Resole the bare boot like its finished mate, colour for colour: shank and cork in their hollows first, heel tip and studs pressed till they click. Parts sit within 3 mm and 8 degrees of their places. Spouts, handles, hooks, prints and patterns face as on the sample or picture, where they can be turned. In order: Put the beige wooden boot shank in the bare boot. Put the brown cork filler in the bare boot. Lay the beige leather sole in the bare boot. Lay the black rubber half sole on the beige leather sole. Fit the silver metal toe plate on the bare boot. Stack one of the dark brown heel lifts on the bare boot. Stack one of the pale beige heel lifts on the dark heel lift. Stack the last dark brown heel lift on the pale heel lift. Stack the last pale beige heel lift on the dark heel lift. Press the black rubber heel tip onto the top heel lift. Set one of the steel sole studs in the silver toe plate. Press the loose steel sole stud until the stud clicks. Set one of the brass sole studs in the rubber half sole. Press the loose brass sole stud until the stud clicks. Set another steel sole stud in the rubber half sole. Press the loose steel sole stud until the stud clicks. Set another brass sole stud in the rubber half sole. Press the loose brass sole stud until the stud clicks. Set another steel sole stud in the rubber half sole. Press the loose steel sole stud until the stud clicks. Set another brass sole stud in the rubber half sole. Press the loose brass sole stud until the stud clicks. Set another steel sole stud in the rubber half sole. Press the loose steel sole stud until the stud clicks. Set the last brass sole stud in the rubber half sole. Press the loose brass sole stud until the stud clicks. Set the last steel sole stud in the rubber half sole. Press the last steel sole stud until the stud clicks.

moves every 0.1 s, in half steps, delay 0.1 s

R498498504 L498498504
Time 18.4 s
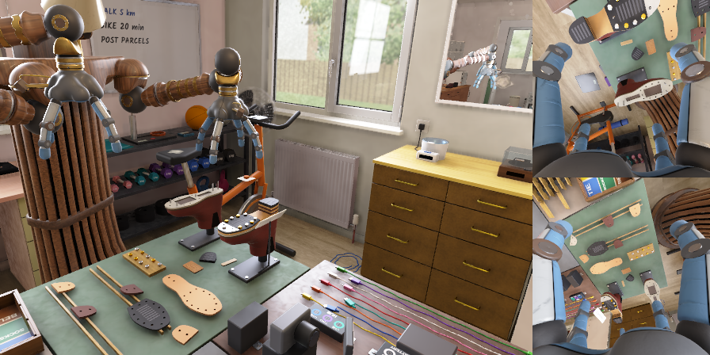C519 R382558479500600500533500594196t500390679i609500679m500609679r391500679e281510465 L471579544500600500467500406195t500610679i610500679m500390679r390500679e454531645

R498492504 L498494504
R498480504e506486498 L500482503e499486493
R498466504e506468498 L500466503e499470493
R497454503e506460498 L498452504e499460493
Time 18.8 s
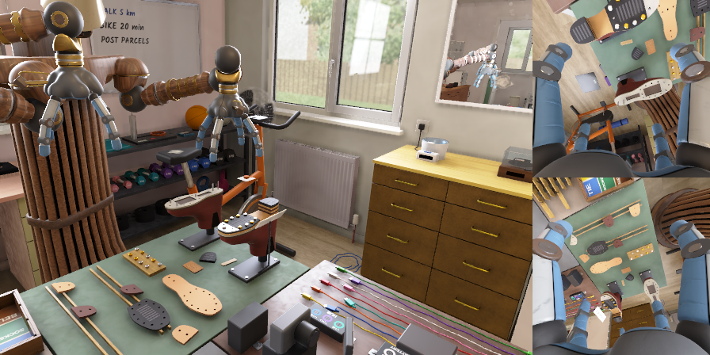C519 R382555479500600500533500594196t500390679i609500679m500609679r391500679e282509465 L471576544500600500467500406195t500610679i610500679m500390679r390500679e454530645

R497446503e509458498 L497446505e496456493
R498450504e509460498 L498452504e496458493
R500460503e507464496 L498460501e498464491
R500462503e507464496 L498462501e499466493
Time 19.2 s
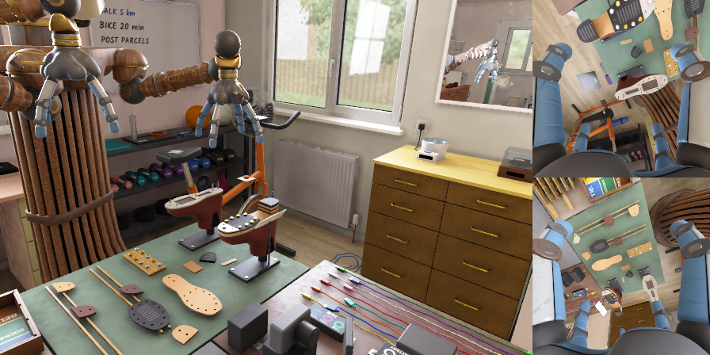C519 R382544479500600500533500594196t500390679i609500679m500609679r391500679e282499465 L471566544500600500467500406195t500610679i610500679m500390679r390500679e454520645

R500460503e507462496 L498460504e499464493
R498458504e506462498 L498458504e498462494
R497460505e506464498 L498458504e499464493
R497468505e505466496 L498468504e501470494
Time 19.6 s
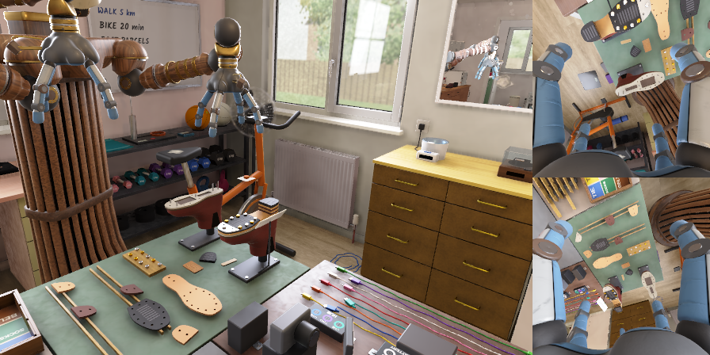C519 R382535479500600500533500594196t500390679i609500679m500609679r391500679e282490465 L471557544500600500467500406195t500610679i610500679m500390679r390500679e454511645

R498484504e506480495 L498486504e501482494
hold
hold
hold
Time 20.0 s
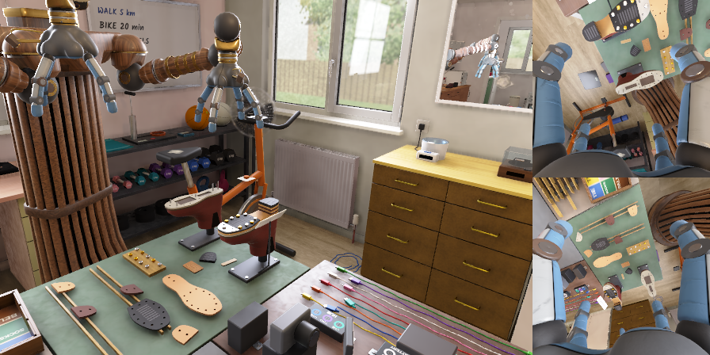C519 R382533479500600500533500594196t500390679i609500679m500609679r391500679e281486465 L471554544500600500467500406195t500610679i610500679m500390679r390500679e454506645

hold
R509508511t500502500i499500500m500499500r501500500 L501496523
R522526521t500507500i493500500m500493500r507500500 L507496546
R542544533500498500500t500512500i488500500m500488500r512500500e549510484 L517498571
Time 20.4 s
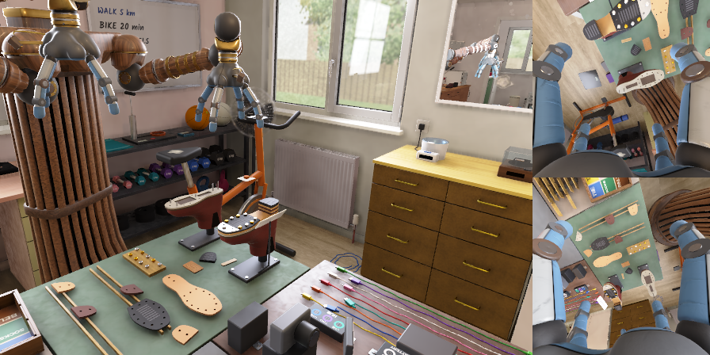C519 R384535480500600500534500594196t500392679i609500679m500609679r391500679e282486464 L471554547500600500467500406195t500610679i610500679m500390679r390500679e454506647

R557558541500494500500t500511500i489500500m500489500r511500500e562514481 L522498590e512480581
R561566546502494499500t500508500i489500500m500489500r511500500e569520477 L524498602e507474590
R559566544502494499500t500505500i489500500m500489500r511500500e572526477 L522496603e507488590
R558568543502492499500t500505500i489500500m500489500r511500500e576530479 L521498602
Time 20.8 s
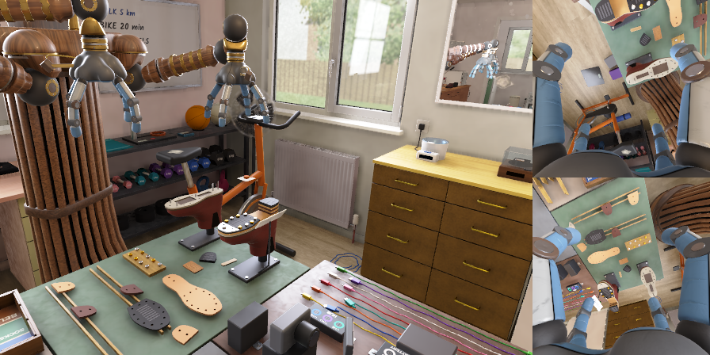C519 R397548489499600501530499595170t500405679i594500679m500594679r406500679e295488461 L476554567500600500467500406195t500610679i610500679m500390679r390500679e457503666

R557570541500492497500t500506500i489500500m500489500r511500500e576534482 L521498602
R557572541500492497500t500507500i489500500m500489500r511500500e575536485 L521498602
R557572541503492497500t500508500i489500500m500489500r511500500e578538488 L522498603
R554574541503494497500t500508500i489500500m500489500r511500500e575540490 L524500605
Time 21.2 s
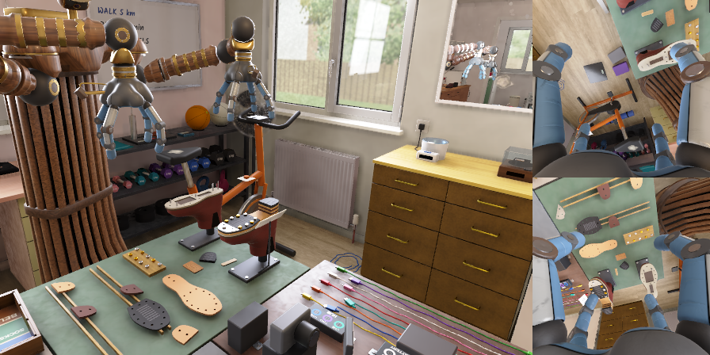C519 R410565497499600502524498597148t500413679i580500679m500580679r420500679e311495457 L481554589500600500466500406195t500610679i610500679m500390679r390500679e457503687

R553576539500494497500t500509500i489500500m500489500r511500500e575544493 L524500602
R550578536500492497500t500509500i489500500m500489500r511500500e574548496 L523498600
R549578535502492499500t500509500i488500500m500488500r512500500e570550497 L522498603
R549580535502492499500t500509500i488500500m500488500r512500500e571550501 L522498603
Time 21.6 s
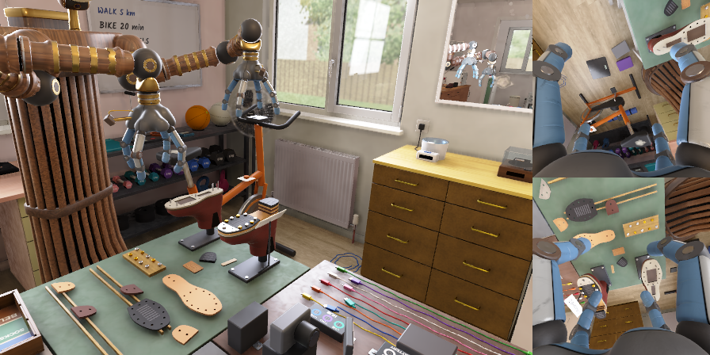C519 R422583506499600504519496598124t500424679i567500679m500567679r433500679e327504456 L487554611500600500466500406195t500610679i610500679m500390679r390500679e454504706

R549582535502494499500t500510500i488500500m500488500r512500500e569552506 L523498600e467478571
R549580535502494496500t500512500i487500500m500487500r513500500e568554507 L521498599e462472567
R548580533502492496500t500512500i487500500m500487500r513500500e566558511 L520498594
R546582535500492497500t500512500i487500500m500487500r513500500e567556515 L515500575
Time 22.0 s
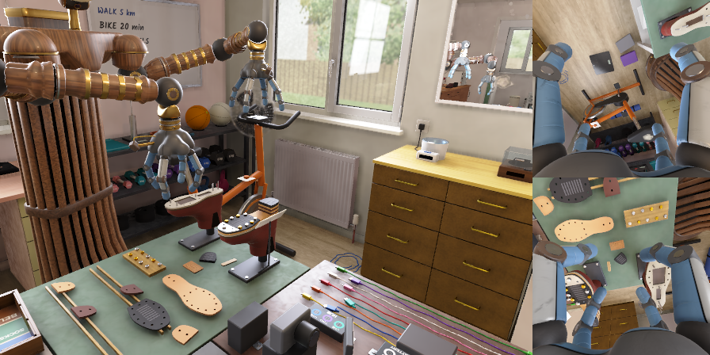C519 R433601513500600505513495599096t500437679i553500679m500553679r447500679e342515457 L492554634500600500466500406195t500610679i610500679m500390679r390500679e446502724

R548582533500494497500t500513500i493500500m500493500r507500500e564556518 L511498551
R549580532502494499500t500513499i494500499m500494499r506500499e565560522 L503498523
R549580532502492499500t500513499i496500499m500496499r504500499e561560525 L499498506
R548582530502492496500t500503499i492500498m500492498r508500498e557558528
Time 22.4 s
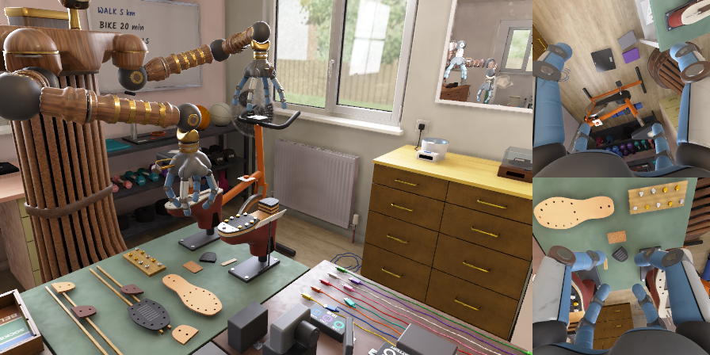C519 R444620521499600507507493599070t500453679i543500679m500543679r457500679e356527461 L494554643500600500467500406195t500610679i610500679m500390679r390500679e442502732

R548582530502494496500t500511495i479500492m500479492r521500492e557558531
R548580530502494499500t500503500i500500501m500500501r500500501e558556536
R548580533502492499500t500506499i495500498m500495498r505500498e556560540 L496498501
R549580532500492497500t500512496i487500494m500487494r513500494e553560542
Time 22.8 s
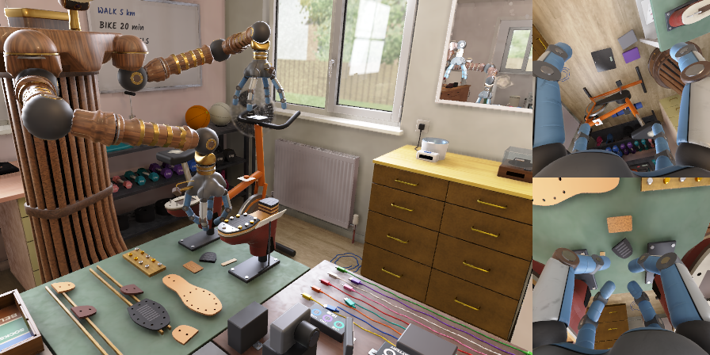C519 R456639528499600508502492600051t500461677i532500676m500532676r468500676e369539468 L494554643500600500467500406195t500610679i610500679m500390679r390500679e442503732

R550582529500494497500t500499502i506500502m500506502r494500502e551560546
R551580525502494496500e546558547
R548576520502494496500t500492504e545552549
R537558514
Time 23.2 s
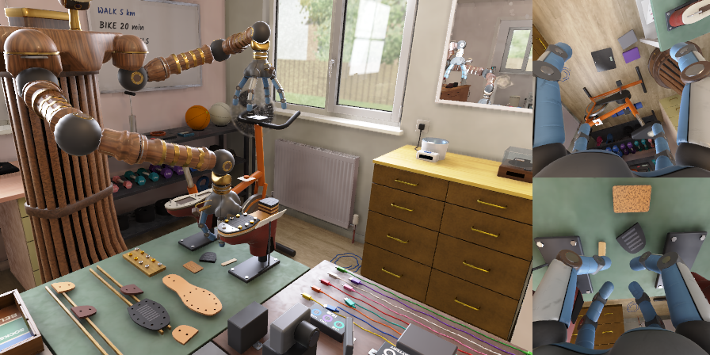C519 R467657535499600510496490599055t500462679i536500678m500536678r464500678e380552478 L494554643500600500467500406195t500610679i610500679m500390679r390500679e442502732

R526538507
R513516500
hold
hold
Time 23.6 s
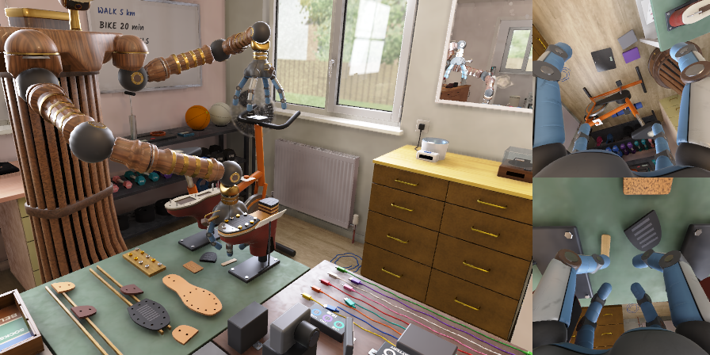C519 R472665537499600510495490599059t500461679i539500679m500539679r461500679e385558484 L494554643500600500467500406195t500610679i610500679m500390679r390500679e442502732

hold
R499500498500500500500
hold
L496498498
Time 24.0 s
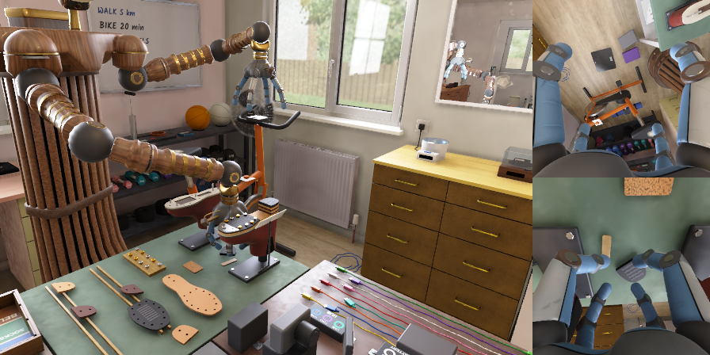C519 R472665536500600510495490599059t500461679i539500679m500539679r461500679e385558484 L494554643500600500467500406195t500610679i610500679m500390679r390500679e442502732

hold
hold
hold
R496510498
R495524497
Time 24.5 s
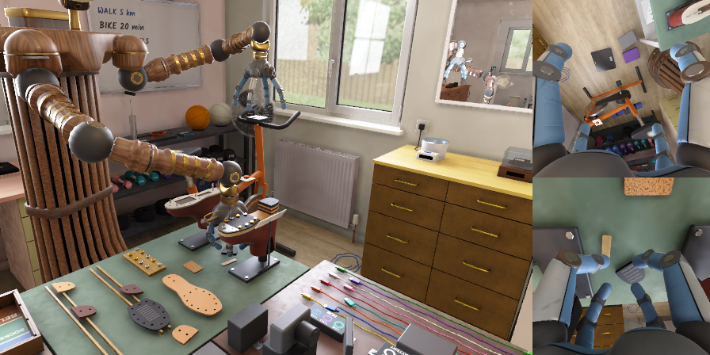C519 R472665536500600510495490599059t500461679i539500679m500539679r461500679e385558484 L494554643500600500467500406195t500610679i610500679m500390679r390500679e442502732

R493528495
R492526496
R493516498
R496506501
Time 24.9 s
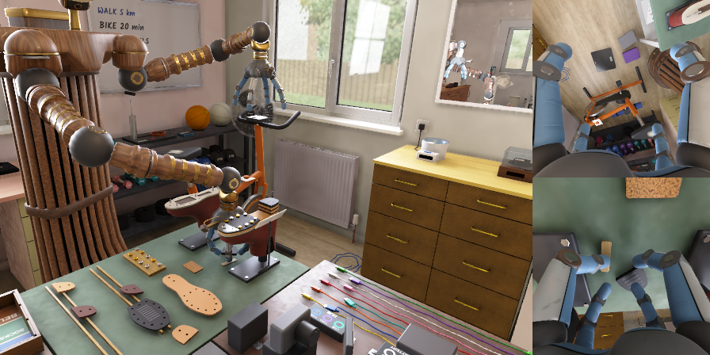C519 R472670536500600510495490599058t500462678i539500679m500539679r461500679e384562485 L494554643500600500467500406195t500610679i610500679m500390679r390500679e442502732

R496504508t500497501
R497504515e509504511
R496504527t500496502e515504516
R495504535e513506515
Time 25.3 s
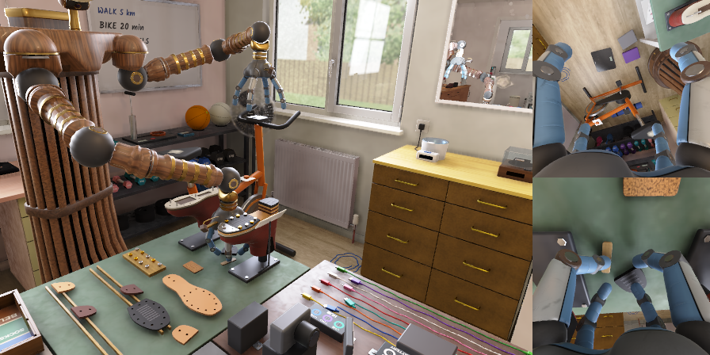C519 R471670537500600509495491599057t500462678i539500679m500539679r461500679e385562485 L494554643500600500467500406195t500610679i610500679m500390679r390500679e442502732

R496504539e515510519
R495504538t500496502e515510519
R496506529t500496502
R496504521t500495502
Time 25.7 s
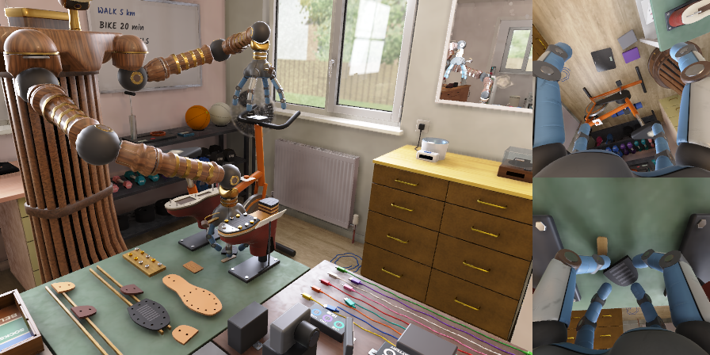C519 R471670545500600508495492600058t500461678i539500679m500539679r461500679e388561488 L494554643500600500467500406195t500610679i610500679m500390679r390500679e442502732

R496496511
R495486504
R496480498
R497476497t500502499
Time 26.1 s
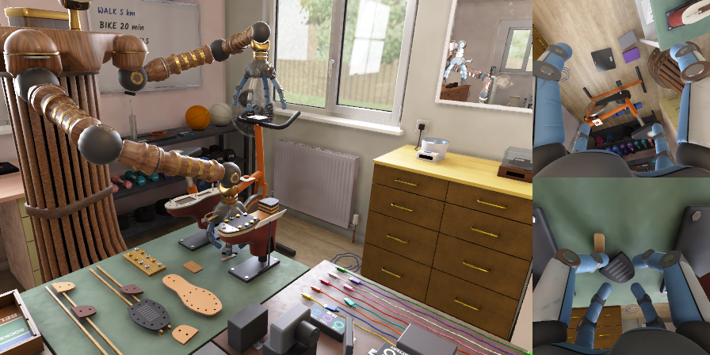C519 R471669547500600509495491599063t500457680i539500679m500539679r461500679e388561488 L494555643500600500467500406195t500610679i610500679m500390679r390500679e442502732

R497484500t500503499 L494496499
R497494500t500503499
hold
hold
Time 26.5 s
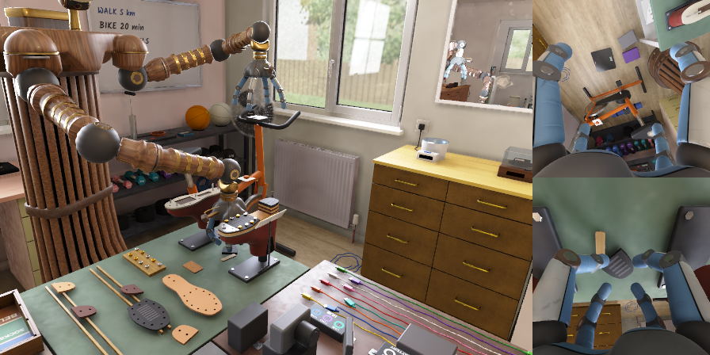C519 R471666547500600510495490599060t500460679i539500679m500539679r461500679e388560487 L494554643500600500467500406195t500610679i610500679m500390679r390500679e442502732

hold
hold
R496496498
hold
hold
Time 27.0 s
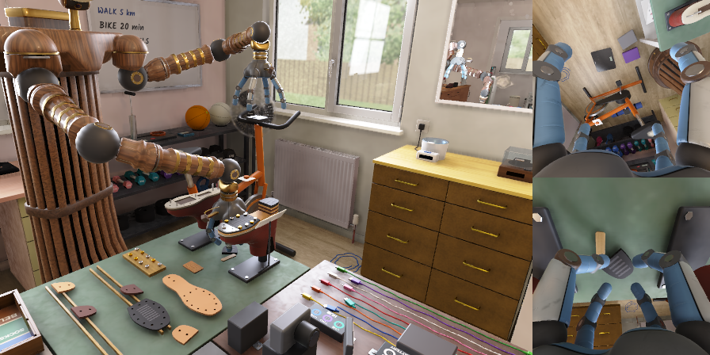C519 R471666547500600510495490599060t500460679i539500679m500539679r461500679e388560487 L494554643500600500467500406195t500610679i610500679m500390679r390500679e442502732

hold
R496486493t500506500i495500500m500495500r505500500
R496474480497504500500t500512500i489500500m500489500r511500500
R496480454490512500500t500512500i488500500m500488500r512500500e498476491
R497494436484518500500t500506500i495500500m500495500r505500500e501478494
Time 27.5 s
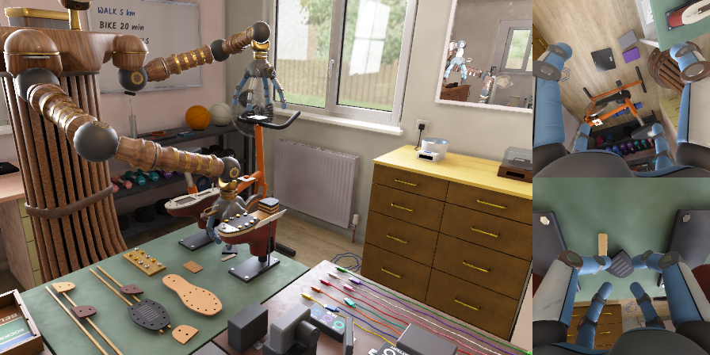C519 R470663545500600509496491600050t500465679i535500679m500535679r465500679e387558486 L494554643500600500467500406195t500610679i610500679m500390679r390500679e442502732

R498512447487514500500t500509496i488500495m500488495r512500495e500496500
R497522471493508501500t500503500i498500500m500498500r502500500e502510506
R497516490t500504498i494500497m500494497r506500497
Rt500511494i483500491m500483491r517500491
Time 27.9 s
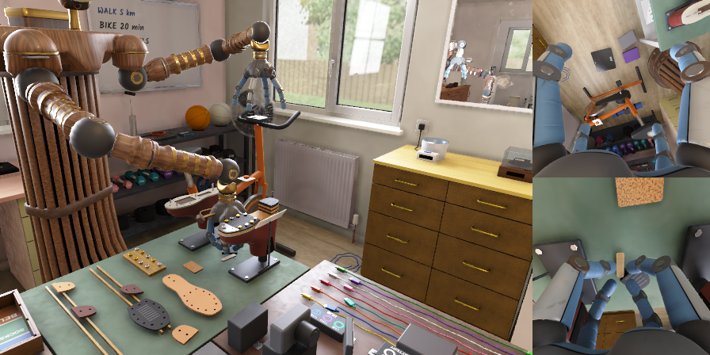C519 R470665534500600500506500600028t500476677i524500677m500524677r476500677e386556484 L494554643500600500467500406195t500610679i610500679m500390679r390500679e442502732

Rt500499501i501500501m500501501r499500501
Rt500505498i493500497m500493497r507500497
R497500500t500493504i510500506m500510506r490500506
R497510500t500501500i498500500m500498500r502500500
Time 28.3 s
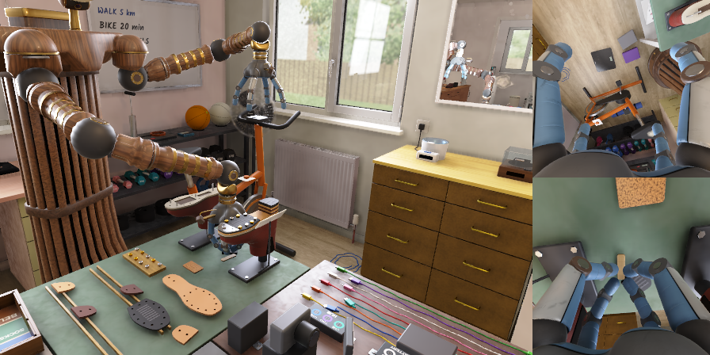C519 R470666534500600500507500600020t500479676i519500675m500519675r481500675e386556485 L494554643500600500467500406195t500610679i610500679m500390679r390500679e442502732

R498520501t500507497i490500495m500490495r510500495
R498522501502500499500t500500501i501500501m500501501r499500501
R498520501t500495503i507500504m500507504r493500504
R497512500
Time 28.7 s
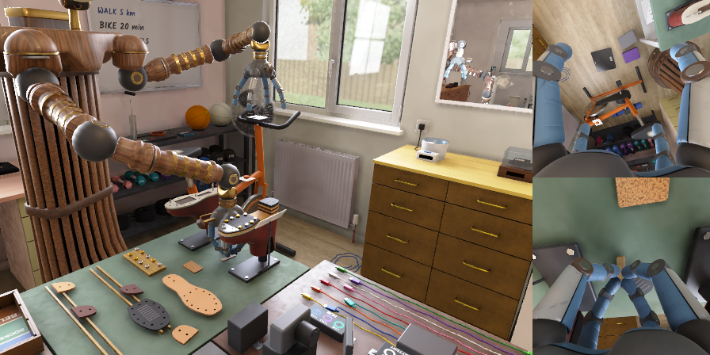C519 R470670534500600500507500600011t500483675i514500673m500514673r486500673e386559486 L494554643500600500467500406195t500610679i610500679m500390679r390500679e442502732

hold
Rm500505502
hold
R499500498m500504501
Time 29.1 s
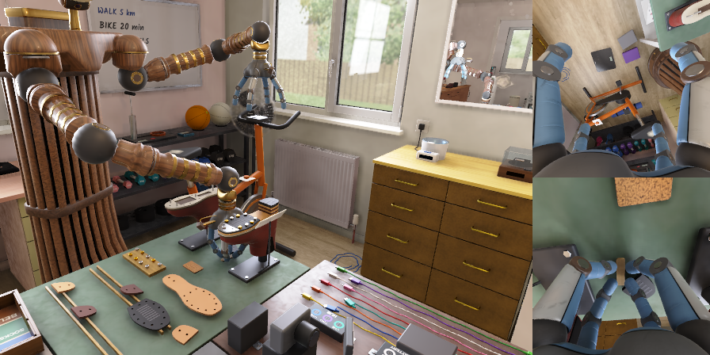C519 R470671534500600500507500600027t500476679i524500679m500522678r476500679e386560486 L494554643500600500467500406195t500610679i610500679m500390679r390500679e442502732

Rm500503501
Rt500506500i495500500m500497501r505500500
hold
Rt500506500i495500500m500495500r505500500
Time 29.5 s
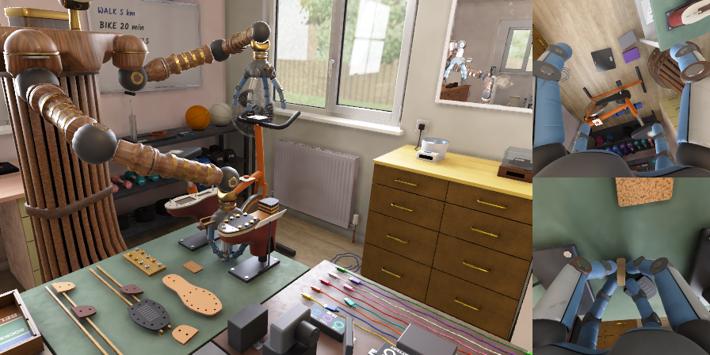C519 R470672534500600500507500600028t500477679i523500679m500524679r477500679e386560486 L494554643500600500467500406195t500610679i610500679m500390679r390500679e442502732

R497498500t500506500i495500500m500494500r505500500
Rt500506500i495500500m500494500r505500500
Rt500506500i494500500m500494500r506500500
Rt500503498i496499498m500496497r504500498
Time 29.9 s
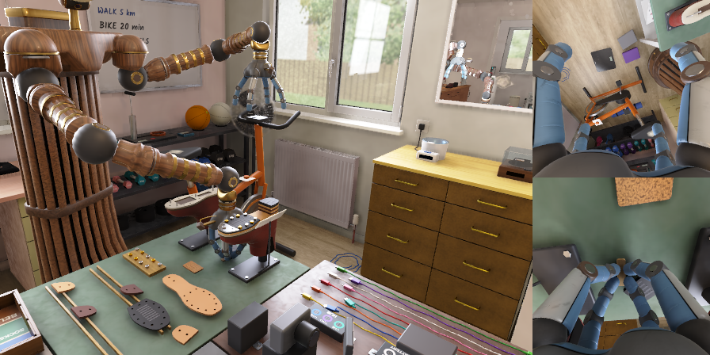C519 R470671534500600500507500600015t500484680i518501680m500519680r482500680e386560486 L494554643500600500467500406195t500610679i610500679m500390679r390500679e442502732

Rt500505496i493499495m499492495r507500495
hold
hold
Rr505503497
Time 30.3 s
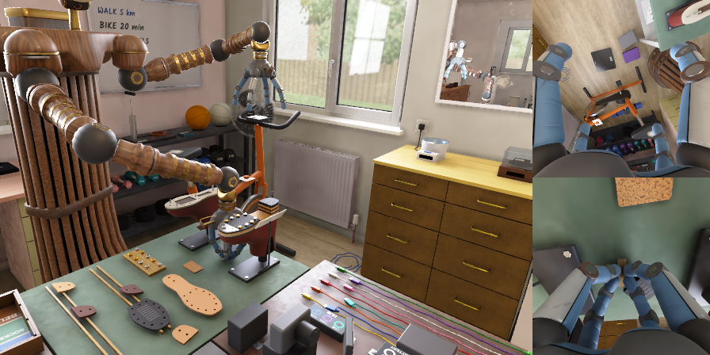C519 R470672534500600500507500600011t500486679i517503679m502517679r484497678e386560486 L494554643500600500467500406195t500610679i610500679m500390679r390500679e442502732

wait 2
R497496500
R497490500
R497474500
R495456504500498500500e505474496
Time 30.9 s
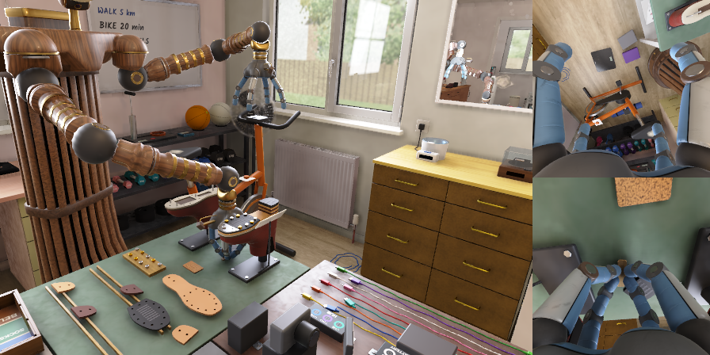C519 R470671534500600500507500600011t500486678i517503679m502517679r484497678e386559486 L494554643500600500467500406195t500610679i610500679m500390679r390500679e442502732

R486430514500496500500e502458490
R477412526500496500500e500452487
R473404533500496500500e497452487
R469404538501494502500e501450492
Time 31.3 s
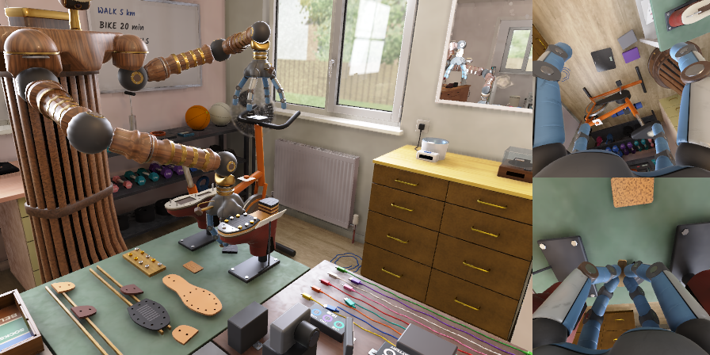C519 R468657537501600500504500600011t500486678i517503679m502517679r484497678e385550482 L494554643500600500467500406195t500610679i610500679m500390679r390500679e442502732

R467406542501494502500e505446496
R466408543501496502500
R466408543501496502500
R464408545501494502500e504454502
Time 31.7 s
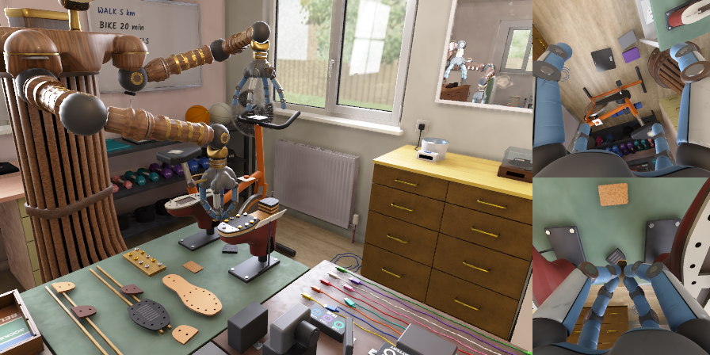C519 R461636546501600500501500600011t500486678i517503679m502517679r484497678e384538479 L494554643500600500467500406195t500610679i610500679m500390679r390500679e442503732

R461414550501494502500e509452508 Le505500493
R457424555500494503500e513460513
R449452567e515476516
R447478571501496502500e521490519
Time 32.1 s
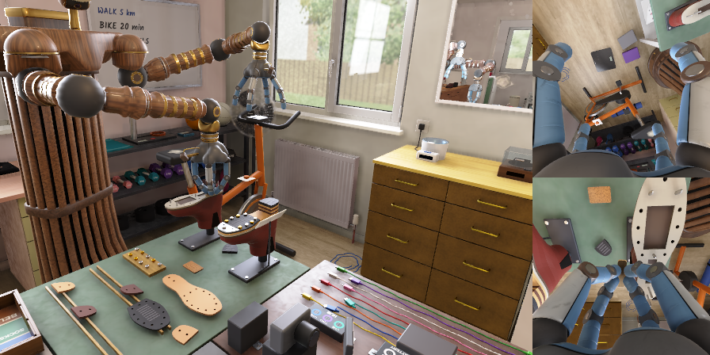C519 R453617557501600500496500600011t500486678i517503679m502517679r484497678e385527480 L494554643500600500467500406195t500610679i610500679m500390679r390500679e442502732

R461508553
R479524528
R489524509
R496506501
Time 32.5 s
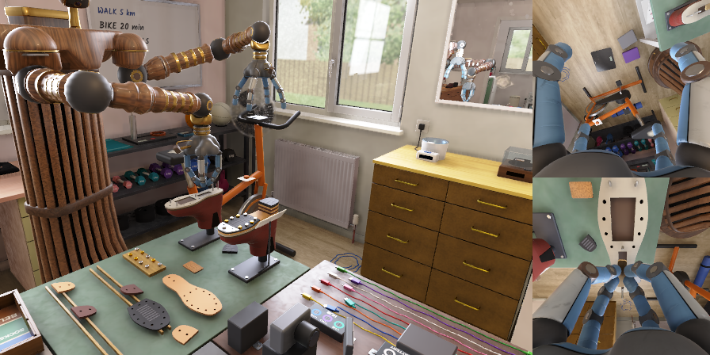C519 R445617569500600500495500600011t500486678i517503679m502517679r484497678e388527483 L494554643500600500467500406195t500610679i610500679m500390679r390500679e442501732

hold
hold
R496498498500492500500
R497500497500486500500
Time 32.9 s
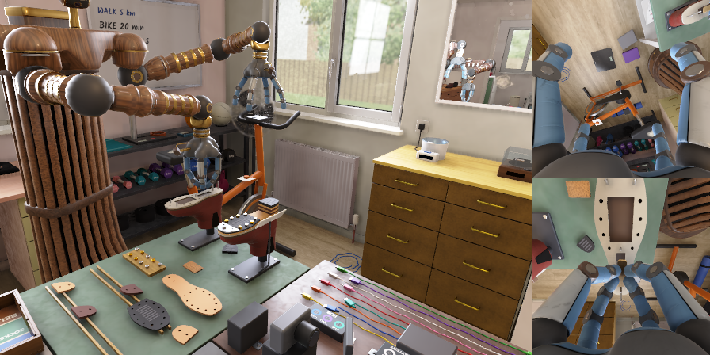C519 R444618569500600500494500600011t500486678i517503679m502517679r484497678e388528483 L494554643500600500467500406195t500610679i610500679m500390679r390500679e442501732

R497506497
R496514498
R496518498
R497518500
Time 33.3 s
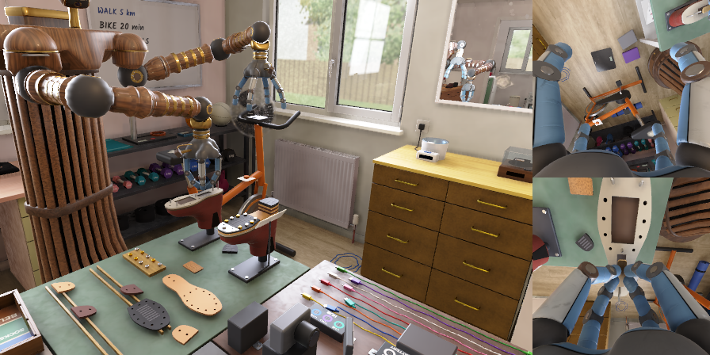C519 R444620568500600500488500599011t500486678i517503679m502517679r484497678e388529483 L494554643500600500467500406195t500610679i610500679m500390679r390500679e442501732

R497516500
R496514498
R497510497
R499506498
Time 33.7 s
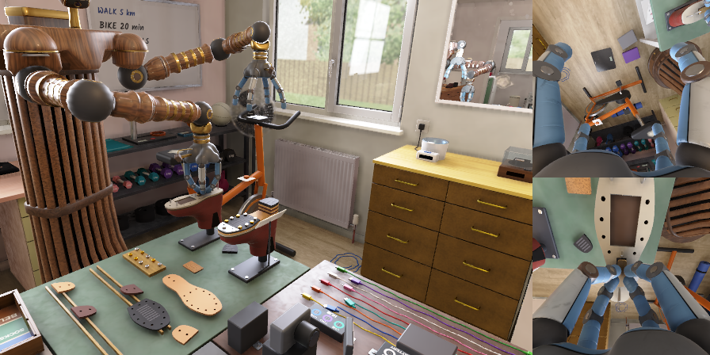C519 R444624568500600500488500599011t500486678i517503679m502517679r484497678e388532483 L494554643500600500467500406195t500610679i610500679m500390679r390500679e442501732

hold
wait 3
R497500497
hold
hold
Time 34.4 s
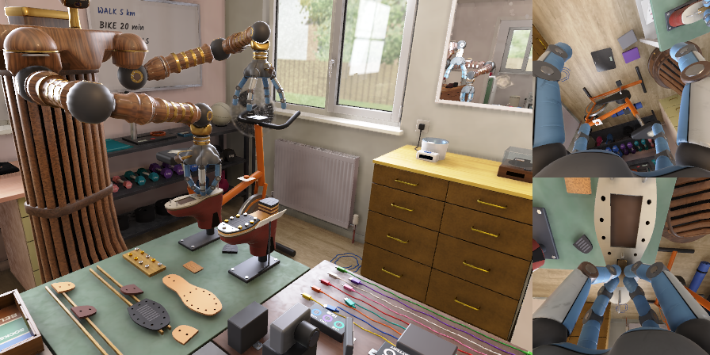C519 R444625568500600500488500599011t500486678i517504678m502516679r484497678e388532483 L494554643500600500467500406195t500610679i610500679m500390679r390500679e442501732

hold
R499498498t500501499i497496498m498497498r502503498
R499496498t500489500i508496500m498509500r491503500
R497496500t500476502i520496501m498521501r479503501
R496494498t500478500i524497501m498524501r476503501
R496484498t500483500e502490499
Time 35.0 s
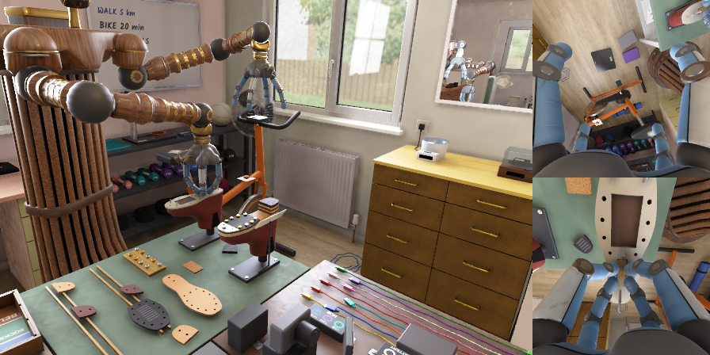C519 R445625568500600500488500599028t500476679i523500678m501523678r477499678e388532483 L494554643500600500467500406195t500610679i610500679m500390679r390500679e442501732

R497478497e497482497
R500482482m500504500
R503490459
R510494427
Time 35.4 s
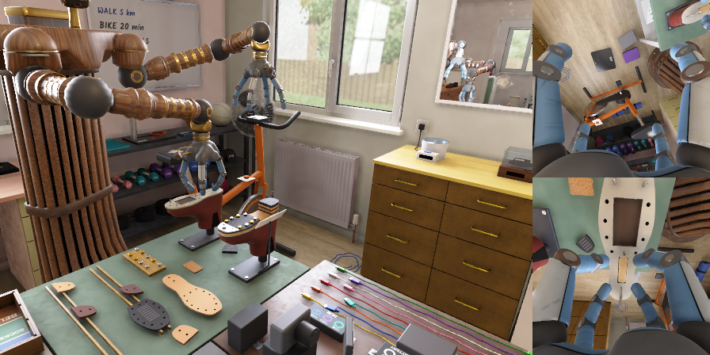C519 R445621567500600500488500599062t500459679i541500679m500540679r459500679e387529482 L494554643500600500467500406195t500610679i610500679m500390679r390500679e442501732

R515498405e457500463
R515510398500502500500e454504463
R514526401e458512467
R515548411499504498500e468528477 Le505504493
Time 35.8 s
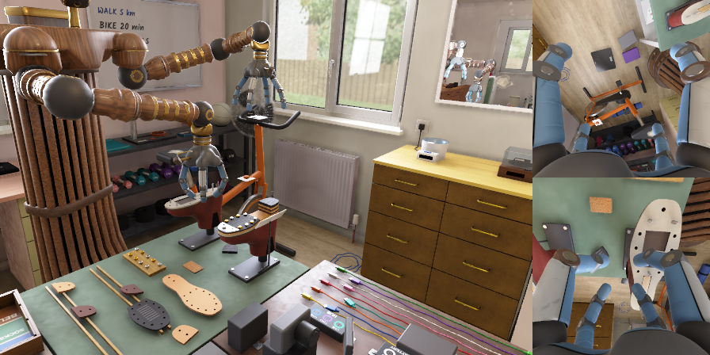C519 R448622548500600500489500599063t500459679i541500679m500541679r459500679e377529474 L494554643500600500467500406195t500610679i610500679m500390679r390500679e442501732

R513566425e477540485
R508582437499502498500e486552493
R507590448e489554496
R497594456499502498500e492552499
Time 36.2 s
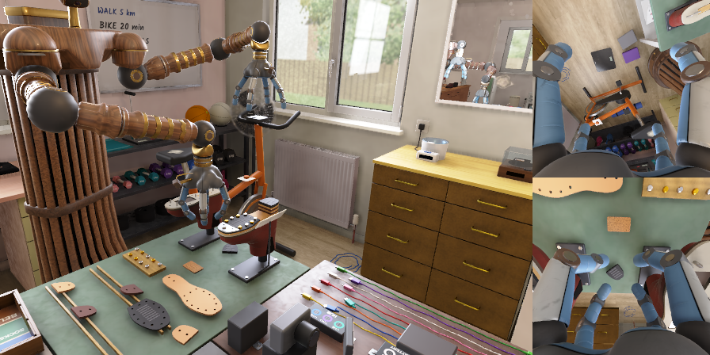C519 R452636530500600501491499600063t500459679i541500679m500541679r459500679e371537469 L494554643500600500467500406195t500610679i610500679m500390679r390500679e442501732

R487594459499504498500e485552497
R470590463e477552493
R455582470499502498500e468548490
R454558481e471534490
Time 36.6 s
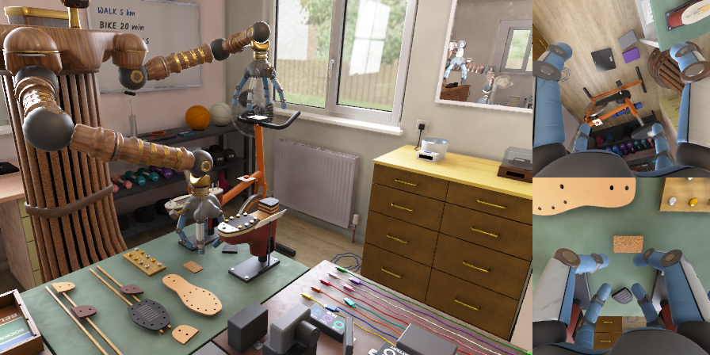C519 R449657521500600501493499600063t500459679i541500679m500541679r459500679e367548468 L494554643500600500467500406195t500610679i610500679m500390679r390500679e442501732

R461534490e478520492
R476514496e490512498
Re501504502
hold
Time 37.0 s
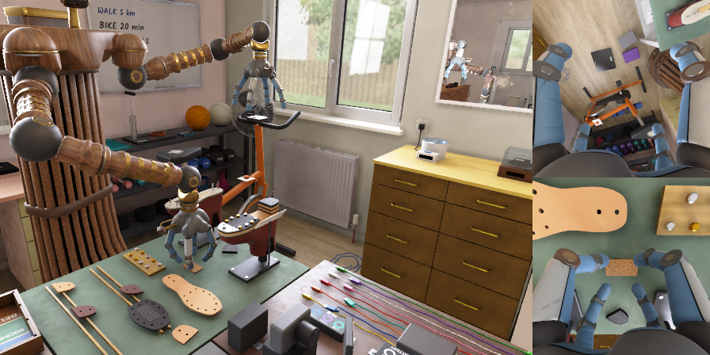C519 R441666518501600500493500600063t500459679i541500679m500541679r459500679e361553465 L494554643500600500467500406195t500610679i610500679m500390679r390500679e442501732

hold
hold
hold
R498510501
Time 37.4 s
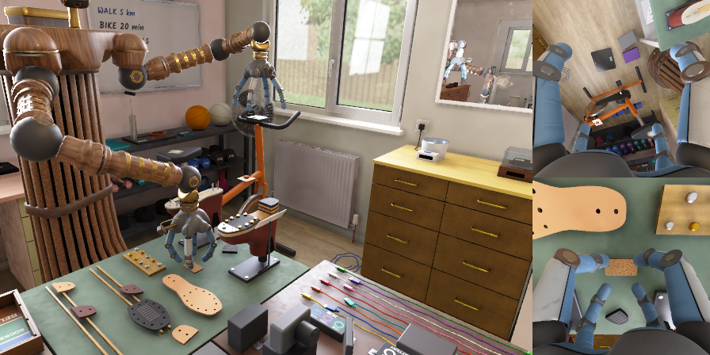C519 R441666518500600500493500600063t500459679i541500679m500541679r459500679e361553466 L494554643500600500467500406195t500610679i610500679m500390679r390500679e442502732

R498520501500502500500
R500524500
R500522500
R498512501500500500500
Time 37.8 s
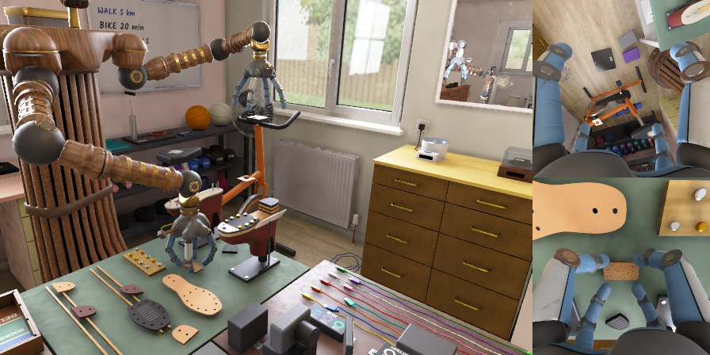C519 R442671518500600500494500600063t500459679i541500679m500541679r459500679e361555466 L494554643500600500467500406195t500610679i610500679m500390679r390500679e442501732

R497502500
R497498500
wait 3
R498498501
hold
R498498501
hold
hold
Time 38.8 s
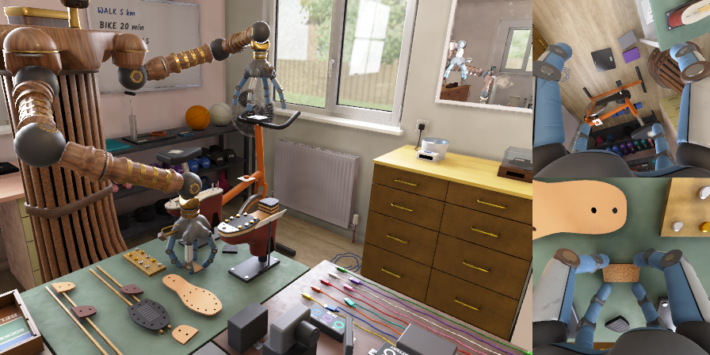C519 R442672518500600500494500600063t500459679i541500679m500541679r459500679e362556467 L494554643500600500467500406195t500610679i610500679m500390679r390500679e442501732

Rt500506500i494500500m500494500r505500500
Rt500511500i488500500m500489500r511500500
Rt500512500i488500500m500488500r511500500
Rt500512500i487500500m500487500r512500500
Rt500502499i496501498m501496498r502499499
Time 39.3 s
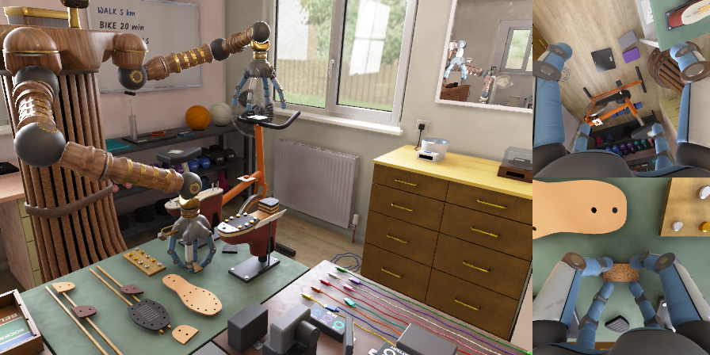C519 R442671518500600500494500600047t500468680i534499680m499534680r466501680e362556467 L494554643500600500467500406195t500610679i610500679m500390679r390500679e442501732

Rt500504497i492501495m501492495r506499496
R498502501t500504496i492502494m502492494r507498495
hold
Rm503493497
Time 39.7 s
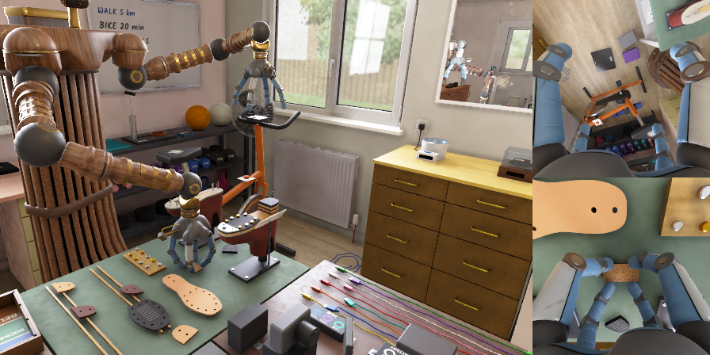C519 R442672518500600500494500600045t500468679i532497679m497532679r467503679e362556467 L494554643500600500467500406195t500610679i610500679m500390679r390500679e442502732

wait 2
R497496500
R498490501
R498476501
R497460500500504500500e502478496
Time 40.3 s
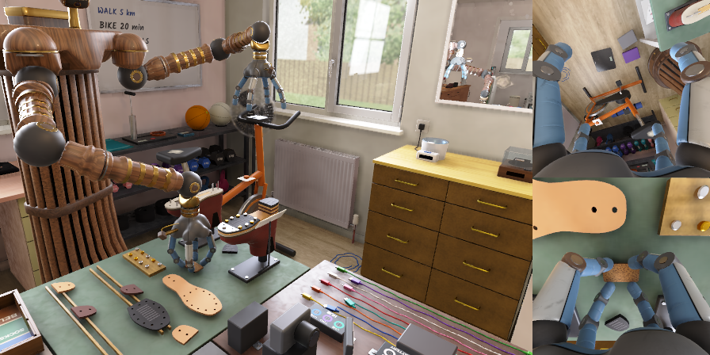C519 R442670518500600500494500600045t500468679i532497679m497532678r467503679e362556467 L494554643500600500467500406195t500610679i610500679m500390679r390500679e442501732

R499438498500522500500e498466491
R500418500500540500500e494464489
R497410500501550502500e491466489
R497410500501552502500e492464491
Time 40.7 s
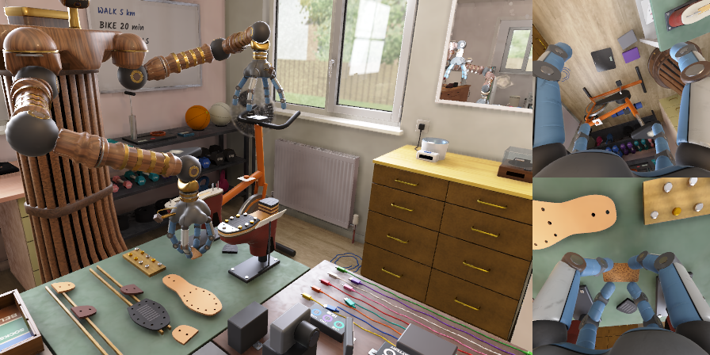C519 R442655518500600500515500599045t500468679i532497679m497532678r467503679e360549464 L494554643500600500467500406195t500610679i610500679m500390679r390500679e442502732

R497410500500552500500e498460494
R498408501500554500500e499460496
R498408501501554502500e500462497
R495410507501552502500e502460499
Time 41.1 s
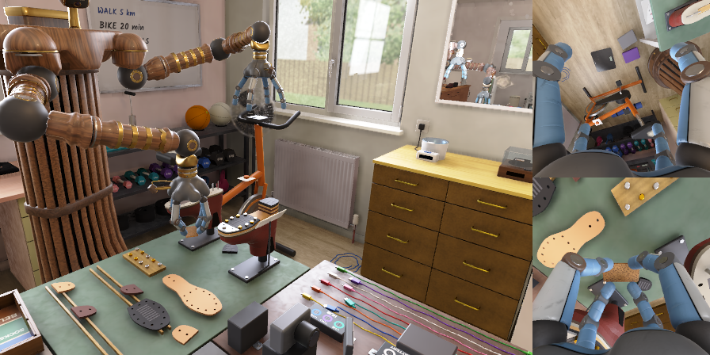C519 R442635518501600500554500584045t500468679i532497679m497532678r467503679e357539462 L494554643500600500467500406195t500610679i610500679m500390679r390500679e442501732

R491416520501552502500e507462502
R488422539501554502500
R482440556501554502500
R477458573500552500500
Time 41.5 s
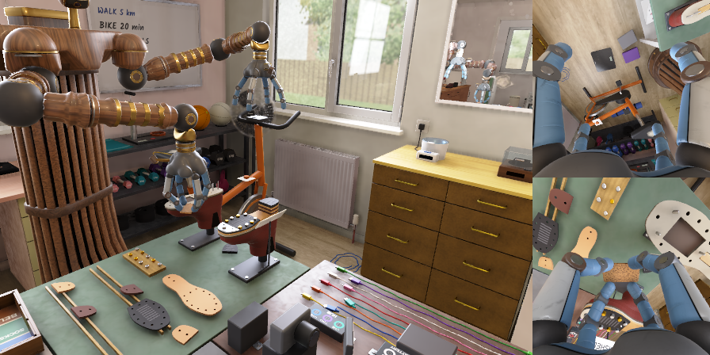C519 R440617524500600500584499555045t500468679i532497679m497532678r467503679e357530461 L494554643500600500467500406195t500610679i610500679m500390679r390500679e442502732

R475478583500552500500e535492518
R472494585501552502500e543498521
R472504585501546502500e547506526
R474512578501536502500
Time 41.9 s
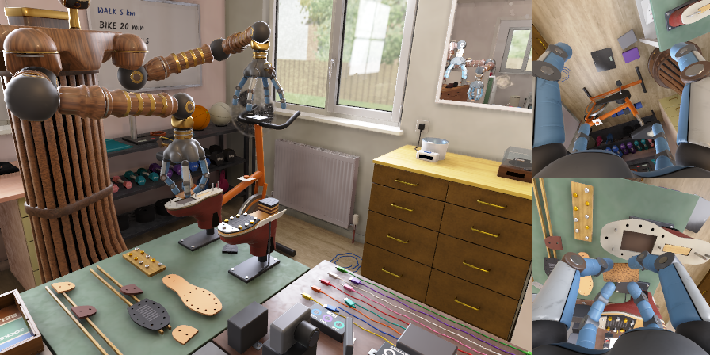C519 R434613542500600500598500518045t500468679i532497679m497532678r467503679e363528465 L494554643500600500467500406195t500610679i610500679m500390679r390500679e442502732

R479522556501520502500
R488522530
R493516511
R496504501502500499500
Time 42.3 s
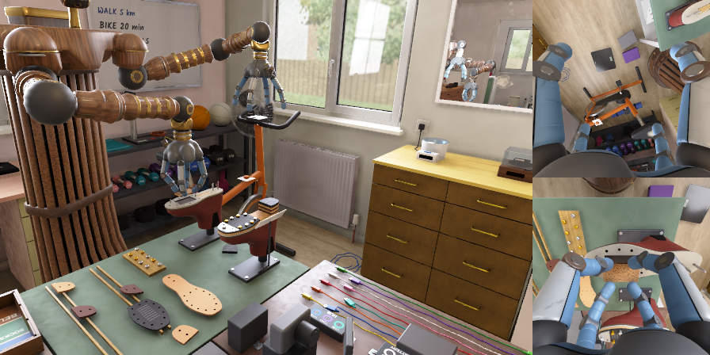C519 R431618553500600500600500505045t500468679i532497679m497532678r467503679e371531469 L494554643500600500467500406195t500610679i610500679m500390679r390500679e442501732

hold
hold
R500506500
R500516500
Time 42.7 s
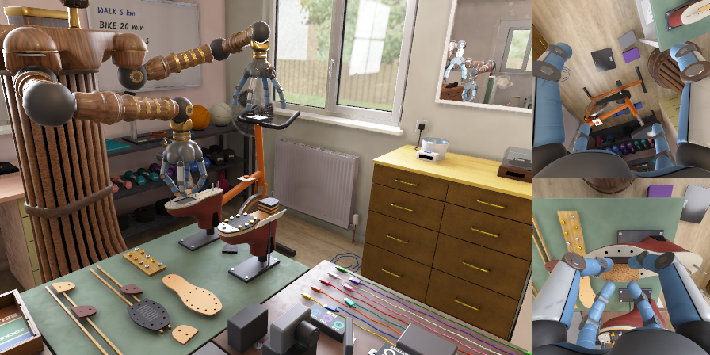C519 R431618553500600500600500505045t500468679i532497679m497532678r467503679e370532469 L494554643500600500467500406195t500610679i610500679m500390679r390500679e442501732

R497522500500502500500
R496522501
R497518500
R497512500
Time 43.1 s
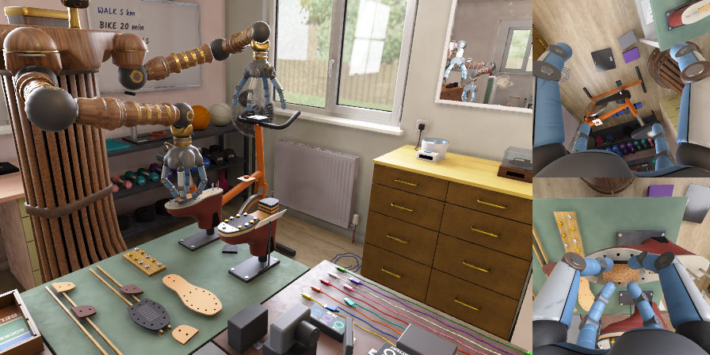C519 R431623553500600500600500504045t500468679i532497679m497532678r467503679e371535469 L494554643500600500467500406195t500610679i610500679m500390679r390500679e442501732

R497508500
R497506500
hold
hold
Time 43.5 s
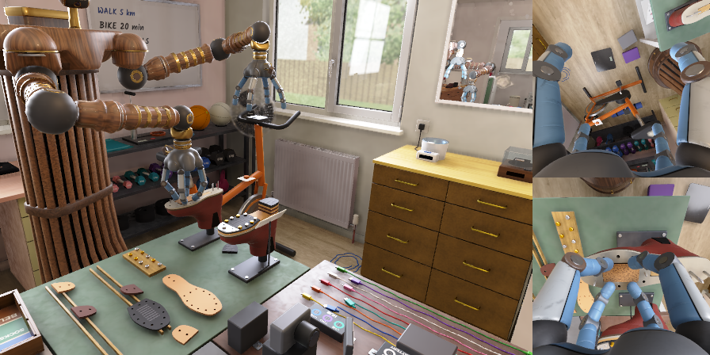C519 R431625553500600500600500504045t500468679i532497679m497532678r467503678e371536469 L494554643500600500467500406195t500610679i610500679m500390679r390500679e442501732

hold
hold
R497502500
Re505494503
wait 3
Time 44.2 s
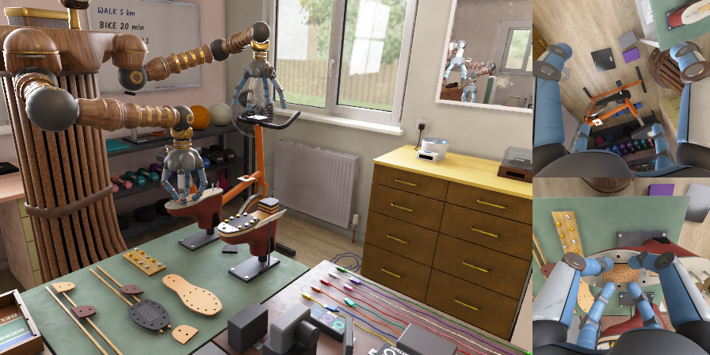C519 R431625553500600500600500504045t500468678i532497679m497532678r467503678e371535469 L494554643500600500467500406195t500610679i610500679m500390679r390500679e442502732

hold
R499500498t500501499i496503498m503497498r503497498
Rt500486501i512503501m503512501r488497501
R497498500t500473501i530503501m503530501r471497501
R497494500t500467501i535503501m502535501r466498501
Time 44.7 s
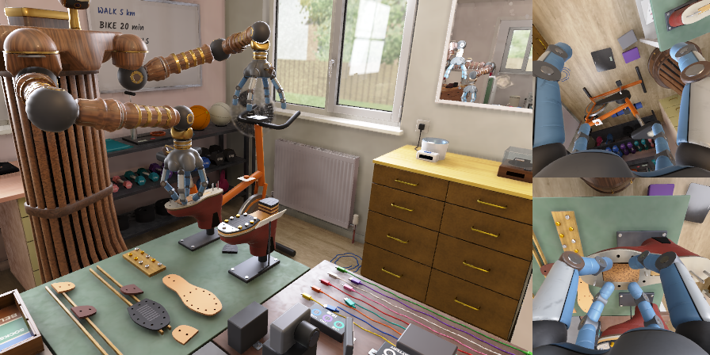C519 R431625553500600500600500504055t500462678i536499679m499537678r463501678e371535469 L494554643500600500467500406195t500610679i610500679m500390679r390500679e442502732

R497486500t500472499i529501499m501531499r469499499
R496476498t500487499i514500499m501516499r484500499
R500470490i505500499m500504499r495500499
R503468475500496500500t500501500i501500500r501500500
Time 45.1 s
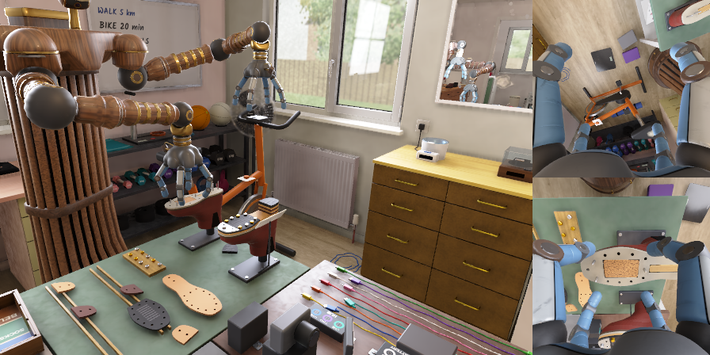C519 R431621553500600500600500504121t500431679i569500679m500571679r430500678e371533469 L494554643500600500467500406195t500610679i610500679m500390679r390500679e442502732

R510476443500482500500i499500500m500498500
R516488415500466500500
R518504402500456500500e453496474
R520518401500450500500e459500479
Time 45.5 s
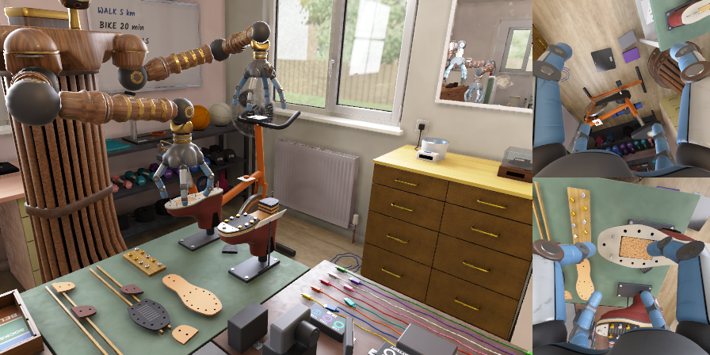C519 R434617538500600501597500523118t500431679i569500679m500569678r431500678e364531465 L494554643500600500467500406195t500610679i610500679m500390679r390500679e442502732

R520532404500448500500e469510484
R519546410499448498500e471520487
R518556415499448498500e481530492
R515560418499448498500e485530494
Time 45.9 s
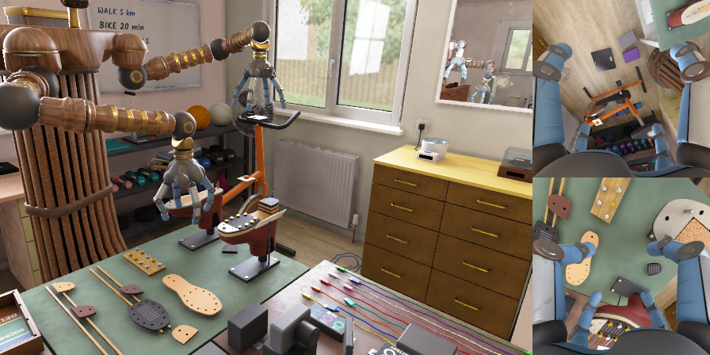C519 R439626517499600501581500559118t500431679i568500679m500569679r431500678e355532460 L494554643500600500467500406195t500610679i610500679m500390679r390500679e442501732

R515562421499448498500
R515564421497448497500
R516564422497448497500
R516564422499448498500e504528505
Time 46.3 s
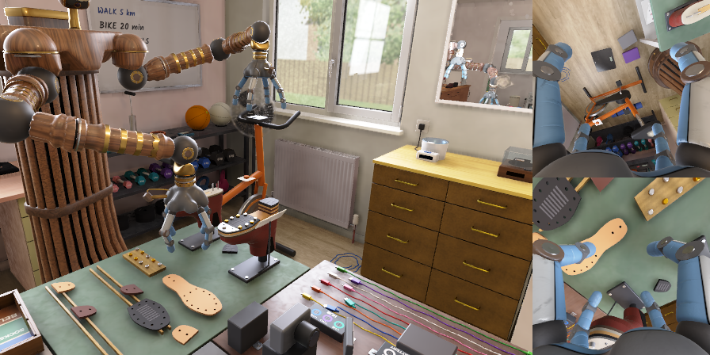C519 R443640499500600501551499586118t500431679i568500679m500569679r431500678e351539459 L494554643500600500467500406195t500610679i610500679m500390679r390500679e442502732

R520562424499448498500
R525562426499450498500
R531564428499450498500
R536558434497452497500
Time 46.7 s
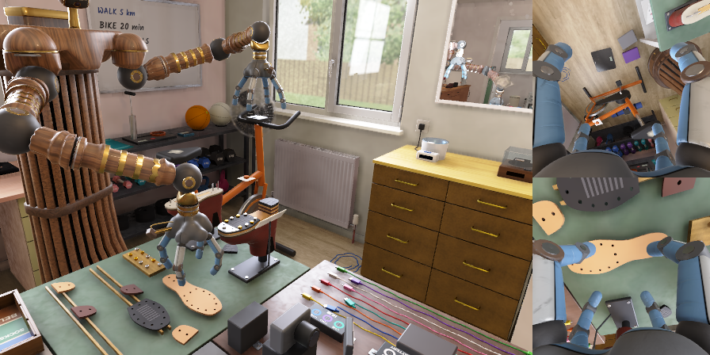C519 R448655482499600502513499599118t500431679i568500679m500569679r431500678e352547460 L494554643500600500467500406195t500610679i610500679m500390679r390500679e442502732

R533544452497470497500e536528522
R524528470
R511512488
R502502499
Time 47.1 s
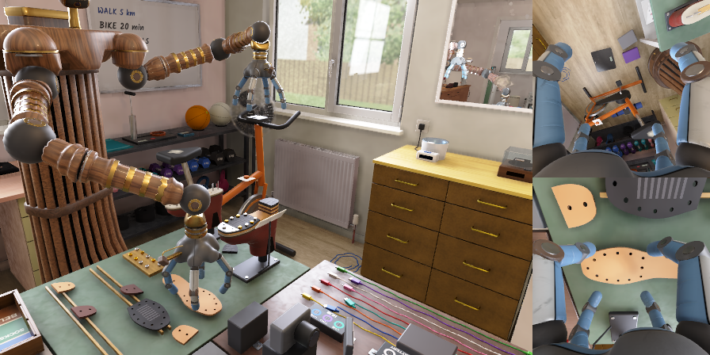C519 R455664472499600501495499600118t500431679i568500679m500569679r431500678e358553464 L494554643500600500467500406195t500610679i610500679m500390679r390500679e442501732

hold
hold
hold
hold
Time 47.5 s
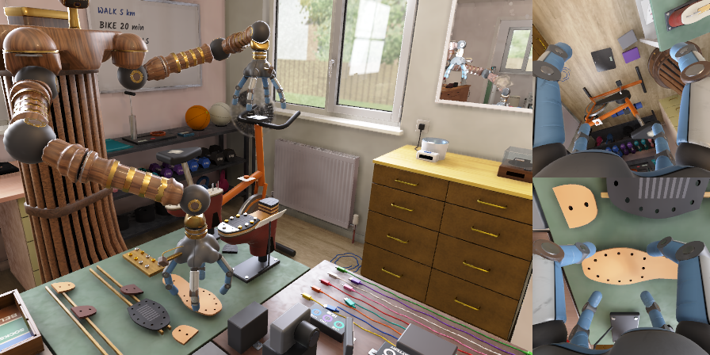C519 R455664472500600501495499600118t500431679i568500679m500569679r431500678e358553464 L494554643500600500467500406195t500610679i610500679m500390679r390500679e442501732

R500498503
R500496503
R500496503
hold
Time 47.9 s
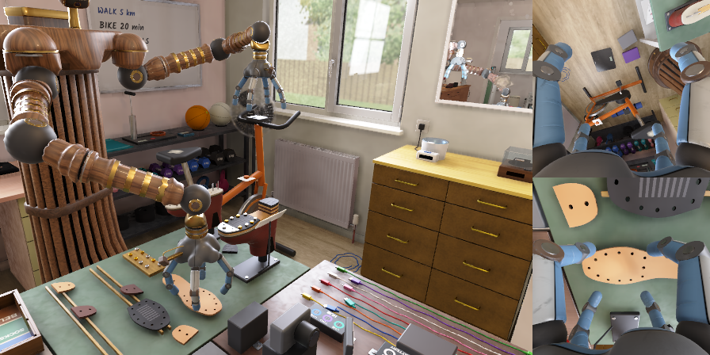C519 R455664472500600501495499600118t500431679i568500679m500569679r431500678e358553464 L494554643500600500467500406195t500610679i610500679m500390679r390500679e442501732

hold
hold
R498514501
R498528501
R498532501
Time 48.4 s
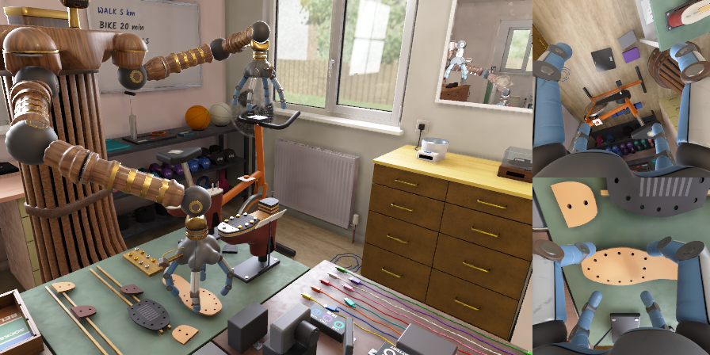C519 R456666472500600501495499600118t500431679i568500679m500569679r431500678e359554465 L494554643500600500467500406195t500610679i610500679m500390679r390500679e442501732

R498530501
R498518501497500500500
hold
hold
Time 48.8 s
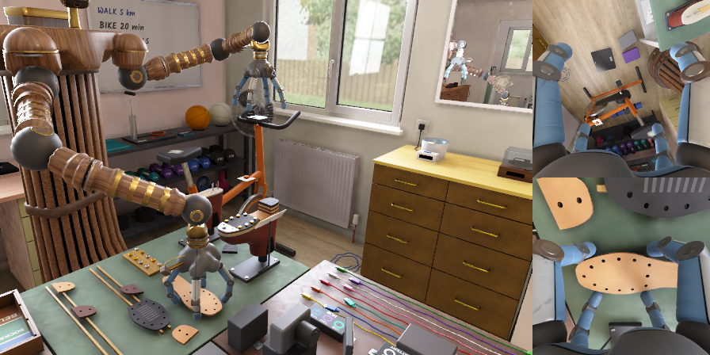C519 R456672472500600500495500600118t500431679i568500679m500569679r431500678e360558466 L494554643500600500467500406195t500610679i610500679m500390679r390500679e442502732

hold
Rt500503500i497500500m500497500r503500500
Rt500508500i492500500m500492500r508500500
Rt500512500i488500500m500488500r512500500
Rt500512500i488500500m500488500r512500500
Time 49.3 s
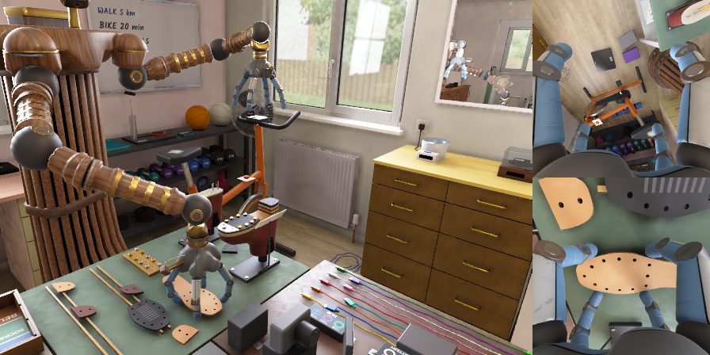C519 R456671472500600500495500600108t500436679i564500679m500564679r436500679e360558466 L494554643500600500467500406195t500610679i610500679m500390679r390500679e442501732

Rt500501500i499500500m500498500r501500500
Rt500504499i494500499m500494499r506499499
Rt500508498i487500497m500487497r513499497
Rt500512497i482500496m501483496r518499496
Ri483501496
hold
Rr516497497
Ri485502497
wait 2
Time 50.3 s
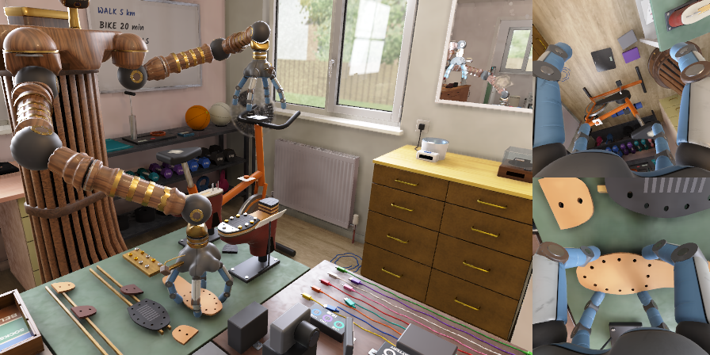C519 R456671472500600499495501600101t500440679i560499679m499560678r439501678e360558466 L494554643500600500467500406195t500610679i610500679m500390679r390500679e442501732

hold
R498496501
R497490503i485503497r517496497
R495476512e504486499
R493460523500504500500e502478496
R490436539500520500500e498468491
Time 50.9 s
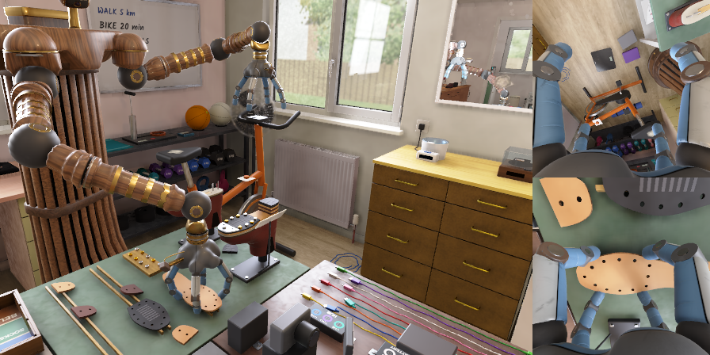C519 R455668473500600499495501600101t500440679i560499679m499560678r439501678e359556466 L494554643500600500467500406195t500610679i610500679m500390679r390500679e442501732

R486416550501536502500e496454488
R483406552501544502500e493450488
R483404552501546502500i485503497m503485497r517496497e495454491
R485404551503546500500e496452493
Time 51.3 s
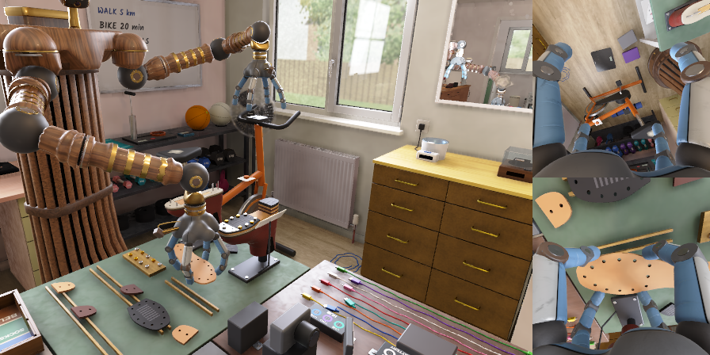C519 R452650484500600499523501597101t500440679i560499679m499560678r439501678e356546462 L494554643500600500467500406195t500610679i610500679m500390679r390500679e442501732

R484404550503546500500e498450494
R482402551501546502500e500452497
R482404554501546502500e502454499
R480412560501546502500e504456502
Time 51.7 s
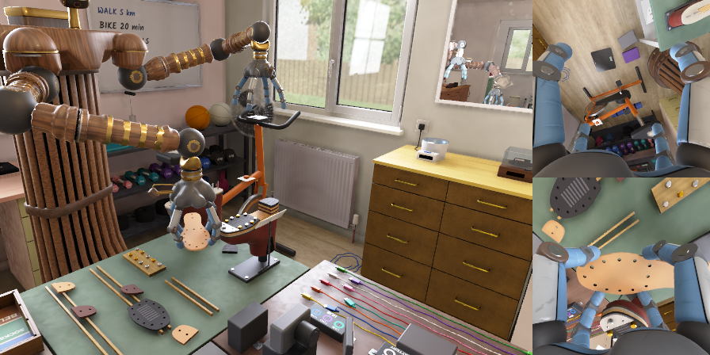C519 R449629495501600499555500583101t500440679i560500679m499560678r439501678e353534460 L494554643500600500467500406195t500610679i610500679m500390679r390500679e442502732

R476422571501546502500e509458505
R473436584501546502500i485504497m504484497r517495497e518468509
R469452592501546502500e522476511
R469472598503544500500e531482516
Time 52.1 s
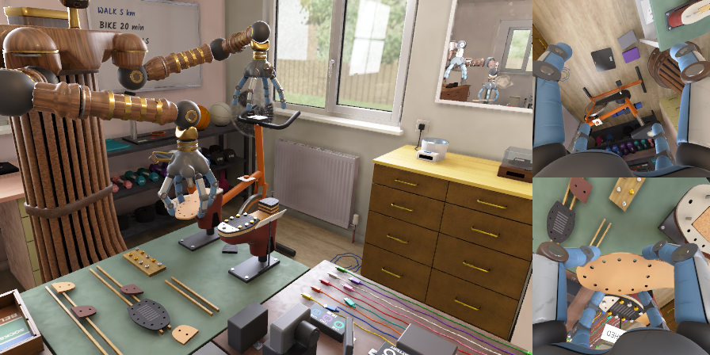C519 R444613512501600499581500558101t500440679i560500679m499560678r439500679e354524460 L494554643500600500467500406195t500610679i610500679m500390679r390500679e442502732

R467488602503544500500
R467496605501546502500
R467500605501546502500e547504523
R467504602503540500500e551508528
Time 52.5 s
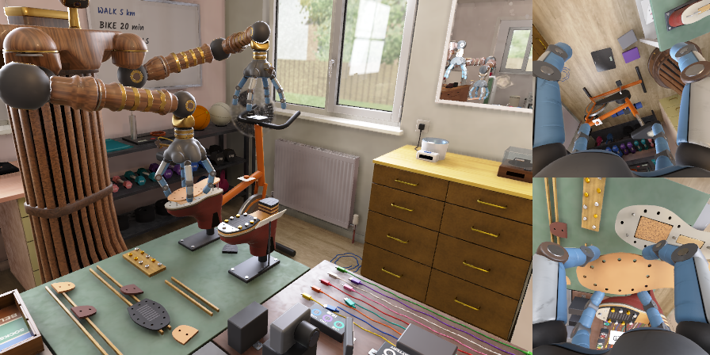C519 R436611534500600499597500526101t500440679i560500679m499560678r439500679e360521464 L494554643500600500467500406195t500610679i610500679m500390679r390500679e442501732

R468510593503534500500e548510528
R475520567503520500500
R485524538
R493514516
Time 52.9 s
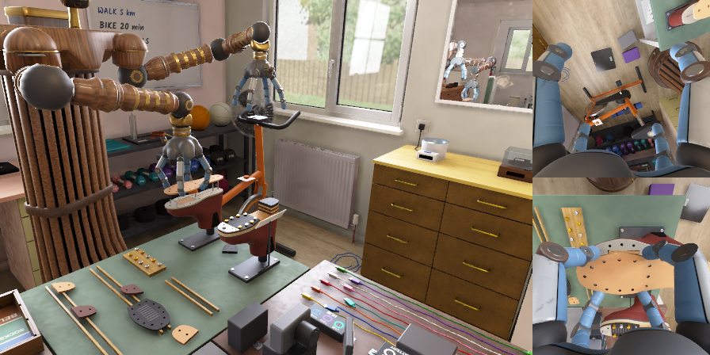C519 R431614552500600499600500506101t500440679i560500679m499560678r439500679e370522469 L494554643500600500467500406195t500610679i610500679m500390679r390500679e442502732

hold
R497500497m505485497r517494497
hold
R497498500
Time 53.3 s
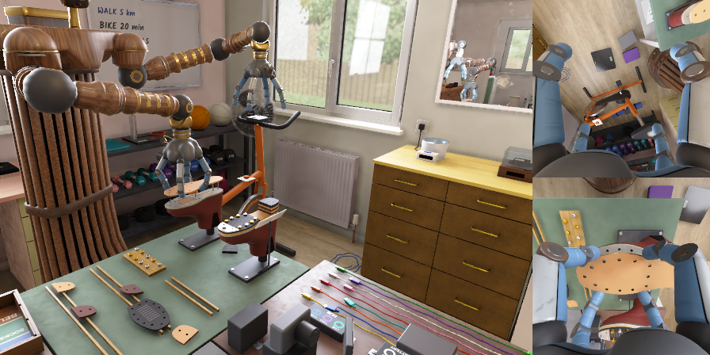C519 R430616553500600500600500506101t500440679i560500679m499560678r439500679e371524470 L494554643500600500467500406195t500610679i610500679m500390679r390500679e442501732

hold
hold
R496498498
hold
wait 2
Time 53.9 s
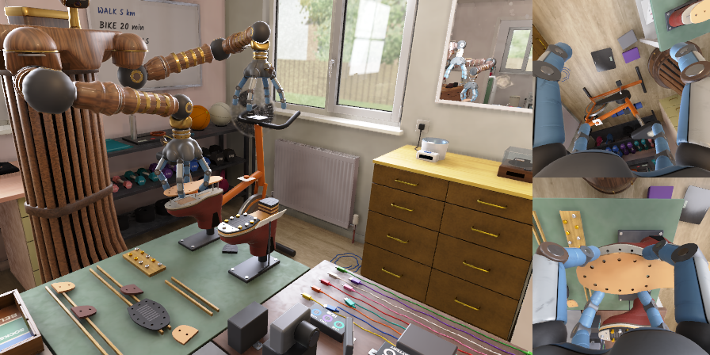C519 R430616553500600500600500506101t500440679i560500679m499560678r439500679e371524469 L494554643500600500467500406195t500610679i610500679m500390679r390500679e442501732

R497502500500502500500
R497508500
R499510498
R499512498
R497514500
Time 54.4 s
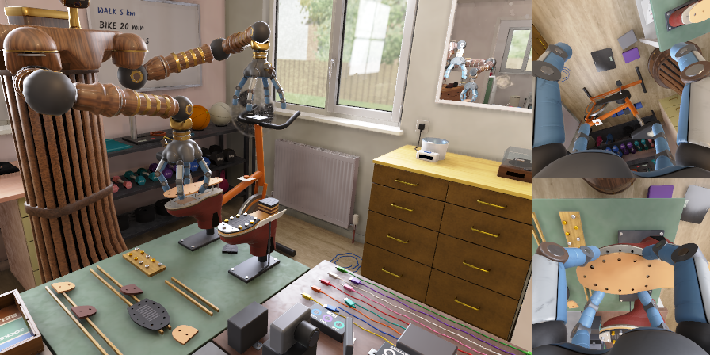C519 R430617553500600500600500505101t500440679i560500679m499560678r439500679e371525469 L494554643500600500467500406195t500610679i610500679m500390679r390500679e442501732

R496514501
R496516501
R497518500m506485497r517494496
R499520498e507508505
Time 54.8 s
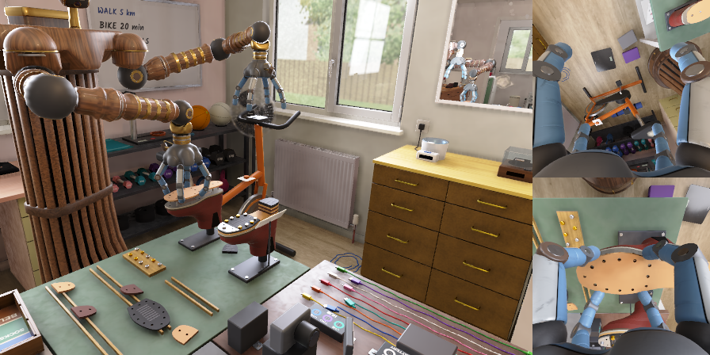C519 R430621553500600500600500505101t500440679i560500679m499560678r439500679e372528470 L494554643500600500467500406195t500610679i610500679m500390679r390500679e442501732

R497520500
R498514501
R497510500
hold
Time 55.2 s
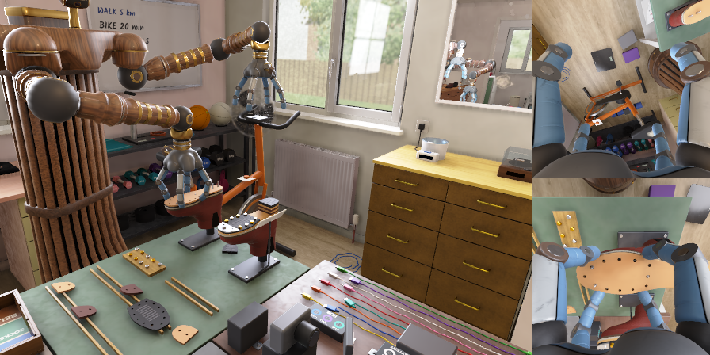C519 R430626553500600500600500505101t500440679i560500679m500560678r439500679e372530470 L494554643500600500467500406195t500610679i610500679m500390679r390500679e442501732

hold
hold
Rt500505499i492502499m503492499r508497499
R497496500t500501500i499500500m500499500r501500500
Rt500499500i501500500m500501500r499500500
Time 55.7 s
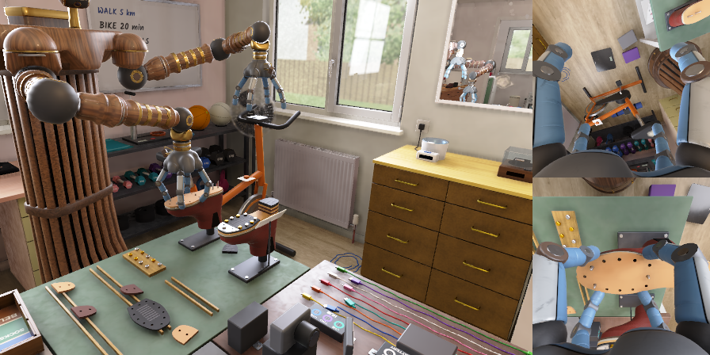C519 R430626553500600500600500505102t500439679i560500679m500561679r439500679e372530470 L494554643500600500467500406195t500610679i610500679m500390679r390500679e442501732

R497494500t500499500i501500500m500502500r499500500
R498484501t500498500i502500500m501502500r498499500
R499476498t500497500i503500500m501502500r498499500
R497470487t500494500i506501500m501505500r494499500
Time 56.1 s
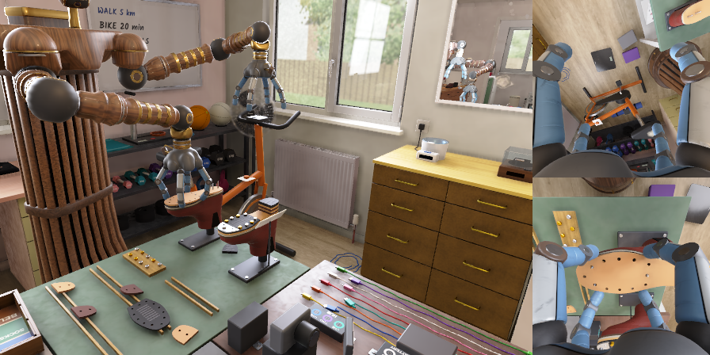C519 R430624553500600500600500505106t500437679i562499679m500563679r436500679e372529470 L494554643500600500467500406195t500610679i610500679m500390679r390500679e442501732

R496470473m500505500r496500500
R495476440e456482474
R492484411t500499500e439484467
R492490395e427490461
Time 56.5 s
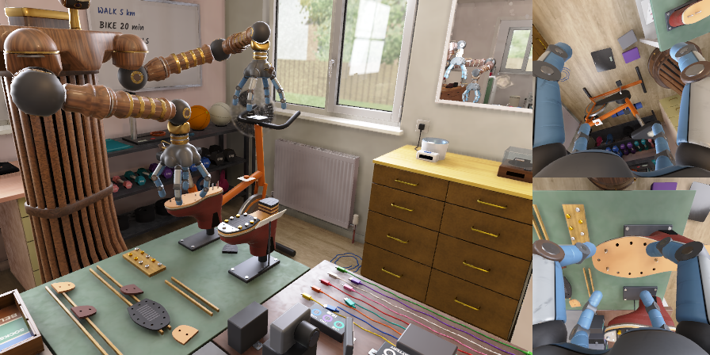C519 R430619543500600500600500505116t500432679i567500679m500567679r432500679e366525466 L494555643500600500467500406195t500610679i610500679m500390679r390500679e442502732

R491496391e429492467
R490502392e433498472
R492500395e441500478
R493508397e446506482
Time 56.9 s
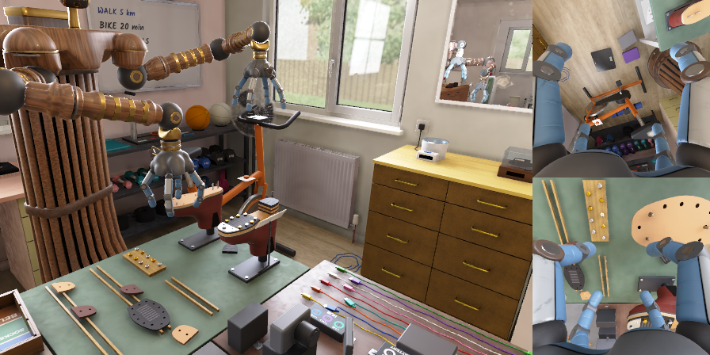C519 R428618519500600501600500505116t500432679i568500679m500568679r432500679e349523458 L494554643500600500467500406195t500610679i610500679m500390679r390500679e442502732

R493520400e455514485
R493534403e461518488
R492548408
R494562417
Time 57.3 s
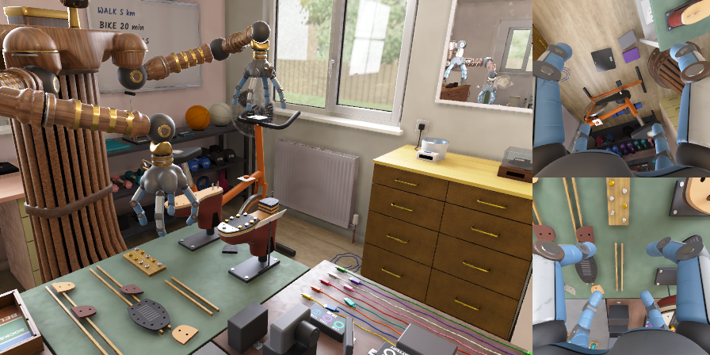C519 R427624497500600501600500505117t500432679i568500679m500568679r432500679e337525454 L494554643500600500467500406195t500610679i610500679m500390679r390500679e442501732

R493572425
R496576431e494544499
R494580435e498544501
R491578435e497548503
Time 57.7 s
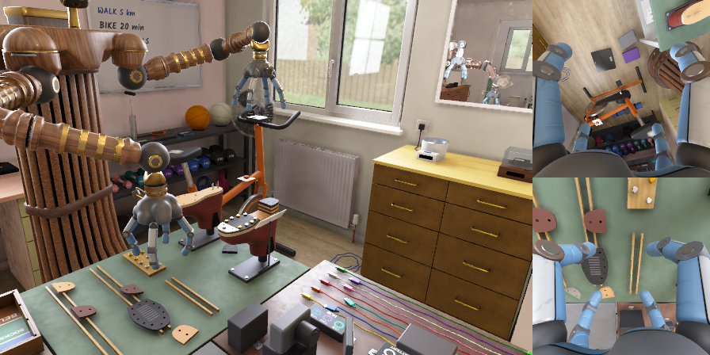C519 R427641480499600501600501506117t500432679i568500679m500568679r432500679e332535453 L494554643500600500467500406195t500610679i610500679m500390679r390500679e442502732

R488576432e494544502
R484572430
R481566433
R483546444
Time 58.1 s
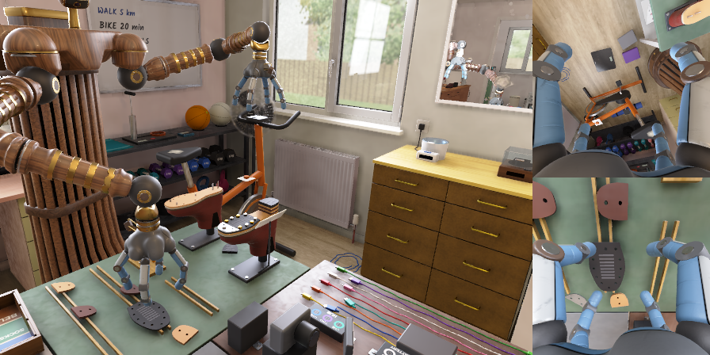C519 R424658464499600501600501505117t500432679i568500679m500568679r432500679e329545453 L494554643500600500467500406195t500610679i610500679m500390679r390500679e442502732

R485530463
R492512481
hold
hold
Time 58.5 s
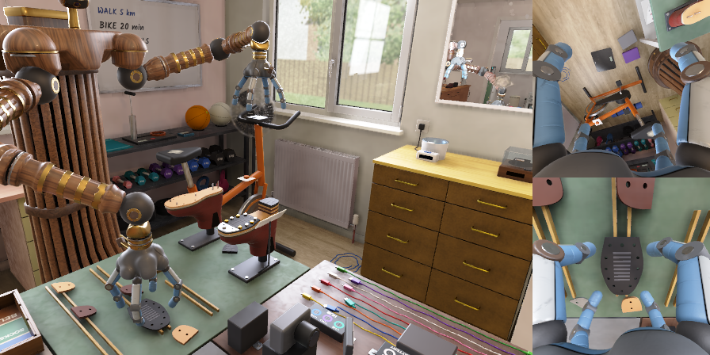C519 R422664456500600501600500505117t500432679i568500679m500568679r432500679e326550453 L494554642500600500467500406195t500610679i610500679m500390679r390500679e442502732

R498498504
hold
hold
R498512501e515504503
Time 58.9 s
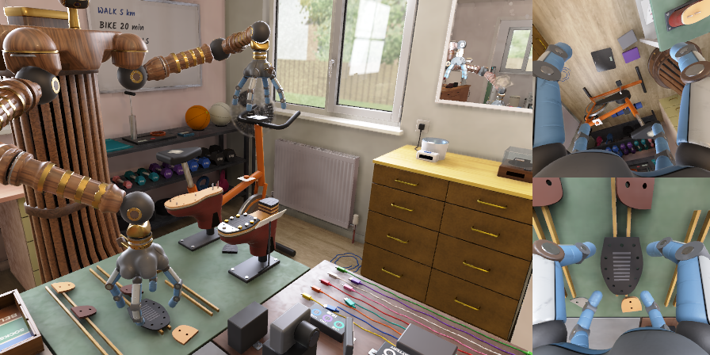C519 R422664457500600500600500505117t500432679i568500679m500568679r432500679e326550453 L494554643500600500467500406195t500610679i610500679m500390679r390500679e442502732

R500528503
R500534503
R500530503499498498500
R498516501
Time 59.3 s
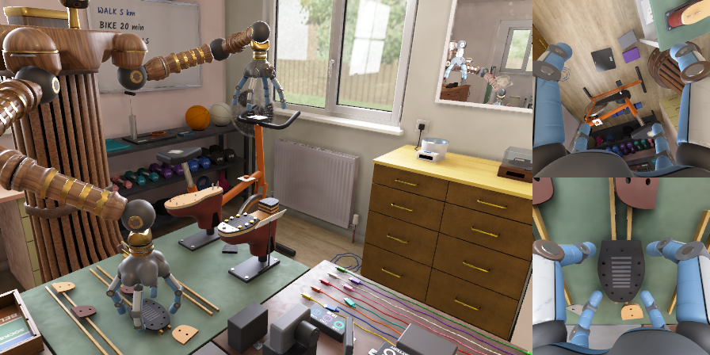C519 R422670457500600500600500506117t500432679i568500679m500568679r432500679e328552454 L494554643500600500467500406195t500610679i610500679m500390679r390500679e442502732

hold
hold
hold
hold
hold
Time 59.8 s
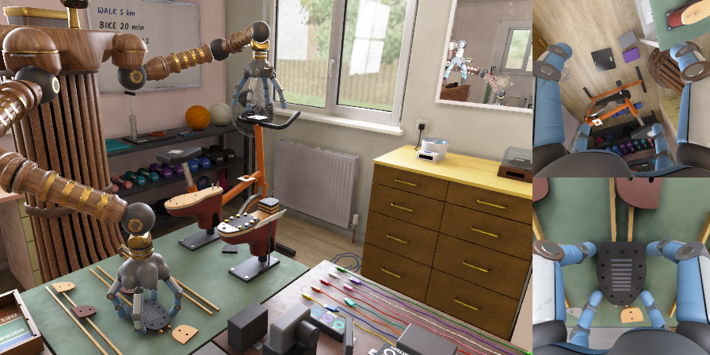C519 R422672457500600500600500506117t500432679i568500679m500568679r432500679e328554454 L494554643500600500467500406195t500610679i610500679m500390679r390500679e442502732

Rt500506500i494500500m500494500r506500500
Rt500511500i489500500m500489500r511500500
Rt500512500i488500500m500488500r512500500
Rt500511500i489500500m500488500r507500500
Rt500501499i496499499m500496499r504500499
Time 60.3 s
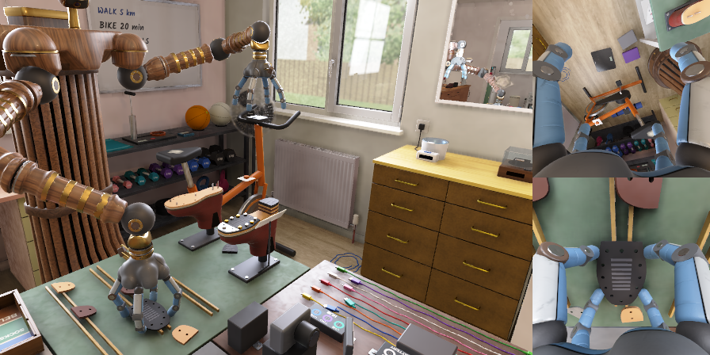C519 R422672457500600500600500506103t500440679i561501679m500562679r438500679e328554454 L494554643500600500467500406195t500610679i610500679m500390679r390500679e442502732

hold
Rr504501499
Rt500502500m499499500r502502500
hold
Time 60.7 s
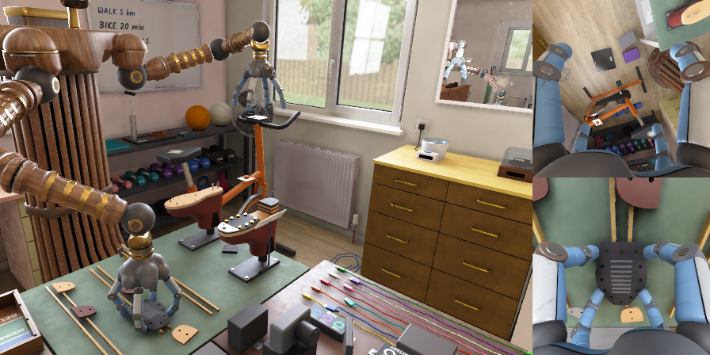C519 R422672457500600500600500506102t500439678i561500679m501560679r439499679e328554454 L494554643500600500467500406195t500610679i610500679m500390679r390500679e442502732

hold
R500496503
R500490503
R503480513
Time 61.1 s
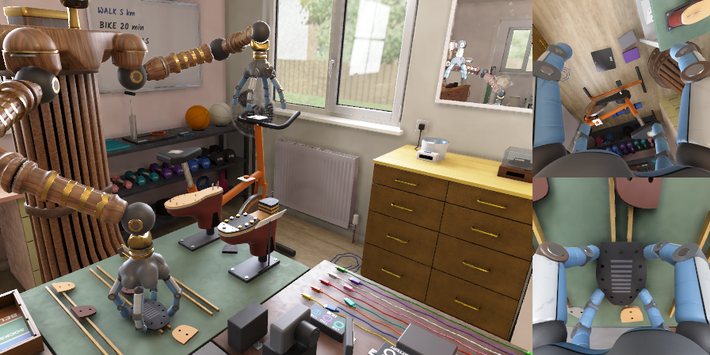C519 R422671457500600500600500506103t500439679i561500679m500561679r439500679e328554454 L494554643500600500467500406195t500610679i610500679m500390679r390500679e442502732

R506468526500504500500
R514454548500518500500e520476499
R519440567500532500500
R515428573500538500500
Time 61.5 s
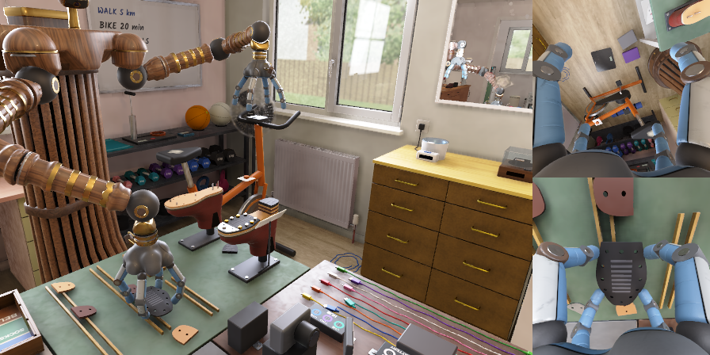C519 R425663464501600500600499496103t500439679i561500679m500561679r439500679e329550454 L494554642500600500467500406195t500610679i610500679m500390679r390500679e442502732

R509420568501540502500
R505414560501542502500e514462499
R503414557500542500500m499497499r503500499e512460498
R502412556502542499500e513462500
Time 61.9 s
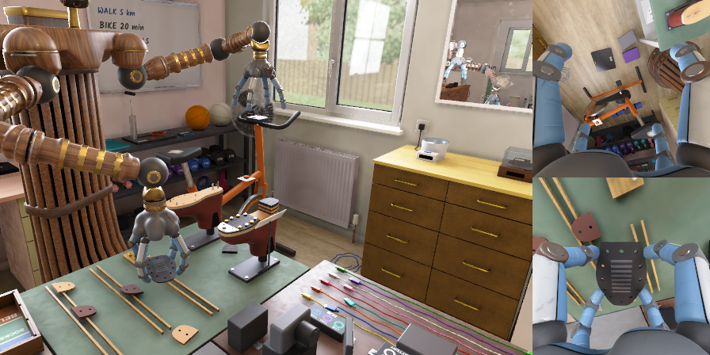C519 R427645479500600499594499465103t500439679i561500679m500561679r439500679e331542453 L494554643500600500467500406195t500610679i610500679m500390679r390500679e442501732

R500412557503542500500e510462500
R501414561501540502500e520460502
R502422568501540502500e527466504
R502434578503542500500e535472508 Le503500495
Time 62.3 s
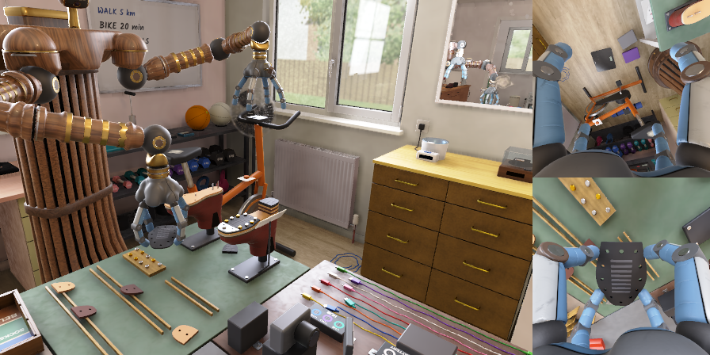C519 R427627492500600499578499437103t500439679i561500679m500561679r439499679e332532453 L494554643500600500467500406195t500610679i610500679m500390679r390500679e442502732

R503444586502542499500
R502462594501540502500
R504474600501540502500e561494517
R505488601500542500500e566498521
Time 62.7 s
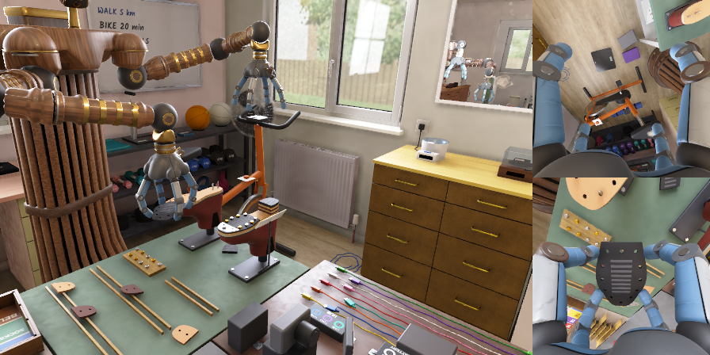C519 R428616512500600500554499416103t500439679i561500679m500561679r439499679e340527455 L494554643500600500467500406195t500610679i610500679m500390679r390500679e442501732

R504496603500542500500e569506524
R502498604503540500500i497498500r503502500e574514530
R502500604503540500500e572514531
R504506600502538499500e577514538
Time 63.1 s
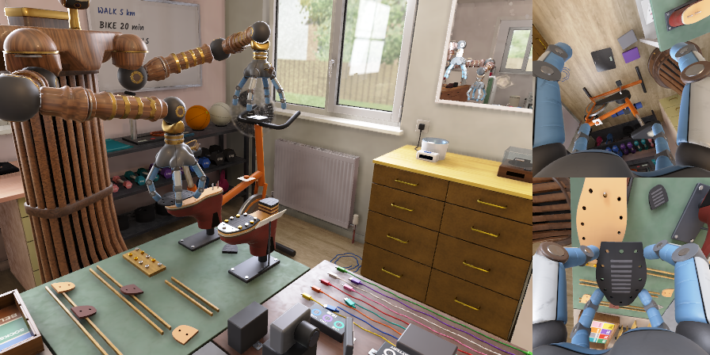C519 R429615535500600500524500403103t500439679i561500679m500561679r439500679e355527460 L494554643500600500467500406195t500610679i610500679m500390679r390500679e442502732

R502512594500530500500e573520539
R500518567502516499500e552522529
R499526537
R499514511502500499500
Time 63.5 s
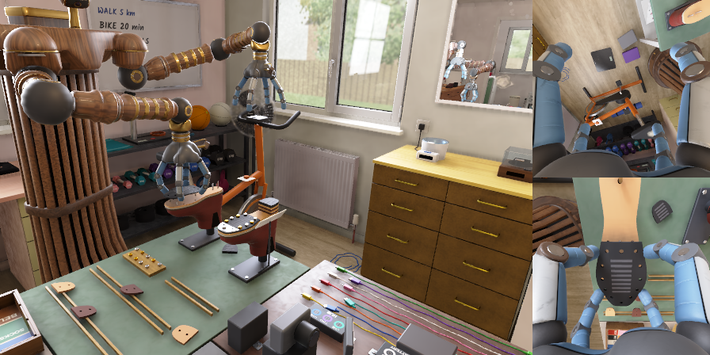C519 R430619552500600499506499400103t500439679i562500679m500561679r439500679e370531468 L494555643500600500467500406195t500610679i610500679m500390679r390500679e442501732

hold
R496498498
R497498500
hold
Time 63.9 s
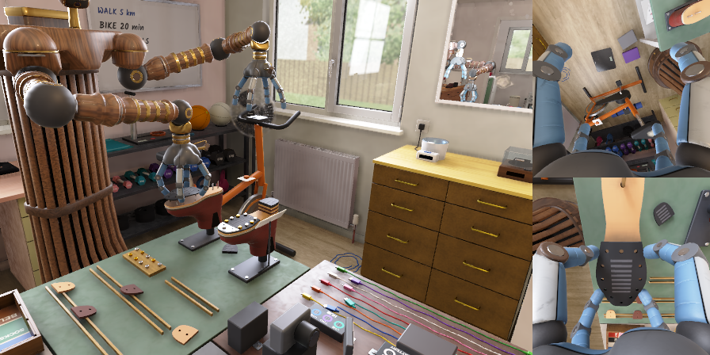C519 R430620553500600500506500400103t500439679i562500679m500561679r439500679e371532469 L494554643500600500467500406195t500610679i610500679m500390679r390500679e442501732

R502504499
R503508495
R502510496
R499512498i496499499m498497500r503500499
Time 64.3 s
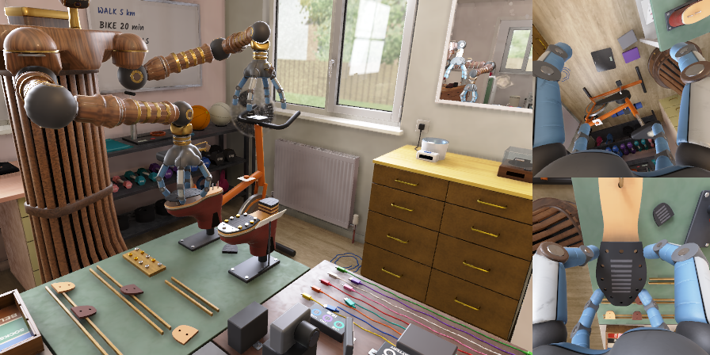C519 R431622553500600500506500400103t500439679i562500679m500561679r439500679e371533469 L494554643500600500467500406195t500610679i610500679m500390679r390500679e442501732

R497514500
R497514500
R497510500
R497506500t500502499m500498499
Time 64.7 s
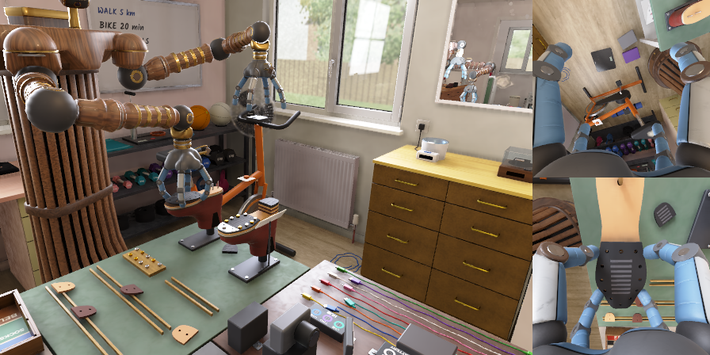C519 R431625553500600500506500400102t500439679i561500679m499560679r439500678e371535469 L494554643500600500467500406195t500610679i610500679m500390679r390500679e442501732

hold
hold
hold
Rt500502500i497499500m501499501r501500501
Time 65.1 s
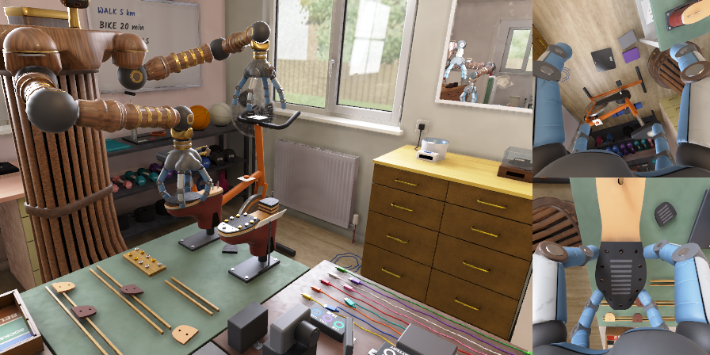C519 R431625553500600500506500400102t500439678i561500679m499560678r440500678e371536469 L494554643500600500467500406195t500610679i610500679m500390679r390500679e442501732

R497498500t500501500i499500500m500499500r501500500
Rt500499500i501500500m500501500r499500500
R499496498t500499500i501500500
R499486498t500498500i502500500m499502500r499500500
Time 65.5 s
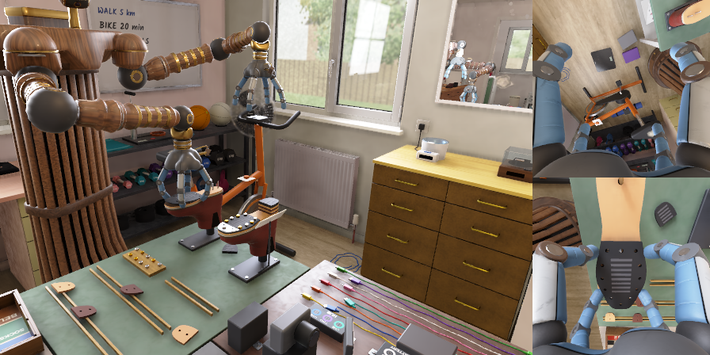C519 R431625553500600500506500400105t500438679i562500679m500562678r438499678e371536469 L494554643500600500467500406195t500610679i610500679m500390679r390500679e442501732

R497478500t500497500i502500500m499502500r498501500e503482500
R497484500t500496500i503500500m499503500r497501500e501486502
Rt500498500
R497498500t500499500i502500500m501502500
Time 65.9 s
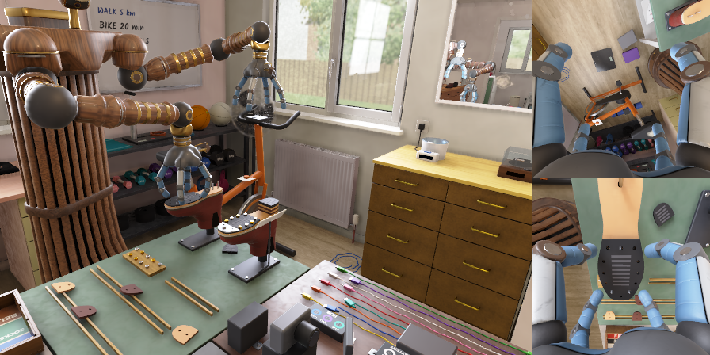C519 R431622553500600500506500400111t500434679i565500679m499564678r436500678e371533469 L494554643500600500467500406195t500610679i610500679m500390679r390500679e442502732

hold
R497496497t500503501i497500500m501498501r502500501
R497486487t500508501i491500500m501492501r508500501
R496474473t500512500i488500500m500488500r512500501
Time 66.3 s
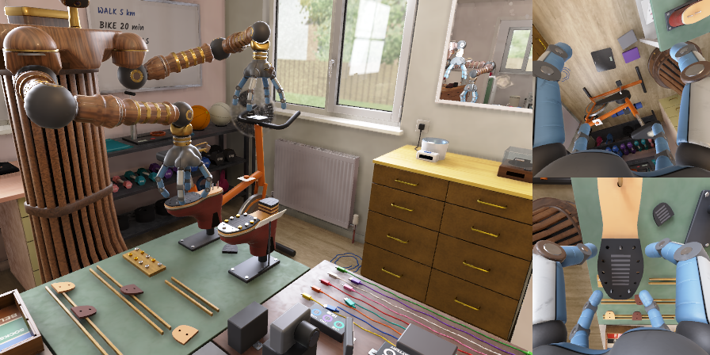C519 R431622552500600500506500400110t500436679i564500679m500565679r435500679e371533469 L494554643500600500467500406195t500610679i610500679m500390679r390500679e442501732

R494474443500496500500t500513500i488500500m500488500r512500500
R492482414500490500500t500513500i487500500m500487500r512500500e438484465
R491492397500486500500t500513500i487500500m500488500r513500500e428486463
R491500394500484500500t500513500i487500500m500488500r512500500e429496467
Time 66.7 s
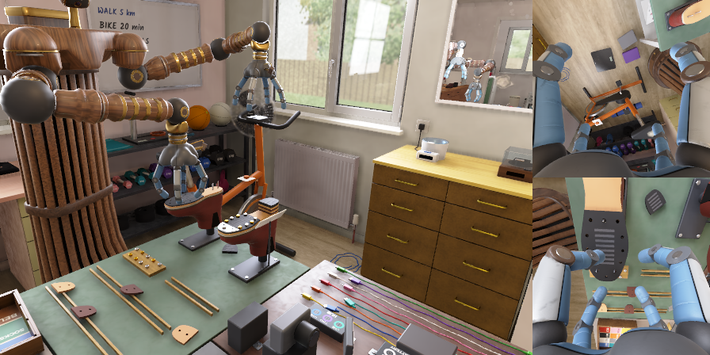C519 R430617537501600500511500401079t500452679i550500679m500550679r450500679e361529463 L494554643500600500467500406195t500610679i610500679m500390679r390500679e442501732

R492506395500482500500t500506500i494500500m500494500r511500500e433500472
R492512398498482501500t500504500i494500500m500494500r506500500e444502479
R492518398498484501500t500503499i496500499m500497499r503500499e450506484
R491526401500484500500t500505498i494500498m500495498r503500498e452514485
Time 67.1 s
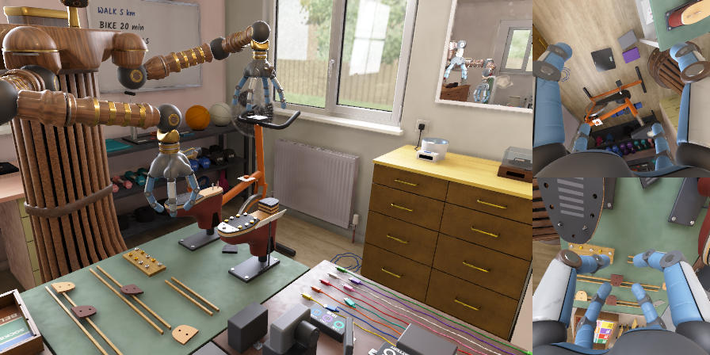C519 R429619514500600500525500403060t500461679i540500679m500541679r461500679e345528457 L494554643500600500467500406195t500610679i610500679m500390679r390500679e442501732

R491534404499482498500t500501500i499500500m500498500r501500500e456520487
R492540405499482498500e468520493
R492544408499484498500t500498501e472522494 Le505506493
R492546408497484500500e479524496
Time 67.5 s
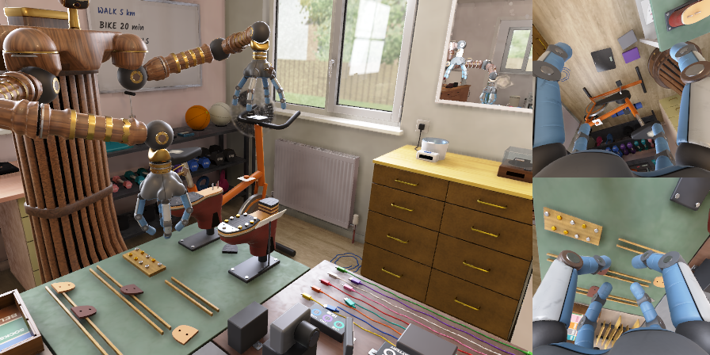C519 R427628492500600501538501407056t500463679i538500679m500538679r462500679e334532453 L494554643500600500467500406195t500610679i610500679m500390679r390500679e442502732

R493548410497482500500e479526496
R492550411499482498500e486528499
R493546410499484498500e490530500
R493544410499484498500e496526501
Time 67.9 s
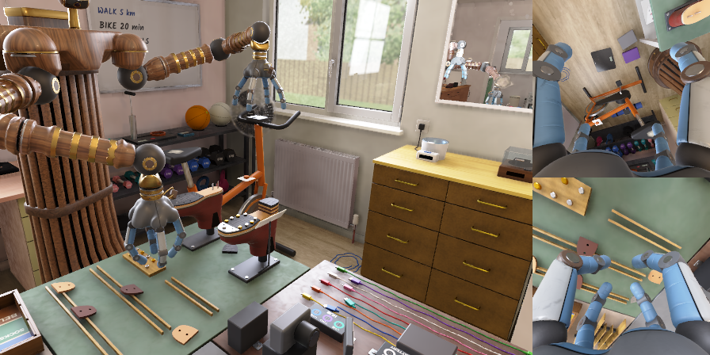C519 R426639471500600500550500413056t500462679i538500679m500538679r462500679e328537452 L494554643500600500467500406195t500610679i610500679m500390679r390500679e442502732

R492548411497482500500e500530503
R493548410497482500500e505530503
R495546411499484498500e507532505
R498546412499484498500e514536507
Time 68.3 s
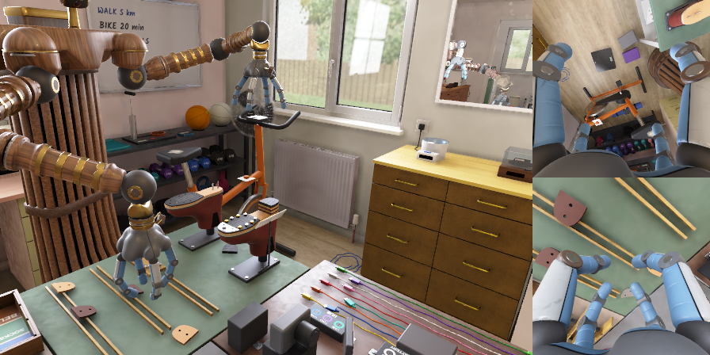C519 R425650451500600501561501421056t500462679i538500679m500538679r462500679e326543453 L494554643500600500467500406195t500610679i610500679m500390679r390500679e442501732

R501544409497482500500e526534510
R503544409497482500500e536536512
R508540411499484498500e541536516
R511536416497486500500e551538521
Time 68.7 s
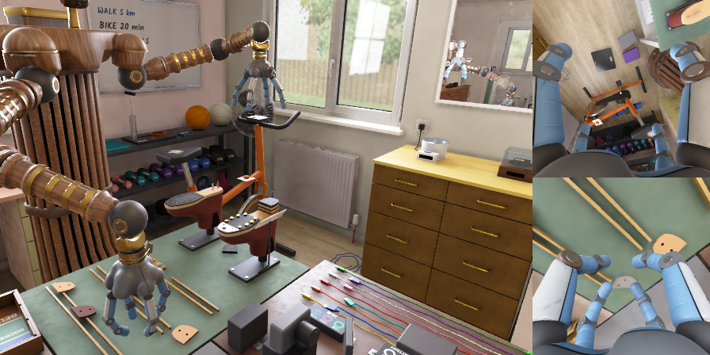C519 R426661430500600501571501430056t500462679i538500679m500538679r462500679e330551454 L494554642500600500467500406195t500610679i610500679m500390679r390500679e442502732

R511528434497490500500e552530519
R509518457
R505506481
R500498497
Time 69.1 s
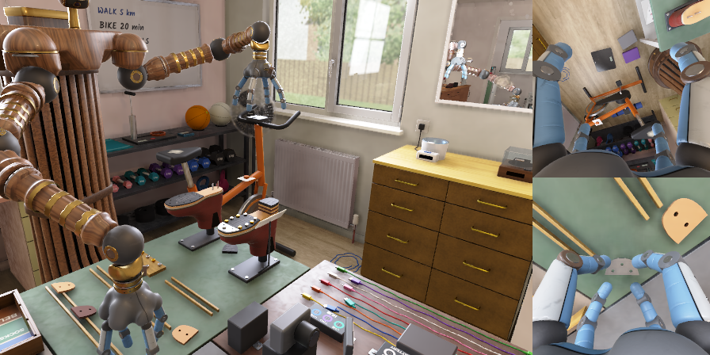C519 R428667416500600501575501434056t500462679i538500679m500538679r462500679e339557458 L494554642500600500467500406195t500610679i610500679m500390679r390500679e442502732

R500496503
hold
R500500503
R500508503
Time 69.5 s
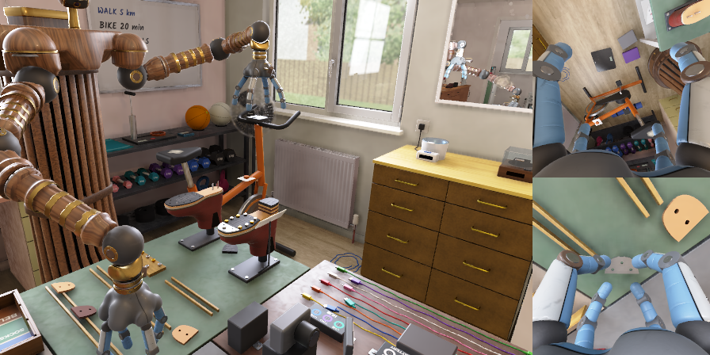C519 R428667416500600500575500434056t500462679i538500679m500538679r462500679e339557458 L494554643500600500467500406195t500610679i610500679m500390679r390500679e442501732

R500518503499502498500
R500522503
R498520501
R498512501
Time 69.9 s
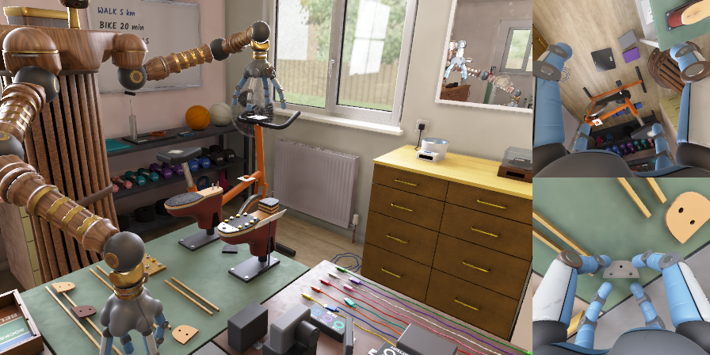C519 R428671416500600500575500434056t500462679i538500679m500538679r462500679e340560459 L494554642500600500467500406195t500610679i610500679m500390679r390500679e442502732

hold
hold
Rt500506500i494500500m500494500r506500500
Rt500512500i488500500m500489500r511500500
Rt500513500i487500500m500488500r512500500
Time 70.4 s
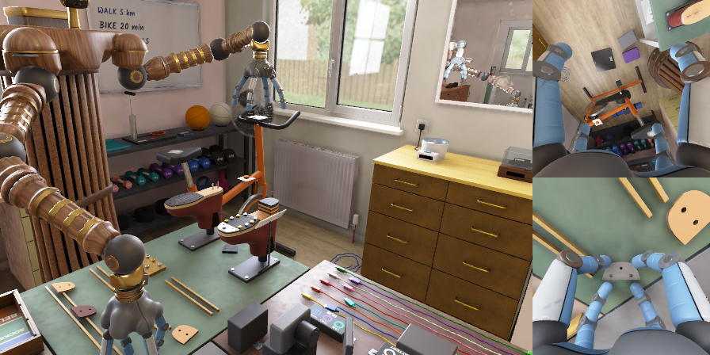C519 R428672416500600500575500434054t500463679i537500679m500537679r463500679e341561459 L494554643500600500467500406195t500610679i610500679m500390679r390500679e442502732

Rt500513500i487500500m500487500r513500500
Rt500506499i493500499m500496499r504500499
Rt500503497i495500496m501495496r505499496
Rt500503496i493500495m502494495r506498495
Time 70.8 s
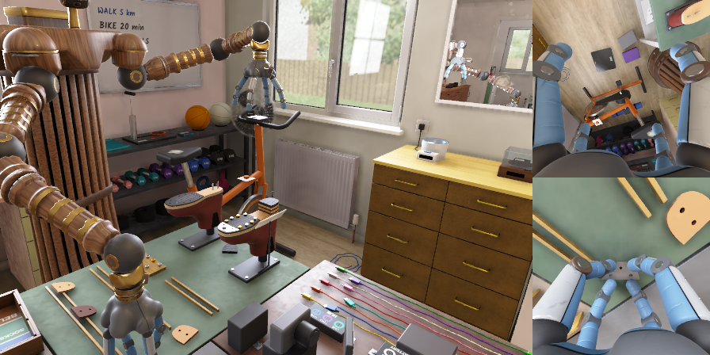C519 R428671416501600500575500434034t500474681i528500681m498528681r472502681e341561459 L494554643500600500467500406195t500610679i610500679m500390679r390500679e442502732

hold
Rr506498497
hold
hold
R497498503
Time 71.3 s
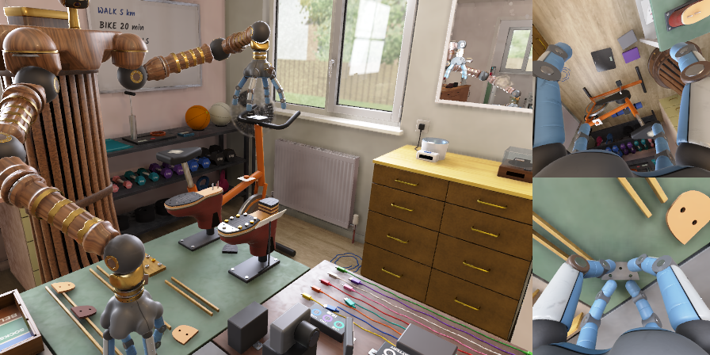C519 R428672416501600500575499434035t500473679i528500679m498528679r473502679e341561459 L494554643500600500467500406195t500610679i610500679m500390679r390500679e442502732

R498492504
R498476507
R495460517498496501500
R491454546498478501500e476464486
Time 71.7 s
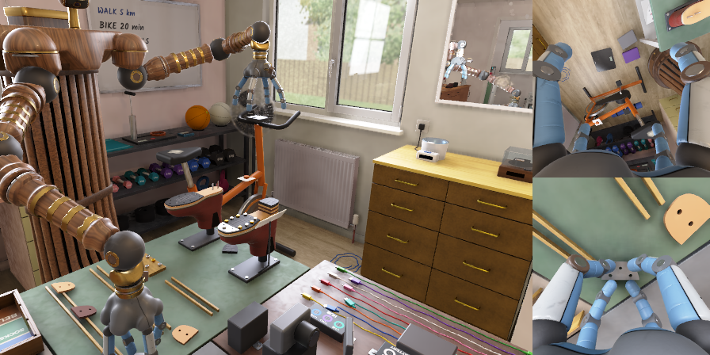C519 R428669417500600500575499434035t500473679i528500679m498527678r473502678e339560459 L494554642500600500467500406195t500610679i610500679m500390679r390500679e442502732

R488456577500460500500e463458484
R487452588500452500500
R491448593501448502500
R495446592501448502500e488464492
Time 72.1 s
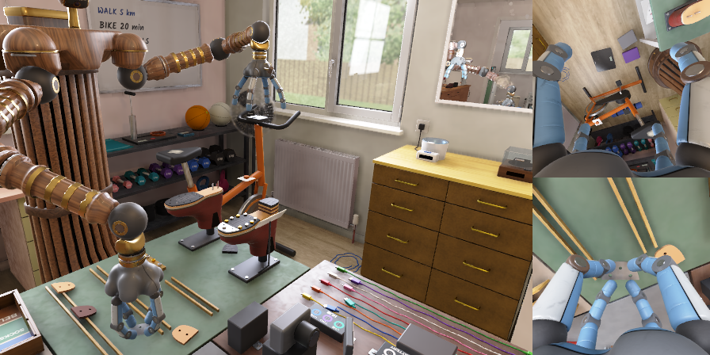C519 R426659433501600498591499459035t500473679i528500679m498527678r473502678e330551454 L494554643500600500467500406195t500610679i610500679m500390679r390500679e442501732

R497444591501448502500e492460494
R495442589501448502500e493462495
R495442589503448500500e502462496
R497440588501448502500
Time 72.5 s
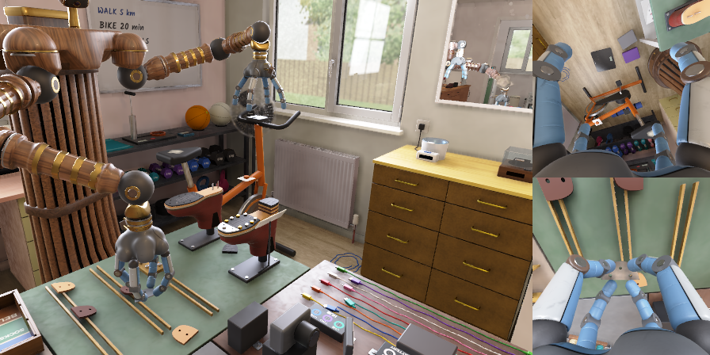C519 R425647453501600498600499498035t500473679i528500679m498527678r473502678e326541452 L494554643500600500467500406195t500610679i610500679m500390679r390500679e442501732

R497440588501448502500
R498440589501446502500
R498442589503448503500e521462504
R497440588501448502500
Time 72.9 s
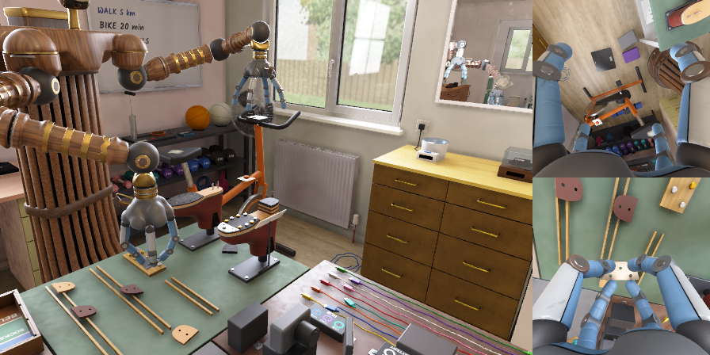C519 R424634472501600498593500538035t500473679i528500679m498527678r473502678e325533452 L494554643500600500467500406195t500610679i610500679m500390679r390500679e442502732

R498440589501448502500
R497444591501448502500
R497448591501448502500e532468507
R496456593501448502500e539470510
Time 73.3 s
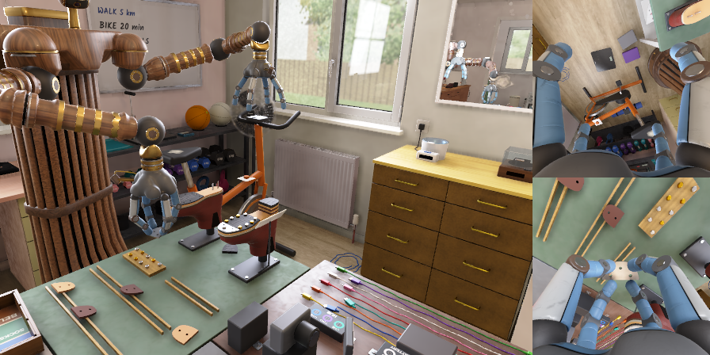C519 R423622491501600498570501571035t500473679i528500679m498527678r473502678e329525453 L494554643500600500467500406195t500610679i610500679m500390679r390500679e442502732

R497462598501448502500e546480512
R497472601501450502500e553488514
R495480602501450502500
R494490603501448502500
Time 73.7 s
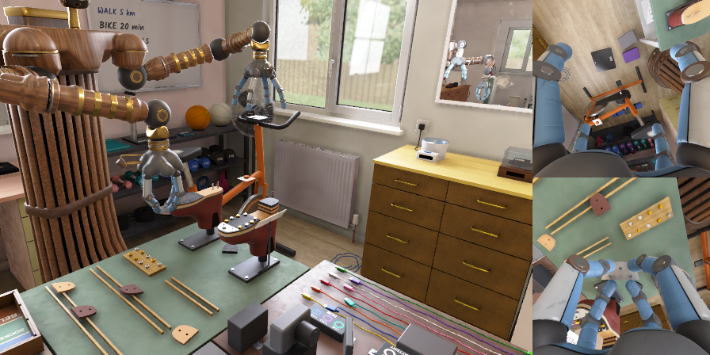C519 R423614513501600499537501593035t500473679i528500679m498527678r473502678e338518455 L494554643500600500467500406195t500610679i610500679m500390679r390500679e442502732

R494498603501450502500e570508523
R495504602500456500500e573508526
R496512593502462499500e570512528
R496520568503478500500
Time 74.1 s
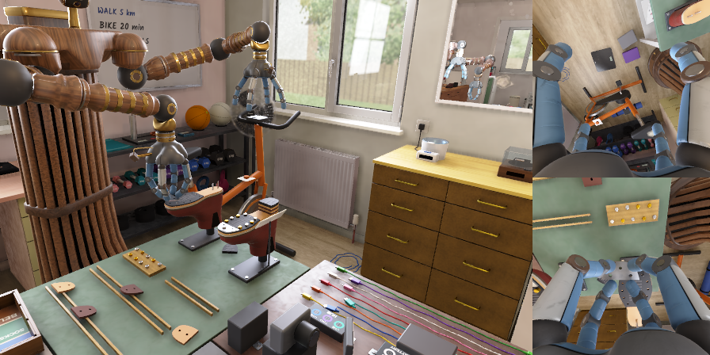C519 R422615536501600498501502600035t500473679i528500679m498527678r473502678e353519460 L494554643500600500467500406195t500610679i610500679m500390679r390500679e442501732

R498524535
R496516514
hold
R496498498500500500500
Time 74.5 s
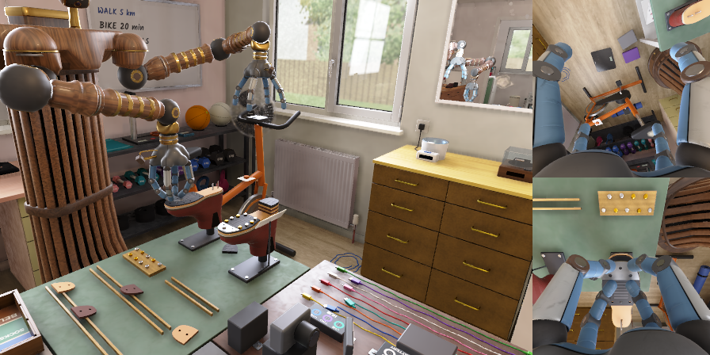C519 R422619543500600499495501600035t500473679i528500679m498527678r473502678e360522463 L494554643500600500467500406195t500610679i610500679m500390679r390500679e442501732

hold
hold
R497504500
R493508498500498500500
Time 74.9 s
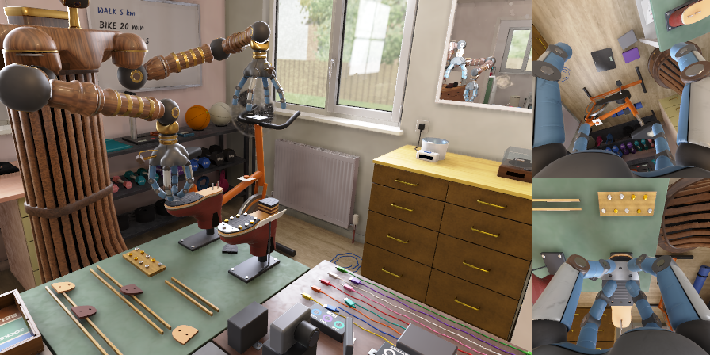C519 R422619543500600499495501600035t500473679i528500679m498527678r473502678e360522463 L494554643500600500467500406195t500610679i610500679m500390679r390500679e442501732

R493512498
R497512500
R498508501
R497504500
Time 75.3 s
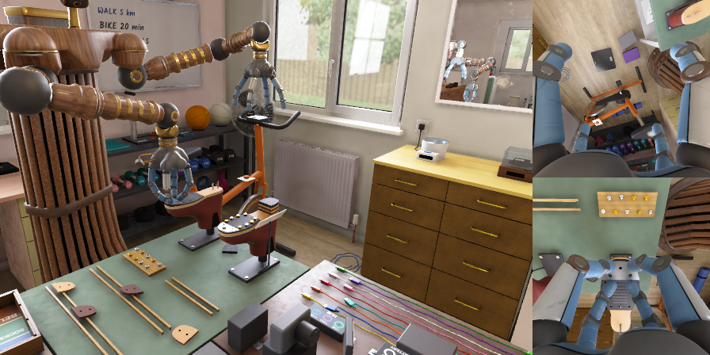C519 R421622543500600499494501600035t500473679i528500679m498527678r473502678e360524463 L494554643500600500467500406195t500610679i610500679m500390679r390500679e442501732

R497502500
hold
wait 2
R497496500t500501499i497500498m502498499r502498499
R497494500t500495500i504500499m502505500r495498500
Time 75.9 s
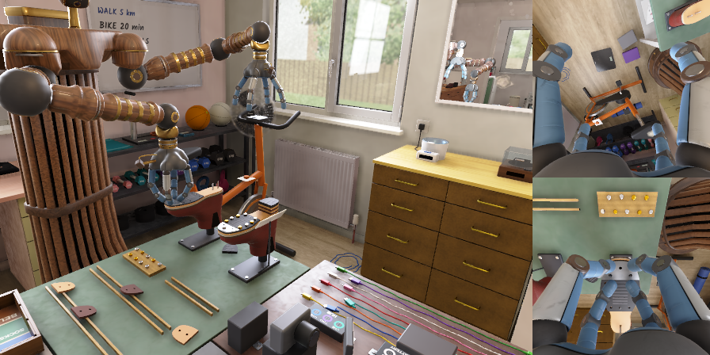C519 R421622543500600499494501600035t500473679i528500679m498527678r473502678e360525463 L494554643500600500467500406195t500610679i610500679m500390679r390500679e442501732

R498492501t500491500i508500500m502510501r490498501
R497486500t500491500i509500500m502510501r489498501
R496480498t500494500r493500500
R489482483r497500500
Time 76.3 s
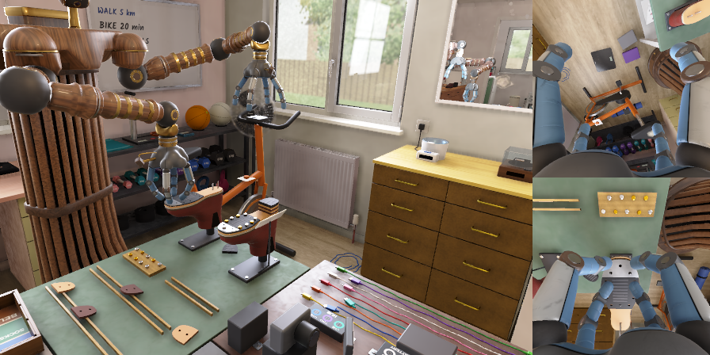C519 R421620543500600499494501600052t500464679i536500679m500536679r464500679e360524463 L494554643500600500467500406195t500610679i610500679m500390679r390500679e442501732

R478488464e465486485
R464494437497508500500e444482479
R454500416494518502500e426484473
R448510408493524504500e427490477
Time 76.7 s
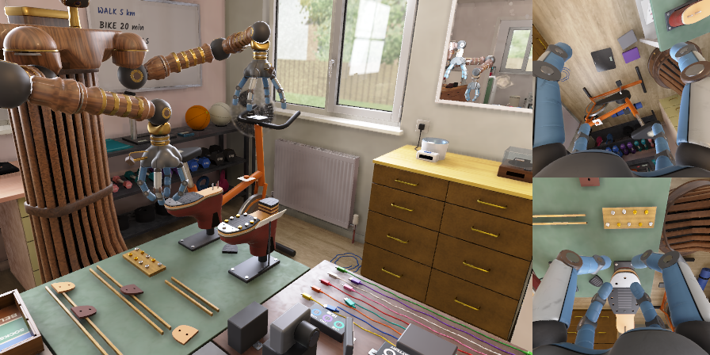C519 R416618532500600497498503600055t500463679i537500679m500537679r462500679e351520459 L494554643500600500467500406195t500610679i610500679m500390679r390500679e442501732

R449520410490524503500e436496482
R453534411488526504500e446504485
R454548416489526506500e454514488
R458554420488526504500e460518489
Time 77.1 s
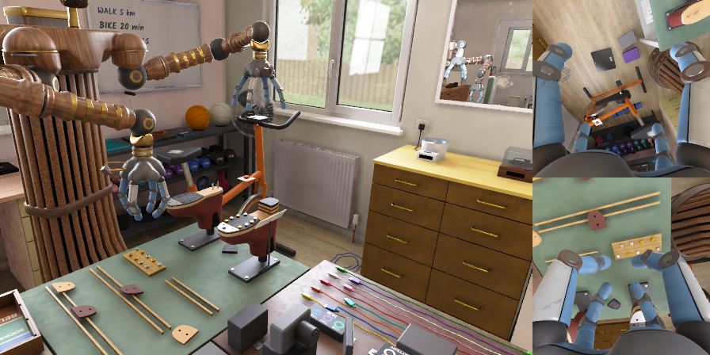C519 R405624512496600491518510598055t500463679i538500679m500537679r462500679e335519454 L494554643500600500467500406195t500610679i610500679m500390679r390500679e442501732

R459558425488526504500e471524493
R458562426488526504500e470524491
R458564426490526503500e472528494
R461562426490526503500
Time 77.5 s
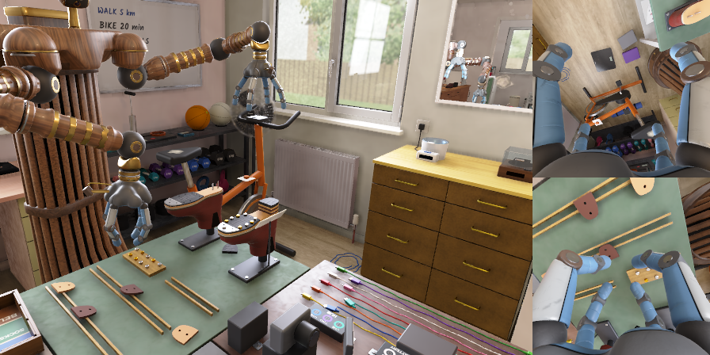C519 R396638494490598485536518591055t500463679i538500679m500537679r462500679e325523452 L494554643500600500467500406195t500610679i610500679m500390679r390500679e442501732

R461562426488526504500
R461562426488524504500
R462560425487524503500
R464560424488526502500
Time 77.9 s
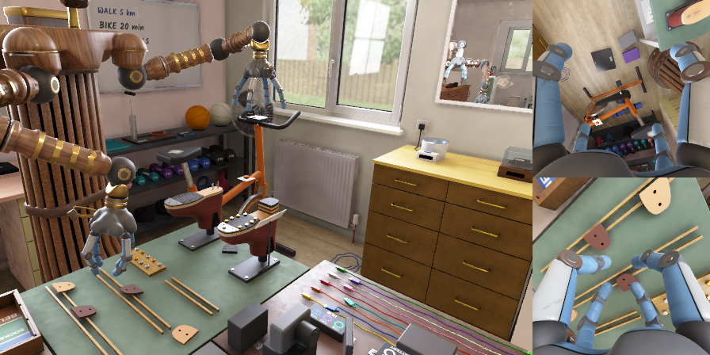C519 R387652477483597480553526581055t500463679i538500679m500537679r462500679e318531451 L494554643500600500467500406195t500610679i610500679m500390679r390500679e442501732

R468556426490524503500e493532501
R475544441494514502500e498522501
R484528461
R490512482
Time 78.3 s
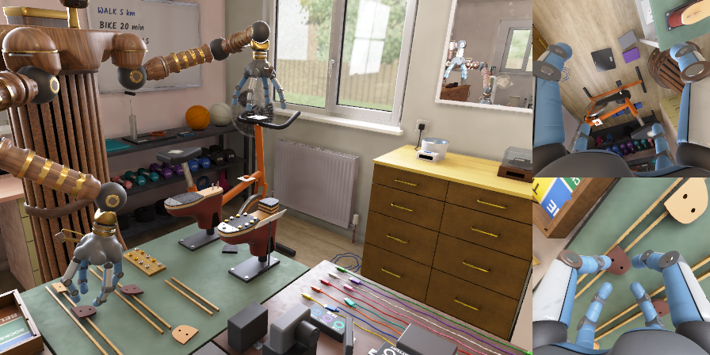C519 R381664462478595478563531571055t500463679i538500679m500537679r462500679e315537451 L494554642500600500467500406195t500610679i610500679m500390679r390500679e442502732

hold
R500496503497500500500
hold
hold
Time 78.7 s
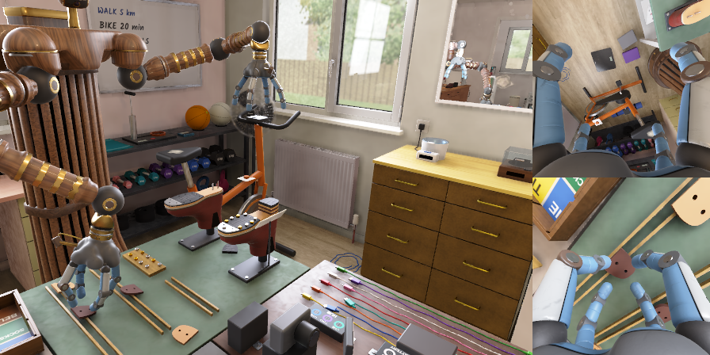C519 R380665460478595477563532571055t500463679i538500679m500537679r462500679e313538451 L494554643500600500467500406195t500610679i610500679m500390679r390500679e442502732

hold
hold
hold
R500498503
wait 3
R496508501
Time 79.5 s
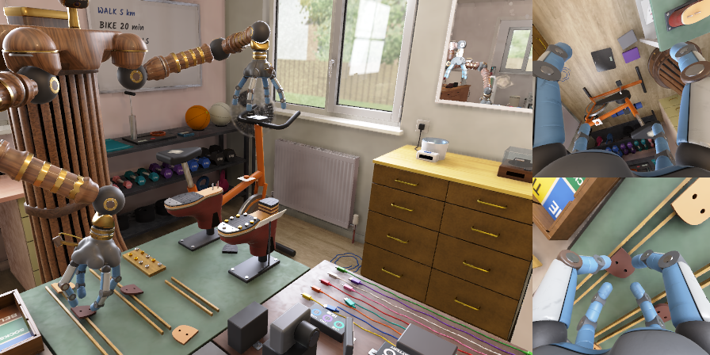C519 R380665460478595477563532571055t500463679i538500679m500537679r462500679e314538451 L494554643500600500467500406195t500610679i610500679m500390679r390500679e442502732

R492518499
R489522496
R492520494500500497500
R495510497
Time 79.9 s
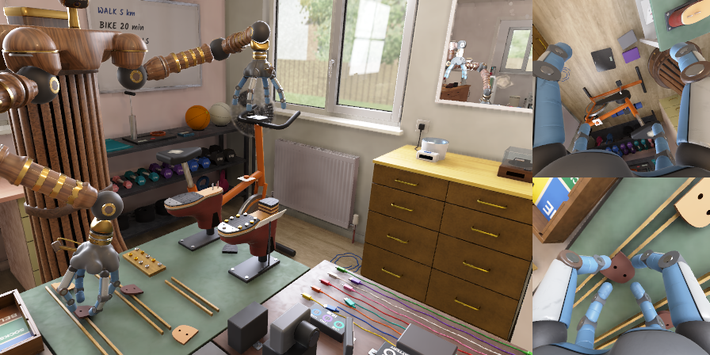C519 R379669460479595477563532571055t500463679i538500679m500537679r462500679e313540451 L494554643500600500467500406195t500610679i610500679m500390679r390500679e442502732

hold
hold
hold
Rt500505500i495500500m500495500r505500500
Rt500511500i489500500m500489500r511500500
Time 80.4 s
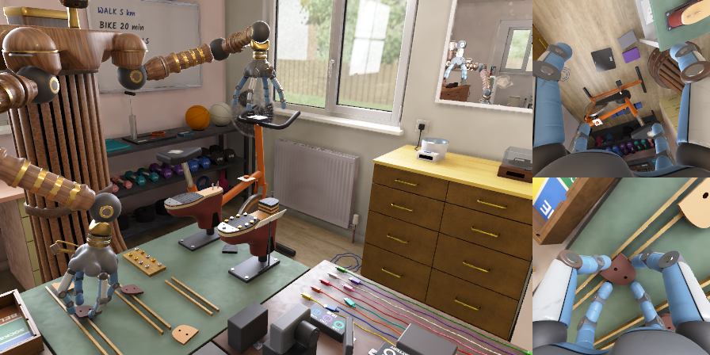C519 R379670459479595477563531571055t500463679i537500679m500537679r462500679e312541451 L494554643500600500467500406195t500610679i610500679m500390679r390500679e442502732

Rt500512500i488500500m500488500r512500500
Rt500509500i488500500r512500500
Rt500502499i498500499m500496498r503500498
R497504500t500505497i491500495m500491495r509500495
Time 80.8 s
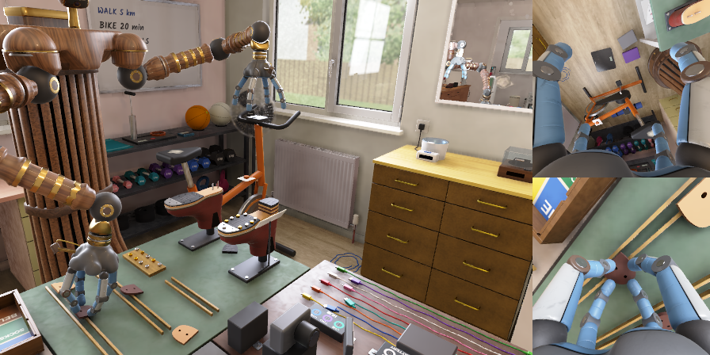C519 R379669459480595477563531571036t500473680i529500680m500528680r471500681e312541451 L494554643500600500467500406195t500610679i610500679m500390679r390500679e442501732

Rt500507496i489500494m500488494r512500494
Rt500508496i487501494m500487494r513500494
Rt500509496i486501494m500486494r515500494
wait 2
R497500500
R498494501
R507480502
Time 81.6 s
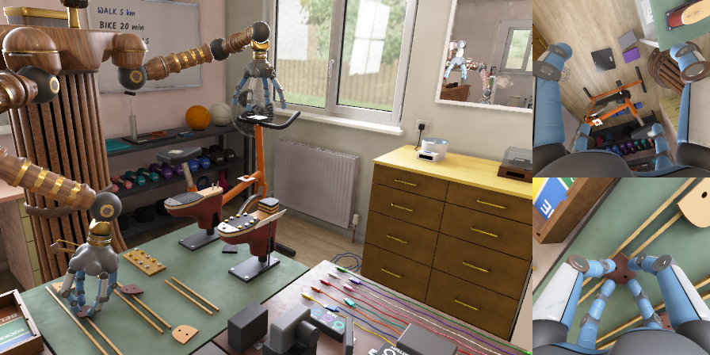C519 R379669459480595477563531571037t500472679i529499679m500528679r470500680e312541451 L494554643500600500467500406195t500610679i610500679m500390679r390500679e442502732

R519462508
R534446526502500499500
R548438546503500497500e540474501
R552438564505500496500e545474502
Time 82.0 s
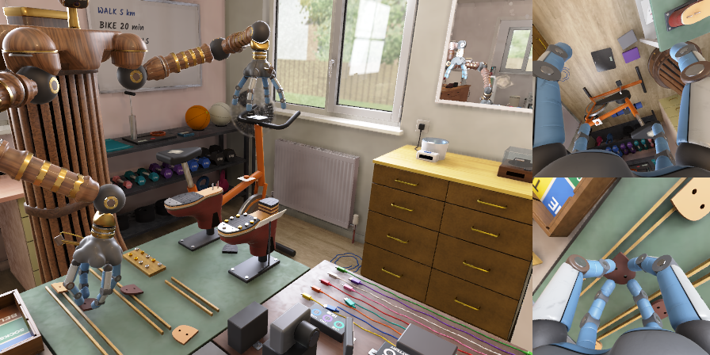C519 R383662462480595478564530571037t500472679i529499679m500528679r470500680e314538451 L494554642500600500467500406195t500610679i610500679m500390679r390500679e442501732

R549440573505500496500e547482503
R546444579505500496500e548488505
R545444580505500496500e548486505
R545446580506500495500e549490506
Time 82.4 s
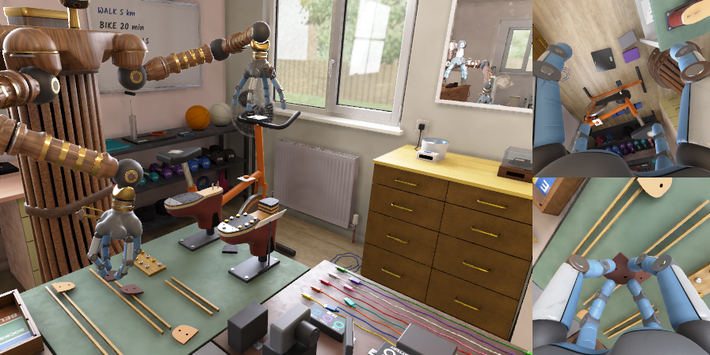C519 R395649477483597480564526572037t500472679i529499679m500528679r470500680e323532451 L494554643500600500467500406195t500610679i610500679m500390679r390500679e442502732

R543446578506500495500e550490508 Le503500495
R543446578506500495500e553490511
R543446578505500496500e557490513
R545444580505500496500e562490516
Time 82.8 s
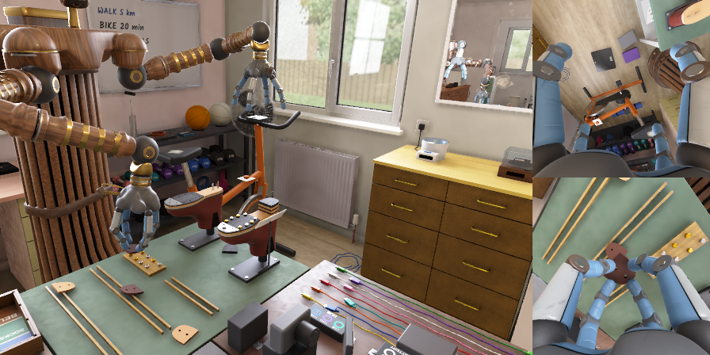C519 R405637495487598484565521573037t500472679i529499679m500528679r470500680e333529453 L494554643500600500467500406195t500610679i610500679m500390679r390500679e442501732

R545446580507500496500e557492516
R543446578507500496500e559488519
R543446578506500495500
R543446578505500496500
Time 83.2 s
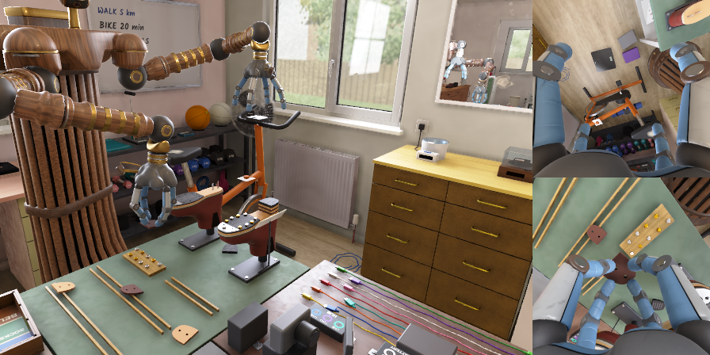C519 R415625513489599488566516574037t500472679i529499679m500528679r470500680e346526457 L494554643500600500467500406195t500610679i610500679m500390679r390500679e442501732

R543450578505500496500
R546454581506500495500e568492532
R547458583506500495500e568488535
R548466584506500495500e573498541
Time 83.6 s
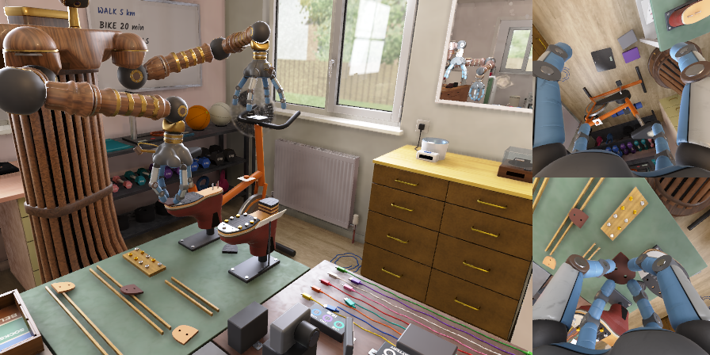C519 R426614531492599492566511574037t500472679i529499679m500528679r470500680e360523463 L494554643500600500467500406195t500610679i610500679m500390679r390500679e442501732

R548476587506500495500e572506544
R549484589506500495500e575508550
R551492590506500495500e573512554
R551494590505500493500e571514555
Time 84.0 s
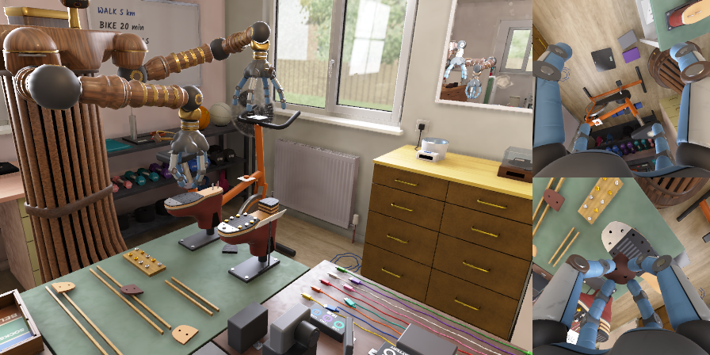C519 R437608550495600495567506574037t500472679i529499679m500528679r470500680e376522473 L494554643500600500467500406195t500610679i610500679m500390679r390500679e442501732

R549498589505500493500e567520556
R548504587506500495500e563518562
R544514583505500496500e559522560
R531518557e541522544
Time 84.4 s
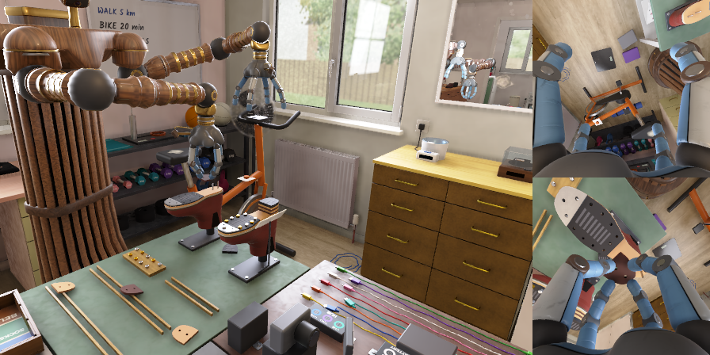C519 R449608571499600499567502574037t500472679i529499679m500528679r470500680e391525486 L494555643500600500467500406195t500610679i610500679m500390679r390500679e442502732

R517524530e523518528
R503520510
hold
hold
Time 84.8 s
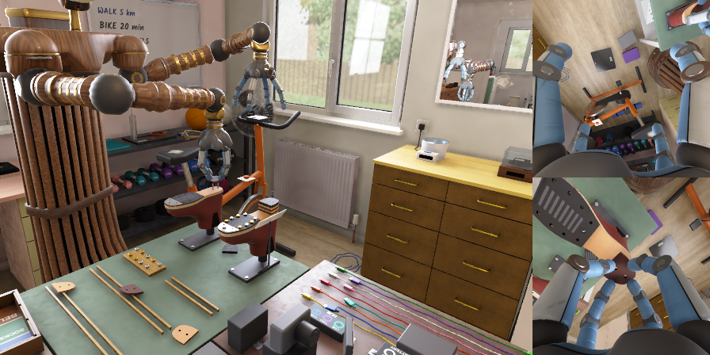C519 R454613580499600500567501574037t500472679i529499679m500528679r470500680e397529494 L494555643500600500467500406195t500610679i610500679m500390679r390500679e442502732

R496500498
R499500498502500499500
R499500498
R497502500
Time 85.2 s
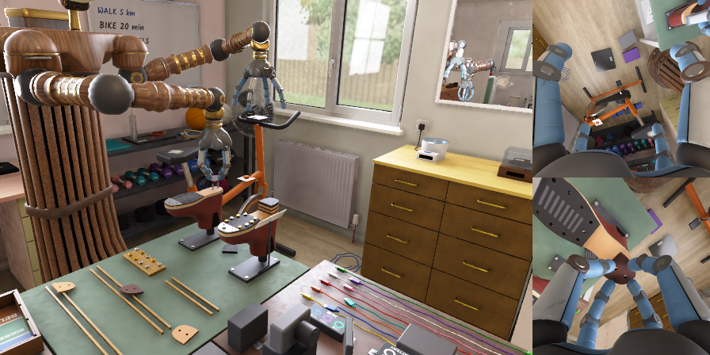C519 R454613580500600500567500574037t500472679i529499679m500528679r470500680e397529493 L494554643500600500467500406195t500610679i610500679m500390679r390500679e442502732

R499506498500498500500
R499508498
R496510498
R496512498
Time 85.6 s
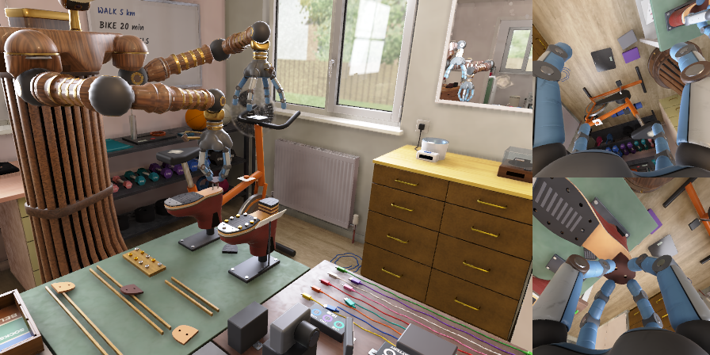C519 R455614580500600500566500575037t500472679i529499679m500528679r470500680e397530493 L494554643500600500467500406195t500610679i610500679m500390679r390500679e442502732

R497514500
R497516500
R497520500
R497522500
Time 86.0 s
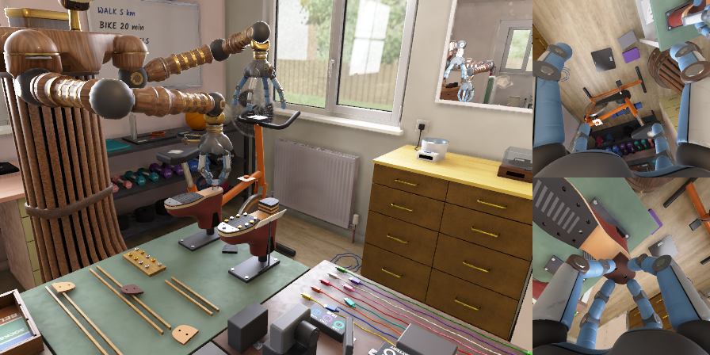C519 R455617580500600500566500575037t500472679i529499679m500528679r470500680e397532494 L494554643500600500467500406195t500610679i610500679m500390679r390500679e442502732

R497522500
R497516500
hold
hold
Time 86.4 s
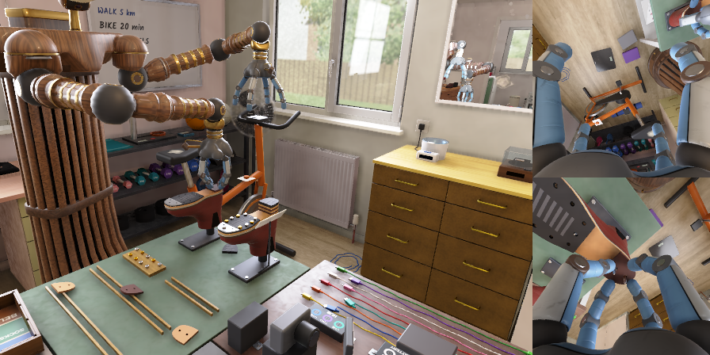C519 R455622580500600500566500575037t500472679i529499679m500528679r470500680e398535494 L494554643500600500467500406195t500610679i610500679m500390679r390500679e442502732

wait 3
R499496498t500504497i492501495m500492495r509500495
R499494498t500496499i502501498m500502498r499500498
R497492500t500490500i509501500m500510500r492500499e504492505
R496486498t500489501i510500501m500512501r490500500
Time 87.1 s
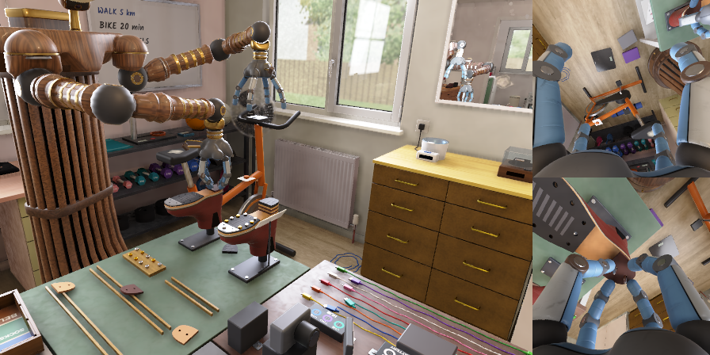C519 R455622580500600500566500575037t500471678i529500678m500528678r470500679e398535494 L494554643500600500467500406195t500610679i610500679m500390679r390500679e442502732

R495478497t500492501i509500501m500509501
R488472489t500497500i504500500r496500500
R477468478i501500500
R454474453498500501500t500501500
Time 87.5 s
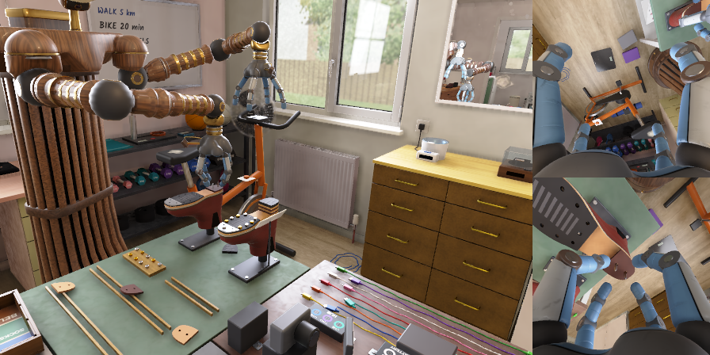C519 R454618579500600500566500575058t500461679i539500679m500538679r461500679e397532493 L494554643500600500467500406195t500610679i610500679m500390679r390500679e442502732

R433484431497500503500e447480445
R424492420495500504500e439482438
R423496418497500505500e433488441
R424500420497500505500e430490443
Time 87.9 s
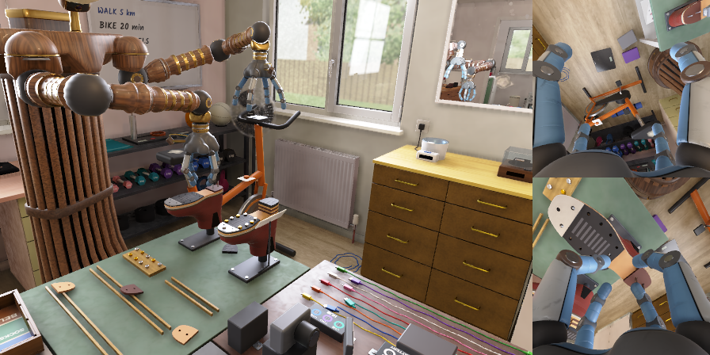C519 R441614566499600498566502575058t500462679i539500679m500539679r461500679e385527481 L494554643500600500467500406195t500610679i610500679m500390679r390500679e442502732

R423504421495500507500e426492444
R424498420494500505500e427486451
R423500418494500505500e420490452
R423502421497502505500e415490456
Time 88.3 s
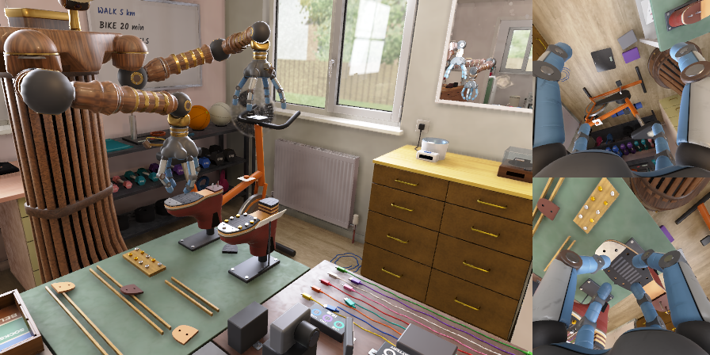C519 R425614548496600495566506575058t500462679i539500679m500539679r461500679e368524468 L494554643500600500467500406195t500610679i610500679m500390679r390500679e442502732

R422510424495502507500e415490459
R424518426495500507500e418496466
R423530431495500507500e422506471
R424544438494500505500e429514476
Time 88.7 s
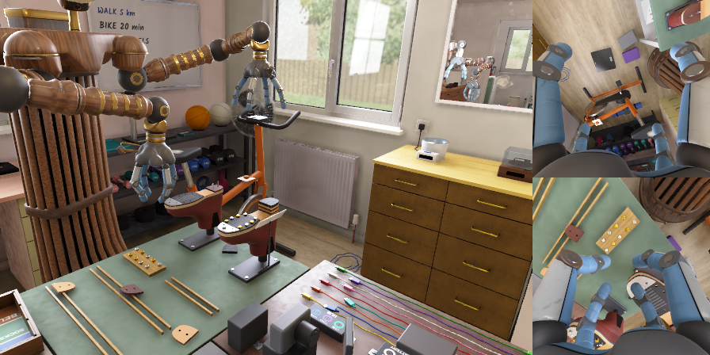C519 R408616530493599492566511574058t500462679i539500679m500539679r461500679e348522458 L494554643500600500467500406195t500610679i610500679m500390679r390500679e442502732

R426554444494500505500e434518479
R428564450495500504500e443524487
R431568453495500504500e448526491
R432570458494500505500e454528491
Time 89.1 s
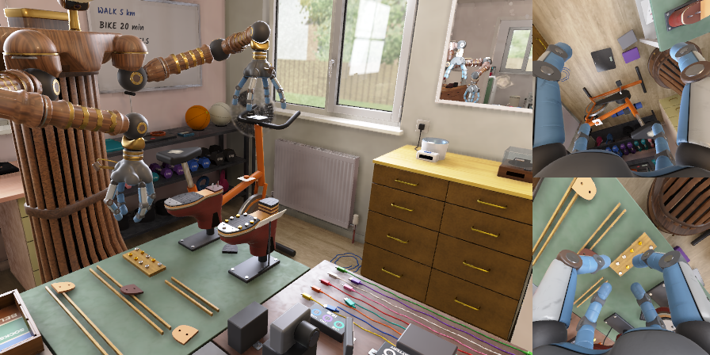C519 R392628517490599489566515574058t500462679i539500679m500539679r461500679e331526453 L494554643500600500467500406195t500610679i610500679m500390679r390500679e442502732

R432570458495500504500e451528494
R431570456495500504500
R431568453495500504500
R430564452495500504500
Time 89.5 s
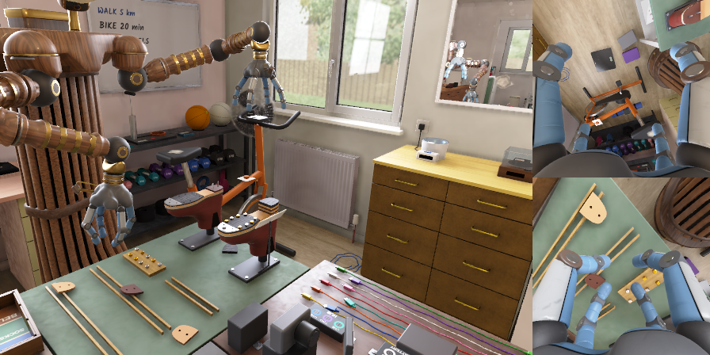C519 R376645507486598486565520573058t500462679i539500679m500539679r461500679e318532451 L494554643500600500467500406195t500610679i610500679m500390679r390500679e442502732

R427560449494502505500
R426554447494502505500
R430546446495500504500
R443534456e454496504
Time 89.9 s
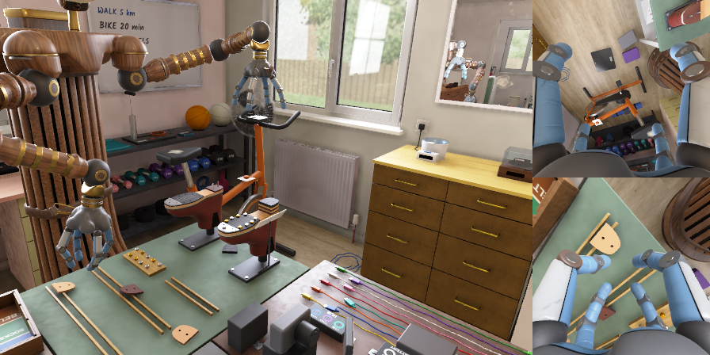C519 R360659495483597483565525572058t500462679i539500679m500539679r461500679e304536451 L494554643500600500467500406195t500610679i610500679m500390679r390500679e442502732

R459520469e470494504
R480508485e491496502
R495502497e503500500
hold
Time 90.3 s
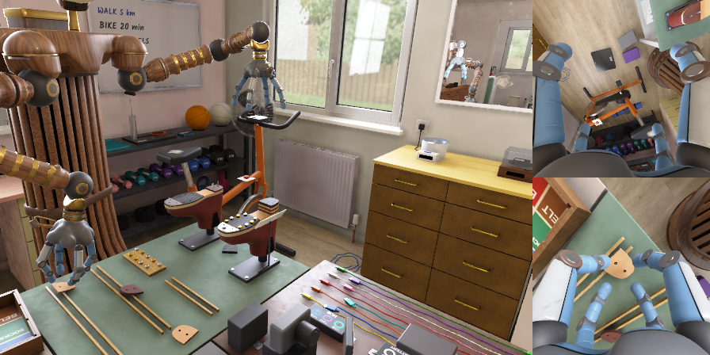C519 R351664487482597482564525572058t500462679i539500679m500539679r461500679e295535451 L494554643500600500467500406195t500610679i610500679m500390679r390500679e442502731

hold
R496508501
R493518498497500500500
R492524496
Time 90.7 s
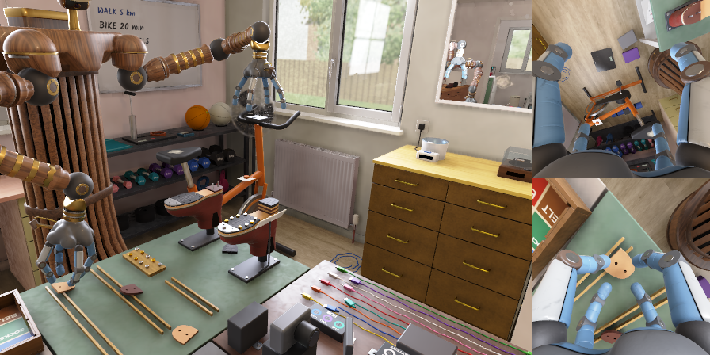C519 R351665487482597482564526572058t500462679i539500679m500539679r461500679e295536451 L494554643500600500467500406195t500610679i610500679m500390679r390500679e442502732

R495522497
R496512498
hold
hold
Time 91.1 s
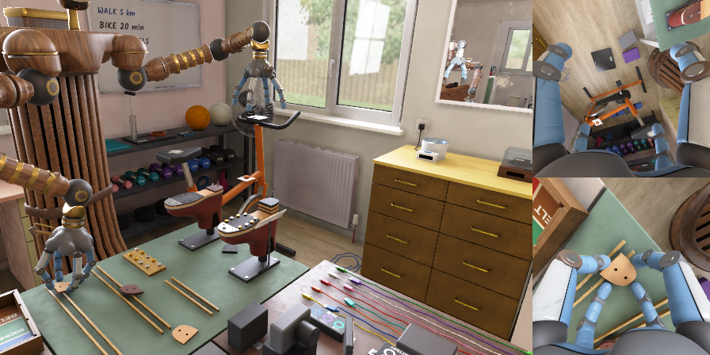C519 R350670486482596481564526572057t500462679i539500679m500538678r461500679e295539452 L494554643500600500467500406195t500610679i610500679m500390679r390500679e442502732

Rt500506500i494500500m500495501r505500501
Rt500512500i488500500m500490501r511500501
Rt500513500i487500500m500488500r512500500
Rt500510499i487500499m500490499r514500499
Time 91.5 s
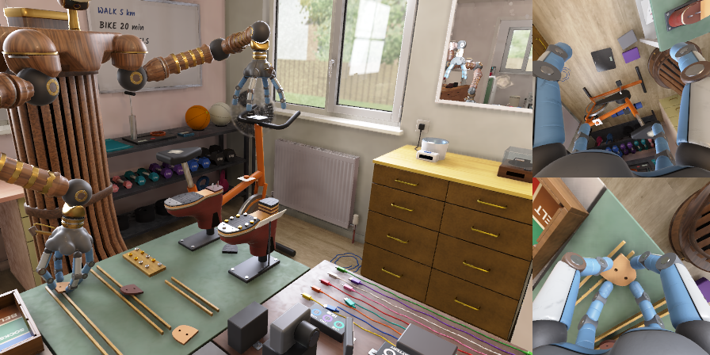C519 R350670486482596480564526572046t500469680i532500680m500534680r466500680e295539452 L494554643500600500467500406195t500610679i610500679m500390679r390500679e442502732

Rt500503498i497500498m500495497r505500497
Rt500508496i490500495m500487495r512500495
R497504500t500508496i488500494m500488495r513500494
Rt500509497i487500495m500487495r514500494
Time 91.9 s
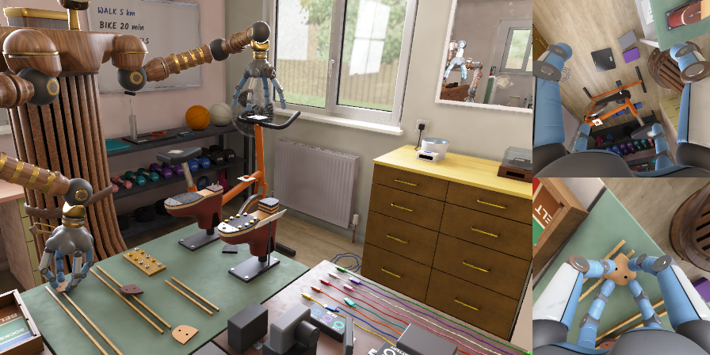C519 R350669486482596480564526572037t500473679i529500680m500529679r470500680e295539452 L494554643500600500467500406195t500610679i610500679m500390679r390500679e442502732

Rt500510496i486500494m500486494r515501493
Ri485500493m500485493r516500492
Rr516500493
R497502500
R498500501
R505492506
R515480516
R535470531
R558462548502500499500
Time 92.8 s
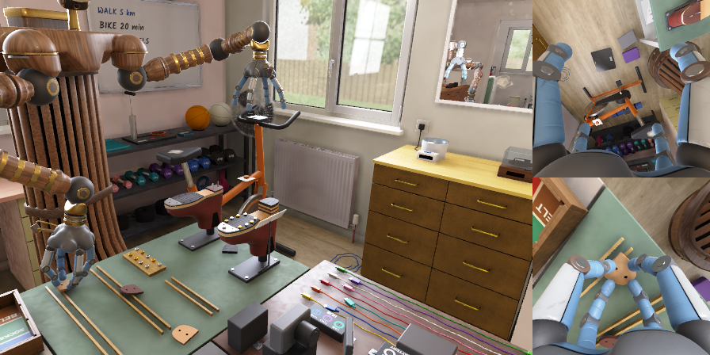C519 R352668488482596480564526572037t500473679i529500680m500529679r470500680e297538451 L494554642500600500467500406195t500610679i610500679m500390679r390500679e442502732

R568454558503500497500
R568444558503500495500
R566434552503500495500
R562426547505500496500
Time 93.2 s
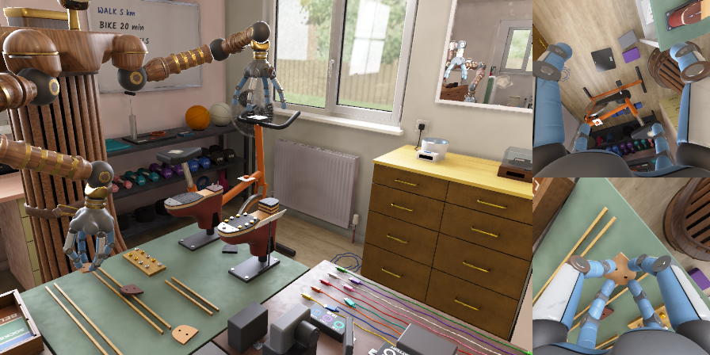C519 R366657499484597482565524572037t500473679i529500680m500529679r470500680e309539451 L494554643500600500467500406195t500610679i610500679m500390679r390500679e442502732

R558424543505500496500e555468501
R557422541505500496500e552462504 Le503504495
R556418540505500496500e548464505
R557418538505500496500e550464508
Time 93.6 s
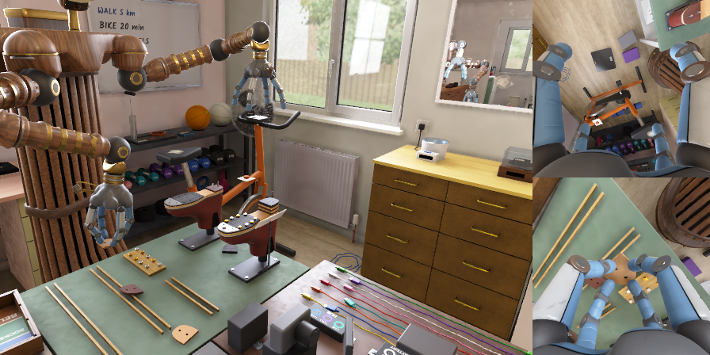C519 R380641509487598485566520573037t500473679i529500680m500529679r470500680e321532451 L494554643500600500467500406195t500610679i610500679m500390679r390500679e442502732

R559420540505500496500
R559420540505500496500
R559424544505500496500
R563432549505500496500e568474520
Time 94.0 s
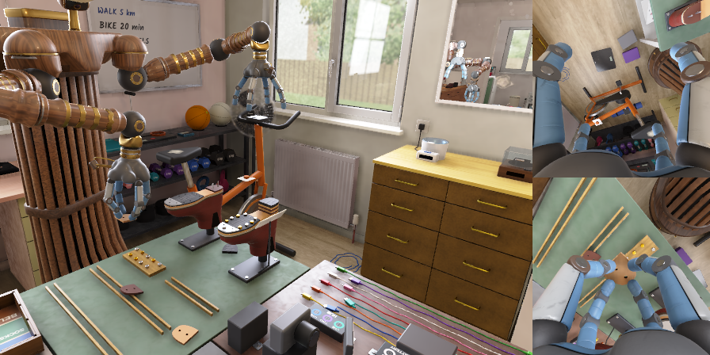C519 R393623518490599488566516574037t500473679i529500680m500529679r470500680e332524453 L494554643500600500467500406195t500610679i610500679m500390679r390500679e442502732

R567444556505500496500e576480523
R572458565505500496500e584492527
R573472570505500496500e588500532
R574484574503500495500e594508539
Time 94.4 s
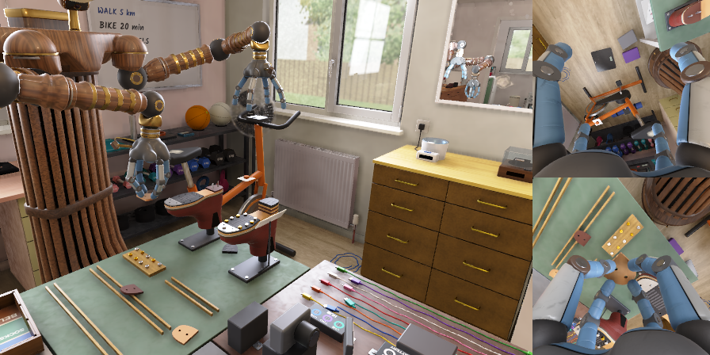C519 R408610531492599491566512574037t500473679i529500680m500529679r470500680e348519459 L494554643500600500467500406195t500610679i610500679m500390679r390500679e442502732

R570492577503500495500e592514543
R570498577506500495500e584514545
R570500577506500495500
R570498577505500493500
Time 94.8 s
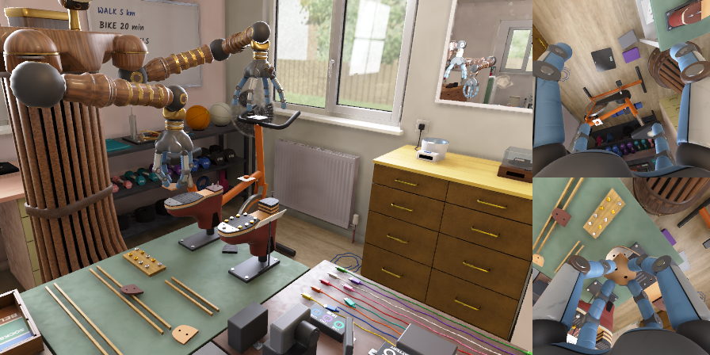C519 R425608548495600494567508574037t500473679i529500680m500529679r470500680e369521468 L494554643500600500467500406195t500610679i610500679m500390679r390500679e442502732

R569498578505500493500
R569500575505500493500e572514560
R569504575e570512564
R568508574503500495500e565520563
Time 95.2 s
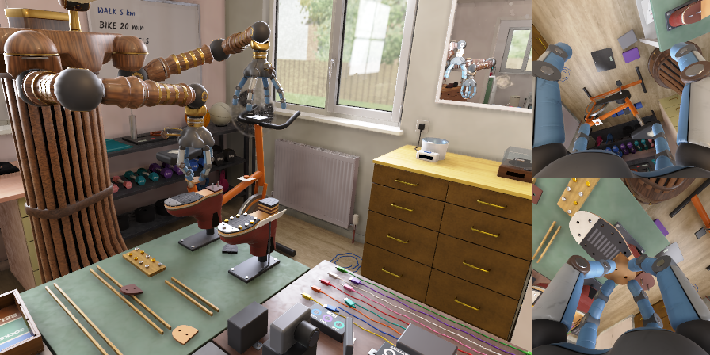C519 R441608566498600498567503574037t500473679i529500680m500529679r470500680e386524481 L494554643500600500467500406195t500610679i610500679m500390679r390500679e442502732

R555516561e549522553
R535524536502500496500e532522536
R514522514e514520517
R501508502e505504506
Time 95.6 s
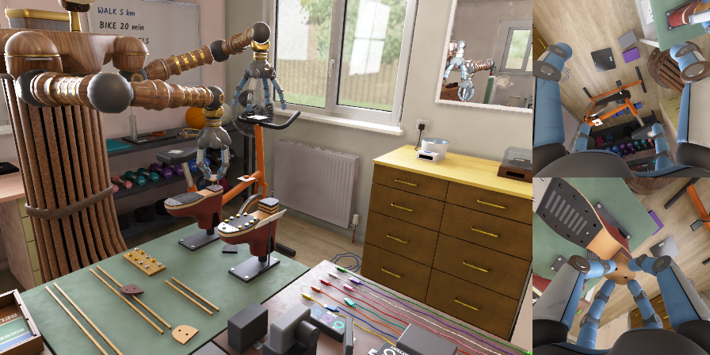C519 R454612580499600499567502574037t500473679i529500680m500529679r470500680e397528494 L494555643500600500467500406195t500610679i610500679m500390679r390500679e442502732

Re501506502
R497496497502500499500
hold
hold
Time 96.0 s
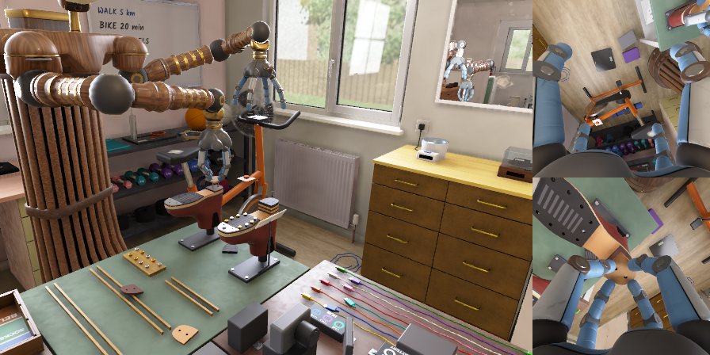C519 R454613580500600499567500574037t500473679i529500680m500529679r470500680e397529494 L494554643500600500467500406195t500610679i610500679m500390679r390500679e442503732

hold
hold
R495500497
hold
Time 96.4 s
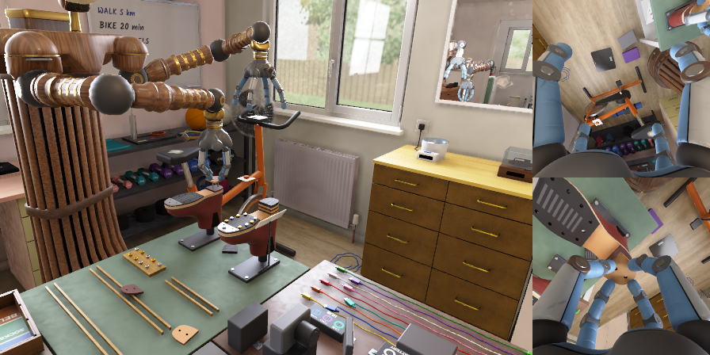C519 R455613580500600500567500574037t500473679i529500680m500529679r470500680e397529494 L494554643500600500467500406195t500610679i610500679m500390679r390500679e442503732

hold
hold
R496502498
R496508498
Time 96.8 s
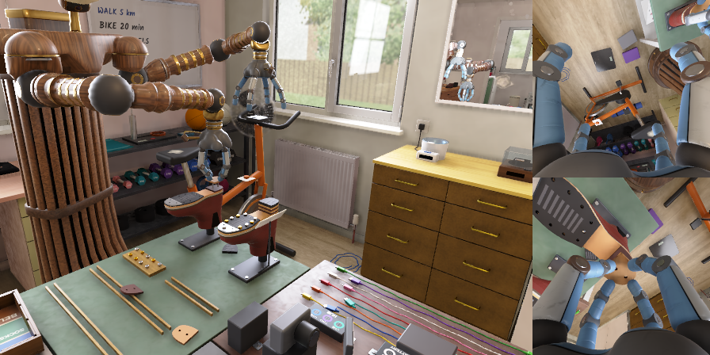C519 R454614580500600500567500574037t500473679i529500680m500529679r470500680e397529493 L494554643500600500467500406195t500610679i610500679m500390679r390500679e442503732

R497510497
R497512497
R496514498
R497514500
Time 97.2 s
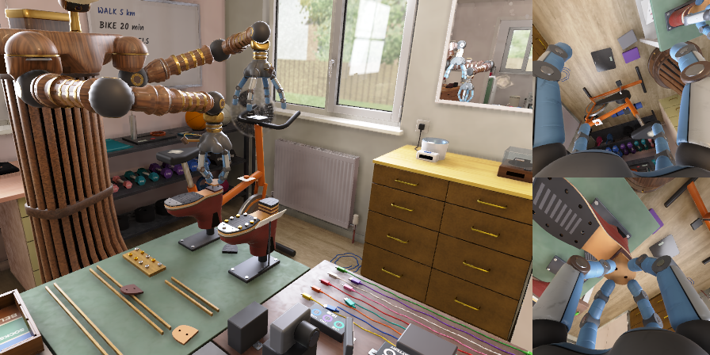C519 R454617579500600500567500574037t500473679i529500680m500529679r470500680e397530493 L494554643500600500467500406195t500610679i610500679m500390679r390500679e442503732

R497518500
R497520500
R497512500
hold
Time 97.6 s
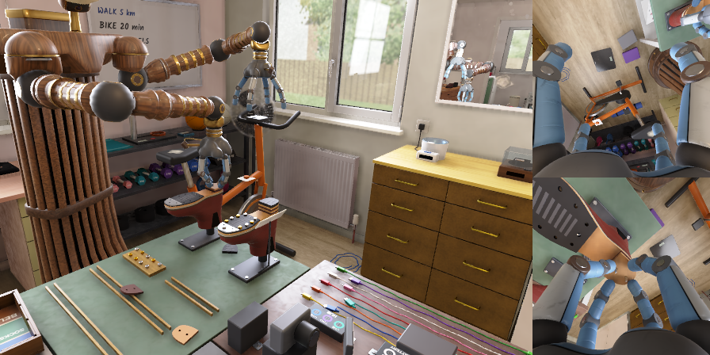C519 R454621579500600500567500574037t500473679i529500680m500529679r470500680e397533494 L494554643500600500467500406195t500610679i610500679m500390679r390500679e442503732

R496498498
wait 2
Rt500505497i490500495m500490495r511500495
R497496500t500496499i501500498m500500498r500500497
Rt500490500i508500499m500507499r493500499
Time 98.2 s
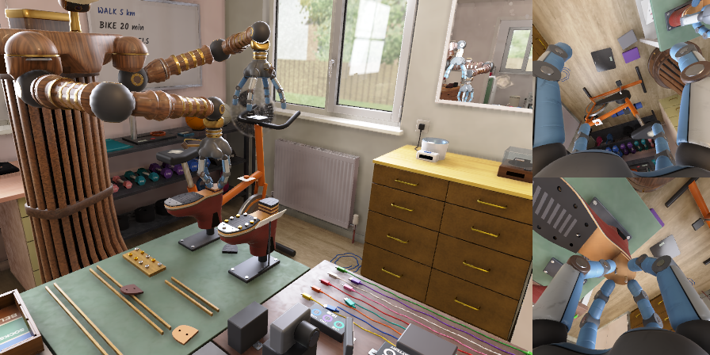C519 R454621579500600500567500574037t500473679i529500680m500529679r470500680e397533493 L494554643500600500467500406195t500610679i610500679m500390679r390500679e442503732

R497494500t500489500i509500499m500509500r492500499
R496484498
R496476495t500498500e499486498
R491472486i501500500m500501500e492482491
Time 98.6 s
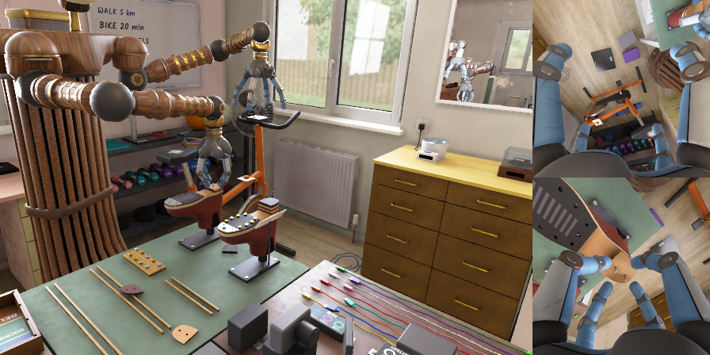C519 R454619580500600500567500574055t500463679i537500678m500537679r464500679e397533493 L494554643500600500467500406195t500610679i610500679m500390679r390500679e442503732

R483470473e482482481
R469476443497514500500e466482461
R454482416494528499500e449482446
R450488404492536499500e440478443
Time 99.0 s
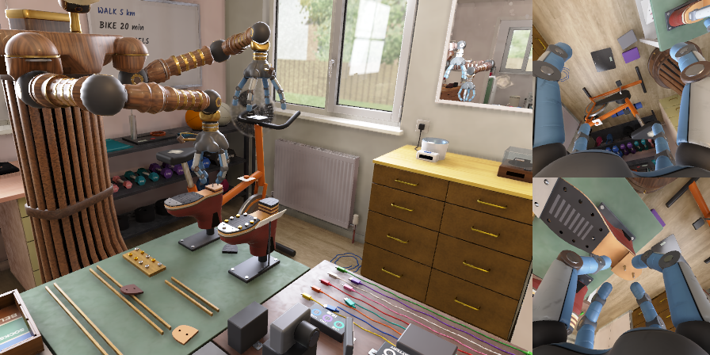C519 R451614573500600499570501571055t500463679i538500678m500538679r462500679e392528488 L494555643500600500467500406195t500610679i610500679m500390679r390500679e442503732

R444498403490538500500e439484447
R447496404490540500500e438484450
R447500404491542502500e439488454
R447502404491540502500e437488458
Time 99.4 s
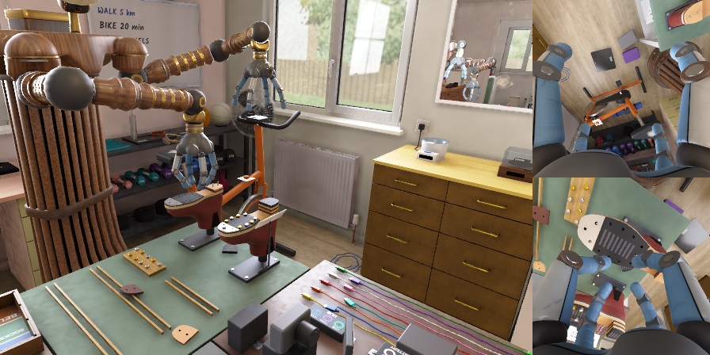C519 R440612551500600492588504548055t500463679i538500678m500538679r462500679e378523475 L494554643500600500467500406195t500610679i610500679m500390679r390500679e442503732

R448504405490540500500e433486459
R448512405490540500500e434492464
R450524407490540500500e442500470
R455540413490540500500e450512474
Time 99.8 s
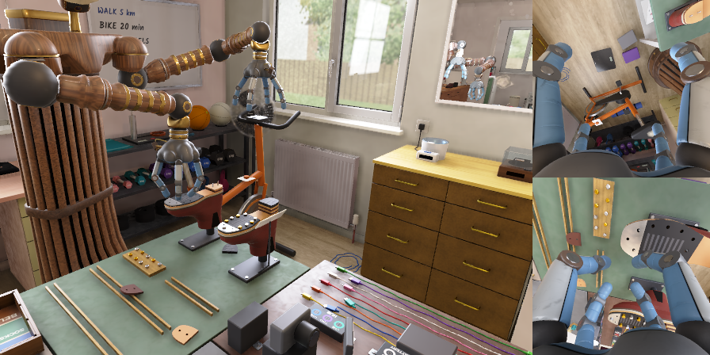C519 R428614529497599486598506518055t500463679i538500678m500538679r462500679e362520465 L494554643500600500467500406195t500610679i610500679m500390679r390500679e442503732

R457554419490540500500e459524479
R461568426490540500500e469534484
R464576434489540499500e477538488
R468580438489540499500
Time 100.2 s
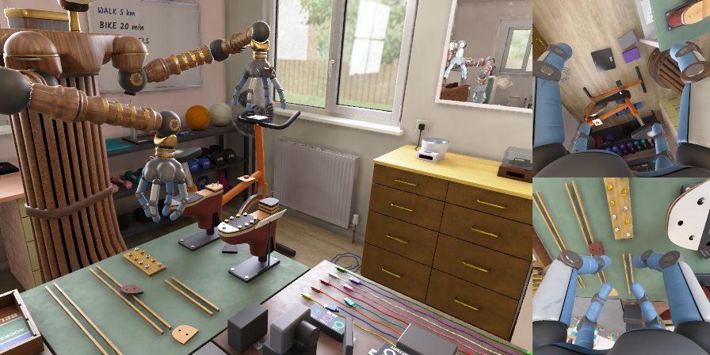C519 R419626511491598481599506486055t500463679i538500678m500538679r462500679e350524459 L494554643500600500467500406195t500610679i610500679m500390679r390500679e442503732

R468580441489540499500
R465582441492540499500
R465582441492540499500e479550494 Le503502495
R464584444489540499500e485550497
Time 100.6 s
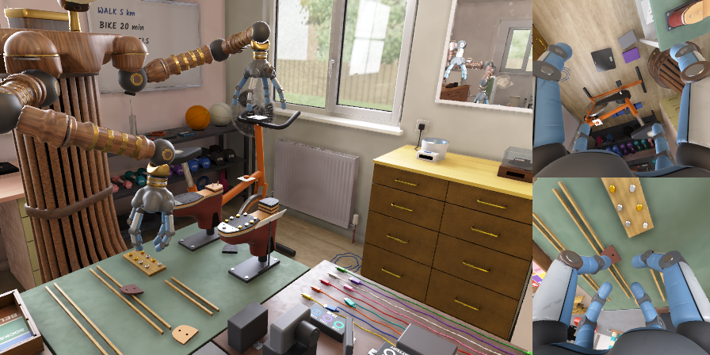C519 R412644497485596478589504456055t500463679i538500678m500538679r462500679e344536456 L494554643500600500467500406195t500610679i610500679m500390679r390500679e442502732

R464578449490536498500e483550498
R468562464494522499500
R477542478
R488520492499500498500
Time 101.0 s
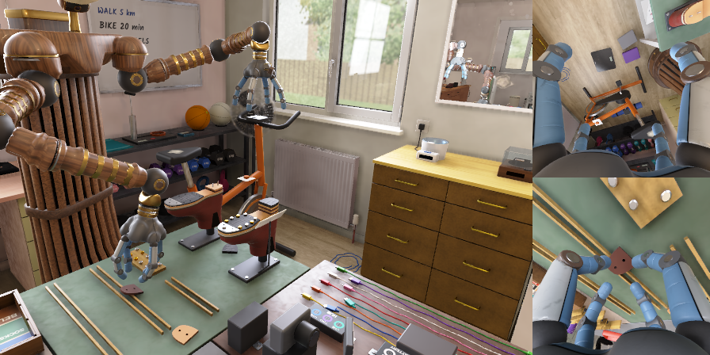C519 R404662485479595477575501434055t500463679i538500678m500538679r462500679e339545455 L494554643500600500467500406195t500610679i610500679m500390679r390500679e442503732

R494504499
hold
hold
hold
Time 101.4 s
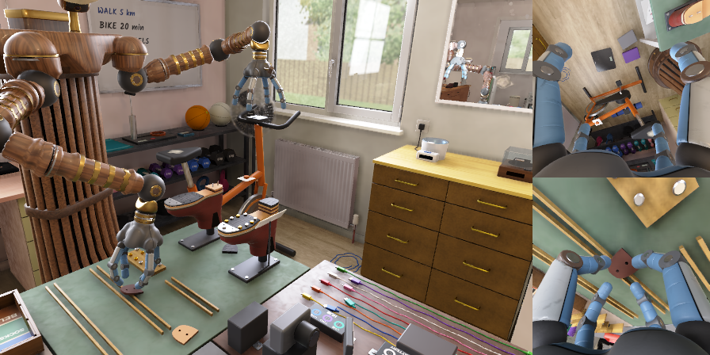C519 R403664484479595476575500434055t500463679i538500678m500538679r462500679e338547455 L494554643500600500467500406195t500610679i610500679m500390679r390500679e442502732

hold
R500498503
hold
R500498503
hold
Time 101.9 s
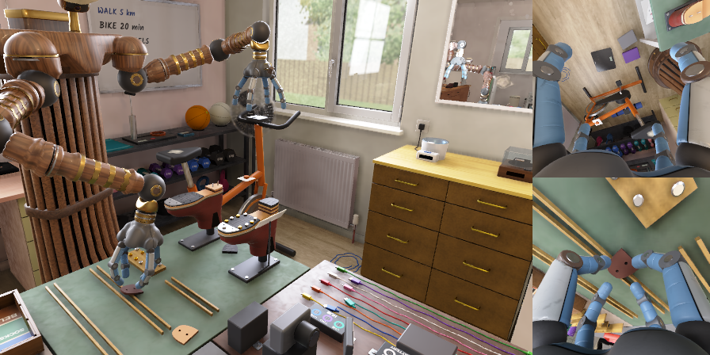C519 R403664484479595476575500434055t500463679i538500678m500538679r462500679e338547455 L494554643500600500467500406195t500610679i610500679m500390679r390500679e442502731

hold
hold
R496510498
R495520497
R493524495
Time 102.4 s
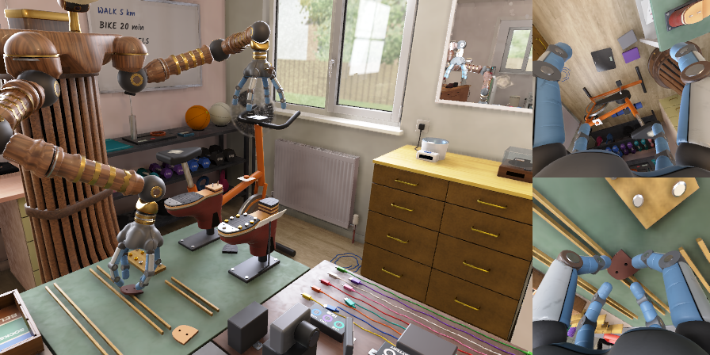C519 R403666484479595476575500434055t500463679i538500678m500538679r462500679e338548455 L494554643500600500467500406195t500610679i610500679m500390679r390500679e442502732

R495520494
R496512498
hold
Ri500500501
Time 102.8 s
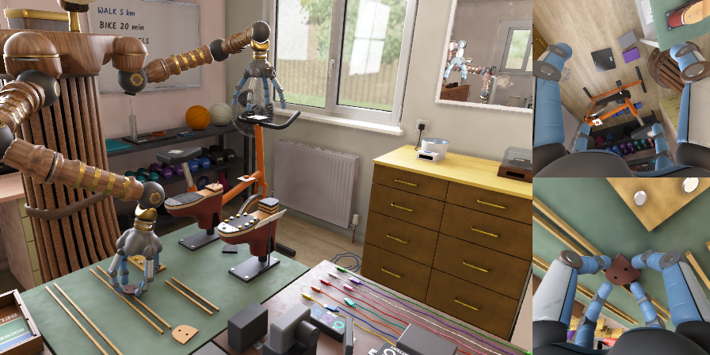C519 R402670483479595476575500434055t500463679i537500678m500538679r462500679e338551455 L494554643500600500467500406195t500610679i610500679m500390679r390500679e442502732

hold
Rt500503500i499500501m500497500r502500500
Rt500508500i494500500m500492500r508500500
Rt500512500i488500500m500488500r511500500
Rt500512500i488500500m500488500r512500500
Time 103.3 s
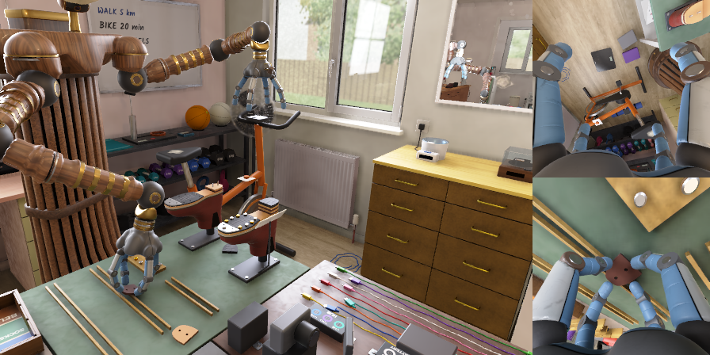C519 R402670483479595476575500434046t500468679i534500679m500533679r466500679e337551455 L494554643500600500467500406195t500610679i610500679m500390679r390500679e442502732

Rt500501499i497500499m500498499r502500499
Rt500507497i492500496m500490496r509500496
Rt500507496i489500494m500487494r513500494
Rt500509497i488500495m500486495r514501495
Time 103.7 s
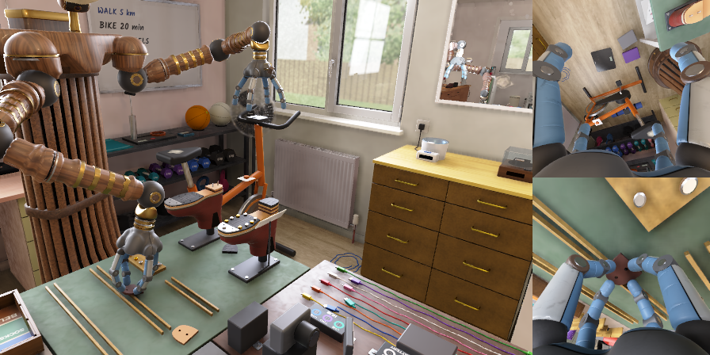C519 R402669483479595476575500434037t500474678i529500679m500530679r469499679e338551455 L494554643500600500467500406195t500610679i610500679m500390679r390500679e442503732

Ri486500494m500485493r515501494
Rt500510496m500484493r516501493
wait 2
R497500500
R500496500
R507480496e507484499
R516460497503494500500e513472500
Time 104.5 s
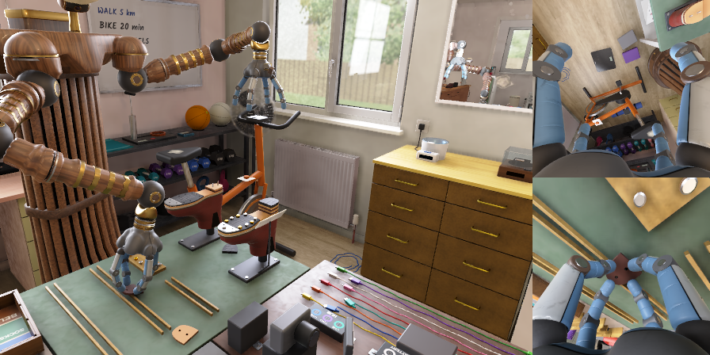C519 R402669483479595476575500434036t500474679i529500679m500530680r470500680e338550455 L494554643500600500467500406195t500610679i610500679m500390679r390500679e442503731

R526442507503474503500e521458501
R532432517505454506500e532448505
R531428529506444508500e535446508
R526428538506442508500e529444507 Le505500493
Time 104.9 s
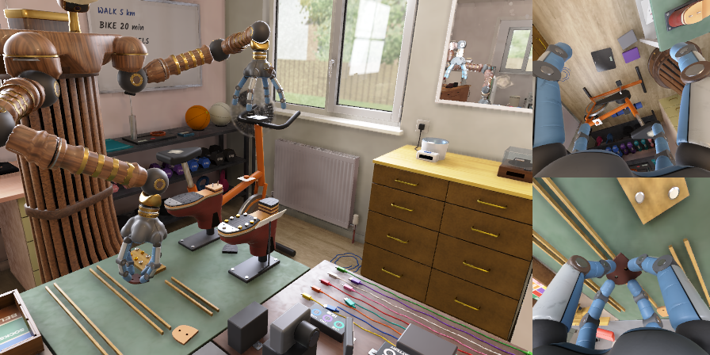C519 R408658484482595475586503450036t500474679i529500679m500530680r470500680e341541455 L494554643500600500467500406195t500610679i610500679m500390679r390500679e442502731

R521430542505442506500e529448510
R520430543505444506500e523450509
R518428544506444508500e522446511
R520430546506444508500e523446512
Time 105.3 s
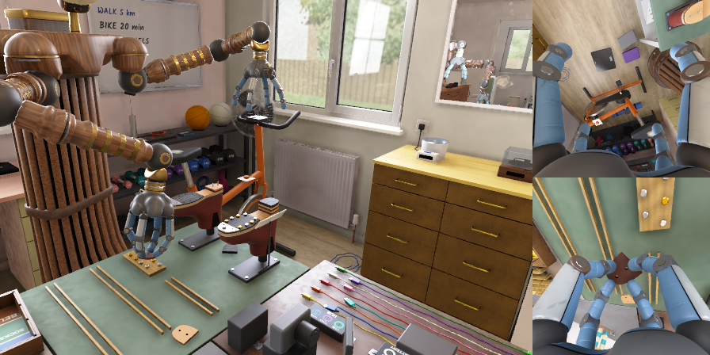C519 R414642493489595472599509493036t500474679i530500680m499529680r471500679e346528457 L494554643500600500467500406195t500610679i610500679m500390679r390500679e442503731

R520432546506444508500e521452514
R520432546508444506500e516456513
R520432546508442506500e514458514
R519434549506442508500e517460515
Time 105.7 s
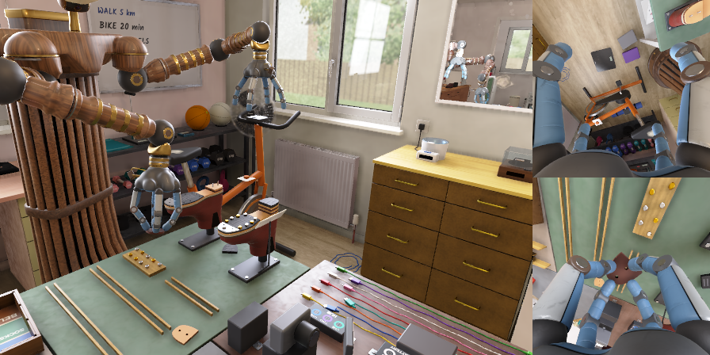C519 R419627504496596474592514537036t500474679i530500680m499529680r471500679e349516460 L494554643500600500467500406195t500610679i610500679m500390679r390500679e442502732

R523440553506444508500e524470517
R528448560505444506500e530478517
R530460566507444505500e538488521
R531468570508444506500e541492521
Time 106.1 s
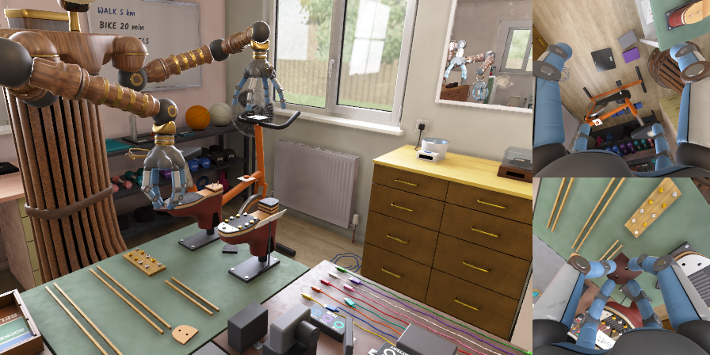C519 R424613516502597477566516573036t500474679i530500680m499529680r471500679e354508463 L494554643500600500467500406195t500610679i610500679m500390679r390500679e442502732

R533478572506442508500
R534486573506442508500
R534492576508444506500e554518525
R534496576507444505500e555516530
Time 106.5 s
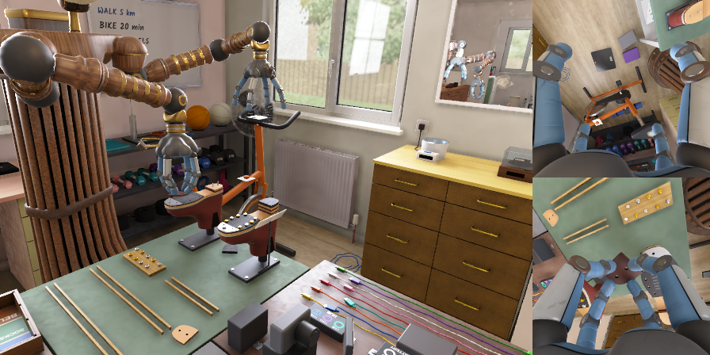C519 R432608532504599484526515595036t500474679i530500680m499529680r471500679e364508468 L494554643500600500467500406195t500610679i610500679m500390679r390500679e442502731

R532500574507442505500e555518533
R535500575508442506500
R535498575508444506500
R535498575507444505500
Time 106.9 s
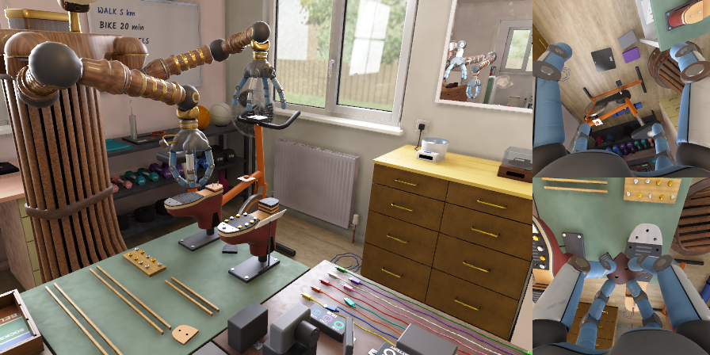C519 R440608549505599491482510598036t500474679i530500680m499529680r471500679e376511476 L494554643500600500467500406195t500610679i610500679m500390679r390500679e442502732

R535500575507444505500e555522543
R534500573507444505500e555524545
R532504574507448505500e555530548
R531510573505456503500e554528554
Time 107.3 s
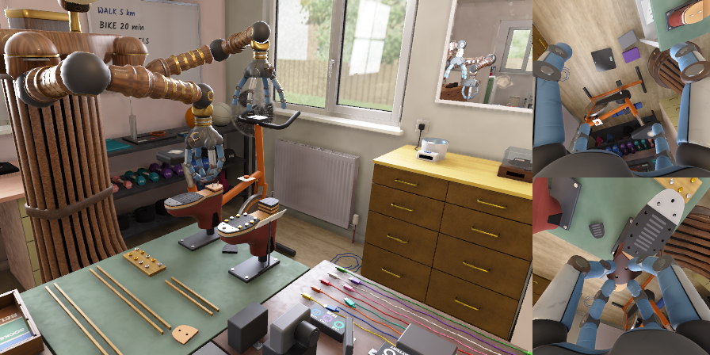C519 R449608567502600497442503581036t500474679i530500680m499529680r471500679e388516485 L494554643500600500467500406195t500610679i610500679m500390679r390500679e442502732

R524518555503474500500
R513524531
R503516510502500499500
hold
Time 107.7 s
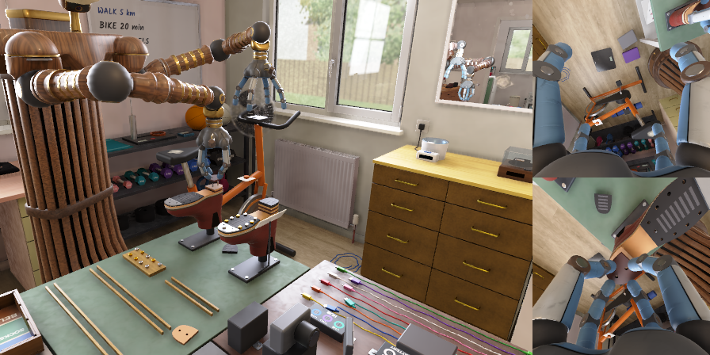C519 R455612579500600500425500567036t500474679i530500680m499529680r471500679e397521494 L494554643500600500467500406195t500610679i610500679m500390679r390500679e442502732

R496498498
hold
hold
hold
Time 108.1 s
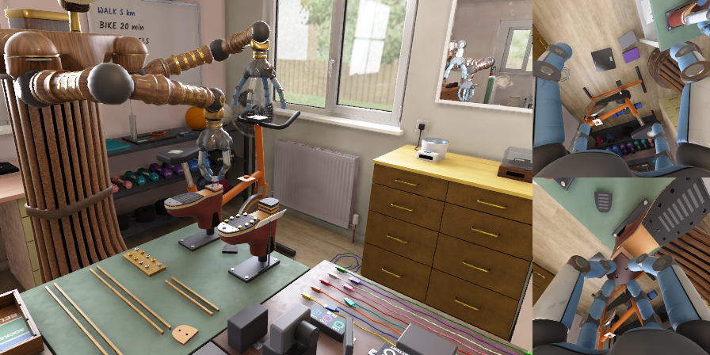C519 R455613580500600500426500567036t500474679i530500680m499529680r471500679e397522494 L494554643500600500467500406195t500610679i610500679m500390679r390500679e442502732

hold
hold
hold
R495504497
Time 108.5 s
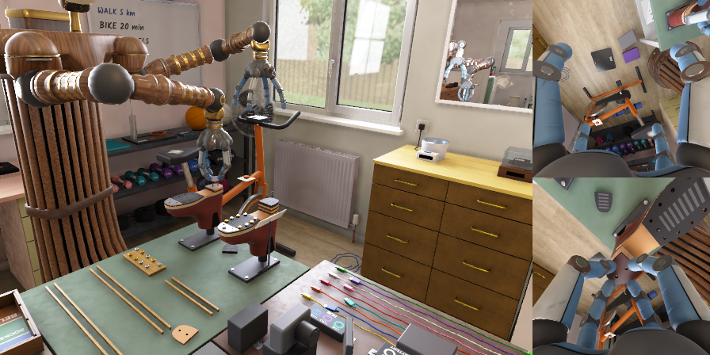C519 R455613580500600500426500567036t500474679i530500680m499529680r471500679e397522494 L494554643500600500467500406195t500610679i610500679m500390679r390500679e442502732

R495508497
R496512498
R499512498
R499512498
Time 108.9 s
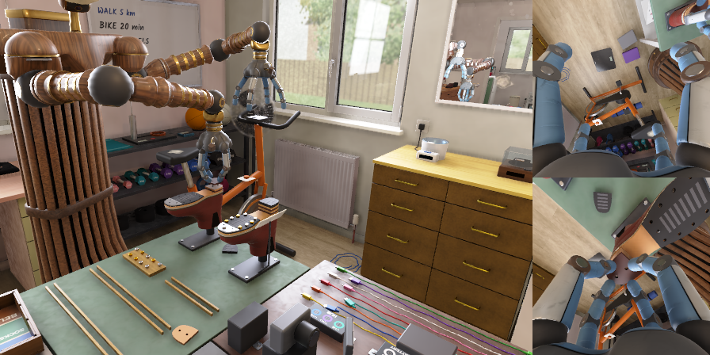C519 R454615579500600500426500567036t500474679i530500680m499529680r471500679e397523494 L494554643500600500467500406195t500610679i610500679m500390679r390500679e442502732

R497512500
R496514498
R496512498e505504506
R497506500
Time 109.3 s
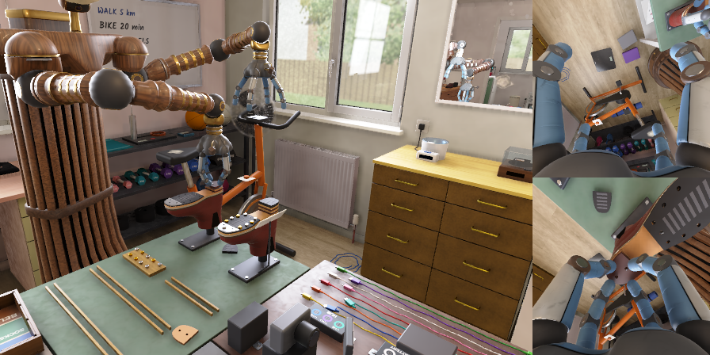C519 R454619579500600500426500567036t500474679i530500680m499529680r471500679e398525494 L494554643500600500467500406195t500610679i610500679m500390679r390500679e442502732

R497500500
hold
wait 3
R496496498t500504497i491500495m501490495r509500495
R497494500t500494499i501500498m501501498r498500498
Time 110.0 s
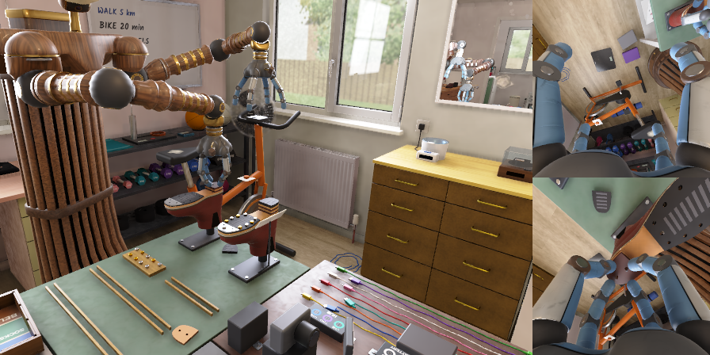C519 R454619579500600500426500567036t500474679i530500680m499529680r471500679e398525495 L494554643500600500467500406195t500610679i610500679m500390679r390500679e442502732

R499492498t500488500i508500499m500509499r491500499
R499486498t500487501i510501500m500511500r489501500
R496480495
R494482479t500497500i504500500m500504500r496500501
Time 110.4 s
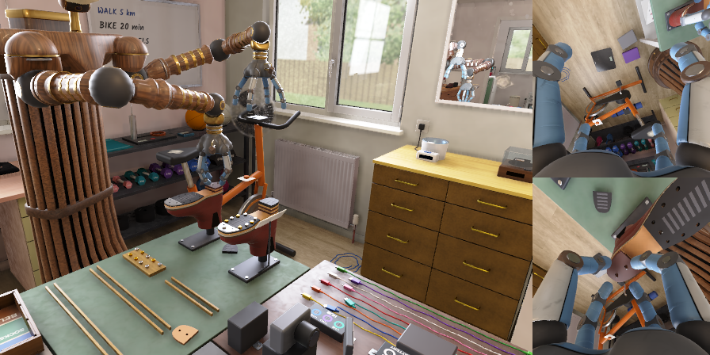C519 R455617579500600500426500567056t500462679i537500679m500537679r463500678e398524494 L494554643500600500467500406195t500610679i610500679m500390679r390500679e442502732

R491488458500502500500i501500500
R486494429500516500500e460496455
R481496404500532500500e446490443
R481498394500540500500e438492440
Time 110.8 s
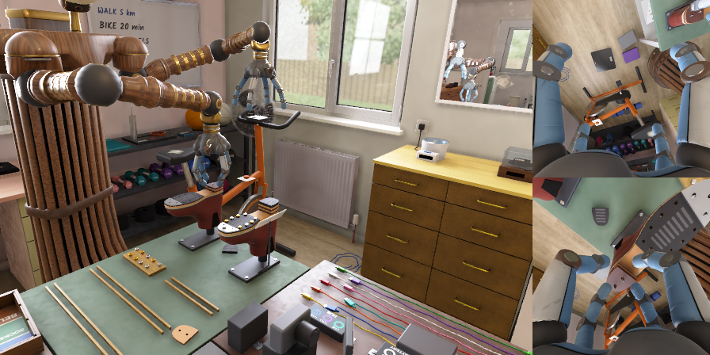C519 R453615567500600500432500573059t500461679i539500679m500539679r460500679e392522488 L494554643500600500467500406195t500610679i610500679m500390679r390500679e442502732

R482500393500544500500e439502444
R482506393500546500500e441504450
R481514394500546500500e438500453
R482522396500546500500e444510460
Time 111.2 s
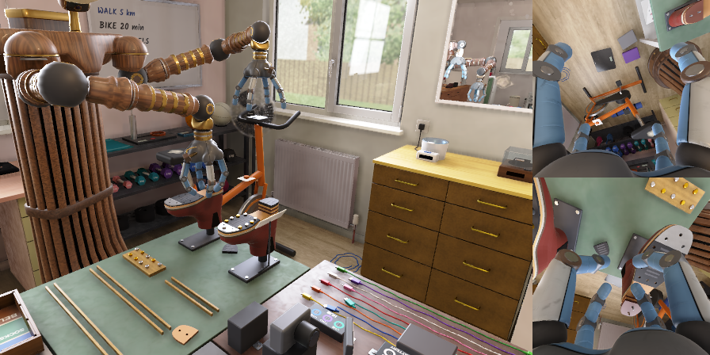C519 R449616544501600500461500592059t500461679i539500679m500539679r460500679e377521474 L494554643500600500467500406195t500610679i610500679m500390679r390500679e442502732

R483526397500548500500e448518465
R483534400498546501500e451520468
R483542403498546501500e453526471
R484546405500546500500e456528474
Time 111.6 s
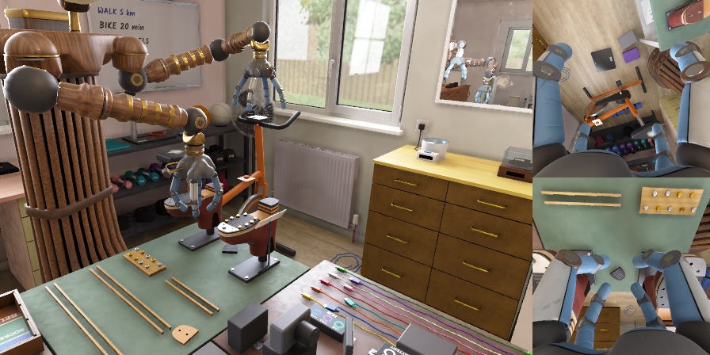C519 R446623521500600500496500600059t500461679i539500679m500539679r460500679e364523465 L494554643500600500467500406195t500610679i610500679m500390679r390500679e442502732

R484548407500546500500e458528477
R484548407499546498500e465530482
R484548407499546498500e467526485
R484548407499546498500
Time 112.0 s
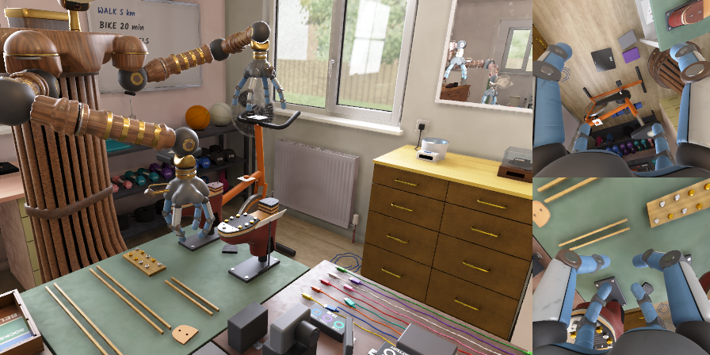C519 R443634500500600501532499595059t500461679i539500679m500539679r460500679e353529460 L494554643500600500467500406195t500610679i610500679m500390679r390500679e442502732

R484548407498544501500
R484546407498532501500e478534492
R485548406499518498500e479532494
R488548406e483534495
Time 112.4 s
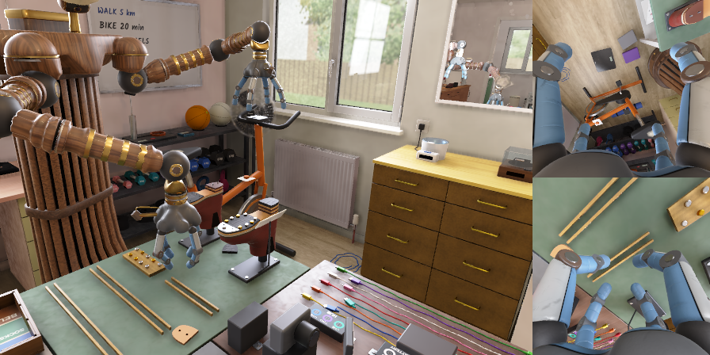C519 R440645479500600501557500582059t500461679i539500679m500539679r460500679e345536457 L494554643500600500467500406195t500610679i610500679m500390679r390500679e442503732

R494546407e498536501
R503550409e511542507
R518548411
R530548416
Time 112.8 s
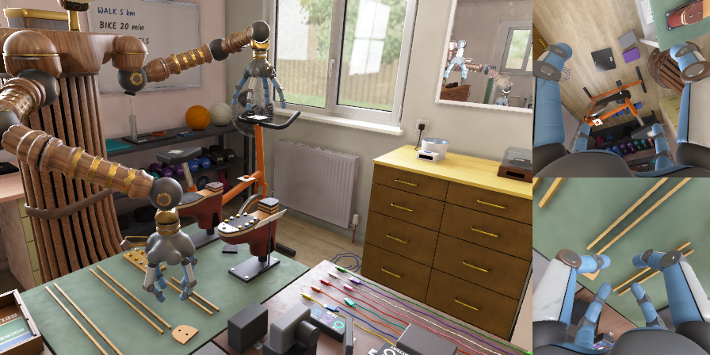C519 R440657457500600501559499581059t500461679i540500679m500539679r460500679e343543456 L494554643500600500467500406195t500610679i610500679m500390679r390500679e442502732

R542540425
R538530443
R529518463
R516506485
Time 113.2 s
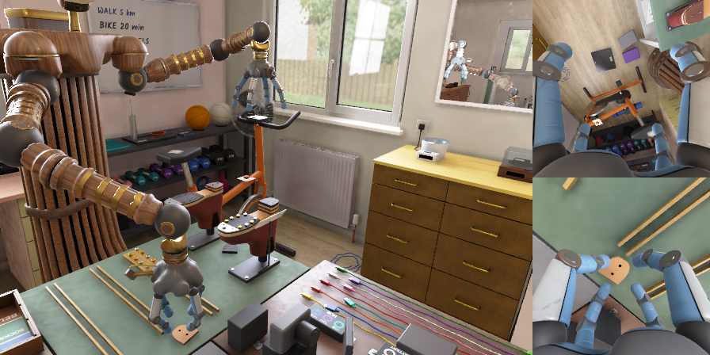C519 R448666442500600501559499581059t500461679i540500679m500539679r460500679e352554461 L494554642500600500467500406195t500610679i610500679m500390679r390500679e442502732

hold
hold
hold
hold
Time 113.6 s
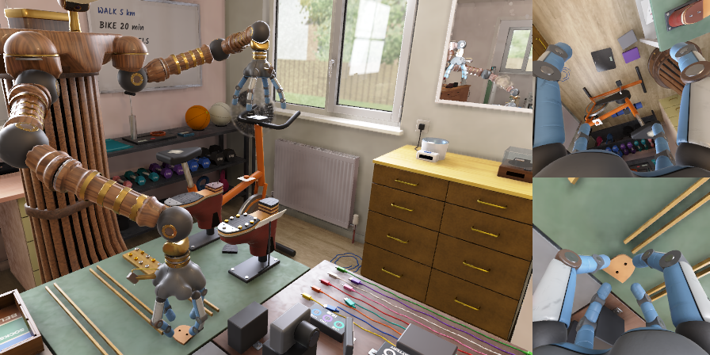C519 R449666441500600500558500581059t500461679i540500679m500539679r460500679e354556462 L494554643500600500467500406195t500610679i610500679m500390679r390500679e442502732

hold
R503498503
hold
R500496503
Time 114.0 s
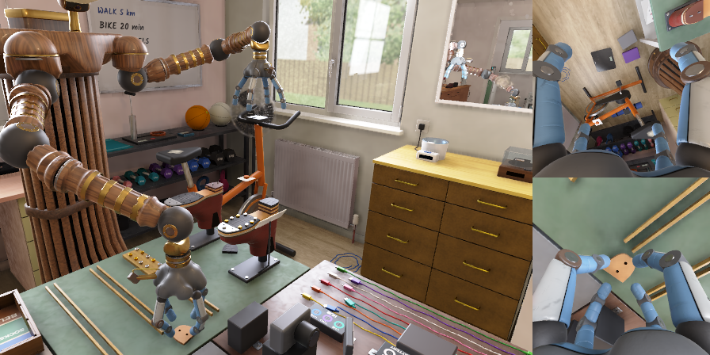C519 R450666441500600500558500581059t500461679i540500679m500539679r460500679e355556462 L494554643500600500467500406195t500610679i610500679m500390679r390500679e442502732

hold
hold
hold
R498508501e519506508
R497520503
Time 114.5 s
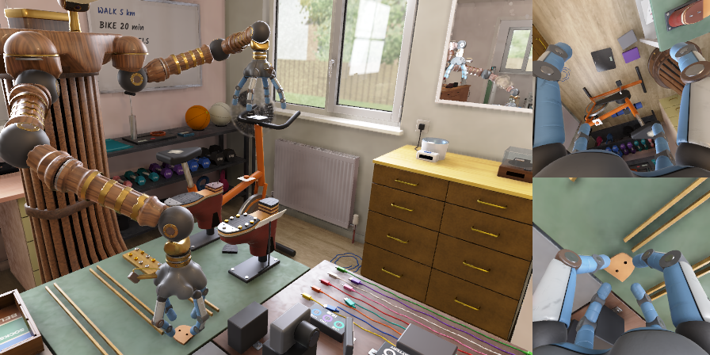C519 R450666441500600500558500581059t500461679i540500679m500539679r460500679e355556462 L494554643500600500467500406195t500610679i610500679m500390679r390500679e442502732

R498524504
R498520501
R498510501
hold
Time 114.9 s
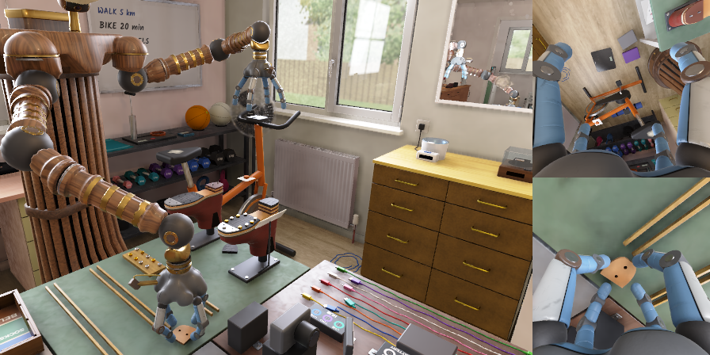C519 R450671441500600500558500581059t500461679i539500679m500539679r460500679e356558464 L494554643500600500467500406195t500610679i610500679m500390679r390500679e442502732

R497498503498500501500
hold
Rt500503500i498499500m500498500r503500500
R497498500t500508500i492500500m500492500r509500500
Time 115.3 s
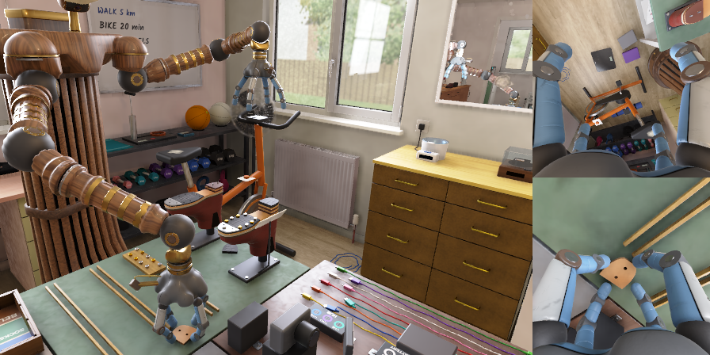C519 R450672441500600500558500581059t500461679i539500679m500539679r460500679e357558464 L494554643500600500467500406195t500610679i610500679m500390679r390500679e442502732

Rt500512500i488500500m500489500r513500500
Rt500512500i488500500m500488500r513500500
Rt500506500i495499500m500488500r506500500
Rt500501498i496499497m500497498r505500497
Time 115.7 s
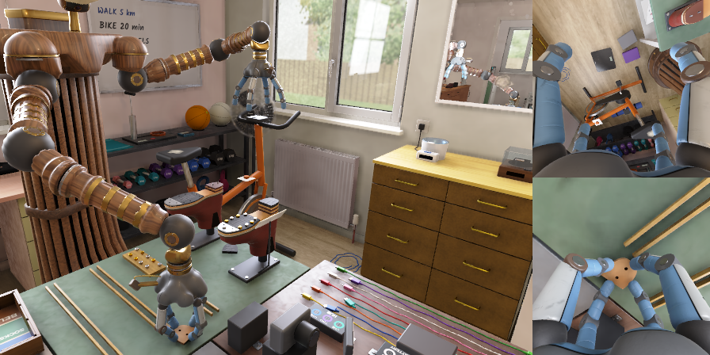C519 R450671441500600500558500581041t500471680i532501680m500531679r468500681e356558464 L494554643500600500467500406195t500610679i610500679m500390679r390500679e442502732

Rt500505497i490500495m500491495r511500495
Rt500508496i487500494m500490494r513501494
Rt500509497i486500495m500489495r514501494
Rt500509496i485500494m500487494r515501493
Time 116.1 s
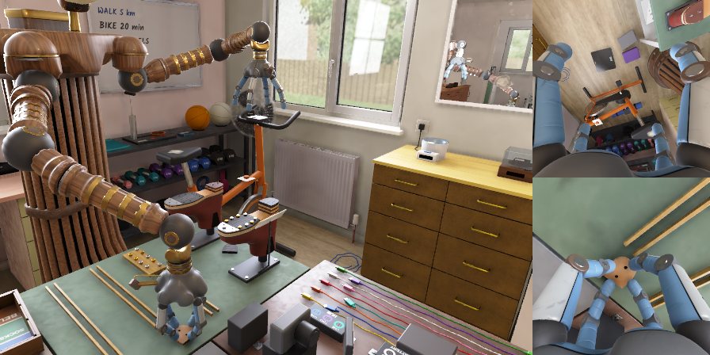C519 R450671441500600500558500581037t500473679i531500679m500529679r471500679e356558464 L494554643500600500467500406195t500610679i610500679m500390679r390500679e442502732

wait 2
R498500501
R498494504
R496478508
R497464518
R492460550e487470490
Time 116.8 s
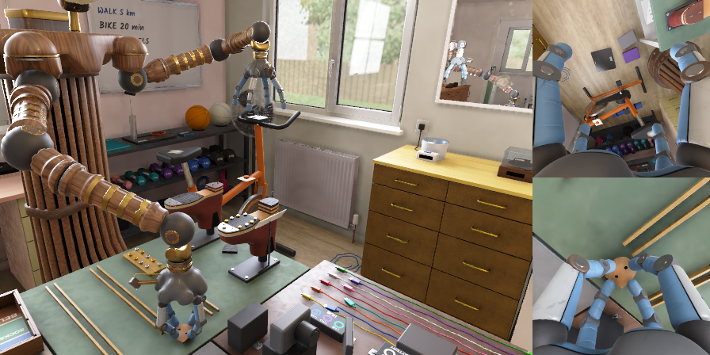C519 R450669441500600500558500581037t500473679i530500679m500529679r471500679e356557463 L494554643500600500467500406195t500610679i610500679m500390679r390500679e442502732

R486464584e484466487
R486464594e490468490
R490462598e499472496
R498452595e504470499
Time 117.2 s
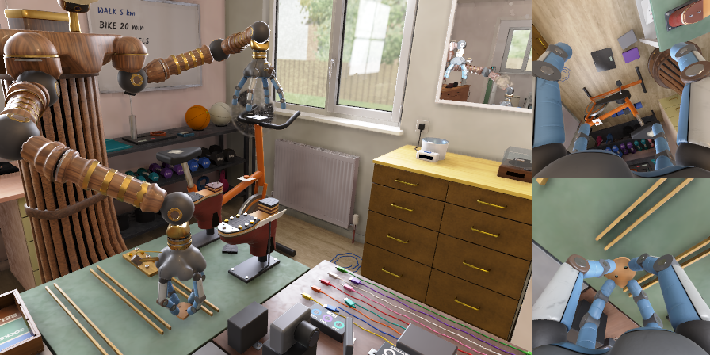C519 R447662456500600499558501581037t500473679i530500679m500529679r471500679e351549460 L494554643500600500467500406195t500610679i610500679m500390679r390500679e442502732

R501448592e515470503
R505442591503502500500e517468505
R505438589503508500500e521470506
R504440587501526502500e526472510
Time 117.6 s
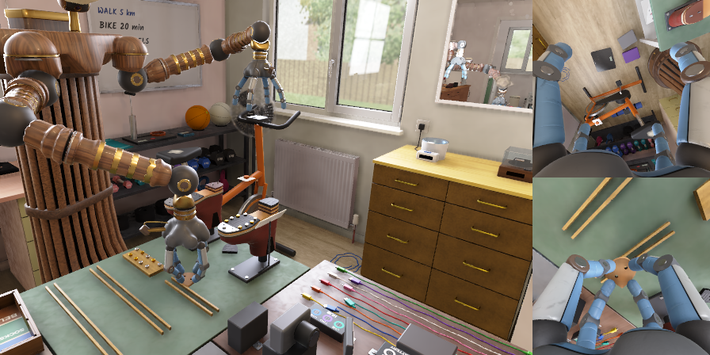C519 R448650477501600499559500581037t500473679i530500679m500529679r471500679e351540459 L494554643500600500467500406195t500610679i610500679m500390679r390500679e442502732

R507438587501542502500e530468512
R507438587503548500500e533466515
R504440587503550500500
R506438586501552502500
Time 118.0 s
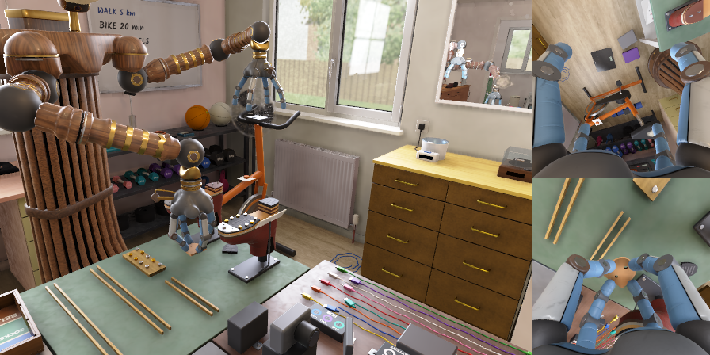C519 R449637496500600499579500561037t500473679i530500679m500529679r471500679e356532461 L494554643500600500467500406195t500610679i610500679m500390679r390500679e442502732

R506440586501552502500e542470523
R506440586500550500500e540464524
R504440587500550500500e543468527
R505442589503550500500e545472530
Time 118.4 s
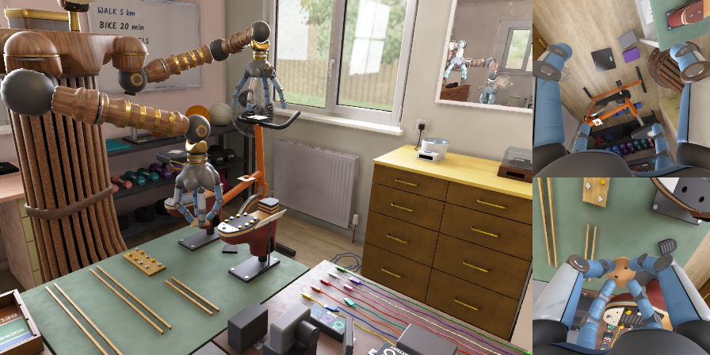C519 R450624515500600499597500526037t500473679i530500679m500529679r471500679e363524465 L494554643500600500467500406195t500610679i610500679m500390679r390500679e442502732

R505448589503550500500
R505456591500550500500
R504464597500550500500e555480543
R507472600502550499500e556480547
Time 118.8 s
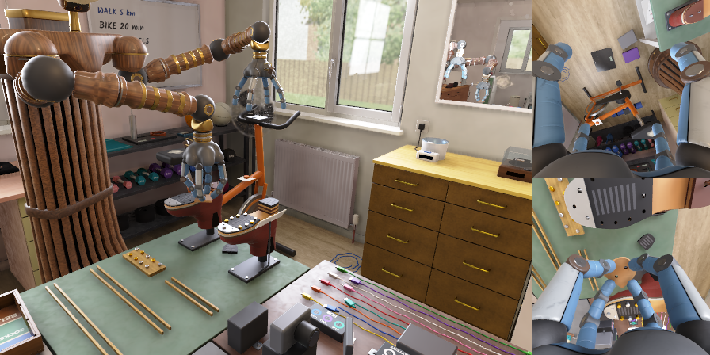C519 R452612535500600499599500487037t500473679i530500679m500529679r471500679e373517472 L494554643500600500467500406195t500610679i610500679m500390679r390500679e442502732

R507480603502550499500e559490550
R505490604503552500500e561494556
R505498601501550502500
R506504599500544500500
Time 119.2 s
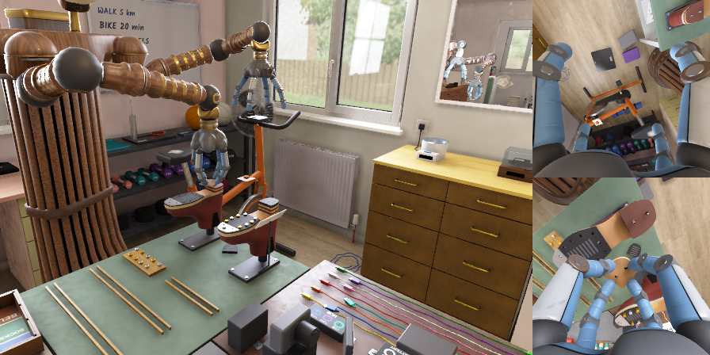C519 R453608558500600500586500450037t500473679i530500679m500529679r471500679e385513483 L494554643500600500467500406195t500610679i610500679m500390679r390500679e442502732

R503510593502538499500
R502520566502522499500e540514542
R499524534
R497514513
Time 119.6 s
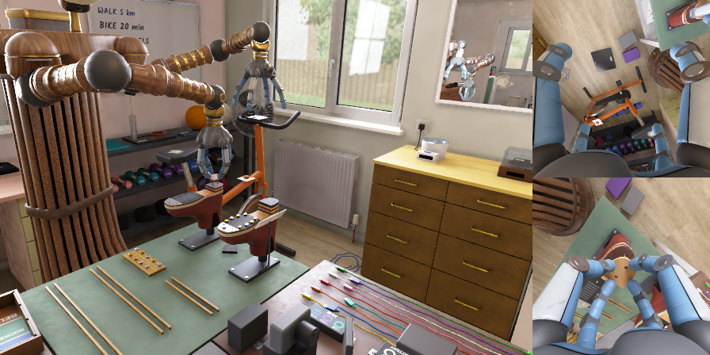C519 R455611578499600499570500428037t500473679i530500679m500529679r471500679e397514496 L494554643500600500467500406195t500610679i610500679m500390679r390500679e442502732

R496504501502500499500
hold
hold
hold
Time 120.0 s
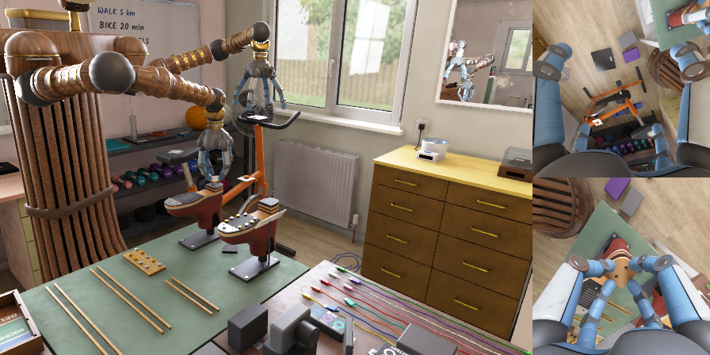C519 R455613580500600500569500428037t500473679i530500679m500529679r471500679e398515497 L494554643500600500467500406195t500610679i610500679m500390679r390500679e442502732

hold
R496500495
hold
R495498497
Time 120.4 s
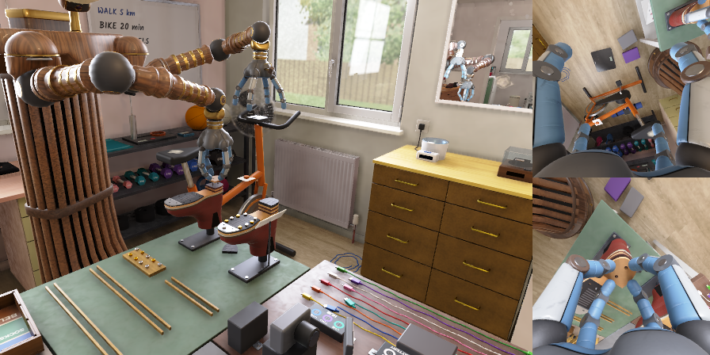C519 R455613580500600500570500428037t500473679i530500679m500529679r471500679e398515496 L494554643500600500467500406195t500610679i610500679m500390679r390500679e442502732

hold
hold
hold
R497504497500498500500
R496510495500496500500
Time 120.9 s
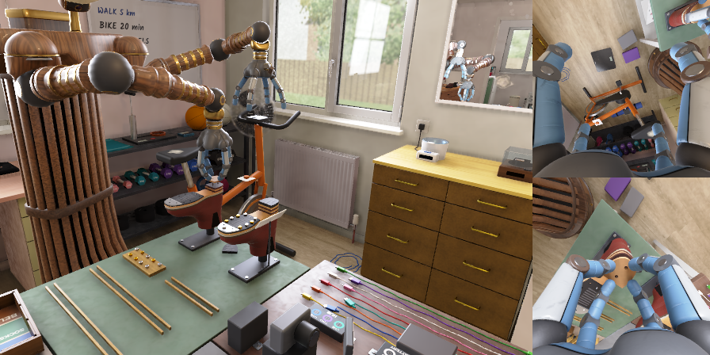C519 R455613579500600500570500428037t500473679i530500679m500529679r471500679e397515496 L494554643500600500467500406195t500610679i610500679m500390679r390500679e442502732

R496512495
R496512498
R496512498
R497512500
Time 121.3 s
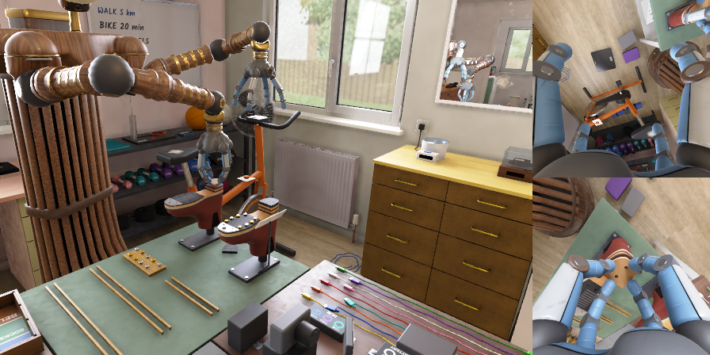C519 R454616579500600500571500429037t500473679i530500679m500529679r471500679e398517496 L494554643500600500467500406195t500610679i610500679m500390679r390500679e442502732

R497506500
hold
hold
Rt500507496i487500494m500489494r513500494
Rt500500498i495500497m500497497r504500497
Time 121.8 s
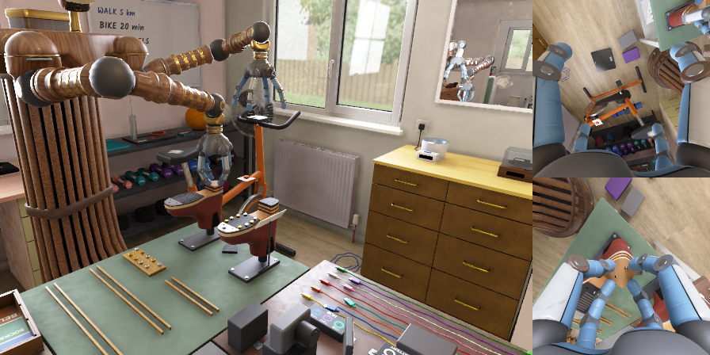C519 R454618579500600500571500429037t500473679i530500679m500529679r471500679e398518496 L494554643500600500467500406195t500610679i610500679m500390679r390500679e442502732

R499496498t500491500i505500499m500506499r494500499
R497492500t500489501i508500500m500510501r491501500
R496484498t500490501i510499500m500511502r490501500
R497476497i506499500r494500500
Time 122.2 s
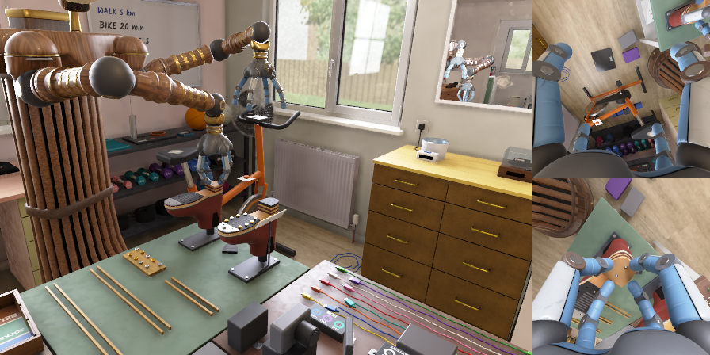C519 R454617579500600500571500429047t500466679i533500678m500533678r467500678e398518496 L494554643500600500467500406195t500610679i610500679m500390679r390500679e442502732

R502470490i502500500e496486498
R510468481500498500500e493486495
R519476466500482500500e491498489
R527486454500466500500e490504488
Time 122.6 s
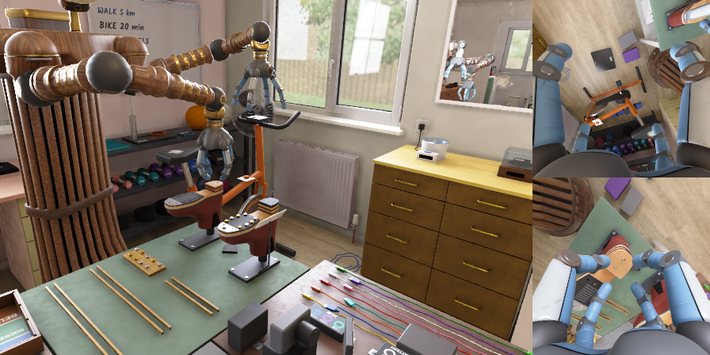C519 R456611577500600500571500430058t500461679i539500679m500539679r461500678e396515495 L494554643500600500467500406195t500610679i610500679m500390679r390500679e442502732

R534494449500454500500e493514488
R532500451500448500500e496522488
R529510453500444500500e498524491
R526522456499444498500e499528493
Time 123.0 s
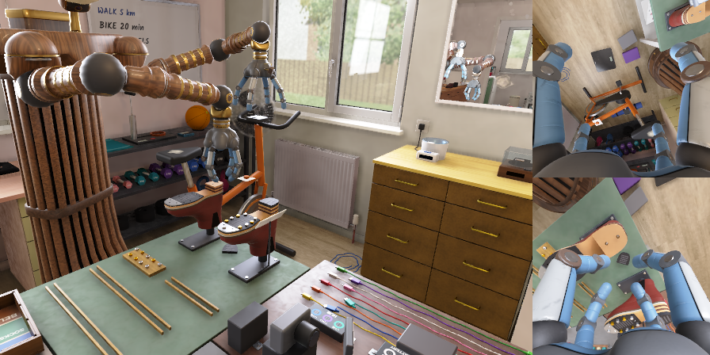C519 R463609567500600500590501457058t500461679i539500679m500539679r461500678e394516491 L494554643500600500467500406195t500610679i610500679m500390679r390500679e442502732

R522532461499444498500e502532496
R519540466500444500500e503536497
R517546470500444500500e506540501
R514548476499444498500e507542502
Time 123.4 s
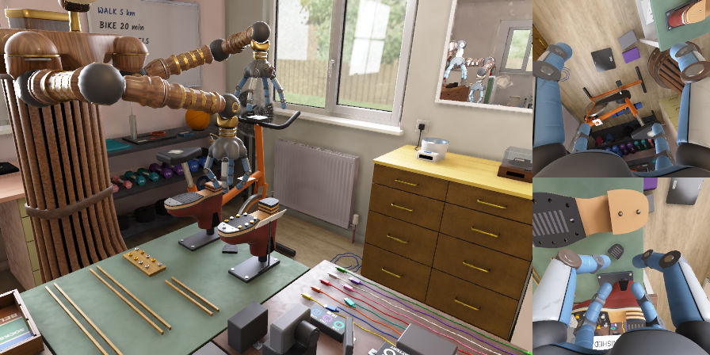C519 R469617558499600500600501500058t500461679i539500679m500539679r461500678e394523490 L494554643500600500467500406195t500610679i610500679m500390679r390500679e442502732

R510552481500444497500e504536502
R509552482500444497500
R507552484499446498500
R506552485500446500500
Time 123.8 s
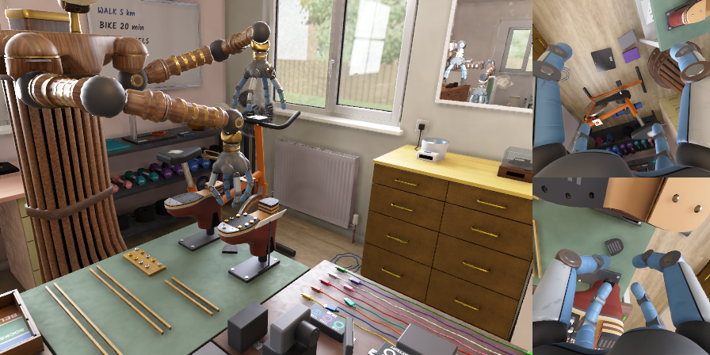C519 R472629554500600500591500542058t500461679i539500679m500539679r461500678e394531489 L494554643500600500467500406195t500610679i610500679m500390679r390500679e442503732

R504556486500444500500e506538508
R505554488499444498500e509532511
R505554488499444498500e505534509
R501554489502444499500e504538507
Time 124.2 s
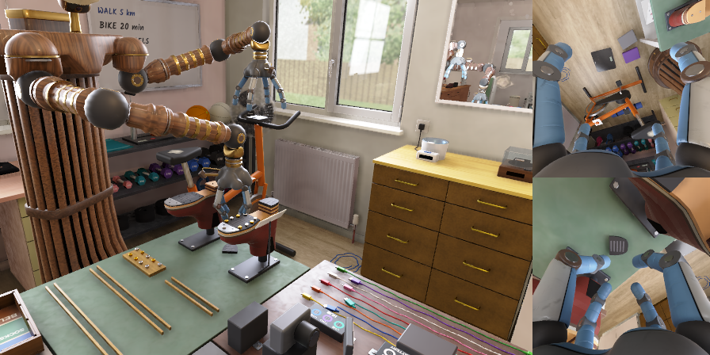C519 R474641551499600500565501576058t500461679i539500679m500539679r461500678e395538491 L494554643500600500467500406195t500610679i610500679m500390679r390500679e442503732

R500554490502444499500e506534511
R495558491499444498500
R493554495499446498500
R485554497500450500500
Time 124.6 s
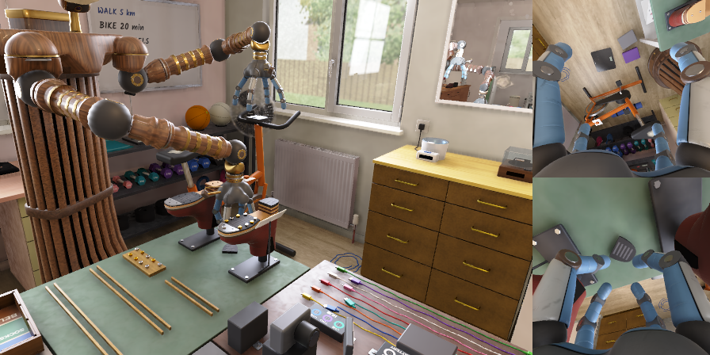C519 R475654549499600500526500597058t500461679i539500679m500539679r461500678e395546492 L494554643500600500467500406195t500610679i610500679m500390679r390500679e442502732

R480546501502468499500e497526503
R478536505
R484518503499500498500
hold
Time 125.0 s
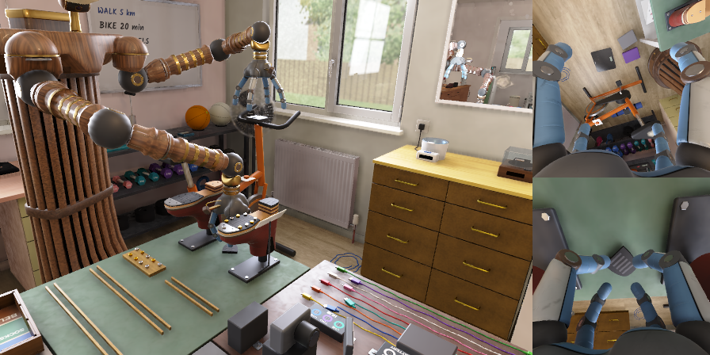C519 R472665549499600500501500600058t500461679i539500679m500539679r461500678e394551492 L494554643500600500467500406195t500610679i610500679m500390679r390500679e442502732

hold
hold
R499508498
R496520498
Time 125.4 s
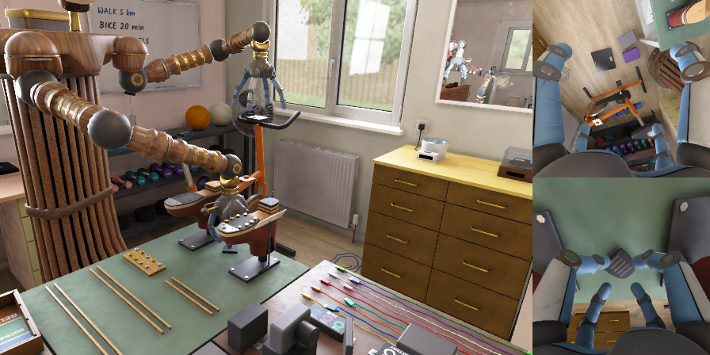C519 R471665549500600500502500600058t500461679i539500679m500539679r461500678e394552492 L494554643500600500467500406195t500610679i610500679m500390679r390500679e442502732

R496524498
R497522500
R497512500
hold
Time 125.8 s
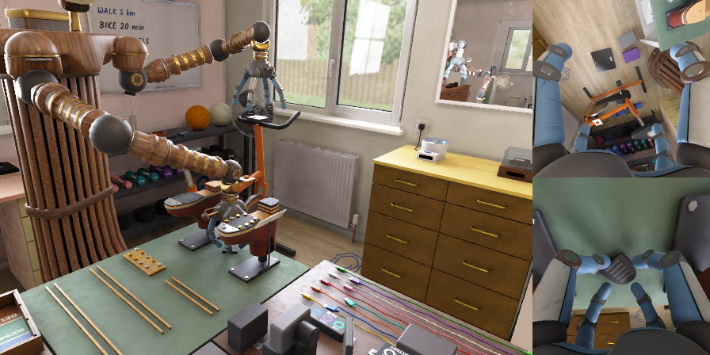C519 R471671549500600500502500600058t500461679i539500679m500539679r461500678e395555493 L494554643500600500467500406195t500610679i610500679m500390679r390500679e442502732

hold
Rt500502500i498500500m500497499r502500500
Rt500508500i492500500m500491499r507500500
Rt500511500i488500500m500488500r511500500
Rt500511500i488500500m500489500r511500500
Rt500512500i488500500m500488500r512500500
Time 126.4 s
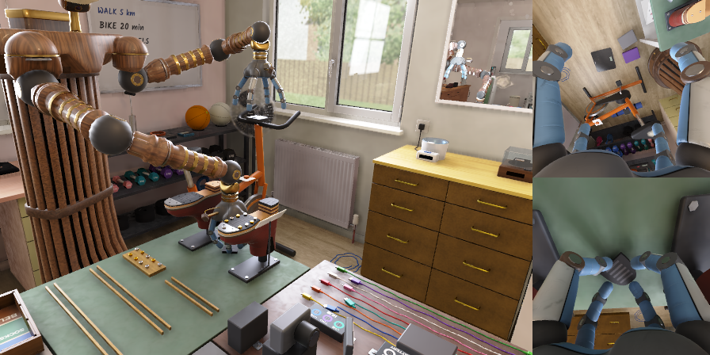C519 R471671549500600500502500600045t500468679i533500679m500532679r467500679e394555493 L494554643500600500467500406195t500610679i610500679m500390679r390500679e442502732

Rt500501499i497500498m500497498r502500499
Rt500503497i494500496m500494496r506500496
Rt500505495i489500493m500490493r510500493
Rt500507496i487500494m500488494r512500494
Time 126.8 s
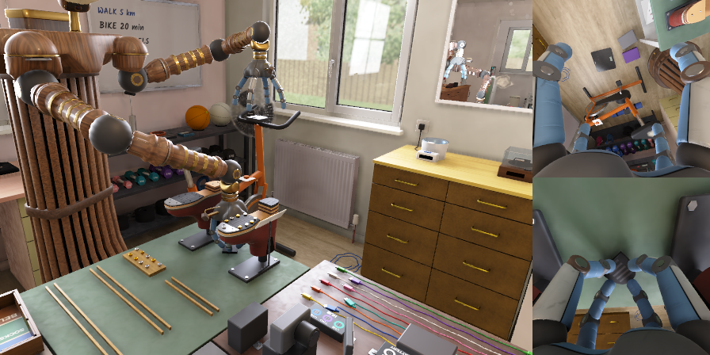C519 R471670549500600500502500600036t500473679i529500679m500528679r470500679e394555493 L494554643500600500467500406195t500610679i610500679m500390679r390500679e442502732

hold
hold
R496496498
R499492498
R505480506
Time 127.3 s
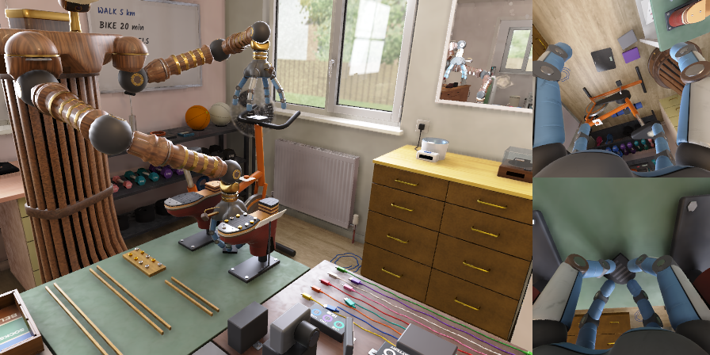C519 R471670549500600500502500600036t500473678i528500679m500528679r470499679e394555493 L494554643500600500467500406195t500610679i610500679m500390679r390500679e442502732

R510464512e510482510
R512438518e512466508
R511416522e514456507
R502406524e510450502
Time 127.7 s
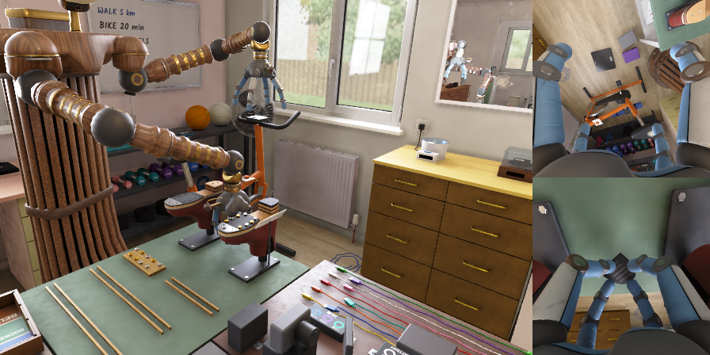C519 R474660552500600500502500600036t500473678i528500679m500528679r470499679e396550493 L494554643500600500467500406195t500610679i610500679m500390679r390500679e442502732

R494402521e502450496
R488400517500504500500e496450493
R485402517501512502500e498448494
R484404515501528502500e499448498
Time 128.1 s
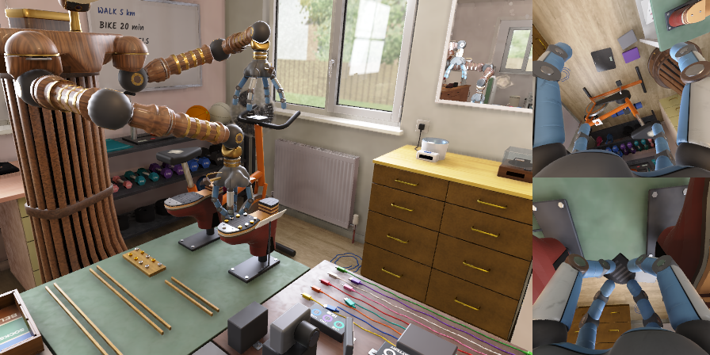C519 R472638557501600500505500600036t500473678i528500679m500528679r470499679e396538492 L494554643500600500467500406195t500610679i610500679m500390679r390500679e442502732

R483404517501540502500e495448497
R481402521501544502500e496446501
R474410529500546500500e498452504
R463422543500548500500e502458509
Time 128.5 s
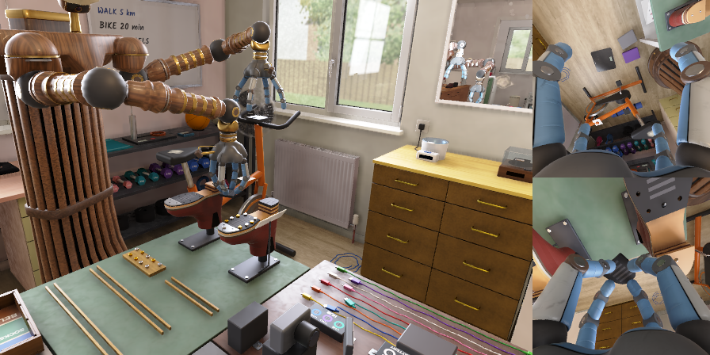C519 R469617561501600500534500594036t500473678i528500679m500528679r470499679e394525491 L494554643500600500467500406195t500610679i610500679m500390679r390500679e442503732

R452442555501546502500e506464513
R444474564501540502500e511476520
R444500567501532502500e517490524
R460520549501518502500e517512517
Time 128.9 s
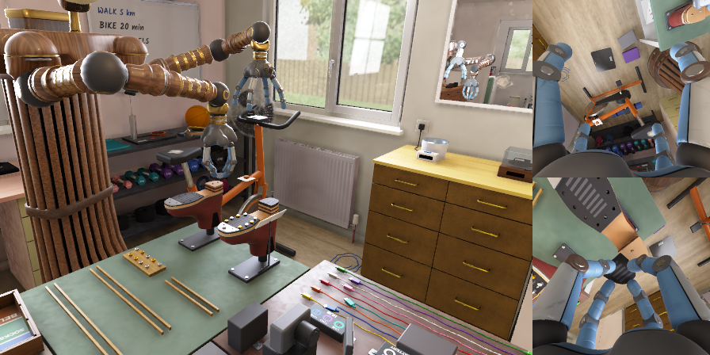C519 R458607574501600500563500578036t500473678i528500679m500528679r470499679e395515493 L494554643500600500467500406195t500610679i610500679m500390679r390500679e442502732

R479526522e511522507
R489518506e508516506
Re503510500
hold
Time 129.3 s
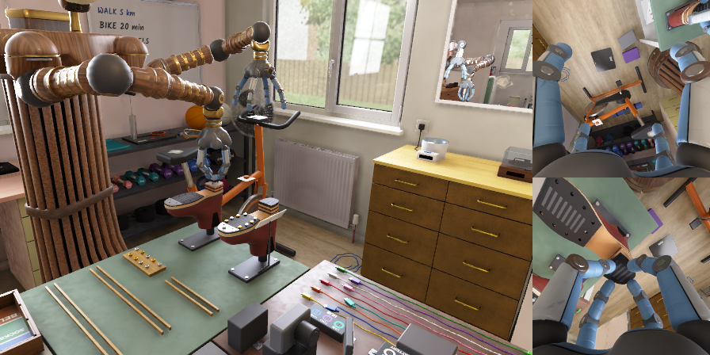C519 R454612579500600500567500574036t500473678i528500679m500528679r470499679e397516495 L494554643500600500467500406195t500610679i610500679m500390679r390500679e442502732

hold
R500504500500498500500
R504510502500496500500
R503512500
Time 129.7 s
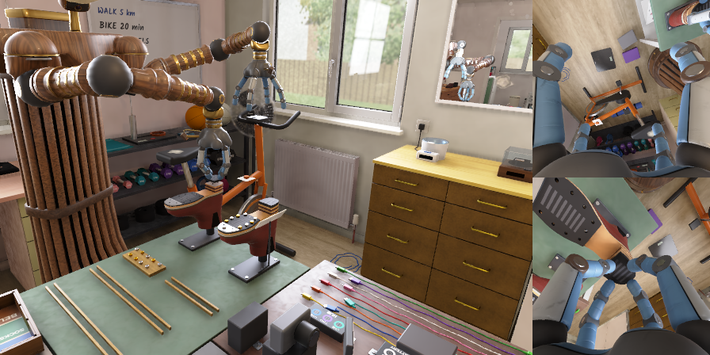C519 R454612579500600500566500575036t500473678i528500679m500528679r470499679e397517495 L494554643500600500467500406195t500610679i610500679m500390679r390500679e442502732

R499510498
R496510498
R496508498
R496504498
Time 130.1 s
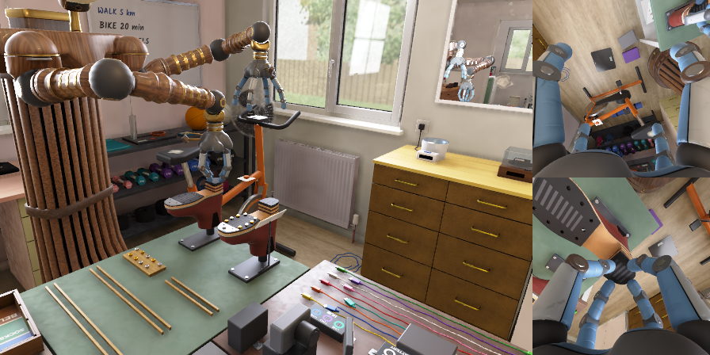C519 R455615580500600500565500576037t500472678i529500679m500528679r471499678e398519495 L494554643500600500467500406195t500610679i610500679m500390679r390500679e442502732

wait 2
R497508500
R497516500
R499522498
R499528498e506512508
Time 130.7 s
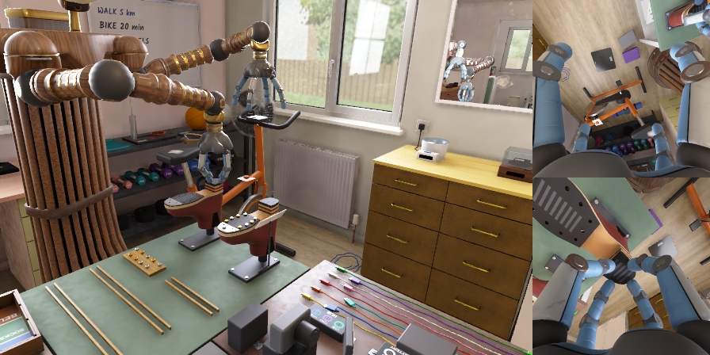C519 R455616580500600500565500576037t500472678i529499679m500528679r470499679e398520495 L494554643500600500467500406195t500610679i610500679m500390679r390500679e442502732

R497532497
R497536497
hold
R497534497
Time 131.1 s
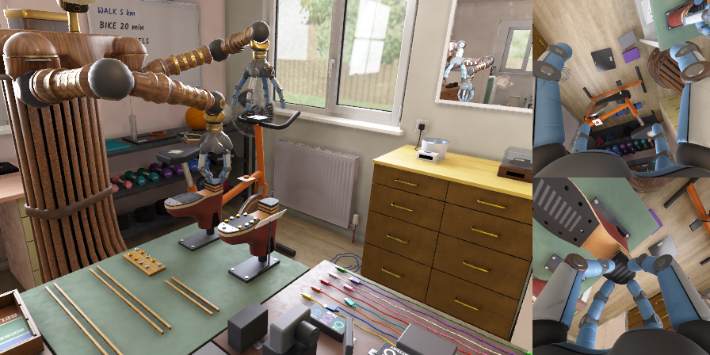C519 R455616580500600500565500576037t500471678i529499679m500528678r470499678e398520496 L494554643500600500467500406195t500610679i610500679m500390679r390500679e442503731

R497524497
R497514497
R497504497
R497498497
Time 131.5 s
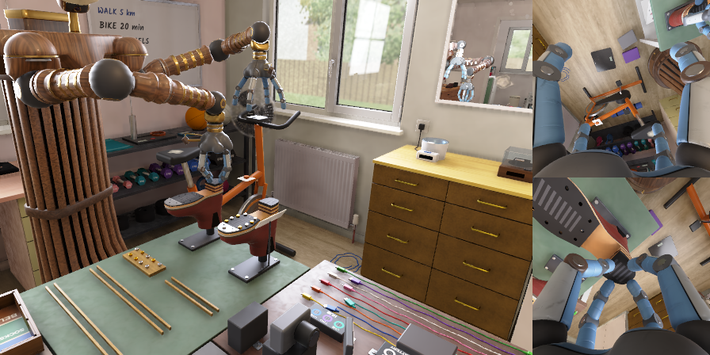C519 R455616580499600500565500576037t500471678i529499679m500528678r470499678e398520496 L494554643500600500467500406195t500610679i610500679m500390679r390500679e442503731

R497496497
hold
hold
hold
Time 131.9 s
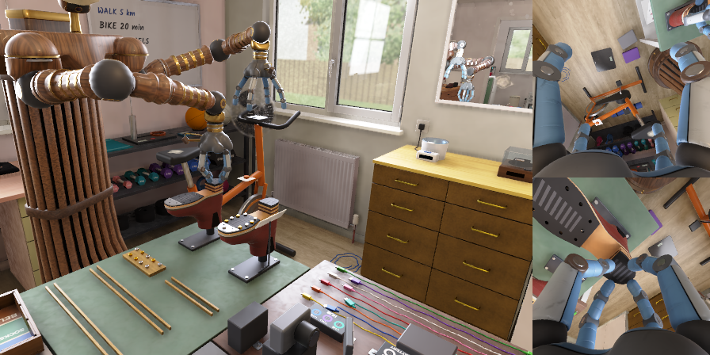C519 R455616580499600500565500576037t500472678i529499679m500528678r470499679e398520496 L494554643500600500467500406195t500610679i610500679m500390679r390500679e442502731

hold
R499494498t500504497i491501495m500493496r508501496
R499492498t500498499i499501498m500501499r500501499
R499490498t500494500i505500499m500506500r495501500
R496482498t500494501i505500500m500507501r494500501
R496480498
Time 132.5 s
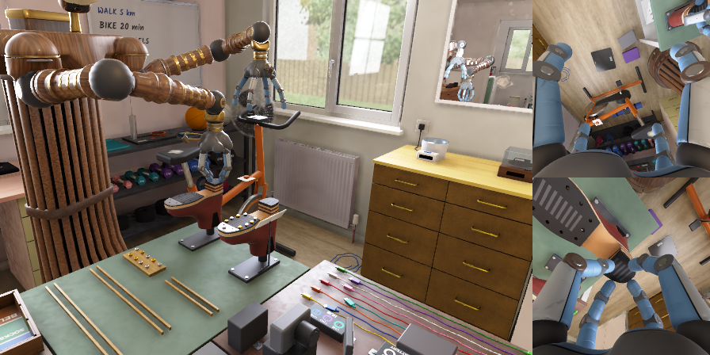C519 R455615580500600500565500576040t500470677i530500678m500529678r470500678e398519496 L494554643500600500467500406195t500610679i610500679m500390679r390500679e442502731

R497486500
R497494500
hold
hold
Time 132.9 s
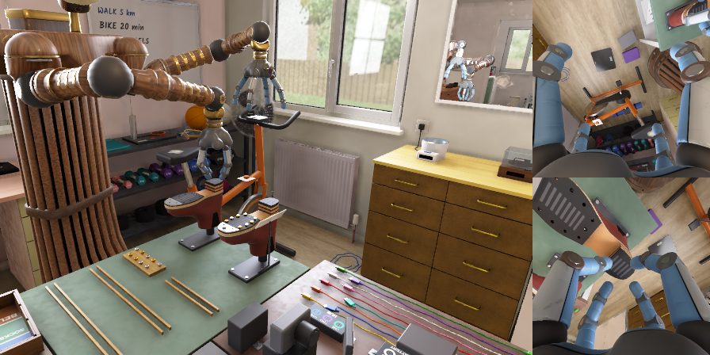C519 R455612580500600500565500576050t500465679i535500679m500535679r465500679e397518495 L494554643500600500467500406195t500610679i610500679m500390679r390500679e442502731

R488496482t500502500i497500500m500497500r503500500e491494489
R475494463500498500500t500508500i492500500m500491500r509500500e476492471
R462494441500492500500t500511500i488500500m500488500r513500500e459494453
R452498423500488500500t500512500i488500500m500487500r513500500e443494440
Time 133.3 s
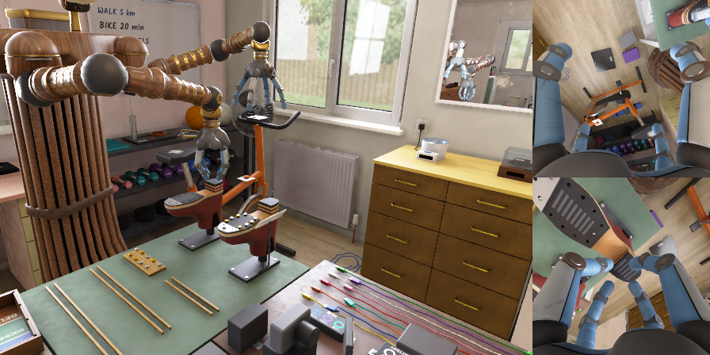C519 R452611574500600500564500577041t500470679i530500679m500530679r470500679e394516492 L494554643500600500467500406195t500610679i610500679m500390679r390500679e442502732

R446498412500484500500t500502499i496500498m500496498r504500498e433498434
R445498411500480500500t500505498i492500496m500491496r508500496e428502435
R445500411500480500500t500503500i497500500m500497500r503500500e426500441
R446500412498480501500t500503499i497500499m500496499r504500499e420494444
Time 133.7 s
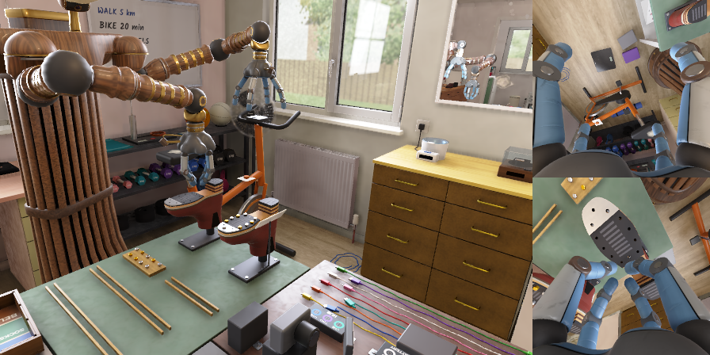C519 R440611555501600500553499585022t500478677i521500677m500520677r480500677e379515477 L494554643500600500467500406195t500610679i610500679m500390679r390500679e442502732

R446502412498480501500t500503499i494500498m500494498r506500498e420498449
R446508412500480503500t500500501i500500501m500501501r499500501e420502452
R446520415501480502500t500500501i500500501m499500500r501500500e422510458
R449532418500480500500t500502499i497500499m500497498r504500498e427518464
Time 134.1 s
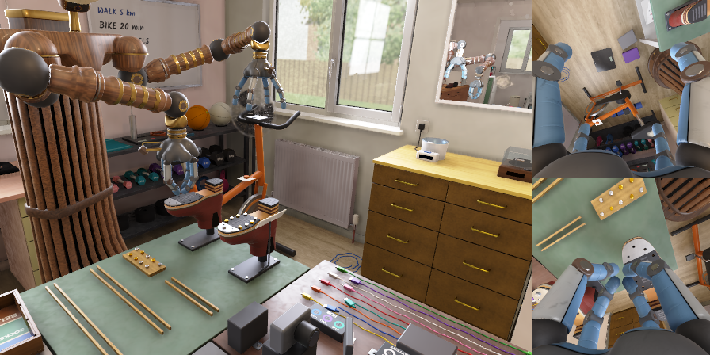C519 R429613535500600501539499592017t500481678i518500677m500517677r483500677e360514465 L494554643500600500467500406195t500610679i610500679m500390679r390500679e442502732

R454546424498480501500t500500501i501500501m500502501r498500501e438526471
R459558430498480501500t500501500i498500500m500499500r501500500e447532476
R462570438499480498500t500504498i495500497m500496498r504500498e452538480
R464576444499482498500t500499500i502500501m500502501r497500501e462540485
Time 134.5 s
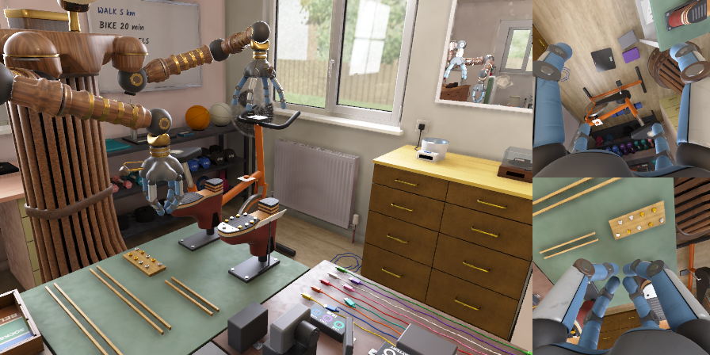C519 R419624519500600501524499597016t500482678i517500678m500517677r484500677e344519457 L494554643500600500467500406195t500610679i610500679m500390679r390500679e442502732

R465580448500482500500t500498501r496500502e466542487
R467580450497480500500t500497502m500505503
R466582458497480500500
R465586469499480498500
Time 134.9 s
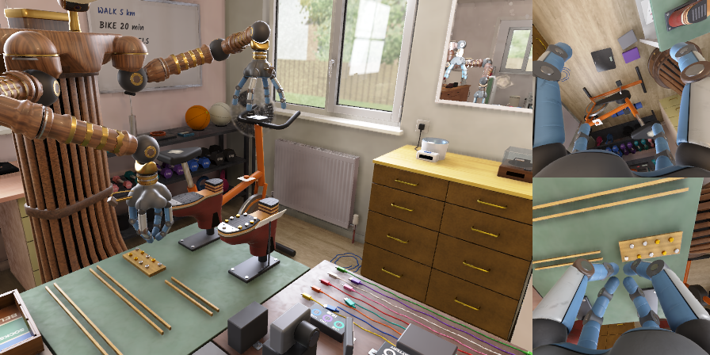C519 R412643507500600500509500600019t500481679i519500678m500519678r481500679e334527454 L494554643500600500467500406195t500610679i610500679m500390679r390500679e442502732

R469586494499480498500e493550498
R472580520500482500500e513546503
R481556534e519540505
R489530534497498500500
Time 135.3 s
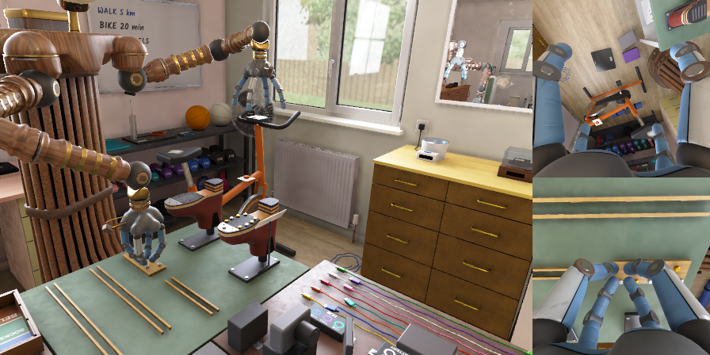C519 R406661507500600501495499600019t500481679i519500679m500519679r481500679e332538453 L494554643500600500467500406195t500610679i610500679m500390679r390500679e442502732

R493512523
hold
hold
hold
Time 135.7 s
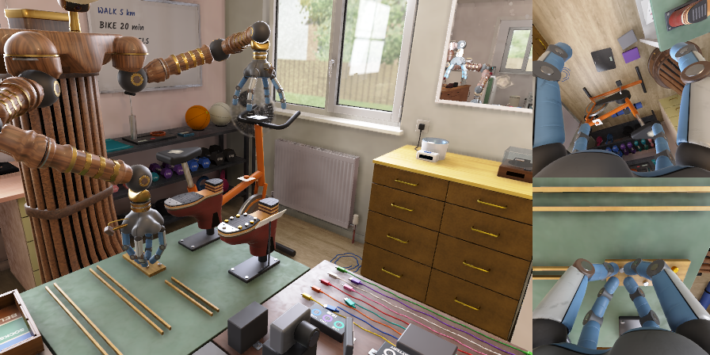C519 R405664511500600500495500600019t500481679i519500679m500519679r481500679e334542454 L494554643500600500467500406195t500610679i610500679m500390679r390500679e442502732

R500510500
R500522500
R498524501502498499500
R497520503
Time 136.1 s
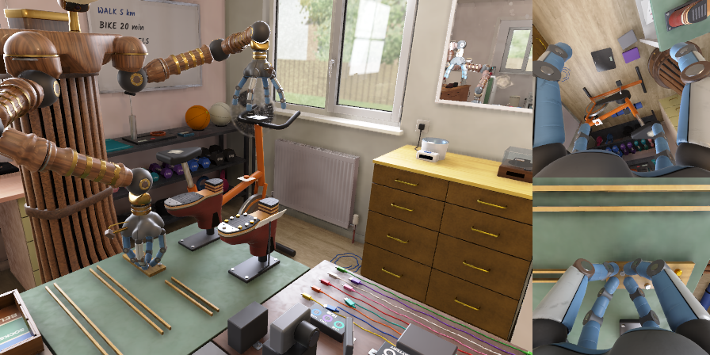C519 R405667510500600500495500600019t500481679i519500679m500519679r481500679e334544454 L494554643500600500467500406195t500610679i610500679m500390679r390500679e442502731

R497512503500500500500
hold
hold
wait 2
R500500500
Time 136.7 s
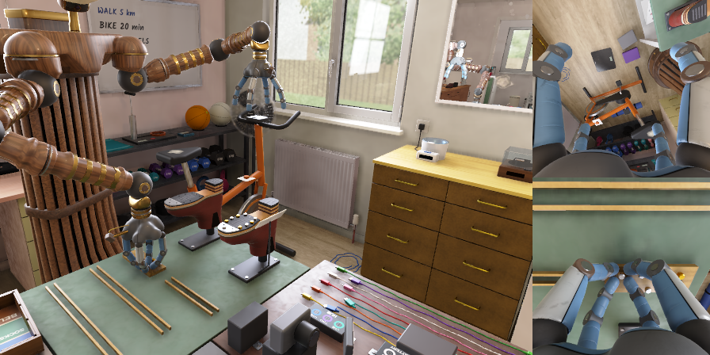C519 R405669511500600500494500600019t500481679i519500679m500519679r481500679e334546454 L494554643500600500467500406195t500610679i610500679m500390679r390500679e442502732

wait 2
Rt500502500i498500500m500497500r502500500
Rt500505500i496500500m500495500r505500500
R498500501i495500500
R498500501t500505500i495500500m500495500r505500500
Rt500505500i495500500m500495500r505500500
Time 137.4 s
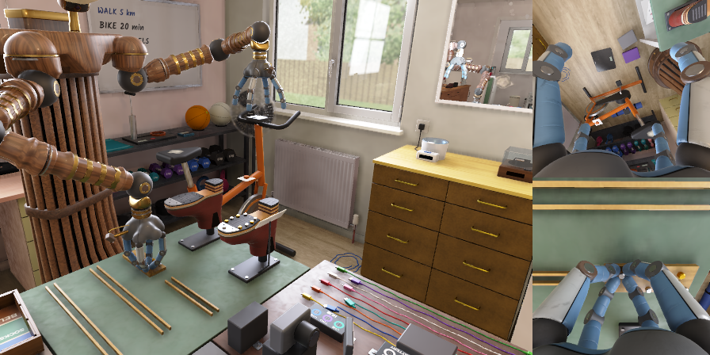C519 R405669511500600500494500600011t500485679i516500679m500515679r484500679e334546454 L494554643500600500467500406195t500610679i610500679m500390679r390500679e442502732

Rt500499500i499500500m500499500r503500500
Rt500503498i495500497m500495497r505500497
Rt500505496i492500495m500492495r508500495
Rr507500495
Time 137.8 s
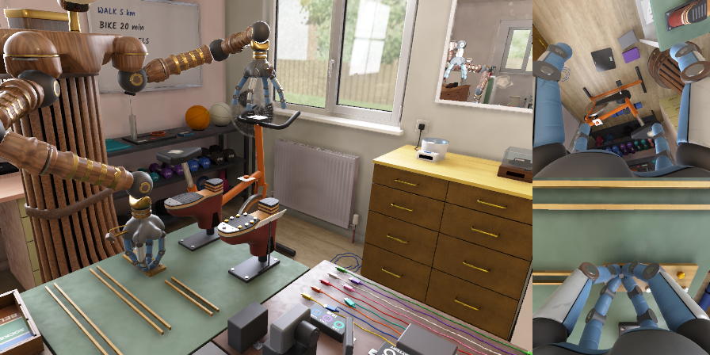C519 R405669511500600500494500600009t500486679i515500679m500514680r487500680e334546454 L494554643500600500467500406195t500610679i610500679m500390679r390500679e442502732

hold
hold
R498488501
R498476501
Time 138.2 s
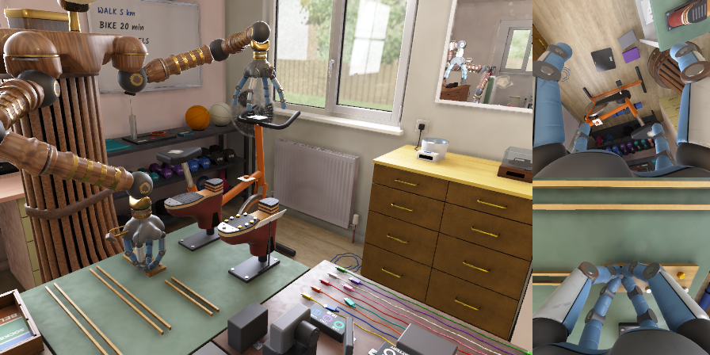C519 R405669511500600500494500600007t500486678i514500679m500513679r487500678e334546454 L494554643500600500467500406195t500610679i610500679m500390679r390500679e442502732

R507464502
R518454506500498500500
R527434517500490500500
R531414529500482500500e538440505
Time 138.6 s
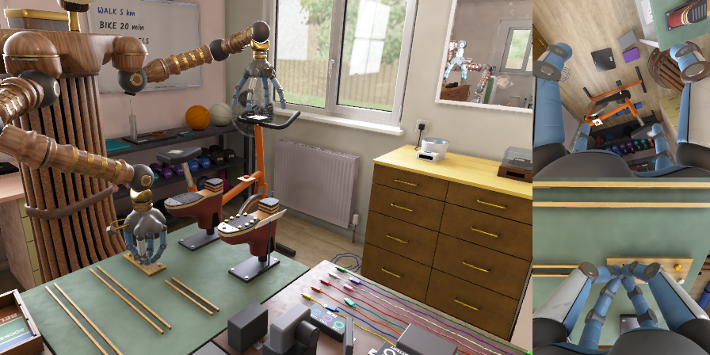C519 R407662511501600500494500600007t500486678i514500679m500513679r487500678e335542454 L494554643500600500467500406195t500610679i610500679m500390679r390500679e442502731

R526402535500478500500e536434509
R517400540500478500500e529434510
R511400542500478500500
R510400544501478502500
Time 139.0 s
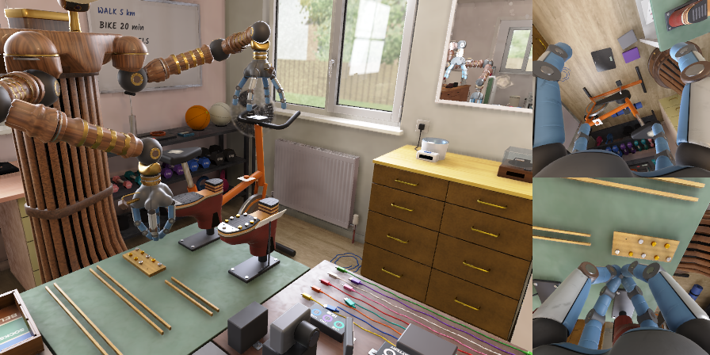C519 R413642518501600500478500598007t500486678i514500679m500513679r487500678e341527456 L494554643500600500467500406195t500610679i610500679m500390679r390500679e442502732

R511400545501478502500
R512406550500478500500e532446520
R516424564501478502500e550458526
R521450573501482502500e562478529
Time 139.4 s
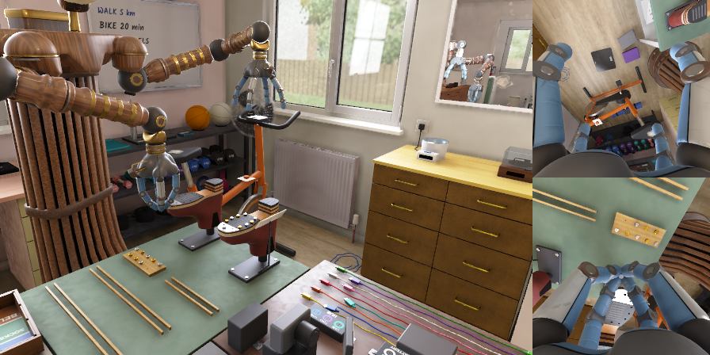C519 R416620528501600500462500593007t500486678i514500679m500513679r487500678e346514459 L494554643500600500467500406195t500610679i610500679m500390679r390500679e442502731

R516492557500490500500
R507522531
R500522510
hold
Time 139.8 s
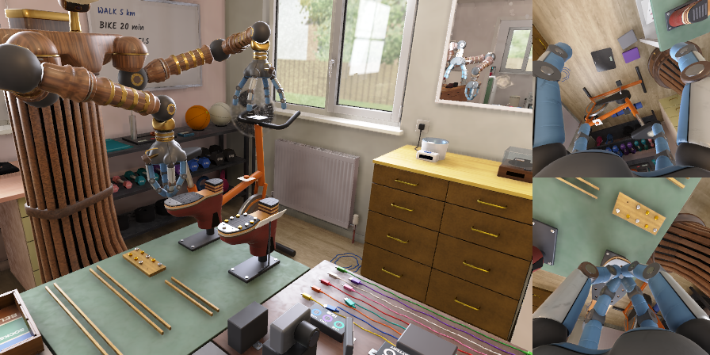C519 R420616541500600500454500589007t500486678i514500679m500513679r487500678e357513464 L494554643500600500467500406195t500610679i610500679m500390679r390500679e442502732

hold
hold
hold
hold
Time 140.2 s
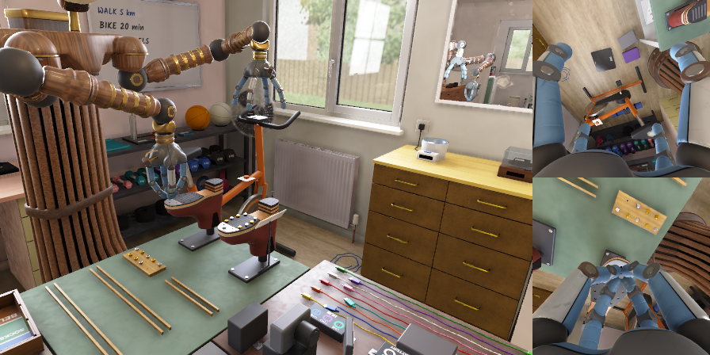C519 R420617541500600500454500589007t500486678i514500679m500513679r487500678e357513464 L494554643500600500467500406195t500610679i610500679m500390679r390500679e442502732

R500500500
R498502501
R497506500
R497510500
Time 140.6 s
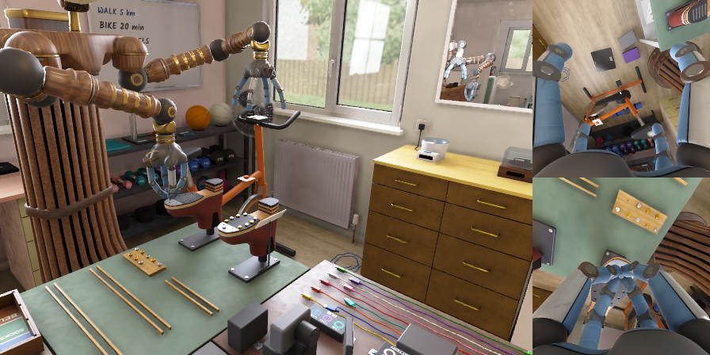C519 R420618541500600500454500589007t500486678i514500679m500513679r487500678e358514464 L494554643500600500467500406195t500610679i610500679m500390679r390500679e442502732

R497512500
R497512500
R498508501
R498502501
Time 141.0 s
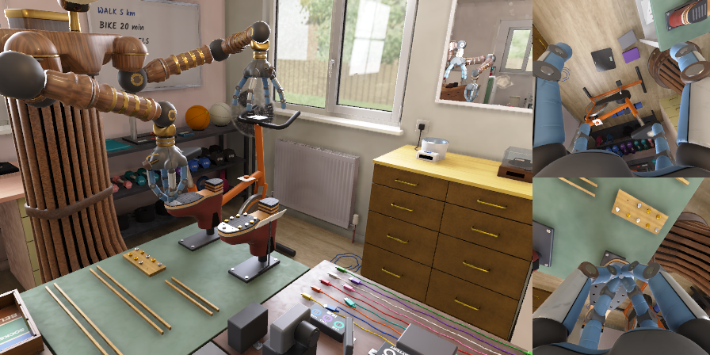C519 R420620541500600500454500589007t500486678i514500679m500513679r487500678e358516463 L494554643500600500467500406195t500610679i610500679m500390679r390500679e442502732

hold
Rt500504498m500493496r506499497
hold
hold
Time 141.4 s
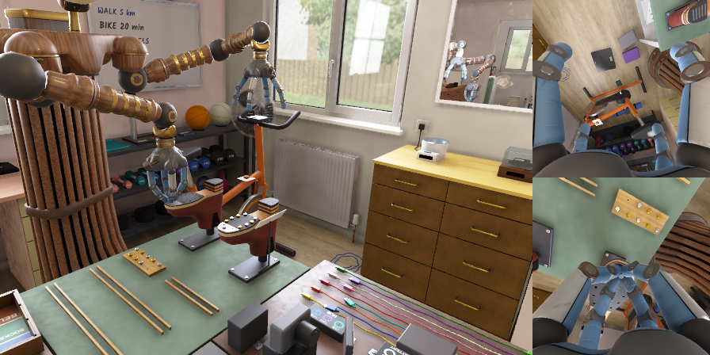C519 R420621541500600500454500589007t500486678i514500679m500513679r487500678e358516463 L494554643500600500467500406195t500610679i610500679m500390679r390500679e442502732

R497498500t500502499i496500498m500496498r503500498
R497496500t500501500i500501500m500500501r500501500
R497494500t500499500i501500500m500501500r499500500
R498494501t500498500i502500500m500502500r499500500
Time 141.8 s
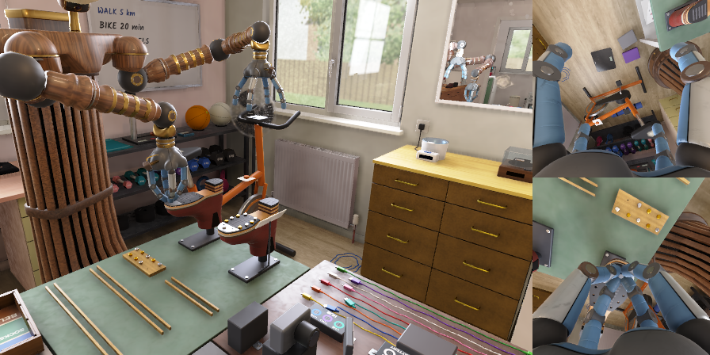C519 R420621541500600500454500589009t500486679i514500679m500514679r486499679e358516463 L494554643500600500467500406195t500610679i610500679m500390679r390500679e442502732

R498488501t500497499i502500499m500502499r498500499
R497482503t500497500i503500500m500503500r497500500e503488503
R489486514t500498500i503500500m500503500r497500500e507490505
R483496527t500498500m500503500r497500500e512498505
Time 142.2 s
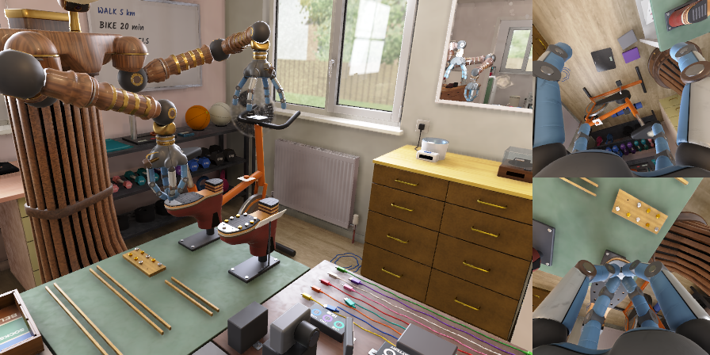C519 R420618541500600500454500589014t500483678i516500678m500516679r484500678e358514464 L494554643500600500467500406195t500610679i610500679m500390679r390500679e442502732

R488504520r498500500
R495510507t500499500i501500500
R497516500
R497520500
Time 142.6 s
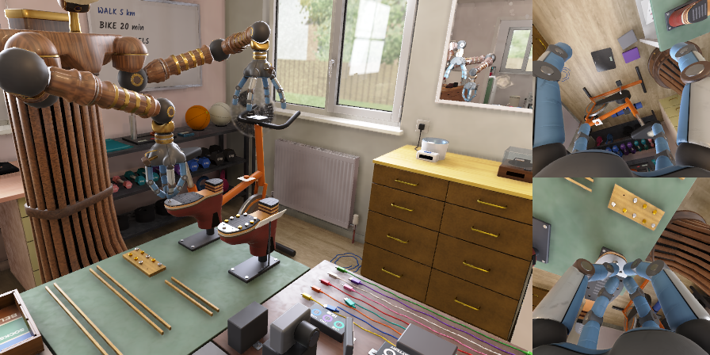C519 R418619545500600500454500589018t500481678i519500679m500519679r481500678e360514465 L494554643500600500467500406195t500610679i610500679m500390679r390500679e442502731

R497522500t500499501
R497528503t500497502
R494528505
Rt500494505
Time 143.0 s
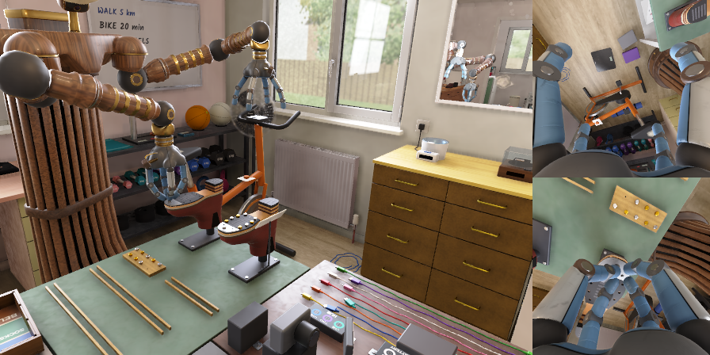C519 R418621544501600498455502589014t500485675i519500679m500519679r481500678e360515465 L494554643500600500467500406195t500610679i610500679m500390679r390500679e442502731

Rt500493505
Rt500492506
R494522508t500490507
R494508508t500489507
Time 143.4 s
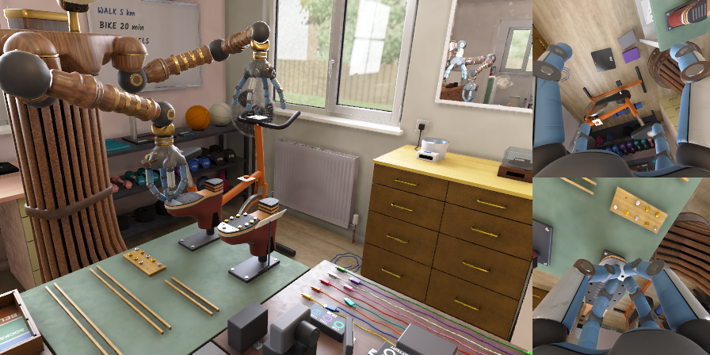C519 R418621544502600498454503589014t500485676i519500679m500519679r481500678e361515465 L494554643500600500467500406195t500610679i610500679m500390679r390500679e442503731

R494492505t500489507e495500497
R497482503t500490505e492492496
R497472497e488490495
R486476483t500504498e476490489
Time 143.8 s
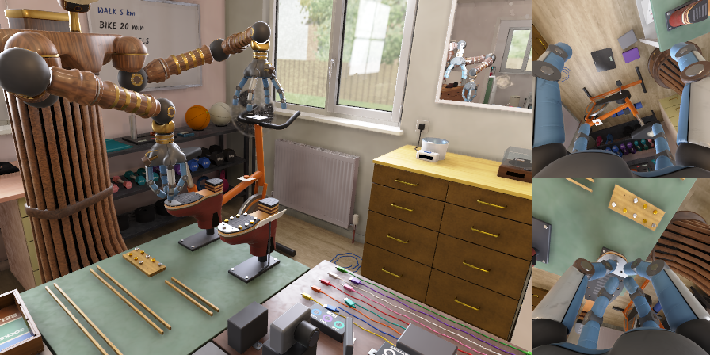C519 R418618545501600499454501589025t500474683i519500679m500519679r481500678e360514465 L494555643500600500467500406195t500610679i610500679m500390679r390500679e442502732

R475486466t500507496e460492483
R460502445503508500500e433498472
R450518430501514502500e418502466
R447546438500520500500
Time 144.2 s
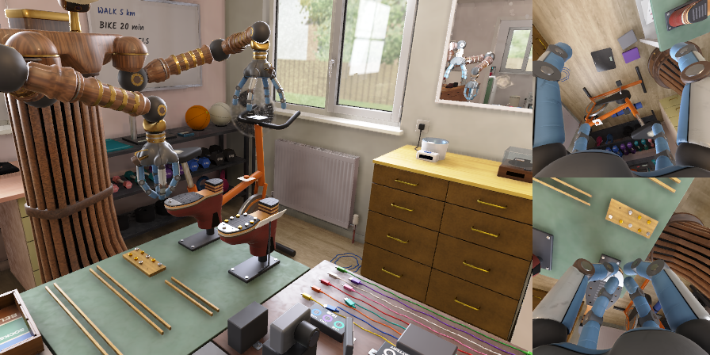C519 R412616535500600501458500591019t500480679i519500679m500519679r481500679e350511461 L494554643500600500467500406195t500610679i610500679m500390679r390500679e442502732

R448572455500522500500
R453588471500522500500
R458592483498522501500e480564485
R460594489498522501500e491564492
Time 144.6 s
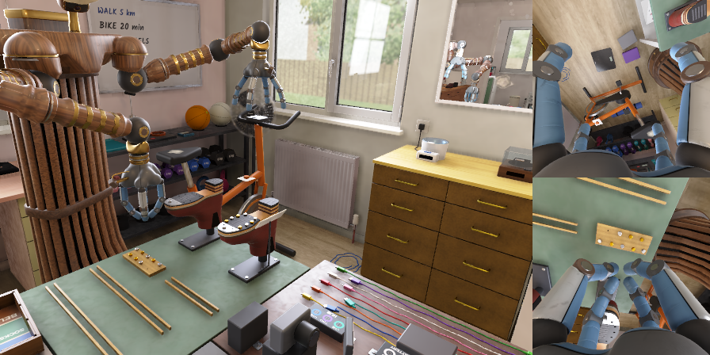C519 R401633526500600501474499596019t500480679i519500679m500519679r481500679e336520455 L494554643500600500467500406195t500610679i610500679m500390679r390500679e442502731

R461596490499522498500e488570495
R465596492499524498500
R471592493500522500500
R482572494500512500500
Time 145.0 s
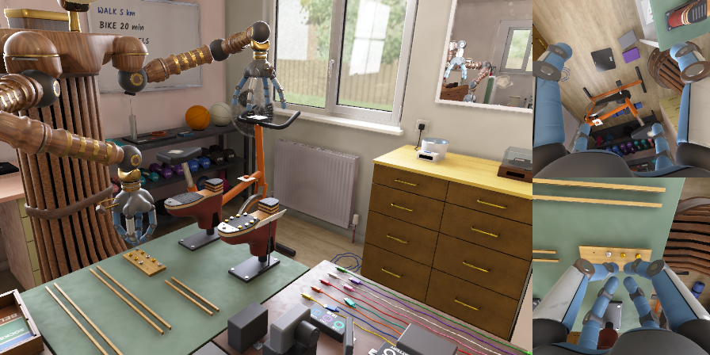C519 R393655524500600501491499600019t500480679i519500679m500519679r481500679e332536453 L494554643500600500467500406195t500610679i610500679m500390679r390500679e442502732

R492548499
R496524501
hold
hold
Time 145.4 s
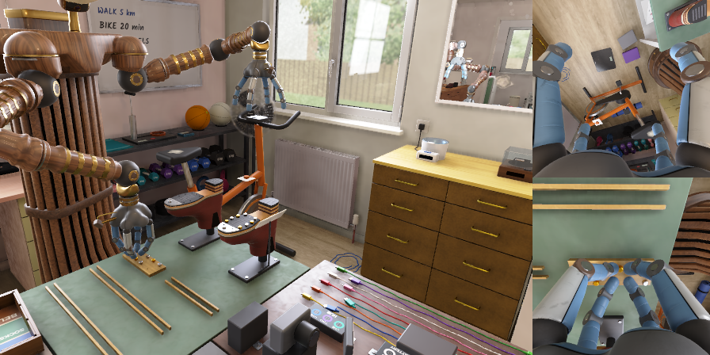C519 R392664523500600501494499600019t500480679i519500679m500519679r481500679e331545453 L494554643500600500467500406195t500610679i610500679m500390679r390500679e442502731

hold
R500508500
R500520500497500500500
R500524500
R500520500
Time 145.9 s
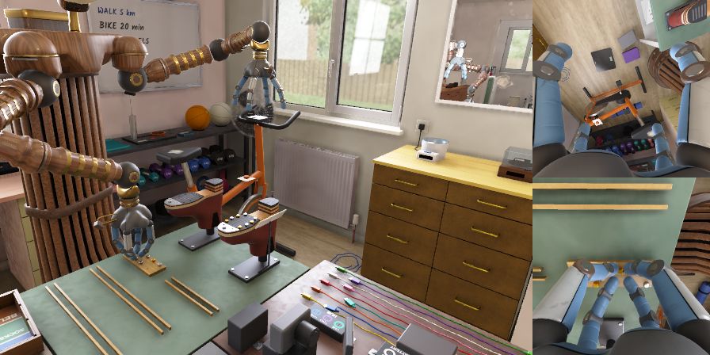C519 R392666523500600500494500600019t500480679i519500679m500519679r481500679e331547454 L494554643500600500467500406195t500610679i610500679m500390679r390500679e442502732

R498512501
hold
hold
Rt500505500i495500500m500495500r504500500
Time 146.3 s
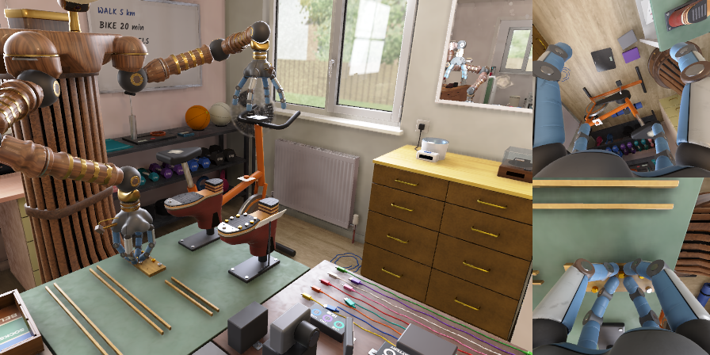C519 R392669523500600500494500600019t500481679i519500679m500519679r481500679e332549454 L494554643500600500467500406195t500610679i610500679m500390679r390500679e442502731

hold
Rt500505500m500495500r505500500
Rt500505500i495500500m500495500r505500500
Rt500501500i495500500m500499500r505500500
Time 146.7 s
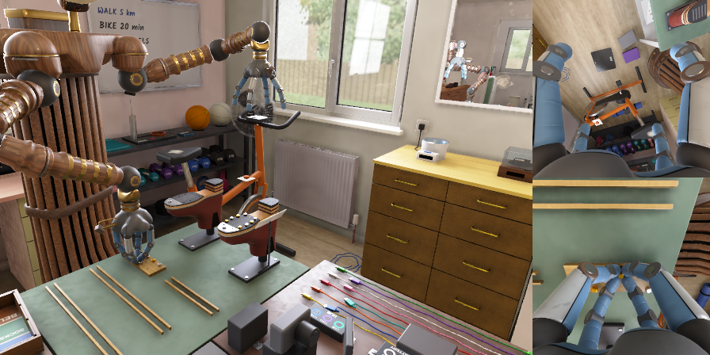C519 R392669523500600500494500600010t500485679i515500679m500515679r485500679e332549454 L494554643500600500467500406195t500610679i610500679m500390679r390500679e442502731

Rt500501499i498500499m500498499r502500499
Rt500504497i494500496m500493496r506500496
Rt500506497i493500495m500491495r508500495
hold
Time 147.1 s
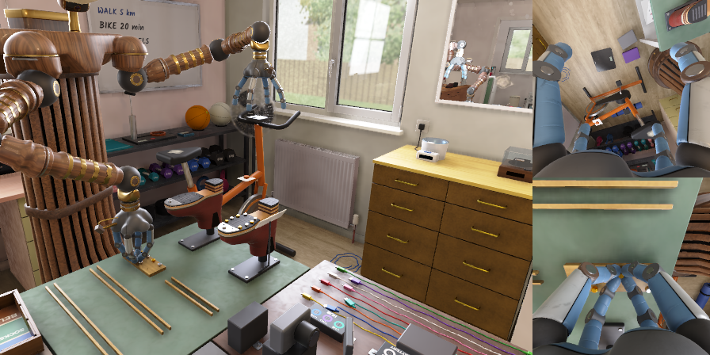C519 R392669523500600500494500600008t500486679i514500679m500514679r486500679e332549454 L494554643500600500467500406195t500610679i610500679m500390679r390500679e442502731

hold
R497488500
R498476501
R505466506500502500500
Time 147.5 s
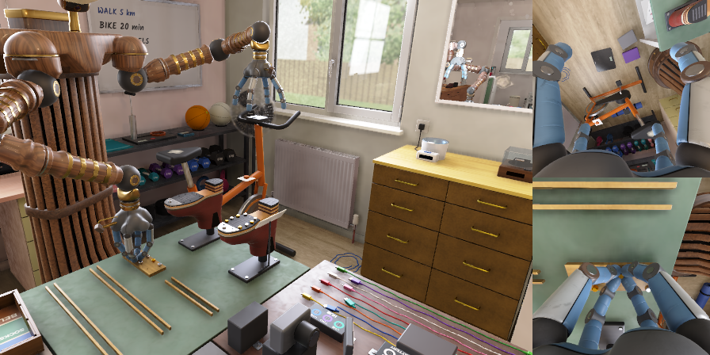C519 R392668523500600500494500600007t500487679i513500679m500513679r486500679e331549454 L494554643500600500467500406195t500610679i610500679m500390679r390500679e442502731

R514456514
R525436521500504500500e532466505
R533418525500510500500e539454507
R533406525500512500500
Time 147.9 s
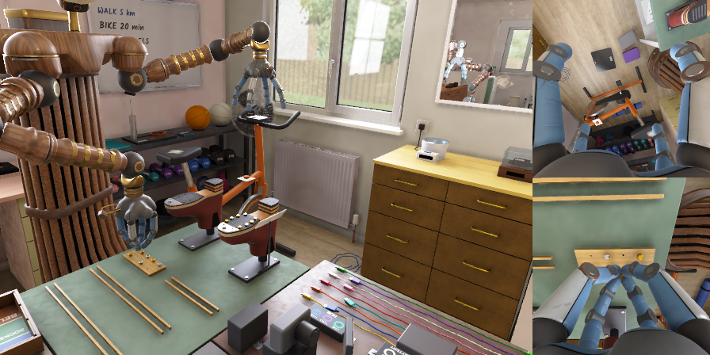C519 R396656526500600500497500600007t500487679i513500679m500513679r486500679e334543454 L494554643500600500467500406195t500610679i610500679m500390679r390500679e442502731

R531400519500512500500
R527398514500512500500
R527400514500514500500
R534402516501514502500e529444513
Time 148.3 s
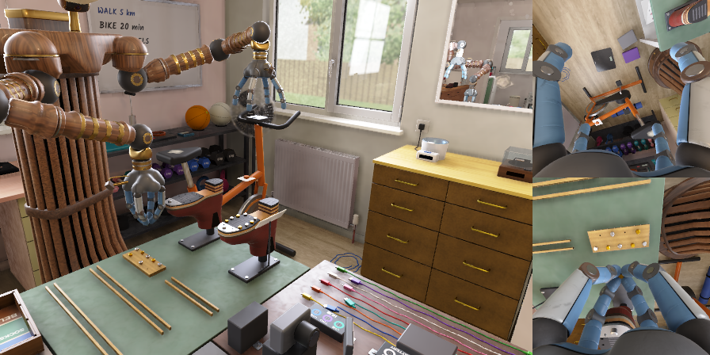C519 R403634530500600499507501600007t500487679i513500679m500513679r486500679e339531455 L494554643500600500467500406195t500610679i610500679m500390679r390500679e442502732

R543408521501512502500e535446515
R561424527500512500500e555464523
R576446536500512500500e572480529
R587474540502512499500e587500537
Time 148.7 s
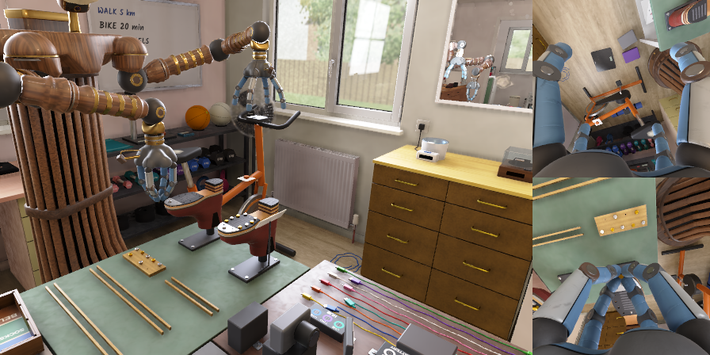C519 R415615535500600499517501599007t500487679i513500679m500513679r486500679e347519458 L494554643500600500467500406195t500610679i610500679m500390679r390500679e442502731

R584500540502510499500e586516538
R560518529
R530528514
R508518504
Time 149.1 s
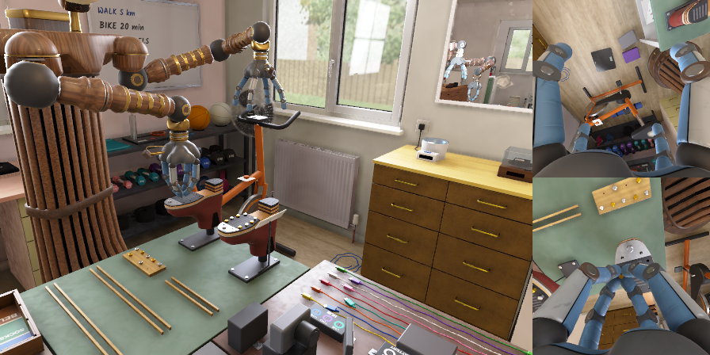C519 R431617543499600500522500597007t500487679i513500679m500513679r486500679e364521466 L494554643500600500467500406195t500610679i610500679m500390679r390500679e442502731

R499506498
hold
hold
R499500498
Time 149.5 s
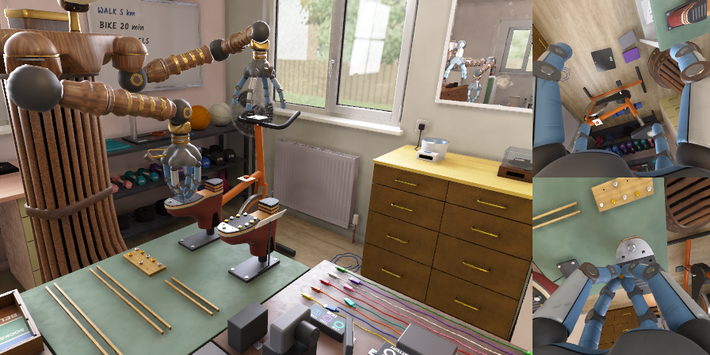C519 R432618543500600500522500597007t500487679i513500679m500513679r486500679e365523466 L494554643500600500467500406195t500610679i610500679m500390679r390500679e442502732

R499502498
R497506497
R496508498
R497510500
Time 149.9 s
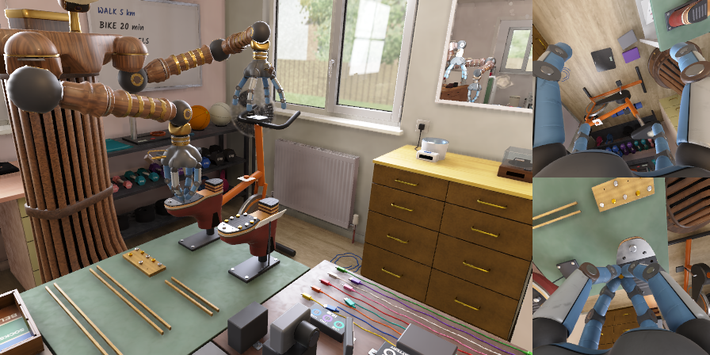C519 R432619542500600500522500597007t500487679i513500679m500513679r486500679e365523466 L494554643500600500467500406195t500610679i610500679m500390679r390500679e442502732

R498510501
R498506501
R497502500
hold
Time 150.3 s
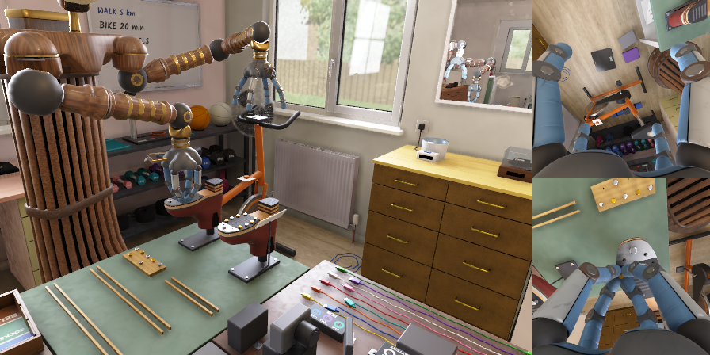C519 R432621542500600500522500597007t500487679i513500679m500513679r486500679e365525466 L494554643500600500467500406195t500610679i610500679m500390679r390500679e442502732

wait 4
R497498500
hold
hold
R497498500t500503498i497500498m500496498r504500498
R497496500t500501500i499500500m500499500r501500500
R497494500t500499500i501500500m500501500r499500500
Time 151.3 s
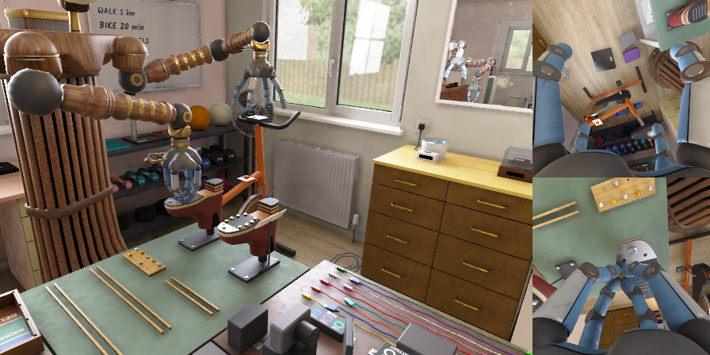C519 R432621542500600500522500597008t500486679i514500679m500514679r486500679e365525466 L494554643500600500467500406195t500610679i610500679m500390679r390500679e442502732

R497494500t500498500i502500500m500502500r498500500
R497488500t500498499i502500499m500502499r498500499
R498482501t500497500i503500500m500503500r497500500
R501486517t500496500i503500500m500504500r496500500e516488510
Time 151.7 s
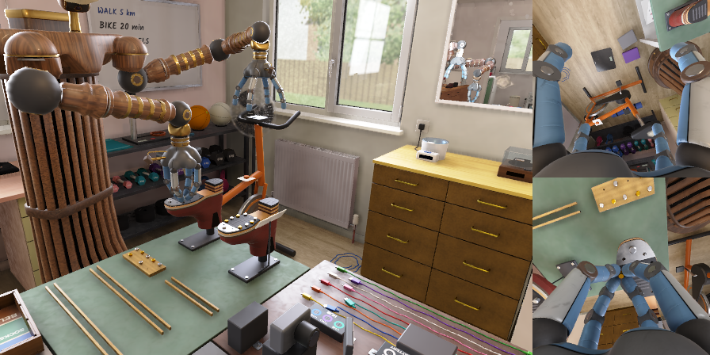C519 R431619542500600500522500597012t500484679i516500678m500516679r484500679e365524466 L494554643500600500467500406195t500610679i610500679m500390679r390500679e442502732

R503496529i503500500e531498519
R502504522i502500500e525510515
R499510508e509508505
R497516500500500500500e504510502
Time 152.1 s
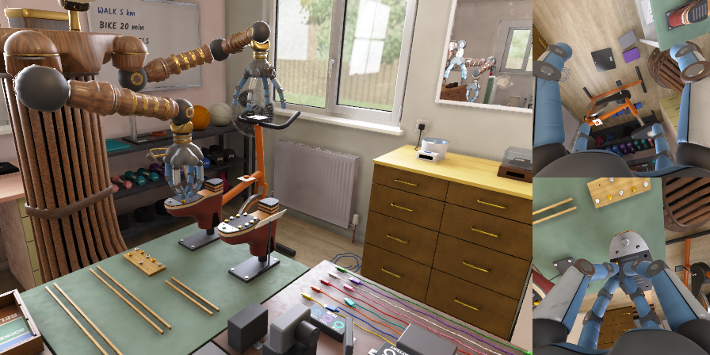C519 R432619547500600500522500597019t500481679i519500679m500519679r481500679e368523468 L494554643500600500467500406195t500610679i610500679m500390679r390500679e442502732

R497518500e507516502
R497522500
R497528503
R498528504
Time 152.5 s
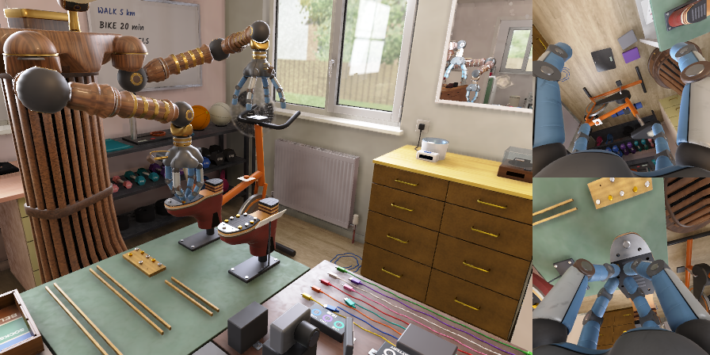C519 R432621546500600498523502597016t500484676i519500679m500519679r481500679e369524468 L494554643500600500467500406195t500610679i610500679m500390679r390500679e442502732

Rt500496503
Rt500494504
Rt500494505
R498522507t500493505
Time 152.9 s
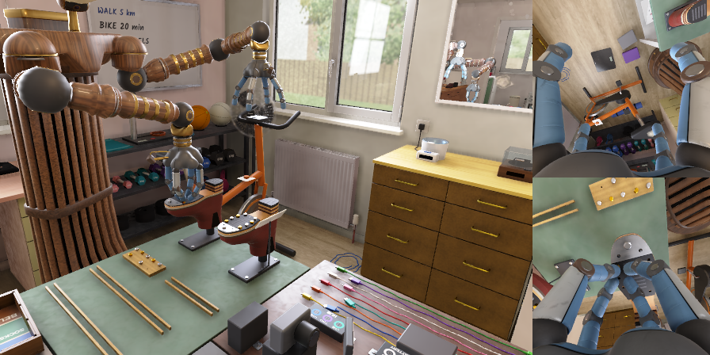C519 R432621546500600497522503597016t500484676i519500679m500519679r481500679e370524469 L494554643500600500467500406195t500610679i610500679m500390679r390500679e442502731

R498508507t500493506
R497492505t500492506
R497480503
R495472497
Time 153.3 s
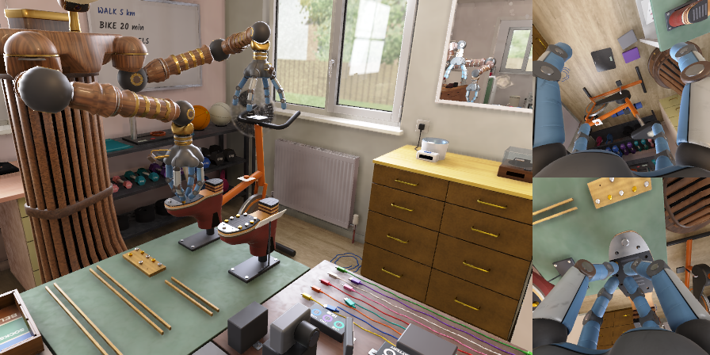C519 R433620547500600498522502597022t500478682i519500679m500519679r481500679e370524469 L494555643500600500467500406195t500610679i610500679m500390679r390500679e442502731

R483474485t500503498e477482488
R469486471t500504497
R453494448500496500500t500504497
R439500431500492500500
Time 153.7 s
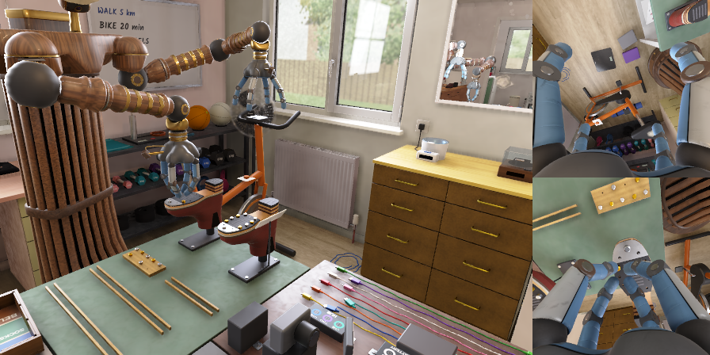C519 R428616542500600499522501598020t500480680i519500679m500519679r481500679e364521466 L494554643500600500467500406195t500610679i610500679m500390679r390500679e442502732

R434514425501490502500e410500460
R435530427501488502500e412504466
R444550437500488500500
R453568448500488500500
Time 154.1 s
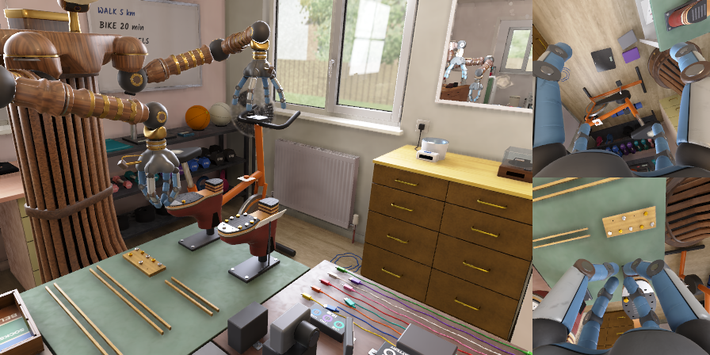C519 R414620526500600500513500599019t500481679i519500679m500519679r481500679e344520457 L494554643500600500467500406195t500610679i610500679m500390679r390500679e442502732

R463582458500486500500
R468590467498488501500e477546491
R470594473497488500500e485548494
R471594477499488498500e486552496 Le505502493
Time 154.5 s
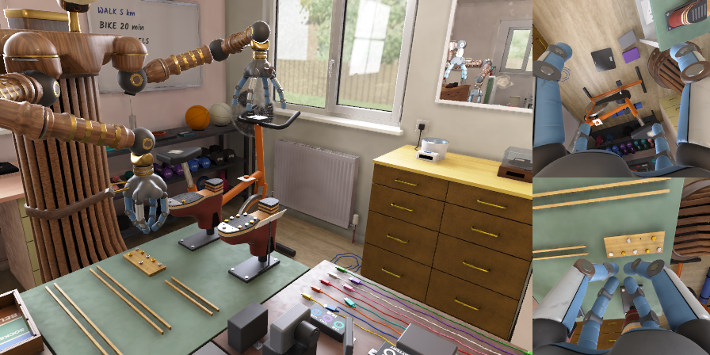C519 R407640517500600500504500600019t500481679i519500679m500519679r481500679e333530453 L494554643500600500467500406195t500610679i610500679m500390679r390500679e442502731

R468594490500488500500
R467588501499488498500
R474566509
R480540514
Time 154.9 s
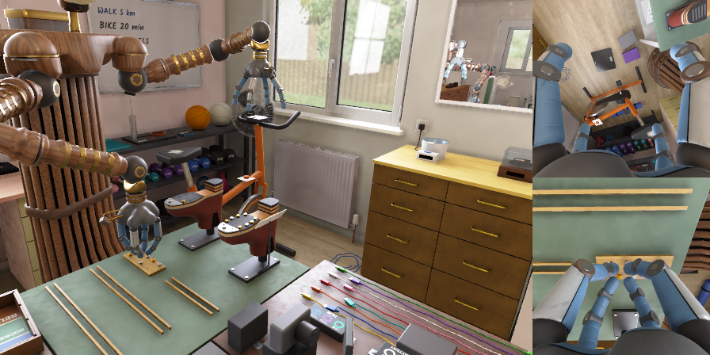C519 R400660515500600500495500600019t500481679i519500679m500519679r481500679e330542453 L494554643500600500467500406195t500610679i610500679m500390679r390500679e442502731

R489518512
hold
hold
hold
hold
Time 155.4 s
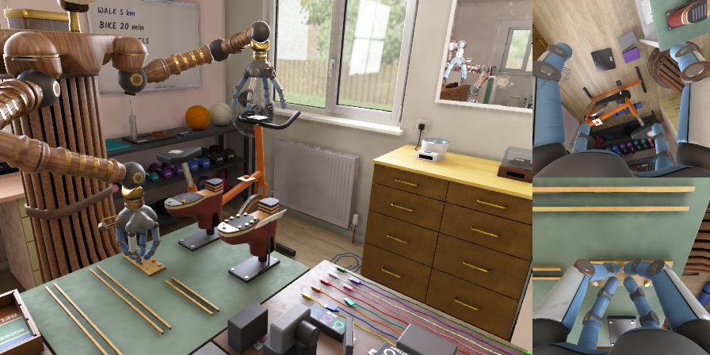C519 R398664517501600500495500600019t500481679i519500679m500519679r481500679e329547453 L494554643500600500467500406195t500610679i610500679m500390679r390500679e442502731

R498510501
R498520501
R498524501501498502500
R500522500
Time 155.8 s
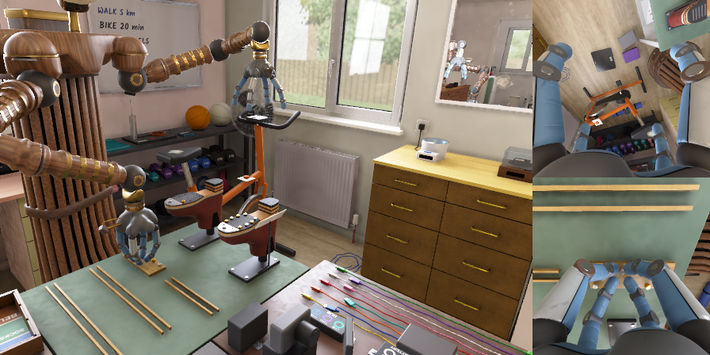C519 R398667517500600500495500600019t500481679i519500679m500519679r481500679e330549453 L494554643500600500467500406195t500610679i610500679m500390679r390500679e442502731

R500512500
R498502501
hold
hold
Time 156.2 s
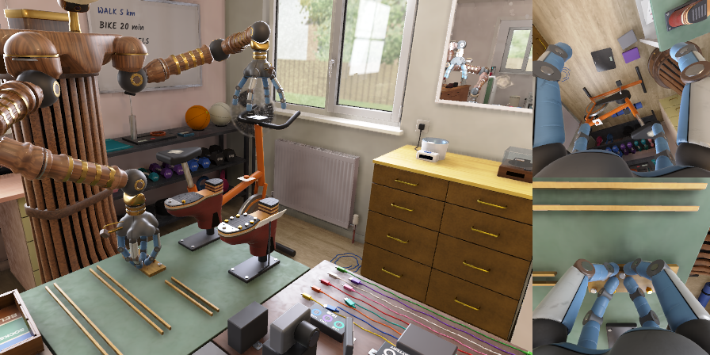C519 R398669517500600500494500600019t500481679i519500679m500519679r481500679e330550454 L494554643500600500467500406195t500610679i610500679m500390679r390500679e442502731

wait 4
Rt500505500i495500500m500495500r505500500
hold
Rt500505500i495500500m500494500r505500500
R498500501t500505500i495500500m500494500r506500500
Ri495500500m500499500r506500500
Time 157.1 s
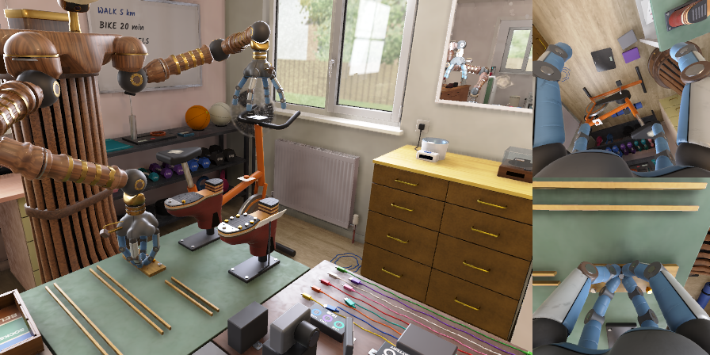C519 R398669517500600500494500600010t500485679i515500679m500515679r485500679e330551454 L494554643500600500467500406195t500610679i610500679m500390679r390500679e442502731

Rt500502498i497500498m500497498r503500498
Rt500505496i493500495m500492495r507500495
Rt500506496i492500494m500490494r508500494
Rt500505497m500491495
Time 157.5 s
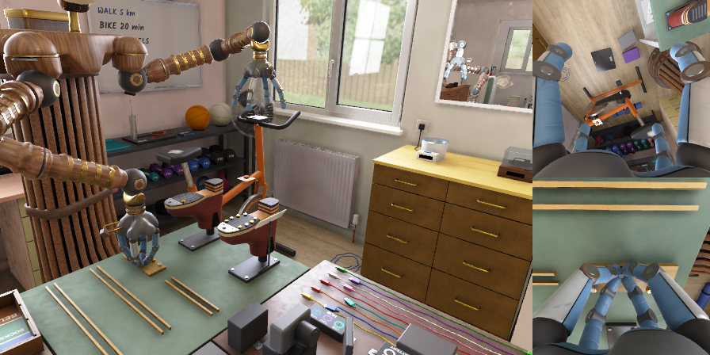C519 R399669517500600500494500600008t500487679i514500679m500514679r486500679e330551454 L494554643500600500467500406195t500610679i610500679m500390679r390500679e442502731

Ri493500496m500492496r507500496
hold
hold
R498488501
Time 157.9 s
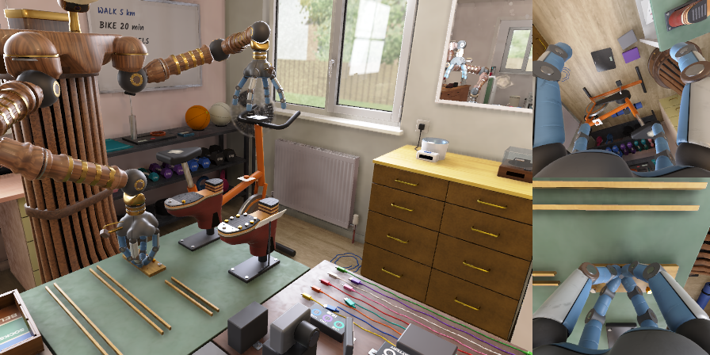C519 R399669517500600500494500600007t500487679i514500678m500514679r487500679e330551454 L494554643500600500467500406195t500610679i610500679m500390679r390500679e442502731

R498474501
R500466500
R501458502
R511438507e514456499
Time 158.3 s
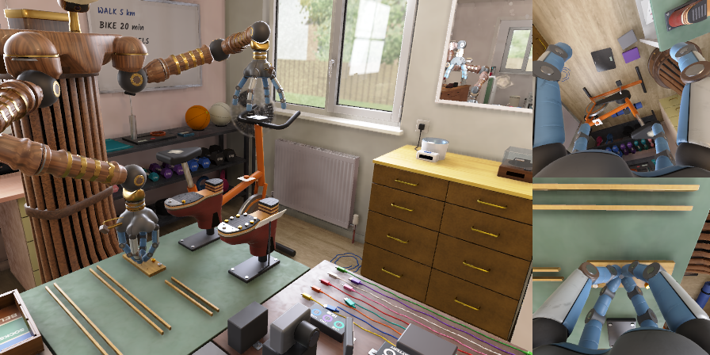C519 R399665517500600500494500600007t500487679i514500678m500514679r487500679e330548453 L494554643500600500467500406195t500610679i610500679m500390679r390500679e442502731

R520420509
R530410514
R535410518
R537410516
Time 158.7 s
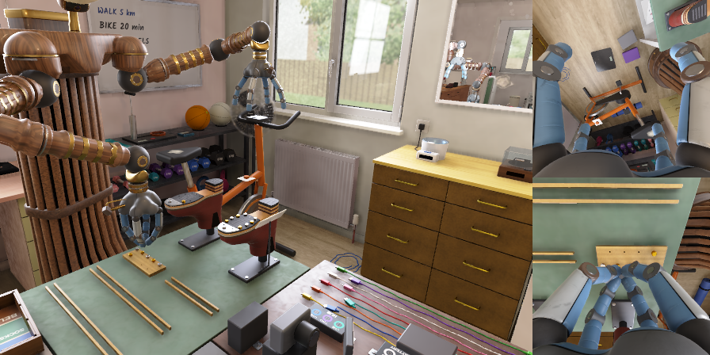C519 R403648518500600500494500600007t500487679i514500678m500514679r487500679e333537453 L494554643500600500467500406195t500610679i610500679m500390679r390500679e442502731

R540412517e539448512
R542414520
R543416524
R548424533
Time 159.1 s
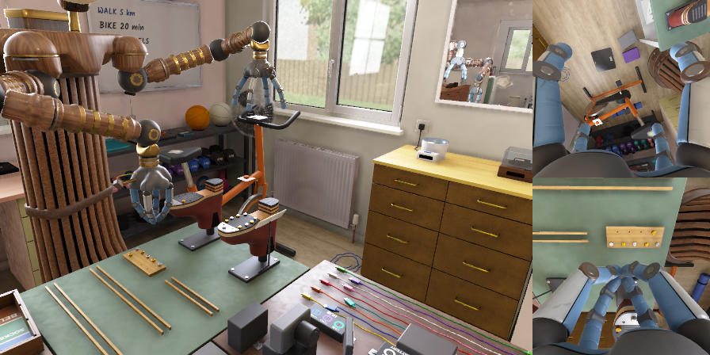C519 R412629522500600500494500600007t500487679i514500678m500514679r487500679e339525455 L494554643500600500467500406195t500610679i610500679m500390679r390500679e442502731

R554434544e566468527
R558454558
R561474569
R558494571e594510545
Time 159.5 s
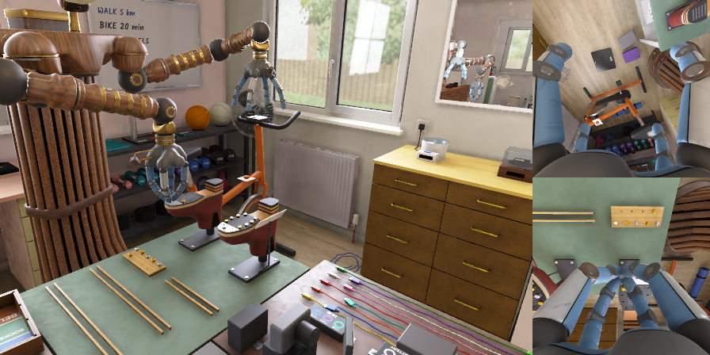C519 R424615532500600500494500600007t500487679i514500678m500514679r487500679e352518461 L494554643500600500467500406195t500610679i610500679m500390679r390500679e442502731

R553508568e586512546
R535520546
R515524524
R501516507
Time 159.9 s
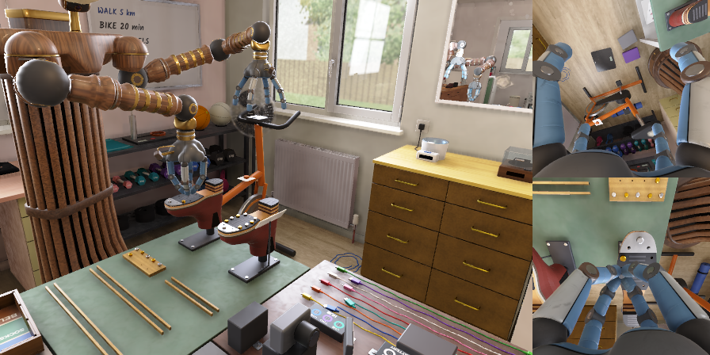C519 R436616546499600500494500600007t500487679i514500678m500514679r487500679e369520469 L494554643500600500467500406195t500610679i610500679m500390679r390500679e442502732

R497504500
hold
hold
R499500498
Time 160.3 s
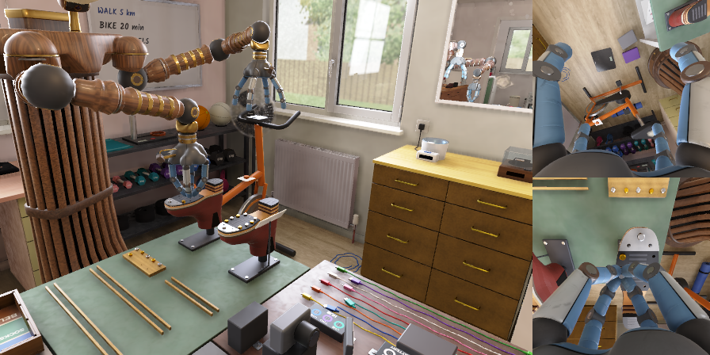C519 R436618547500600500494500600007t500487679i514500678m500514679r487500679e371522470 L494554643500600500467500406195t500610679i610500679m500390679r390500679e442502732

R497502497
R496506498
R497508500
R497510500
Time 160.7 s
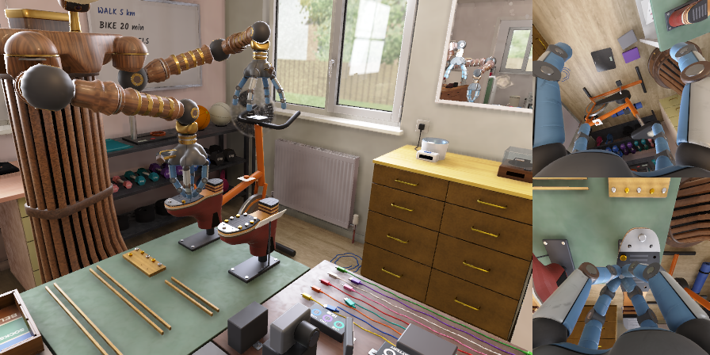C519 R436619547500600500494500600007t500487679i514500678m500514679r487500679e370523470 L494554643500600500467500406195t500610679i610500679m500390679r390500679e442502732

R497512500
R497508500
hold
hold
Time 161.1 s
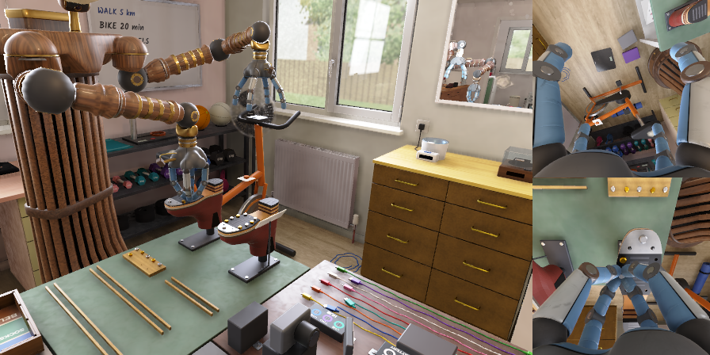C519 R436622547500600500494500600007t500487679i514500678m500514679r487500679e371524470 L494554643500600500467500406195t500610679i610500679m500390679r390500679e442502732

hold
hold
hold
R496498498
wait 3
Rt500502499i497500498m500496498r504500498
R499496498t500501500i499500500m500499500r501500500
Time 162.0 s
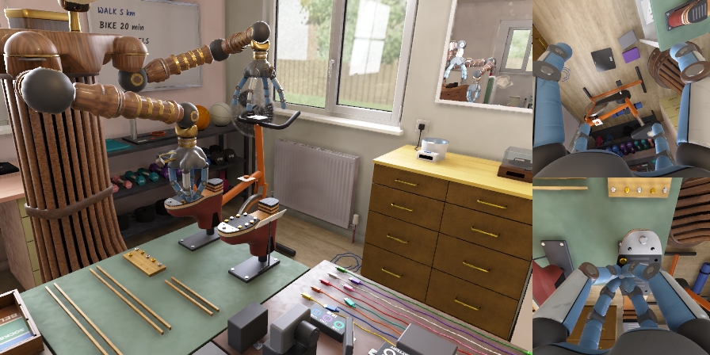C519 R436621546500600500494500600007t500487679i514500678m500514679r487500679e371524469 L494554643500600500467500406195t500610679i610500679m500390679r390500679e442502732

R499494498t500499500i501500500m500501500r499500500
R497494500t500498500i502500500m500502500r498500500
R496488501t500498499i502500499m500502499r498500499
R497480503t500497500i503500500m500503500r497500500
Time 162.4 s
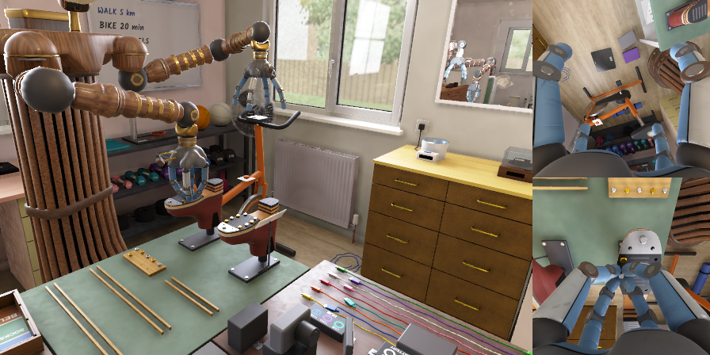C519 R436620546500600500494500600011t500485679i515500679m500515679r485500679e370524469 L494554643500600500467500406195t500610679i610500679m500390679r390500679e442502732

R497486518t500497500i503500500m500504500r496500500
R497498531t500497500e523496515
R496506524e520498515
R498508510t500499500e509506505
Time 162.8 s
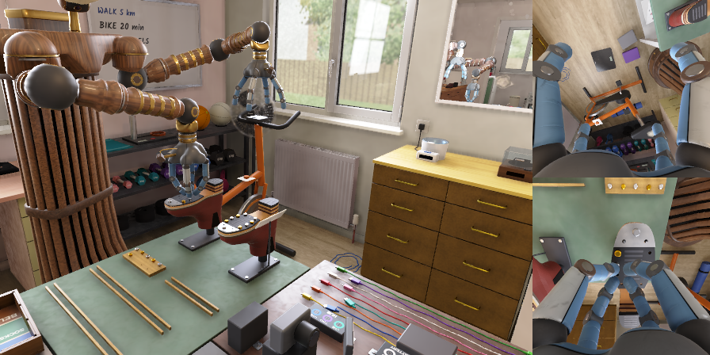C519 R436619551500600500494500600018t500482679i518500678m500519679r481500679e372522471 L494554643500600500467500406195t500610679i610500679m500390679r390500679e442502732

R497514500i501500500e508518504
R497518497
R496522498
R496528501
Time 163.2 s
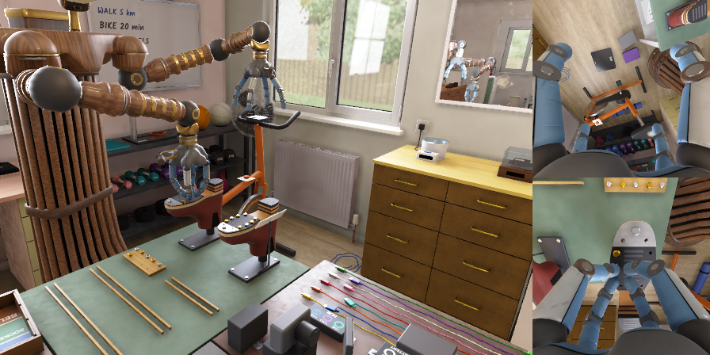C519 R436621551500600500494500600017t500483677i519500678m500520679r481500679e374523471 L494554643500600500467500406195t500610679i610500679m500390679r390500679e442502732

R495528504t500496503
Rt500494505
Rt500492506
Rt500491506
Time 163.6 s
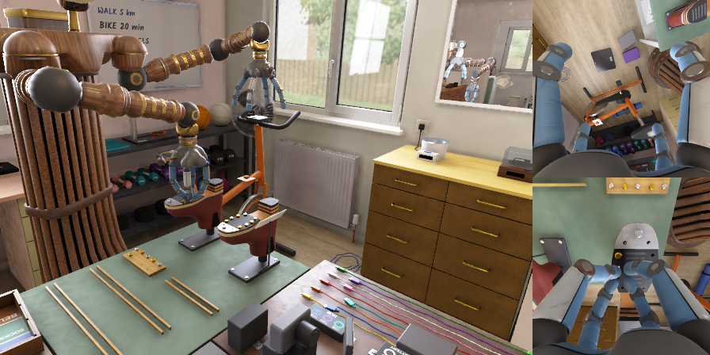C519 R436622550500600498494502600014t500486675i519500678m500520679r481500679e374524472 L494554643500600500467500406195t500610679i610500679m500390679r390500679e442502731

R495520507t500490507
R495508507t500489507
R495492507t500489507
R494480502t500490505
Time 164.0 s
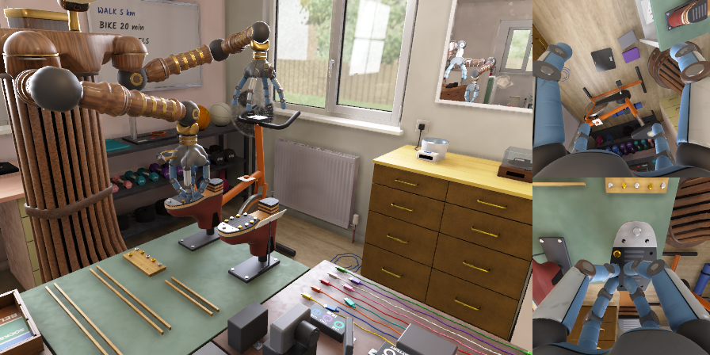C519 R436621551500600499494501600018t500482679i519500678m500520679r481500679e374524472 L494554643500600500467500406195t500610679i610500679m500390679r390500679e442502731

R495472497t500492503e493486498
R481476490t500502498e484480493
R465486479t500506496e469488481
R445492465t500506497
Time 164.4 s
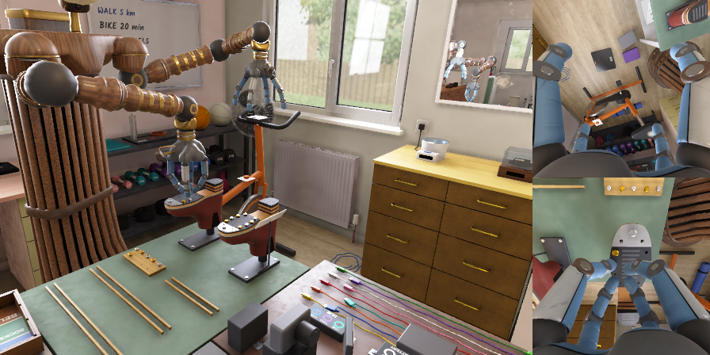C519 R434616549500600500494500600025t500475682i519500678m500520679r481500679e372520471 L494554643500600500467500406195t500610679i610500679m500390679r390500679e442502732

R428498453t500504498
R419502445
R416508445e416494463
R417522452
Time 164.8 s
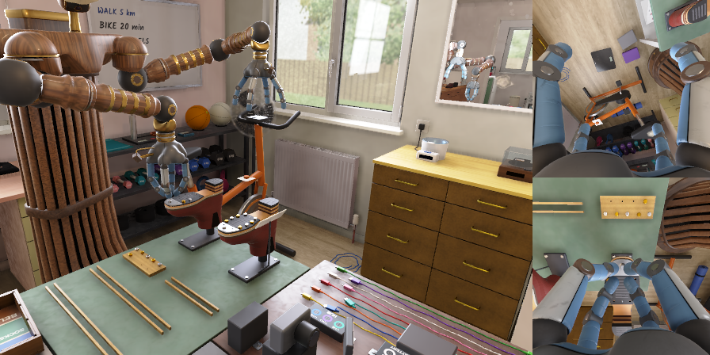C519 R418616539500600500494500600020t500480679i519500678m500520679r481500679e356519462 L494554643500600500467500406195t500610679i610500679m500390679r390500679e442502732

R422538461
R430558474498502501500
R440574487e471542487
R452584498e489550493
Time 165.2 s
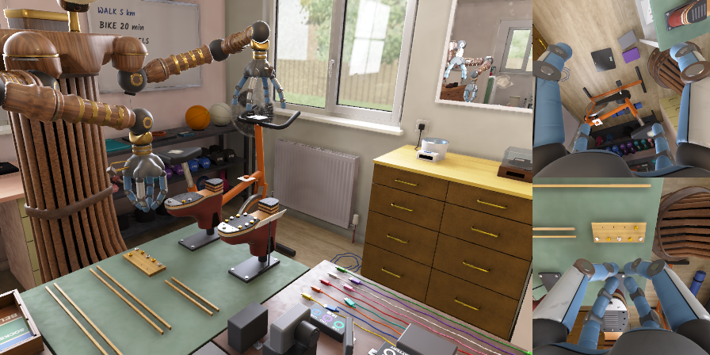C519 R402627531500600500495500600020t500481679i519500679m500520679r481500679e339522455 L494554643500600500467500406195t500610679i610500679m500390679r390500679e442502732

R460588504e496558495
R463590505
R463588502
R462586498
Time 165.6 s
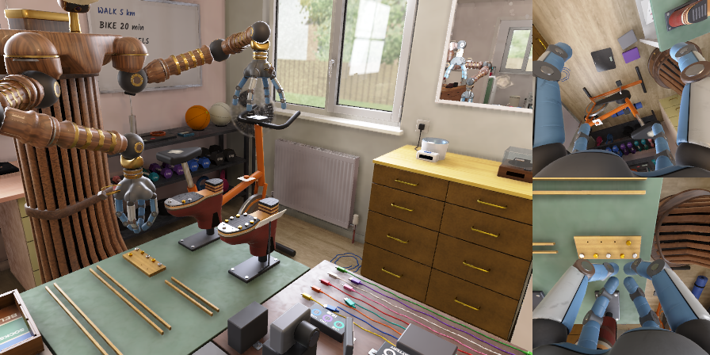C519 R393647531500600500495500600020t500481679i519500679m500520679r481500679e336535454 L494554643500600500467500406195t500610679i610500679m500390679r390500679e442503731

R462580492
R469560487
R477538488
R488518492499500498500
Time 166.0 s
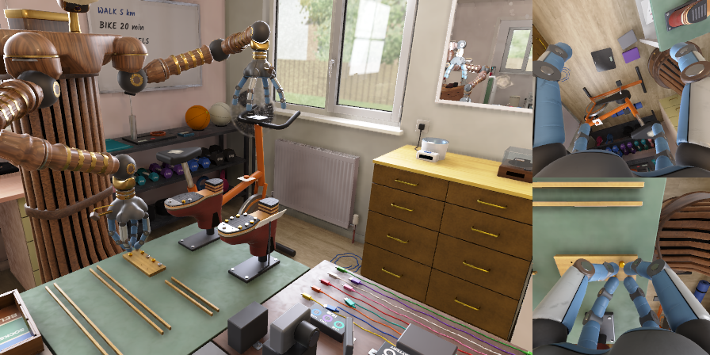C519 R386663529500600500495500600020t500481679i519500679m500520679r481500679e331547453 L494554643500600500467500406195t500610679i610500679m500390679r390500679e442502731

R496504498
hold
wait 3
R498500501
R500500503
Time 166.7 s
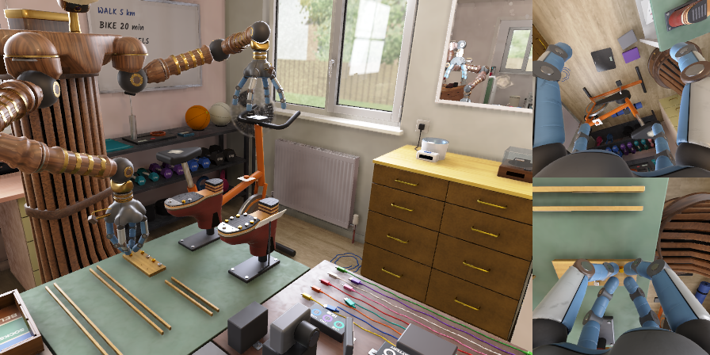C519 R385664529500600500495500600020t500481679i519500679m500520679r481500679e329548453 L494554643500600500467500406195t500610679i610500679m500390679r390500679e442502731

hold
hold
hold
R497508500
R497520500
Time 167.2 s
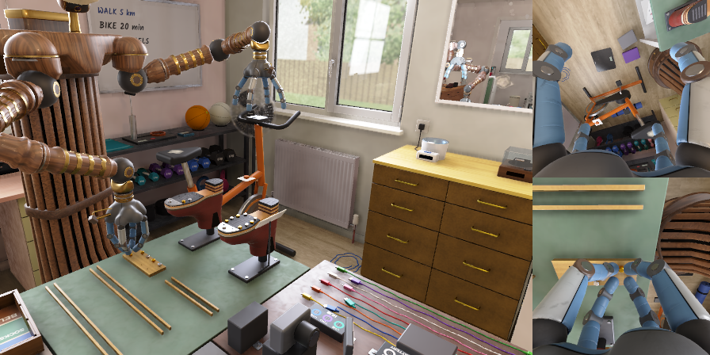C519 R385664529500600500495500600020t500481679i519500679m500520679r481500679e330549453 L494554643500600500467500406195t500610679i610500679m500390679r390500679e442502731

R498524501
R498520501
R497512500
hold
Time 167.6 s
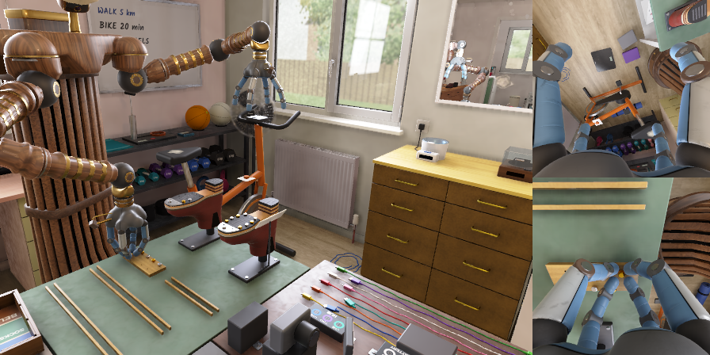C519 R385669529500600500495500600020t500481679i519500679m500520679r481500679e330552454 L494554643500600500467500406195t500610679i610500679m500390679r390500679e442502731

hold
Rt500505500i496500500m500495500r505500500
hold
R500500500t500505500i496500500m500495500r505500500
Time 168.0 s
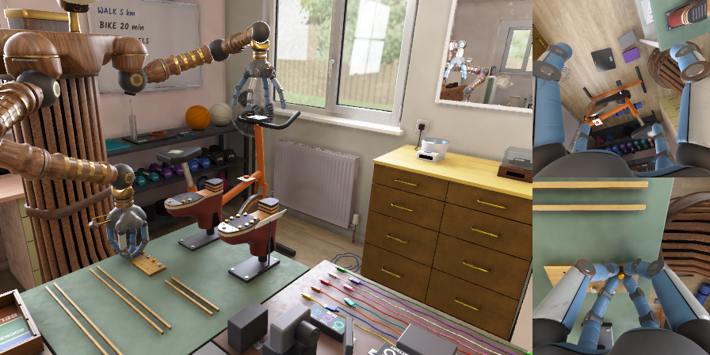C519 R385669529500600500495500600015t500483679i518500679m500518679r483500679e330552454 L494554643500600500467500406195t500610679i610500679m500390679r390500679e442502731

Rt500505500i495500500m500494500r506500500
Rt500505500i495500500m500497500r505500500
Rt500500499i497500500m500500499r501500499
Rt500504497i495500497m500494496r505500496
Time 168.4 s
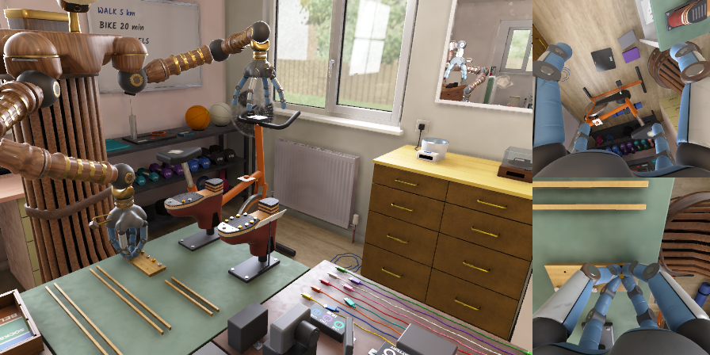C519 R385669529500600500495500600008t500487680i515500680m500514680r486500680e330552454 L494554643500600500467500406195t500610679i610500679m500390679r390500679e442502731

Rt500506495i492500494m500490494r509500494
Rt500506497i493500495
Rm500492496r508500496
hold
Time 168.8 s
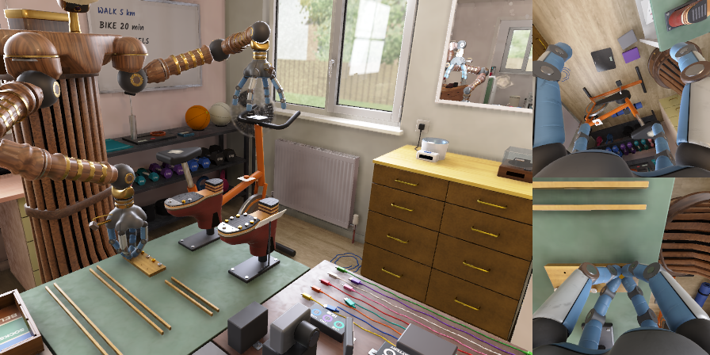C519 R385669529500600500495500600007t500487679i514500678m500514679r487500679e330552454 L494554643500600500467500406195t500610679i610500679m500390679r390500679e442503731

hold
R498488501
R498474501
R498462501
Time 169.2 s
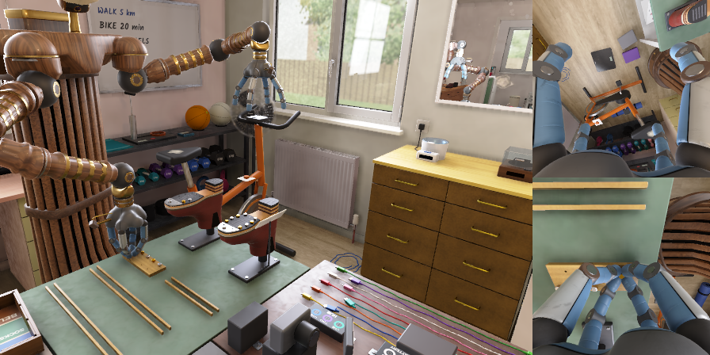C519 R385668529500600500495500600007t500487679i514500678m500514679r487500679e330552454 L494554643500600500467500406195t500610679i610500679m500390679r390500679e442502731

R504452502
R512430505501502502500e513448497
R524408511501504502500e523436499
R531400516500504500500e527436501
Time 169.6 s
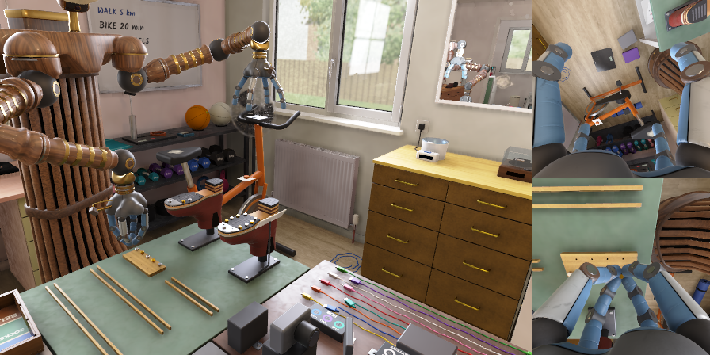C519 R388654529500600500496500600007t500487679i514500678m500514679r487500679e330543453 L494554643500600500467500406195t500610679i610500679m500390679r390500679e442502731

R538402518500504500500e531440506 Le505506493
R541402518500506500500e532442507
R544402519500506500500e534444511
R550410524500504500500e543448514
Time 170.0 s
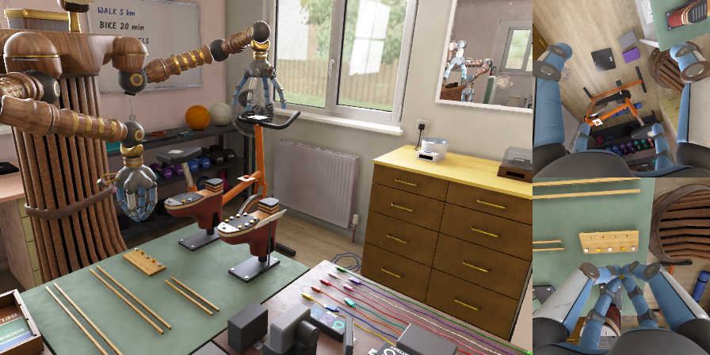C519 R396632533500600500500500600007t500487679i514500678m500514679r487500679e336529454 L494554643500600500467500406195t500610679i610500679m500390679r390500679e442503731

R561418527501504502500e554454518
R575434532501506502500e571470527
R587450537500506500500e583482533
R593472541502506499500e588502539
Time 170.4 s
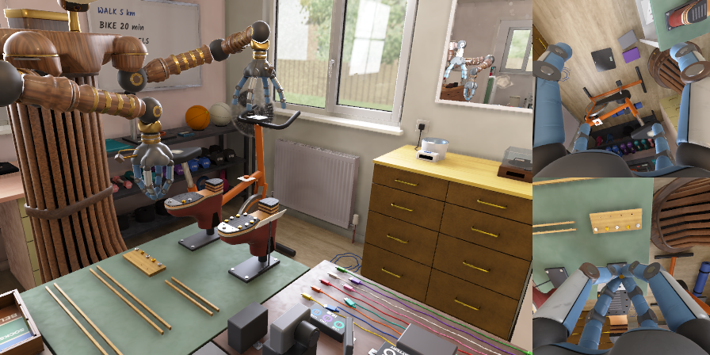C519 R411616539500600500504500600007t500487679i514500678m500514679r487500679e348519459 L494554643500600500467500406195t500610679i610500679m500390679r390500679e442502731

R595488541e589512543
R595500541500504497500e590518547
R588508539499504498500e582518547
R563520526e556520534
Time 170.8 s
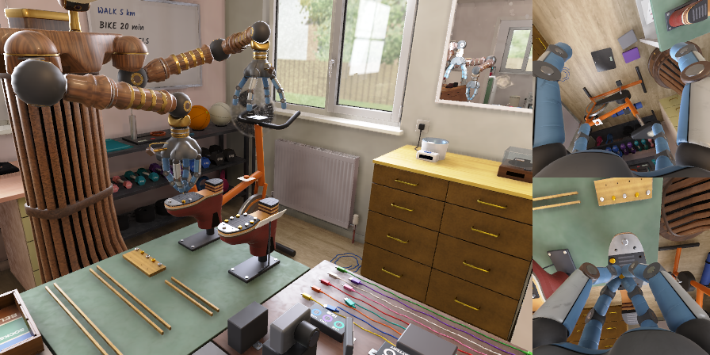C519 R433614549499600500507500600007t500487679i514500678m500514679r487500679e367520468 L494554643500600500467500406195t500610679i610500679m500390679r390500679e442502732

R534526513500502497500
R511516504
hold
R496500498
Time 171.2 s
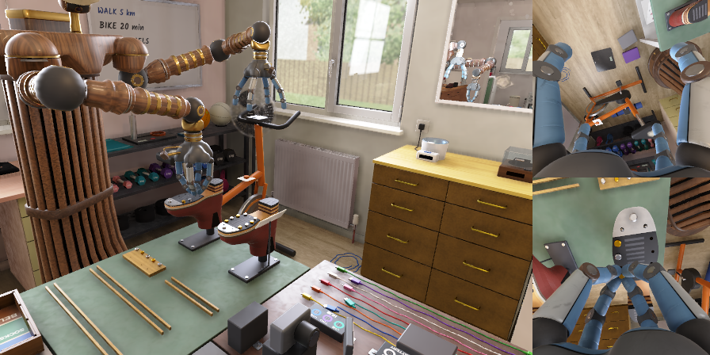C519 R440618552500600500509500600007t500487679i514500678m500514679r487500679e376523473 L494554643500600500467500406195t500610679i610500679m500390679r390500679e442503732

hold
hold
hold
hold
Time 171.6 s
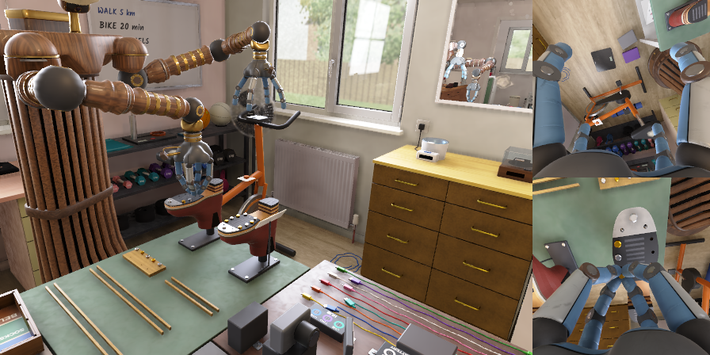C519 R440618552500600500509500600007t500487679i514500678m500514679r487500679e375523473 L494554643500600500467500406195t500610679i610500679m500390679r390500679e442503731

R497502497
R497506497
R497510500
R498512501
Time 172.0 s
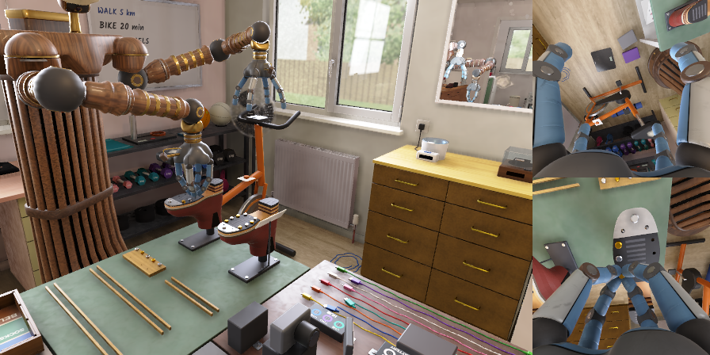C519 R440619551500600500509500600007t500487679i514500678m500514679r487500679e375524473 L494554643500600500467500406195t500610679i610500679m500390679r390500679e442503732

R498512501m499492496
R497506500
hold
hold
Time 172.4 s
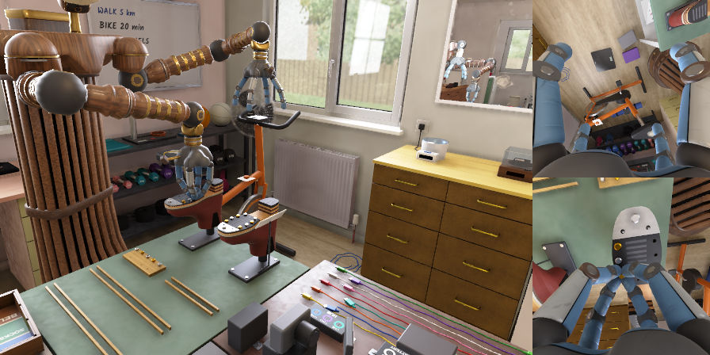C519 R440622552500600500509500600007t500487679i514500678m500514679r487500679e376526473 L494554643500600500467500406195t500610679i610500679m500390679r390500679e442503731

hold
Rt500504498i495500498m499494497r506500497
R499496498t500501499i498500499m500498499r502500499
R499494498t500499500i501500500m500501500r499500500
R497492500t500499500i501500500m500501500r499500500
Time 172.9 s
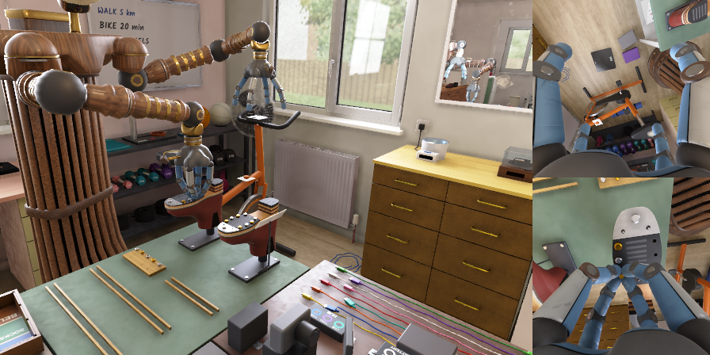C519 R440621551500600500509500600009t500486679i514500679m500514679r486500679e376525473 L494554643500600500467500406195t500610679i610500679m500390679r390500679e442503732

R497486500t500498500i502500500m500502500r498500500
R497482503t500498500i503500500m500502500r498500500
R498488517t500496500i504500500m500504500r496500500
R498498530i503500500e526502520
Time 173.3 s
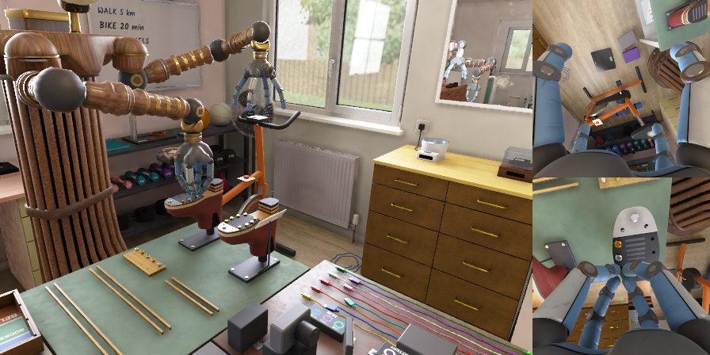C519 R440618552501600500509500600013t500484679i517500679m500516679r484500679e375524473 L494554643500600500467500406195t500610679i610500679m500390679r390500679e442503732

R499504524e519500513
R499510508t500499500m500501500
R497516500
R496518498
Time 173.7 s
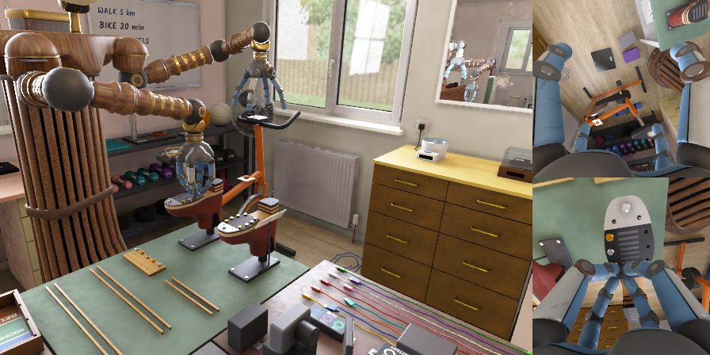C519 R441620556500600500509500600019t500481679i519500679m500519679r481500679e379524475 L494554643500600500467500406195t500610679i610500679m500390679r390500679e442503731

R494522499
R496528501t500497501
R497528503t500496503
R497526505t500494504
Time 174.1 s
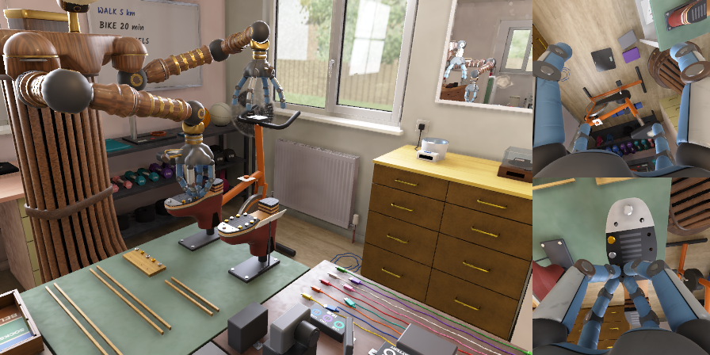C519 R440621555501600499509501600015t500485675i519500679m500519679r481500679e379525475 L494554643500600500467500406195t500610679i610500679m500390679r390500679e442503731

Rt500493505
Rt500492506
R497522505t500491506
R497508505t500490506
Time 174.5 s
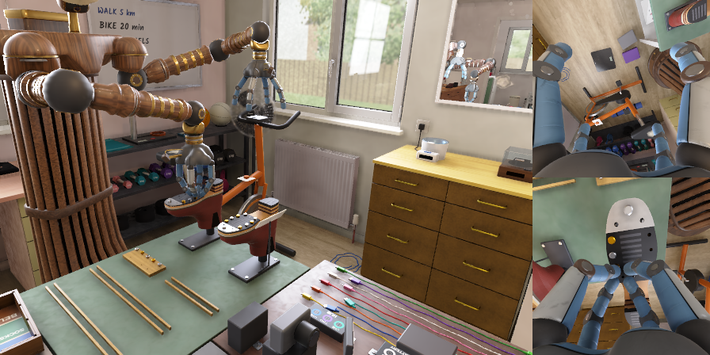C519 R440621555501600498509502600015t500485676i519500679m500519679r481500679e379525476 L494554643500600500467500406195t500610679i610500679m500390679r390500679e442503731

R497492505t500489506
R497480503e493490495
R496472495
R492474481t500503499
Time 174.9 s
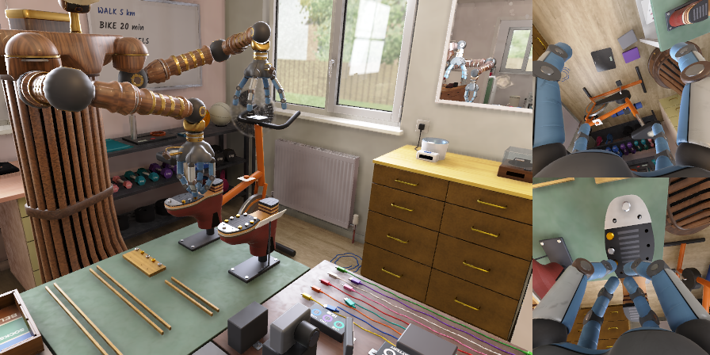C519 R441618556500600500508500600025t500475682i519500679m500519679r481500679e379524476 L495554643500600500467500406195t500610679i610500679m500390679r390500679e442503732

R488486463t500506497
R487494436500498500500
R485498412500496500500t500503498e444500463
R484508402501494502500e436502459
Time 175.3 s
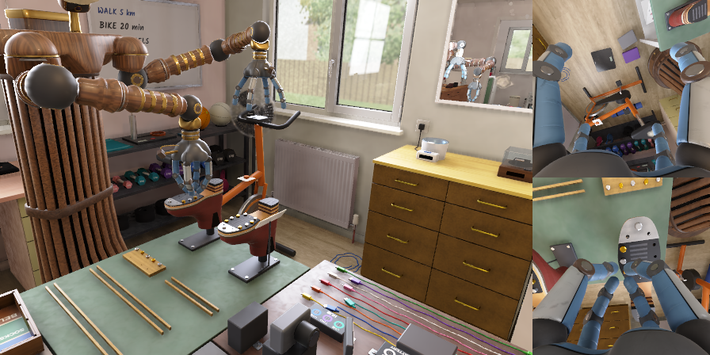C519 R439616545500600500508500600020t500480679i519500679m500519679r481500679e372522471 L494554643500600500467500406195t500610679i610500679m500390679r390500679e442502732

R483522403500494500500e441510466
R486542413500496500500e452524472
R488558425500496500500e461536478
R489574436499494498500e476544486
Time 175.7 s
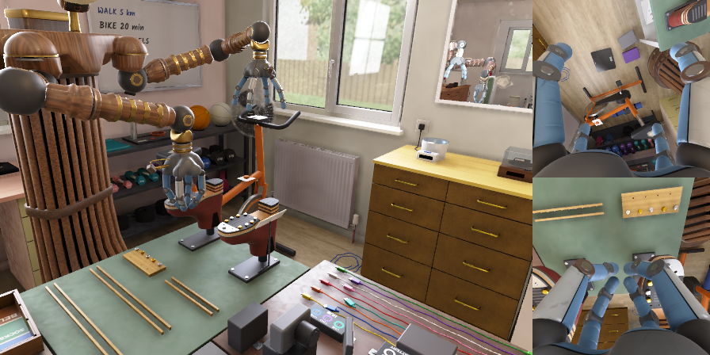C519 R436623525500600501504499600019t500481679i519500679m500519679r481500679e358524462 L494554643500600500467500406195t500610679i610500679m500390679r390500679e442502732

R489584449499494498500e484550490 Le505502493
R487590459499496498500e489554493
R482592468499496498500e489554496
R468588477499494498500e483554495
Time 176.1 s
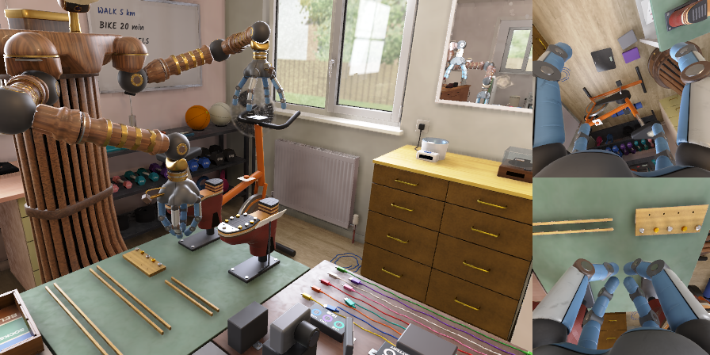C519 R434642514500600501499499600019t500481679i519500679m500519679r481500679e352534459 L494554643500600500467500406195t500610679i610500679m500390679r390500679e442503732

R451582488499494498500e477544493
R436572503499494498500
R429554514
R439538517500498500500
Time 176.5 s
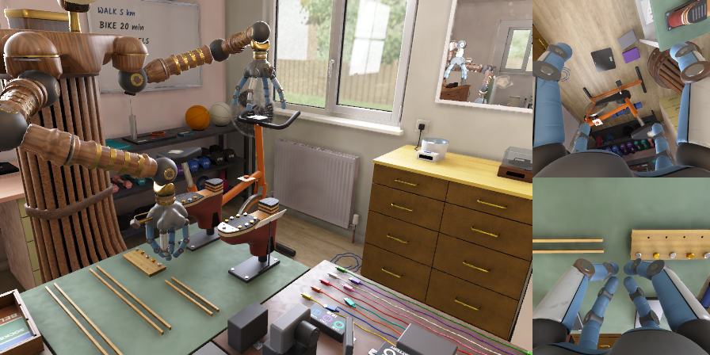C519 R423660512500600500495500600019t500481679i519500679m500519679r481500679e346544457 L494554643500600500467500406195t500610679i610500679m500390679r390500679e442502732

R456522515
R478508511
hold
hold
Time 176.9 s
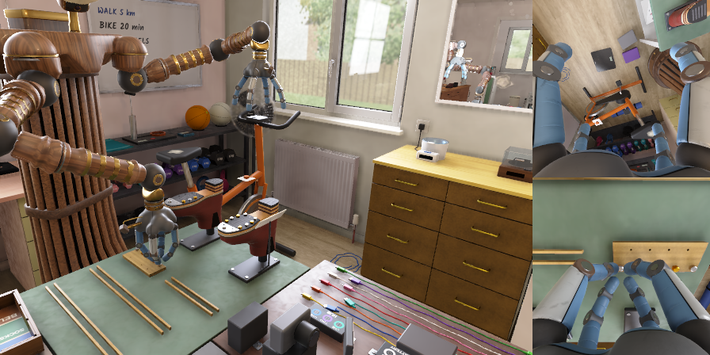C519 R415664515500600501494500600019t500481679i519500679m500519679r481500679e341548456 L494554643500600500467500406195t500610679i610500679m500390679r390500679e442502732

hold
R497510500
R497520500
R497524500
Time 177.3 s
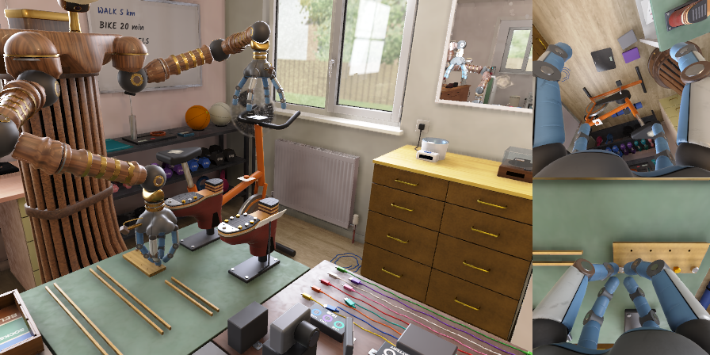C519 R415666515500600500494500600019t500481679i519500679m500519679r481500679e341548456 L494554643500600500467500406195t500610679i610500679m500390679r390500679e442502732

R497522503497500500500
R497512503
R498502501500500500500
hold
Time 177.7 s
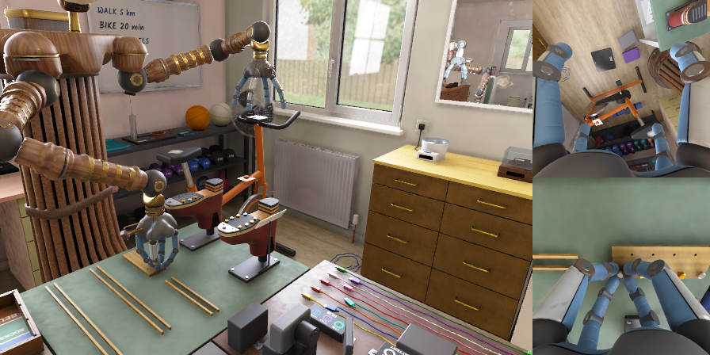C519 R415669515500600499494501600019t500481679i519500679m500519679r481500679e342551457 L494554643500600500467500406195t500610679i610500679m500390679r390500679e442502732

hold
Rt500505500i495500500m500495500r505500500
hold
Rt500505500i495500500m500495500r506500500
Rt500505500i495500500m500494500r506500500
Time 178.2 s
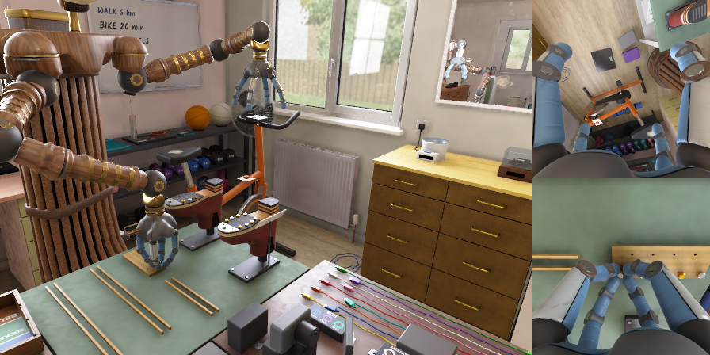C519 R415669515500600500494500600013t500484679i516500679m500516679r484500679e342551457 L494554643500600500467500406195t500610679i610500679m500390679r390500679e442502732

Rt500505500i499500500m500494500r501500500
Rt500503498i495500497m500495497r505500497
Rt500505496i491500494m500492494r509500494
hold
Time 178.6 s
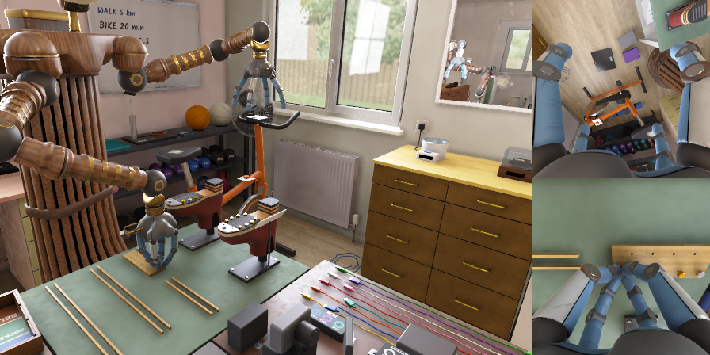C519 R415669515500600500494500600008t500486680i515500680m500514681r486500680e342551457 L494554643500600500467500406195t500610679i610500679m500390679r390500679e442502732

Ri493500496r508501495
Rm500493496
hold
hold
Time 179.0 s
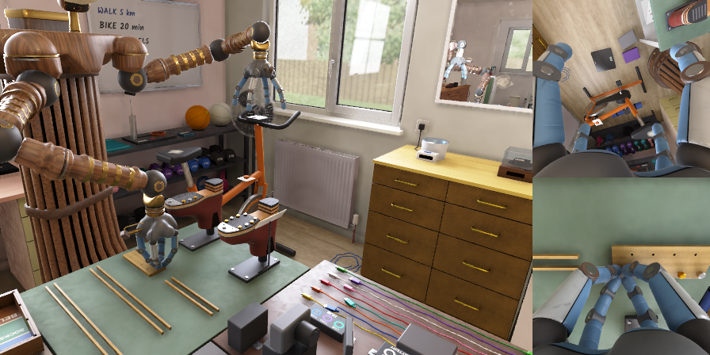C519 R415669515500600500494500600007t500487679i514500678m500513679r487500679e342552457 L494554643500600500467500406195t500610679i610500679m500390679r390500679e442502731

R498488501
R500476500e507480499
R510472497
R525472493
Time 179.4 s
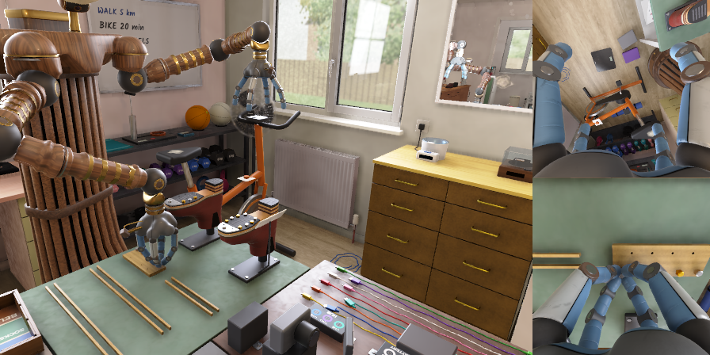C519 R415667514500600500494500600008t500487679i514500678m500514679r487500679e342549456 L494554643500600500467500406195t500610679i610500679m500390679r390500679e442502732

R550468482
R569460477r507500496
R566442490
R553424505e541460513
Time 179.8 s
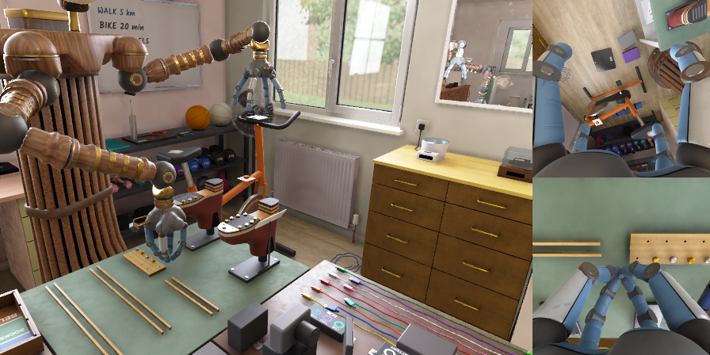C519 R425660511500600500494500600008t500487679i514500678m500514679r487500679e347545458 L494554643500600500467500406195t500610679i610500679m500390679r390500679e442502732

R535412518e530450509
R520408530e525452508
R511406535500494500500e519450508
R506408539500486500500e522452511
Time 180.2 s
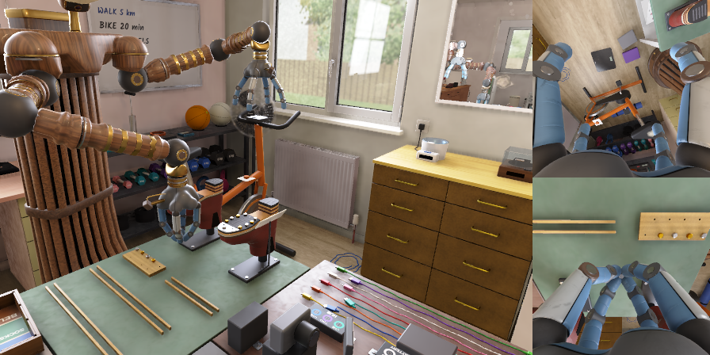C519 R434641514500600500494500600008t500487679i514500678m500514679r487500679e353535459 L494554643500600500467500406195t500610679i610500679m500390679r390500679e442502732

R507412543500482500500e524452514
R507418553500480500500
R510430566500480500500
R513444580501480502500e557478531
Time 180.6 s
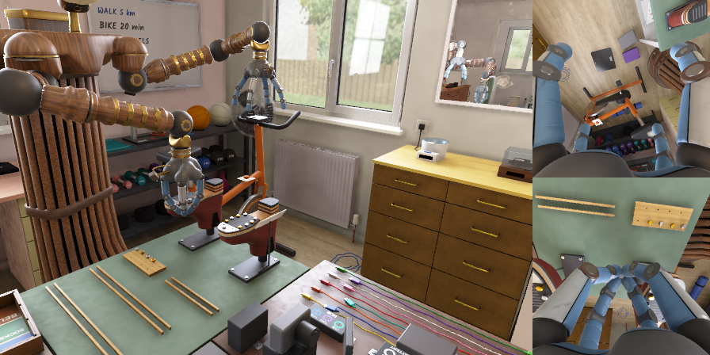C519 R436622524501600499482501598008t500487679i514500678m500514679r487500679e357523462 L494554643500600500467500406195t500610679i610500679m500390679r390500679e442503732

R515466588501480502500e567490538
R516484595500480500500e571500543
R516502595500484500500e571508546
R514510587500488500500e569514547
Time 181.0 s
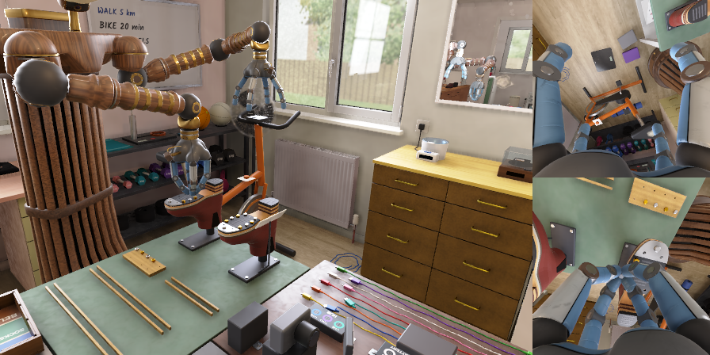C519 R440614544500600499466501594008t500487679i514500678m500514679r487500679e370520470 L494554643500600500467500406195t500610679i610500679m500390679r390500679e442502732

R508520561502492499500e547520532
R503524532
R498518510
hold
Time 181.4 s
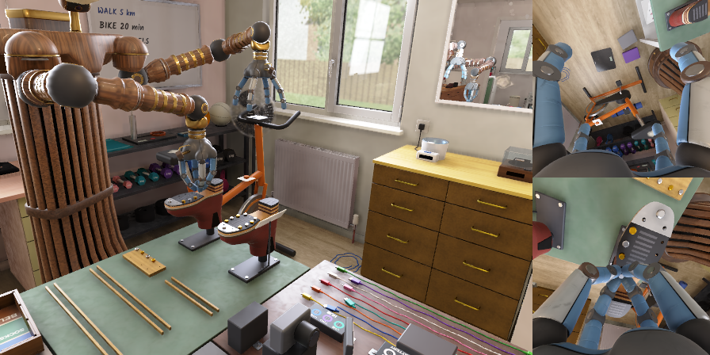C519 R443618558500600499461501592007t500487679i514500678m500514679r487500679e381522477 L494555643500600500467500406195t500610679i610500679m500390679r390500679e442502732

hold
hold
hold
R497502497
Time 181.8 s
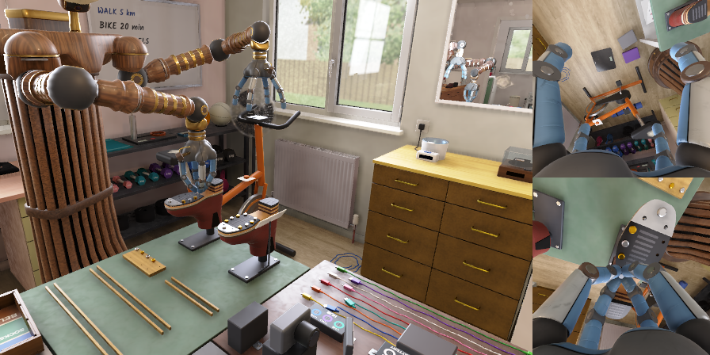C519 R442618558500600500461501592007t500487679i514500678m500514679r487500679e381523477 L494554643500600500467500406195t500610679i610500679m500390679r390500679e442502732

R497504497
R497508497r507499497
R496510498
R497510500
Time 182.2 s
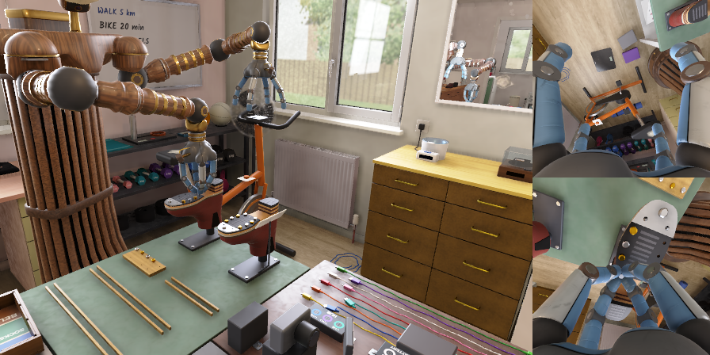C519 R443620558500600500461500592008t500487679i514500678m500514679r487500679e381524477 L494554643500600500467500406195t500610679i610500679m500390679r390500679e442502732

R497506500
R497502500
hold
hold
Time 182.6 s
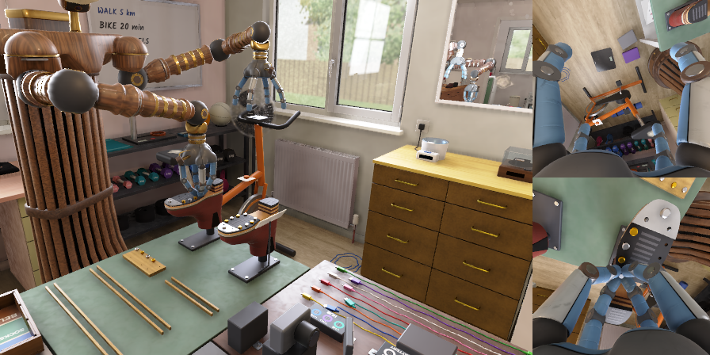C519 R442621558501600500461500592008t500487679i514500678m500513679r487499679e381525477 L494554643500600500467500406195t500610679i610500679m500390679r390500679e442502732

hold
hold
R496498498
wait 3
Rt500503498i497500498m500496498r504500498
R499496498t500499500i499500500m500499500r501500500
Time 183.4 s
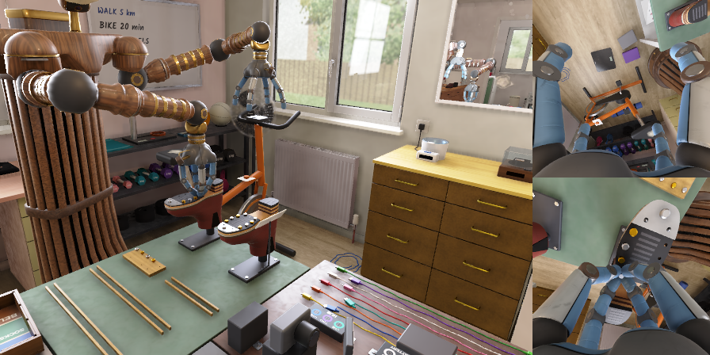C519 R442621558501600500461500592008t500487679i514500678m500514679r487499679e381525477 L494554643500600500467500406195t500610679i610500679m500390679r390500679e442502732

Ri501500500m500501500r499500500
R497494500t500498500i502500500m500502500r498500500
R497486500i502500499m500502499r498500499
R496480501t500497500i503500500m500503500r497500500
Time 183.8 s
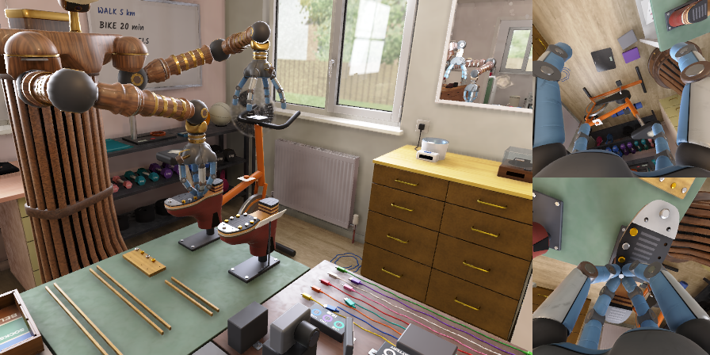C519 R442620557501600500461500592011t500484679i516500679m500515679r485499679e381525477 L494554643500600500467500406195t500610679i610500679m500390679r390500679e442502732

R489486514t500497500i503500500m500504500r495500500
R484496528r496500500
R489506522
R495510507t500499500e509502508
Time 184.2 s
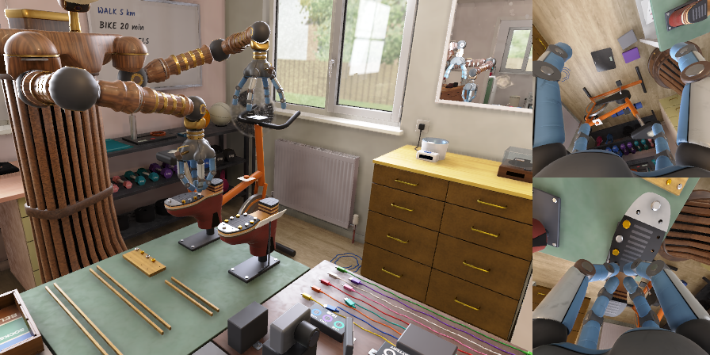C519 R441618561501600500461501592018t500481679i518500679m500519679r481499679e382524478 L494554643500600500467500406195t500610679i610500679m500390679r390500679e442502732

R497514500
R497518497
R496522498r500501500
R496528501501500502500
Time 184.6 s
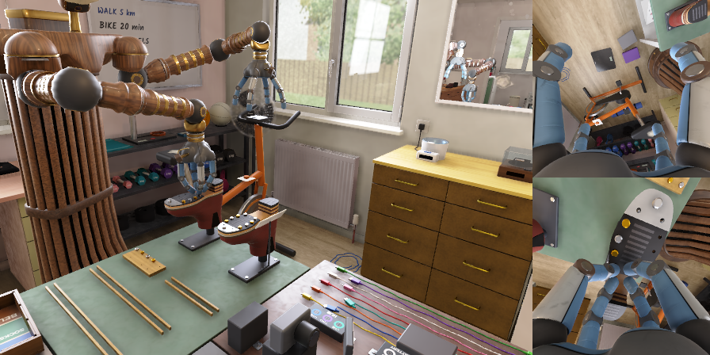C519 R441621561501600499461501592017t500483677i519500679m500519679r481499679e383524479 L494554643500600500467500406195t500610679i610500679m500390679r390500679e442502732

R494528502t500496503
Rt500495504
Rt500494504
Rt500493505
R492520506t500492506
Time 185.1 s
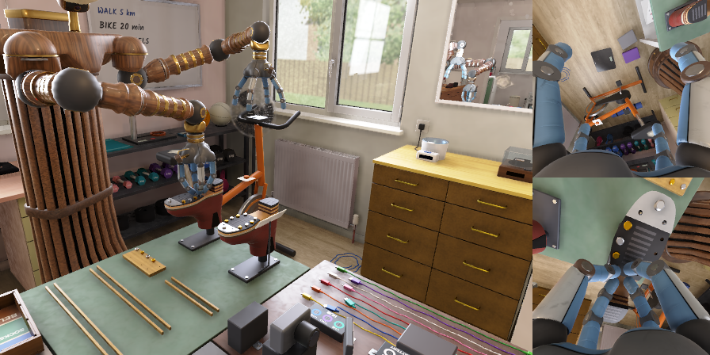C519 R441621561501600498461503592015t500485676i519500679m500519679r481500679e383525479 L494554643500600500467500406195t500610679i610500679m500390679r390500679e442503731

R494506505t500491506
R494492505t500491506
R496480501t500492504
R495472497t500494503e493488495
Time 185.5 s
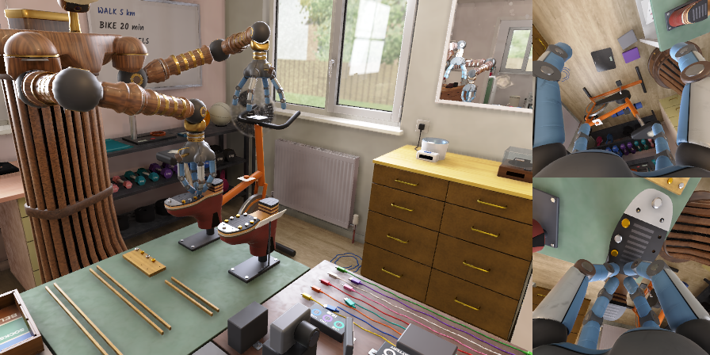C519 R441620562500600499461501592020t500480680i519500679m500519679r481500679e383525479 L494554643500600500467500406195t500610679i610500679m500390679r390500679e442503731

R483476483t500502498e483482488
R471486467t500505497
R452492444500504500500t500505497
R438496424500508500500e422492445
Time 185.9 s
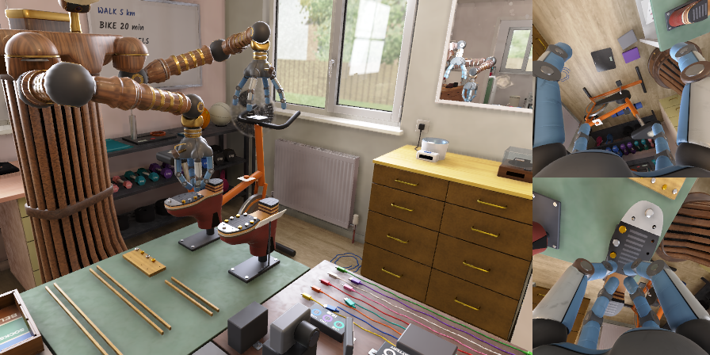C519 R438616558500600500461500592022t500478680i519500679m500519679r481500679e378521476 L494554643500600500467500406195t500610679i610500679m500390679r390500679e442503732

R432500416501512502500e409490443
R432500416501514502500e406494448
R432504416500512500500e402498453
R433510418498512501500e406500461
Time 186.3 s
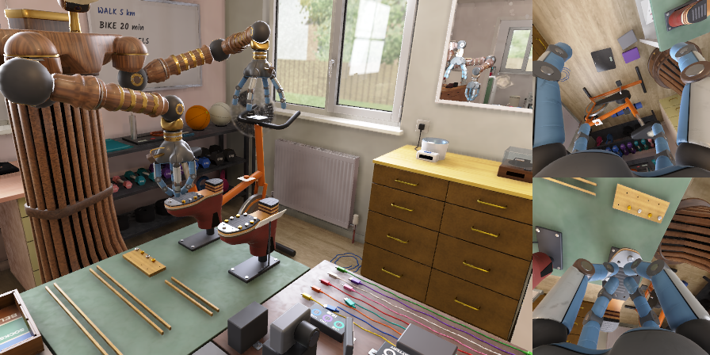C519 R424616540500600500469500595020t500480679i519500679m500519679r481500679e358519463 L494554643500600500467500406195t500610679i610500679m500390679r390500679e442502732

R436530425498514501500e414510467
R447554435500514500500e427528474
R462580456501514502500e462546485
R477596475498514501500
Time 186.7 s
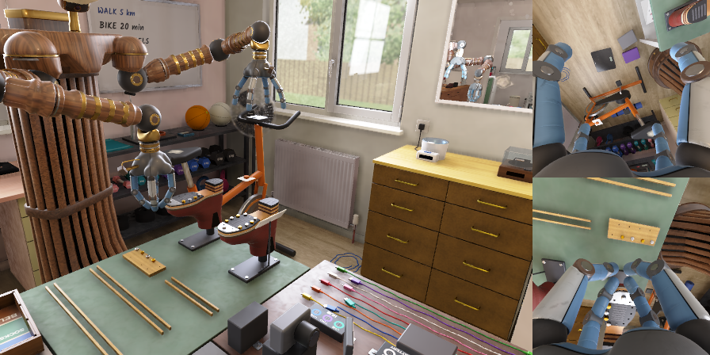C519 R410623524501600500478500598020t500480679i519500679m500519679r481500679e337521455 L494554643500600500467500406195t500610679i610500679m500390679r390500679e442502732

R492602491498512501500
R497604500500512500500
R498604501499514498500e519576508
R497598503499512498500e516566507
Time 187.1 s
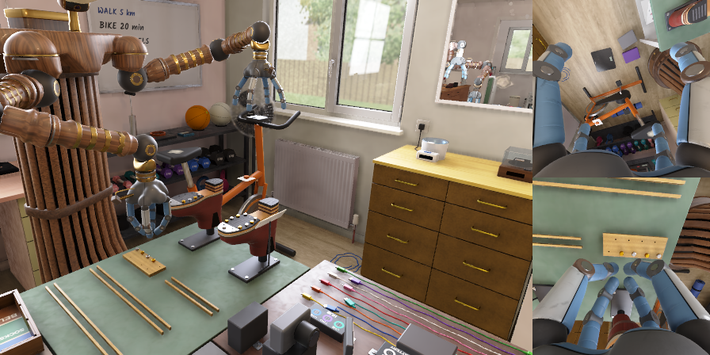C519 R408645520499600501488499599020t500480679i519500679m500519679r481500679e336537454 L494554643500600500467500406195t500610679i610500679m500390679r390500679e442502731

R497576503e515552509
R498550501499502498500e508540506
R498524501
hold
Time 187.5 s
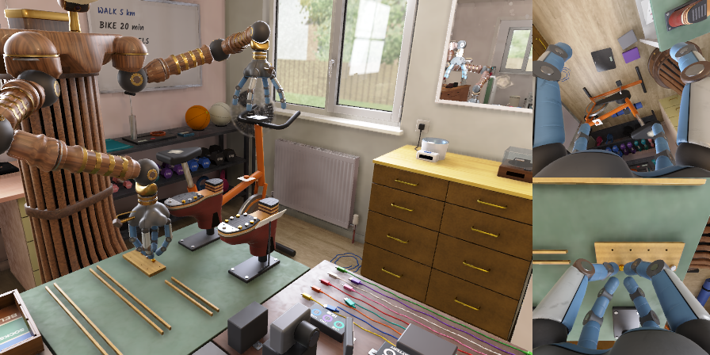C519 R408663520500600501494499600020t500480679i519500679m500519679r481500679e338548455 L494554643500600500467500406195t500610679i610500679m500390679r390500679e442502732

hold
hold
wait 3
R500498503
hold
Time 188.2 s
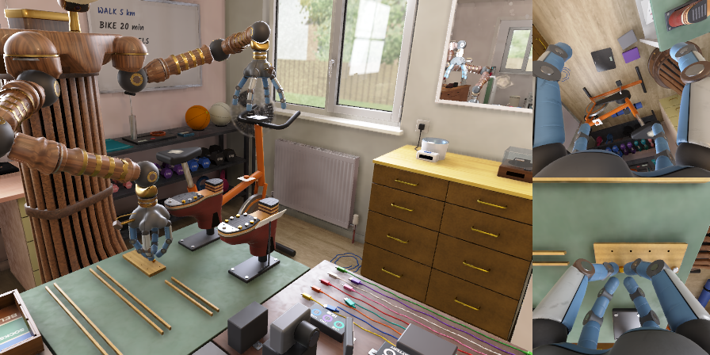C519 R408664520500600500494500600020t500480679i519500679m500519679r481500679e338549455 L494554643500600500467500406195t500610679i610500679m500390679r390500679e442502732

hold
hold
R498510501
R498520501
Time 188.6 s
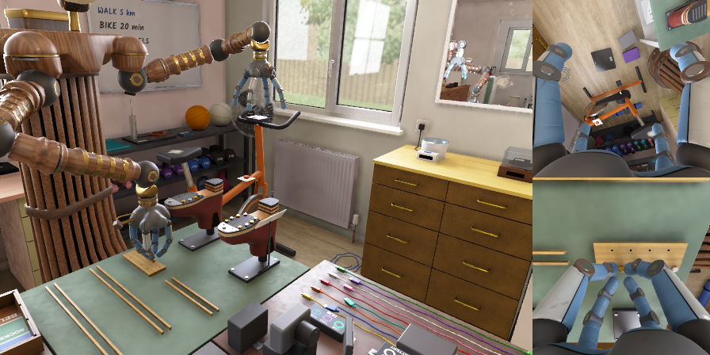C519 R408664520500600500494500600020t500480679i519500679m500519679r481500679e339549456 L494554643500600500467500406195t500610679i610500679m500390679r390500679e442502732

R498524501
R500522503
R498512501
hold
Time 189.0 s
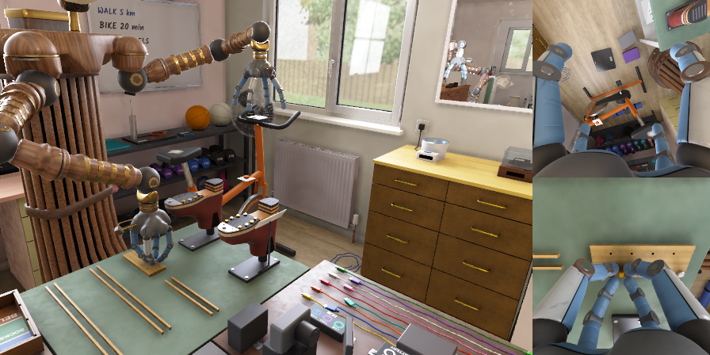C519 R408669521500600500494500600020t500480679i519500679m500519679r481500679e339553456 L494554643500600500467500406195t500610679i610500679m500390679r390500679e442502732

hold
R498500501
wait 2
Rt500505500i496500500m500495500r505500500
hold
Rt500505500i495500500m500495500r505500500
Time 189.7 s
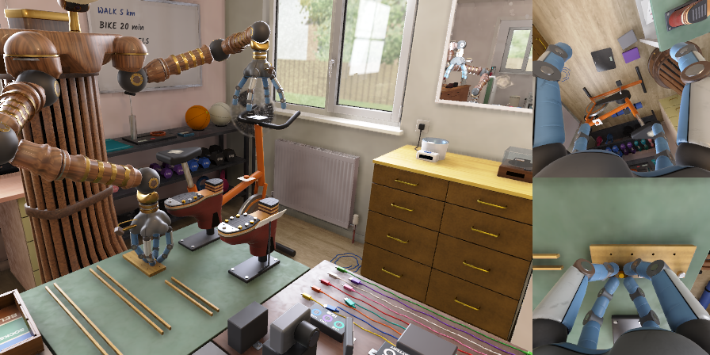C519 R408669521500600500494500600018t500481679i518500679m500519679r481500679e339553456 L494554643500600500467500406195t500610679i610500679m500390679r390500679e442502732

Rt500505500i495500500m500494500r506500500
Rt500505500i495500500m500494500r505500500
Rt500501499i498500499m500498499r502500499
Rt500504497i494500496m500494496r506500496
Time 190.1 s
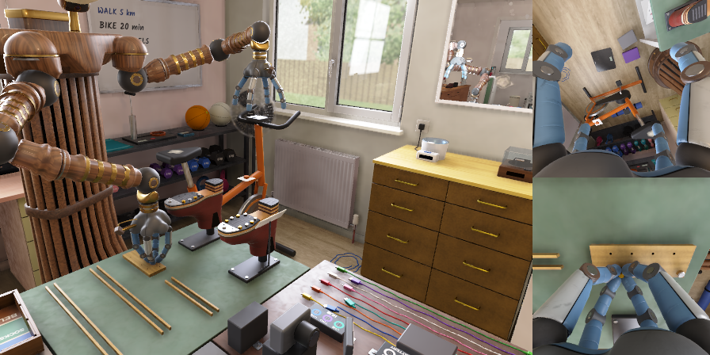C519 R408669521500600500494500600008t500486680i514500680m500514680r486500680e339553456 L494554643500600500467500406195t500610679i610500679m500390679r390500679e442502732

Rt500506495i492500494m500491494r508500494
Ri492500495m500492495
Rt500505497r507500496
hold
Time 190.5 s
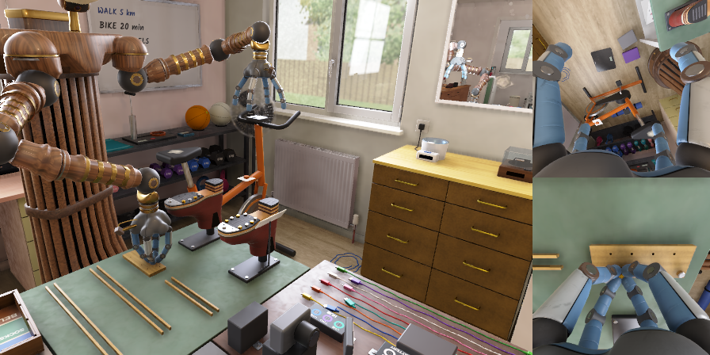C519 R408669521500600500494500600007t500487679i514500678m500513679r487500679e339553456 L494554643500600500467500406195t500610679i610500679m500390679r390500679e442502731

hold
R497486500
R497474500
R490466500
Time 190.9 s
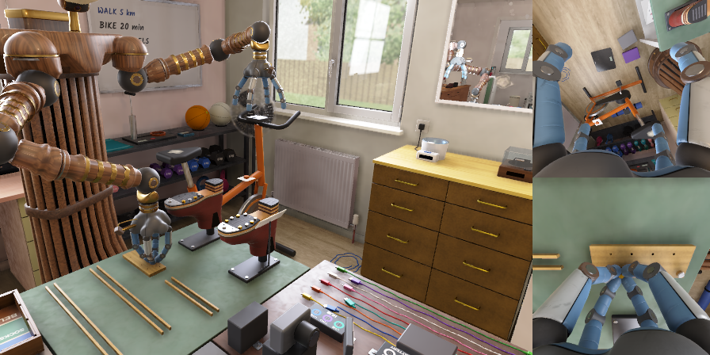C519 R408668521500600500494500600007t500487679i514500678m500513679r487500679e339553456 L494554643500600500467500406195t500610679i610500679m500390679r390500679e442502732

R482458500
R477436503500496500500e492452494
R479414509500490500500
R491402518500488500500
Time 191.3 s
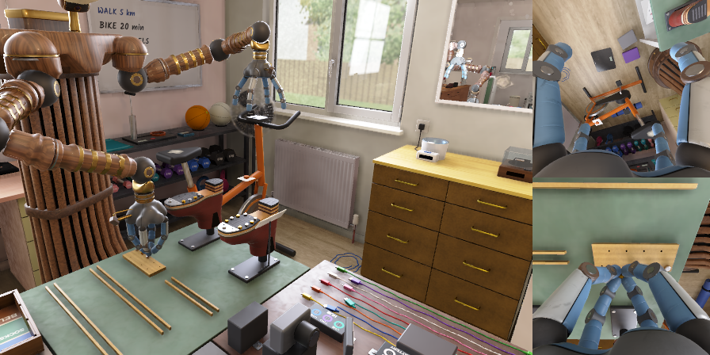C519 R405658521500600500493500600007t500487679i514500678m500513679r487500679e336545454 L494554643500600500467500406195t500610679i610500679m500390679r390500679e442502732

R503400523501488502500
R512400527500486503500
R516400529498486501500e528434508
R519402536500488500500e535438515
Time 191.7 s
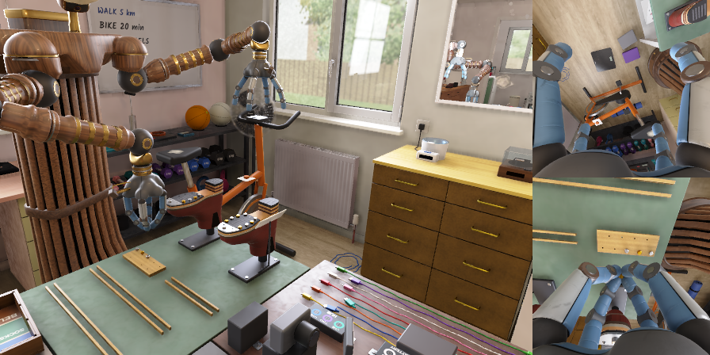C519 R405636525500600500483500599007t500487679i514500678m500513679r487500679e337530454 L494554643500600500467500406195t500610679i610500679m500390679r390500679e442502731

R524408545501488502500e542448517
R531426560501486502500e560462523
R539446574501486502500e579476531
R547474583501488502500e597498540
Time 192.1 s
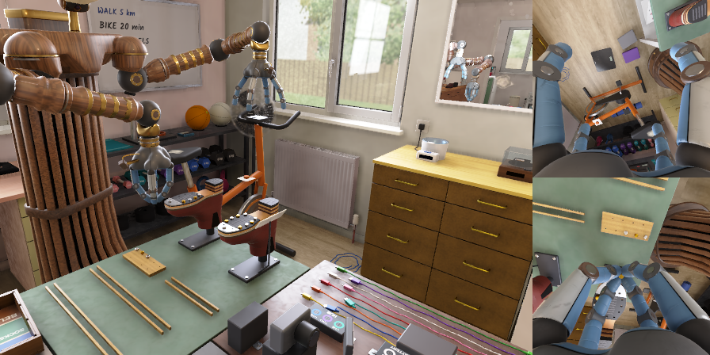C519 R410617535500600500474501597007t500487679i514500678m500513679r487500679e346518458 L494554643500600500467500406195t500610679i610500679m500390679r390500679e442502731

R547500583500492500500e599518543
R532520562502496499500e572522534
R515528531502498499500e539520520
R500518510e515520506
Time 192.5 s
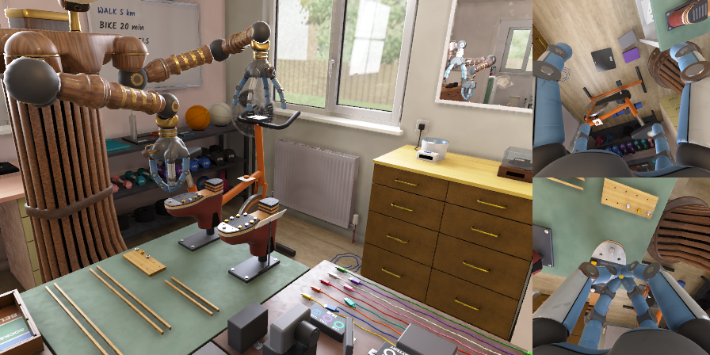C519 R420616551499600500468500595007t500487679i514500678m500513679r487500679e365519467 L494554643500600500467500406195t500610679i610500679m500390679r390500679e442502731

hold
hold
R499500498
hold
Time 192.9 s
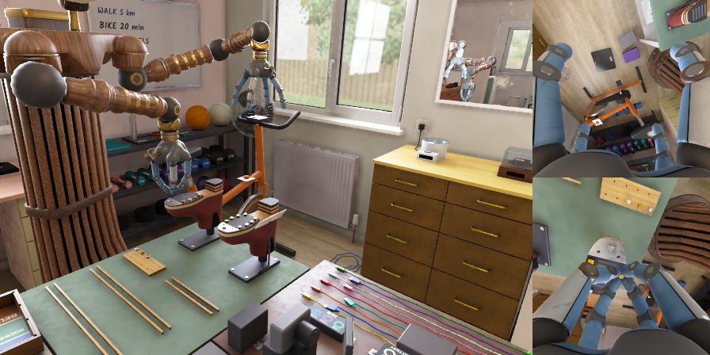C519 R420618553500600500467500595007t500487679i514500678m500513679r487500679e367521467 L494554643500600500467500406195t500610679i610500679m500390679r390500679e442502732

hold
R498500501
R498502501
R497504500
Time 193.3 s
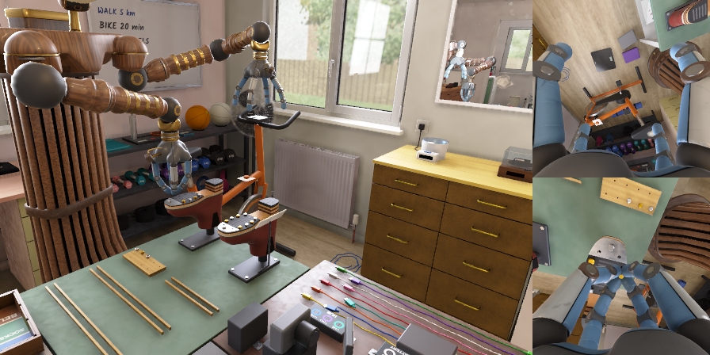C519 R421618553500600500467500595007t500487679i514500678m500513679r487500679e367521467 L494554643500600500467500406195t500610679i610500679m500390679r390500679e442502732

R497508500
R497512500
R499512498
R499508498
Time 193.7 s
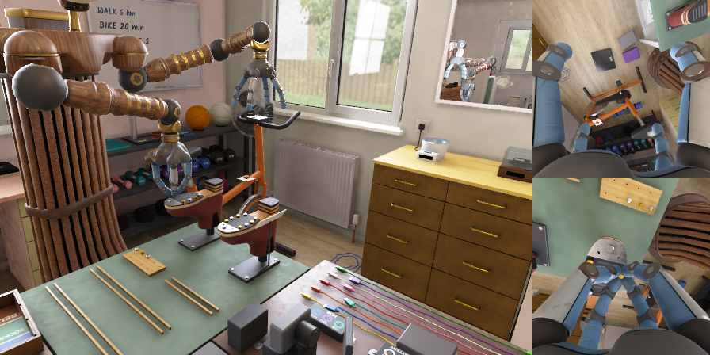C519 R421620553500600500467500595007t500487679i514500678m500513679r487500679e367523467 L494554643500600500467500406195t500610679i610500679m500390679r390500679e442502732

R497502500
hold
hold
hold
R497498500
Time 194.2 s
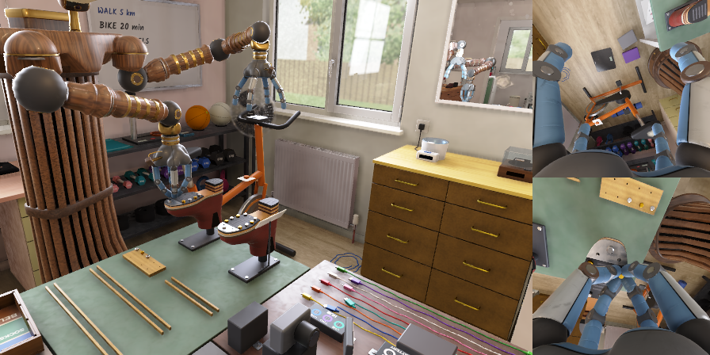C519 R421621553500600500467500595007t500487679i514500678m500513679r487500679e367523467 L494554643500600500467500406195t500610679i610500679m500390679r390500679e442502732

hold
R496498498
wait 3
Rt500503499i497500498m500496498r504500498
R497496500t500501500i499500500m500499500r501500500
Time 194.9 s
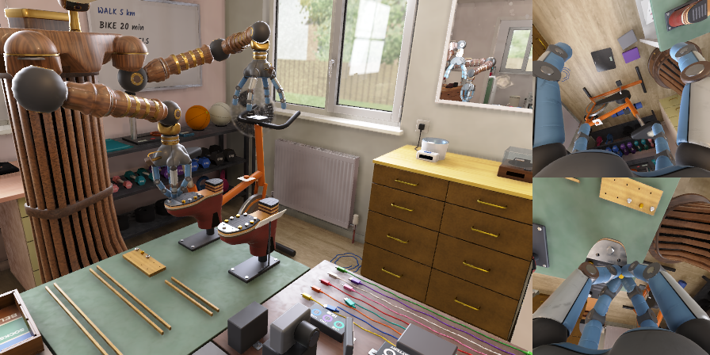C519 R420621552500600500467500595007t500487679i514500678m500513679r487500679e367523467 L494554643500600500467500406195t500610679i610500679m500390679r390500679e442502732

Rt500499500i501500500m500501500r499500500
R497494500t500498500i502500500m500502500r498500500
R497486500t500498499i502500499m500502499r498500499
R497480503t500497500i503500500m500503500r497500500
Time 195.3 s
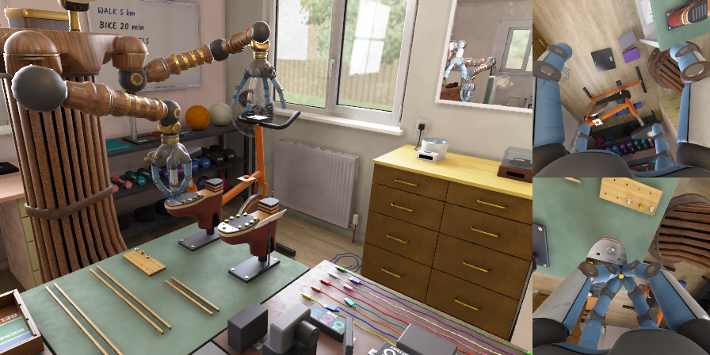C519 R420620552500600500467500595011t500485679i516500679m500515679r485500679e367523467 L494554643500600500467500406195t500610679i610500679m500390679r390500679e442502732

R493488516t500497500m500504500r496500500
R487498529
R489504522i502500500e517500512
R495510507t500499500
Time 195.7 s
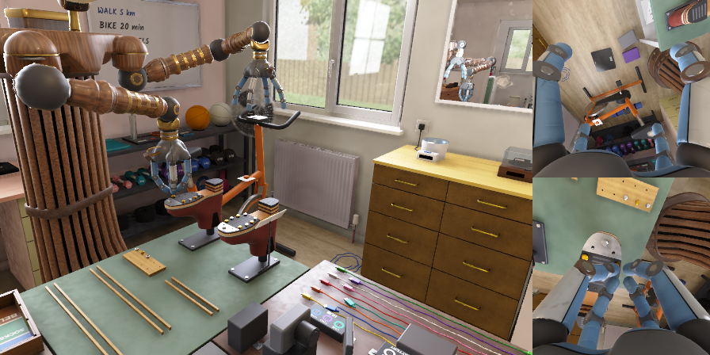C519 R419618556500600500467500595018t500482679i518500679m500519679r482500679e368522468 L494554643500600500467500406195t500610679i610500679m500390679r390500679e442502732

R497514500
R497518497
R497522500
R496528501
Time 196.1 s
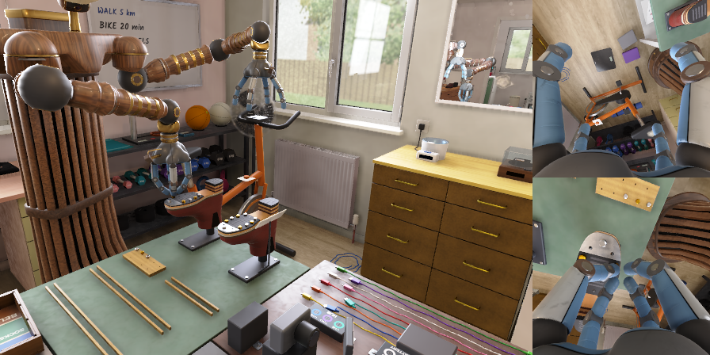C519 R419621556500600499467501595016t500484677i519500679m500519679r481500679e370523469 L494554643500600500467500406195t500610679i610500679m500390679r390500679e442502732

R495528504t500496503
Rt500494504
Rt500493505
Rt500492506
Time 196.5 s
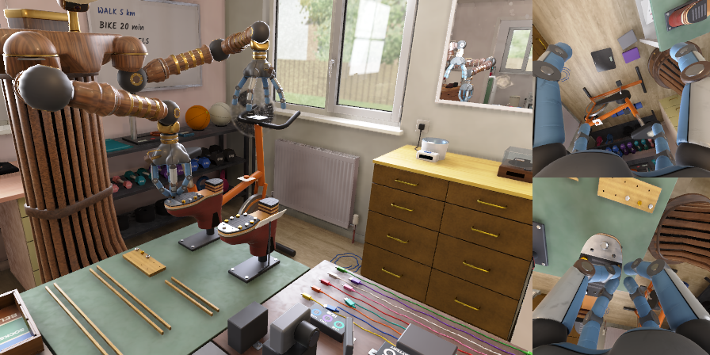C519 R419621555501600498468502595014t500486675i519500679m500519679r481500679e370523469 L494554643500600500467500406195t500610679i610500679m500390679r390500679e442502731

R494520508t500491506
R494506508t500490507
R494492505t500489506
R496480501t500491505
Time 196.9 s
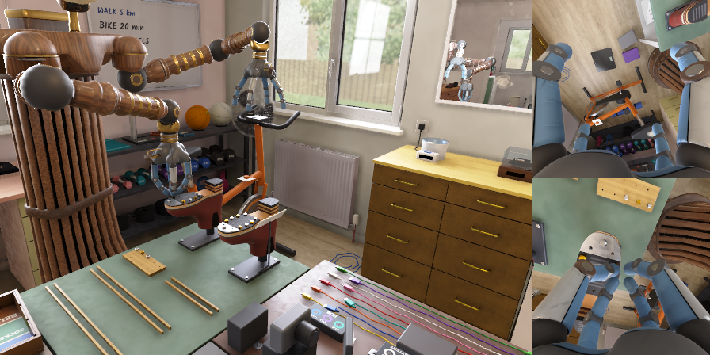C519 R419621557500600498467502594018t500482679i519500679m500519679r481500679e370523470 L494554643500600500467500406195t500610679i610500679m500390679r390500679e442503731

R495472497e489482496
R492476484t500504498
R485486466t500506496
R476494439500504500500
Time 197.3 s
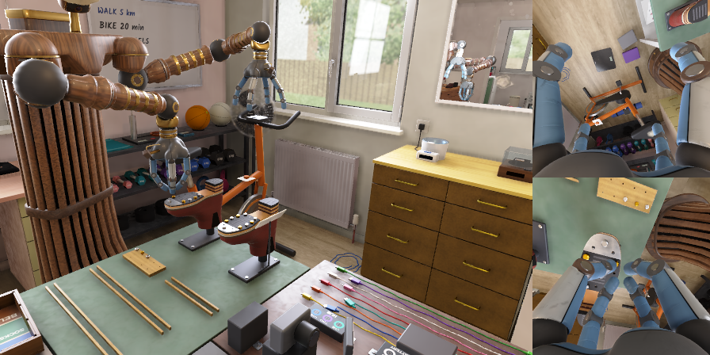C519 R418616554500600500467500595023t500477681i519500679m500519679r481500679e367519468 L494554643500600500467500406195t500610679i610500679m500390679r390500679e442503732

R470498416500508500500e422496461
R467508409500510500500t500501500e409494458
R463520411500512500500e411504464
R463544427500512500500e428524471
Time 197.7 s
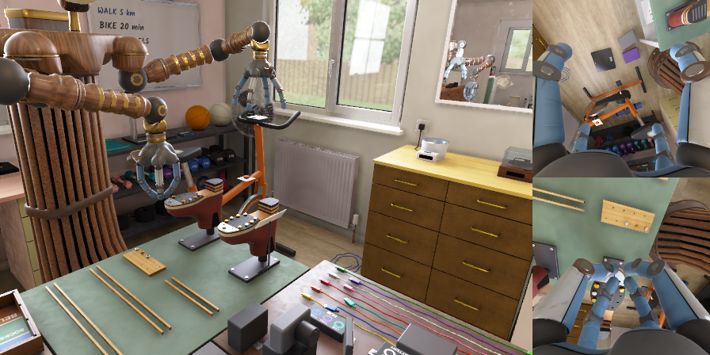C519 R412617536500600500473500596020t500480679i519500679m500519679r481500679e350518460 L494554643500600500467500406195t500610679i610500679m500390679r390500679e442502732

R467566447500512500500e449540479
R473586470498514501500e480552488
R478594489497514500500
R480596501499512498500
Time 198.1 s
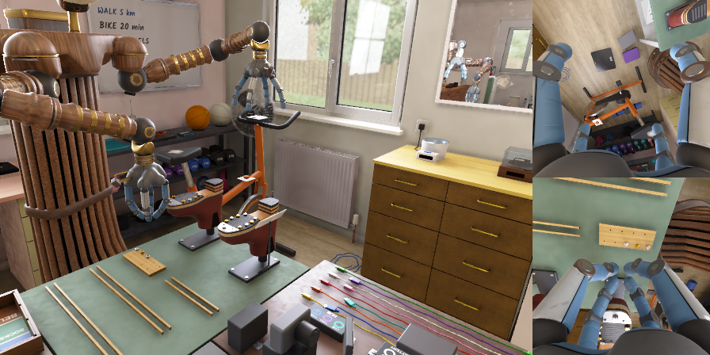C519 R406633526500600501483499599019t500481679i519500679m500519679r481500679e338526455 L494554643500600500467500406195t500610679i610500679m500390679r390500679e442502732

R480596504499512498500
R483594504499512498500
R485590504499512498500e509566508
R491570502
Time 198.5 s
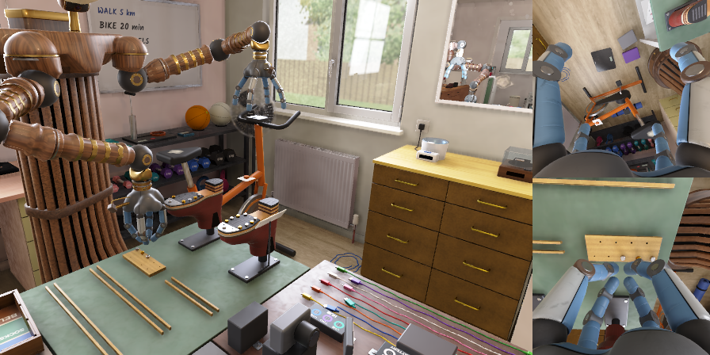C519 R402655526500600500493500600019t500481679i519500679m500519679r481500679e337542454 L494554643500600500467500406195t500610679i610500679m500390679r390500679e442502732

R497546503
R498522501500500500500
hold
hold
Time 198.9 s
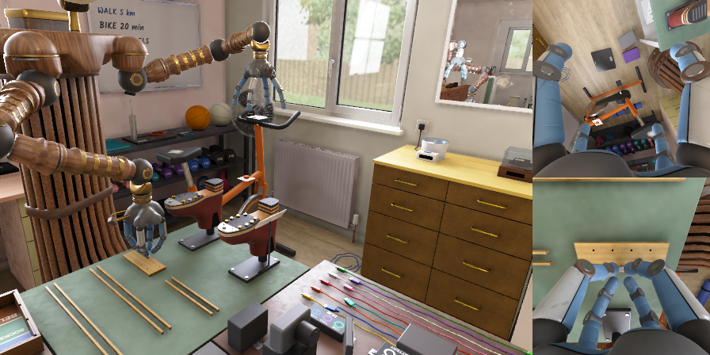C519 R401664526500600500494500600019t500481679i519500679m500519679r481500679e338550455 L494554643500600500467500406195t500610679i610500679m500390679r390500679e442502732

R497510503
R497520503
R497524500
R497522500
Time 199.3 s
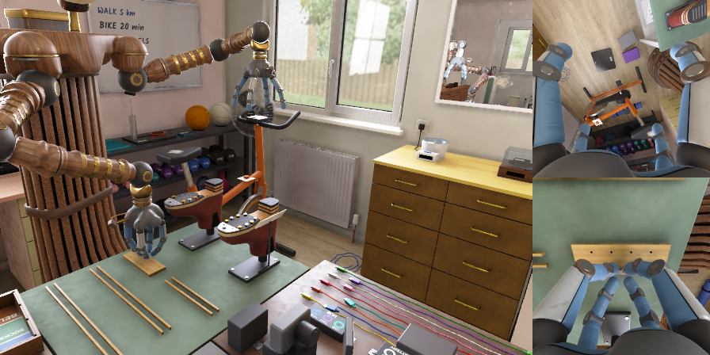C519 R401667526500600500494500600019t500481679i519500679m500519679r481500679e338552456 L494554643500600500467500406195t500610679i610500679m500390679r390500679e442502732

R498512501
R498502501
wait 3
R498500501
hold
hold
Rt500505500i495500500m500495500r505500500
hold
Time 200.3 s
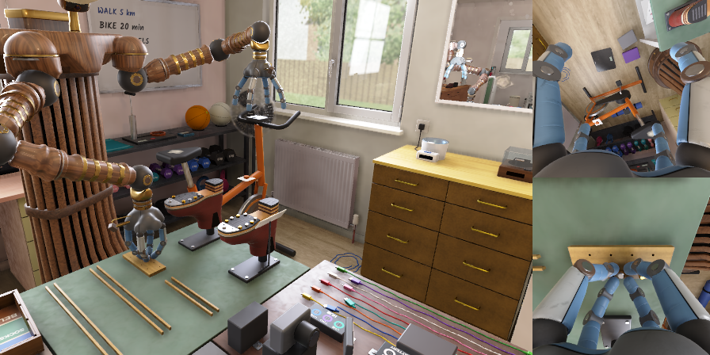C519 R401669526500600500494500600019t500481679i519500679m500519679r481500679e338554456 L494554643500600500467500406195t500610679i610500679m500390679r390500679e442502731

Rt500505500m500495500r505500500
R498502501t500505500i495500500m500494500r505500500
Rt500502500i495500500m500499500r505500500
Rt500502499i499500499m500498499r502500499
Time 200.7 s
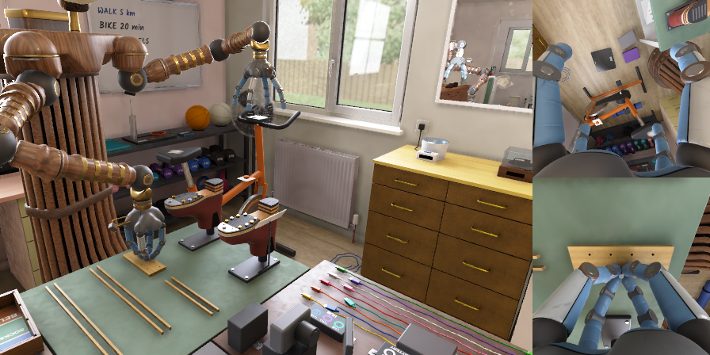C519 R401669527500600500494500600009t500486680i515500679m500515680r485500679e338554456 L494554643500600500467500406195t500610679i610500679m500390679r390500679e442502731

Rt500505497i495500496m500494496r506500496
Rt500506496i492500495m500490495r508500495
hold
Ri493500496m499492496
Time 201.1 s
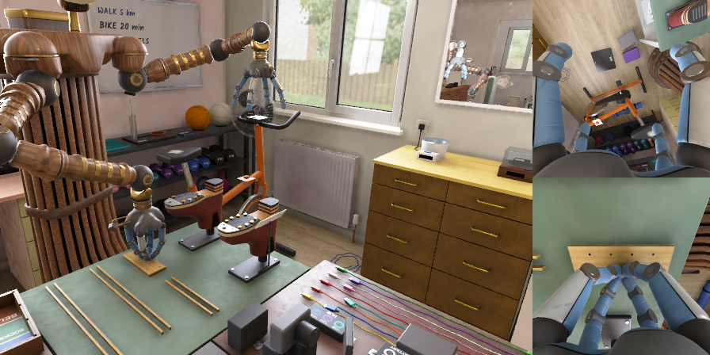C519 R401669527500600500494500600008t500487679i514500679m500514679r487500679e338554456 L494554643500600500467500406195t500610679i610500679m500390679r390500679e442502731

hold
hold
R499490498
R499476498
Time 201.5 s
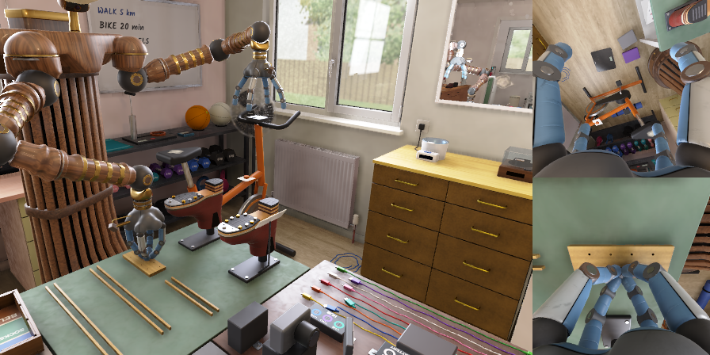C519 R401669527500600500494500600007t500487679i514500678m500514679r487500679e338554456 L494554643500600500467500406195t500610679i610500679m500390679r390500679e442502731

R495464491
R492454484
R494432487
R499408493e498430494
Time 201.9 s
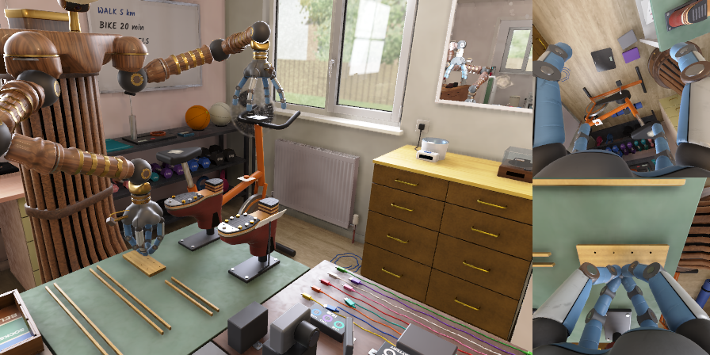C519 R401662525500600500494500600007t500487679i514500678m500514679r487500679e336548455 L494554643500600500467500406195t500610679i610500679m500390679r390500679e442502732

R509396508e509428498 Le505504493
R515394521e521438504 Le505502493
R518396529e528442508
R522398536e536440512
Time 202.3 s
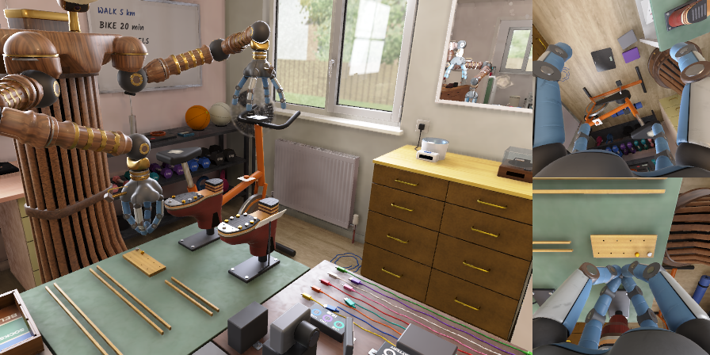C519 R402640526501600500495500600007t500487679i514500678m500514679r487500679e336533454 L494554643500600500467500406195t500610679i610500679m500390679r390500679e442502731

R527404545
R533412553
R543434568
R553456581e599484543
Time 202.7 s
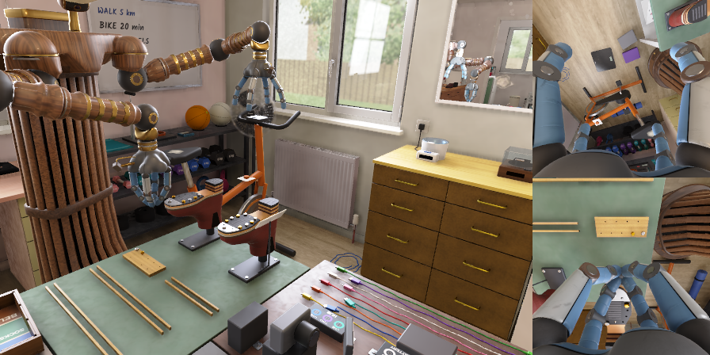C519 R408619535501600500495500600007t500487679i514500678m500514679r487500679e344521457 L494554643500600500467500406195t500610679i610500679m500390679r390500679e442502732

R559482588e610496552
R557502585
R539520561
R519528533
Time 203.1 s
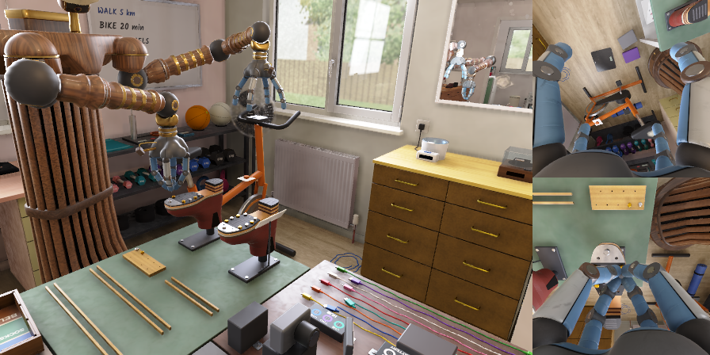C519 R421614553500600500494500600007t500487679i514500678m500514679r487500679e367520468 L494554643500600500467500406195t500610679i610500679m500390679r390500679e442503731

R504518512
hold
R496500498
hold
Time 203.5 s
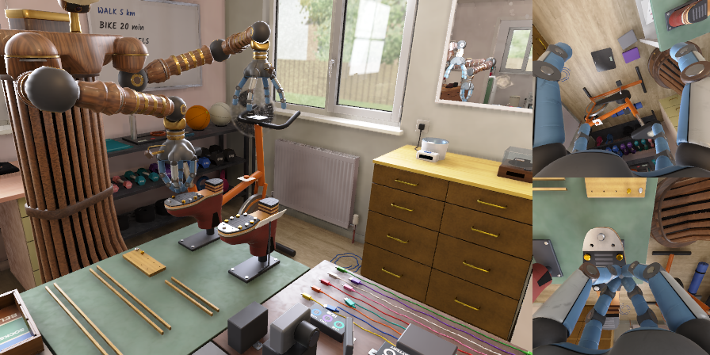C519 R424618558500600500495500600007t500487679i514500678m500514679r487500679e372524471 L494554643500600500467500406195t500610679i610500679m500390679r390500679e442503732

hold
hold
R497502500i494500497m500492495r508500495
R497506500
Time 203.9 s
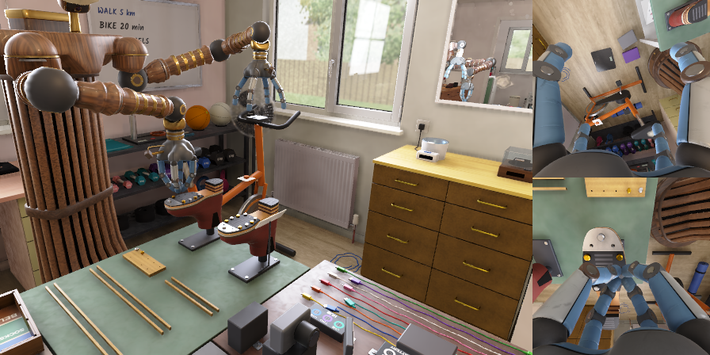C519 R424618558500600500494500600007t500487679i514500678m500514679r487500679e372524470 L494554643500600500467500406195t500610679i610500679m500390679r390500679e442503731

R497508500
R499510498
R499512498
hold
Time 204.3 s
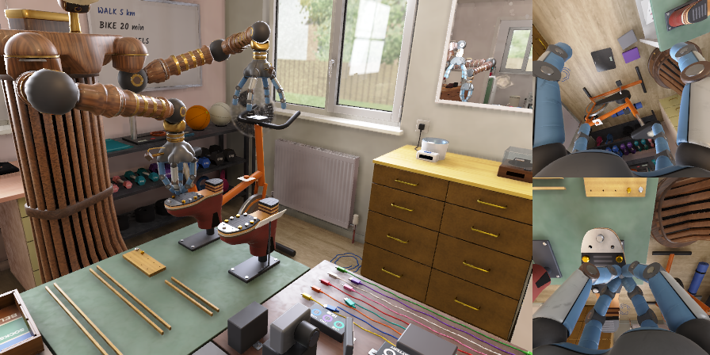C519 R424621558500600500494500600007t500487679i514500678m500514679r487500678e372525470 L494554643500600500467500406195t500610679i610500679m500390679r390500679e442503731

hold
hold
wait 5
R497498500t500503498i497500498m500496498r504500498
R496496498t500501500i499500500m500499500r501500500
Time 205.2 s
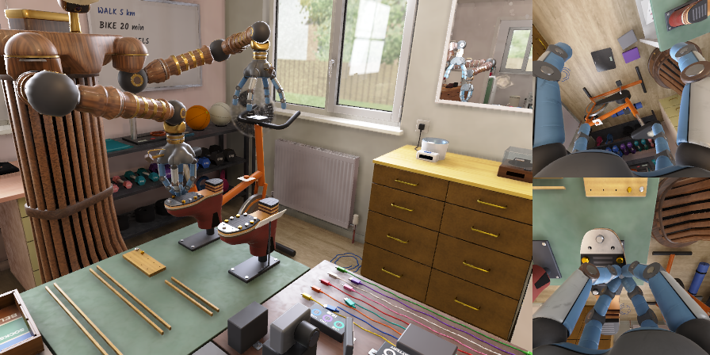C519 R424621558500600500494500600007t500487679i514500678m500514679r487500678e372526470 L494554643500600500467500406195t500610679i610500679m500390679r390500679e442503731

Rt500499500i501500500m500501500r499500500
R497494500t500498500i502500500m500502500r498500500
R498486501t500498499i502500499m500502499r498500499
R497480503t500497500i503500500m500503500r497500500
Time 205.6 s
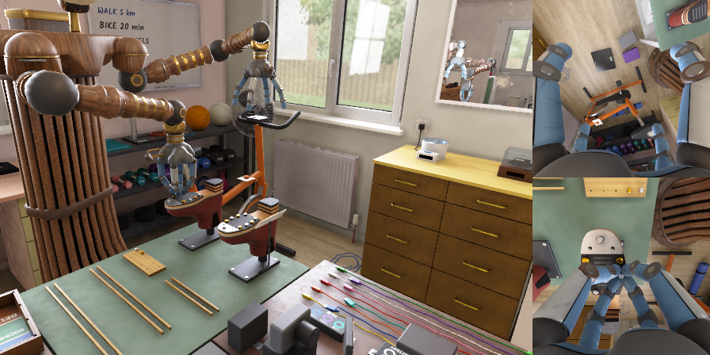C519 R424621558500600500494500600011t500485679i515500679m500515679r485500679e372526470 L494554643500600500467500406195t500610679i610500679m500390679r390500679e442503731

R495486517t500496500i503500500m500503500r497500500e516488513
R494498528r497500500
R496506521r498500500
R496510508
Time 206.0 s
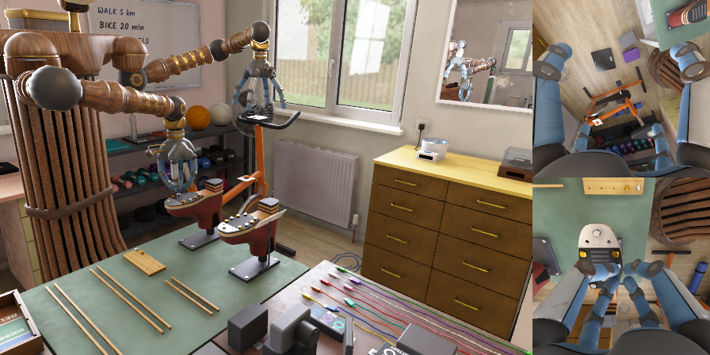C519 R424618561500600500494500600017t500481679i518500678m500518679r482500679e374523472 L494554643500600500467500406195t500610679i610500679m500390679r390500679e442502732

R497514500
R497520497
R497522500
R497528503t500497502
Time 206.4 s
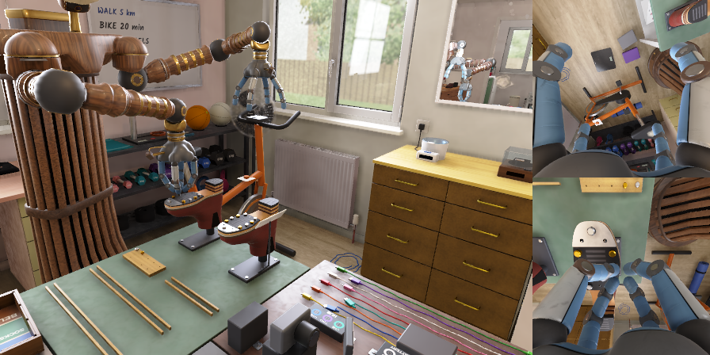C519 R423621562500600499495501600016t500483677i519500678m500519679r481500679e376525473 L494554643500600500467500406195t500610679i610500679m500390679r390500679e442502731

R497528503
Rt500494504
Rt500493505
Rt500491506
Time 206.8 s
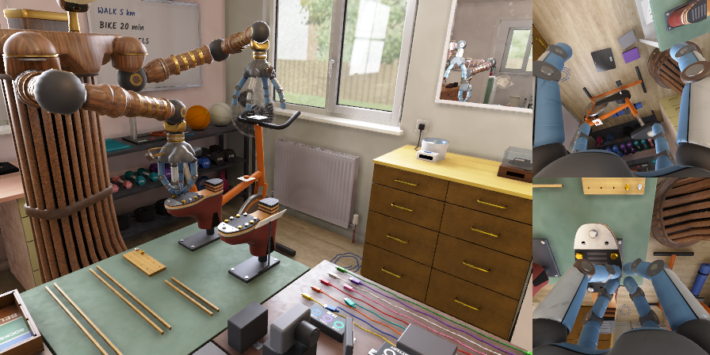C519 R423622561501600498495502600014t500486675i519500678m500519679r481500679e376525473 L494554643500600500467500406195t500610679i610500679m500390679r390500679e442503731

R498522507t500490507
R498508507
R497492505t500489507
R497482503
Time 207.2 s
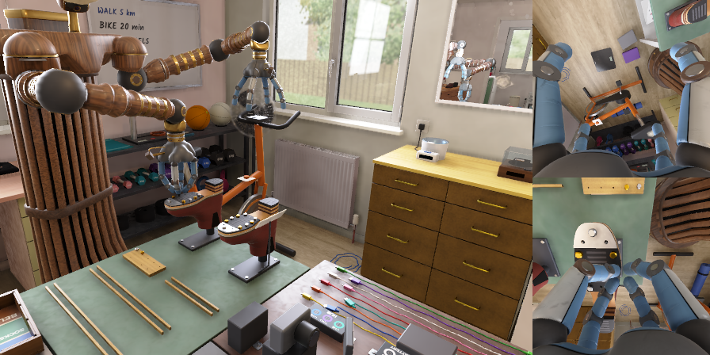C519 R423621562501600498494502600016t500483678i519500678m500519679r481500679e376525473 L494554643500600500467500406195t500610679i610500679m500390679r390500679e442503731

R495472497e489486493
R480474488t500503498e480480488
R459486479t500506496
R436494462
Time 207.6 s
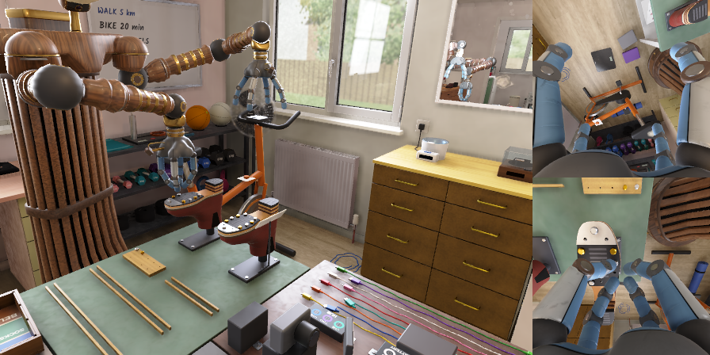C519 R422616561500600500494500600024t500475682i519500678m500519679r481500679e374522472 L494554643500600500467500406195t500610679i610500679m500390679r390500679e442502732

R417498449
R410514444e414496454
R413530447
R424552454
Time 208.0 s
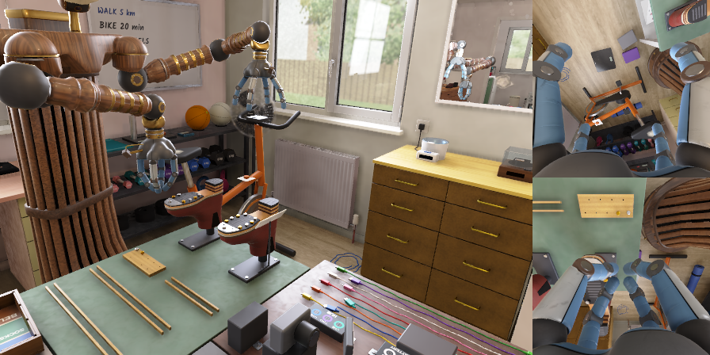C519 R406617551501600500494500600019t500480679i519500678m500519679r481500679e357521462 L494554643500600500467500406195t500610679i610500679m500390679r390500679e442502732

R434572461
R448586468
R459594474
R470598476e479558494 Le503502495
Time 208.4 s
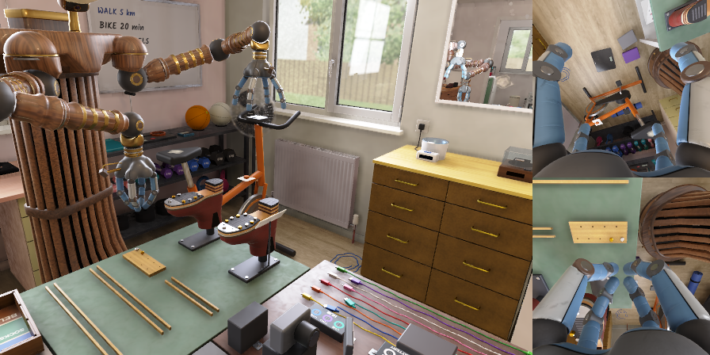C519 R391632542500600501494499600019t500480679i519500678m500519679r481500679e342530455 L494554643500600500467500406195t500610679i610500679m500390679r390500679e442502732

R480598475
R503594475
R524586473
R532562476
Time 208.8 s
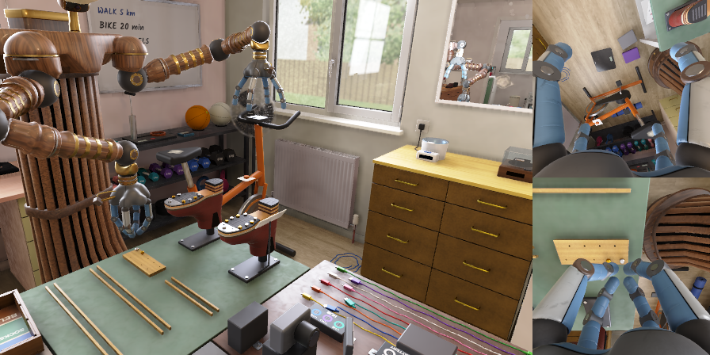C519 R388654536500600501494499600019t500480679i519500678m500519679r481500679e337543454 L494554643500600500467500406195t500610679i610500679m500390679r390500679e442502731

R531536485
R519514495
hold
R498496501
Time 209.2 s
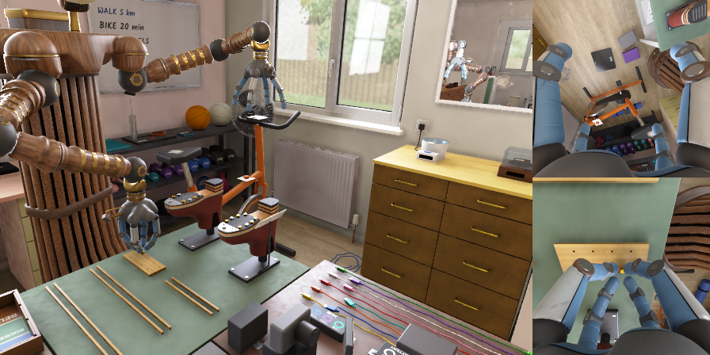C519 R394664532500600500494500600019t500480679i519500678m500519679r481500679e340549456 L494554643500600500467500406195t500610679i610500679m500390679r390500679e442502731

hold
hold
hold
hold
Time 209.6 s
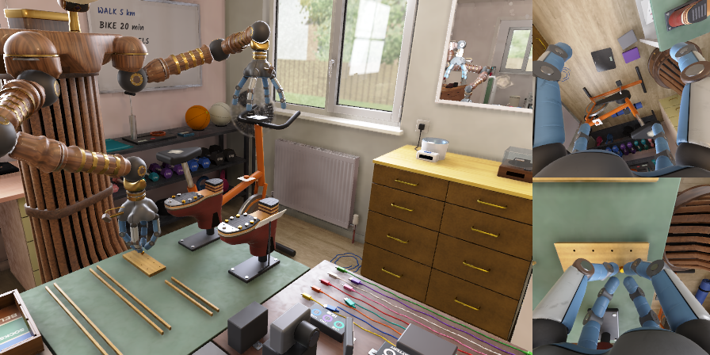C519 R394664532500600500494500600019t500480679i519500678m500519679r481500679e340549456 L494554643500600500467500406195t500610679i610500679m500390679r390500679e442502732

R498500501
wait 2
R498510501
R498520501
R498524501
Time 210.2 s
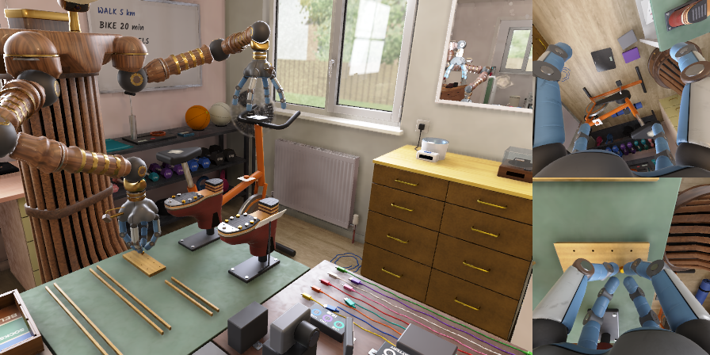C519 R395665532500600500494500600019t500480679i519500678m500519679r481500679e340550456 L494554643500600500467500406195t500610679i610500679m500390679r390500679e442502732

R498522501
R497512503
hold
R498500501
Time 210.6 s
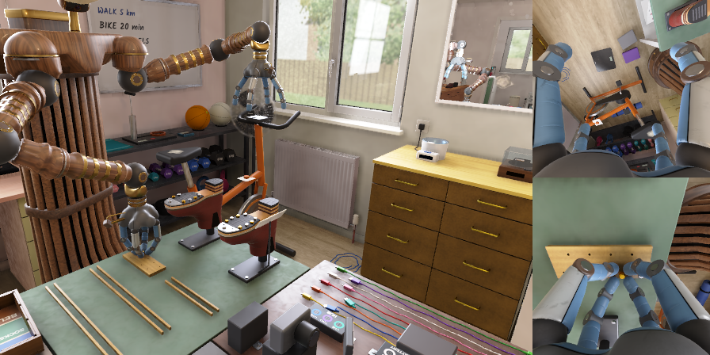C519 R395669533500600500494500600019t500480679i519500678m500518679r481500679e340553456 L494554643500600500467500406195t500610679i610500679m500390679r390500679e442502731

Rm500501500
Rt500502500i498500500m500498500r502500500
Rt500504500i496500500m500496500r504500500
Rt500504500
Rt500504500i495500500m500495500r505500500
Rt500504500i495500500m500495500r505500500
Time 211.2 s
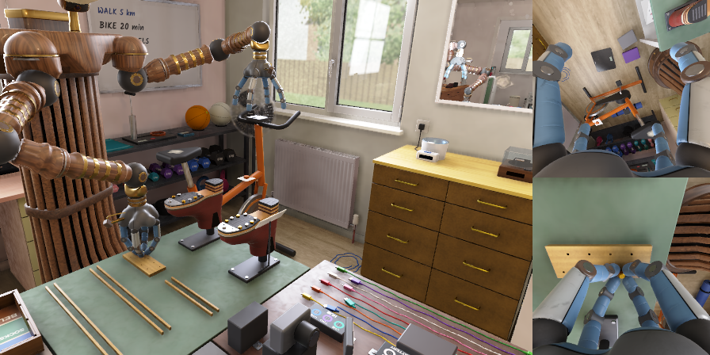C519 R395669533500600500494500600013t500484679i516500679m500516679r484500679e340553457 L494554643500600500467500406195t500610679i610500679m500390679r390500679e442502731

Rt500504500i495500500m500495500r505500500
Rt500502499i497500498m500497498r503500498
Rt500504497i493500495m500493495r508500495
hold
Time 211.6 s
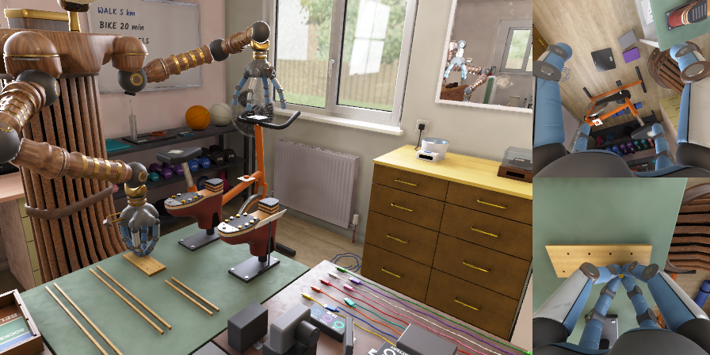C519 R395669533500600500494500600008t500486680i514500680m500514680r486500680e340553456 L494554643500600500467500406195t500610679i610500679m500390679r390500679e442502731

Rr507500496
hold
hold
R497488500i493501496
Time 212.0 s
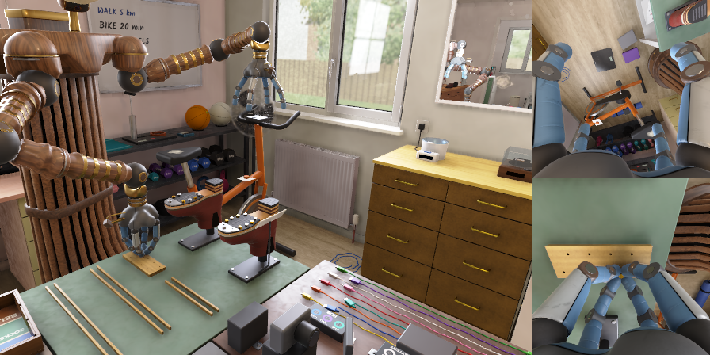C519 R395669533500600500494500600008t500486678i514499678m501513678r487500679e340553456 L494554643500600500467500406195t500610679i610500679m500390679r390500679e442502731

R496476501
R490466503
R484458505
R484436508e502452496
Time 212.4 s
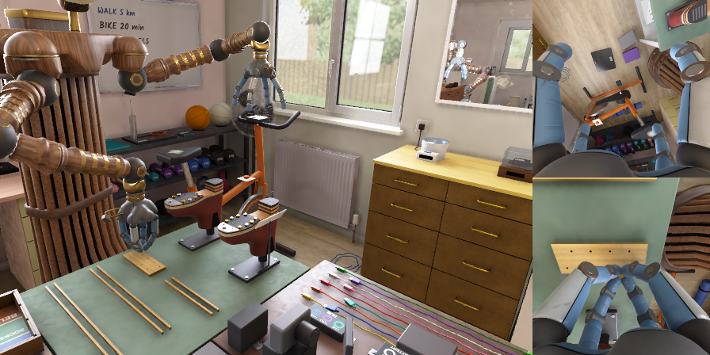C519 R393664533500600500494500600008t500486678i514500678m501513678r487500679e339550456 L494554643500600500467500406195t500610679i610500679m500390679r390500679e442502732

R491414508e501438494
R505402503e502428496
R520398499
R529398497
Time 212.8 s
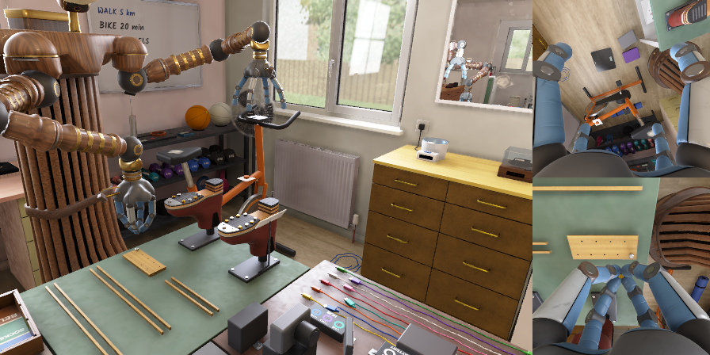C519 R393644534501600500495500600008t500486678i514500678m501513678r487500679e338537454 L494554643500600500467500406195t500610679i610500679m500390679r390500679e442502731

R533402499
R540406508
R548412520e541446518
R557428538e567462528
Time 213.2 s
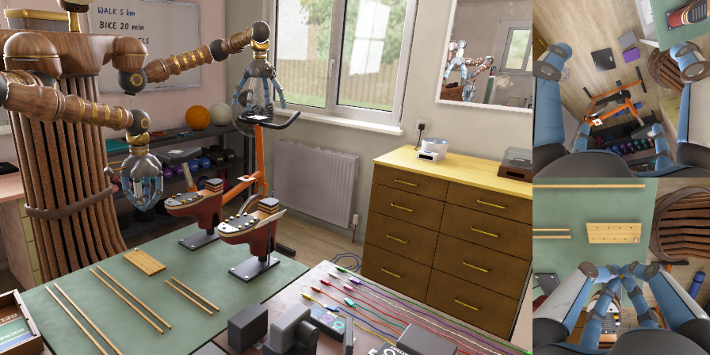C519 R401623535500600500495500600008t500486678i514500678m501513678r487500679e340522456 L494554643500600500467500406195t500610679i610500679m500390679r390500679e442502731

R567448554e586482536
R570470570e601498544
R569488578e605506549
R565502579e601514554
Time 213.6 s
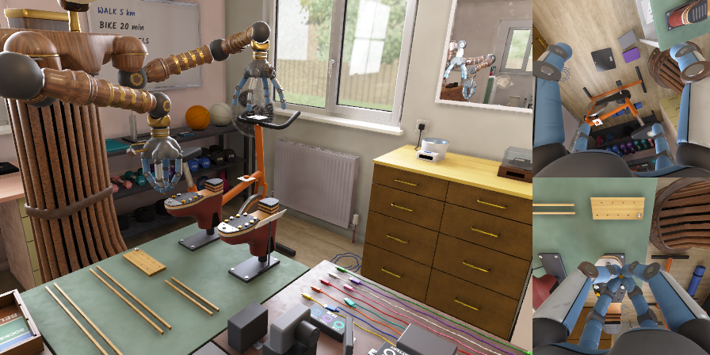C519 R416613548500600500494500600008t500486678i514500678m501513678r487500679e357516463 L494554643500600500467500406195t500610679i610500679m500390679r390500679e442502731

R559510573
R542518551
R520524528
R505518509
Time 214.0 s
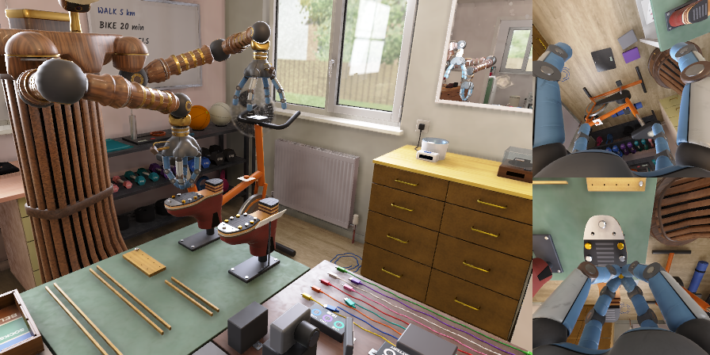C519 R428617562499600500494500600008t500486678i514500678m500513678r487500679e376519474 L494554643500600500467500406195t500610679i610500679m500390679r390500679e442502732

hold
hold
hold
hold
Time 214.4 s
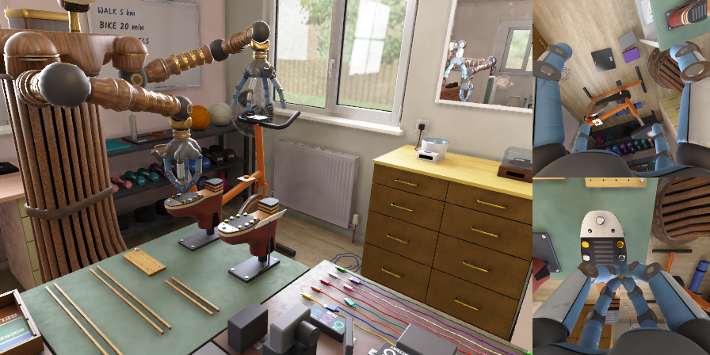C519 R428618562500600500494500600008t500486678i514500678m500513678r487500679e378521475 L494554643500600500467500406195t500610679i610500679m500390679r390500679e442502732

hold
R499500498
R500502500
R500504500
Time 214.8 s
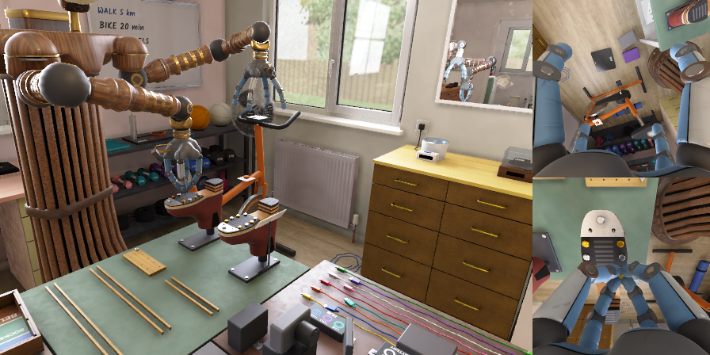C519 R429619562500600500494500600008t500486678i514500678m500513678r487500679e378521475 L494554643500600500467500406195t500610679i610500679m500390679r390500679e442502732

R497508500i494500497r507500496
R496512498
R497512500
R497506500
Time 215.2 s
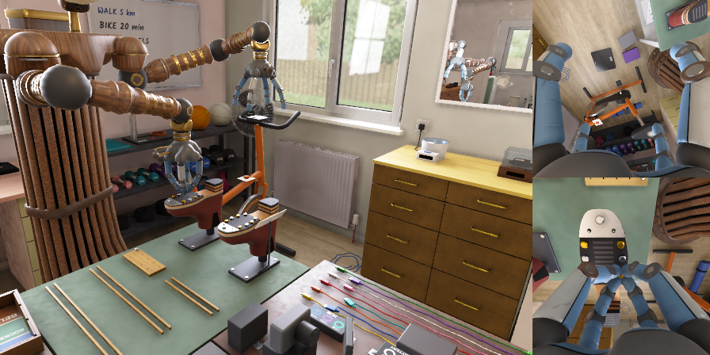C519 R429621562500600500494500600008t500486678i514500678m501513678r487500678e378523475 L494554643500600500467500406195t500610679i610500679m500390679r390500679e442502732

hold
hold
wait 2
R496500498
hold
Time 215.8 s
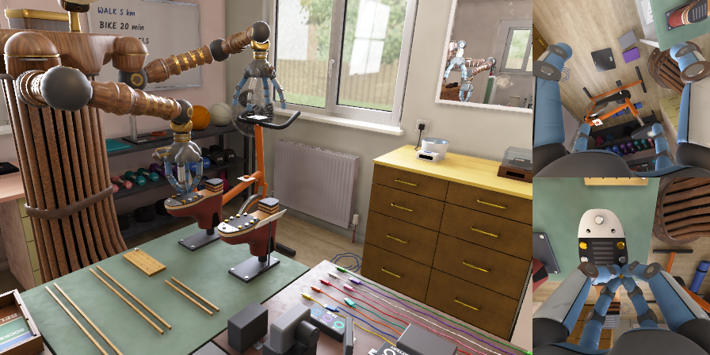C519 R429621562500600500494500600008t500486678i514500678m501513678r487500678e378523475 L494554643500600500467500406195t500610679i610500679m500390679r390500679e442502732

R496498498
hold
hold
R497498500i495500498m499496498r505500497
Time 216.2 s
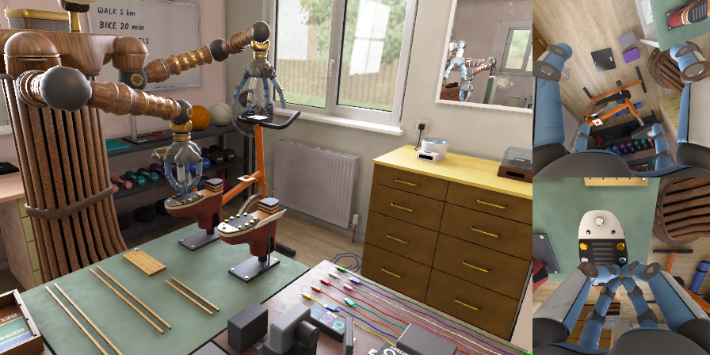C519 R428621562500600500494500600008t500486678i514500678m501513678r487500678e378523475 L494554643500600500467500406195t500610679i610500679m500390679r390500679e442502732

R497496500t500501499i498500499m500499499r502500499
Rt500499500i501500500m500501500r499500500
R497494500t500498500m500501500r499500500
R497486500t500498500i502500500m500502500r498500500
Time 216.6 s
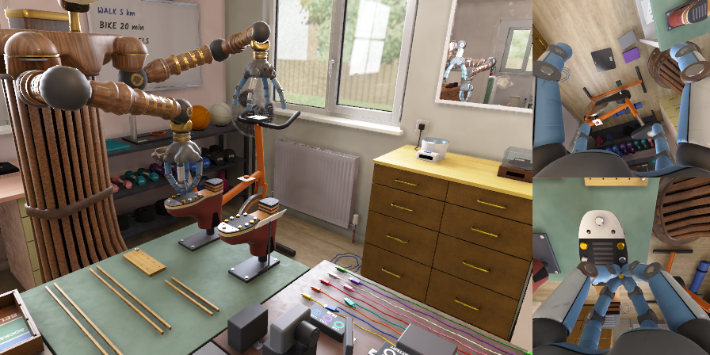C519 R428621562500600500494500600010t500485679i515500679m500514679r486500679e378523475 L494554643500600500467500406195t500610679i610500679m500390679r390500679e442502732

R497482503t500498500i503500500m500502500r498500500e501488502
R497488515t500498500i503500500m500503500r497500500e514488514
R496496527t500498500m500503500r497500500e521502516
R496504521i502500500e516512510
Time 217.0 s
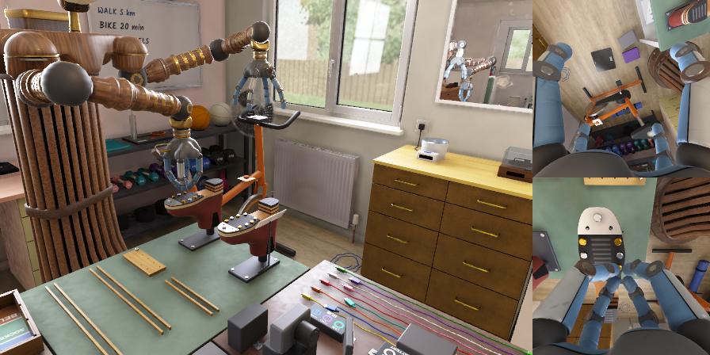C519 R428618564500600500494500600015t500482679i517500679m500517679r483500679e379521476 L494554643500600500467500406195t500610679i610500679m500390679r390500679e442502732

R498508507t500499500m500502500r498500500e509508508
R497516500
R496518498
R496520498t500499501
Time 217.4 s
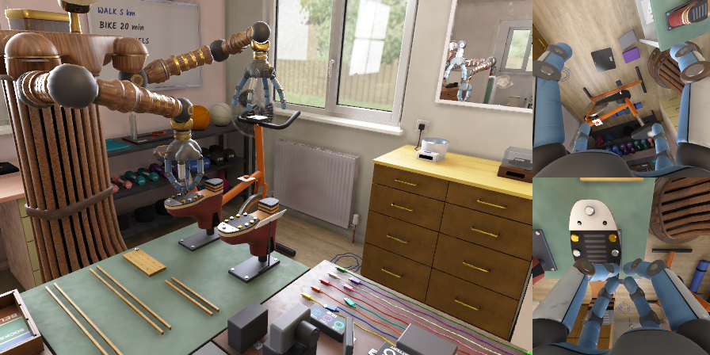C519 R428621566500600500494500600017t500482678i519500679m500519678r481500679e381522477 L494554643500600500467500406195t500610679i610500679m500390679r390500679e442503731

R497528500t500497502
R497528503
Rt500493505
Rt500492505
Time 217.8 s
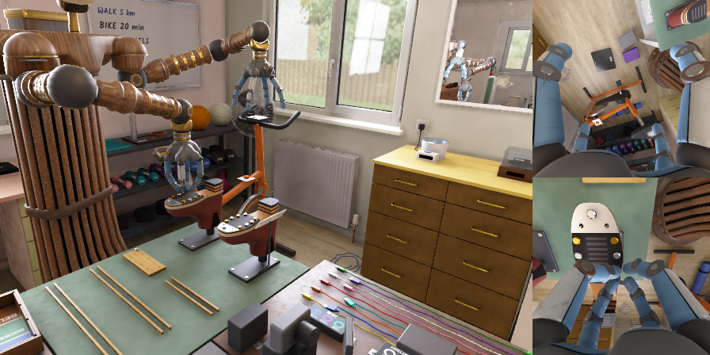C519 R428622565501600498495502600014t500486675i519500679m500519679r481500679e381523478 L494554643500600500467500406195t500610679i610500679m500390679r390500679e442503731

Rt500491506
R497520505t500489507
R497506505t500488507
R497492505t500488507
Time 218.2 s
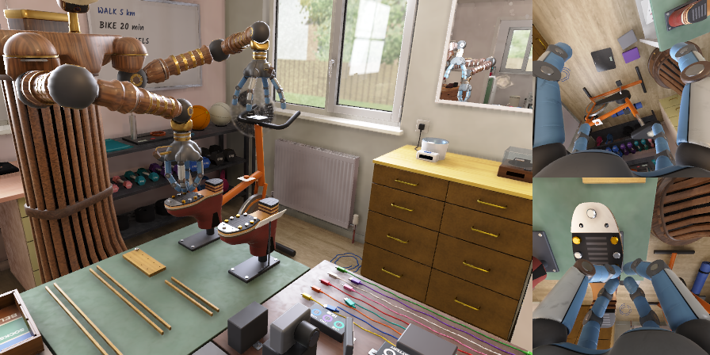C519 R428621566501600498495502600015t500484677i519500679m500519679r481500679e382523478 L494554643500600500467500406195t500610679i610500679m500390679r390500679e442503731

R497480503t500489506
R493470498e492480496
R478474489t500504498e483482488
R459486479t500507496e468494474
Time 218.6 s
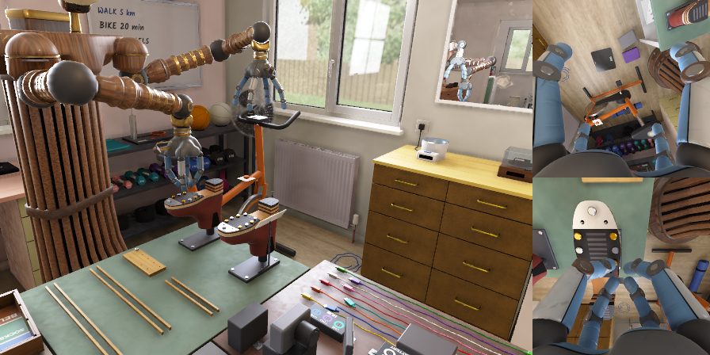C519 R428617566500600499494501600027t500473683i519500679m500519679r481500679e381520478 L494554643500600500467500406195t500610679i610500679m500390679r390500679e442503732

R434496466t500507496e451494465
R415500456
R407510452
R408524451
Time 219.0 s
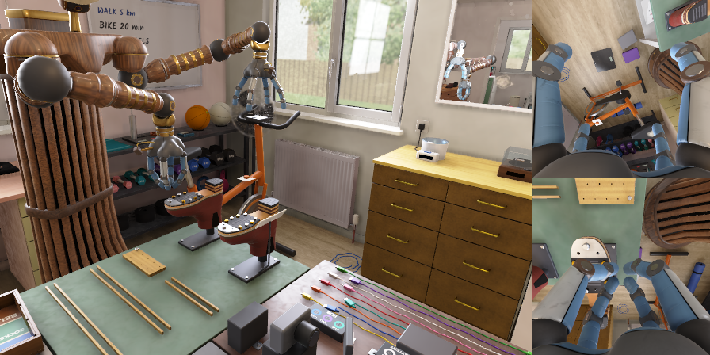C519 R412616558501600500494500600019t500480679i519500679m500519679r481500679e369518470 L494554643500600500467500406195t500610679i610500679m500390679r390500679e442502732

R416546457e437518464
R427566464
R442582470
R454592475
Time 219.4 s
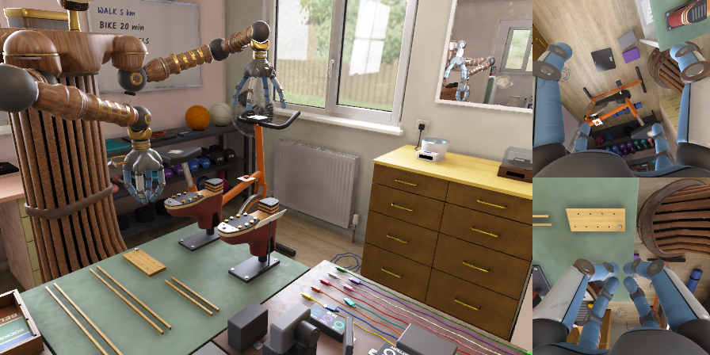C519 R395628549501600500494500600019t500481679i519500679m500519679r481500679e354522460 L494554643500600500467500406195t500610679i610500679m500390679r390500679e442502732

R459594479
R465596477
R476596473e481558495
R486592470e486548499
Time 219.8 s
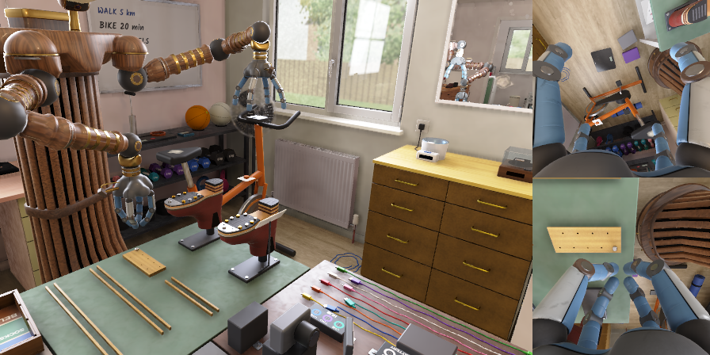C519 R387650544500600501494499600019t500481679i519500679m500519679r481500679e347537457 L494554643500600500467500406195t500610679i610500679m500390679r390500679e442502732

R500570474e490540500
R509544480e494524499
R507520489
R500504497
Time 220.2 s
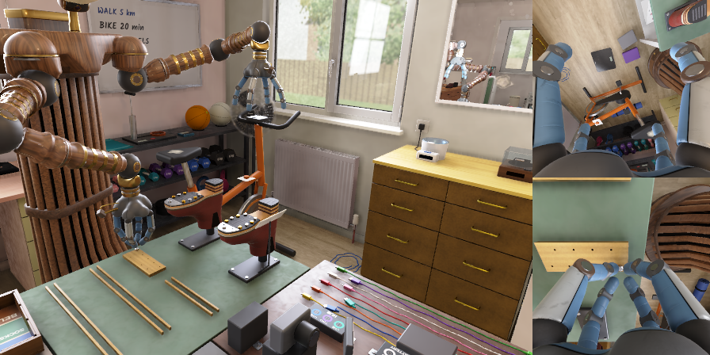C519 R388664538500600500494500600019t500481679i519500679m500519679r481500679e344546457 L494554643500600500467500406195t500610679i610500679m500390679r390500679e442502732

hold
hold
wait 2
R500500500
R501500502
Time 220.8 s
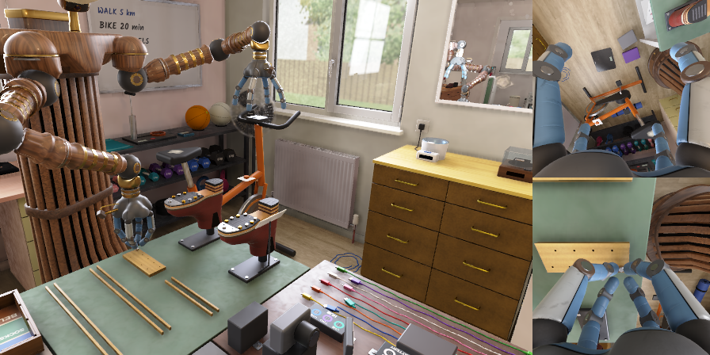C519 R388664538500600500494500600019t500481679i519500679m500519679r481500679e344546457 L494554643500600500467500406195t500610679i610500679m500390679r390500679e442502732

hold
R498498501
hold
hold
R497510500
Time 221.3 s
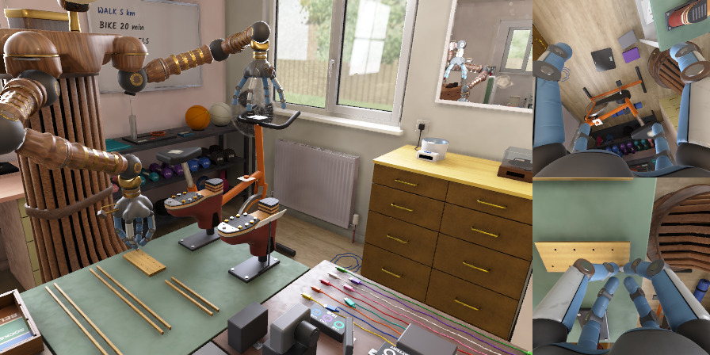C519 R388664538500600500494500600019t500481679i519500679m500519679r481500679e344546457 L494554643500600500467500406195t500610679i610500679m500390679r390500679e442502732

R496520501
R497524503
R497522503
R498512501
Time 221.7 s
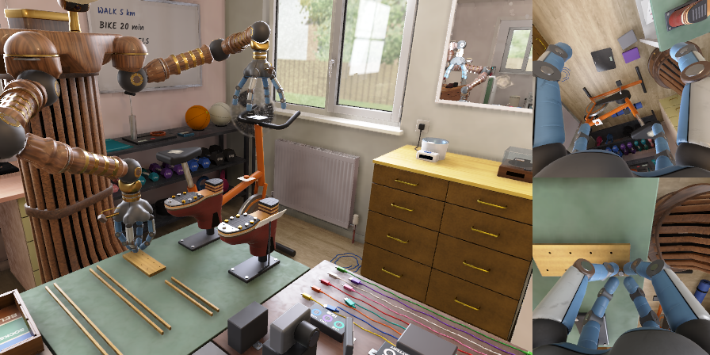C519 R388668539500600500494500600019t500481679i519500679m500519679r481500679e344549457 L494554643500600500467500406195t500610679i610500679m500390679r390500679e442502732

R498502501
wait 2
Rt500502500i498500500m500498500r502500500
Rt500505500i495500500m500496500r505500500
hold
Rt500505500i495500500m500495500r505500500
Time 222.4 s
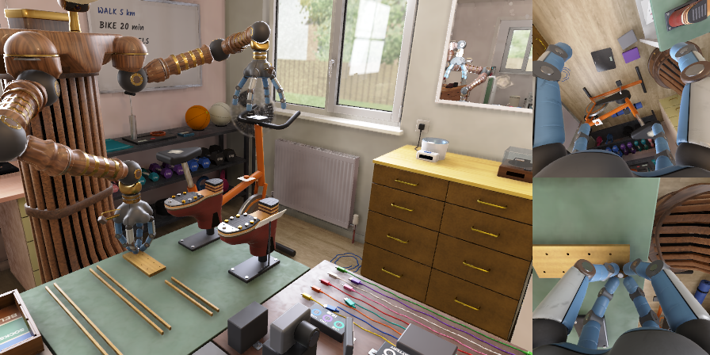C519 R388669539500600500494500600016t500483679i518500679m500518679r482500679e344551457 L494554643500600500467500406195t500610679i610500679m500390679r390500679e442502732

Rt500505500i495500500m500495500r505500500
Rt500503500i499500500m500498500r501500500
Rt500502498i495501497m500496497r505500497
Rt500504496i492500494m500492494r508500494
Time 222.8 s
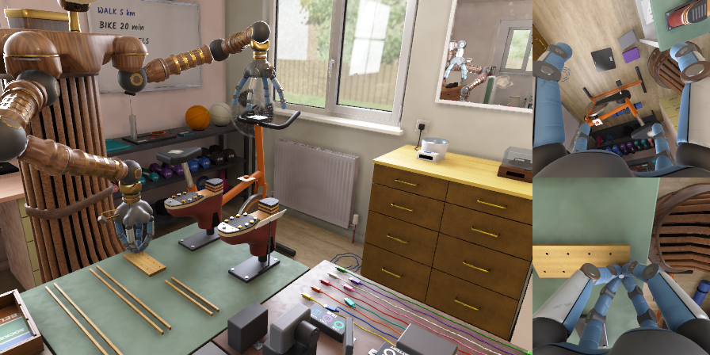C519 R388669539500600500494500600009t500487680i514500680m500515680r486500680e344550457 L494554643500600500467500406195t500610679i610500679m500390679r390500679e442502731

Ri492500495r508500495
Rm500493496r507500496
Rm500494497
hold
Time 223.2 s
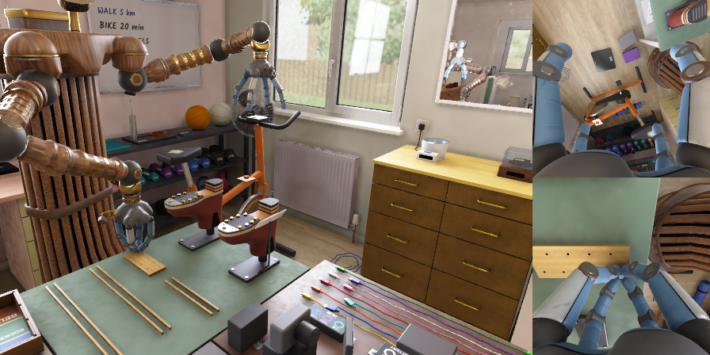C519 R388669539500600500494500600008t500487678i513499678m500514678r487500678e344551457 L494554643500600500467500406195t500610679i610500679m500390679r390500679e442502731

hold
R497488500
R498476501
R497470513
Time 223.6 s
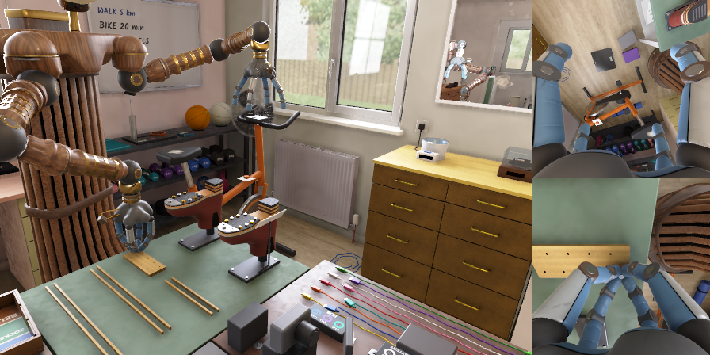C519 R388668539500600500494500600008t500487678i513499678m500514678r487500678e344550457 L494554643500600500467500406195t500610679i610500679m500390679r390500679e442502732

R494464528
R495450548500502500500
R500434560500504500500
R512418550500504500500
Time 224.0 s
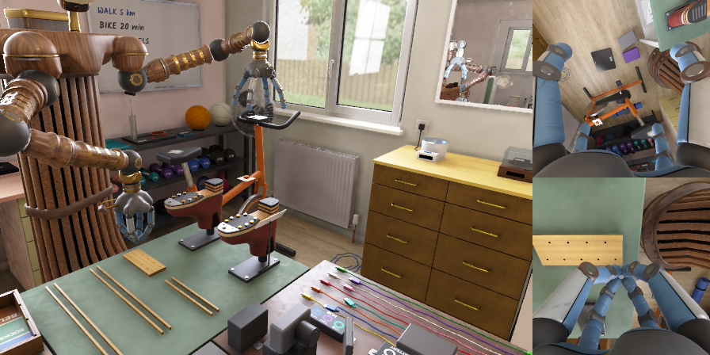C519 R387660545500600500495500600008t500487678i513499678m500514678r487500678e347547458 L494554643500600500467500406195t500610679i610500679m500390679r390500679e442502731

R525406534500506500500
R532402520500506500500e533438512
R535402515500504500500e527432511 Le503500495
R540402514501504502500e523438512
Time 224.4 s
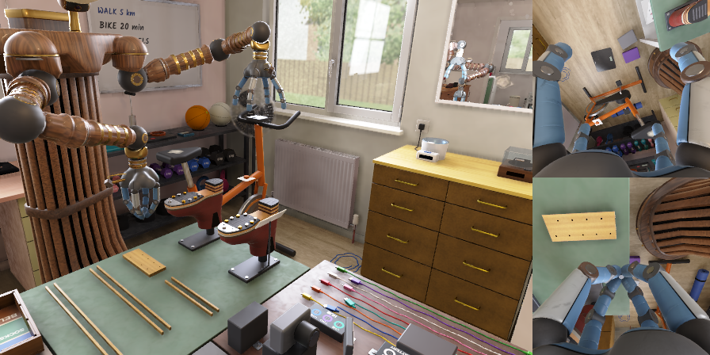C519 R392640553501600500499500600008t500487678i513499678m500514678r487500678e356538461 L494554643500600500467500406195t500610679i610500679m500390679r390500679e442502732

R547406513501506502500e524442514
R561416517500506500500e535450521 Le508504494
R575432522500506500500e547464529
R587458527501506502500e556484534
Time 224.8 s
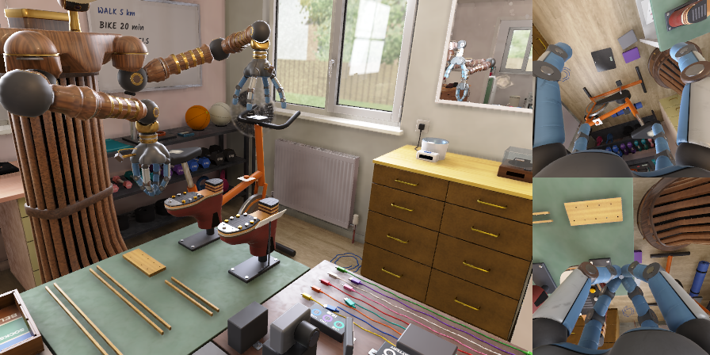C519 R403619556501600499503501600008t500487678i513499678m500514678r487500678e362524464 L494554643500600500467500406195t500610679i610500679m500390679r390500679e442502731

R597476527502506499500e563496542
R597496527e565510545
R591508526500504500500e561520540
R564518518e545522530
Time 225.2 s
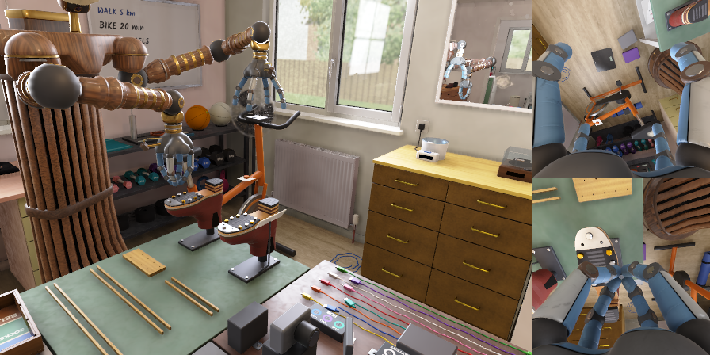C519 R424614563500600500507500600008t500487678i513499678m500514678r487500678e375522473 L494554643500600500467500406195t500610679i610500679m500390679r390500679e442503731

R533526509e526518520
R513520503e509516505
Re502512499
R496498498500500497500
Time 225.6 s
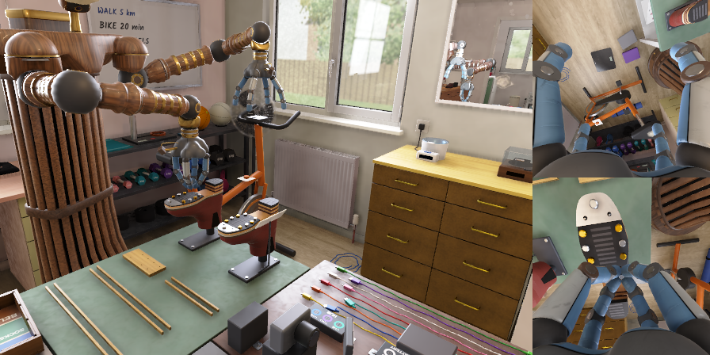C519 R434618566499600500508500600008t500487678i513499678m500514678r487500678e382526478 L494554643500600500467500406195t500610679i610500679m500390679r390500679e442503732

hold
hold
R499500498
R499502498
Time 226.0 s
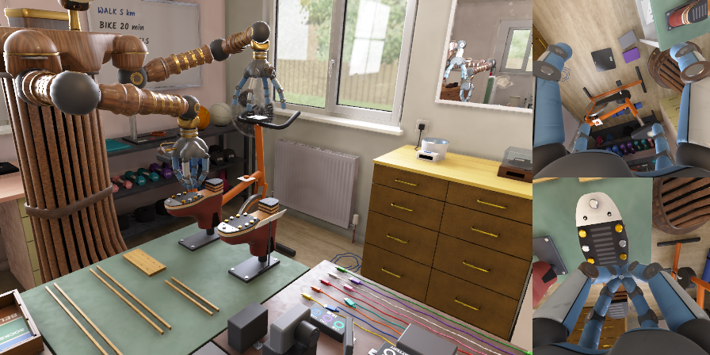C519 R434618566500600500508500600008t500487678i513499678m500514678r487500678e382526478 L494554643500600500467500406195t500610679i610500679m500390679r390500679e442502732

R496506498
R496508498
R497510500
R499512498
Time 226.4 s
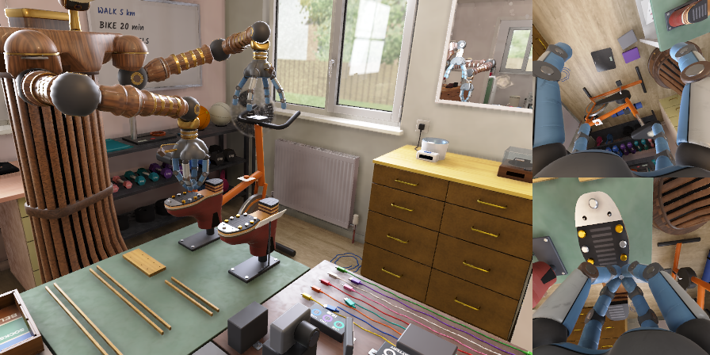C519 R434619565500600500508500600008t500487678i513499678m500514678r487500678e382527478 L494554643500600500467500406195t500610679i610500679m500390679r390500679e442502732

R499508498
R497502500
hold
hold
hold
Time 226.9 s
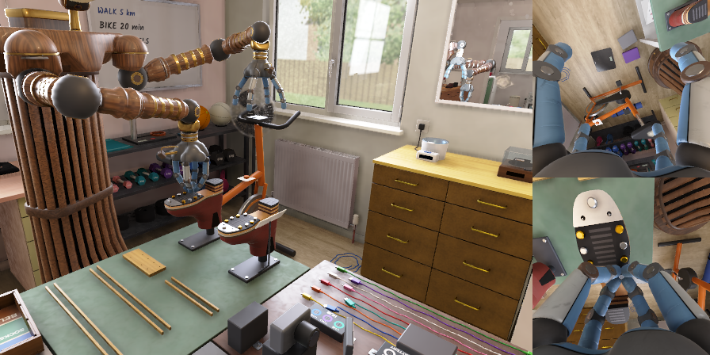C519 R434621565500600500508500600008t500487678i513499678m500514678r487500678e382528478 L494554643500600500467500406195t500610679i610500679m500390679r390500679e442502732

hold
hold
R496498498
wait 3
R497498500t500502499i496500498m500497498r503500498
R497496500t500501500i499500500m500499500r501500500
Rt500499500i501500500m500501500r499500500
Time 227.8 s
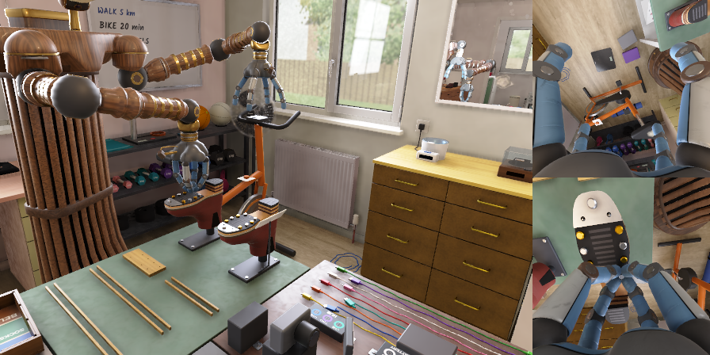C519 R434621565500600500508500600008t500487678i514499678m500514678r486500678e382528478 L494554643500600500467500406195t500610679i610500679m500390679r390500679e442502732

R497494500t500498500i502500500m500502500r498500500
R497486500t500497499i502500499m500502499r498500499
R497480500t500497500i503500500m500503500r497500500
R499488514i503500500m500502500
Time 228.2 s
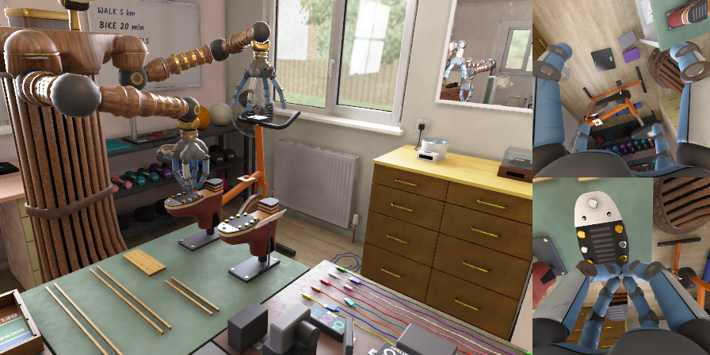C519 R434619565500600500508500600013t500484678i516499678m500516678r484500678e382528478 L494554643500600500467500406195t500610679i610500679m500390679r390500679e442502732

R499498527t500498501m500502501
R499504521i502500500r498500500
R501508507e509502508
R499514498t500499500
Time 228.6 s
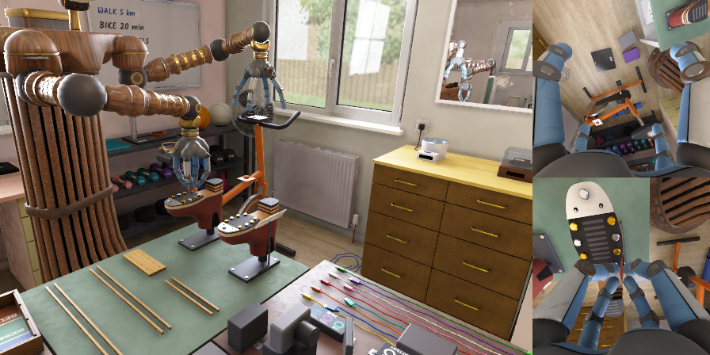C519 R434619570500600500508500600017t500482679i518499678m500518679r482500678e385528480 L494554643500600500467500406195t500610679i610500679m500390679r390500679e442502732

R496520498
R496522498
R496528501
R497526503t500495503
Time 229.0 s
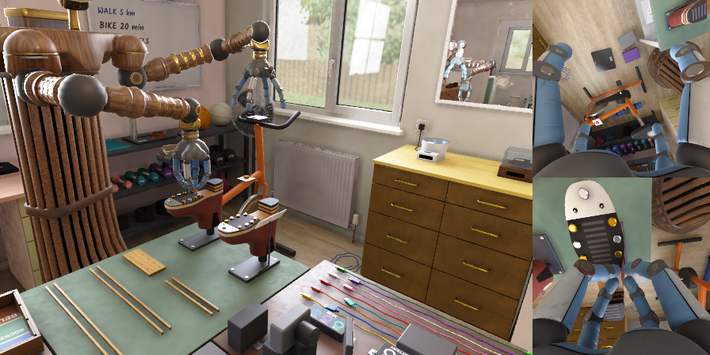C519 R435621569501600499508501600014t500485676i519499678m500518679r481500678e385528480 L494554643500600500467500406195t500610679i610500679m500390679r390500679e442502732

R497524505
Rt500492505
Rt500491506
R497520505t500486506i504501500m500505500r496500500
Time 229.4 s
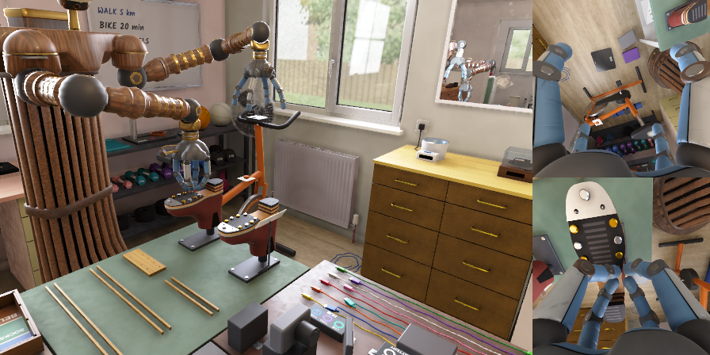C519 R435621568500600498508502600014t500485675i519499678m500518679r481500678e386528481 L494554643500600500467500406195t500610679i610500679m500390679r390500679e442502731

R497506505t500479506i510501500m500510500r490500500
R497490505t500470506i515500500m500515500r485500500
R496478498t500464505i518500501m500518501r482500501
R495466497t500479500i519500501m500519501r481500501e491482492
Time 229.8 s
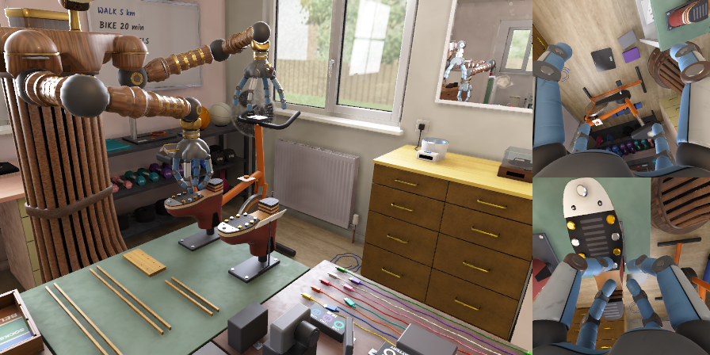C519 R435620570500600499508501600048t500462681i529500678m500529678r470500678e386528481 L494555643500600500467500406195t500610679i610500679m500390679r390500679e442502732

R493458495t500492497i518500500m500518500r483500500e492476494
R491454489t500501498i512500500e487476490
R478456461e463472474
R466458430t500502500r497500500e434478451
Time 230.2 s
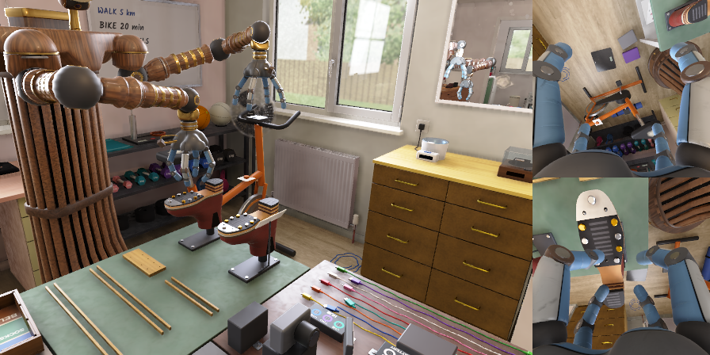C519 R433611567500600500508500600080t500449679i548500679m500548679r452500678e383523479 L494554643500600500467500406195t500610679i610500679m500390679r390500679e442502732

R458470410e416482442
R454488403e408488441
R453496401500500500500e403496445
R454496403e404500452
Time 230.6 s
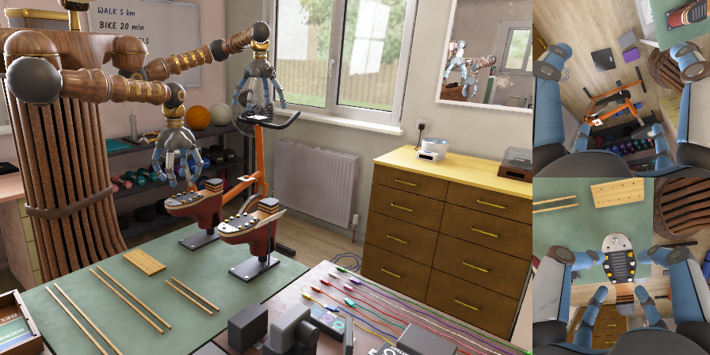C519 R425606547501600500508500600080t500450679i550500679m500550679r450500678e365518467 L494554643500600500467500406195t500610679i610500679m500390679r390500679e442502732

R456498405e405500459
R456498405e401496464
R456498405e401496470
R454496406e403502476
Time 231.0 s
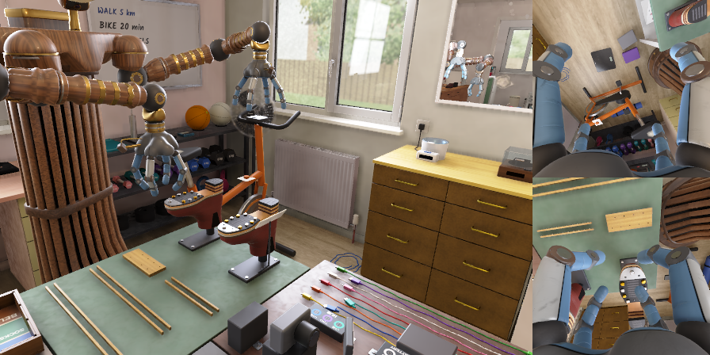C519 R415605526501600501508499600080t500450679i550500679m500550679r450500678e341517456 L494554643500600500467500406195t500610679i610500679m500390679r390500679e442502732

R454496406e405500482
R458498410e416500489
R467498431e438500494
R478498454e462498498
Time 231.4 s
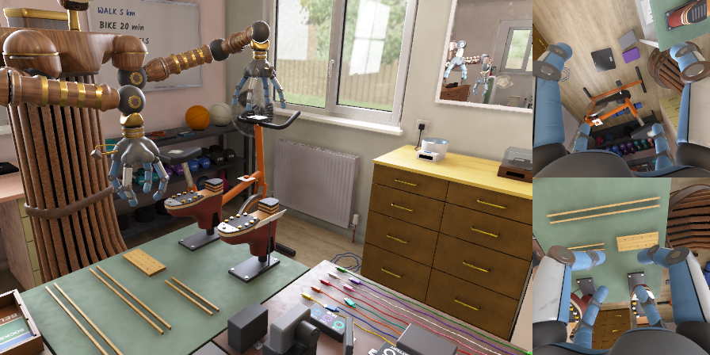C519 R406605505501600501508499600080t500450679i550500679m500550679r450500678e319517452 L494554643500600500467500406195t500610679i610500679m500390679r390500679e442502732

R489498478
hold
hold
hold
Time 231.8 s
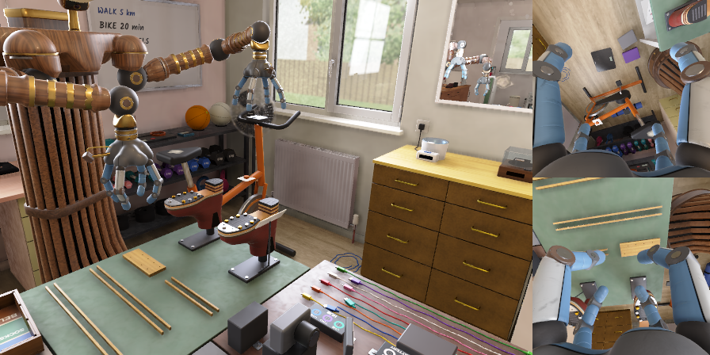C519 R404605501501600500508500600080t500450679i550500679m500550679r450500678e312517452 L494554643500600500467500406195t500610679i610500679m500390679r390500679e442502732

hold
hold
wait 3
R498498504
hold
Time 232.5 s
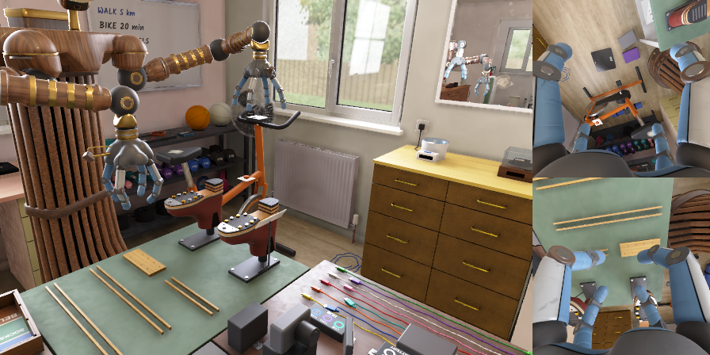C519 R404605501500600500508500600080t500450679i550500679m500550679r450500678e313517452 L494554643500600500467500406195t500610679i610500679m500390679r390500679e442502732

hold
hold
hold
hold
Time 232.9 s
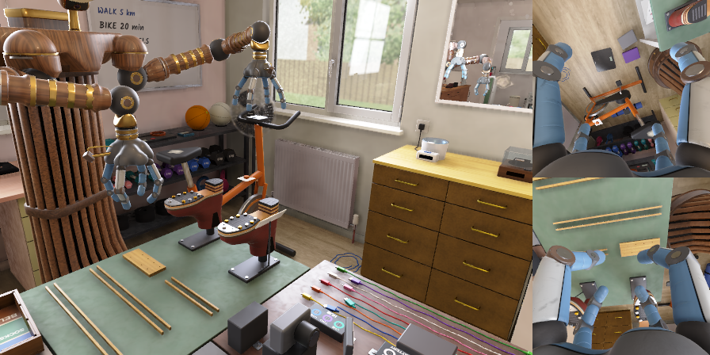C519 R404605501500600500508500600080t500450679i550500679m500550679r450500678e313517452 L494554643500600500467500406195t500610679i610500679m500390679r390500679e442502732

hold
R498500501
hold
hold
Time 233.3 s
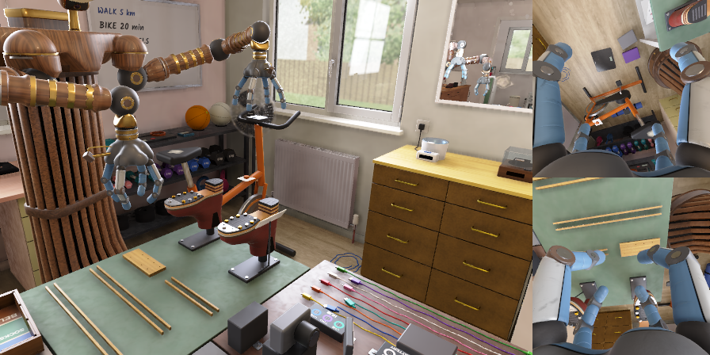C519 R404605501500600500508500600080t500450679i550500679m500550679r450500678e313517452 L494554643500600500467500406195t500610679i610500679m500390679r390500679e442502732

done
